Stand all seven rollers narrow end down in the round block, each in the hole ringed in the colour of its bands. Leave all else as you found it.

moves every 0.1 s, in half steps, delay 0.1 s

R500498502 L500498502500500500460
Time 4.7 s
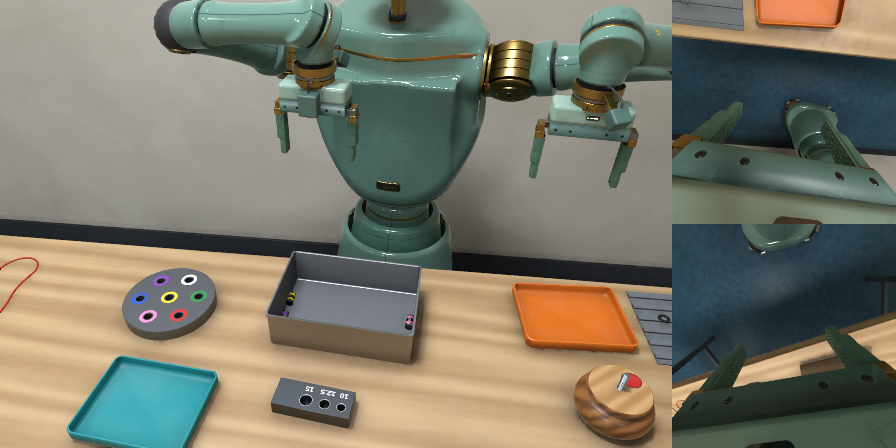C535 R490606450500600501596500473110e429560488 L593610429500600500404500527110e651571469

L492498494498504502460
L478498480492510504460
R500500500 L458496460486522508460
L438494442482532512500
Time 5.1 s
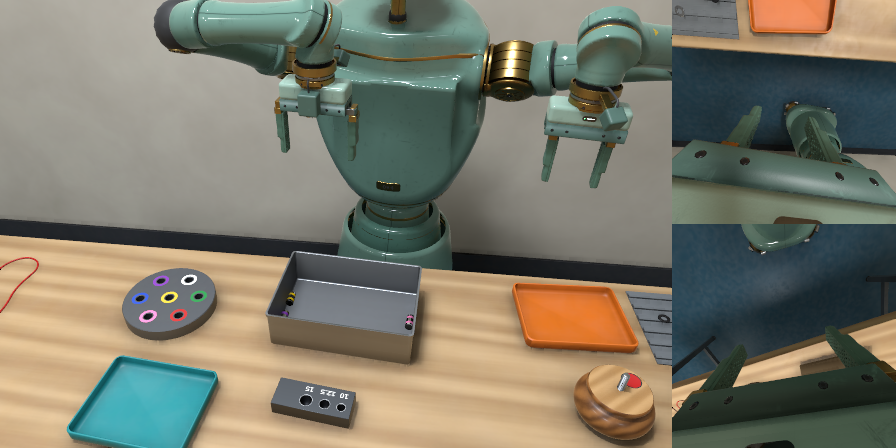C535 R490606450500600501596500473110e429560488 L587609424496600494407499537032e649570466

L424492428478538518500
L414490418476540520500
L414490416478538522500
L416490420480534522500
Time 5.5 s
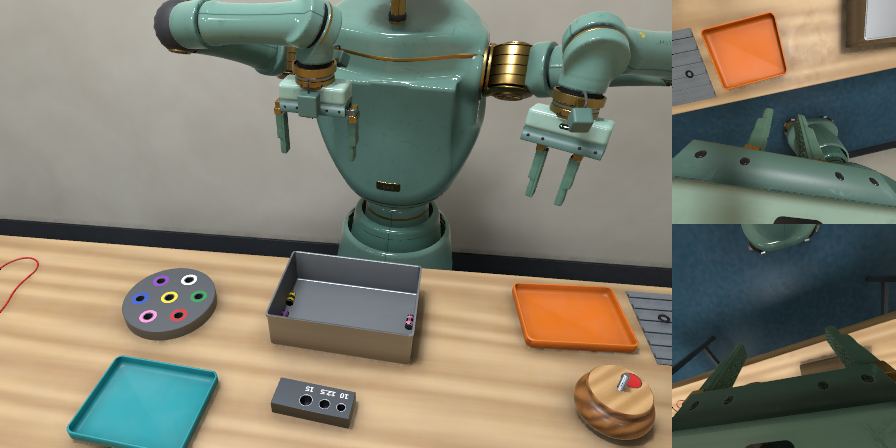C535 R490606450500600501596500473110e429560488 L573608409482597484419495559032e640571457

L430492434486526518500
L450492454492514510500
L472494474
L488496490496502502500
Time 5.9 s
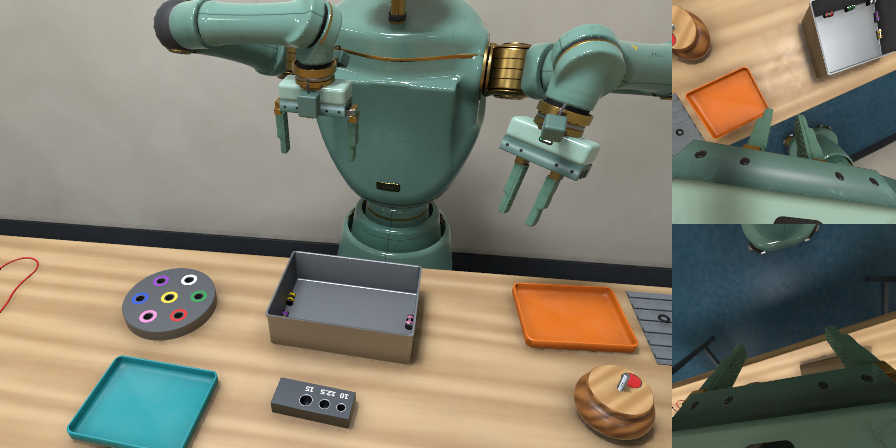C535 R490606450500600501596500473110e429560488 L562607398473594482428492568032e633571450

hold
hold
hold
hold
L500498502
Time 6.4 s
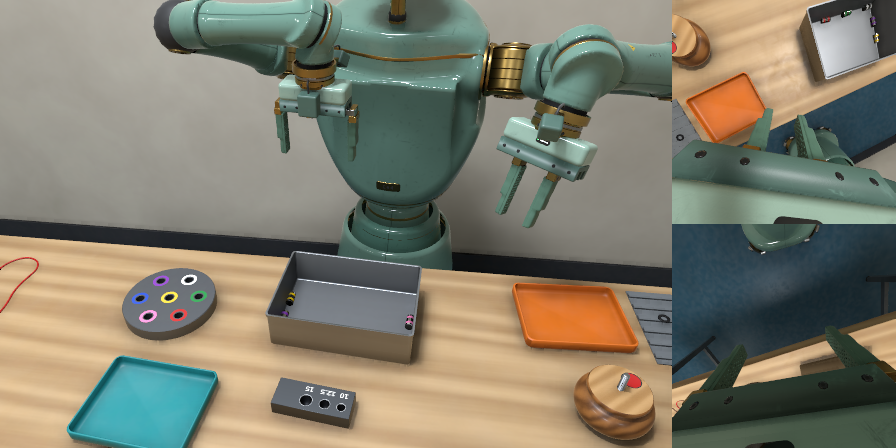C535 R490606450500600501596500473110e429560488 L561607398472594481428493569032e633572450

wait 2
L500498502
R500498502 L500496502
R500496502e500502500 Le502496502
Re500506498 Le500502500
Re500510496 L500498502e500510498
Re500512496 L502498502e500518494
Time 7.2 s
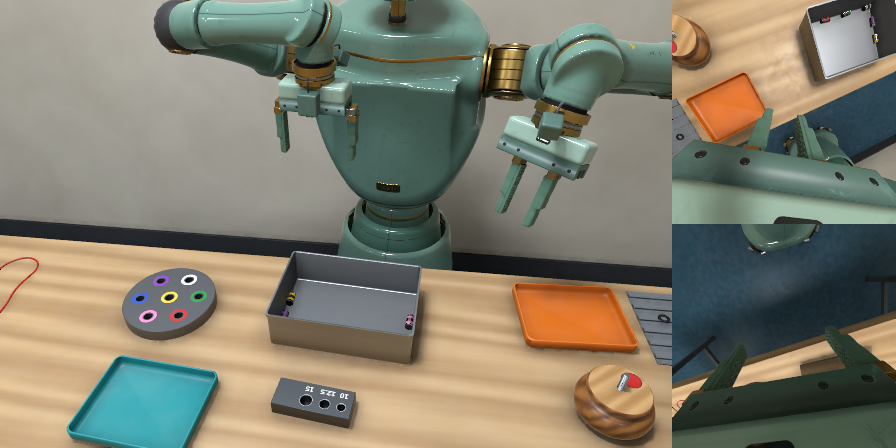C535 R490606450500600501596500473110e428562487 L561607398472594481428493569032e633572450

R502496502e500514496 Le500520492
R502496504e500516494 L500496504e498522492
Re500518494 L500496502e496522492
Re500520494 Le496524490
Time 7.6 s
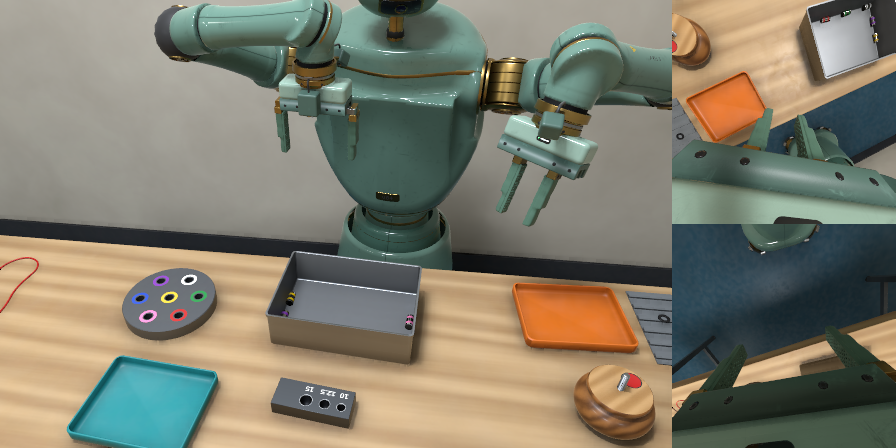C535 R490606450500600501596500473110e428565486 L561606398472594481428493569032e632577448

Re502520492 L500498502e496526490
Re502518494 Le496524490
Re502518494 Le494522492
R500500502e502520494 L500500502e494524490
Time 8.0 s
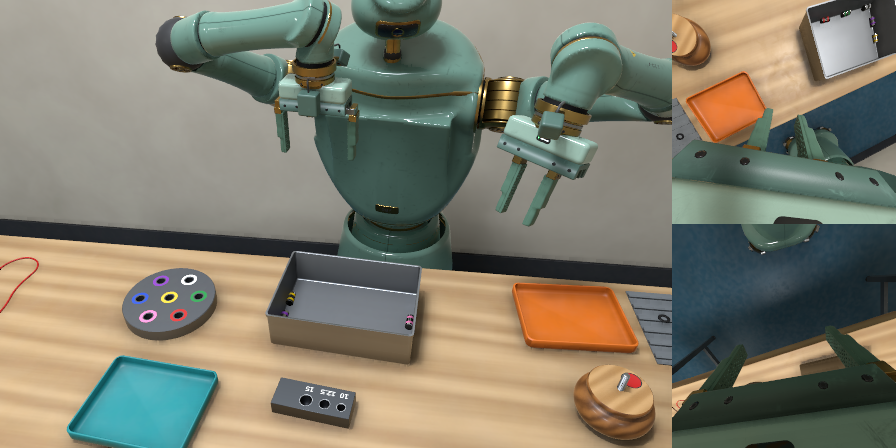C535 R490606450500600501596500473110e429569485 L561606398472594480428493569032e632582446

Re502520494 Le494524490
Re502516496 Le494520492
R500500502e502514496 L500500502e494516494
Re502510498 Le496512494
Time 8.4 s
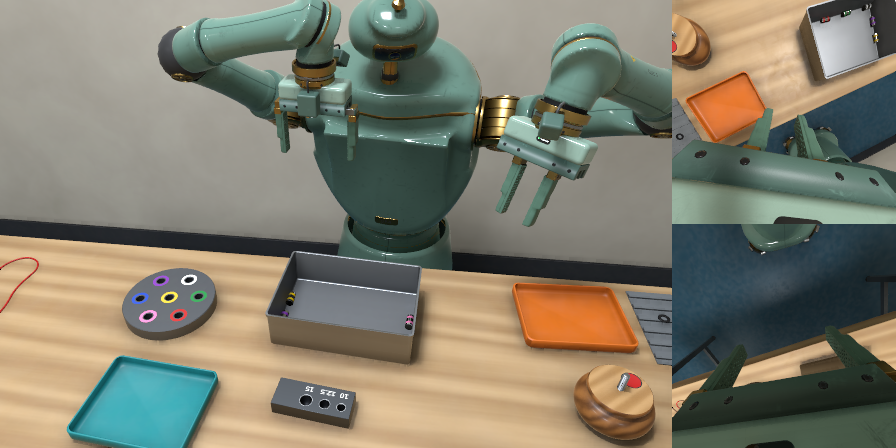C535 R490606450500600501596500473110e429573484 L561606398472594480428493569032e630586445

R500502502
R502500502
hold
hold
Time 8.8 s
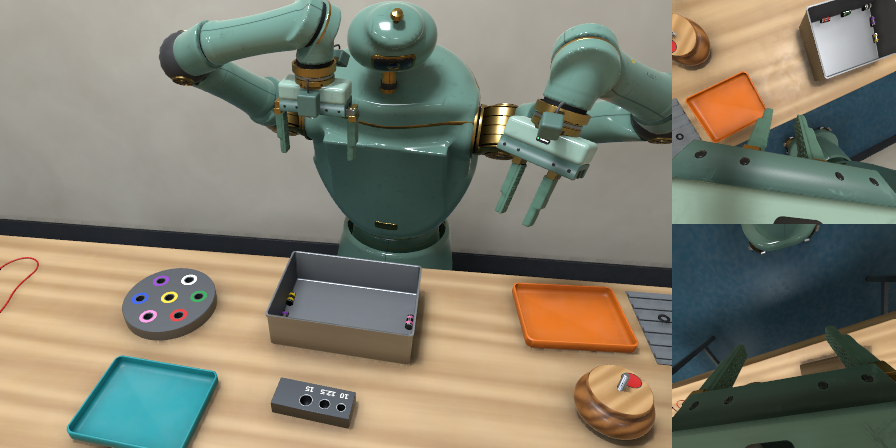C535 R490606450500600501596500473110e430573484 L561606398472594480428493569032e630587444

hold
hold
R492500482494510502460 L480500496500496500500e482500486
R486500460488522504460 L456500490500492498500e460496472
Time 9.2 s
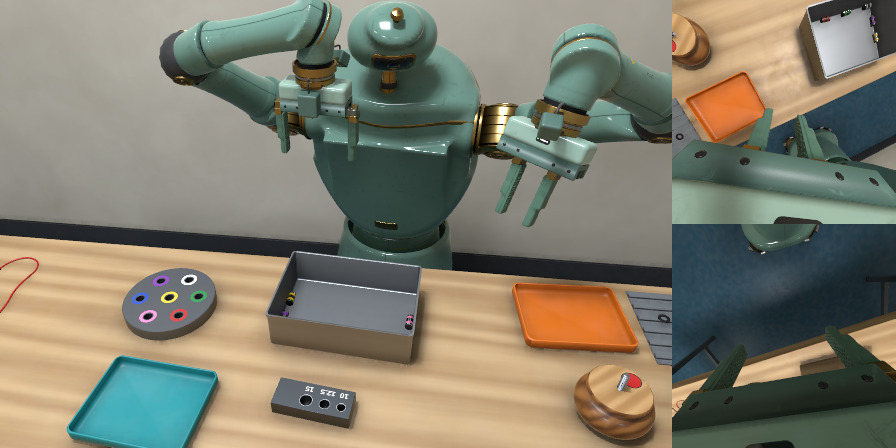C535 R490606450500600501596500472110e430573484 L561606398472594481428493569032e629587443

R476500432478540508460 L420500480502484494500
R470502416470556514460 L392498474504474494500
R468520412466564520460 L366500467504464492500
R470538422470562522500 L356506463504460492500e340472461
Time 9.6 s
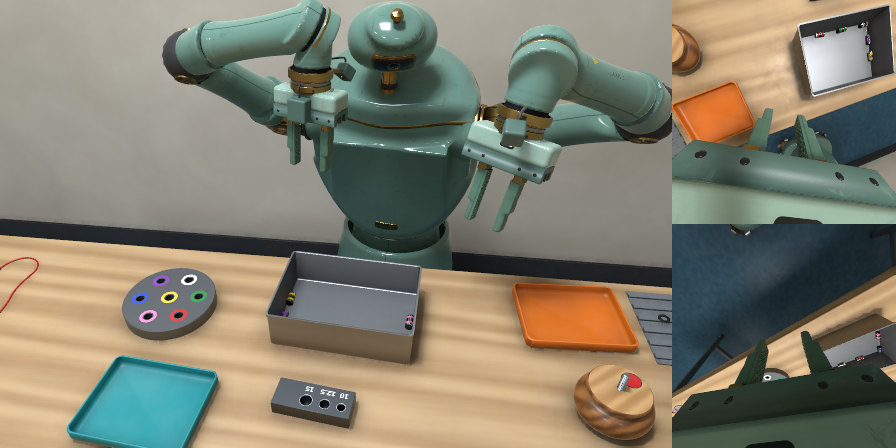C535 R485608433487598484579501439021e433572482 L540606393480596479416495555032e609580436

R480546446478546518500 L354526457504460492500e330494467
R490542474486526512500 L364550453504462492500
R498526492494512506500 L386572456504464494500
R500508500 L414582460502470496500
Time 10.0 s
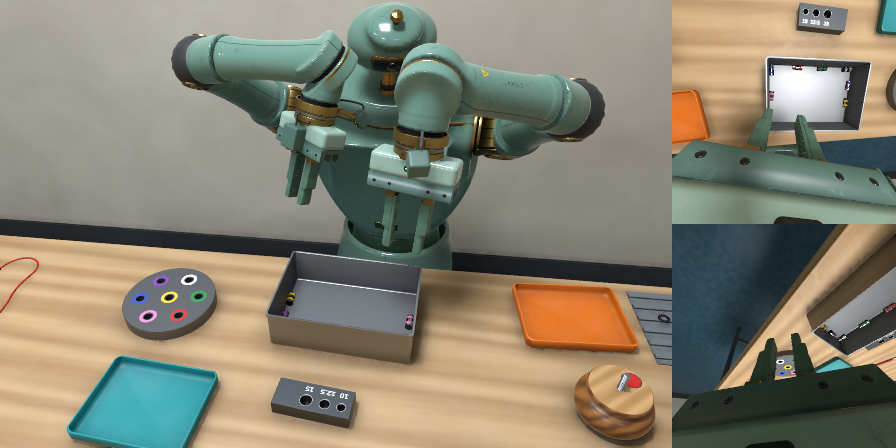C535 R482616425474594479563500423021e436574478 L515613384492598480406499533032e575582432

L452576468500480498500
L480556480500490500500
L496528490
hold
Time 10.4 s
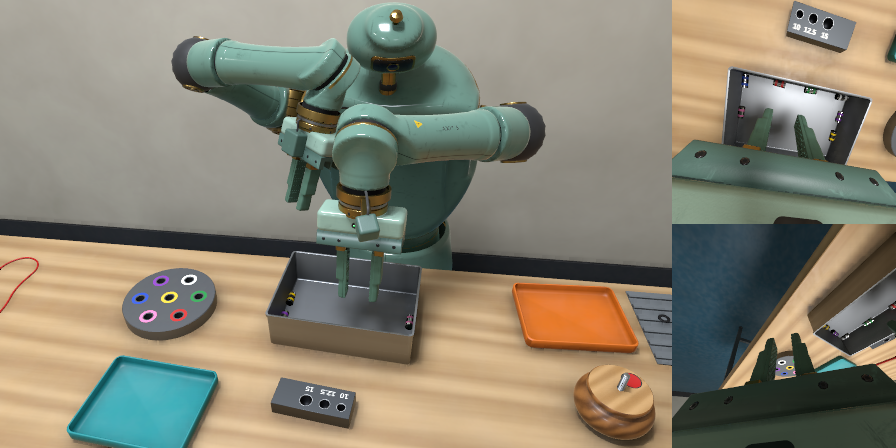C535 R482616425473594479563500422021e436574478 L506627379496598481402500521032e566589430

hold
hold
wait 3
R502498502
hold
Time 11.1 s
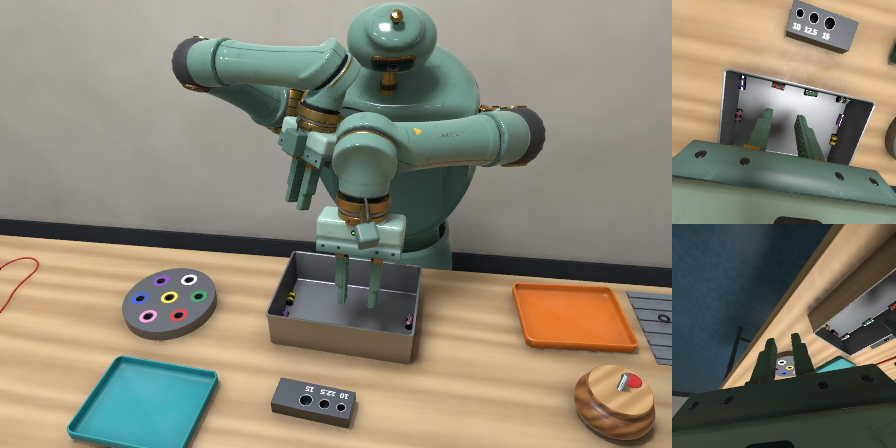C535 R482616425473594479563500422021e436574478 L506628378496598480402500521032e566589430

hold
R500498502
hold
L502504498
L504512490
L506524478
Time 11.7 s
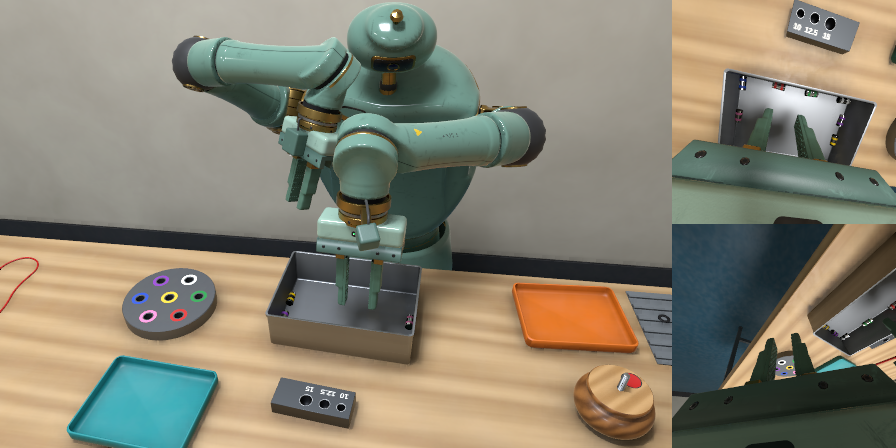C535 R482616425473594479563500422021e436574478 L506630377496598480402500521032e566589429

L508534470500498498500
L508540468
L506542472
L504534480498500500500
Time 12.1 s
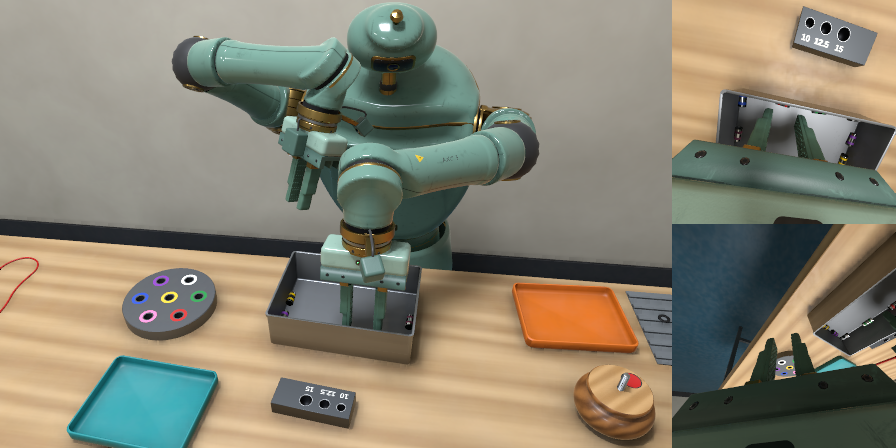C535 R482616425473594479563500422021e436574478 L508638371497598481402501520032e564595428

L502524490
L502512496
hold
hold
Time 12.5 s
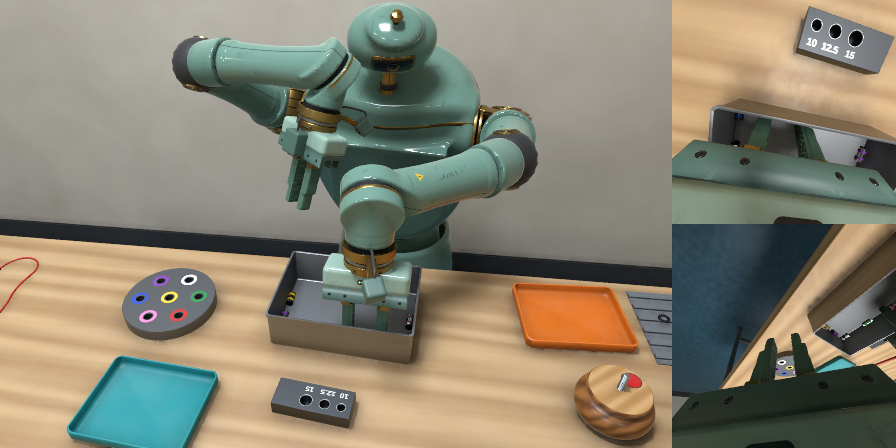C535 R482616425473594479563500422021e436574478 L508641370497598480402501520032e564597427

hold
hold
L500498502500500500468
hold
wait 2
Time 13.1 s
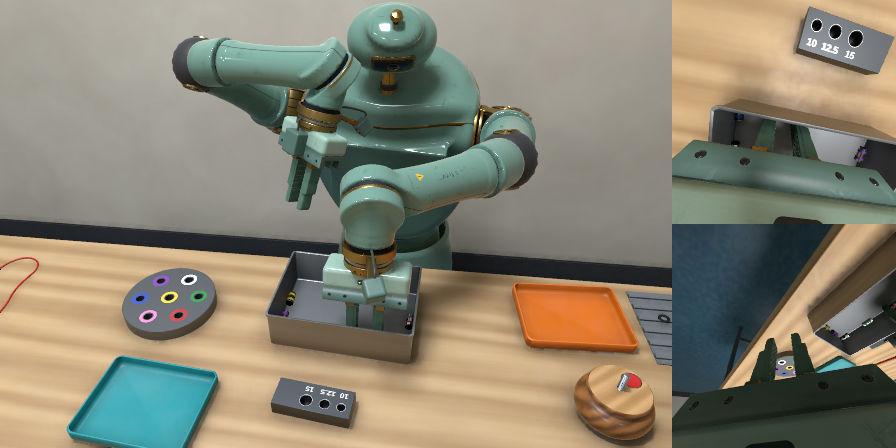C535 R482616425473594479563500422021e436574478 L508641370497598480402501520021e564597427

hold
L498494506498510500500
L496488512498522500500
L494482518496544502500
L492482526494566500500
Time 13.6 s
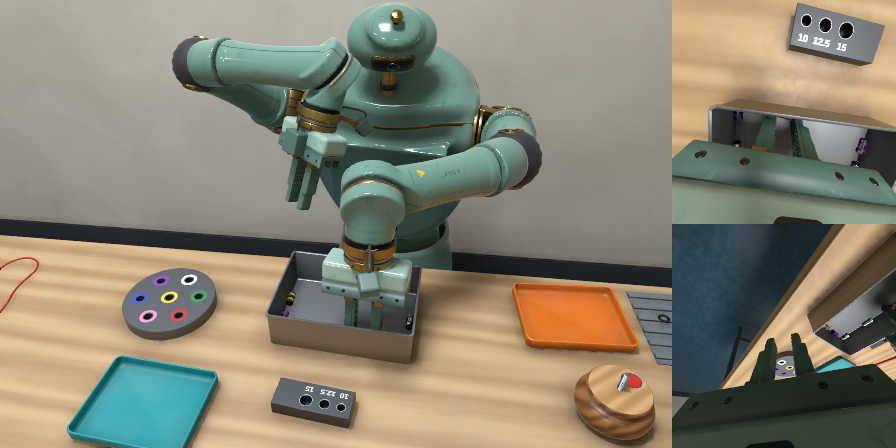C535 R482616425473594479563500422021e436574478 L507639372493598479407501536021e567597426

L488486532492586496500e540502494
L484492536490596492500
L482494538490604488500
L484498538490604482500
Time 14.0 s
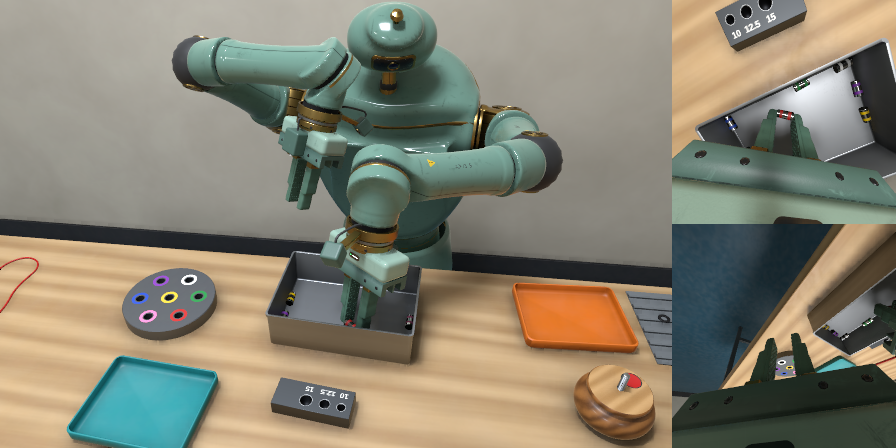C535 R482616425473594479563500422021e436574478 L503637379484597481459510590021e573598425

L484498538490606478500
L484498538492604476500
L486496534496604476500
L488498528498602474500
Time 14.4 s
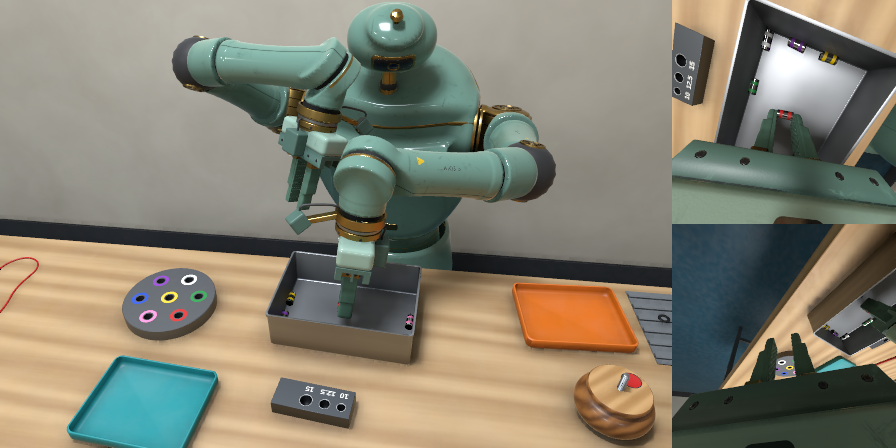C535 R482616425473594479563500422021e436574478 L500637386489599488534515593021e569601425

L490502520500590478500
L494504514502576484500
L498510506502554490500
L500512502500532494500
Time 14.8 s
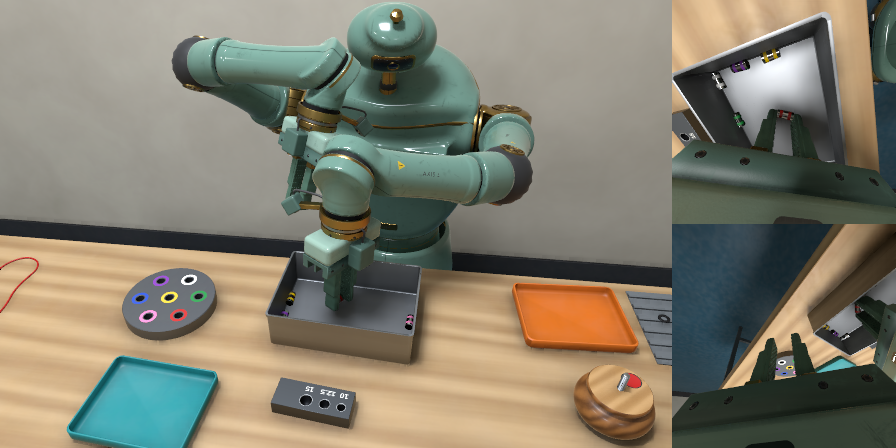C535 R482616425473594479563500422021e436574478 L499638388495600493575508566021e562604426

L500510502
L500506502500504500500
hold
L500500502
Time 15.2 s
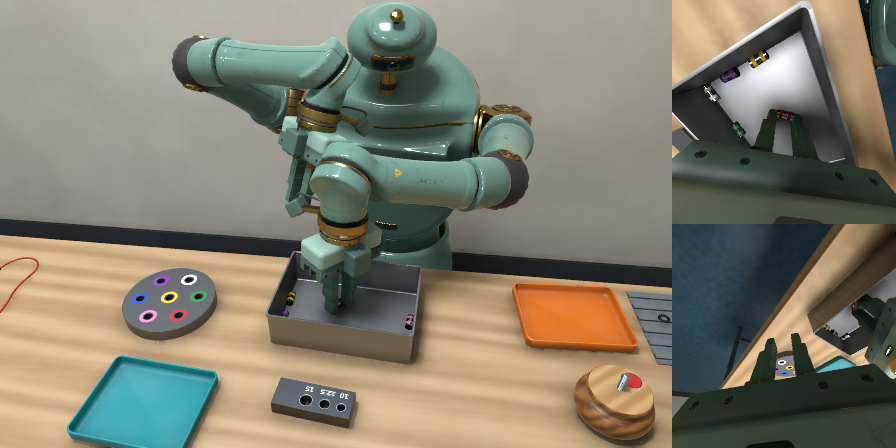C535 R482616425473594479563500422021e436574478 L499640389495600494577508563021e562605426

hold
hold
L502498500500500500511
hold
L500498502
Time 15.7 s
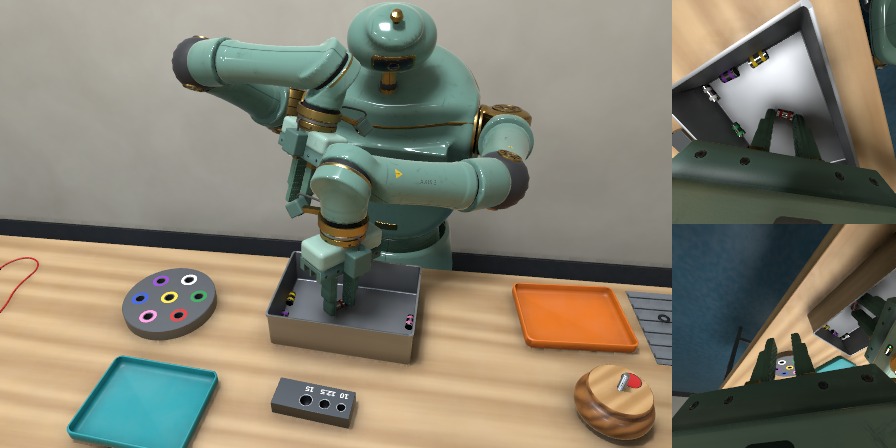C535 R482616425473594479563500422021e436574478 L499640388495600494577508563032e562605425

hold
L500496502
L502480502500494502500
L508460502498486504500
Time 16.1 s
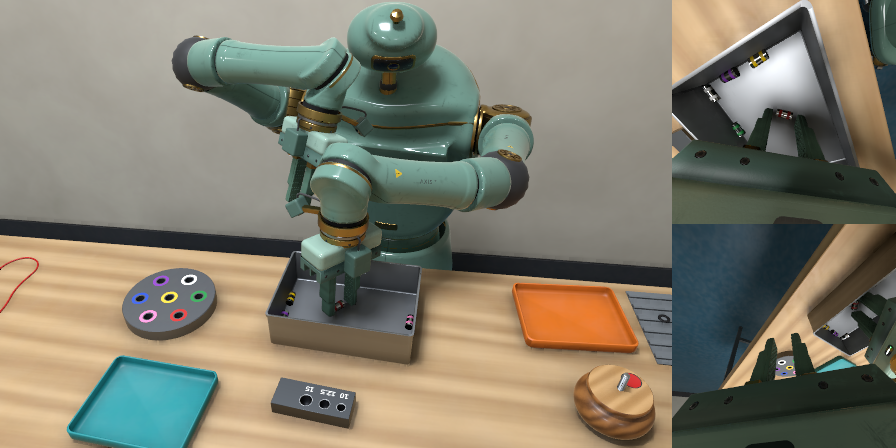C535 R482616425473594479563500422021e436574478 L499637388495600494575508565032e562605426

L530434502498466510500
R502498500 L560418502496444516500
R510498486 L598422504494428520500e626446497
R522498464 L624438507490422520500e654452507
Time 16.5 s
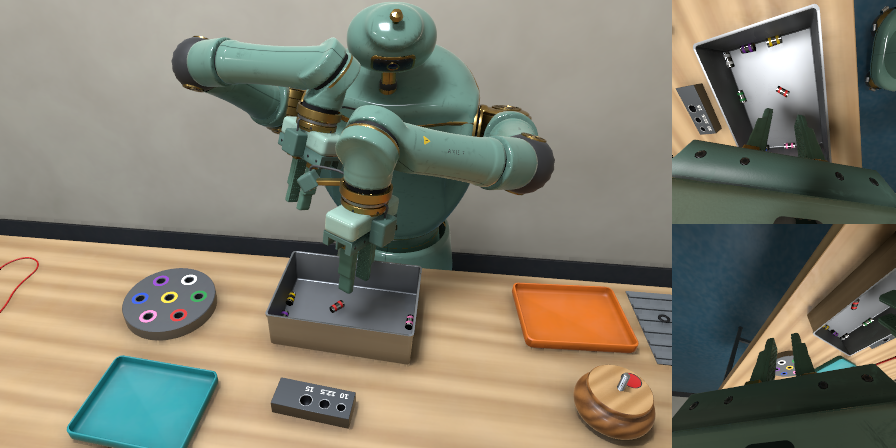C535 R483616423473594479563500422021e437574477 L514623389487598485541519589032e577595425

R536498436 L644464507488420520500
R546500414 L648486507486420518500
R552508402 L642498507486428512500
R554518400 L628498507488438508500
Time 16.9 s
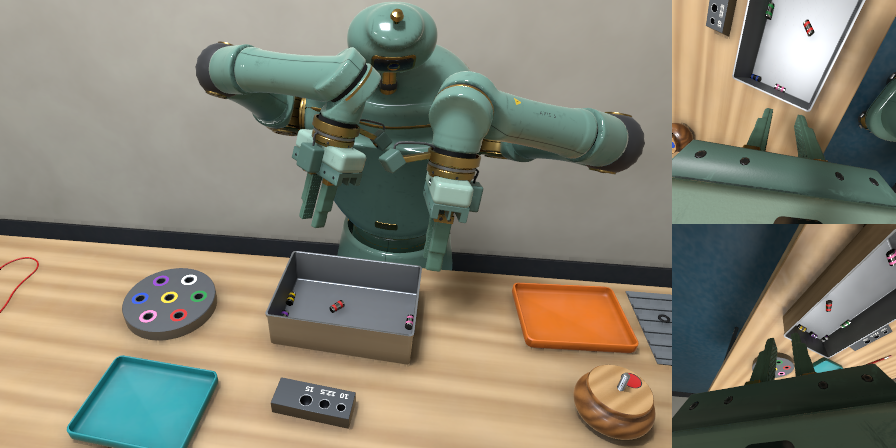C535 R491617408473594480562501422021e454576469 L539620390488594469493531595032e609591430

R548538410 L598498504492460504500
R538556428 L566500504496480502500
R522558456 L534500502
R510546482
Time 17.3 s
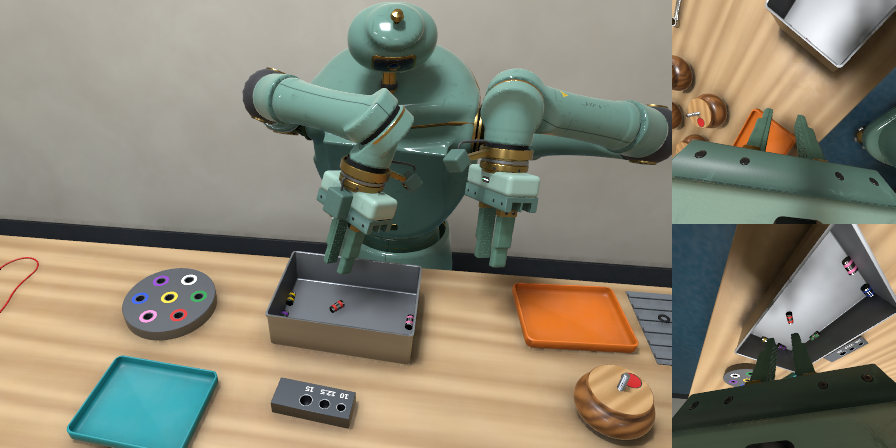C535 R500628393473594479562501422021e470586462 L554620390492592463474534590032e622592436

R502524496
hold
hold
hold
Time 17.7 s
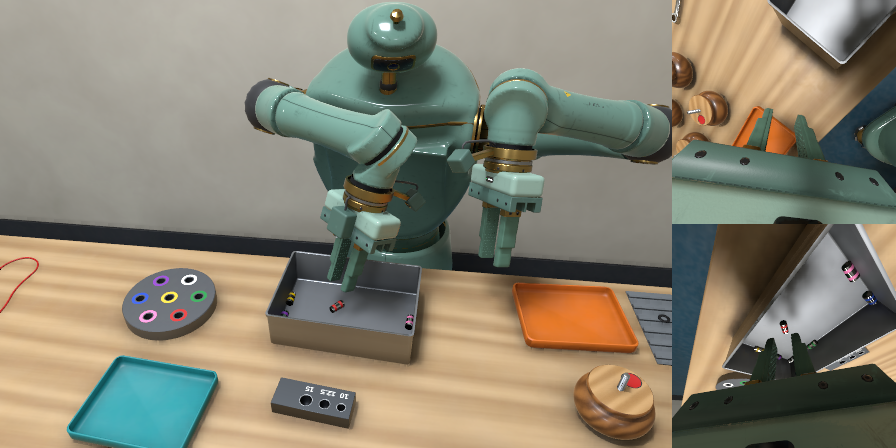C535 R500630392473594479563500422021e469588461 L554620390492593463475534591032e622592436

hold
hold
hold
R498498502
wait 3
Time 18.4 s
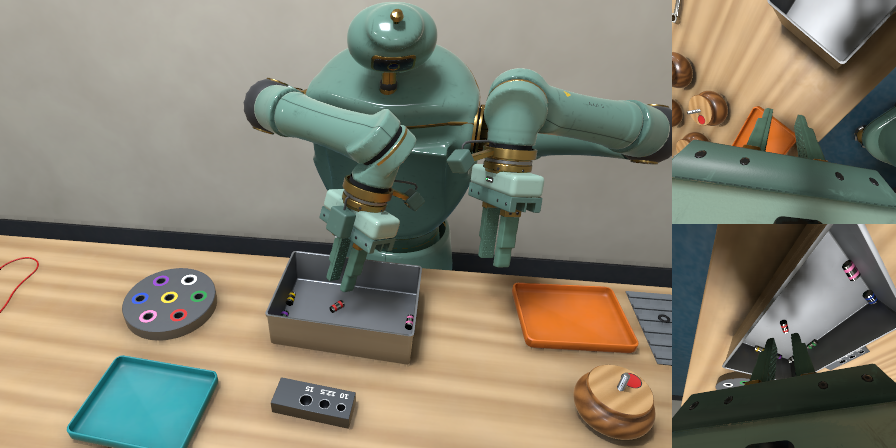C535 R499630392473594478563500422021e469588461 L554620390492593463475534591032e622592436

R502512502
R504528500500502500500
R504542500502504500500
R504546500502504500500
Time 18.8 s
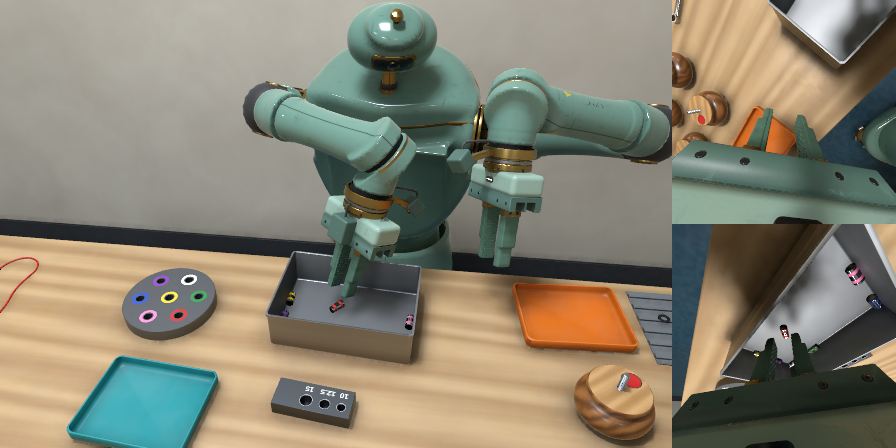C535 R500637392473594480561501421021e469590460 L554620390492593463475534591032e622592436

R502534502
R500518502e494516492
R500506502
hold
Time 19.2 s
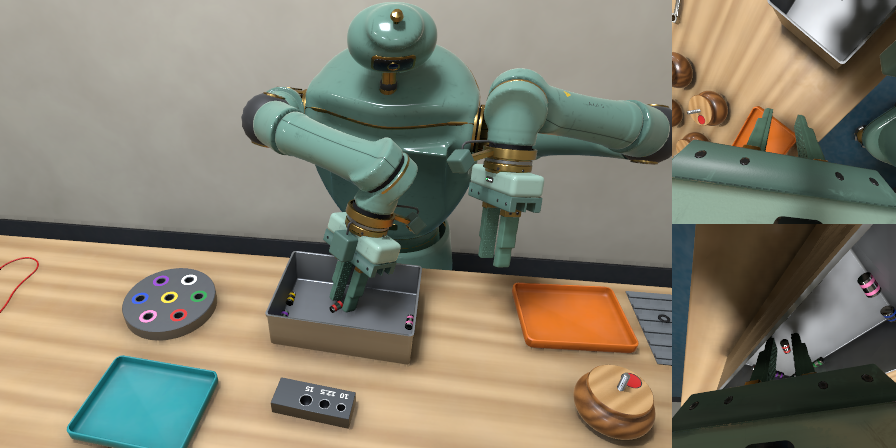C535 R500641392473594480561500421021e467593459 L554620390492593463475534591032e622592436

hold
hold
R500498500
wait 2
R500498502
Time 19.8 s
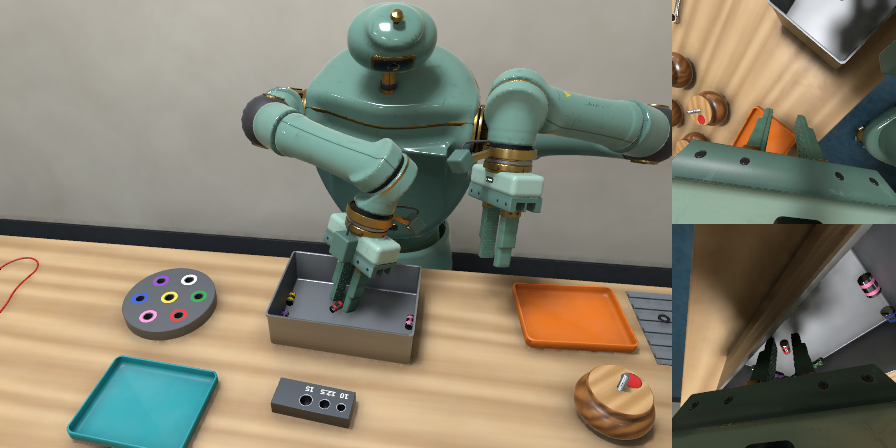C535 R500641392473594480561501421021e468594459 L554620390492593463475534591032e622592436

hold
R500498502500502500478
hold
R500498502500500500500
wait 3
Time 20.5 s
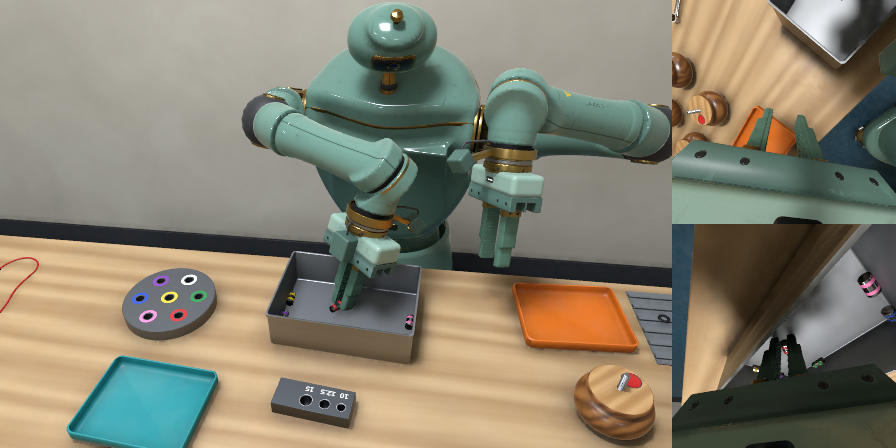C535 R500641392473594480561501420010e468593459 L554620390492593463475534591032e622592436

R500484502498502498500 L500500502500500500489
R498466502496506494500 L498500502
R484444502498518484500 L486498496500494500500
R466432504504532472500 L466498488500486502500
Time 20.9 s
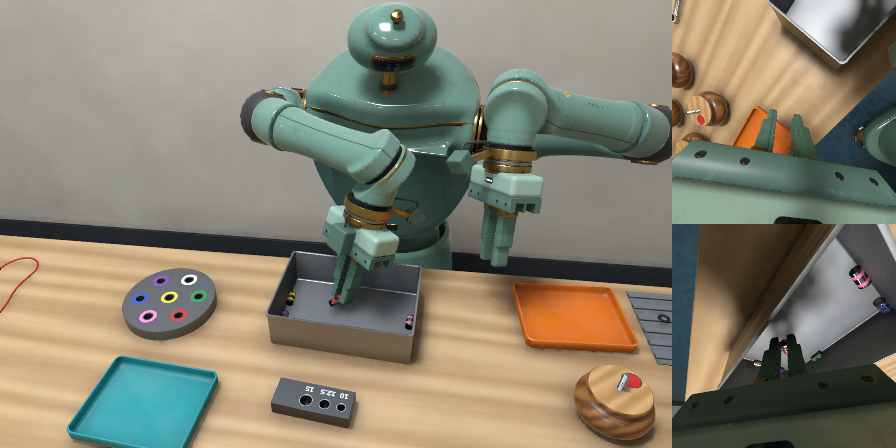C535 R499634392477595480556497417010e466591460 L553620390493593463473534590021e620591435

R438430504508548452500 L438498478502466502500
R418440506508560436500 L416498468504446504500
R396462508506564424500 L398498462502432506500
R384482508500566418500 L390502458500426508500
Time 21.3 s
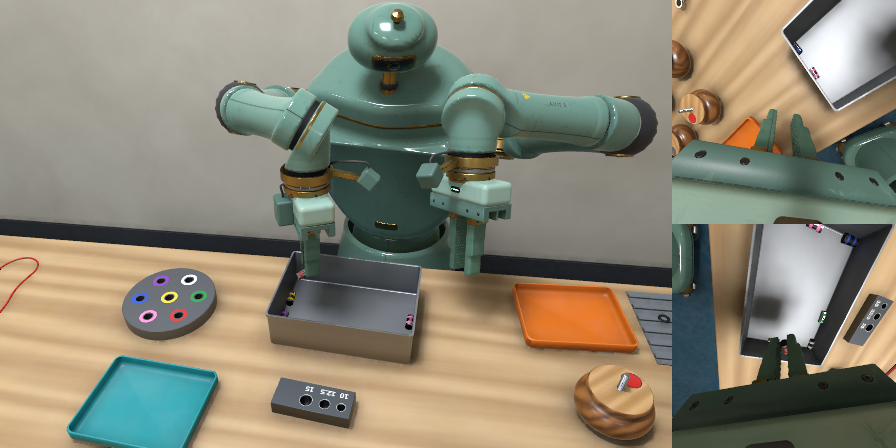C535 R480622393519597487508485401010e448590463 L535620382505594465438530573021e600584431

R376494507492566416500 L392516452500422508500
R370498509486566416500e326622575 L404534450498422508500
R372500509478564418500 L428552452496432508500
R372500507474566422500 L452562456496442508500
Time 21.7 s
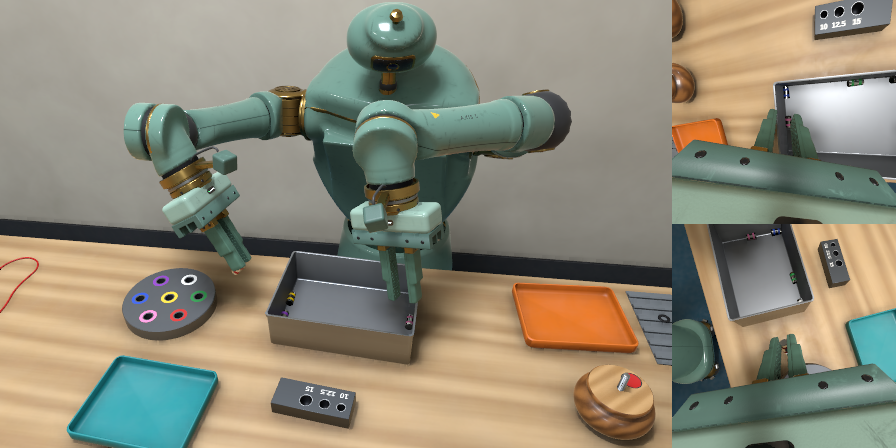C535 R454622394557570458453486413010e413613478 L517628372517594471409527532021e568585431

R384498508470564432500 L478556468496462506500
R396498508470560444500 L496540480498482504500
R418510508476548460500 L504520492498494502500
R438524506486534476500
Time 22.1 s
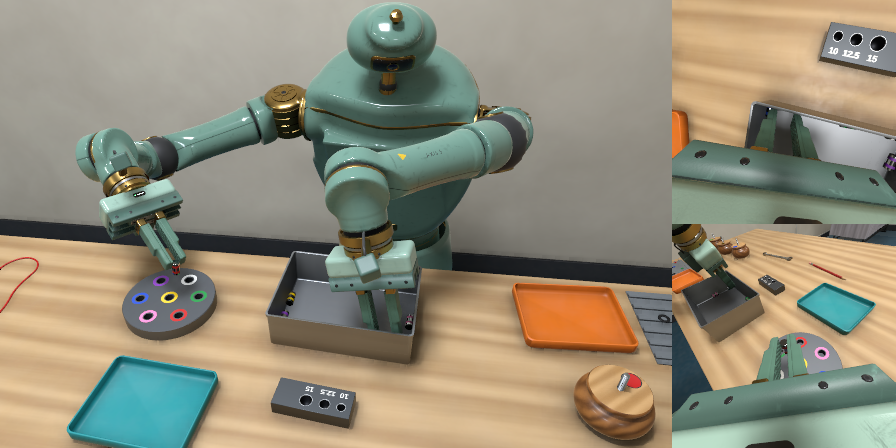C535 R433623396554539426420497440010e399634499 L516636369519594472405525519021e560592430

R464532502496518488500
R484528502502506496500
R498518502 L502498500
R500506502502500500500
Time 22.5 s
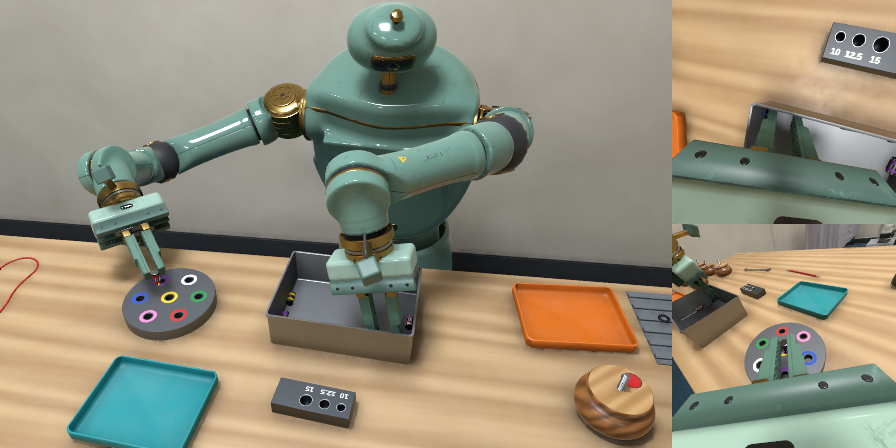C535 R429628396552538423417500444010e398638504 L516636368519594472405525519021e560592430

hold
R502498500
hold
hold
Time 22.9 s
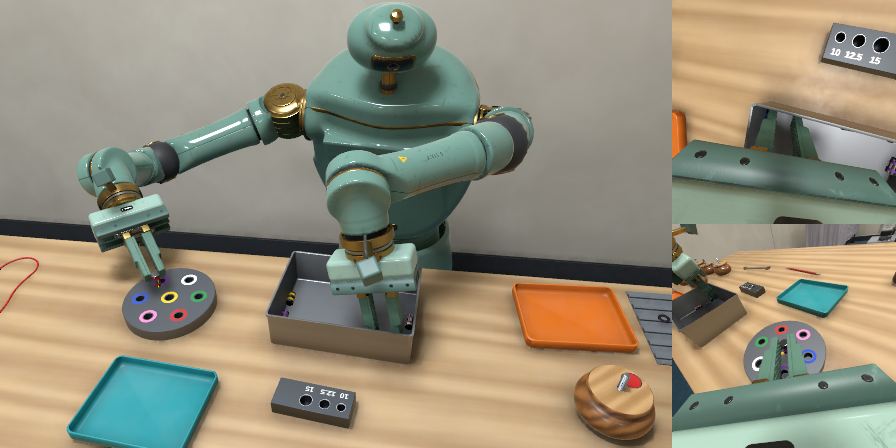C535 R429628396552538423417500444010e398638504 L516636368519594472405525519021e560592430

R502498502
R504498502
hold
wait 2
R512496488 L506506500
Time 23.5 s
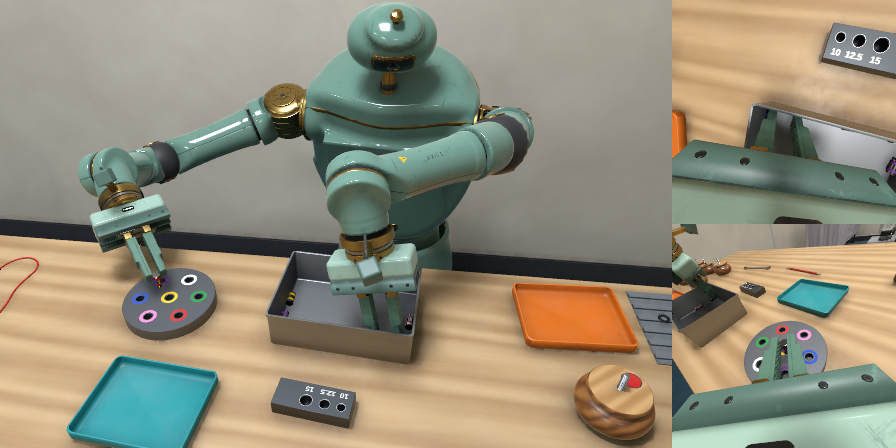C535 R430628396552538423417500444010e398638504 L516636368519594472405525519021e560592430

R522496474 L510512498
R536496460 L514514496
R540496454 L510510498
R536498458500500498500 L506508500
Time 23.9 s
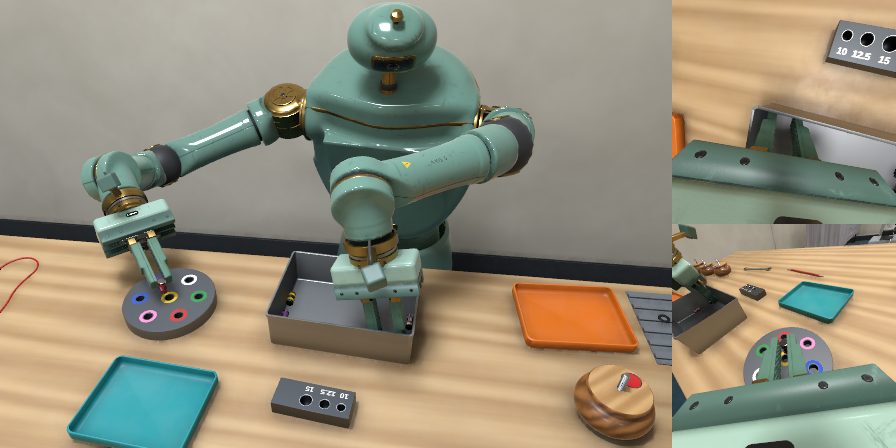C535 R435628389552538424417500444010e401637496 L518638368519594472405525519021e563593429

R528504468 L502508502
R514512482 L498504502
R506512494 L496502502
R500508500 L492502502
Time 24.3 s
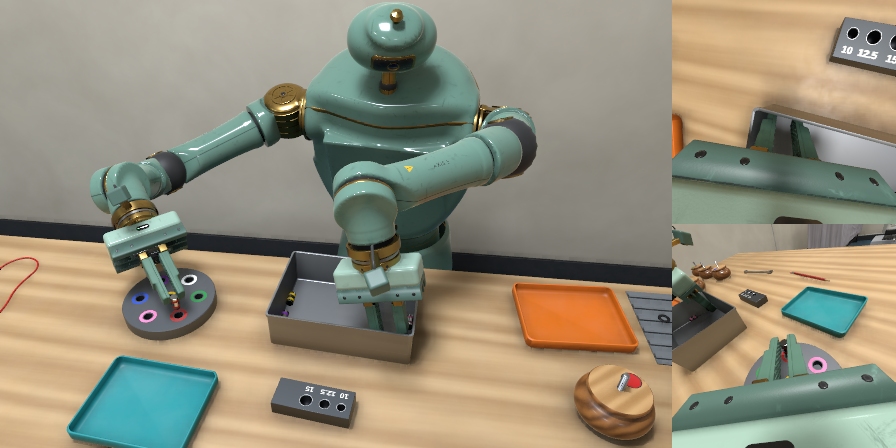C535 R440630383552538424417501444010e404638492 L517639368519594472405525519021e563593429

R500502502 L490502504
L490502504
hold
L496496502
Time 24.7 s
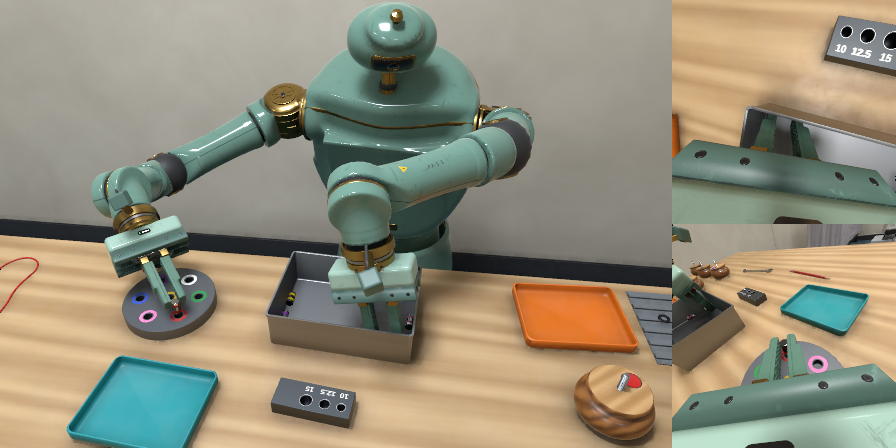C535 R440631383552538424417501444010e404639492 L516639368520594472405526519021e561593429

L500490502
L510490500
L518494498
L516500498
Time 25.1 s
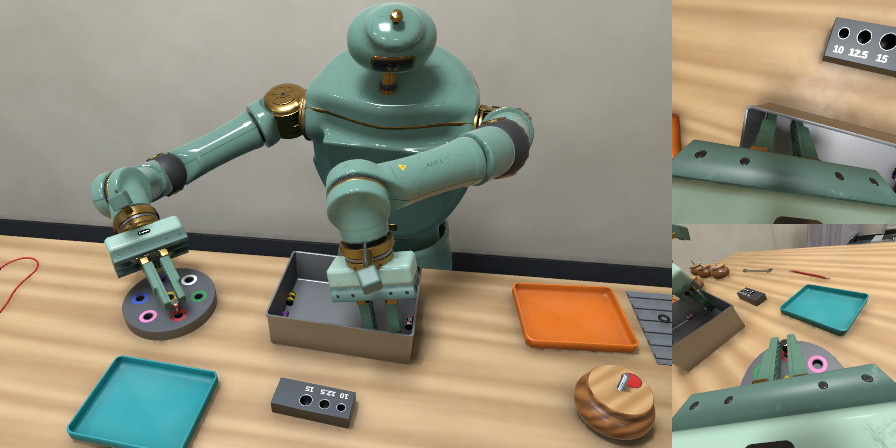C535 R440631383552538424417501444010e404639492 L517638368519594472405525519021e562593429

L506504500
L498504502
L494502504
L490502504
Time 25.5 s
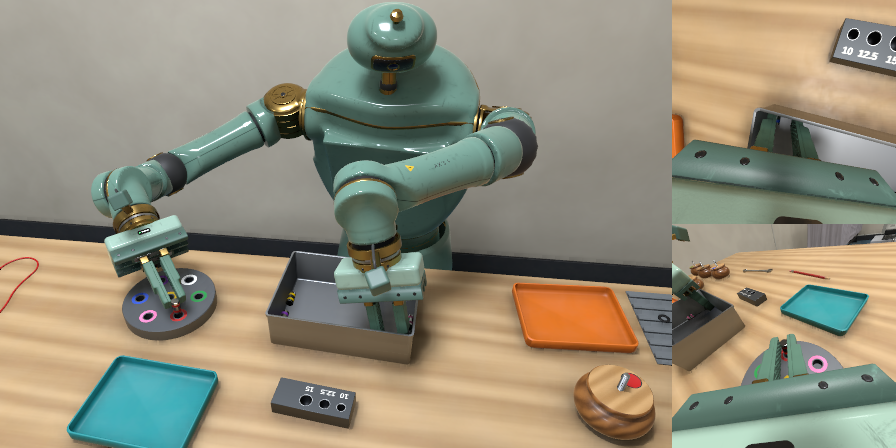C535 R440631384552538424417501444010e404639492 L518639368519594472405525519021e563593429

L486504504
L482504504
L484504504
L486502504
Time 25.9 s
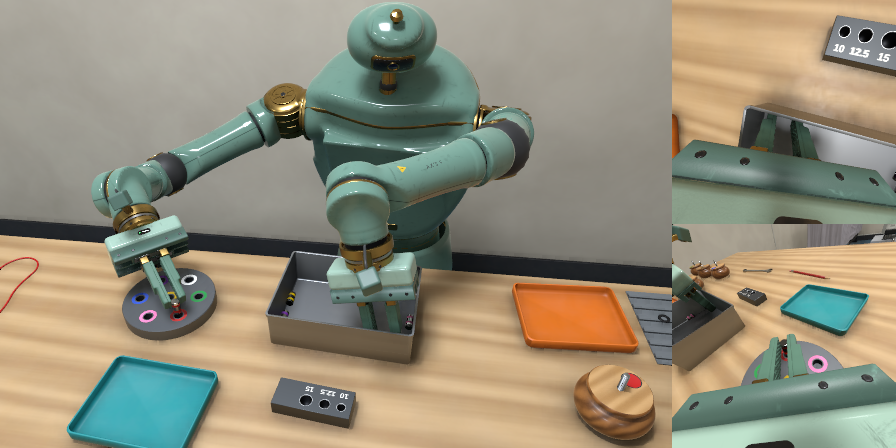C535 R440631383552538424417501444010e404639492 L515639368519594472405525519021e559594430

L492500504
L496494502
L500488502
L510484500
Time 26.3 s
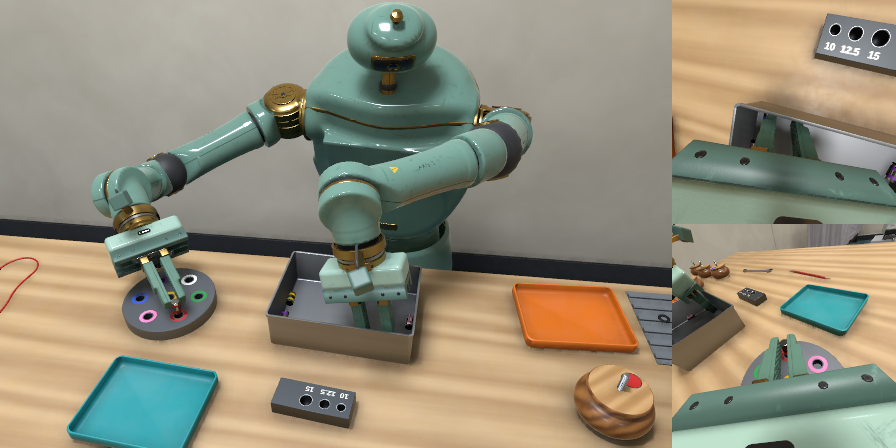C535 R440631383552538424417501444010e404639492 L513639369519594472405525519021e558594430

L520484498
L524488498
L520492500
L512496502
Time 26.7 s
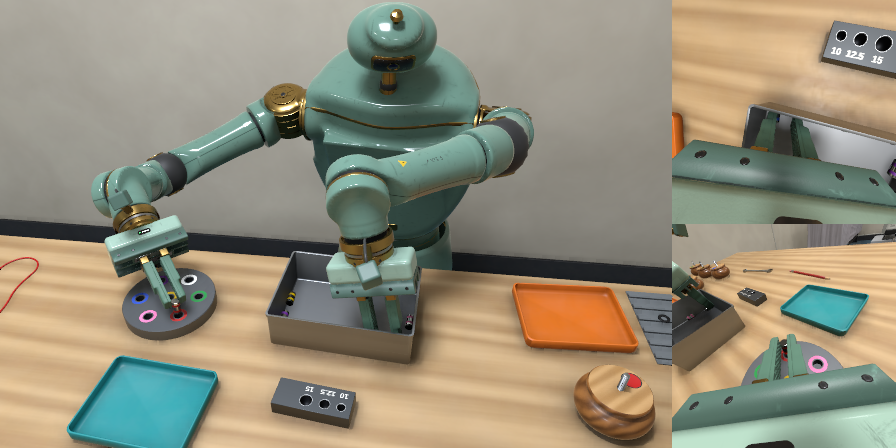C535 R440631383552538424417501444010e404639492 L517637368519594472405525519021e562592429

hold
hold
hold
L500502502
R502500502498502500500 L502504500
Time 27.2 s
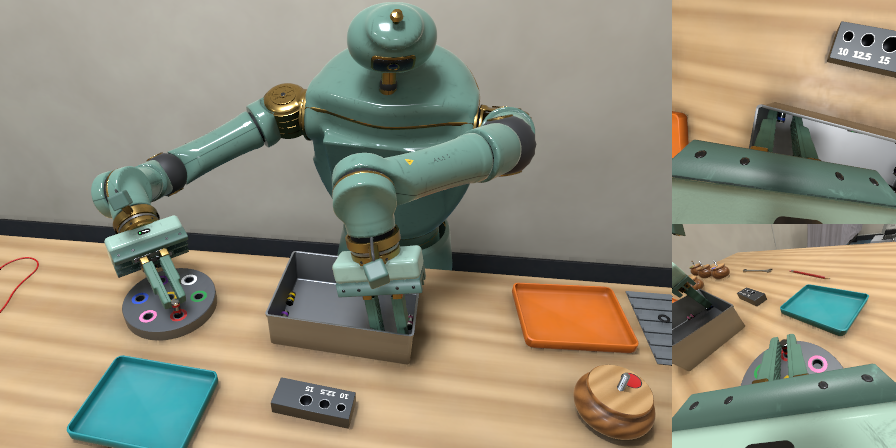C535 R440631383552538424417501444010e404639492 L518637368519594472405525519021e563592429

R502502502 L502508498
R500504502 L502510500
R500506502 L502508500500500502500
R502510502 L500506502502500508500
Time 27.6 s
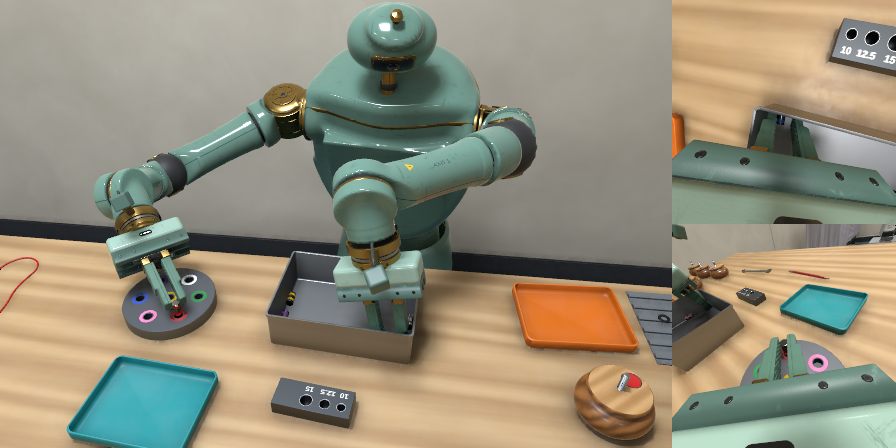C535 R440632383552537423417500445010e404640493 L518639368519594472405525519021e564593429

R502510502 L498504502502500510500
R500510502 L498504502504500516500
R500508502 L496502502504500524500
R502506502 L498500502504500522500
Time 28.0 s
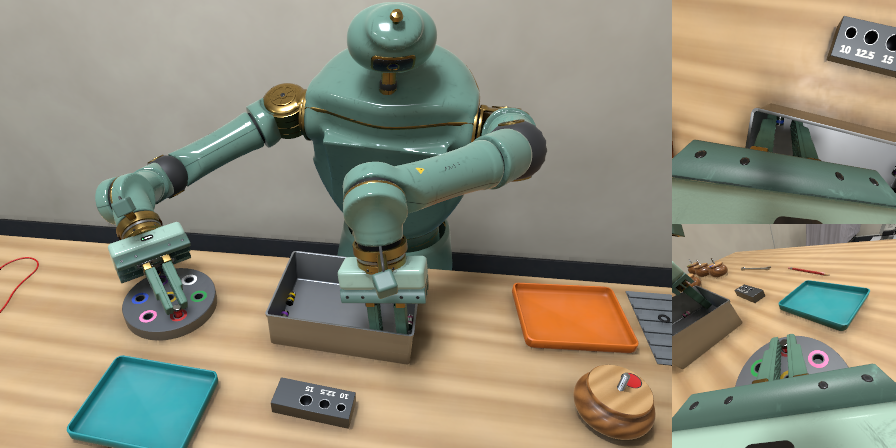C535 R440634384552537423417501445010e404641493 L517640368508596474403513520021e569594427

L500498502502500512500
L498498502
hold
hold
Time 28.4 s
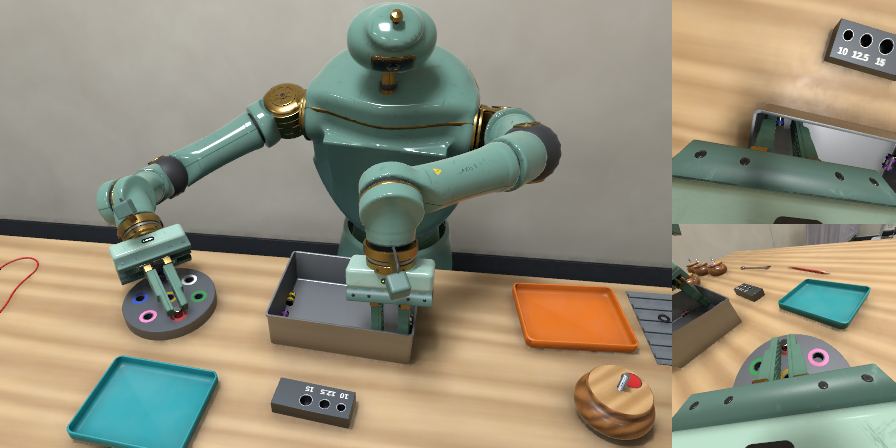C535 R440635384551537423417500445010e404641493 L517640368503597475402508520021e572594426

hold
hold
R500498502500500500512 L502498502500500500479
hold
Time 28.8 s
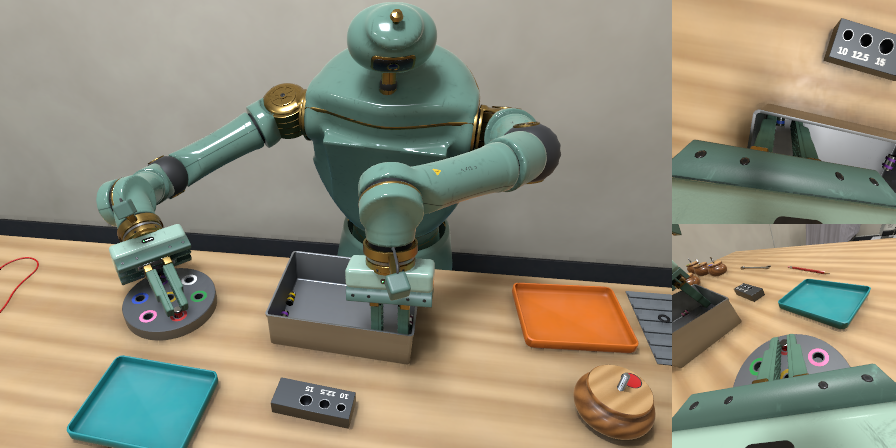C535 R440635384551537423417500445022e404641493 L517640368503597475402508520011e572594426

hold
hold
R500496502 L498498502
R500488504 L494494508500506502500
R498478506502498500500 L488490516500514502500e506486504
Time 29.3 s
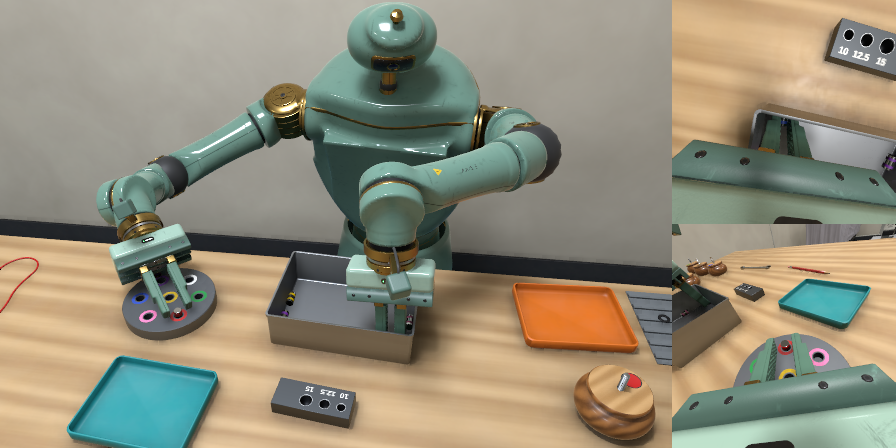C535 R440634384552537423417501445022e404641493 L516640369502597475403508521011e572594426

R500468504506492504500 L480484528500524502500e510486504
R506462504512484510500 L470482538502532502500e506492502
R528452512526464522500 L462486546502540504500e510496500
R550446522538446536500 L458492550502542504500
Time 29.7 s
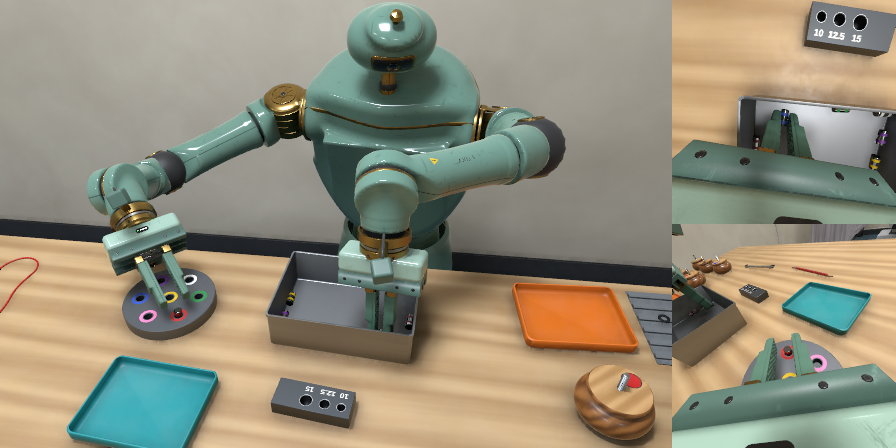C535 R441628384556545430422500438022e405631487 L512637374497597476408506538011e574592427

R574452534540434548500 L458496552504544504500
R586466542538430556500 L456500552504544504500
R590482544530432558500 L460502548504540504500
R584490540522440554500 L466504542504536504500
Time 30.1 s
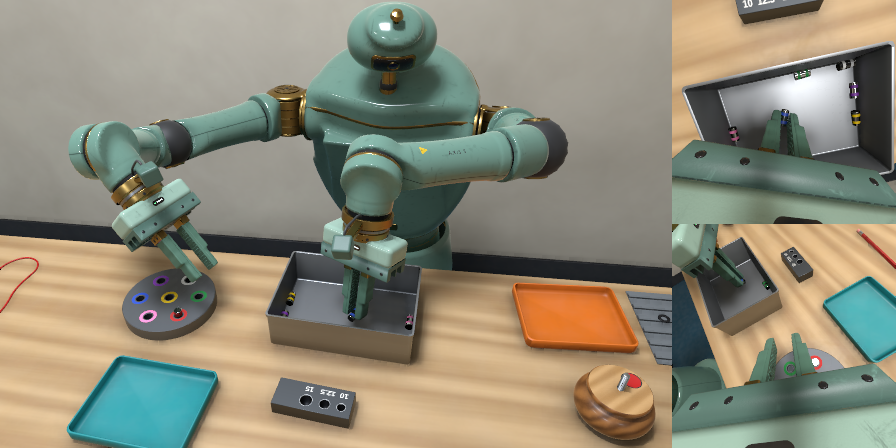C535 R456620391557578475459500409022e423603471 L502637385487597481424503565011e573593426

R568498532512458538500 L476508530502528504500
R548500524506478522500 L484512518502516502500
R522502514 L492510510500506500500
R508500506 L496508506500502500500
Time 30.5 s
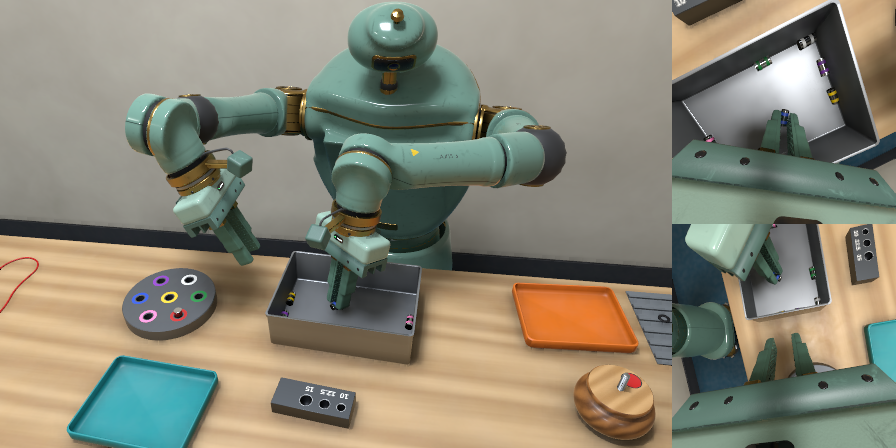C535 R468619397541591494484501401022e432596467 L498639390482597485436500577011e573595426

R502498502500498500500
hold
R500498502500500500500
hold
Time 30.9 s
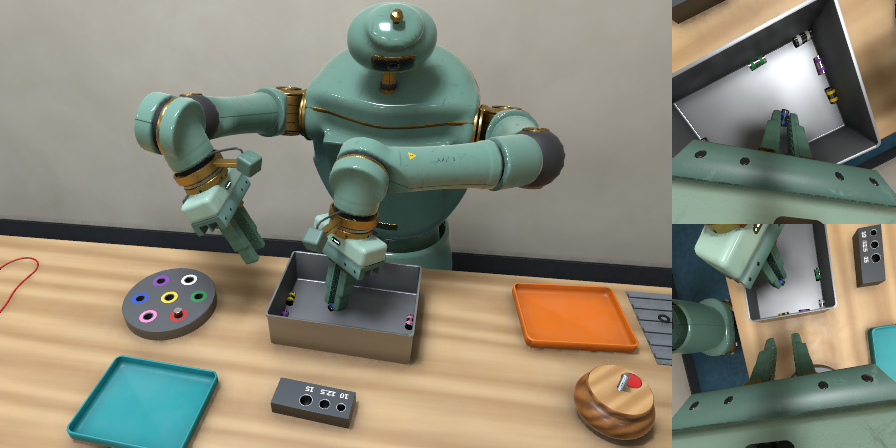C535 R469619397541591494485501401022e433596467 L497640390482597485437500577011e573596425

hold
hold
L502498500
hold
hold
L500498502
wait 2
L500498502500500500510
hold
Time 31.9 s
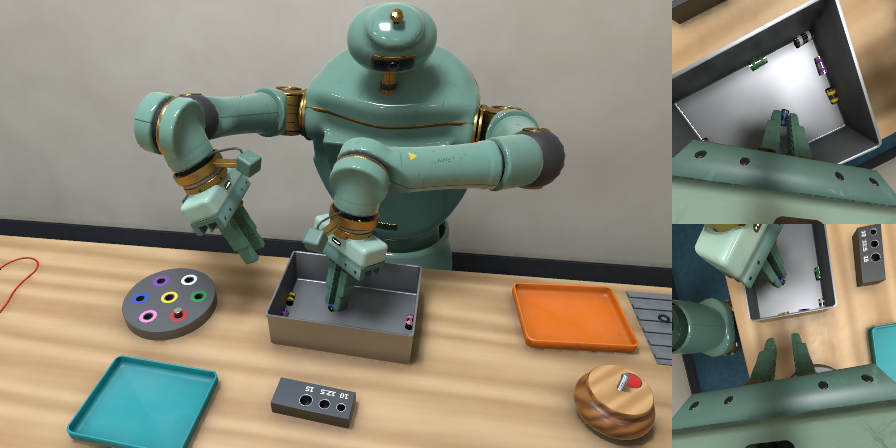C535 R469619397541591494485501401022e432596467 L498640390482597485436500577019e573596425

hold
hold
L502490502
L502474502498498500500
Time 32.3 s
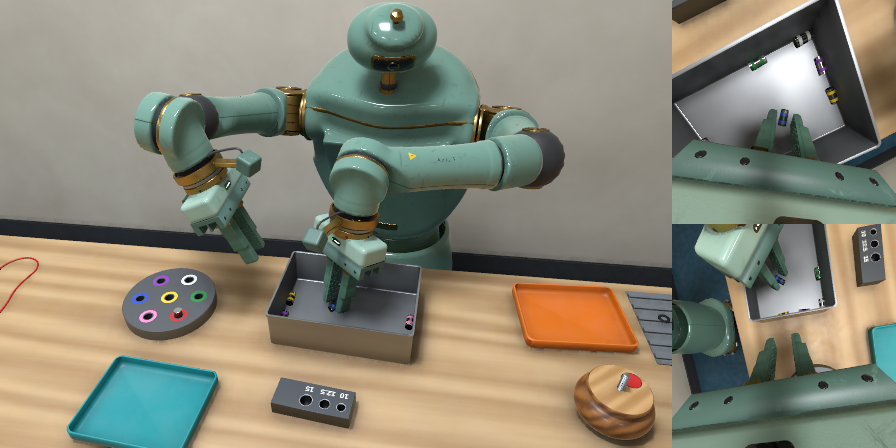C535 R469620397541591494485501401022e432596467 L498639390482597485436500577021e573595426

R500498502 L512454498498490502500
L530434494496482502500
R510498500496496504500 L556424488494474504500
R526498498490490508500 L582426482494468504500
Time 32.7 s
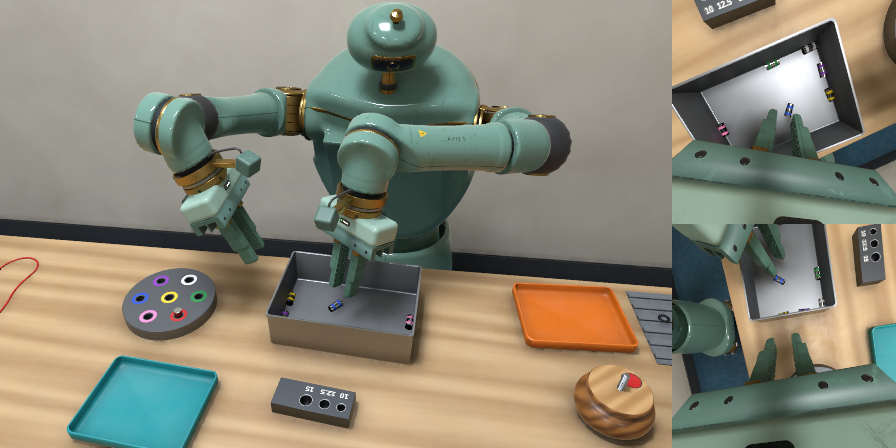C535 R469620397540591494486500401022e433596467 L503627388483596480428501569021e578588428

R550498496484476524500 L606444474494464504500
R574498490480458546500 L620468470492462504500
R594500488478444564500 L630486469492462504500
R602508488478440570500 L632494469492462502500
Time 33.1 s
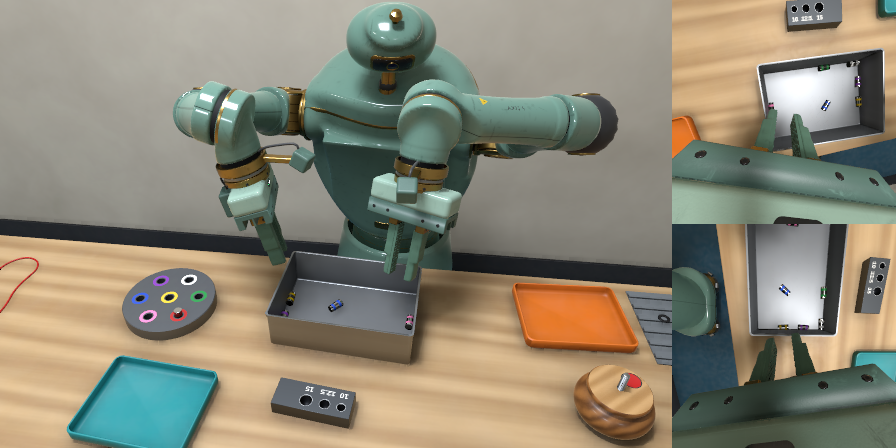C535 R486620395509599488522486403022e446589464 L531620381486594469410501544021e597584430

R592524488482440568500 L622498471492466500500e584500522
R576542490486442564500 L608498472494474500500e574504524
R554550492494454550500 L588498478496482500500
R528546496504470530500 L562500484498490500500
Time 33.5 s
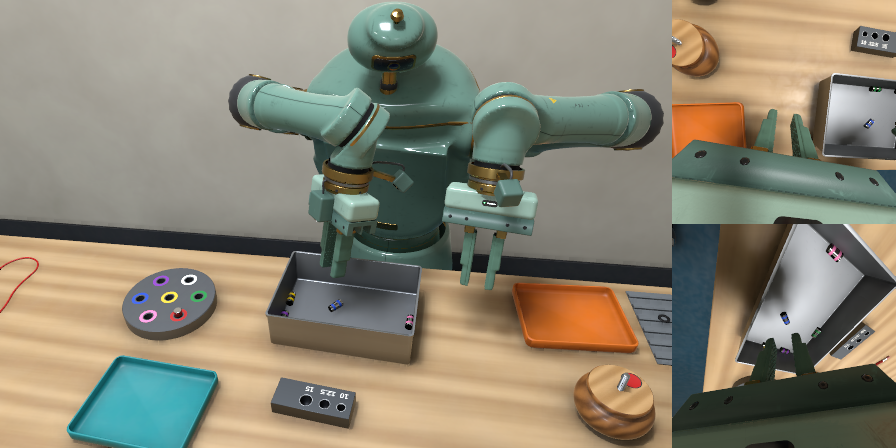C535 R500629393476594478560496420022e466587461 L552620376491593464404502528021e613585435

R508528500508486512500 L534498492
R500512504 L514498498
hold
R500498502500502500500
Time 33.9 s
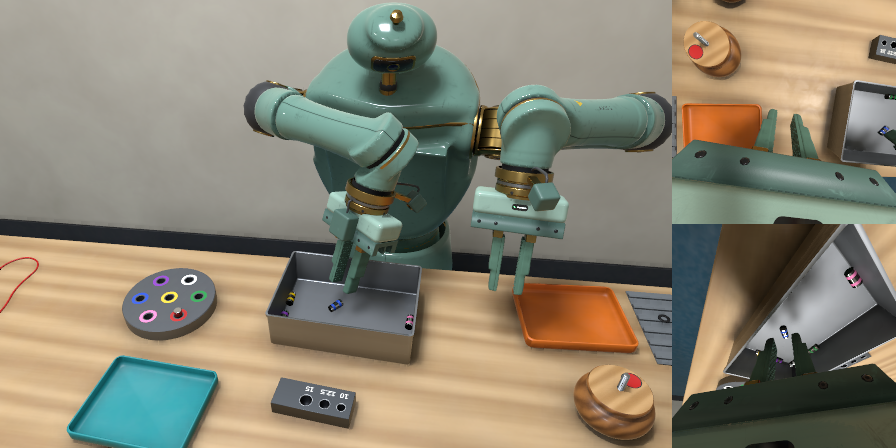C535 R500632393474594480563501422022e469589461 L555620375492593464404502528021e616586436

hold
hold
R498510500 L500498502500498500500
R496524498
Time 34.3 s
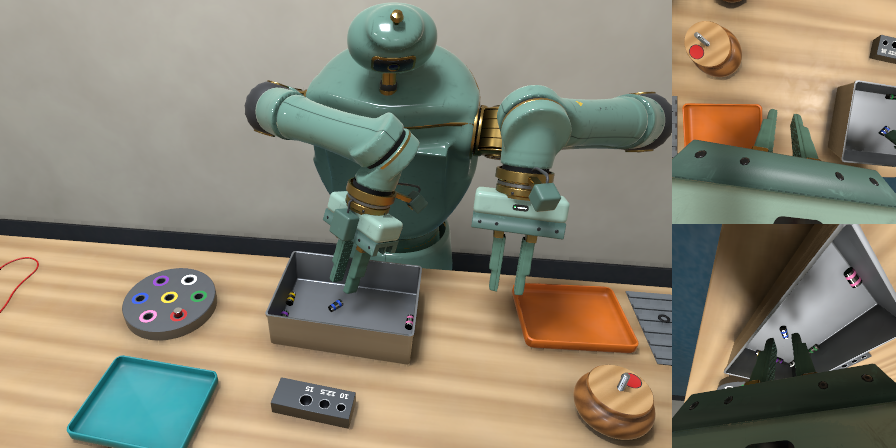C535 R500633393473594480562501422022e469589461 L555620375492593464404502527021e616586436

R496534498500502500500
R498534498
R500526500
R500516502
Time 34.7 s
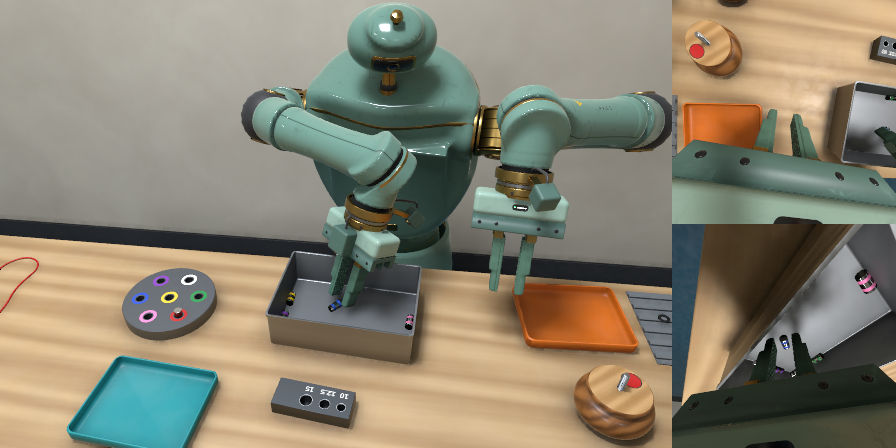C535 R500640393473594480561501421022e467592459 L555620375492593464404502527021e616586436

R500506502
hold
hold
R500498502500500500478
hold
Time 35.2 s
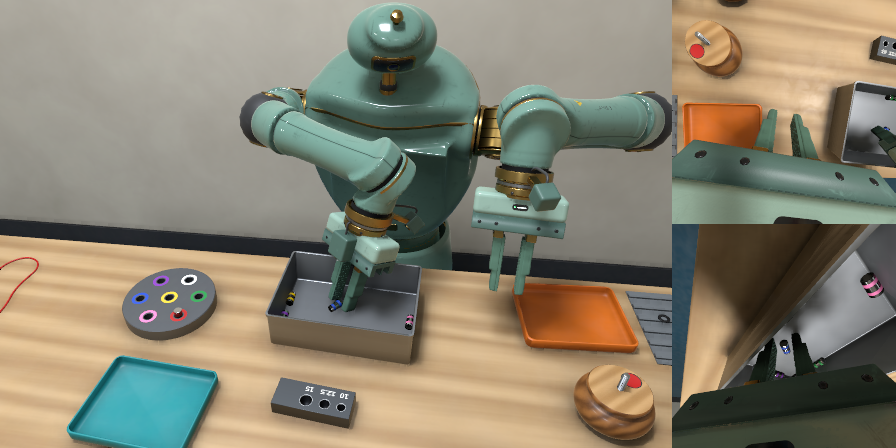C535 R500640393473594480561501421020e467593459 L555620375492593464404502527021e616586436

hold
hold
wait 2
R498480502498502498500 L484498502500500500511
R496462502496508496500 L464498504
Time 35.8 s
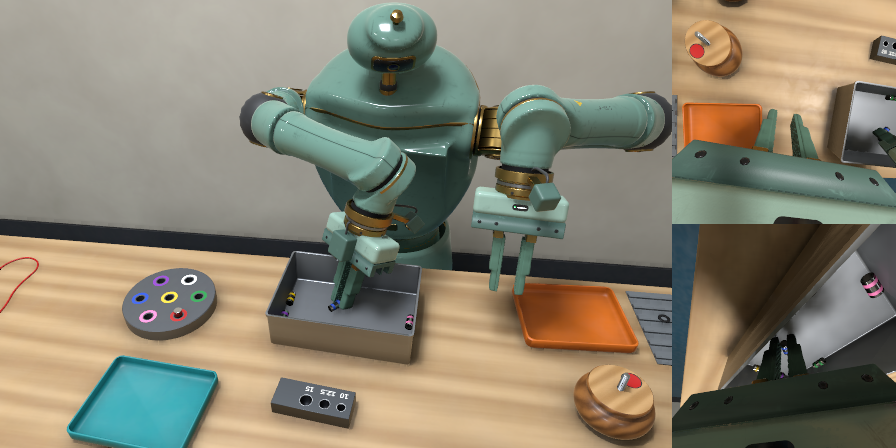C535 R500640393473594480561501421010e467592459 L555620375492593464404502527021e615586435

R480440502498520486500 L434498508
R460426502504532472500 L410498508502498500500
R430428502508548452500 L386498508504496500500
R408442502510560436500 L372500509504496500500
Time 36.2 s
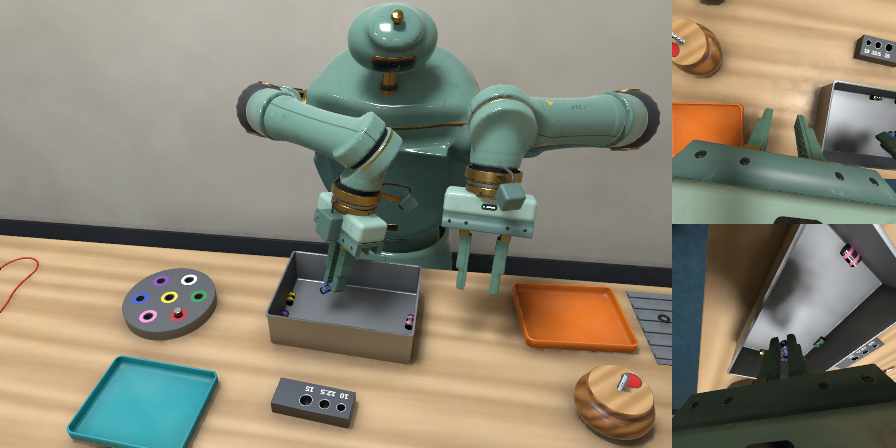C535 R494627393484597485546494412010e461587462 L540620376493593465403502526032e600583432

R386468504506564424500e354534519 L364500511504496500500
R374488501500566418500e324568531 L364502511504496500500
R362498503492566416500e314592555 L372516505504496500500
R360500501488566416500e334610573 L386538498504496502500
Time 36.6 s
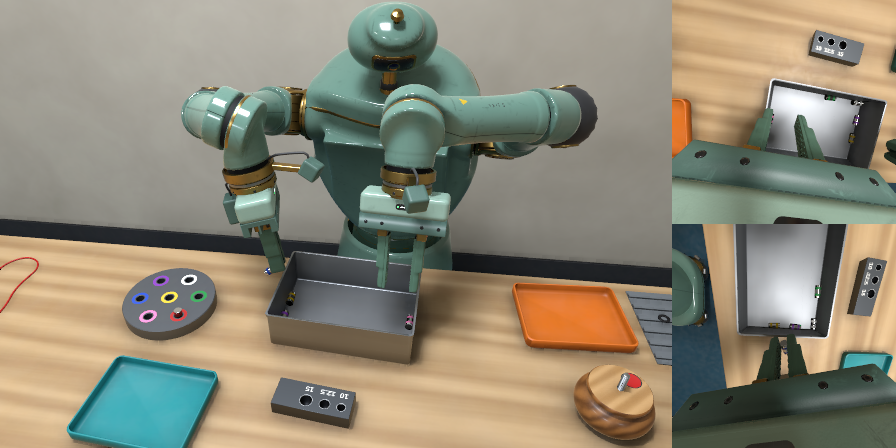C535 R467622393537591481488485402010e429599468 L509621378495595469403502523032e573582431

R360498501480568418500e354624593 L408556490502496502500
R364500501474568422500 L430564488500496502500
R374498503468566432500 L460556488
R392500504468560444500 L486540490
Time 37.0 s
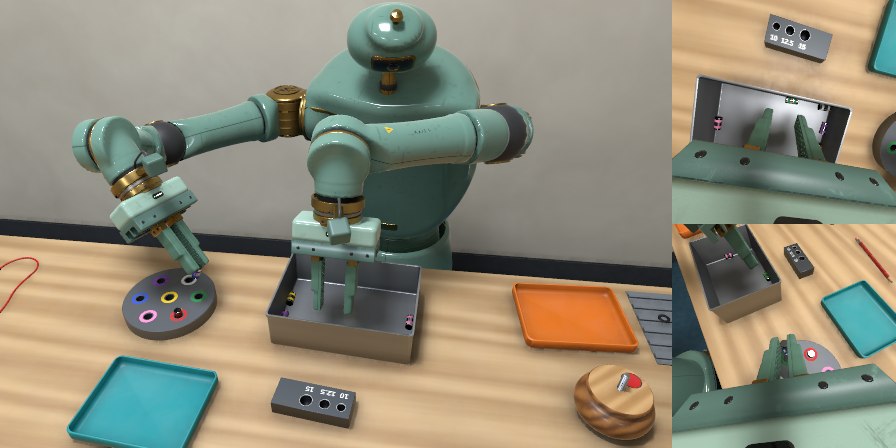C535 R441622393561561449441490420010e403624489 L494632376495595470402501520032e556591432

R414514504476546460500 L500522494
R434530502486532474500 L502508498500500500500
R462540500496518488500
R484538500502508496500
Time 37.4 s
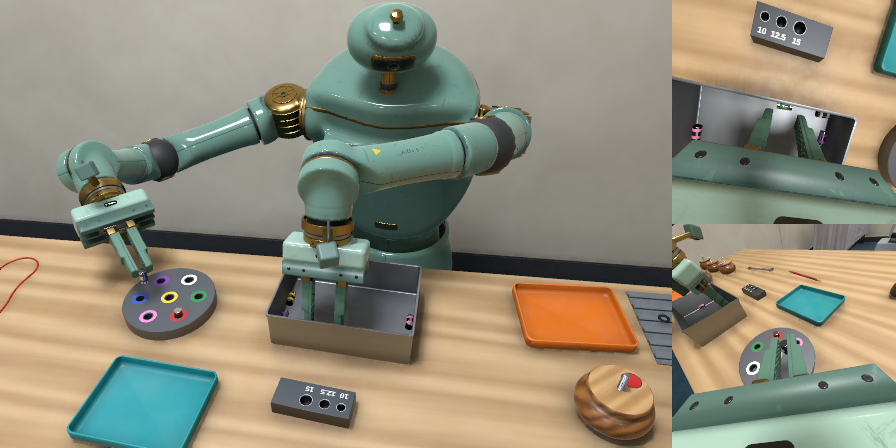C535 R423627393553536423418500443010e398636502 L493636375495595470402501520032e556593431

R498522500504502500500
hold
L500498502
R500498502
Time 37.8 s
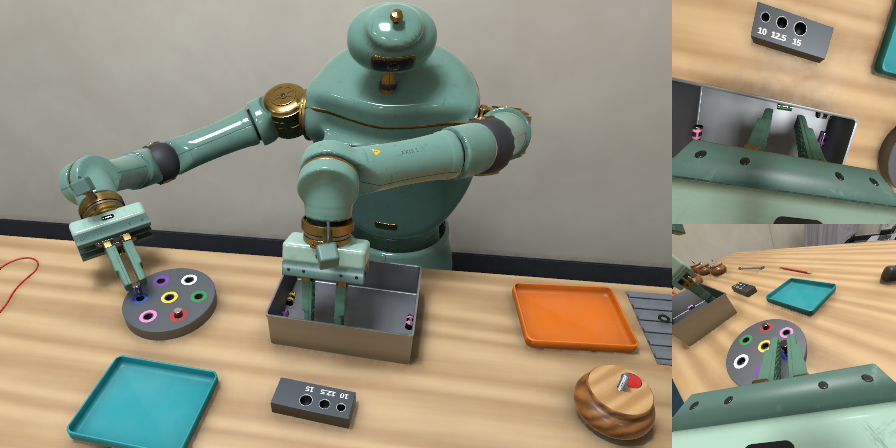C535 R423630393552538424417501444010e398637502 L494636375495595470402501520032e556593431

hold
L500500498
R502500500498500500500 L500504494
R502502500 L500506492
R502504500 L500508494
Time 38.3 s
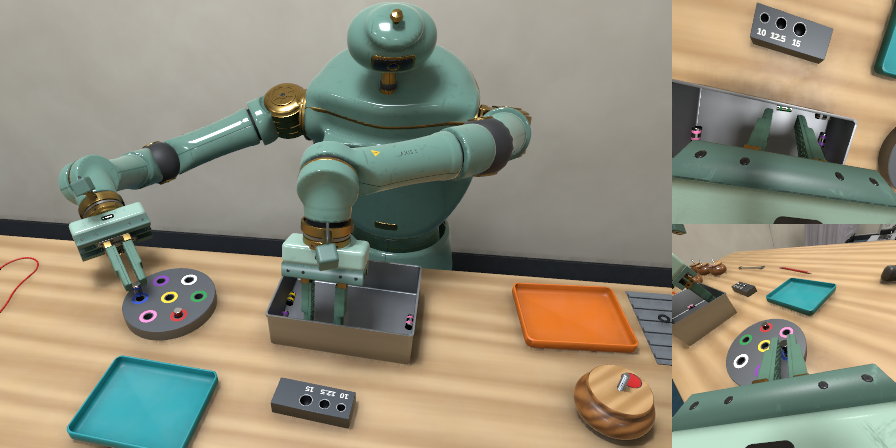C535 R423631393552537423417501444010e398638502 L493637374495595470402501520032e554594432

R502504502 L500510496
R500506502 L502510498
R500508502 L502508500
R500508502 L500506500
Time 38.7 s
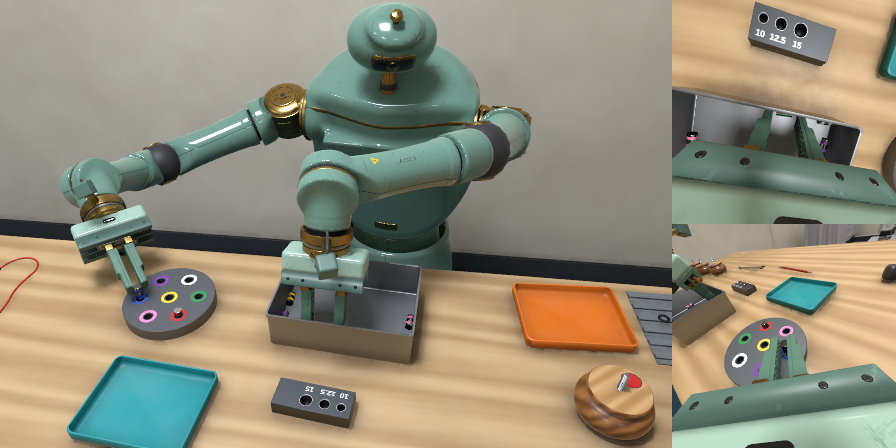C535 R423633393552537423417501444010e398638503 L494640373495595470402501520032e555595431

R502508502 L500504500
R502508502
R502508502
hold
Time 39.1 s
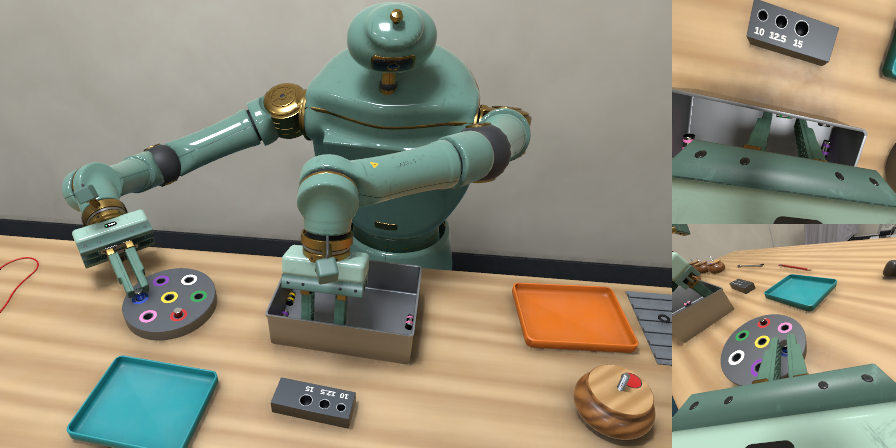C535 R423634393552537423417500444010e398639503 L493640373495595470402501520032e555596431

hold
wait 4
L502498502
hold
hold
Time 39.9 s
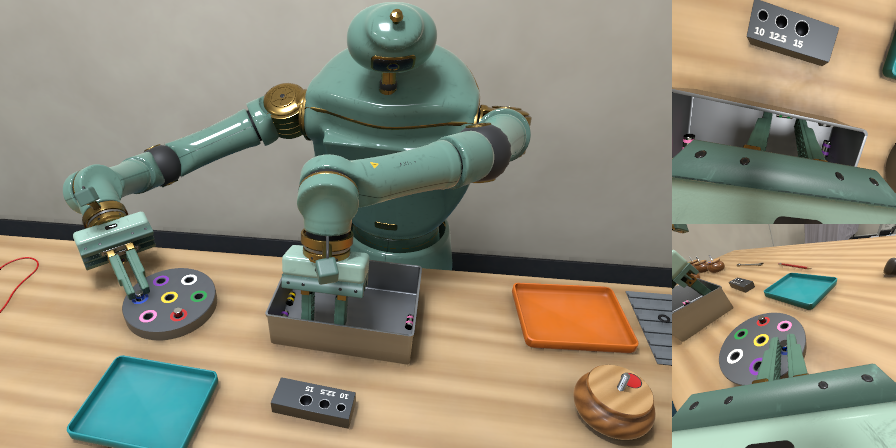C535 R423635393552537423417500444010e398639503 L493640373495595470402501520032e555596431

hold
R502498502500500498512 L500498502500500502468
hold
R500498502500500500500 L502498502500500500500
hold
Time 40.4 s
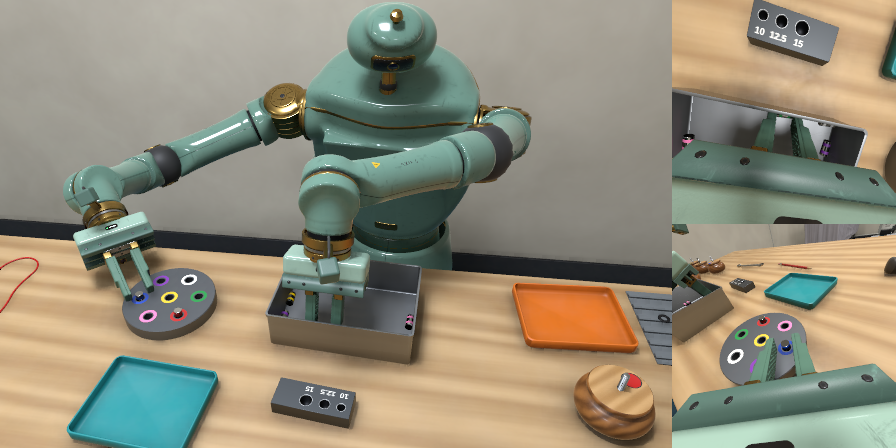C535 R423635393552537423417501444022e398640503 L494640373494595470402501520021e555596431

R498494502 L502496504500496500500
R500484504 L502492512502486502500
R500474506502498502500 L504486522504472506500
R502466506506492504500 L506480534508456512500
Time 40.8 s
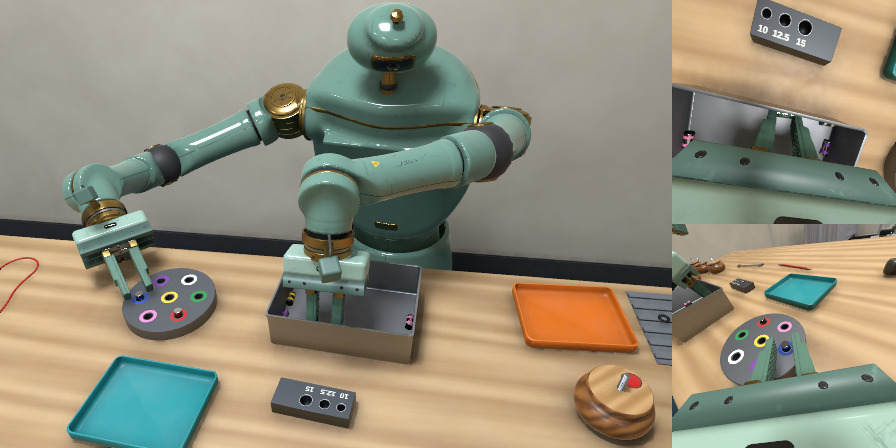C535 R423633393552537423417501444022e398638503 L494640374496595471401500513021e556594431

R516456504516478512500 L510480544514442514500e518466510
R542446506530458528500 L512486550520436514500
R572444512540440542500 L512492552524434514500
R598458518540432550500 L512500550526436512500e516498496
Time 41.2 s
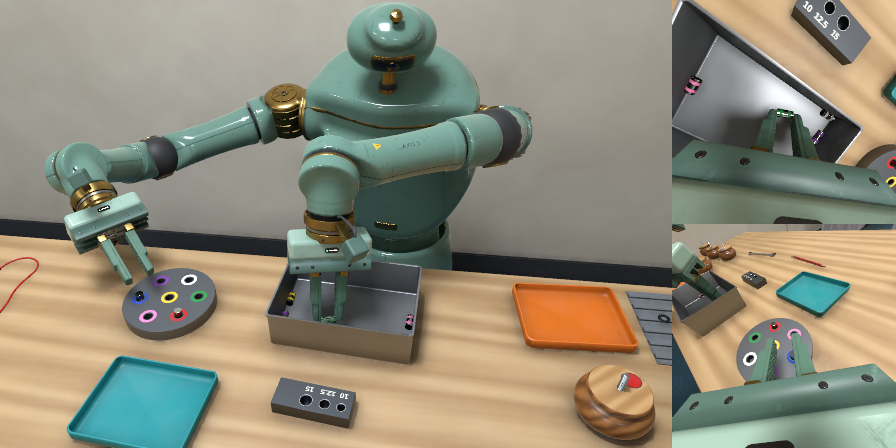C535 R430623394562560449436500423022e404621488 L496636384497598480406490466021e559588432

R612474520536432556500 L510504544524442510500e516512488
R612490520526436556500 L508510530518460506500
R600494520518444550500 L504510518512476504500
R576498516510464534500 L502510510
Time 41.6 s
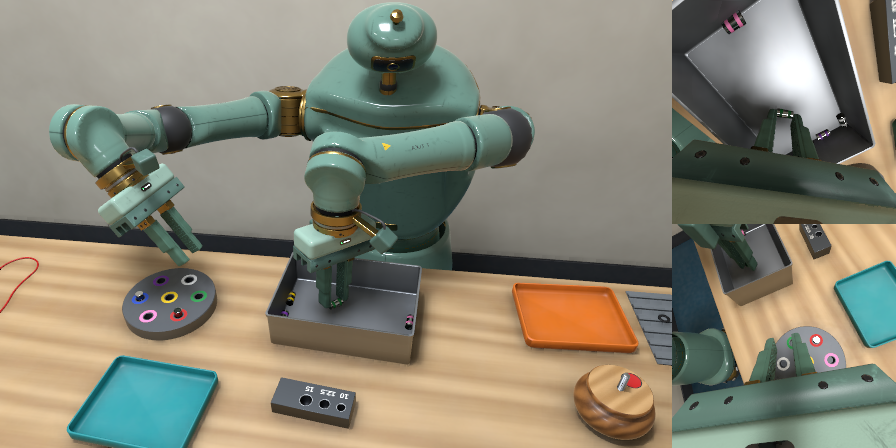C535 R450619398550585486473500404022e424599472 L497638391496600492421492439021e562590431

R548500510504484516500 L500508504
R522500506502494506500 L498502502500500500500
hold
R502498502
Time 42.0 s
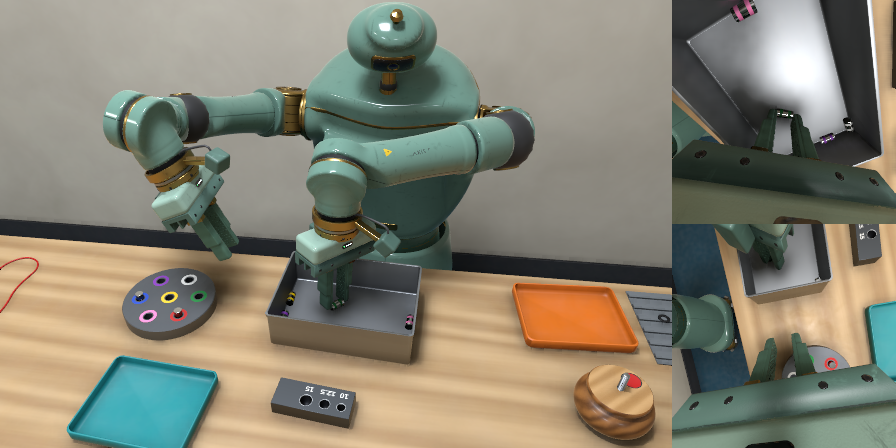C535 R459619400541591494485501401022e428596470 L497639391496600493423492437021e562590430

hold
L502498502500500500511
hold
hold
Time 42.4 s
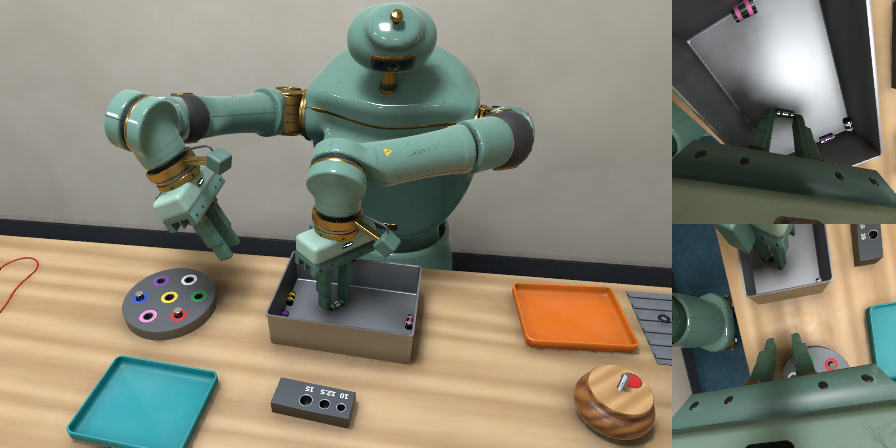C535 R459619400541591494485501401022e428596470 L497639391496600493423492437032e562590430

hold
L506494500500502500500
L522478500498506498500
R510498500498498502500 L544458502494516494500
R530496496490492508500 L572438502490536490500
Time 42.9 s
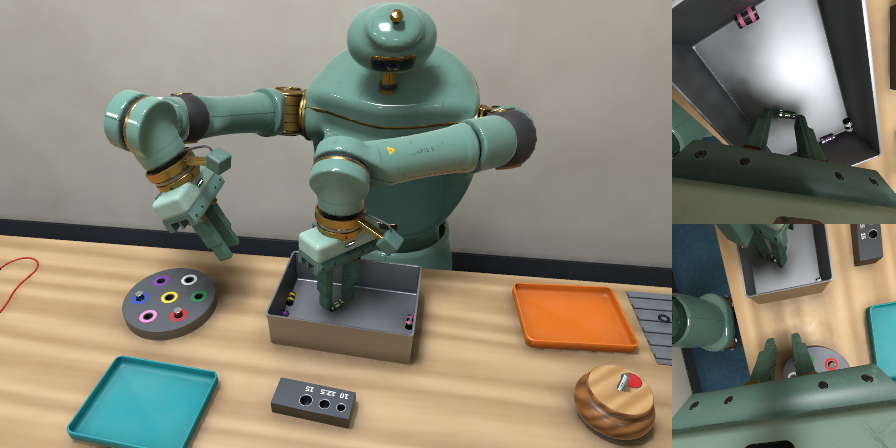C535 R459620399541591494485501401022e428596470 L501635391497600492420493441032e566587430

R558496492484478520500 L600426500486552486500
R590498488480460542500 L622426501482562484500
R614498484478446560500 L632440501478568484500
R630502481478440570500 L638462501476570486500
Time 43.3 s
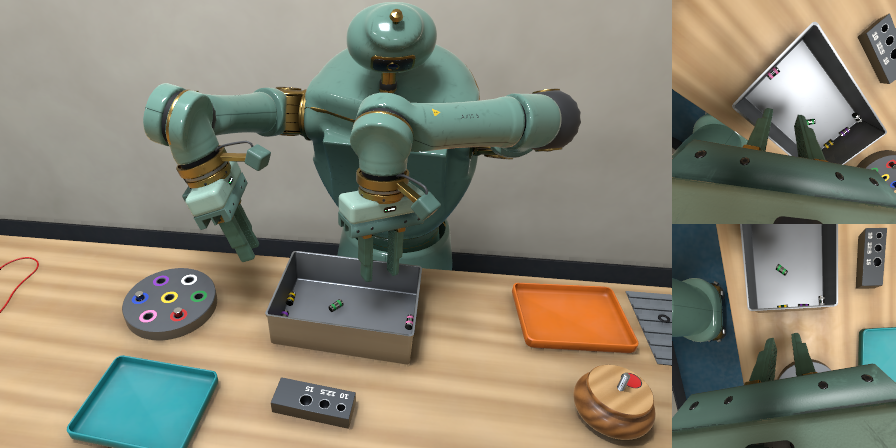C535 R473620397523597490507489401022e440591466 L521623391501598481404496474032e589581431

R624512480482440570500 L630482501476566490500
R606536484486442566500 L618494500478558492500
R580552488492450554500 L600498500482546494500
R546554494502468532500 L572500500490528496500
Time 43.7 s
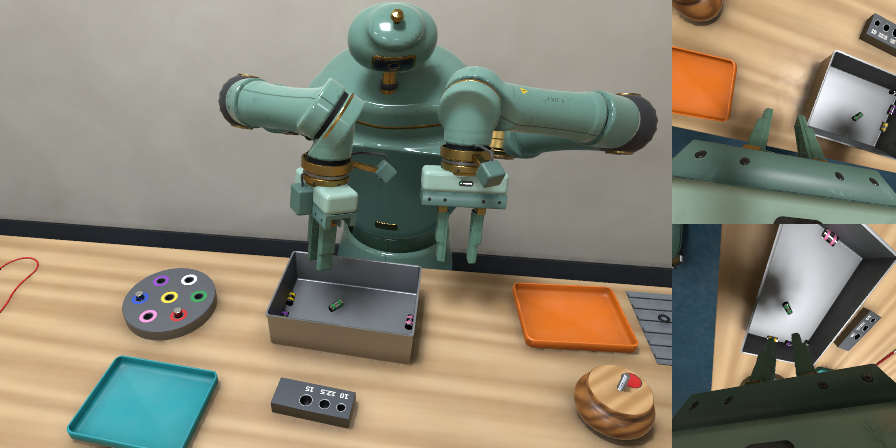C535 R498627393478595479556494418022e465587462 L549619391493593465402501522032e616589434

R518538498506484514500 L542500500496512498500
R502518500504494504500 L518500500
R500504502 L506498502500502500500
hold
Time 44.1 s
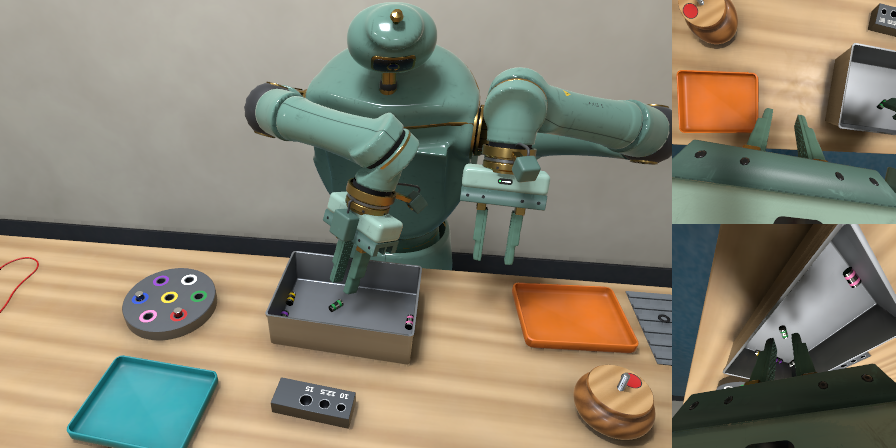C535 R501632393474594480562501422022e469589460 L554619391492593463404502527032e622592436

hold
R498510500500500500500
R496522500500498500500
R496532500
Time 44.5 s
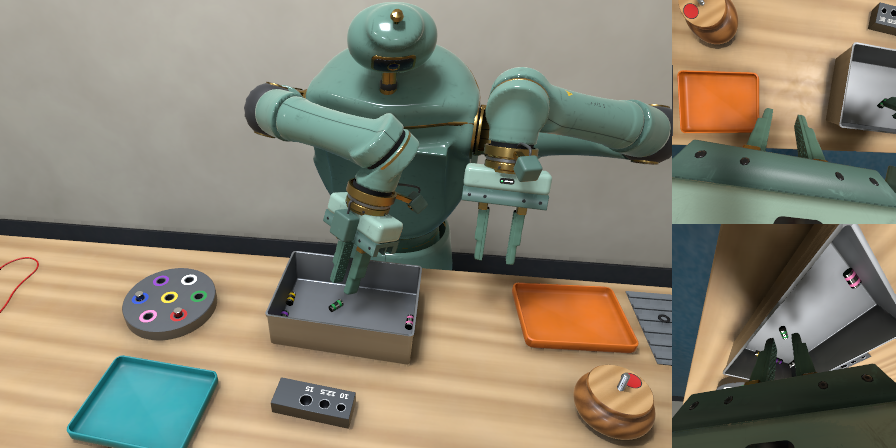C535 R500634393474594480563501422022e468590460 L554619391492593463404502528032e622592436

R496534500500496500500
R498526500
R500516502
hold
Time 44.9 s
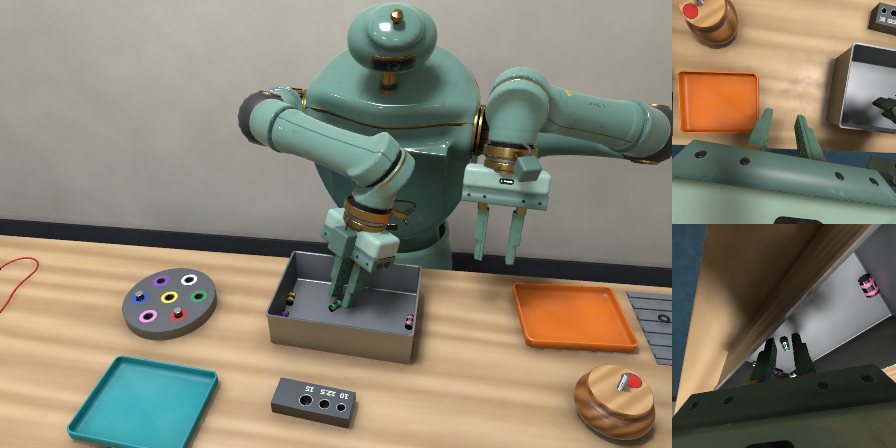C535 R500640393474594479564501423022e466593459 L554619391492593463404502528032e622592436

hold
R500498502
hold
R500498502500500500478
hold
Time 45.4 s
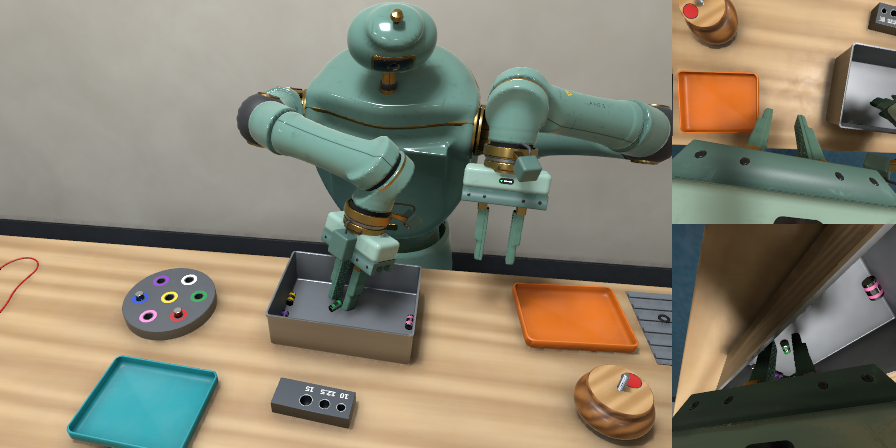C535 R500640393474594479564501423017e466593459 L554619391492593463404502528032e622592436

hold
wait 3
R500488500498502498500
R498476502496508494500e494496500 L498498502
R490460502500520484500e490492504 L482498502500504500500
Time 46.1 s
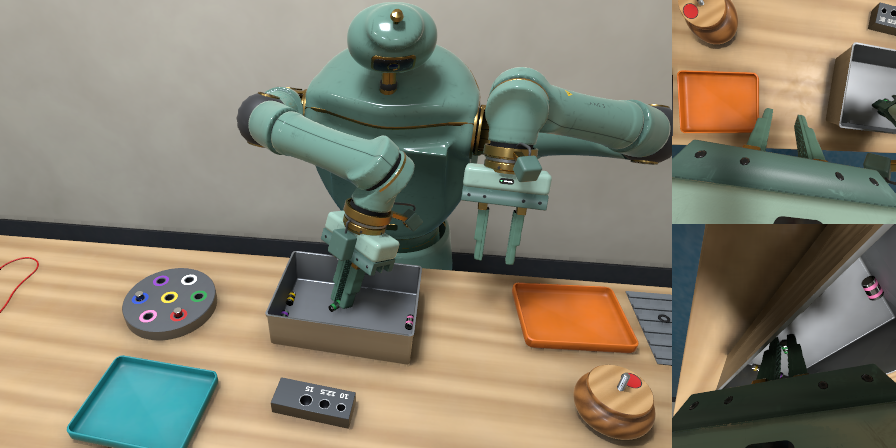C535 R500639393475594479563499422010e465592459 L554619391492593463404502528032e622592436

R478448502504532472500e482490506 L462498502502512500500
R456440502510550452500 L430500504504534498500
R438442504512562436500 L402498506506554498500
R420452504508566424500 L376500505508574496500
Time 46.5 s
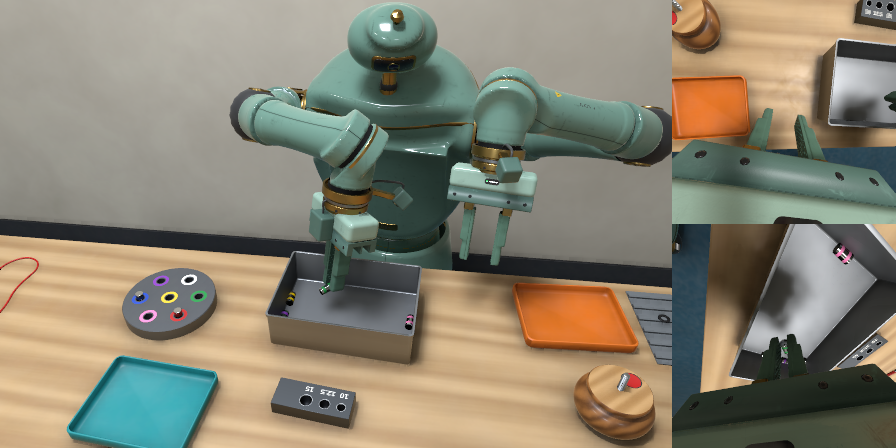C535 R492627393501599489531489406010e456591461 L541619391485594469412502548032e612592431

R408464502502566418500 L362500505508586496500
R396478502496568414500 L352500505508594494500
R392490504490568414500 L350500505506594492500
R394498506480570416500 L354512507504594492500
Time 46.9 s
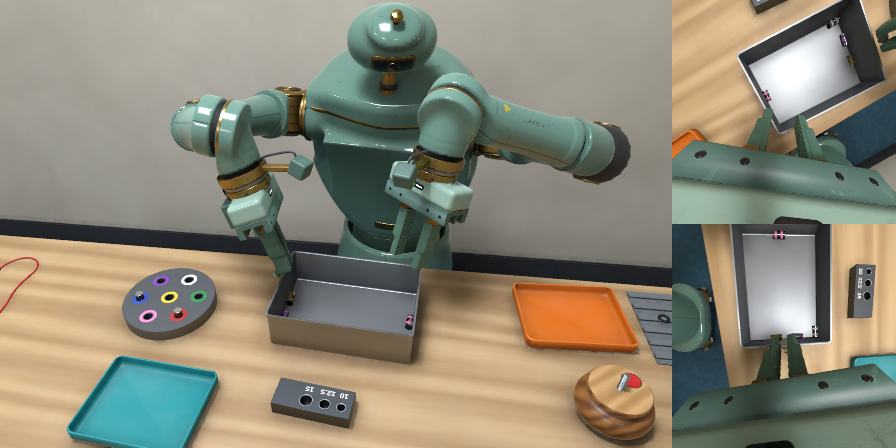C535 R472622393549583474474486404010e423607470 L512619391476596489459500591032e585595425

R400500506474568422500e384652596 L366528509502588492500
R408504504470566432500e418646600 L386552510500576492500
R418512504472562444500 L408570508498560494500
R438524504478550460500 L442568504498536498500
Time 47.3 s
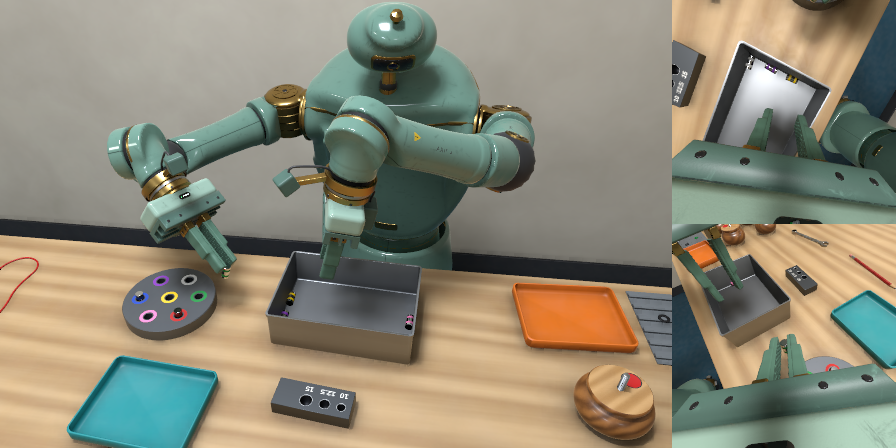C535 R451623393559547434428495431010e404635490 L487629393480598504513499599032e554601430

R458532504486534476500 L472550502498516500500
R478530502494518488500 L490524500
R492524502502508496500 L498508502
R500512502
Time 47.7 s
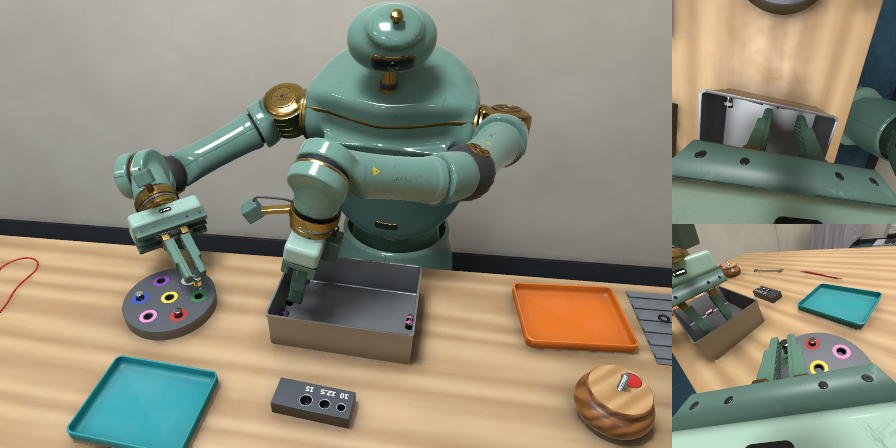C535 R445629394552536423417501444010e402644498 L483636394481598505521499598032e550605431

L502498500
hold
R500500500
hold
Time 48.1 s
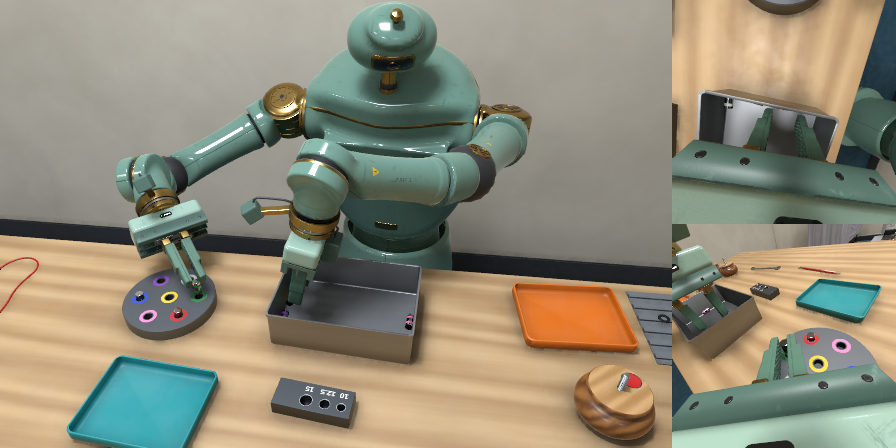C535 R445630394552537423417501444010e402644498 L483636393481598505520499598032e550605430

R500502502 L498500502
R500504504500498500500 L494504502
R500504504 L494508502
R500504502 L496510502
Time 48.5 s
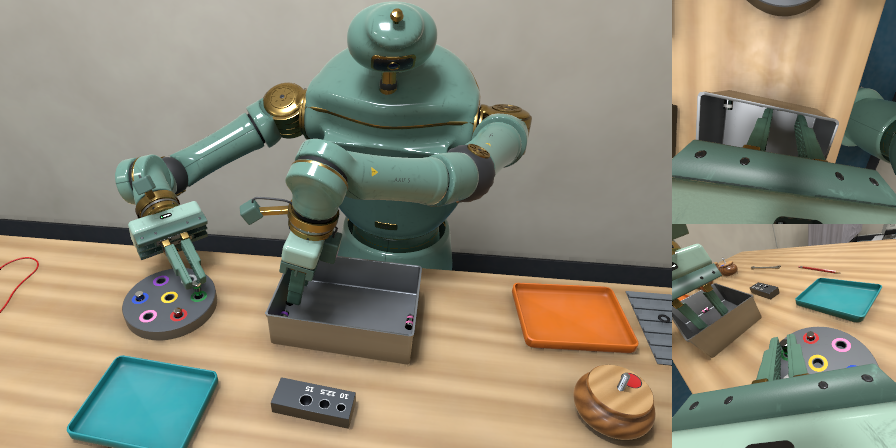C535 R445631394553537424417501444010e402645499 L482637393480598505520499598032e549605431

R502502502 L498510502
R502504502 L498508502
R502506502 L500508502
R500510502 L500506502
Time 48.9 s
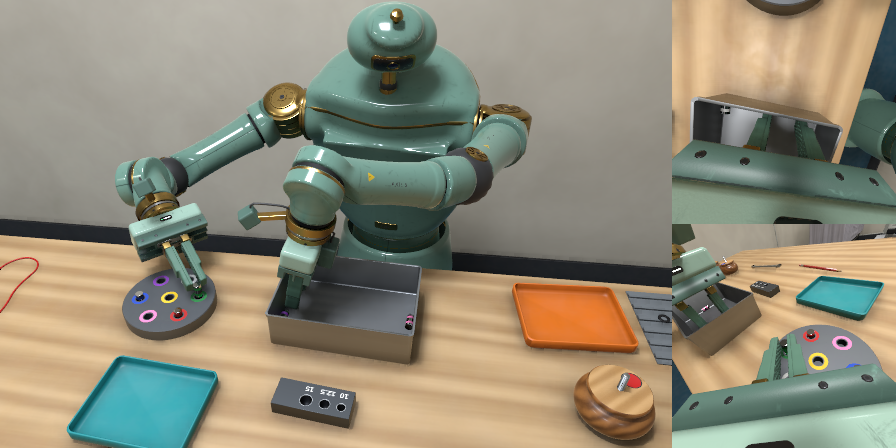C535 R445632394553537424417501444010e402645499 L482639394481598505520499598032e549607430

R500510502 L500504500
R500508502
R502506500 L500500502
hold
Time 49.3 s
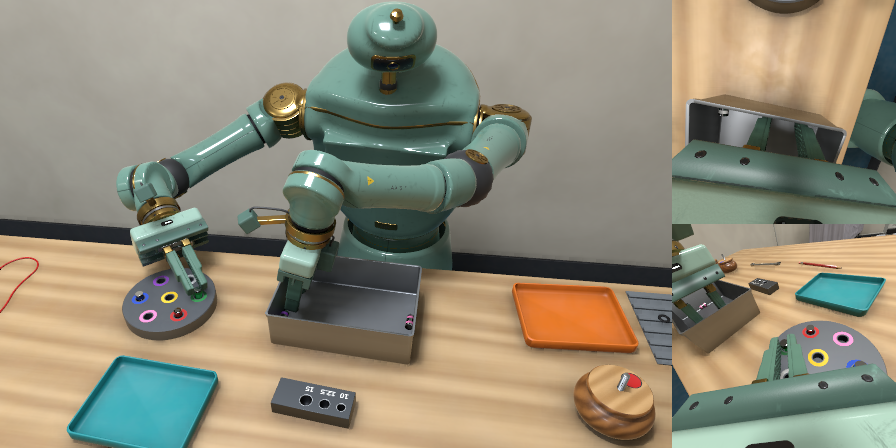C535 R445634394553537424417501444010e402646500 L482640393480598505520499598032e549607430

hold
hold
R500498502500500500511 L502498502498500500468
hold
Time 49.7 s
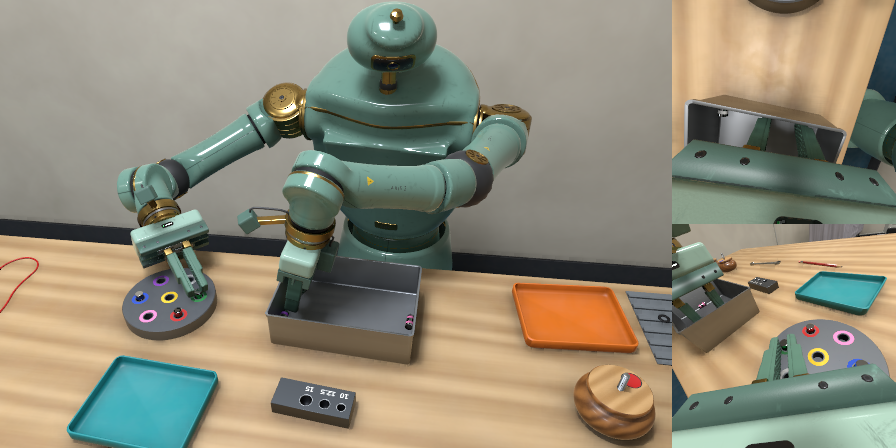C535 R445635394552537424417501444010e402646500 L482641394481598505520499598029e550607430

hold
L500498500
R500494504 L502494500500494500500
R500484506 L506490500498484500500
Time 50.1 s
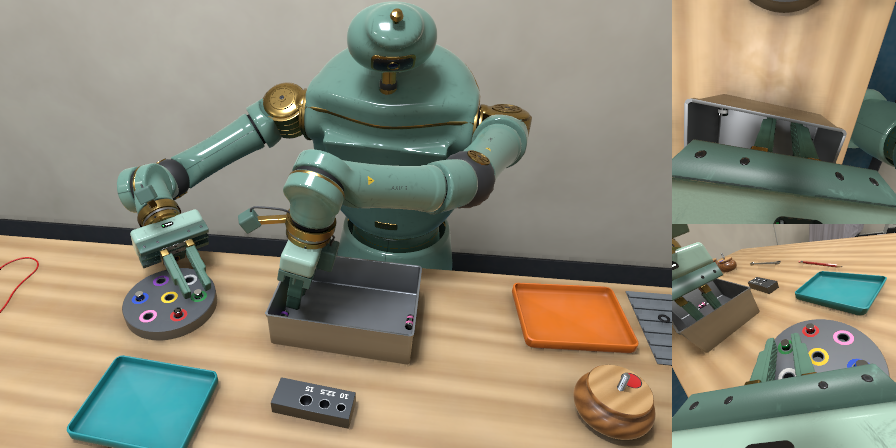C535 R445635394553537424417501444021e402646500 L482640393481598504519500598021e550607430

R500476506502498502500 L512484500498468502500
R500476502508490506500 L518482498496444504500
R504474502518476514500 L526484496496420504500
R512466504530456528500 L530490496500400508500
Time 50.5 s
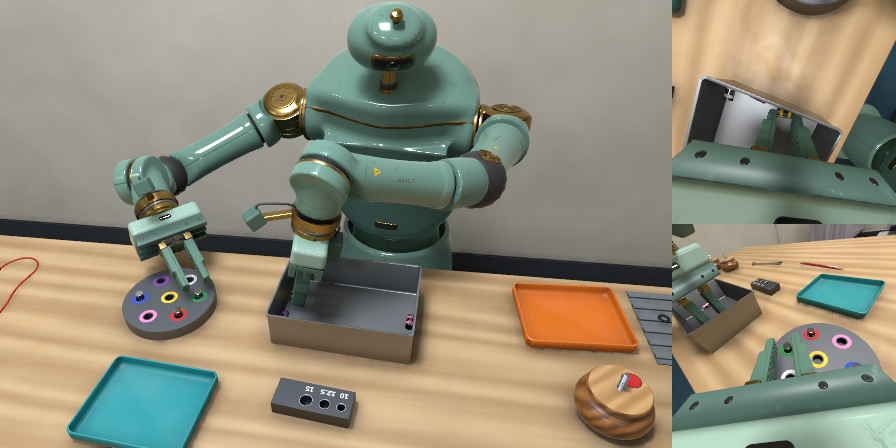C535 R445630394557544430422501437021e402640496 L485637393479598493481503598021e558605427

R526456510538440542500 L534492498504390510500
R538452516540432552500 L536496496510386512500
R546460520534432556500 L534496496514386510500
R546470520526436556500 L532496496520386510500
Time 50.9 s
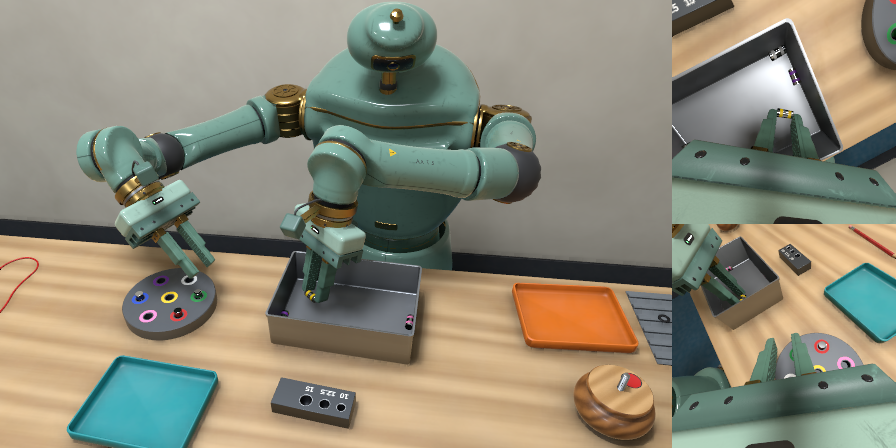C535 R452622397558577474459500409021e414611477 L492637392483597482416495554021e568599425

R540482518518446548500 L528496498522386508500
R532490514508466532500 L522496496524386506500
R520498508504484516500 L512498498524392504500
L506500500522404502500
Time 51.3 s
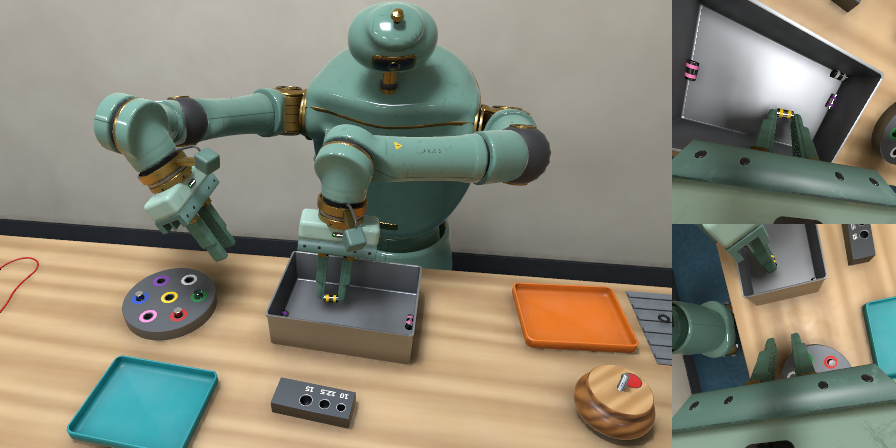C535 R459619399542590494484501401021e428597470 L497637391490599486402488484021e566593428

R502500502500500502500 L504504502516426500500
L500508502510448500500
L500512502504470500500
L500512502502488500500
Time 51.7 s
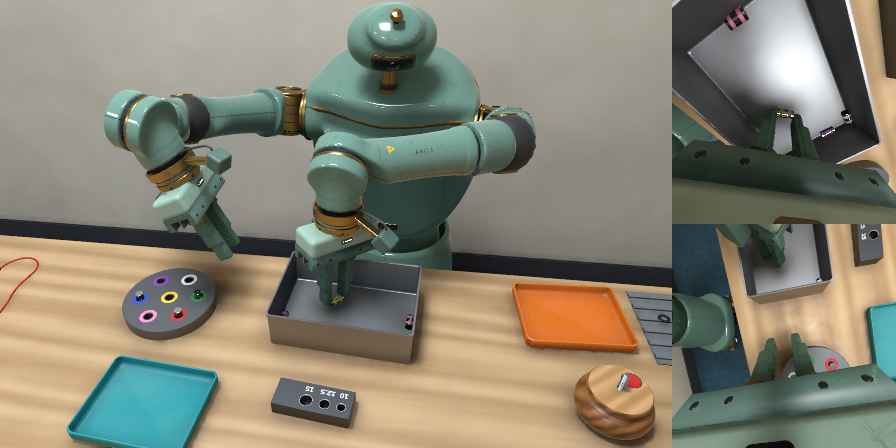C535 R459619400541591495485501401021e428597470 L497638391496600493422492438021e562591430

L502508502
L500502502500500500500
hold
hold
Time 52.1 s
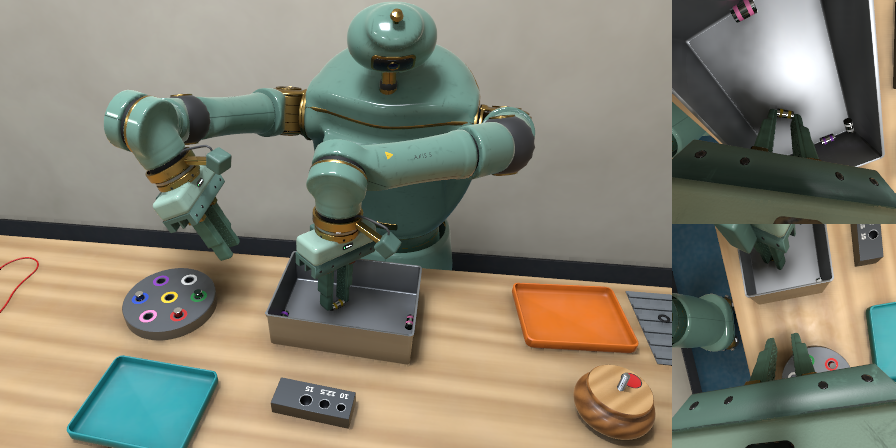C535 R459620400541591495485501401021e428597470 L497640391496600493423492437021e562592429

hold
L502498502500500500511
hold
hold
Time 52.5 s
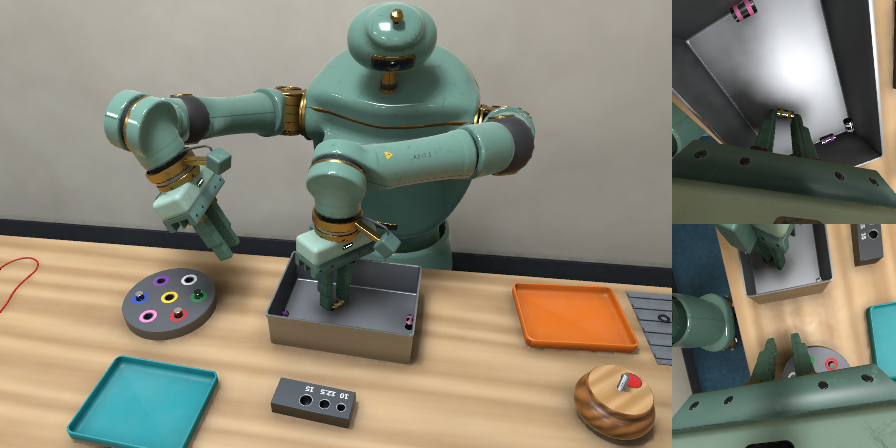C535 R459620400541591495485501401021e428597470 L497640391496600493423492437032e562592429

hold
L500492500
L500476502498502500500
L508456502496506498500
R502498502 L528436502490512496500
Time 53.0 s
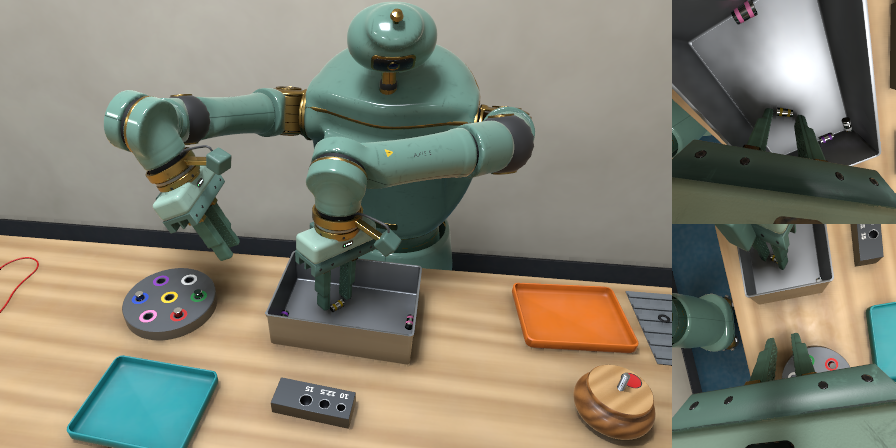C535 R459620400541591495485501401021e428597470 L497637391496600493422492438032e562590430

R512498500496496504500 L554428500486518494500
R532498496490490510500 L582426500482524494500
R560498492484478522500 L604440500482526494500
R592498488480460542500 L622462501482526496500
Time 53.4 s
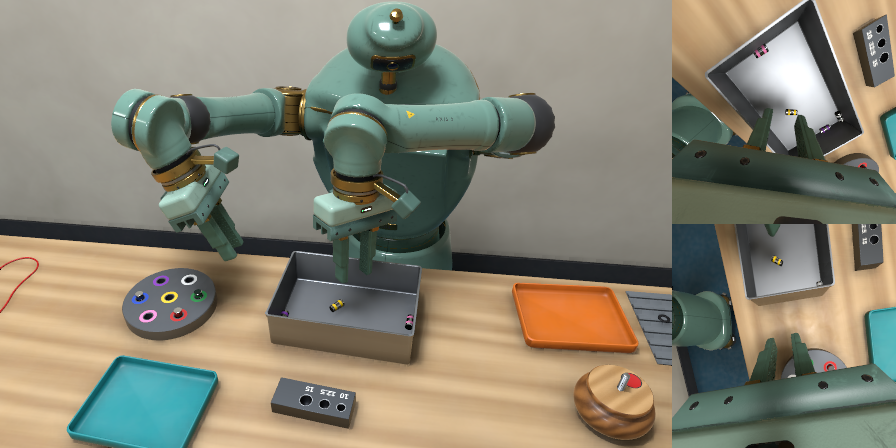C535 R465620399535593492493494400021e430596469 L513621391497598481413488452032e578582431

R616498484478446562500 L632482501480526496500
R632500481478438572500 L636494501480528496500
R622514482482440570500 L626498500482524498500
R606538484486442566500 L614500500486520498500
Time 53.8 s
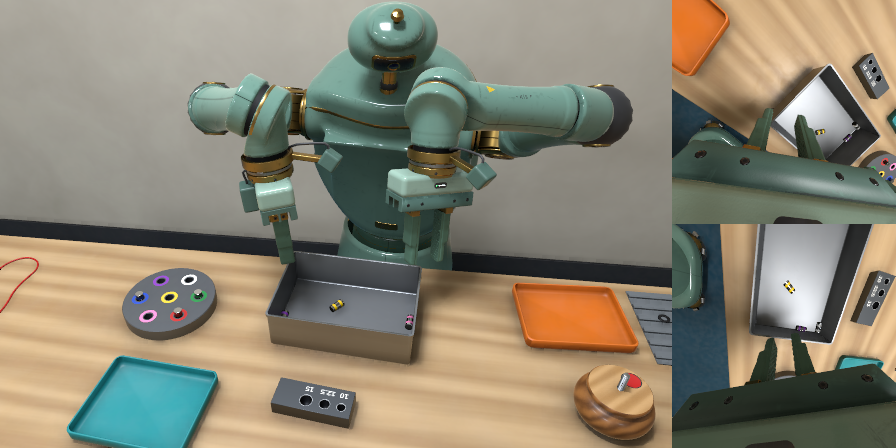C535 R487620395499599485533486407021e455587463 L536619391495595469406485469032e607584433

R578552488494452552500 L594500500490514498500
R542552494502468530500 L568500500496508498500
R514538498506484512500 L540500500
R502518500 L516500502
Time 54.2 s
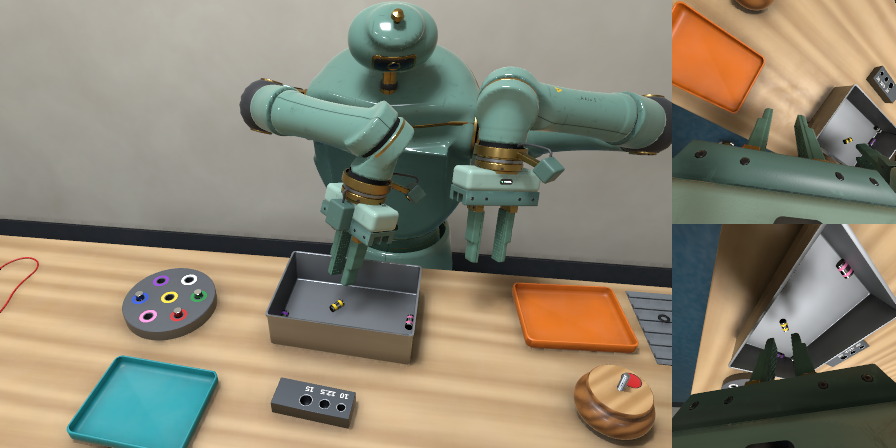C535 R500632393474594479562500422021e468589460 L554619390492593464404483479032e621589437

R502504502502500500500
hold
L500498502498500500500
R498498500500500500500
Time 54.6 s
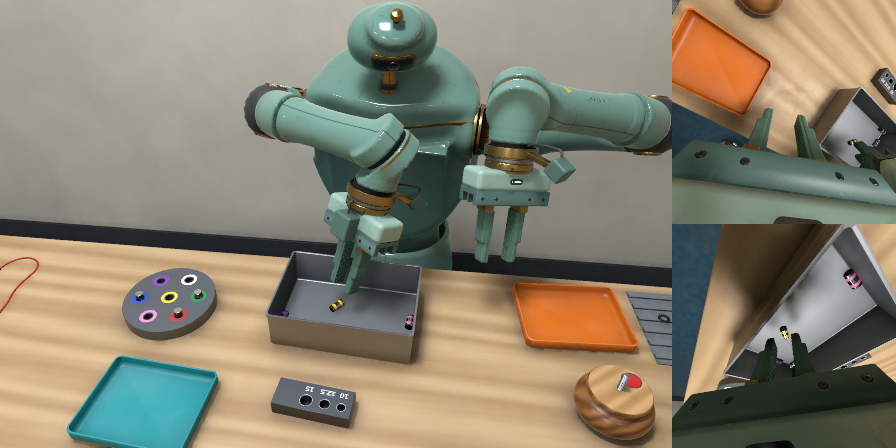C535 R501632393474594480562501422021e469590460 L555619391492593464404484479032e622589437

hold
R500498502
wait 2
L500500500
hold
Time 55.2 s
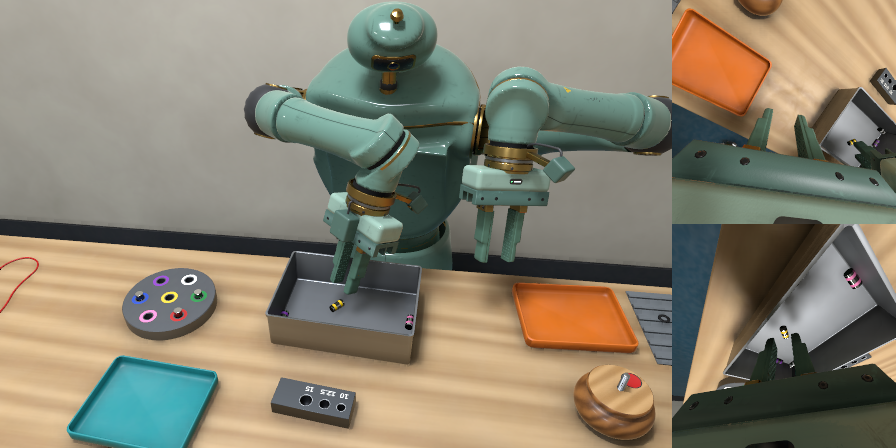C535 R501632393474594480562501422021e469590460 L555619391492593463404484479032e622589437

hold
hold
R500508500500498500500e496512494
R498522500 L500498502
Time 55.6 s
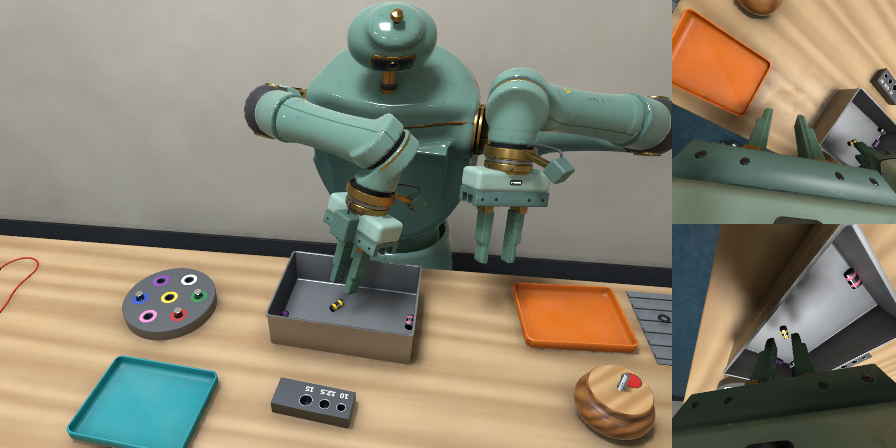C535 R501633393474594480563501422021e469590460 L555619390492593463404484479032e622589437

R498534498500498500500
R498534500500496500500
R498526500
R498514502
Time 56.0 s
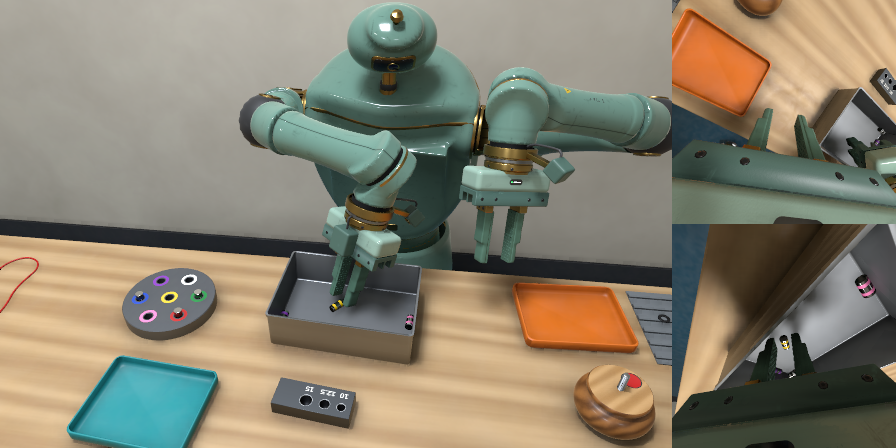C535 R500640393474594480564501423021e466594458 L554619390492593463404484479032e622589437

R500506502
L500498502
hold
hold
R500498502500500500478
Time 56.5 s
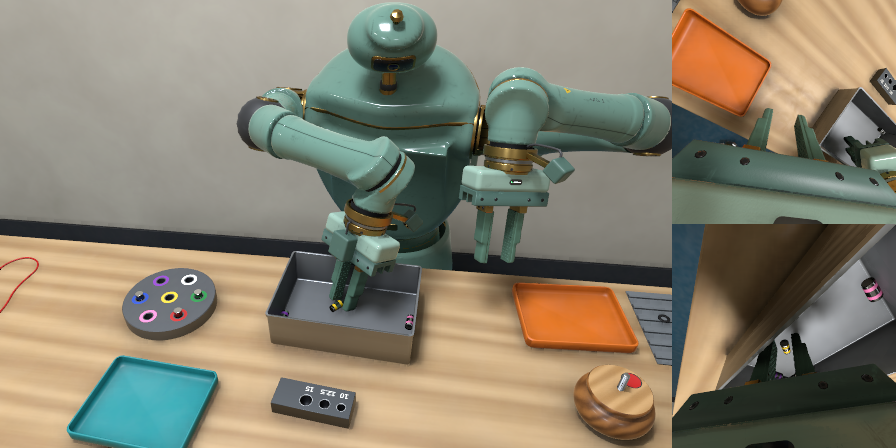C535 R500641393474594480564501423021e465595458 L554619390492593463404484479032e622589437

hold
hold
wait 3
R500484500496502498500 L500498502500500500489
R498468500496508496500 L498498502
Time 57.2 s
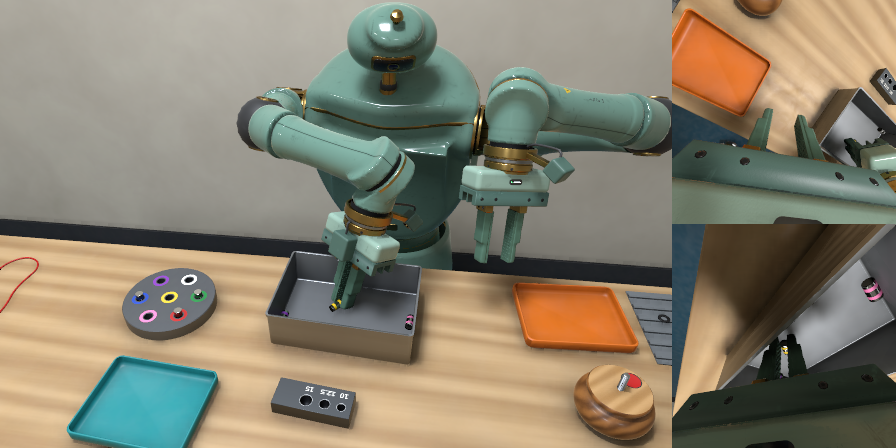C535 R500640393474594480564501423011e465594458 L554619390492593463404484479032e622589437

R486448502500520486500 L482498500500502500500
R470436504504532472500 L462498500502504500500
R442432504508548452500 L432500498502510502500
R420438504512562436500 L404498494502516504500
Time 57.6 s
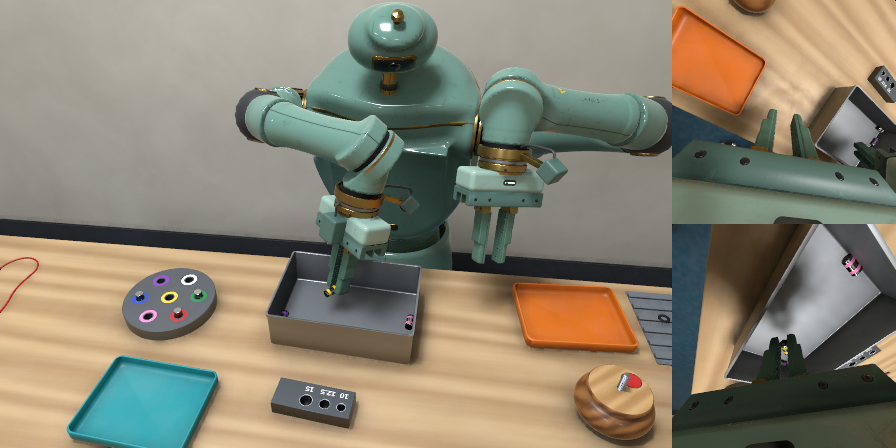C535 R496630393485597484549493413011e460590461 L549619390491593464403484481021e616588435

R402458502510568424500 L380498491504522504500
R390478502504568418500 L364498491506526506500
R380492504494568414500e320600547 L356500491506526506500
R374496503488568414500e330628567 L352500491506528506500
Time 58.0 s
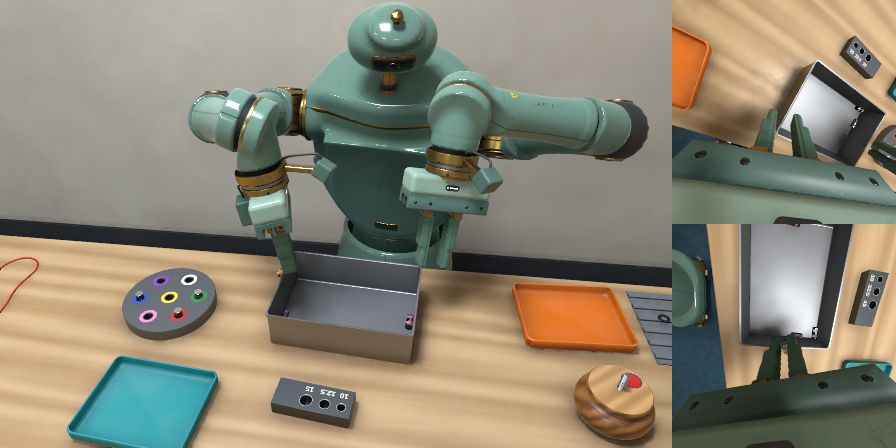C535 R472622393538591482489485402011e430601467 L520619388482594471402481498021e594588428

R376498503480568418500 L358510489504528506500
R380500504474570422500 L368528485504526506500
R390502504470568432500 L386550482504522504500
R404506506470560444500 L406564482502518504500
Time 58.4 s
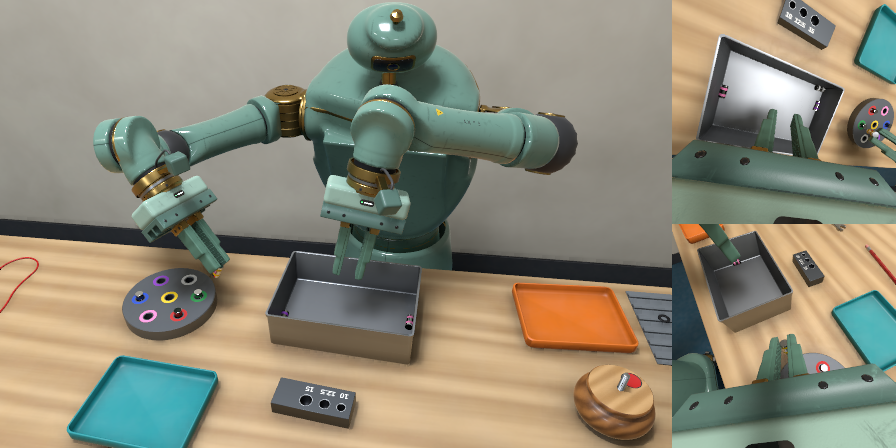C535 R450622393561560448442490419011e406629486 L496623385476595479403479513021e568594427

R426520504476548460500 L440562484500510504500
R446534502486534474500 L468548488
R472536502496518486500 L490524494498502502500
R488530502502508496500
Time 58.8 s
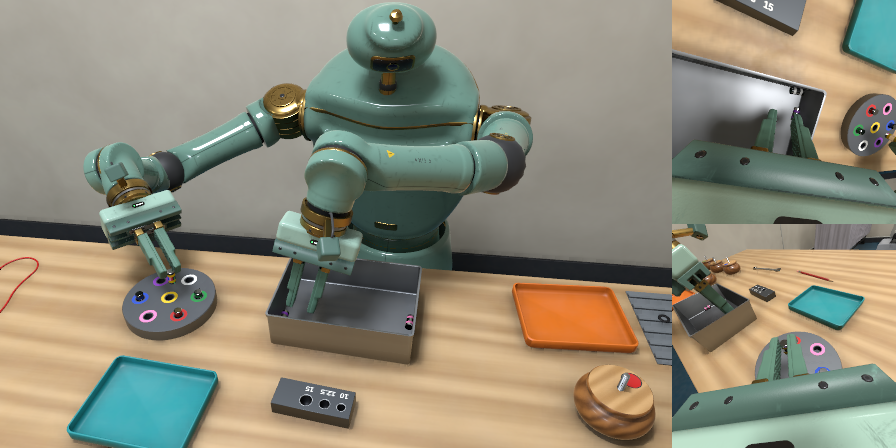C535 R435627394553536423418500443011e401643500 L485635382474595481404477519021e559600427

R498518500504502500500
hold
hold
R502498502 L500498500
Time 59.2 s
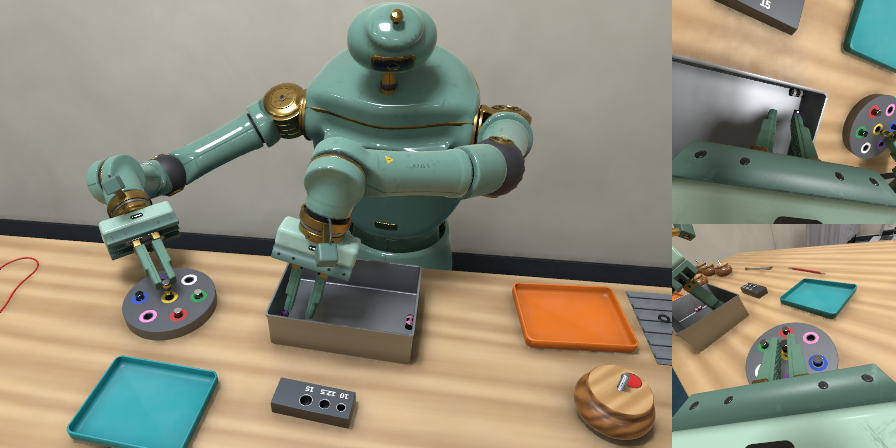C535 R434630393552537423417501444011e401644500 L484636382473595481405477520021e560601427

hold
L500498502
hold
R500500500
R500502500
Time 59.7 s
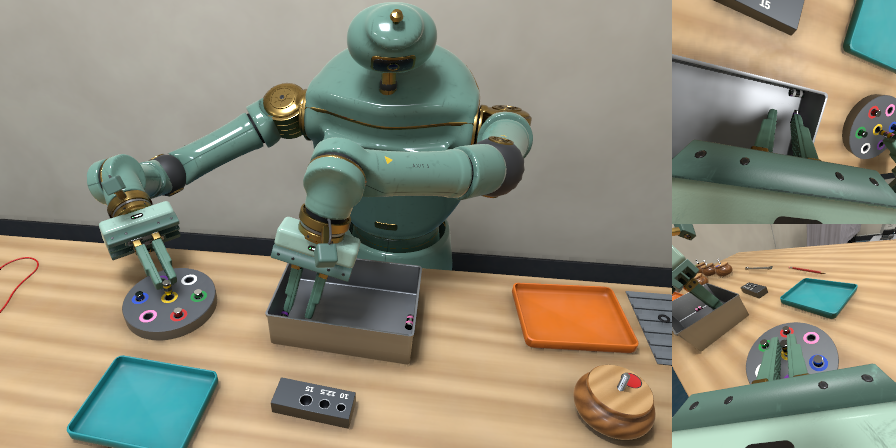C535 R434631393552537423417501444011e401644500 L484635382473594481405477520021e559601427

R502506500
R502506500
R502508502
R500508502
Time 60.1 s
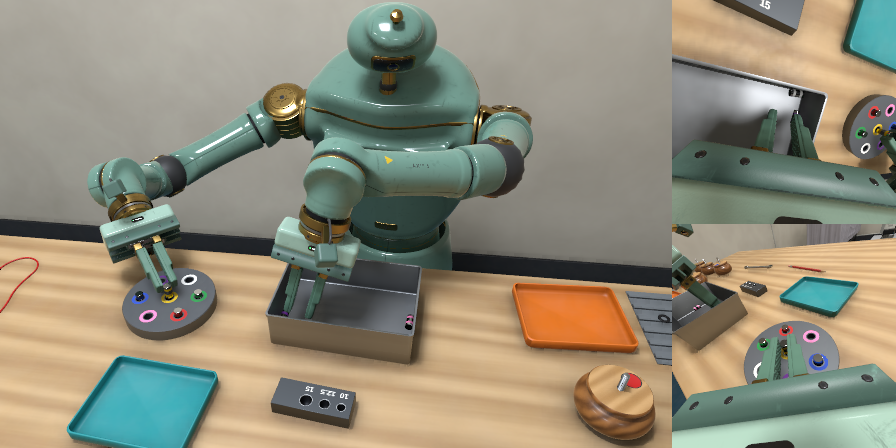C535 R434632393552537423417501444011e401645500 L484635382473594481405477520021e559601427

R500510502
R500512502
R502508502
R502502502
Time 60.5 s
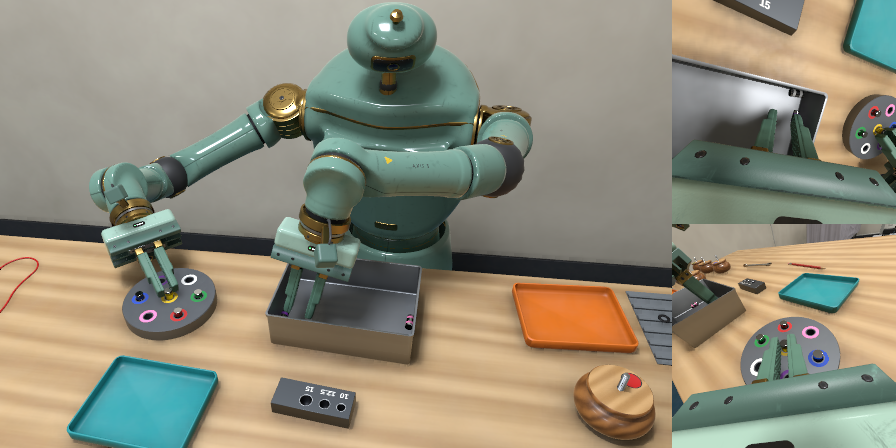C535 R434635393552537423417501444011e401646501 L484636382473595481405477520021e559601427

R502500502
hold
hold
R502498502500500500511
hold
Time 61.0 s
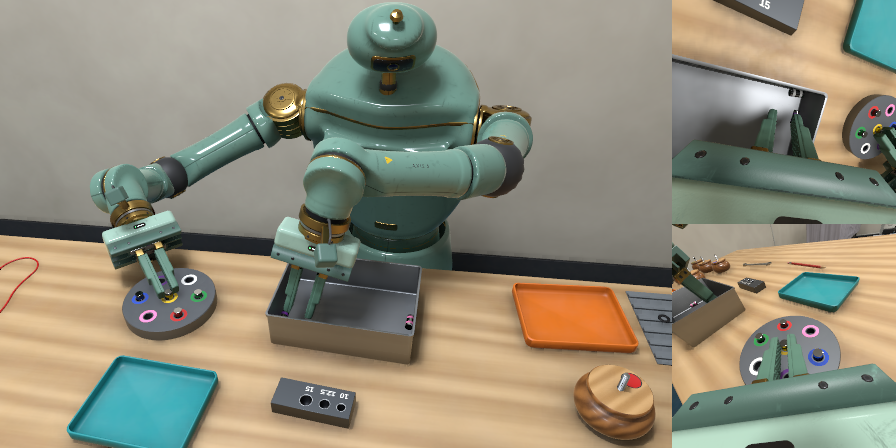C535 R434635393552537423417501444021e401646501 L484636382473595481405477520021e559601427

hold
hold
R498492502 L498504500
R498482504 L492512500
R498476506502496502500 L488516500
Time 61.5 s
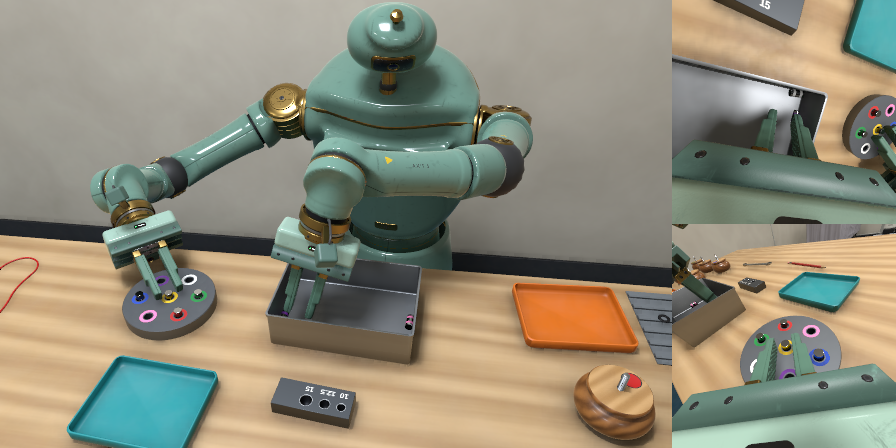C535 R434633393552537423417501444022e401645501 L483637382473595481405477520021e559601427

R500474504508490506500 L488512502
R508466504518474516500 L494508502
R524456508532454530500 L498508502
R542450514540438542500 L502506502
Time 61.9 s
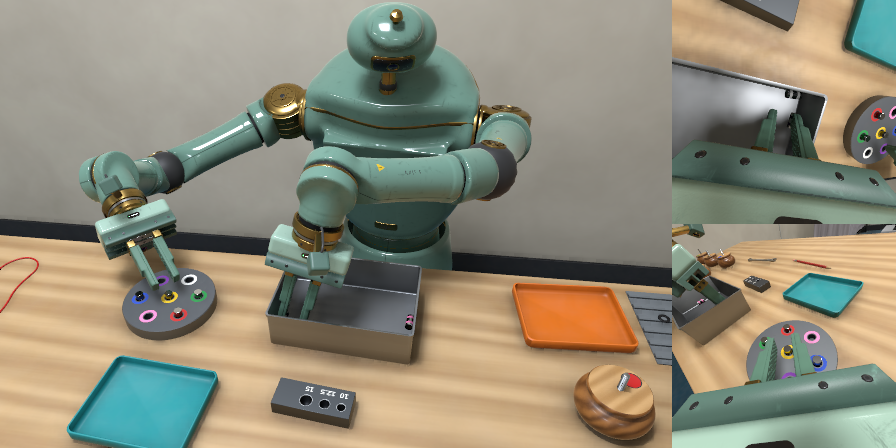C535 R436627394560552440429500430022e403632492 L482639382473594481405477519021e557603428

R556452520540432552500 L504504500
R564464524534432556500 L508504500
R566478524526434558500 L512504498
R556490520516448548500 L512504498
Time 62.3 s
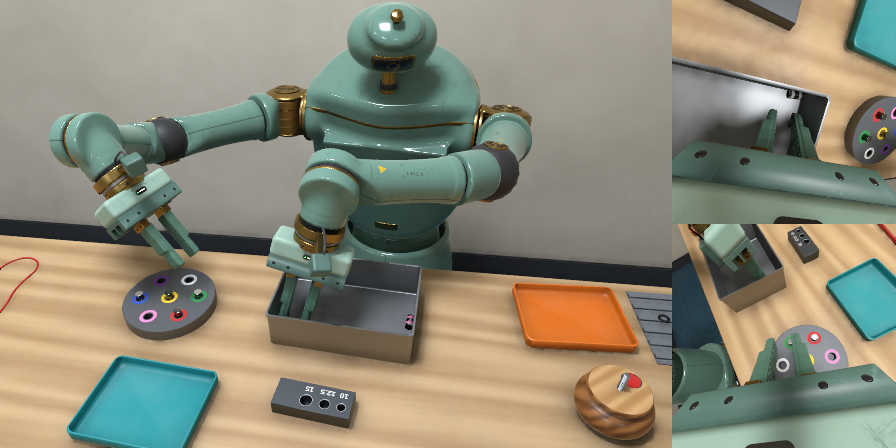C535 R448620399552584485471501404022e420603474 L483639382473594481405477520021e559603427

R542496516508468530500 L510504500
R524502510504486514500 L504500500
R512502504 L502494502
R504500502 L496492502
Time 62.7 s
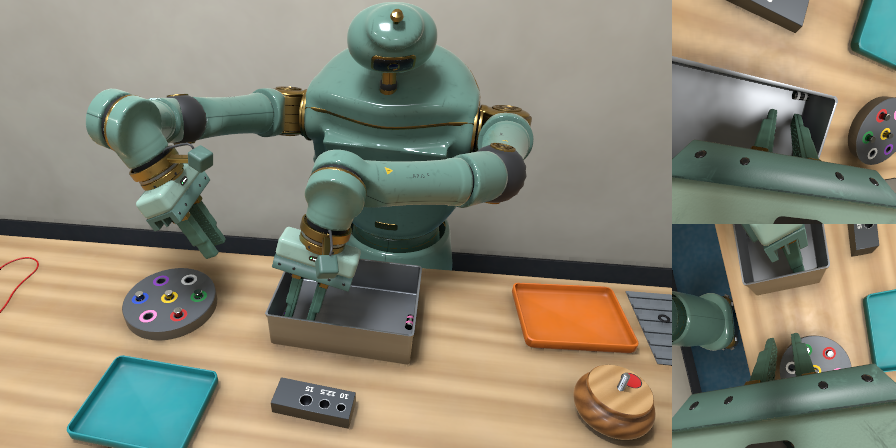C535 R454620401541591494484501401022e426597471 L484639381473594481405477520021e560603427

L486492504
L482496506
L490502504
L500504502
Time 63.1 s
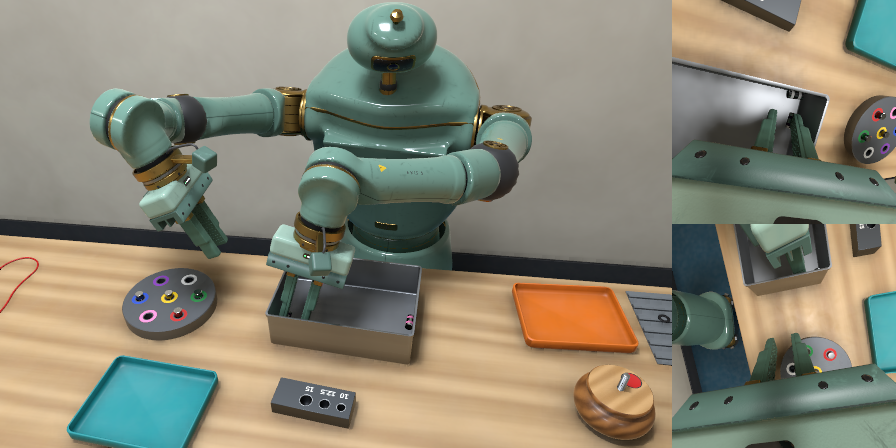C535 R454620401541591494484501401022e426597471 L482639382473595481405477519021e557602428

L506504500
L508504500
L514504498
L518506498
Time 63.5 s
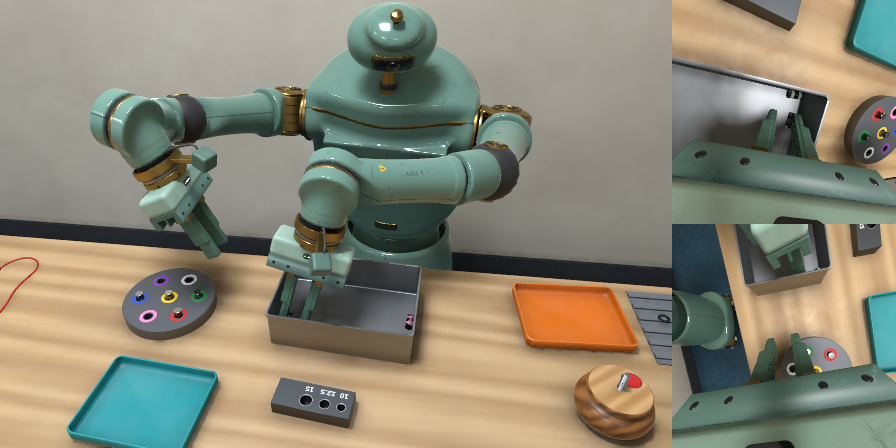C535 R454620401541591494484501401022e426597471 L483639382473594481405477520021e559603427

L518504498
L514504498
L512502498
L508500500
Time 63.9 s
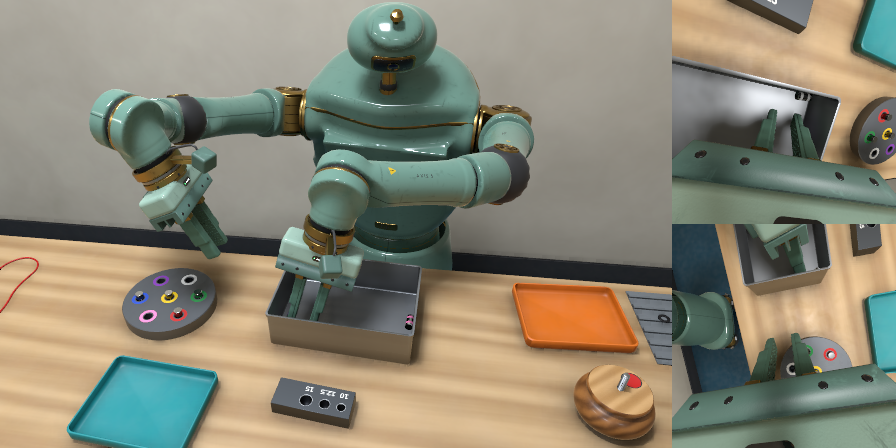C535 R454620401541591494484501401022e426597471 L486640381473594481405477520021e562603426

L504494500
L496488502
L486482506
L480486508
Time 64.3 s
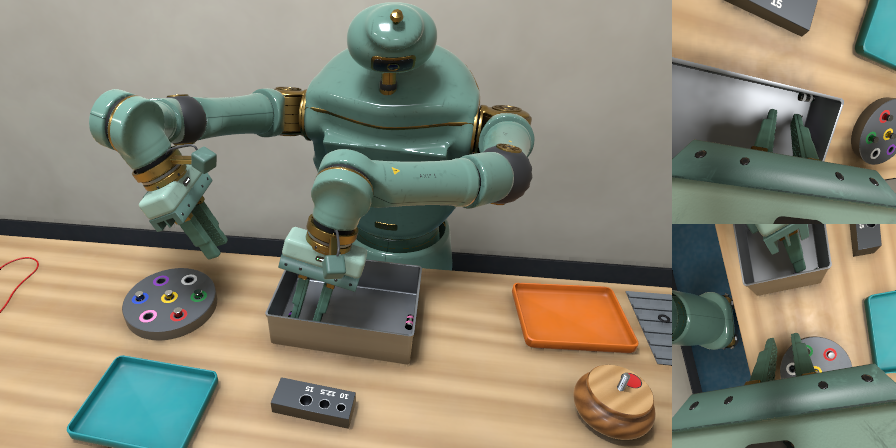C535 R454620401541591494484501401022e426597471 L486638381473595481405477520021e561602426

L480492508
L486496506
hold
hold
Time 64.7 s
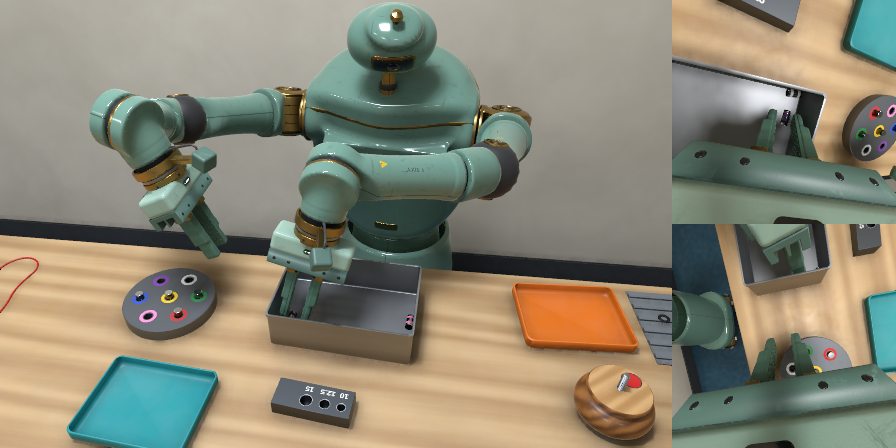C535 R454620401541591494484501401022e426597471 L482637382473595481405477520021e557602428

hold
L500502502
L498506502
L498508500500498500500
L498508500
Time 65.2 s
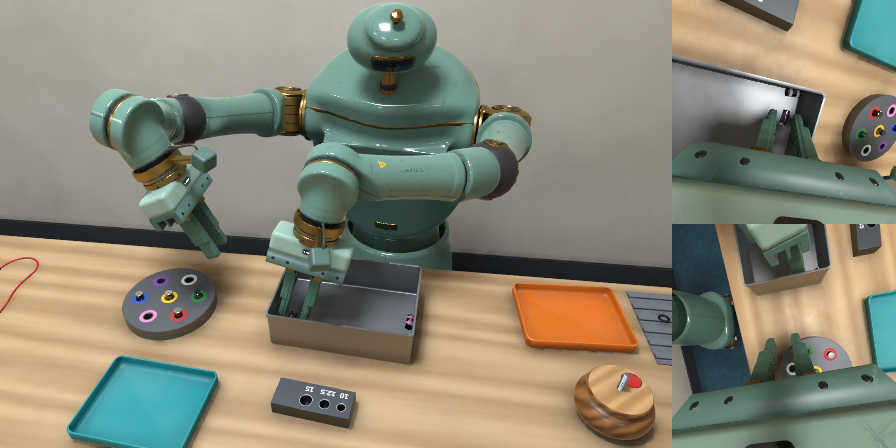C535 R454620401541591494484501401022e426597471 L482638382473595481405477519021e557602428

L500508500498500494500
L502508500498500486500
L504506500496500478500
L506504502494500474500
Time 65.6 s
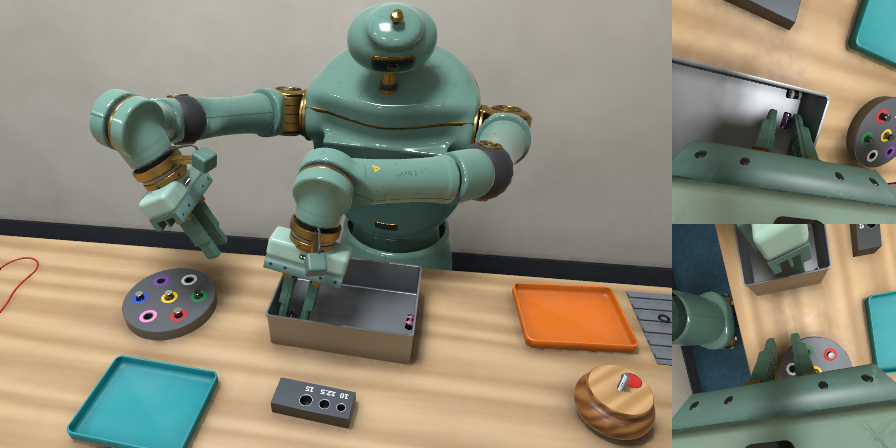C535 R454620401541591494484501401022e426597471 L482640382480596480403483519021e552602430

L504502502496500482500
L502500502498500492500
hold
hold
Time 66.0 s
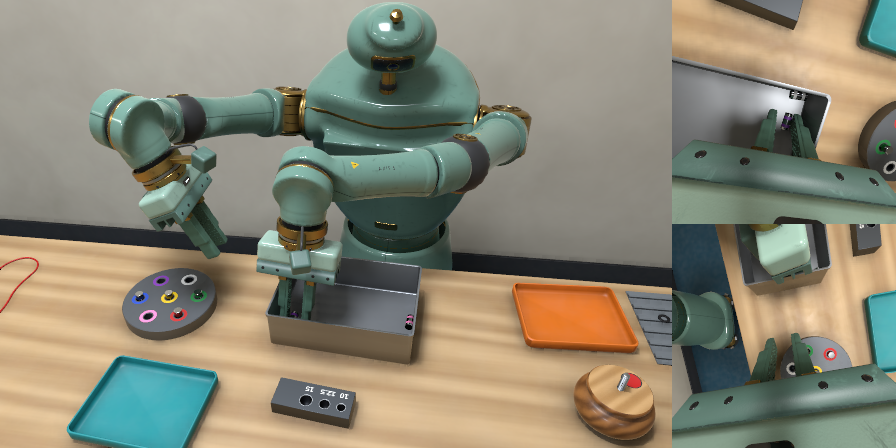C535 R454620401541591494484501401022e426597471 L483641382490597478402494519021e547602433

L500498500500500500479
hold
L500498502
hold
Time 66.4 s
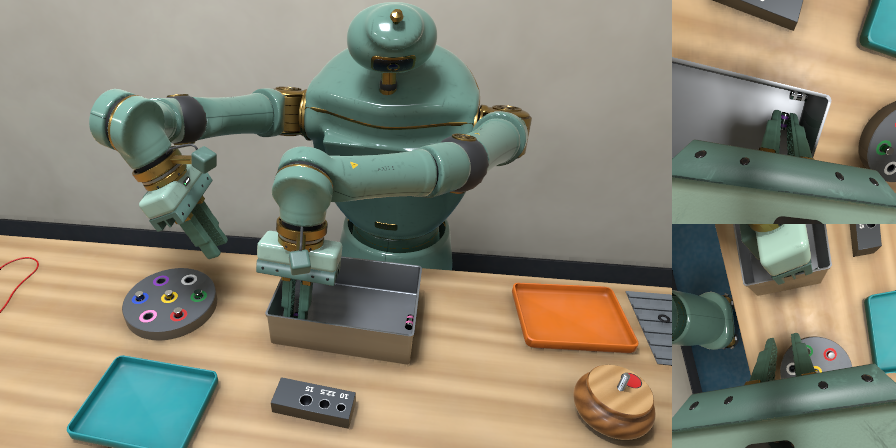C535 R454620401541591494484501401022e426597471 L483641382490597478402494519010e547602433

L502496502
L506494504498508500500
L514490508498516498500
L524484512500530498500
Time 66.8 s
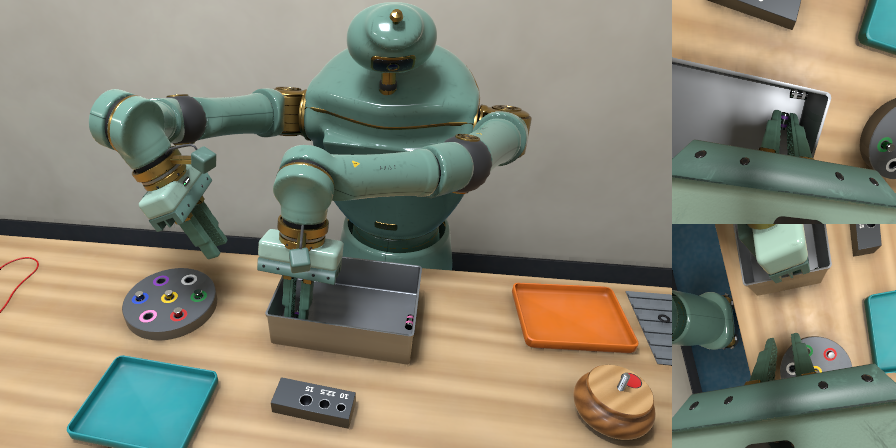C535 R454620401541591494484501401022e426597471 L484639383489597478404495527010e550601431

L532482518500542496500
L540486522498550496500e562492474
L542492524498552494500
L540498522500552496500
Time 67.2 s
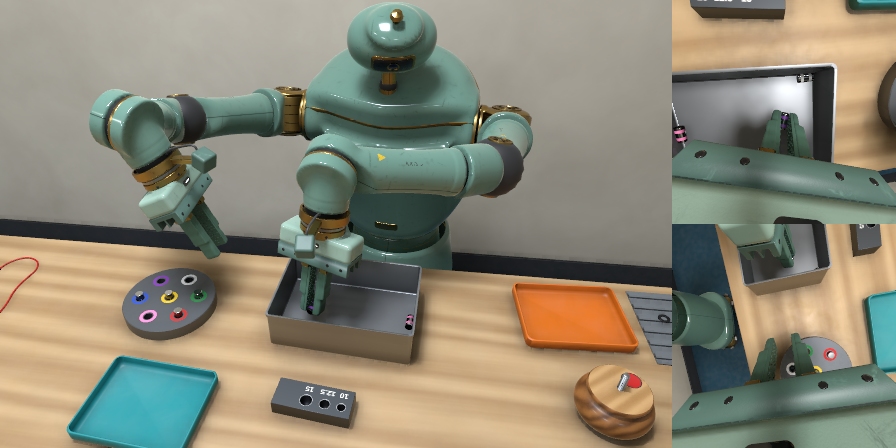C535 R454620401541591494484501401022e426597471 L491637386485597481417498555010e563600426

L536504520500548496500
L528510514500538496500
L518510510498524498500
L510510506500512498500
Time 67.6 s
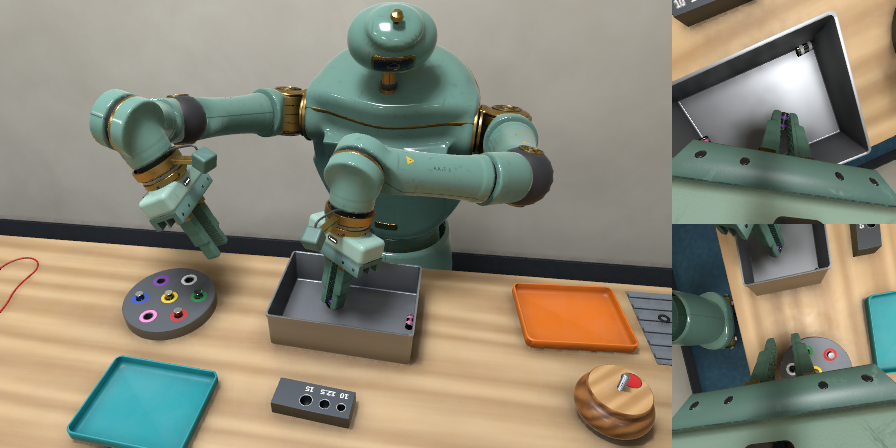C535 R454620401541591494484501401022e426597471 L497639389483597484435500576010e571604424

L504508504
L500504502
hold
hold
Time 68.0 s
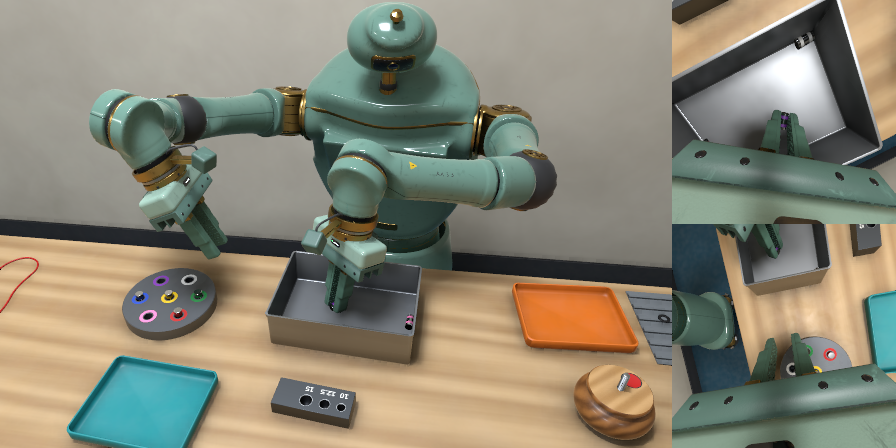C535 R454620401541591494484501401022e426597471 L497640389483597485436500577010e571604423

L500498502500500500511
hold
hold
hold
L500498502498500500500
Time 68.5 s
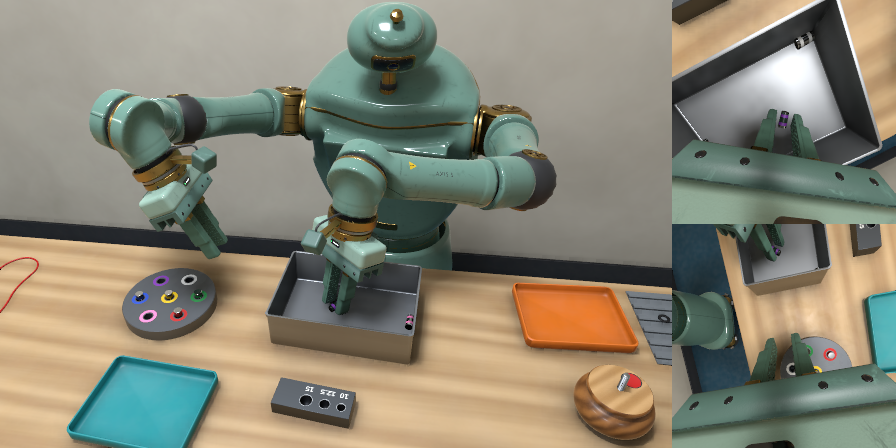C535 R454620401541591494484501401022e426597471 L497640389483597485436500577021e571604423

L502486502494502502500
R504498502498498500500 L504468502490508502500
R516498500494496504500 L518446502484520498500
R534498496490490508500 L538430502478530490500
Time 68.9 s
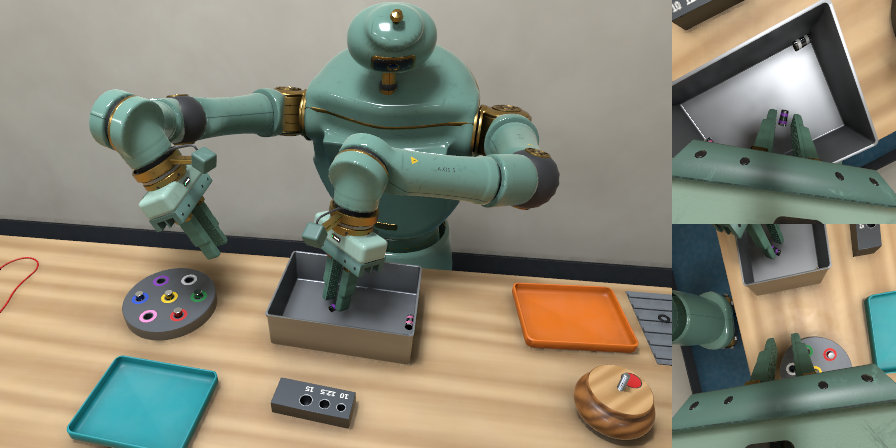C535 R455620401541591494485500401022e425598471 L498636389482596481439504579021e574602424

R564496492486476524500 L566426502474542484500
R590496486482464540500 L592430504472550478500
R612496482480454552500 L616450504474552474500
R620498482482450558500 L628470503476552472500
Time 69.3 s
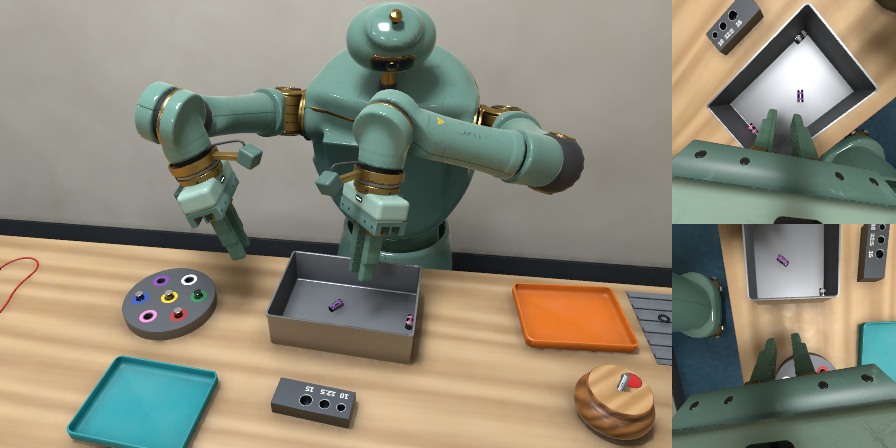C535 R472620398519598490511487401022e436593467 L516621390486593467473529592021e588596424

R620506483484448562500 L630488503480554472500
R614514482484448560500 L630496505482554474500
R594532486490452552500e600500482 L618500504490546476500
R572548488494460542500 L604502504496536480500
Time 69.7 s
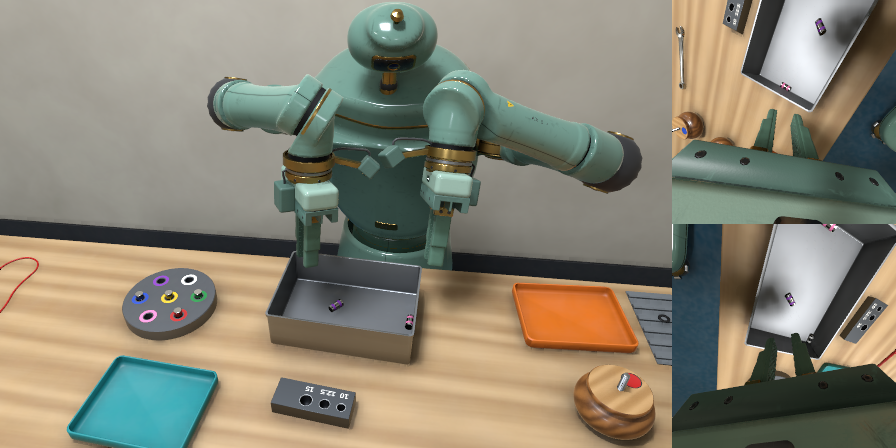C535 R493622394486597481547489412022e461587462 L539619390488591459509542590021e611601427

R542550492502472526500 L578502502504522484500
R518538498506486512500 L554500502508510490500
R502520502506496504500 L526498502506502494500
R500508502
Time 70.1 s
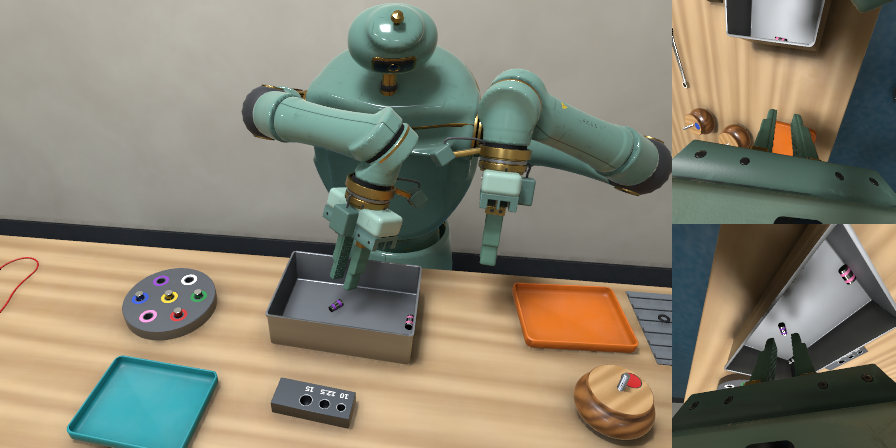C535 R501632393474594479563501422022e469591460 L554619391491593463526538589021e619602431

hold
L502498502
R500500502
R498508500
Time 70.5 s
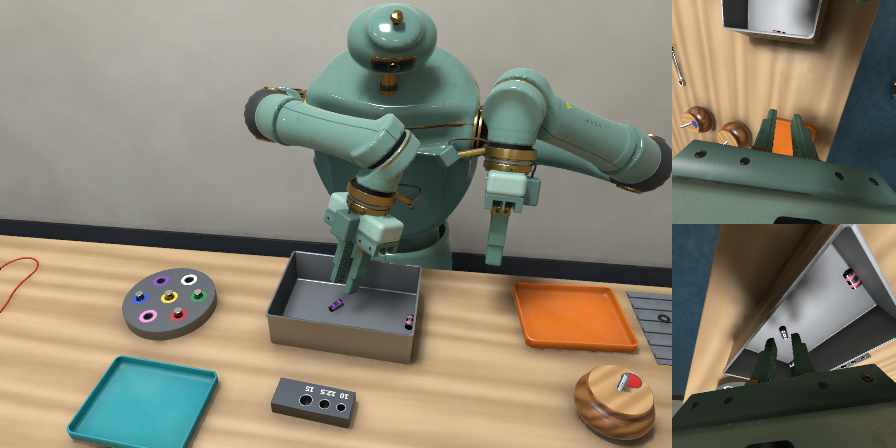C535 R501632393473594480562501422022e469591460 L554619391492593463526537589021e619602431

R496520500500500498500
R496530500
R496534500
R498528500
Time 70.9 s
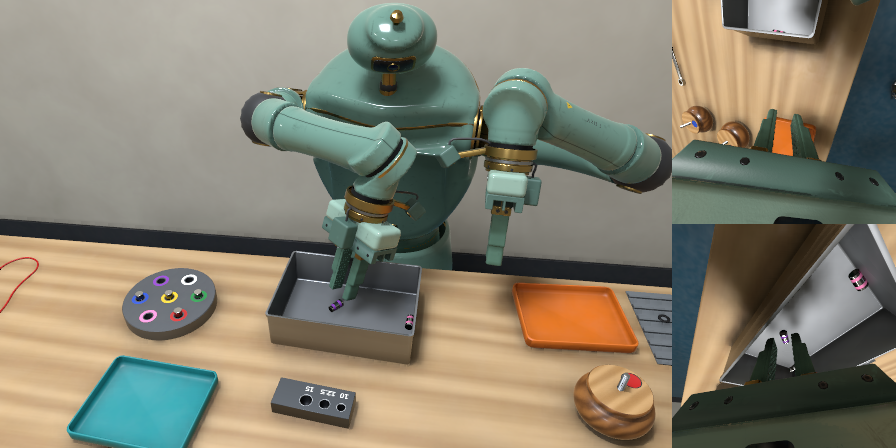C535 R500637393474595480563500422022e466594458 L554619391492593463526537589021e619602431

R500516502
R500506502
hold
hold
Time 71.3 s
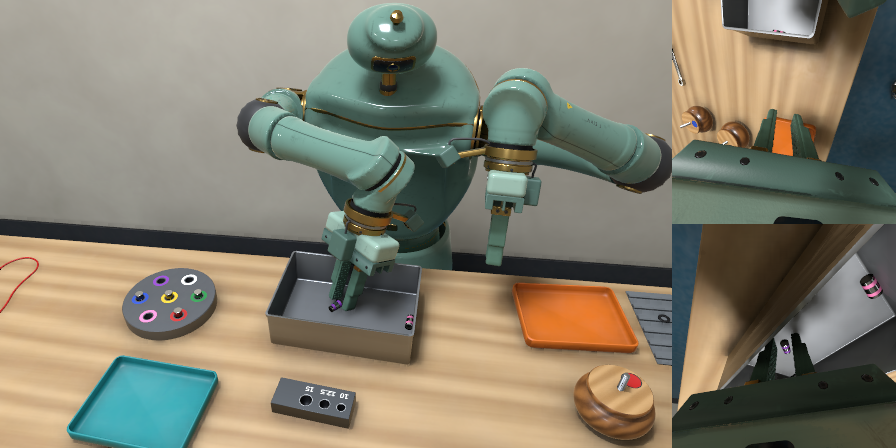C535 R500640393474594480562500422022e465595458 L554619391492593463526537589021e619602431

hold
R502498502500500500478
hold
hold
hold
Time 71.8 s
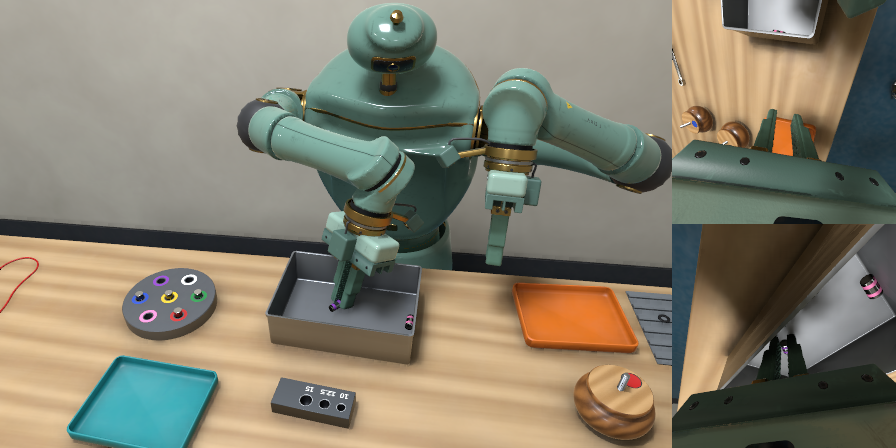C535 R500640393474595480562500422010e465595458 L554619391492593463526537589021e619602431

hold
hold
R498482502498502498500 L496482502500500500511
R496464502496506496500 L486466500
R482442504500518486500 L460456496500498496500
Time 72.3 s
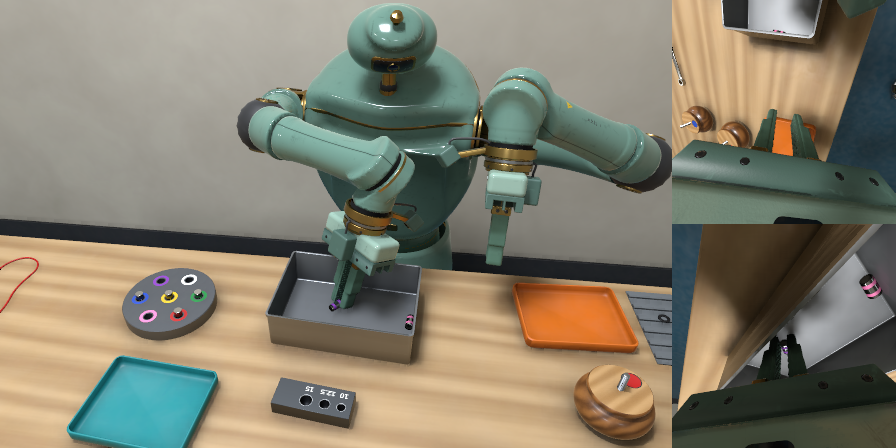C535 R500638393475595479562499421010e465593459 L554617390492593464526537589032e617599431

R462430506504532472500 L430458490500496492500
R434430510508550452500 L402482484502490478500
R414440516510562436500 L390514480506484464500
R394464518508566422500e350540521 L394548476506480454500
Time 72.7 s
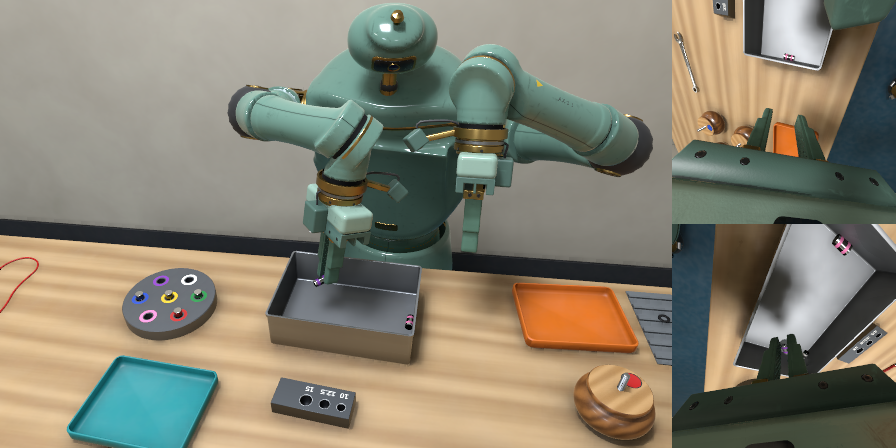C535 R491625394494599487536490407010e453590462 L539612387504594466525533591032e593588428

R382486518502566416500 L408572476506478454500
R370498519494568414500 L434586480504482464500
R366500521488568414500 L460586486502488478500
R370498521480568418500 L488570492500496490500
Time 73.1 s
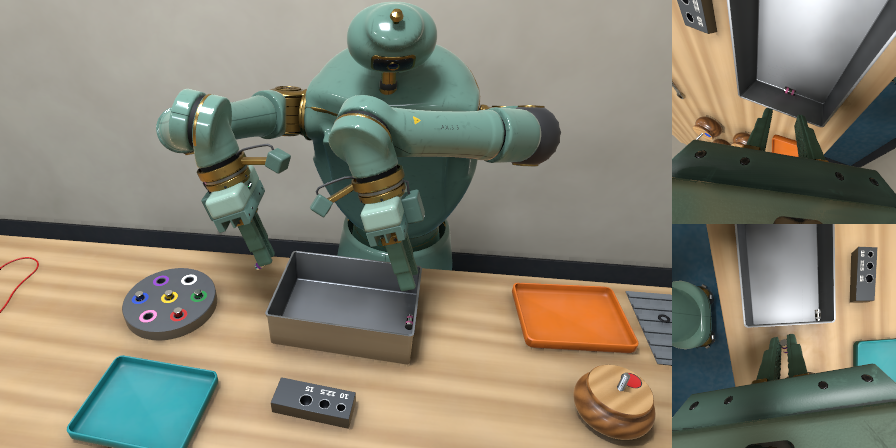C535 R462622398549583473473485405010e417611474 L521629382536589473519521596032e565591429

R374498519476568424500e398646614 L504550496
R384500520472564432500 L506524500
R396504516470560444500
R418516514476548460500
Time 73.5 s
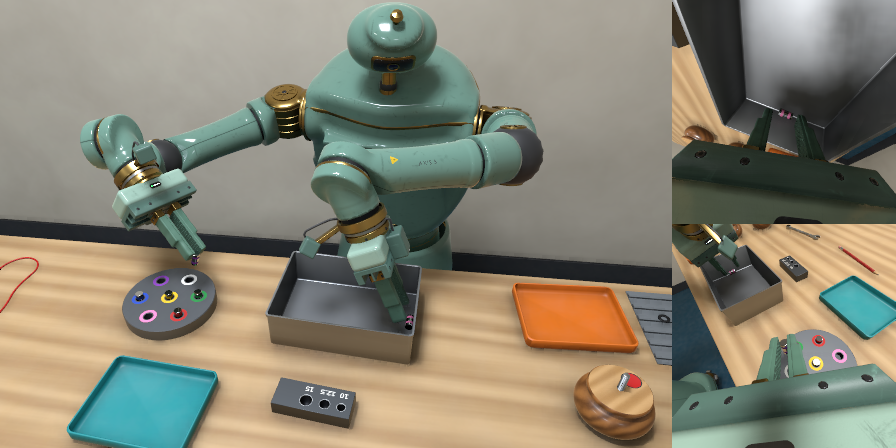C535 R440622401561550438432493427010e400637498 L522636382537589473520520596032e566595427

R440532512486534474500
R466540506496518488500
R486536502502508496500
R496520500504502500500
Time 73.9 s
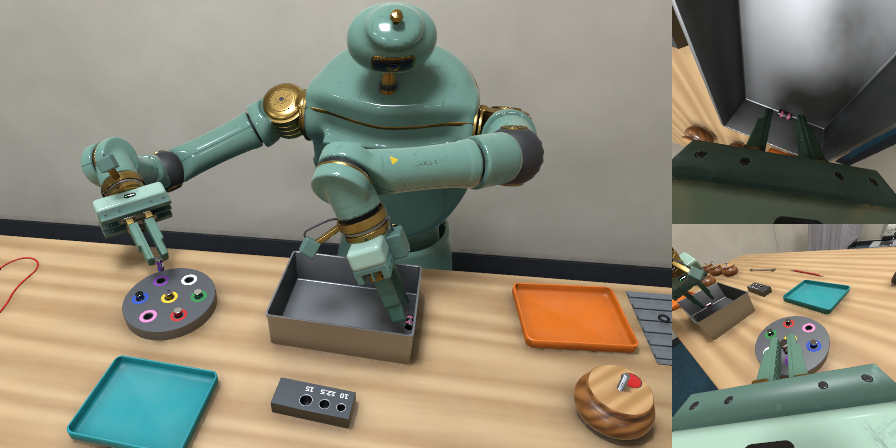C535 R428628403552535423417500444010e399646508 L522636382537589473520521596032e566595427

R500508500 L500500502
hold
hold
hold
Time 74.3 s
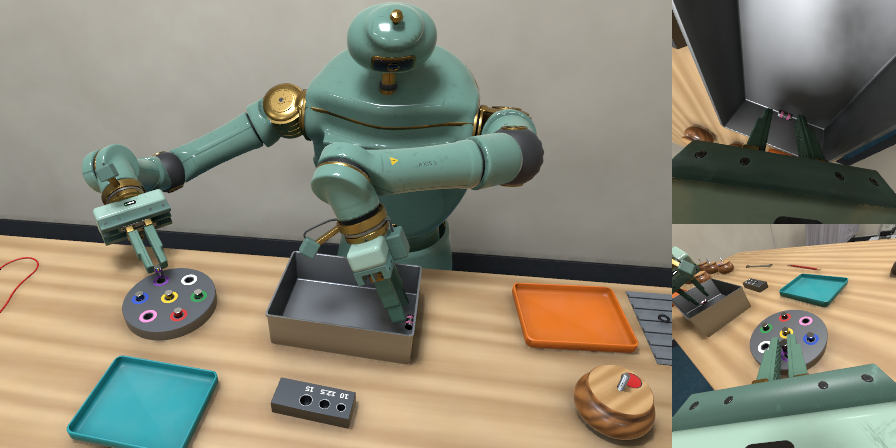C535 R428630403552537423417501444010e399646508 L522636382537589473520521596032e566596427

hold
L502498500504500504500
R500500502 L504500500512502514500
L506502500518502520500
R500502502 L506502500520502522500
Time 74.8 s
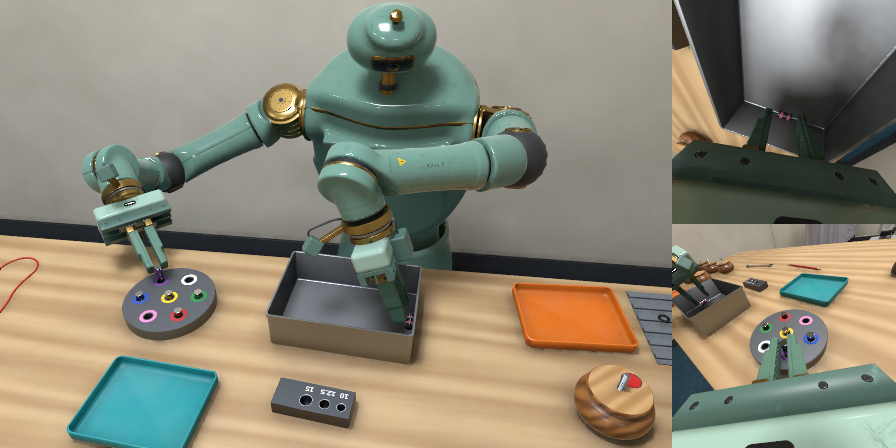C535 R428631403552537423417501444010e399646508 L522637382528594481519514597032e569597426

R500502504 L506502500516502520500
R500502504 L504506502512504516500
R502502502 L504508502510502514500
R500502500 L504508500510502512500
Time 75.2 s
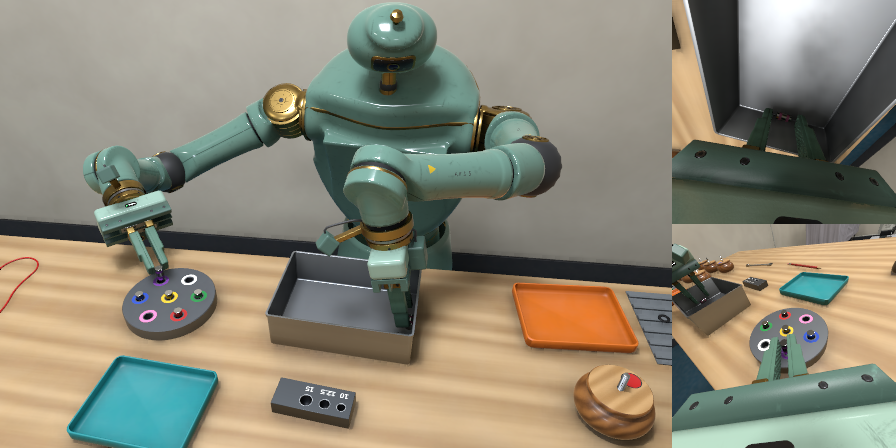C535 R428631403552537423417501444010e399647509 L523638382518598489520508598032e573599424

R500506500 L504508500508502508500
R500508502 L502508500
R502510502 L500506502
R502510502 L502504502
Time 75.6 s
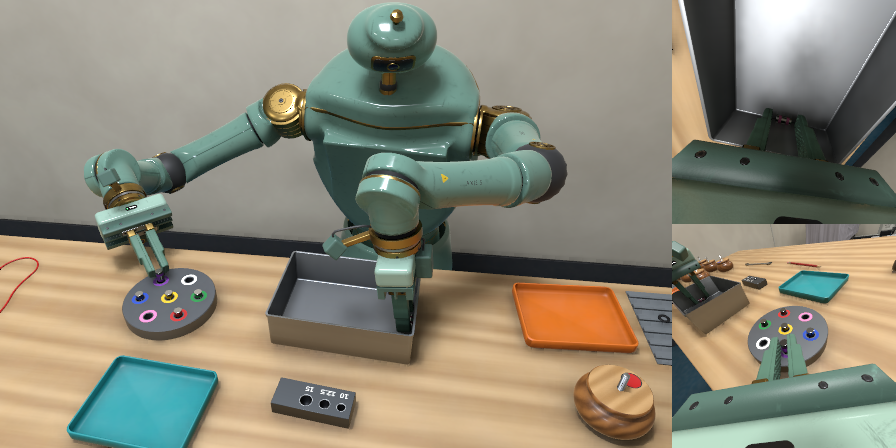C535 R428634403552537423417501445011e399648509 L523640381514599492520505598032e575601423

R502508502500498498500
R502504502
hold
hold
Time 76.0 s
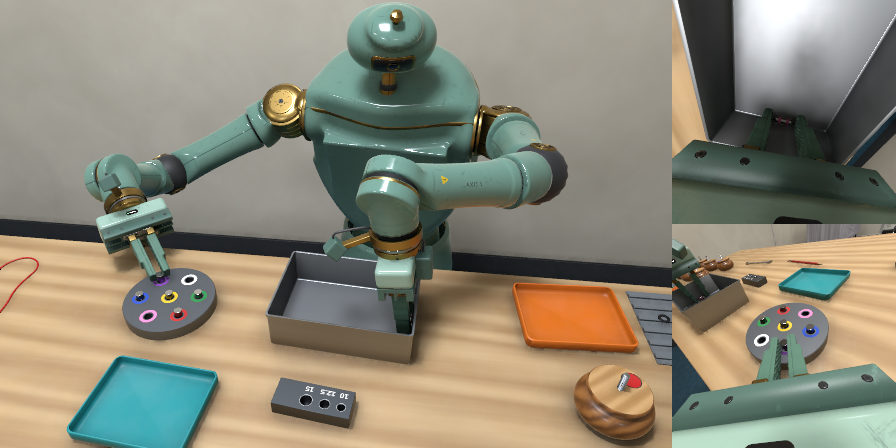C535 R428635403553536423417502444011e399649509 L524640381514599492520505598032e575602423

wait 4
R502498502500500500511 L502498502500500500468
hold
hold
hold
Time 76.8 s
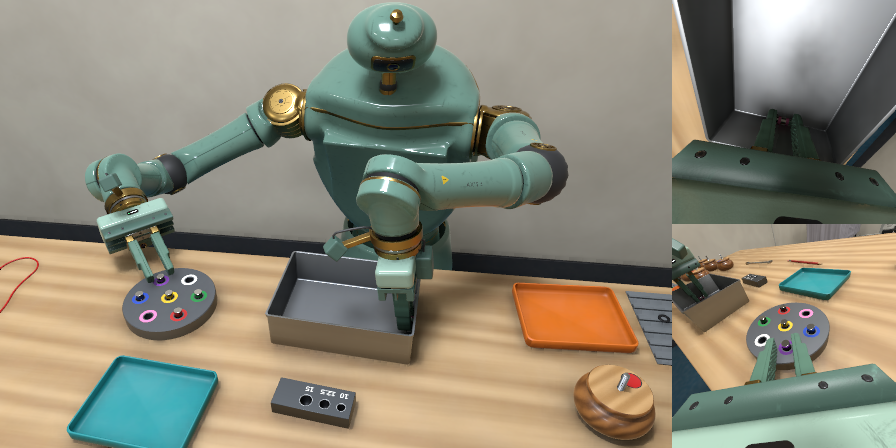C535 R428635403553536423417502444022e399649509 L524640382514599492520505598021e575601423

R498496502 L498498502500496502500
R498486504 L494492502500486504500
R498476506502498502500 L484486506498472506500
R502466504506492506500 L474480510496448510500
R512458500514482512500e504454452 L464480514496426516500
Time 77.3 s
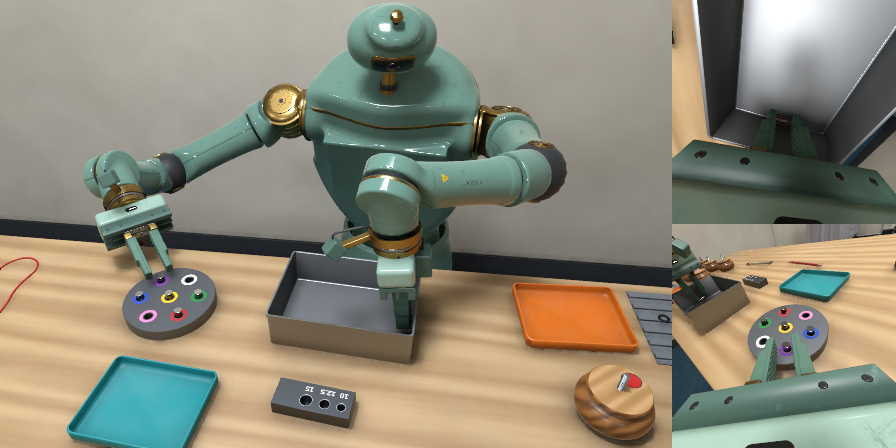C535 R428631403554539425418501442022e398645508 L520638382511599494499507600021e573599424

R536450496526464522500e516420414 L458488514496410520500
R560446492536446534500 L454494514498400524500
R588458488538436546500 L450496516500394526500
R606472488536432554500 L450496516502388526500
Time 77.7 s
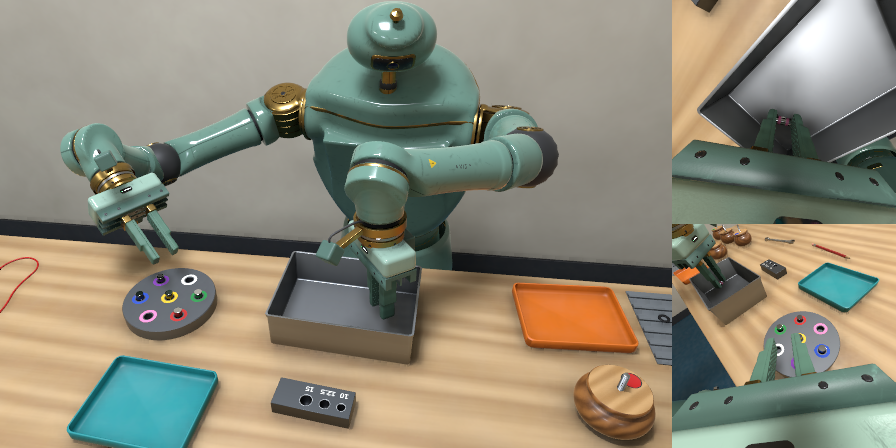C535 R436622402563561452438501421022e405624487 L512637385501600495442505581021e571594426

R612484488528432558500 L450496516504386522500
R606490490520440556500 L454496514506384520500
R580494492510460540500 L462496512506386514500
R556496494504478522500 L472496510508386508500e480492510
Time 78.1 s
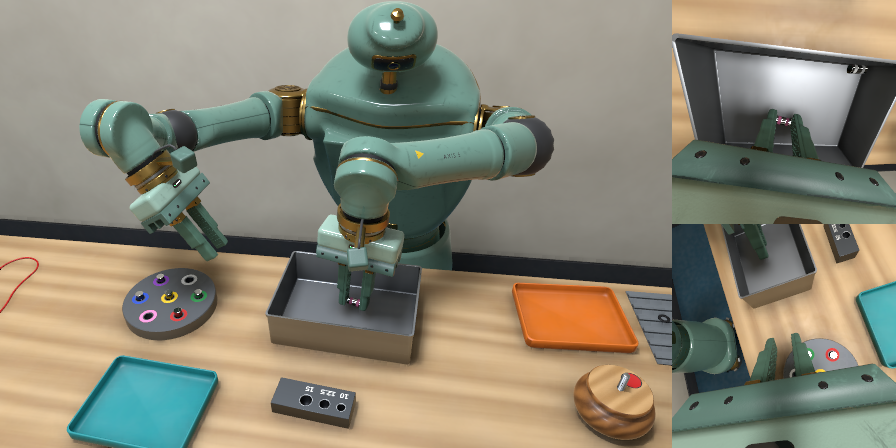C535 R459620399546588491479501402022e427600469 L502636387491599494401492512021e567590429

R526498498 L482498508508398502500e476502506
R510500500500498502500 L492504504506414500500e482506502
L498508502504440498500e484508500
L502512502502462496500e488508500
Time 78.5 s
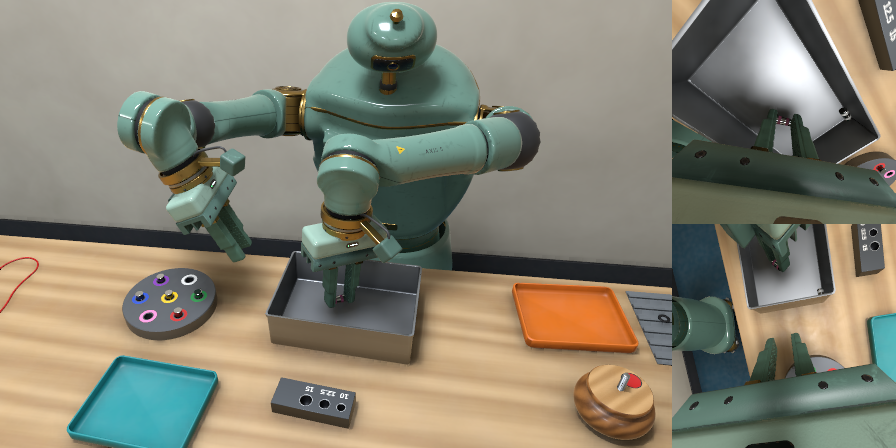C535 R464620399541591495485501401022e430599468 L499637388494600493416491447021e563591430

L502512500500480498500
L500508502
L500504502500500500500
hold
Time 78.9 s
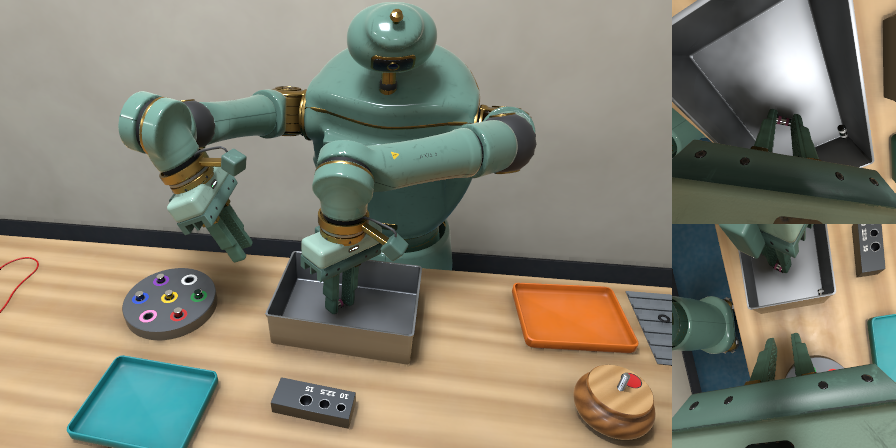C535 R464619399541591495485501401022e430599468 L499639388496600493423492436021e563591429

hold
hold
L502498502500500500511
hold
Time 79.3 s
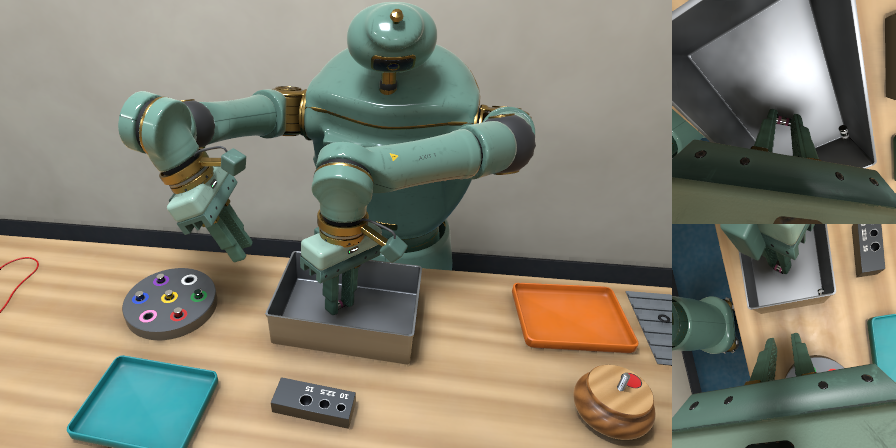C535 R464620399541591495485501401022e430599468 L499639388496600493423493437032e563592429

hold
hold
L500494502
L500482502498502500500
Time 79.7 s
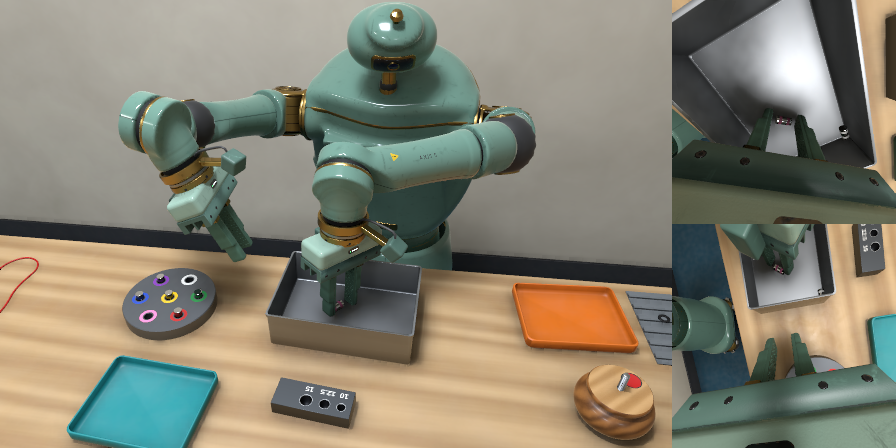C535 R464620399541591495485501401022e430599468 L499639388496600493423493437032e563591430

L504466500498504500500
L520444496494510498500
R504498500 L542430492488516496500
R520498498492494506500 L568428486484520494500
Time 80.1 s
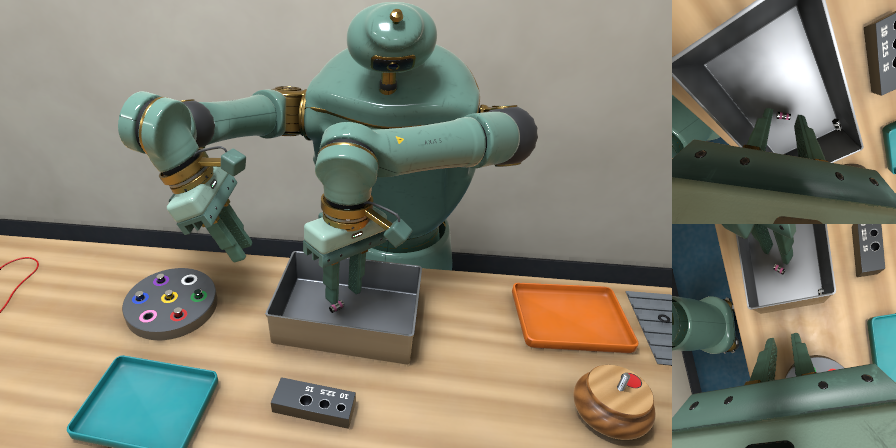C535 R464620399541591495485501401022e430599467 L503629387497599489419491442032e565587431

R542498494486484516500 L592434480480524494500
R572498492482466536500 L612456474480526496500
R596498488478450554500 L624476473480526496500
R614502484478440568500 L632492471480526496500
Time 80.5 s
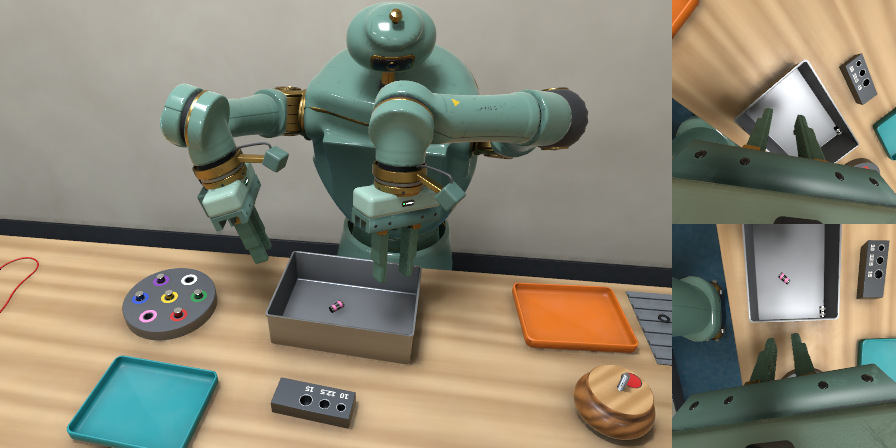C535 R480620396516598489515487402022e440594464 L528620381496596473408486462032e588583430

R614510484480438572500 L626496473480526498500
R600530486484440568500 L614498474484522500500
R578548488488446558500 L598498476488516498500
R546550492498462538500 L570500482494510498500
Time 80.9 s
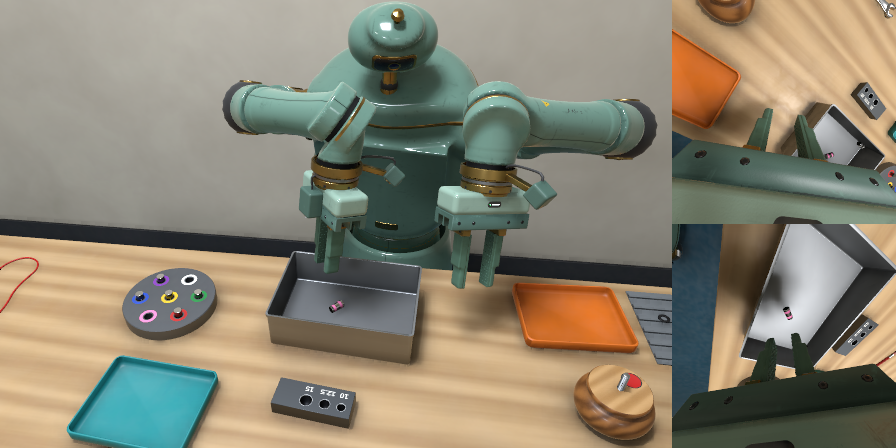C535 R498626394481596479555493417022e463589461 L549619377492593464404483477032e611589432

R522542498506480520500 L548500488
R504524502506494508500 L524498496
R500508502
L500498502498500500500
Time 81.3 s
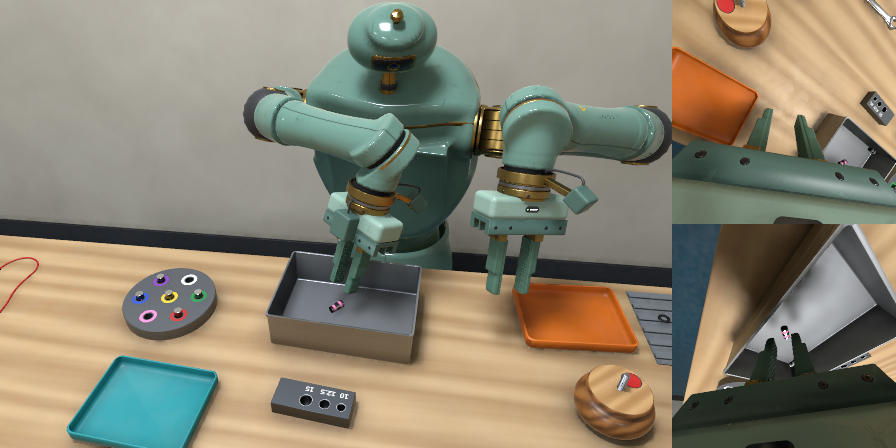C535 R501632393473594480562501422022e469591460 L555620375492593464404483479032e616591433

hold
L500498502500500500500
hold
R500498502
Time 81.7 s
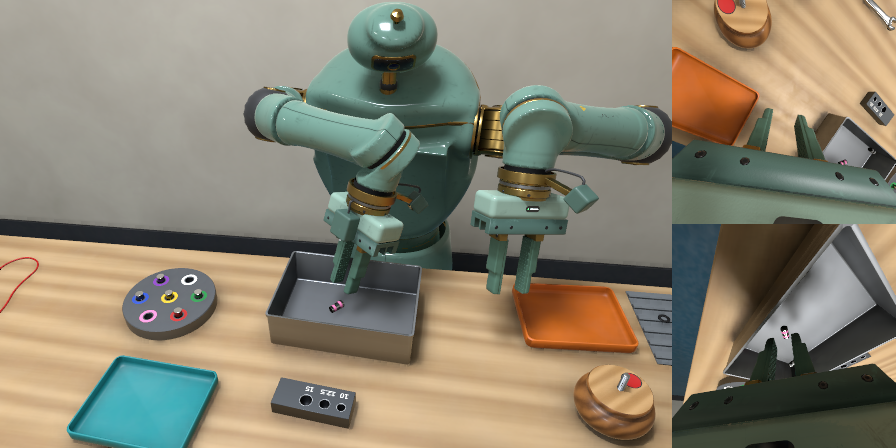C535 R501632393474594480562501422022e469591460 L555619375492593463404483479032e616591433

hold
hold
hold
L498498502
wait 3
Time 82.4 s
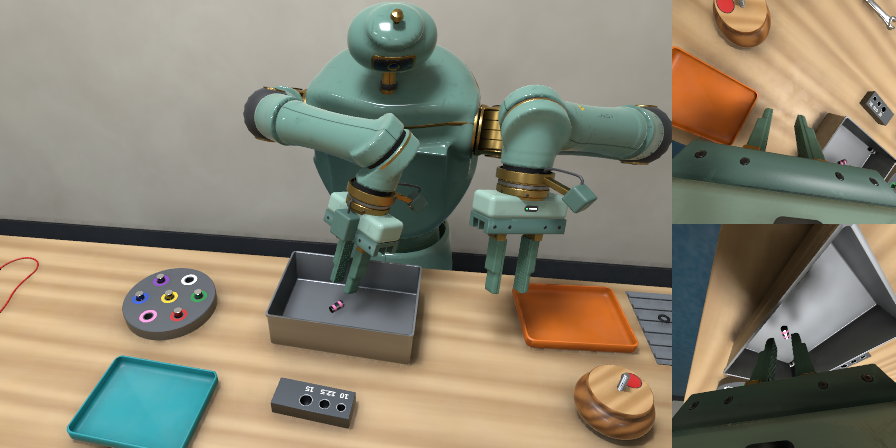C535 R501632393474594480562501422022e469591460 L555619375492593463404483479032e616591433

R500510500e496514494
R498524498
R496534496502502500500
R496534496
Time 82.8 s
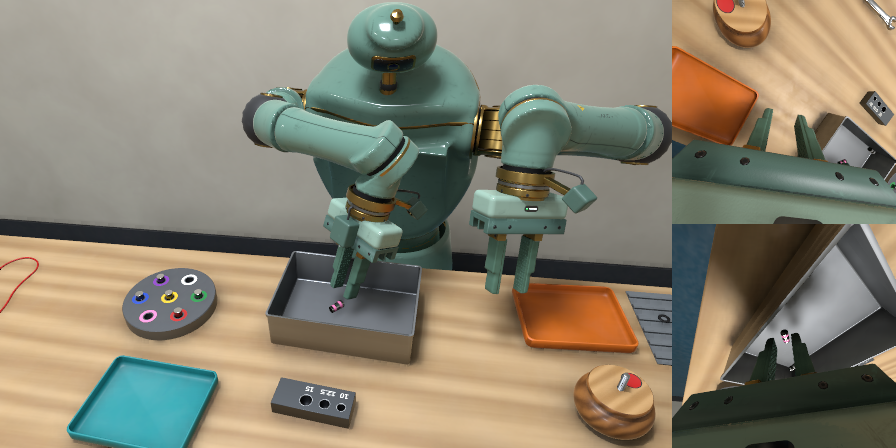C535 R500636393474594480562501421022e468594458 L555620375492593464404483479032e616591433

R500526500500502500500
R500516500
R500506502
hold
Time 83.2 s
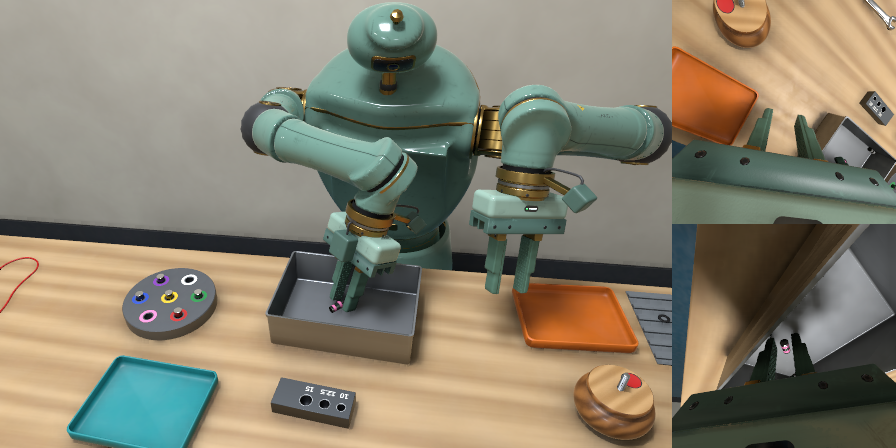C535 R500640392473594481561501421022e467596458 L555619375492593463404483479032e616591433

hold
hold
R500498500500500500478
hold
hold
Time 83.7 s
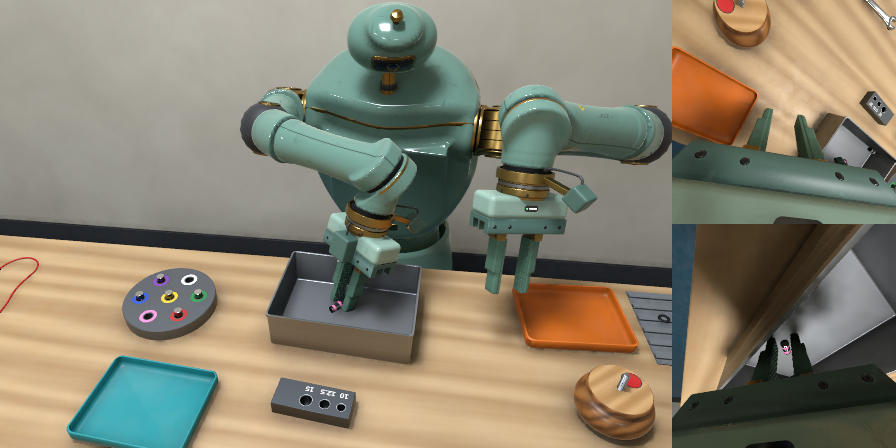C535 R500640392473594481561501421011e467596458 L555619375492593463404483479032e616591433

hold
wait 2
R500482502498502498500 L486498504492504502489
R496464502496506494500 L468498506484512506500
R482442502498518484500 L444498510474530504500
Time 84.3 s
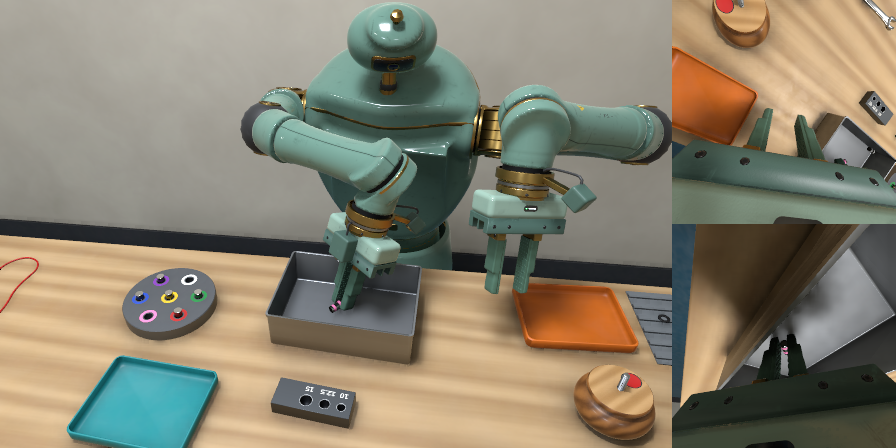C535 R500639392474595480560500420010e467595458 L553620375490591460403482481021e616592433

R462430498504532472500 L420500512466552498500
R436430494508548452500 L396500514458576486500
R416440492508560436500 L380498515452590478500
R394462490506566424500 L368498519452598472500
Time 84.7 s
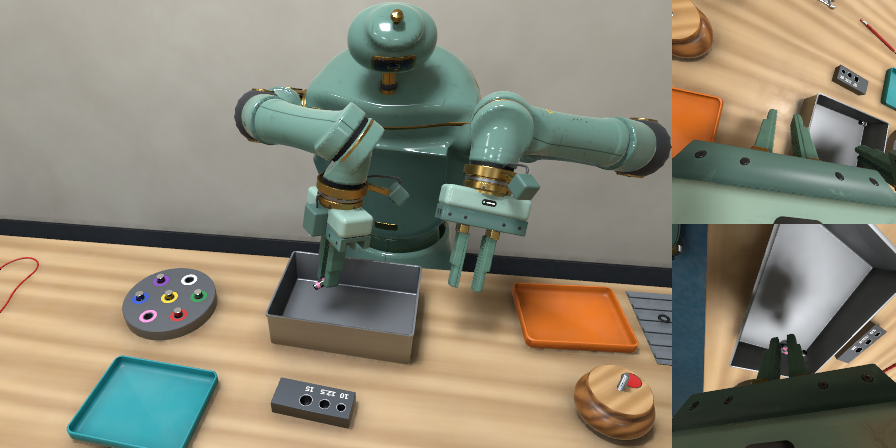C535 R488624391501599488529489405010e458591460 L532619378471579445407491536021e612598429

R384484488502566420500 L364498519454598470500
R372496485494566416500e334590535 L362498519458600470500e426528472
R368500485486566416500 L366500517464600470500e416528476
R364498485478568416500 L374512513472602472500e408530480
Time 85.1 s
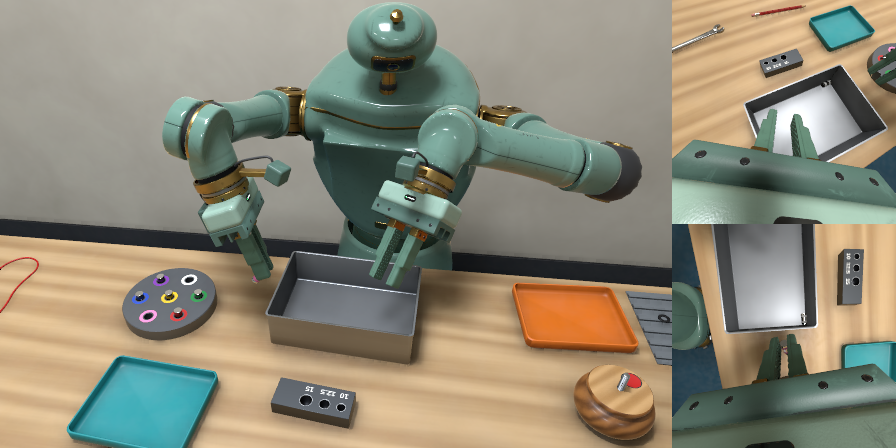C535 R466622388543587478481485403010e427607467 L507619381452572449446522582021e597604423

R370498485472566422500 L384530508484596476500e398536486
R384500488470564434500 L402548500498578484500
R398504490470560446500 L420560496508558488500
R418518492476548460500 L450558494514534490500
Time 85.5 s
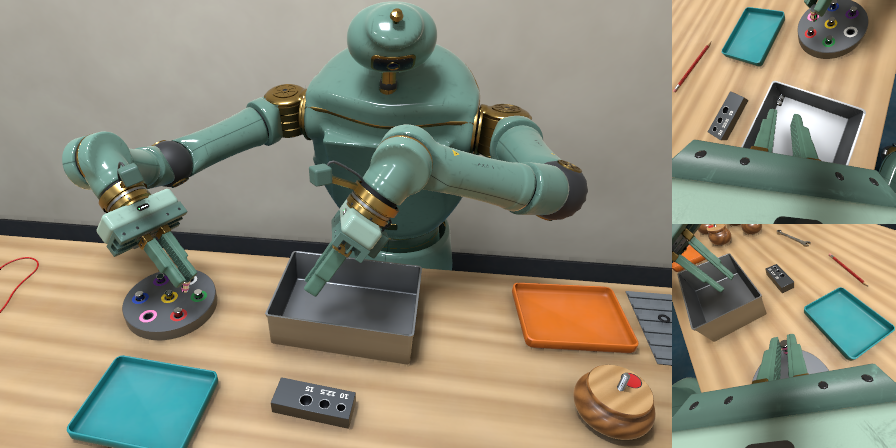C535 R440622385561551439432493427010e409633484 L485627382441578479508532594021e575611422

R440534494486534474500 L474544496514514492500
R466540496496518488500 L492524496510504494500
R488534498502508496500 L498506500
R498520500
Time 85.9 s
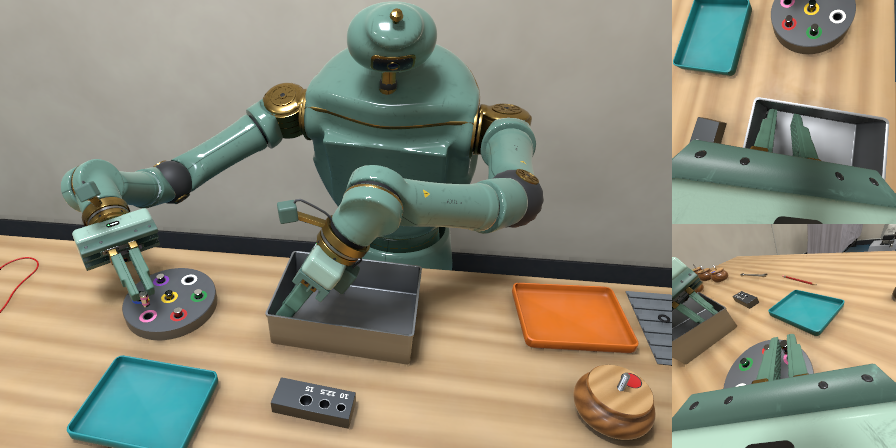C535 R428629384553536423417500444010e407643490 L479635380444582492520523595021e567612423

hold
hold
hold
hold
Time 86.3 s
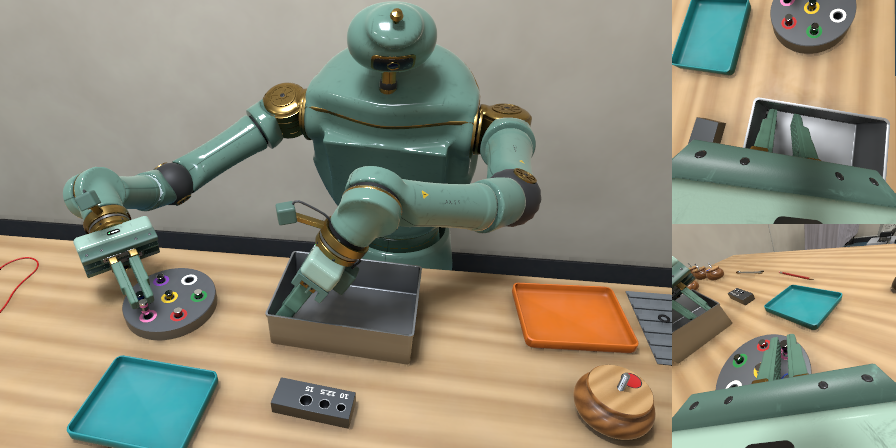C535 R428631384552537423417501444010e407644490 L479635381444582492520523595021e567612423

hold
R502498500 L502498500
hold
R502498500 L502498500
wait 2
R502498502
hold
R502500502
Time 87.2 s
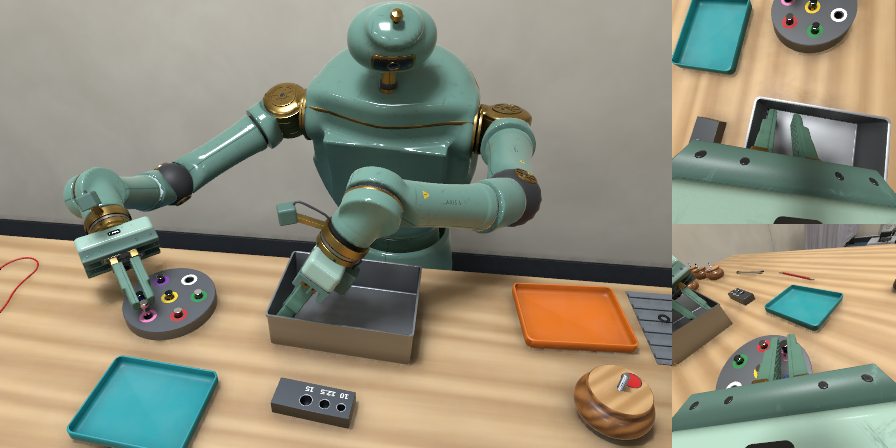C535 R429631383552537423417501444010e407644490 L480635380444582492520523595021e567612423

R502504502
R502506502
R502508502
R500510502
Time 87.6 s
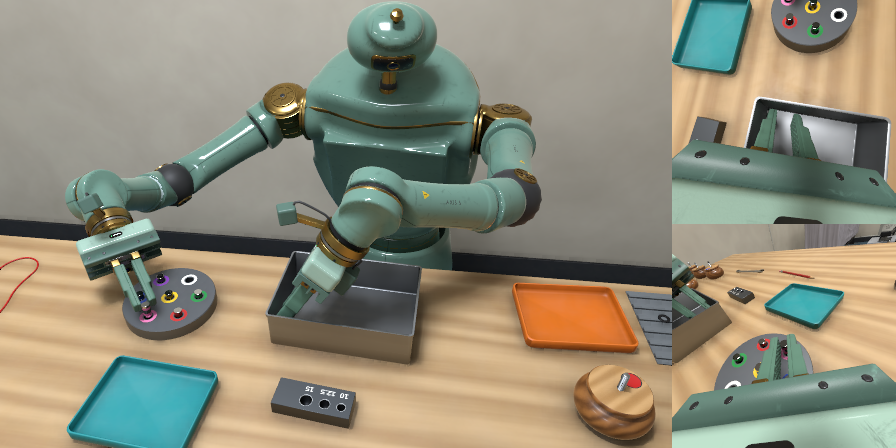C535 R429632383552537423417501444010e407645490 L479635380444582492520523595021e567612423

R500510502
R500508502
R502506502
R502504502
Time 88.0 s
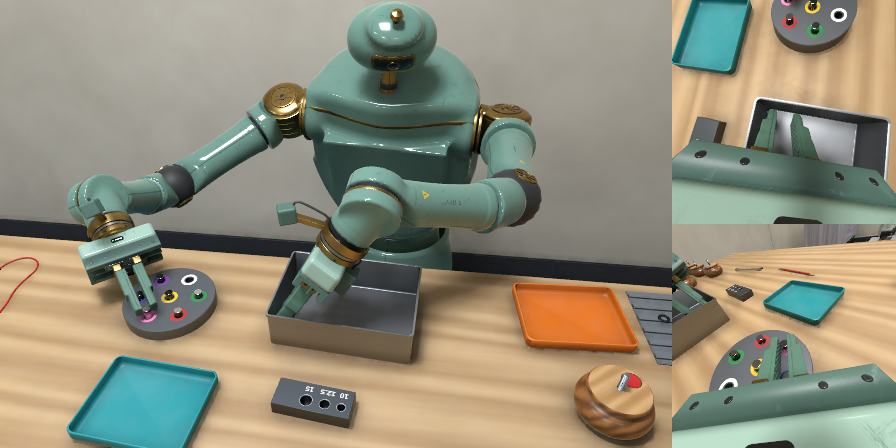C535 R429634383552537423417501444010e407646491 L479635380444582492520523595021e567612423

hold
R502498502502498500500
hold
R502496502500500500500
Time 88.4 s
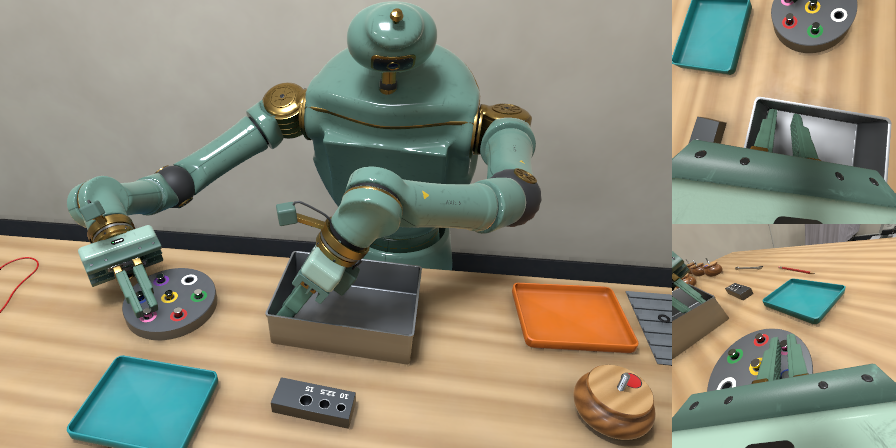C535 R429635383553537424417501444010e407645491 L479635380444582492520523595021e567612423

hold
hold
R500498502500500500512
hold
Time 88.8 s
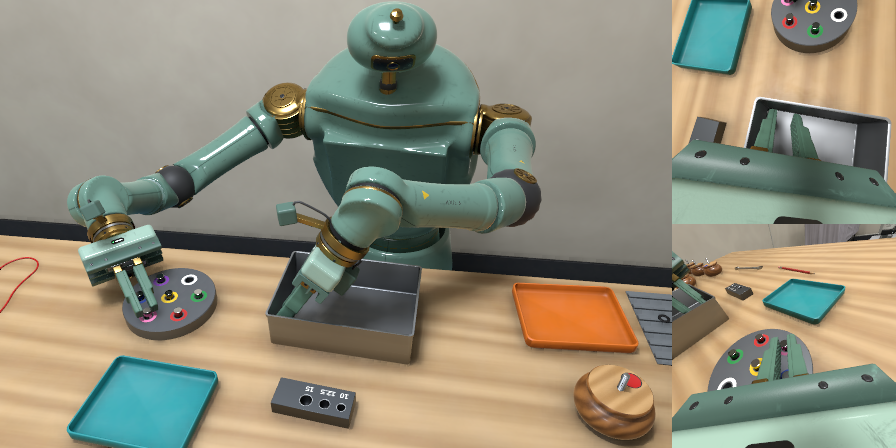C535 R429635383552537423417501444021e407646491 L479635380444582492520523595021e567612423

hold
hold
R500496502 L500500500
R500488506 L498506496498500502500
R500476506502498500500 L496512492
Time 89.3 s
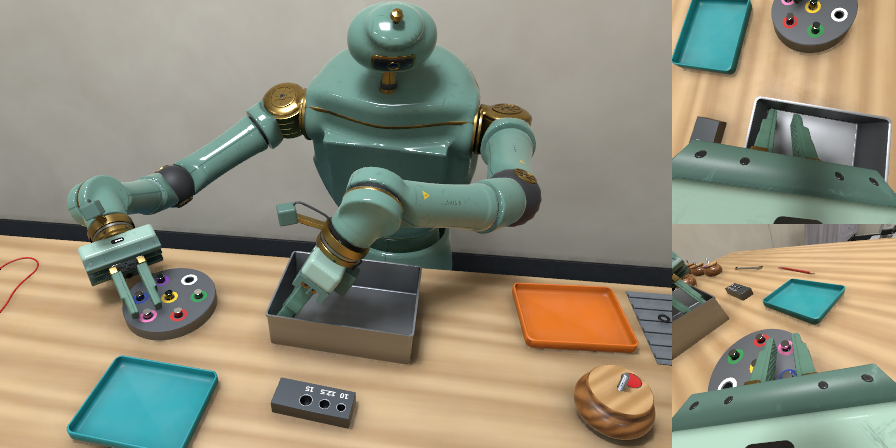C535 R429634384552537423417501444022e407645491 L479636380444582491520524595021e567613423

R502464506506492504500 L498512490
R514454506512482510500 L500510492
R544444514526462524500 L500508496
R576442524538442538500 L500506500
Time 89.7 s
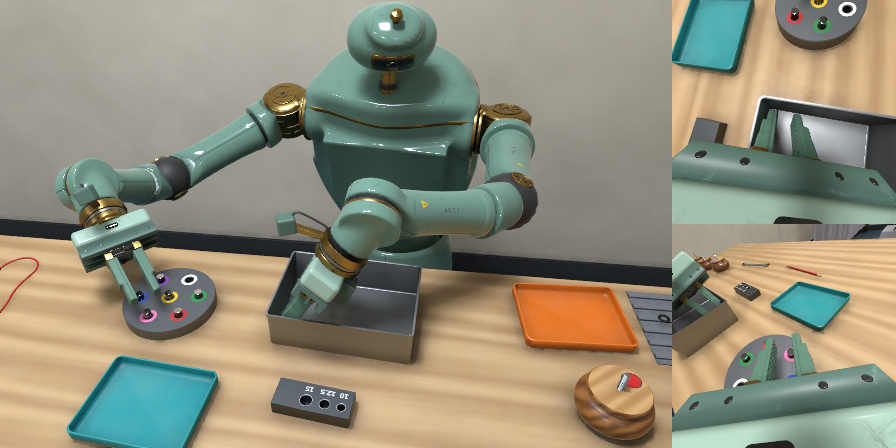C535 R433626385559549436426501433022e408632484 L479638378443582491520524595021e566614423

R602456536540434550500 L502502504
R616476544536432554500 L504504506
R622488545528434558500 L504504510
R616494540520440554500 L504504512
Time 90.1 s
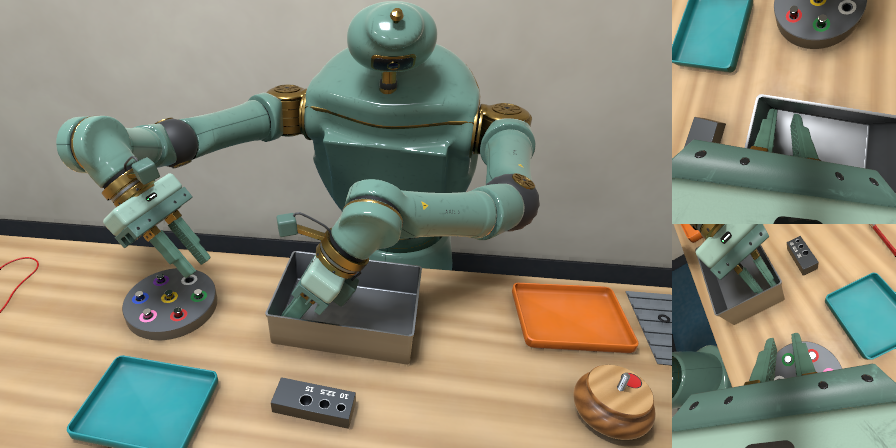C535 R458619394551585484471500404022e424605470 L479639379443582491520524595021e567615423

R588498532512460536500 L502502510
R558500522506480518500 L502500508
R528500512502492506500 L500494504
L500488500
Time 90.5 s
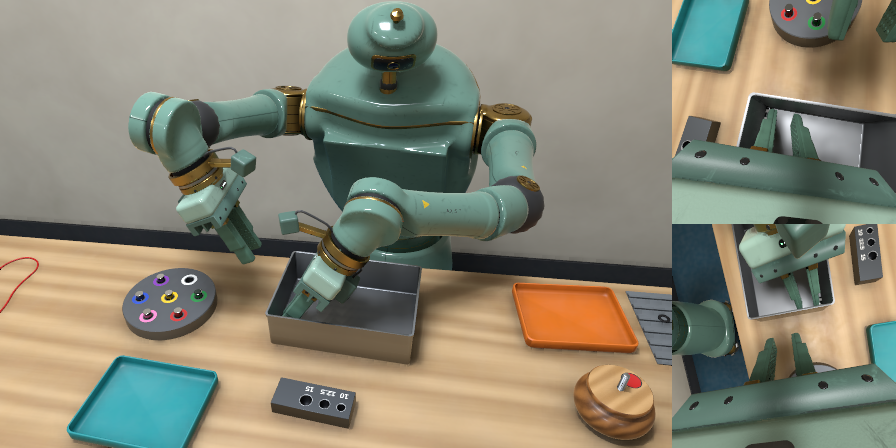C535 R469619398541591494485501401022e433598466 L479639381443582491520524595021e568615422

L496488492
L496494486
L498502488
L500504496
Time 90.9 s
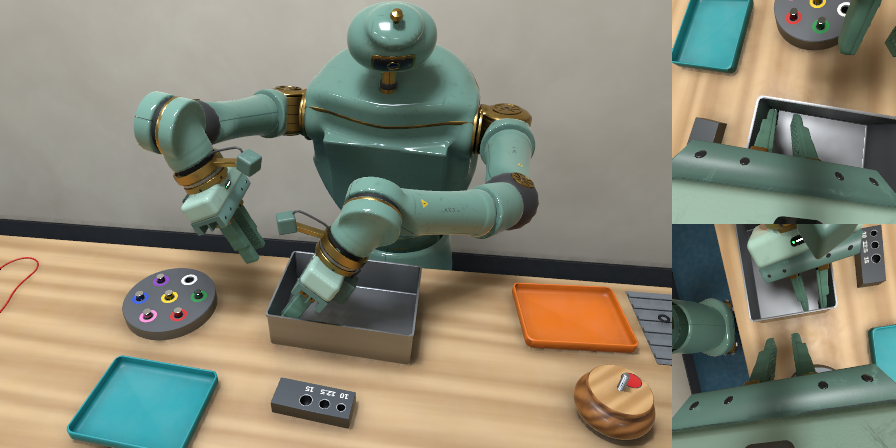C535 R469619398541591495485501401022e433598466 L479638378443582491520524595021e566614423

L502504504
L502502508
L502502512
L504504516
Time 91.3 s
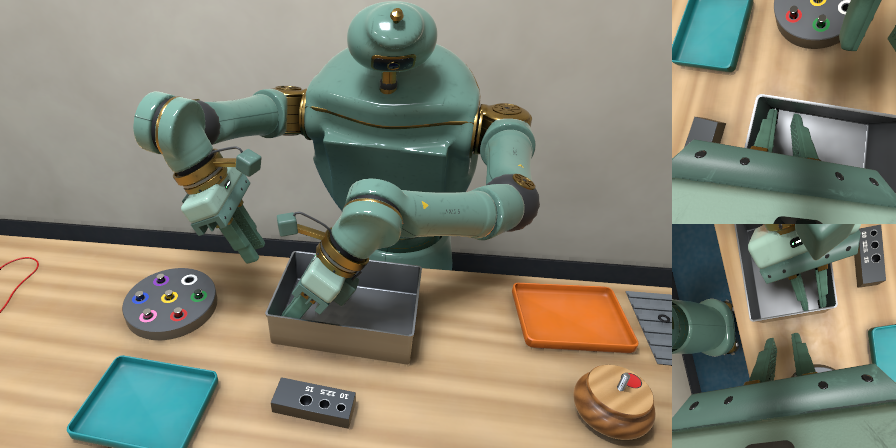C535 R469619398541591495485501401022e433598466 L479639380443582491520524595021e567615423

L504502518
L504500516
L502500514
L502498510
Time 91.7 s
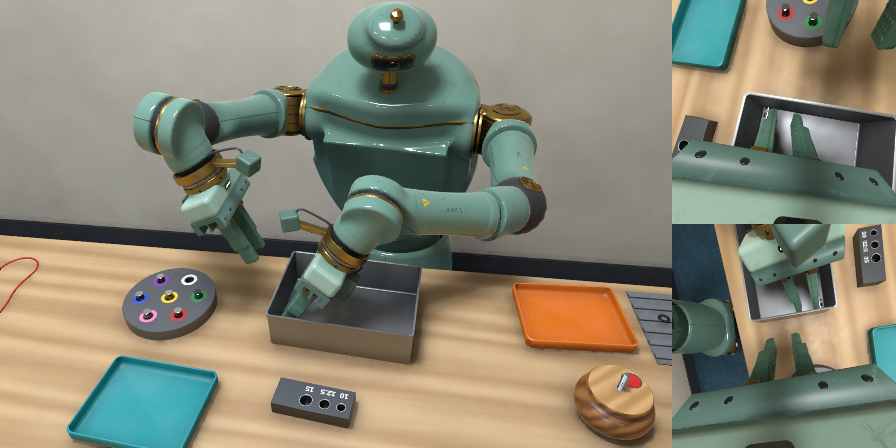C535 R469619398541591495485501401022e433598466 L480639382443582491520524595021e570616422

L502492506
L502486500
L498484490
L496486482
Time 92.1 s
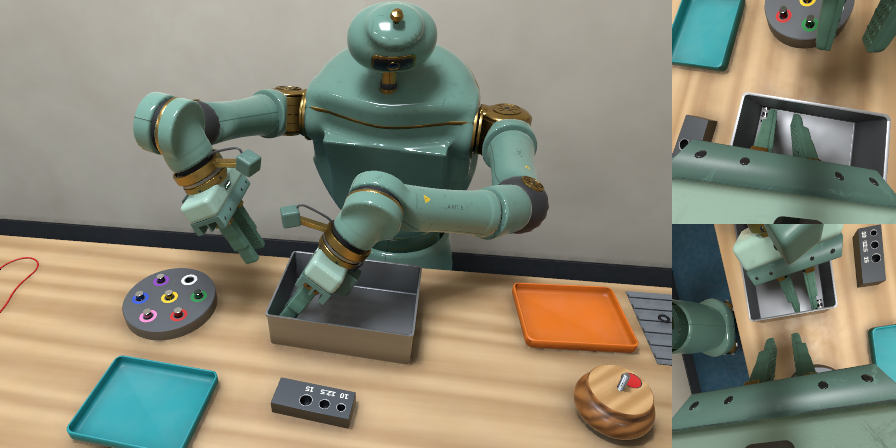C535 R469619398541591495485501401022e433598466 L480637381443582491520524595021e569615422

L498490482
L500494486
L502496492
hold
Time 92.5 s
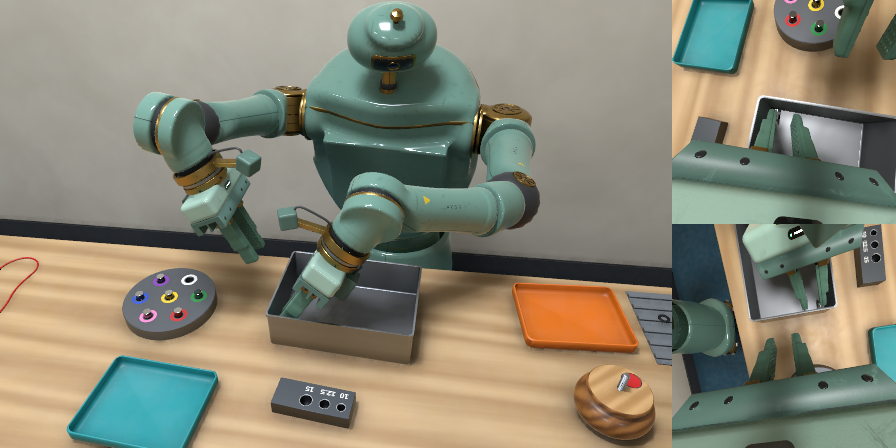C535 R469619398541591495485501401022e433598466 L480636379443582491520524595021e566613423

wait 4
L498498502
hold
hold
hold
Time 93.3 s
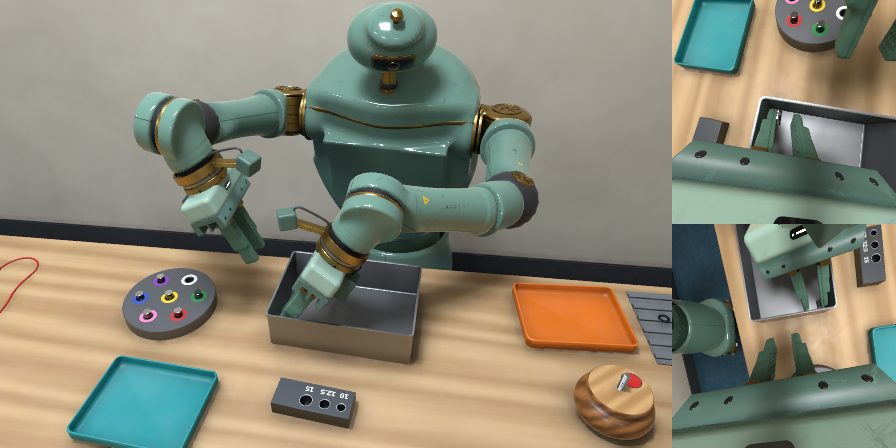C535 R469619398541591495485501401022e433598466 L479636379443582491520524595021e566613423

L500500504
L500504506498498500500
L500506502
L498508498
L498508496
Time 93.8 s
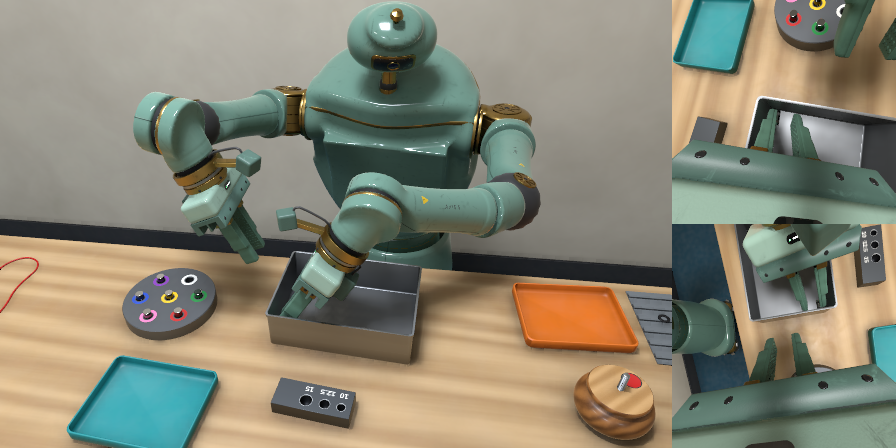C535 R469619398541591495485501401022e433598466 L479638379443582490519525595021e567614423

L500508500
L502504504
L502502508
L504504512
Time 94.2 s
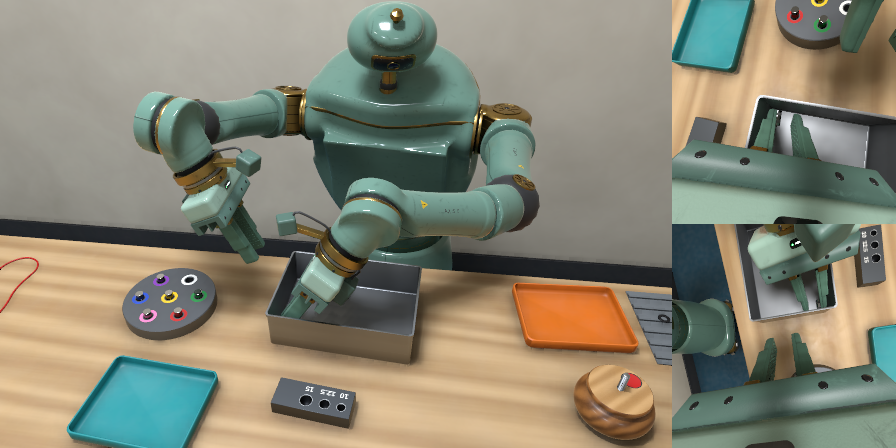C535 R469619398541591495485501401022e433598466 L479638379443582490519525595021e567615423

L504504518
L506506518
L504504518502500500500e516498496
L504502516
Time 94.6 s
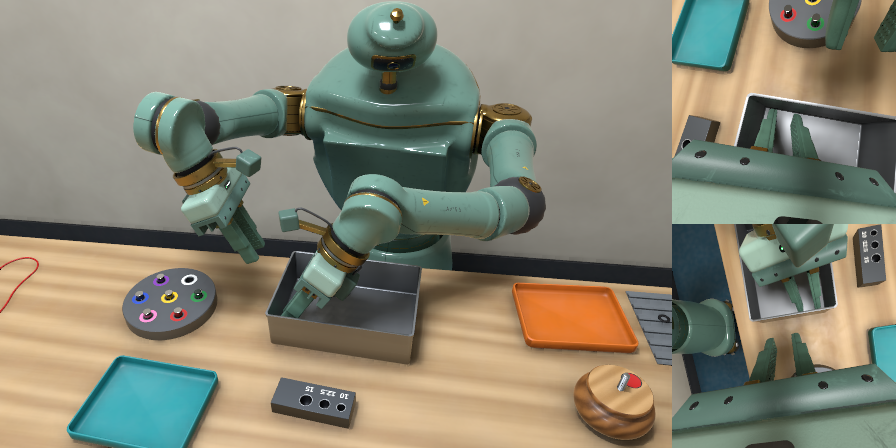C535 R469619398541591495485501401022e433599466 L480639382443582490519525595021e570616422

L504502510
L502496506
L500490500
L498482490
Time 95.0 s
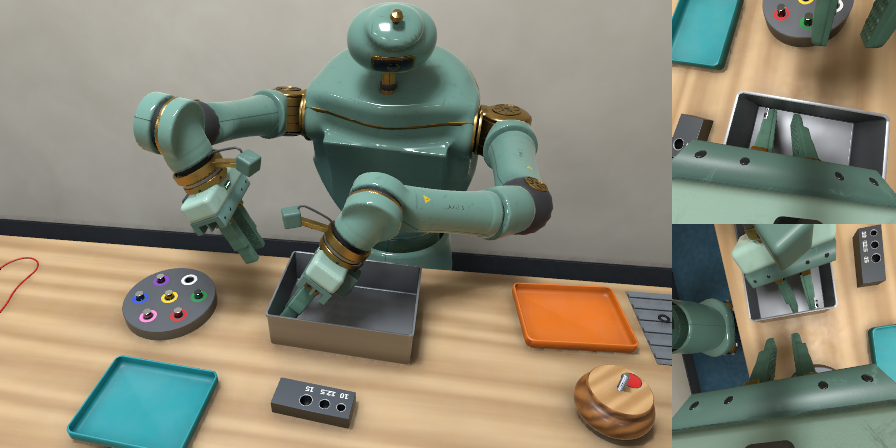C535 R469619398541591495485501401022e433599466 L480639384443582490519525595021e571615422

L496482480
L498488480
L500494482
hold
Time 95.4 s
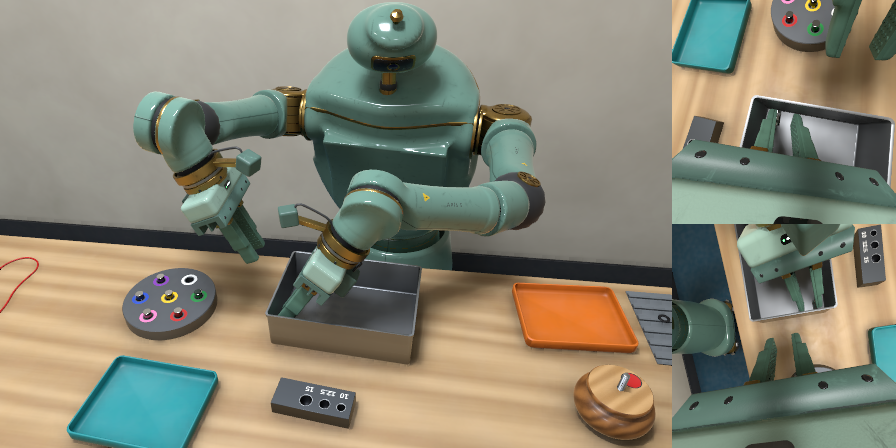C535 R469619398541591495485501401022e433599466 L479636380443582491519524595021e568613423

hold
hold
L500502498
L498504498498500500500
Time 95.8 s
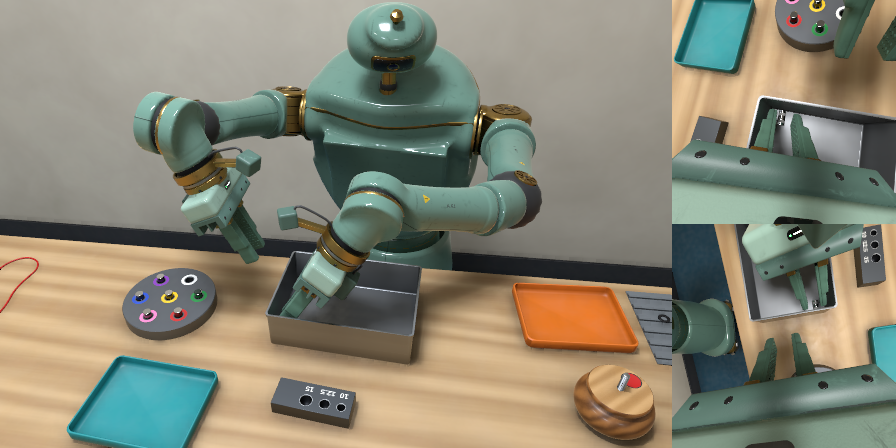C535 R469619398541591495485501401022e433599466 L479636379443582490519524595021e567613423

L496506498
L498508500500500500500
L500508502506500498500
L500508504514500496500
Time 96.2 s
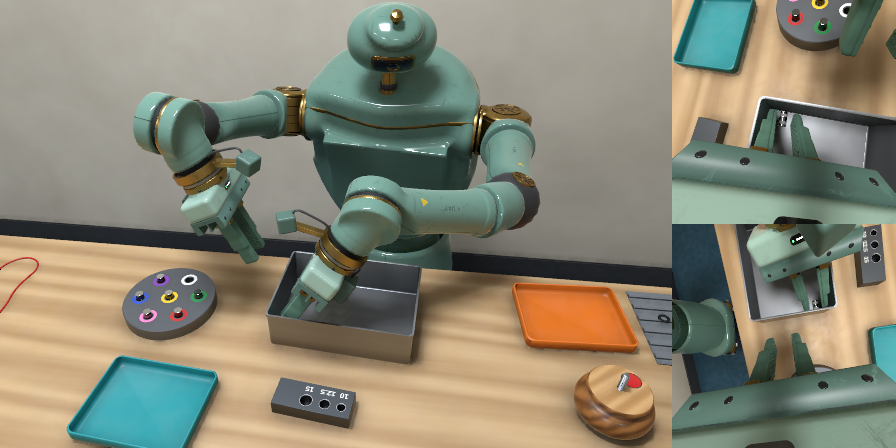C535 R469619398541591495485501401022e433599466 L479638378443582490519524595021e566614423

L500506504522500496500
L502504504524500496500
L502502504518500496500
L500498504
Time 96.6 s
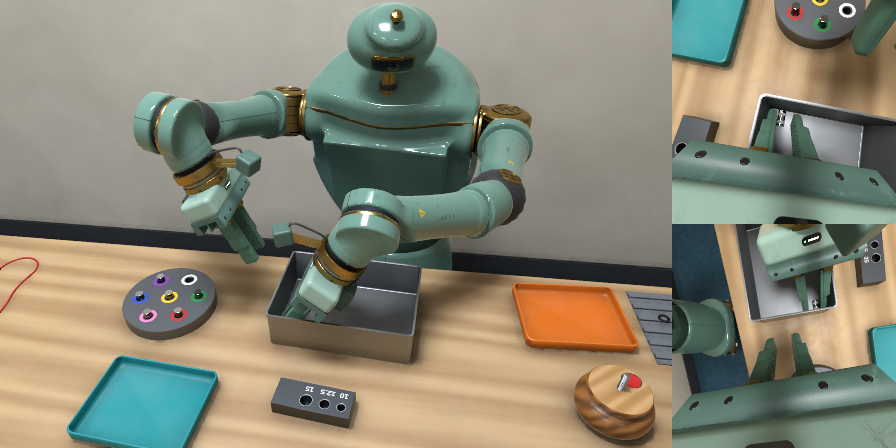C535 R469619398541591495485501401022e433599466 L479640379446584503519509598021e559612425

hold
hold
hold
L500498502500500500479
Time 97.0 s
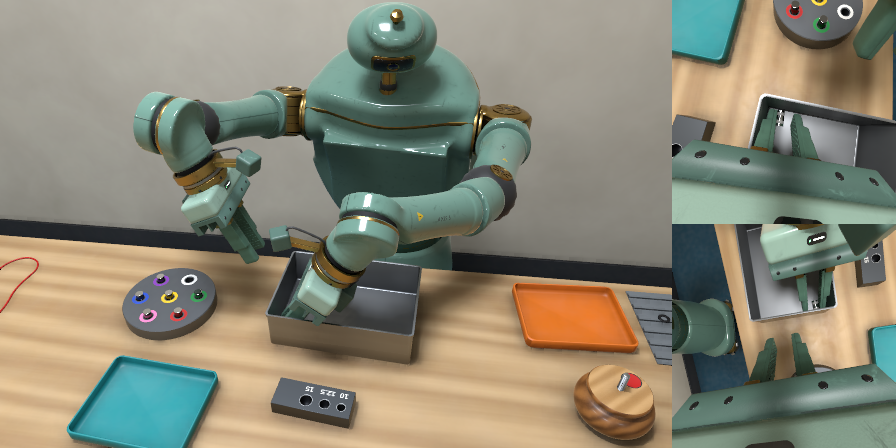C535 R469619398541591495485501401022e433599466 L479640379446584504519507598021e558612426

hold
hold
hold
L504496502500496500500
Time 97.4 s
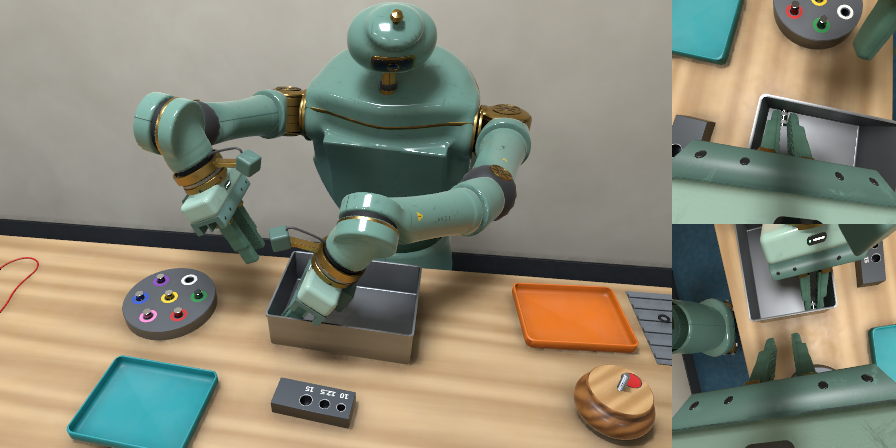C535 R469619398541591495485501401022e433599466 L479640379446584504519507598011e558612426

L512492508500486500500
L524486512502470500500
L538482520504452500500
R502498502 L546484528506440500500
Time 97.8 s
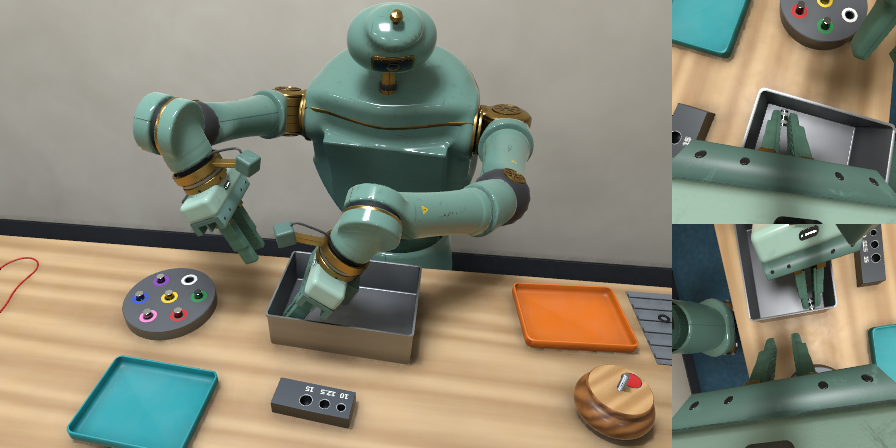C535 R469619398541591495485501401022e433599466 L482638380446584496504507600011e570612422

L552490534506434502500e592472492
L554498532506434502500
L552502528506434502500
L542508524506442500500
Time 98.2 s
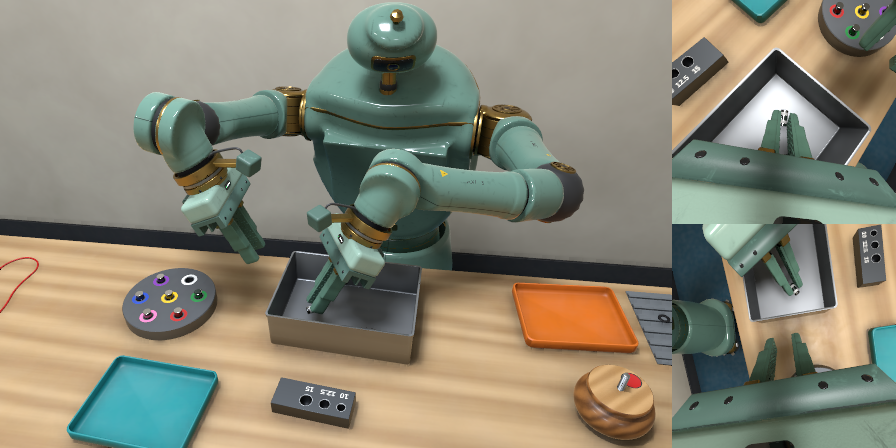C535 R469619398541591495485501401022e433599466 L494637387453584472453503588011e587606422

L530510518504460500500
L518512510502478500500
L508510504
L502504502
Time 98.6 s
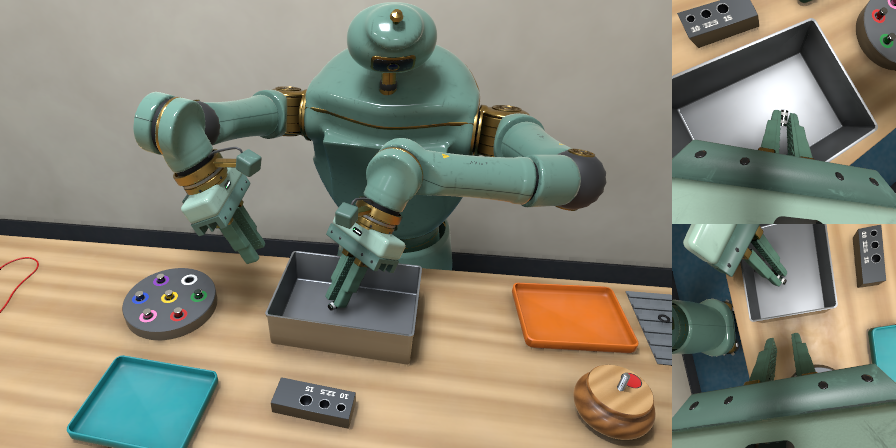C535 R469620398541591495485501401022e433599466 L498639390459584465436501577011e590604422

hold
hold
L500500502500498500510
hold
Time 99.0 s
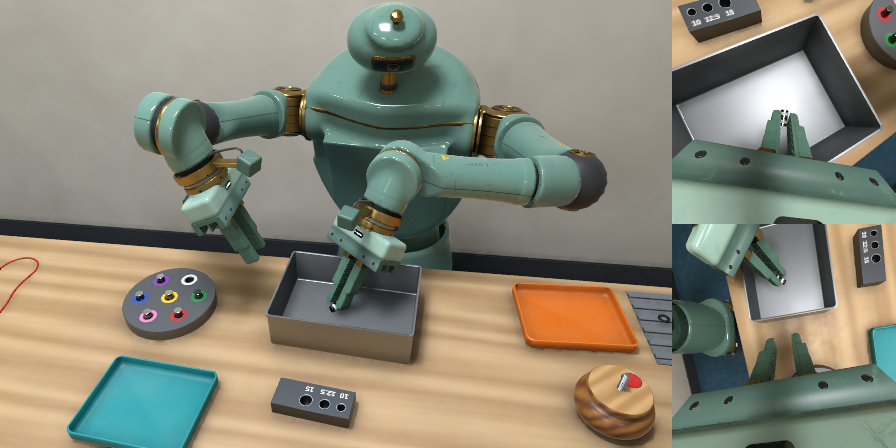C535 R469619398541591495485501401022e433599466 L498639390459584465436501577011e590604422

hold
hold
L502488502
L502470502500500498500
R508498500498498504500 L516448502500498494500
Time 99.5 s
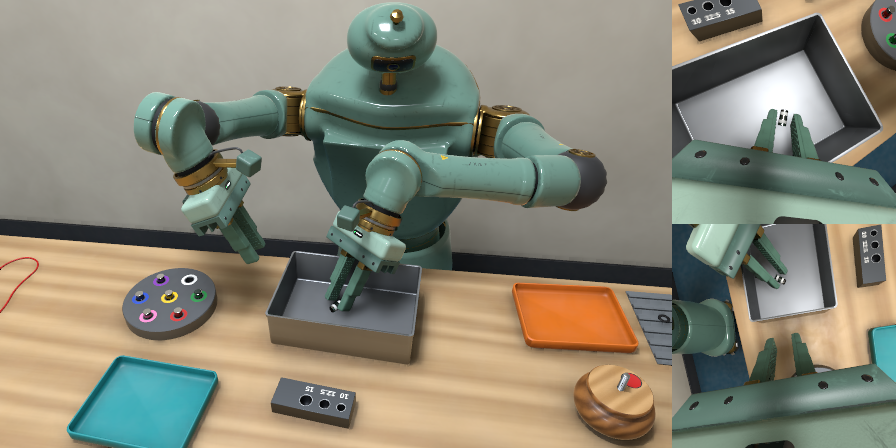C535 R469620398541591495485501401022e433599466 L498637390460584464436502577021e590603423

R524498498490490508500 L544426504500496488500
R548498496484476522500 L578418502500492482500
R574496492480458542500 L610428502500490478500
R594500488478446562500 L636452505502490476500
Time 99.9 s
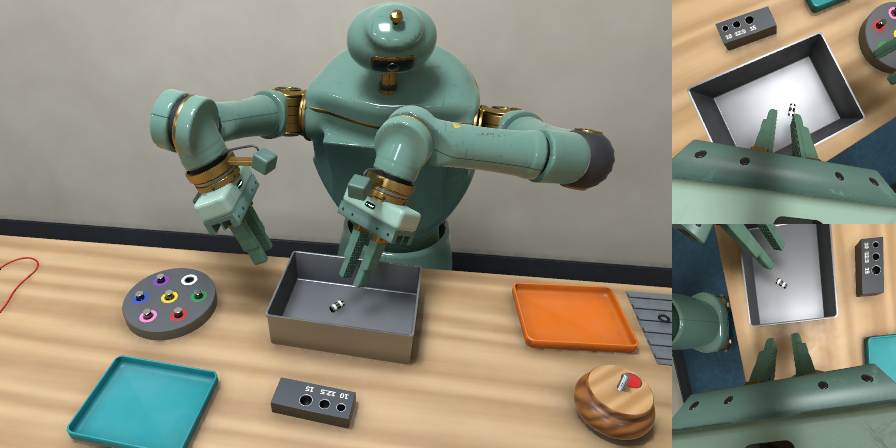C535 R478620396528596491503490401022e439595464 L512622390471588463433509573021e596592427

R602508486478440570500 L652476505502490476500
R594522488480440570500e612476482 L650492505502490476500
R578540488484442566500 L638500503504490478500
R558550492492452552500 L618502502504492482500
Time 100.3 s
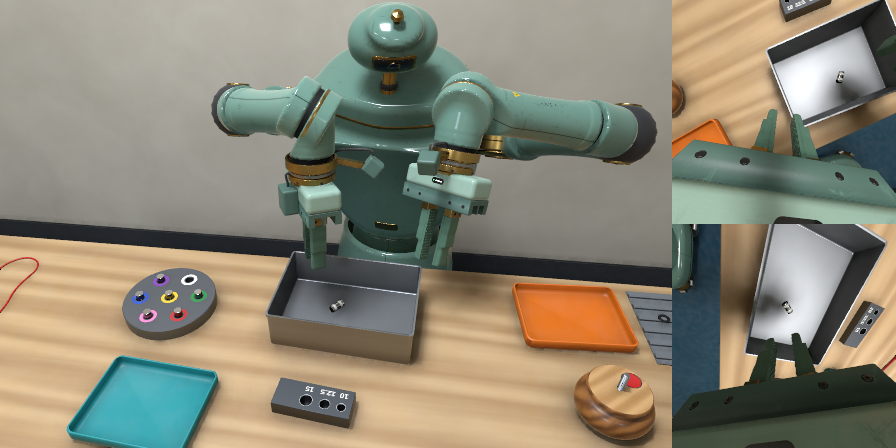C535 R497625394485597480550490414022e462590461 L542619390487592462430519569021e614589433

R532544496504470532500 L586500502
R510532500508486514500 L554500504500498494500
R502514502504494504500
L504500502
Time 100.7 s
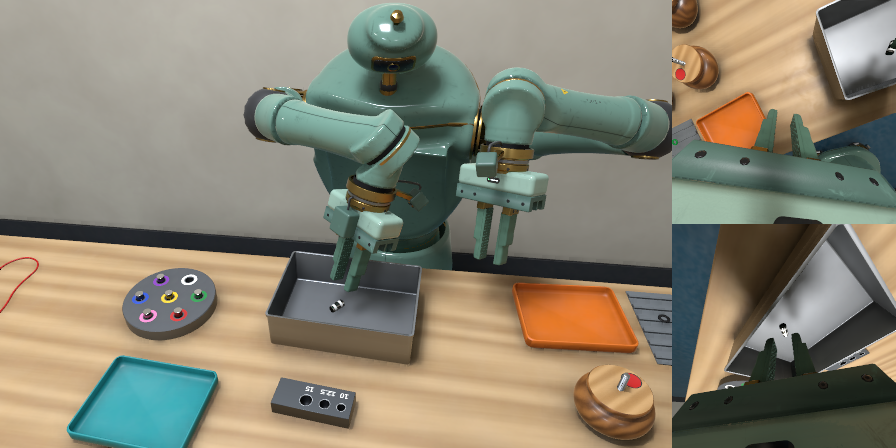C535 R501632393474594480563501422022e469592459 L555620391492592463430521568021e622590437

R500498502500500500500 L500498502
hold
hold
R498510500
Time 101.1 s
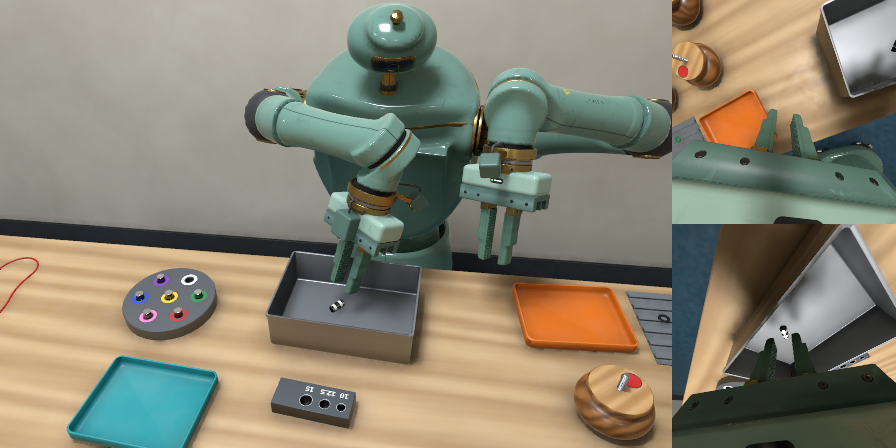C535 R501632393473594480563501422022e469592459 L555620391493593463430522568021e622590437

R496522500 L500498502
R496534498
R498536498
R500526500
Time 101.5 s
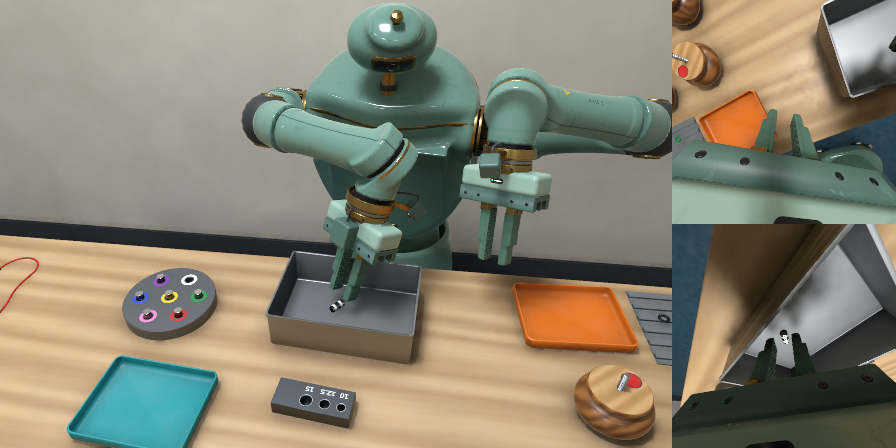C535 R500637392473594480563501422022e467595458 L555620391493593463430522568021e622590437

R500516502
hold
hold
hold
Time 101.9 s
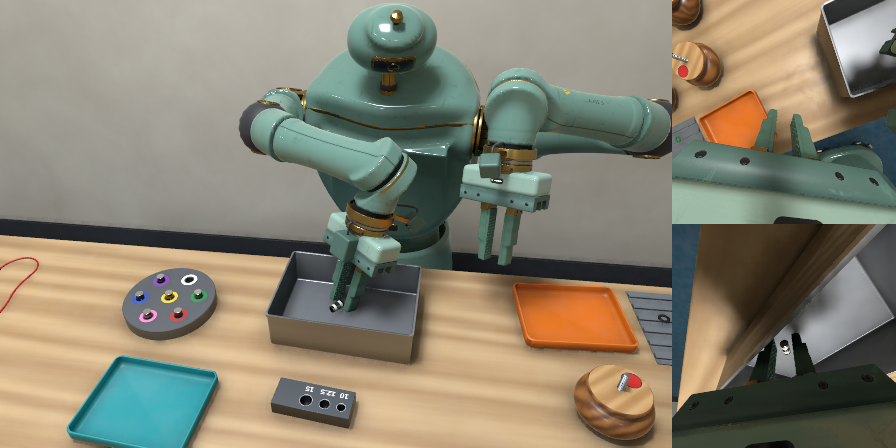C535 R500640393474594480563501422022e466596458 L555620391493593463430522568021e622590437

hold
hold
R498498502
hold
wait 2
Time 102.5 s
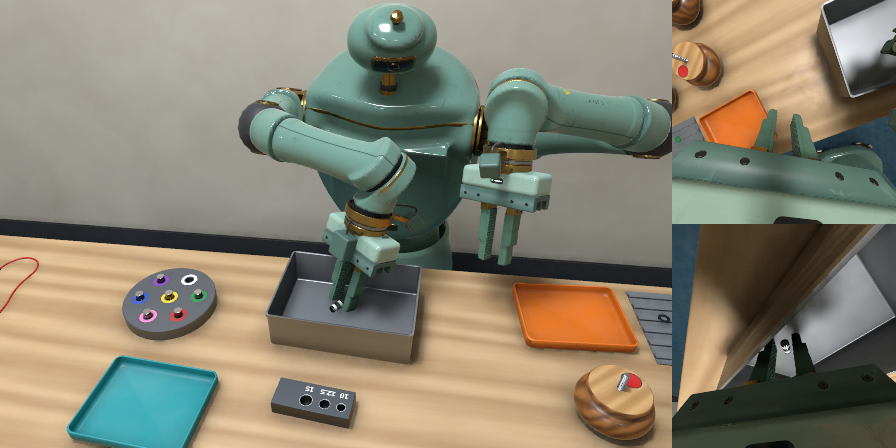C535 R500640393474594480563501422022e466596458 L555620391493593463430522568021e622590437

R500498502500500500478
hold
hold
hold
hold
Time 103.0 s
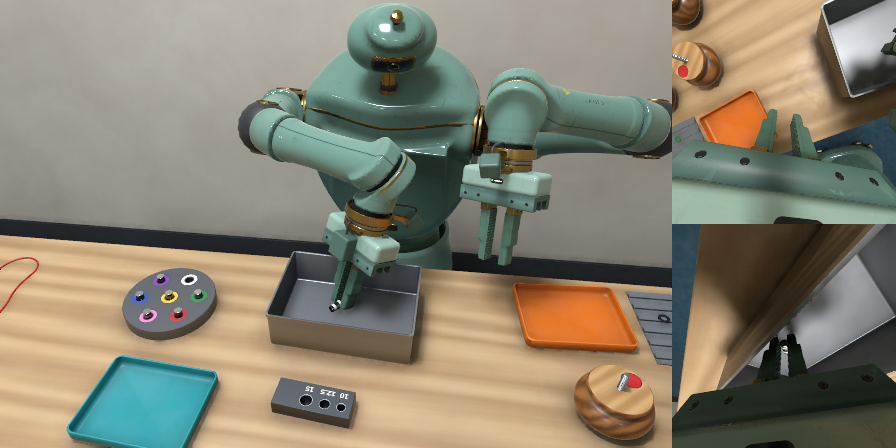C535 R500640393474594480563501422011e466596458 L555620391493593463430522568021e622590437

hold
R500484502502504498500
R498466502504508494500
R486446510510518484500
R470434522516532472500
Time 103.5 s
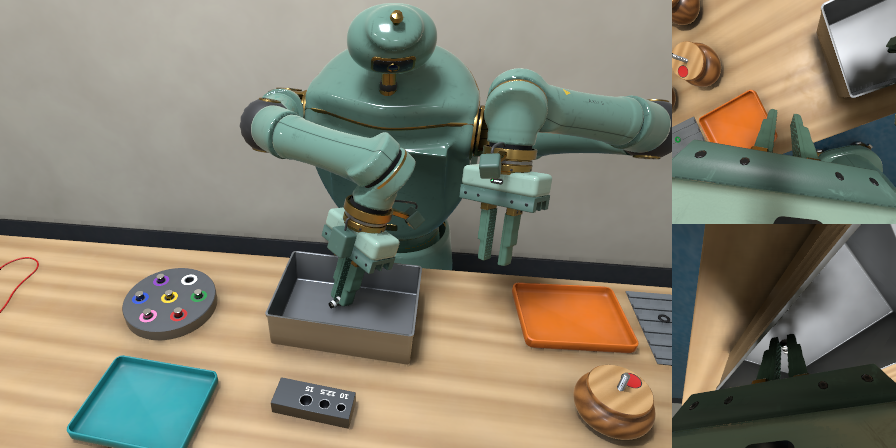C535 R499635393477596485557501418011e467593459 L555620391493593463430522568021e622590437

R446430534522550456500
R428440540524562444500
R410460544520570432500e350526517
R398482544514574426500
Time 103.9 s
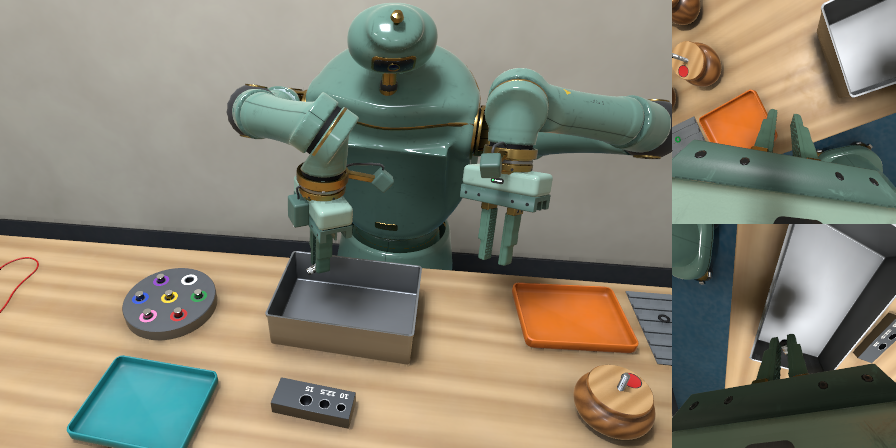C535 R486622400512599502520499402011e450591462 L555620391493593463430521568021e622590437

R388494538504576424500
R386498530494576424500
R388500518482576426500
R390500508474574432500
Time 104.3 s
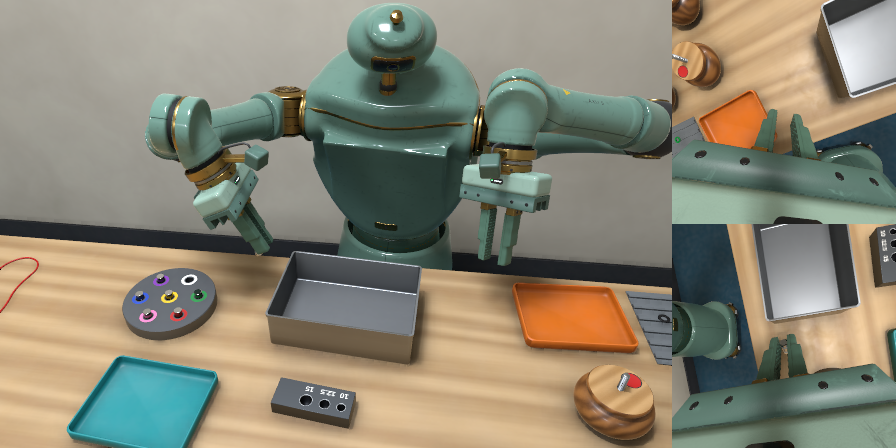C535 R465622406554583484472500404011e413617477 L555620391493593463430522568021e622590437

R398500500466570438500e426644606
R408504494462564448500e458634598
R426518490466550462500
R446534490476534476500
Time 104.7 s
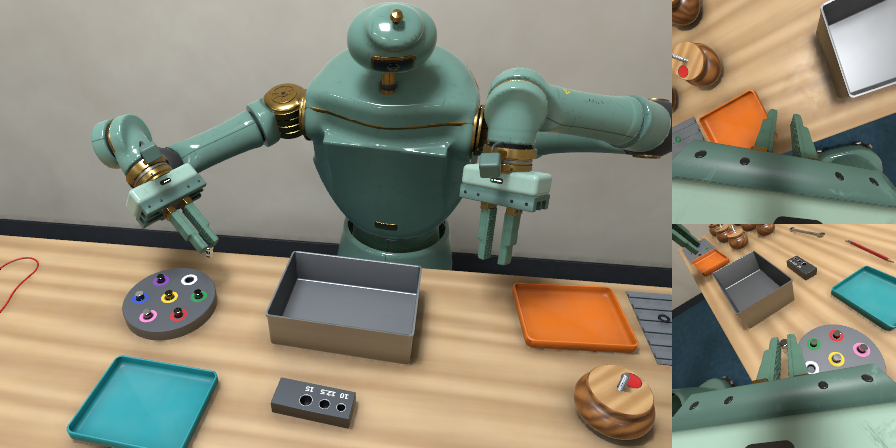C535 R445623405563548440431501428011e403643497 L555619391493593463430522568021e622590437

R470538492486520486500
R486534496
R498518500
hold
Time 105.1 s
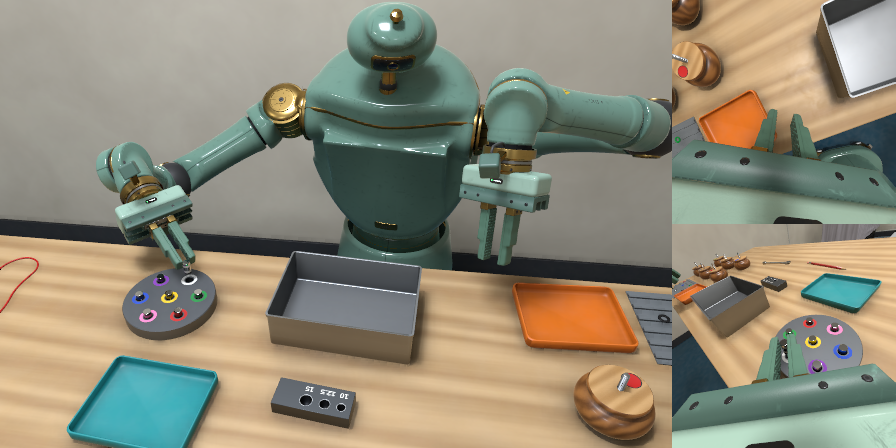C535 R439630403559537428422502437011e403651502 L555620391493593463430522568021e622590437

hold
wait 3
R502500500
hold
hold
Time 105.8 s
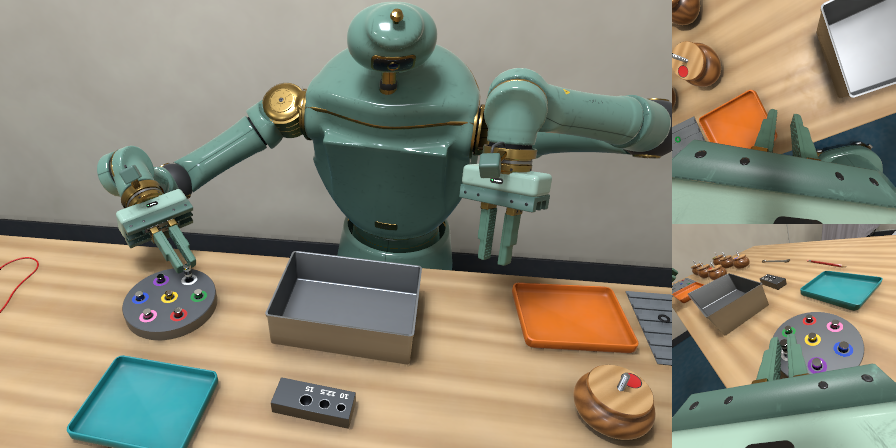C535 R439631403559538428422502437011e403651502 L555620391493593463430522568021e622590437

R500498502
hold
R500500502
R500502502
R500504502498500500500
R500506502
R500508502
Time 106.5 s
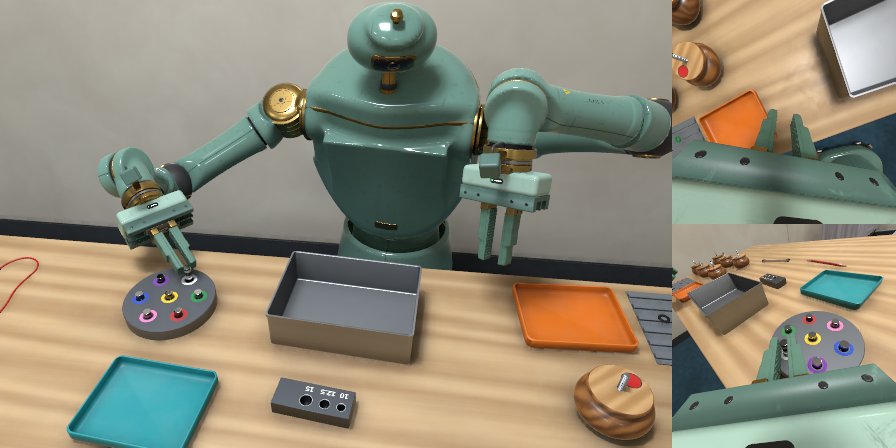C535 R439632403559537428422501437011e403652503 L555620391493593463430522568021e622590437

R500508502
R500508502
R500510502
R502508502
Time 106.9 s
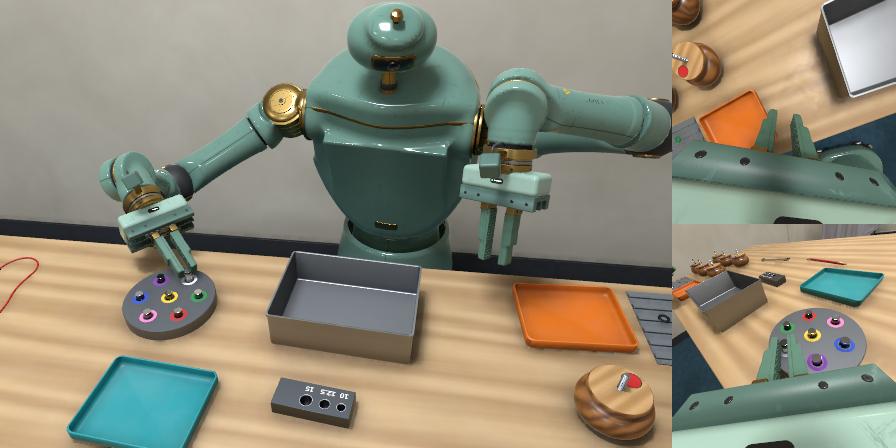C535 R439634403559537428422501437011e403653504 L555620391493593463430522568021e622590437

R502504502
hold
hold
R500498502500500500511
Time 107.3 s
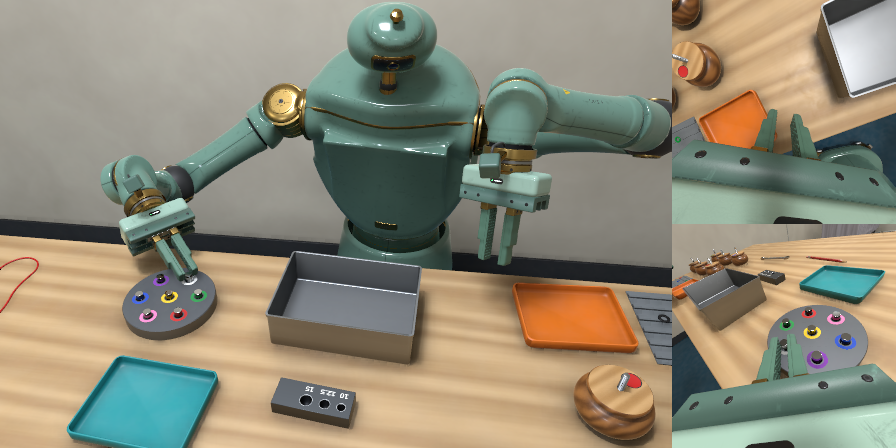C535 R439635403559537428422501437011e403653504 L555620391493593463430522568021e622590437

hold
hold
R500492504
R498482506
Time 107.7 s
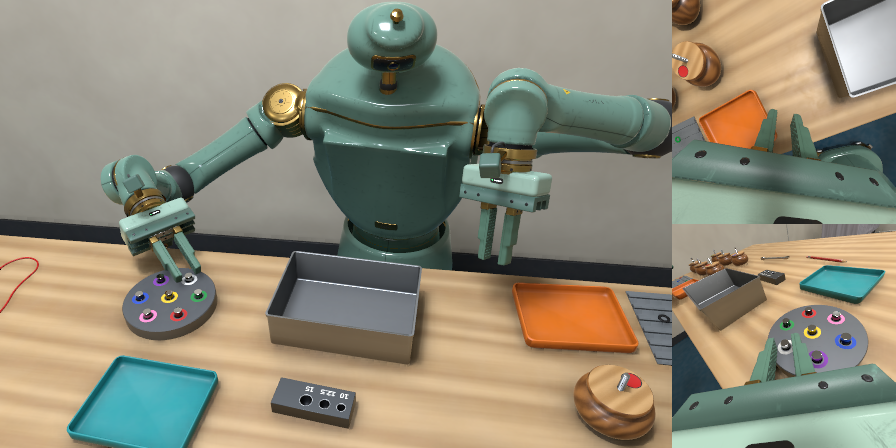C535 R439634404559537428422501437022e403653504 L555620391493593463430522568021e622590437

R498472506
R498468504
R490458512
R480444526
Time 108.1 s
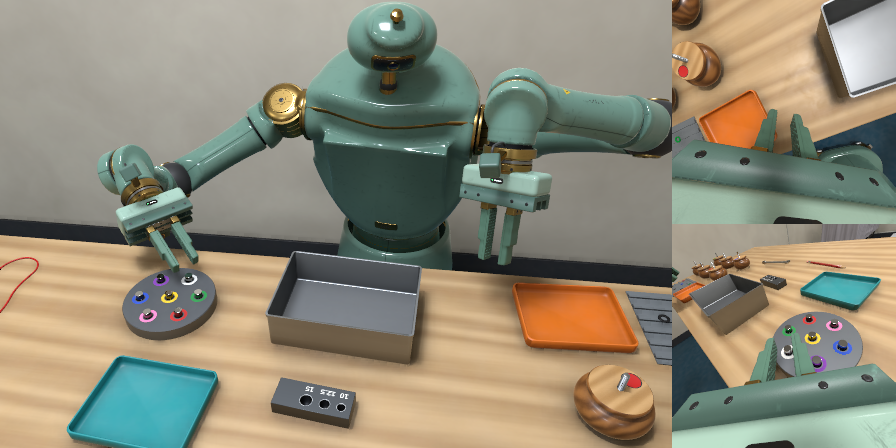C535 R437626405559537428422501437022e402650503 L555620391493593463430522568021e622590437

R468442542
R464452550
R466472544
R474488534
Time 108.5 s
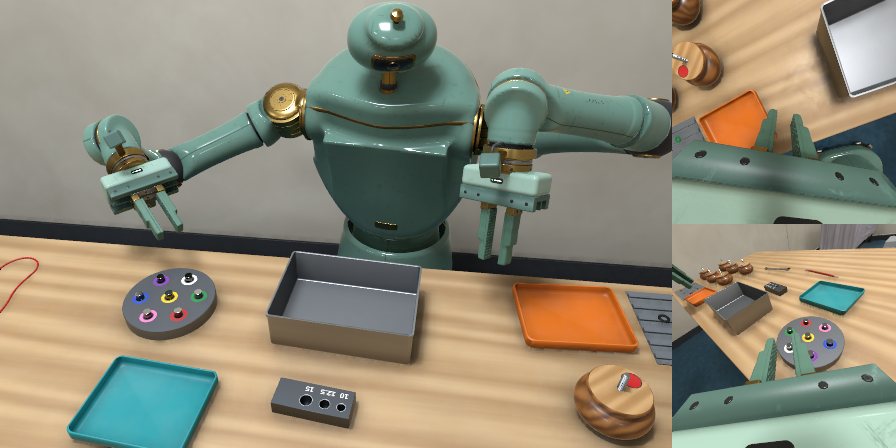C535 R430618414559537428422501437022e398644509 L555620391493593463430522568021e622590437

R484496520
hold
R500500502
hold
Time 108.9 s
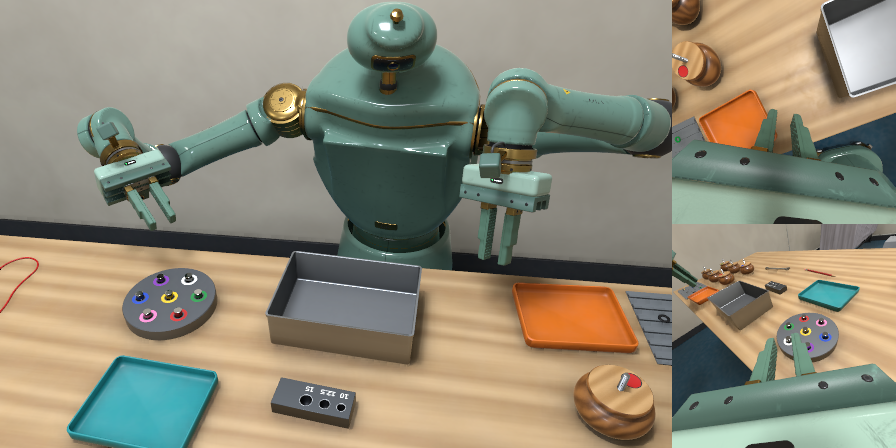C535 R429618416559537428422501437022e397644512 L555620391493593463430522568021e622590437

hold
hold
hold
hold
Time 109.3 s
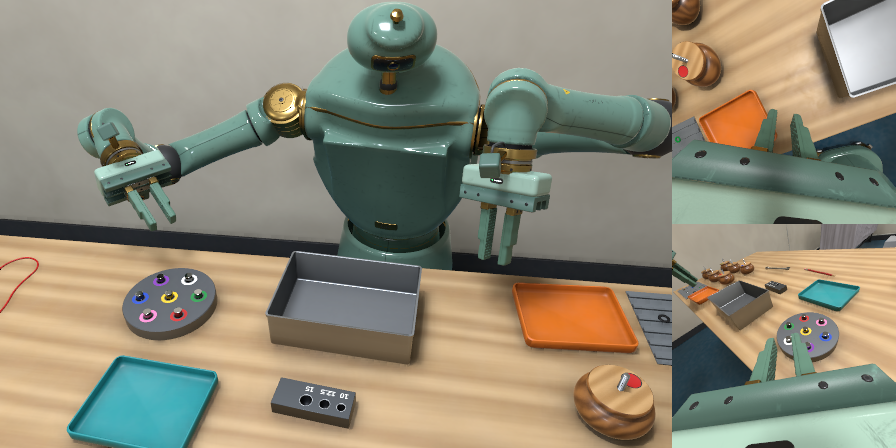C535 R429618416559537428422501437022e397644512 L555620391493593463430522568021e622590437

hold
hold
hold
hold
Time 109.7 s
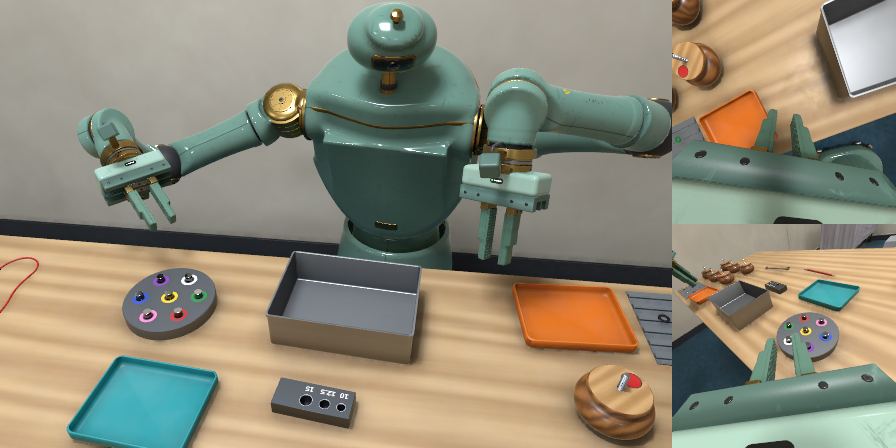C535 R429618416559537428422501437022e397644512 L555620391493593463430522568021e622590437

done
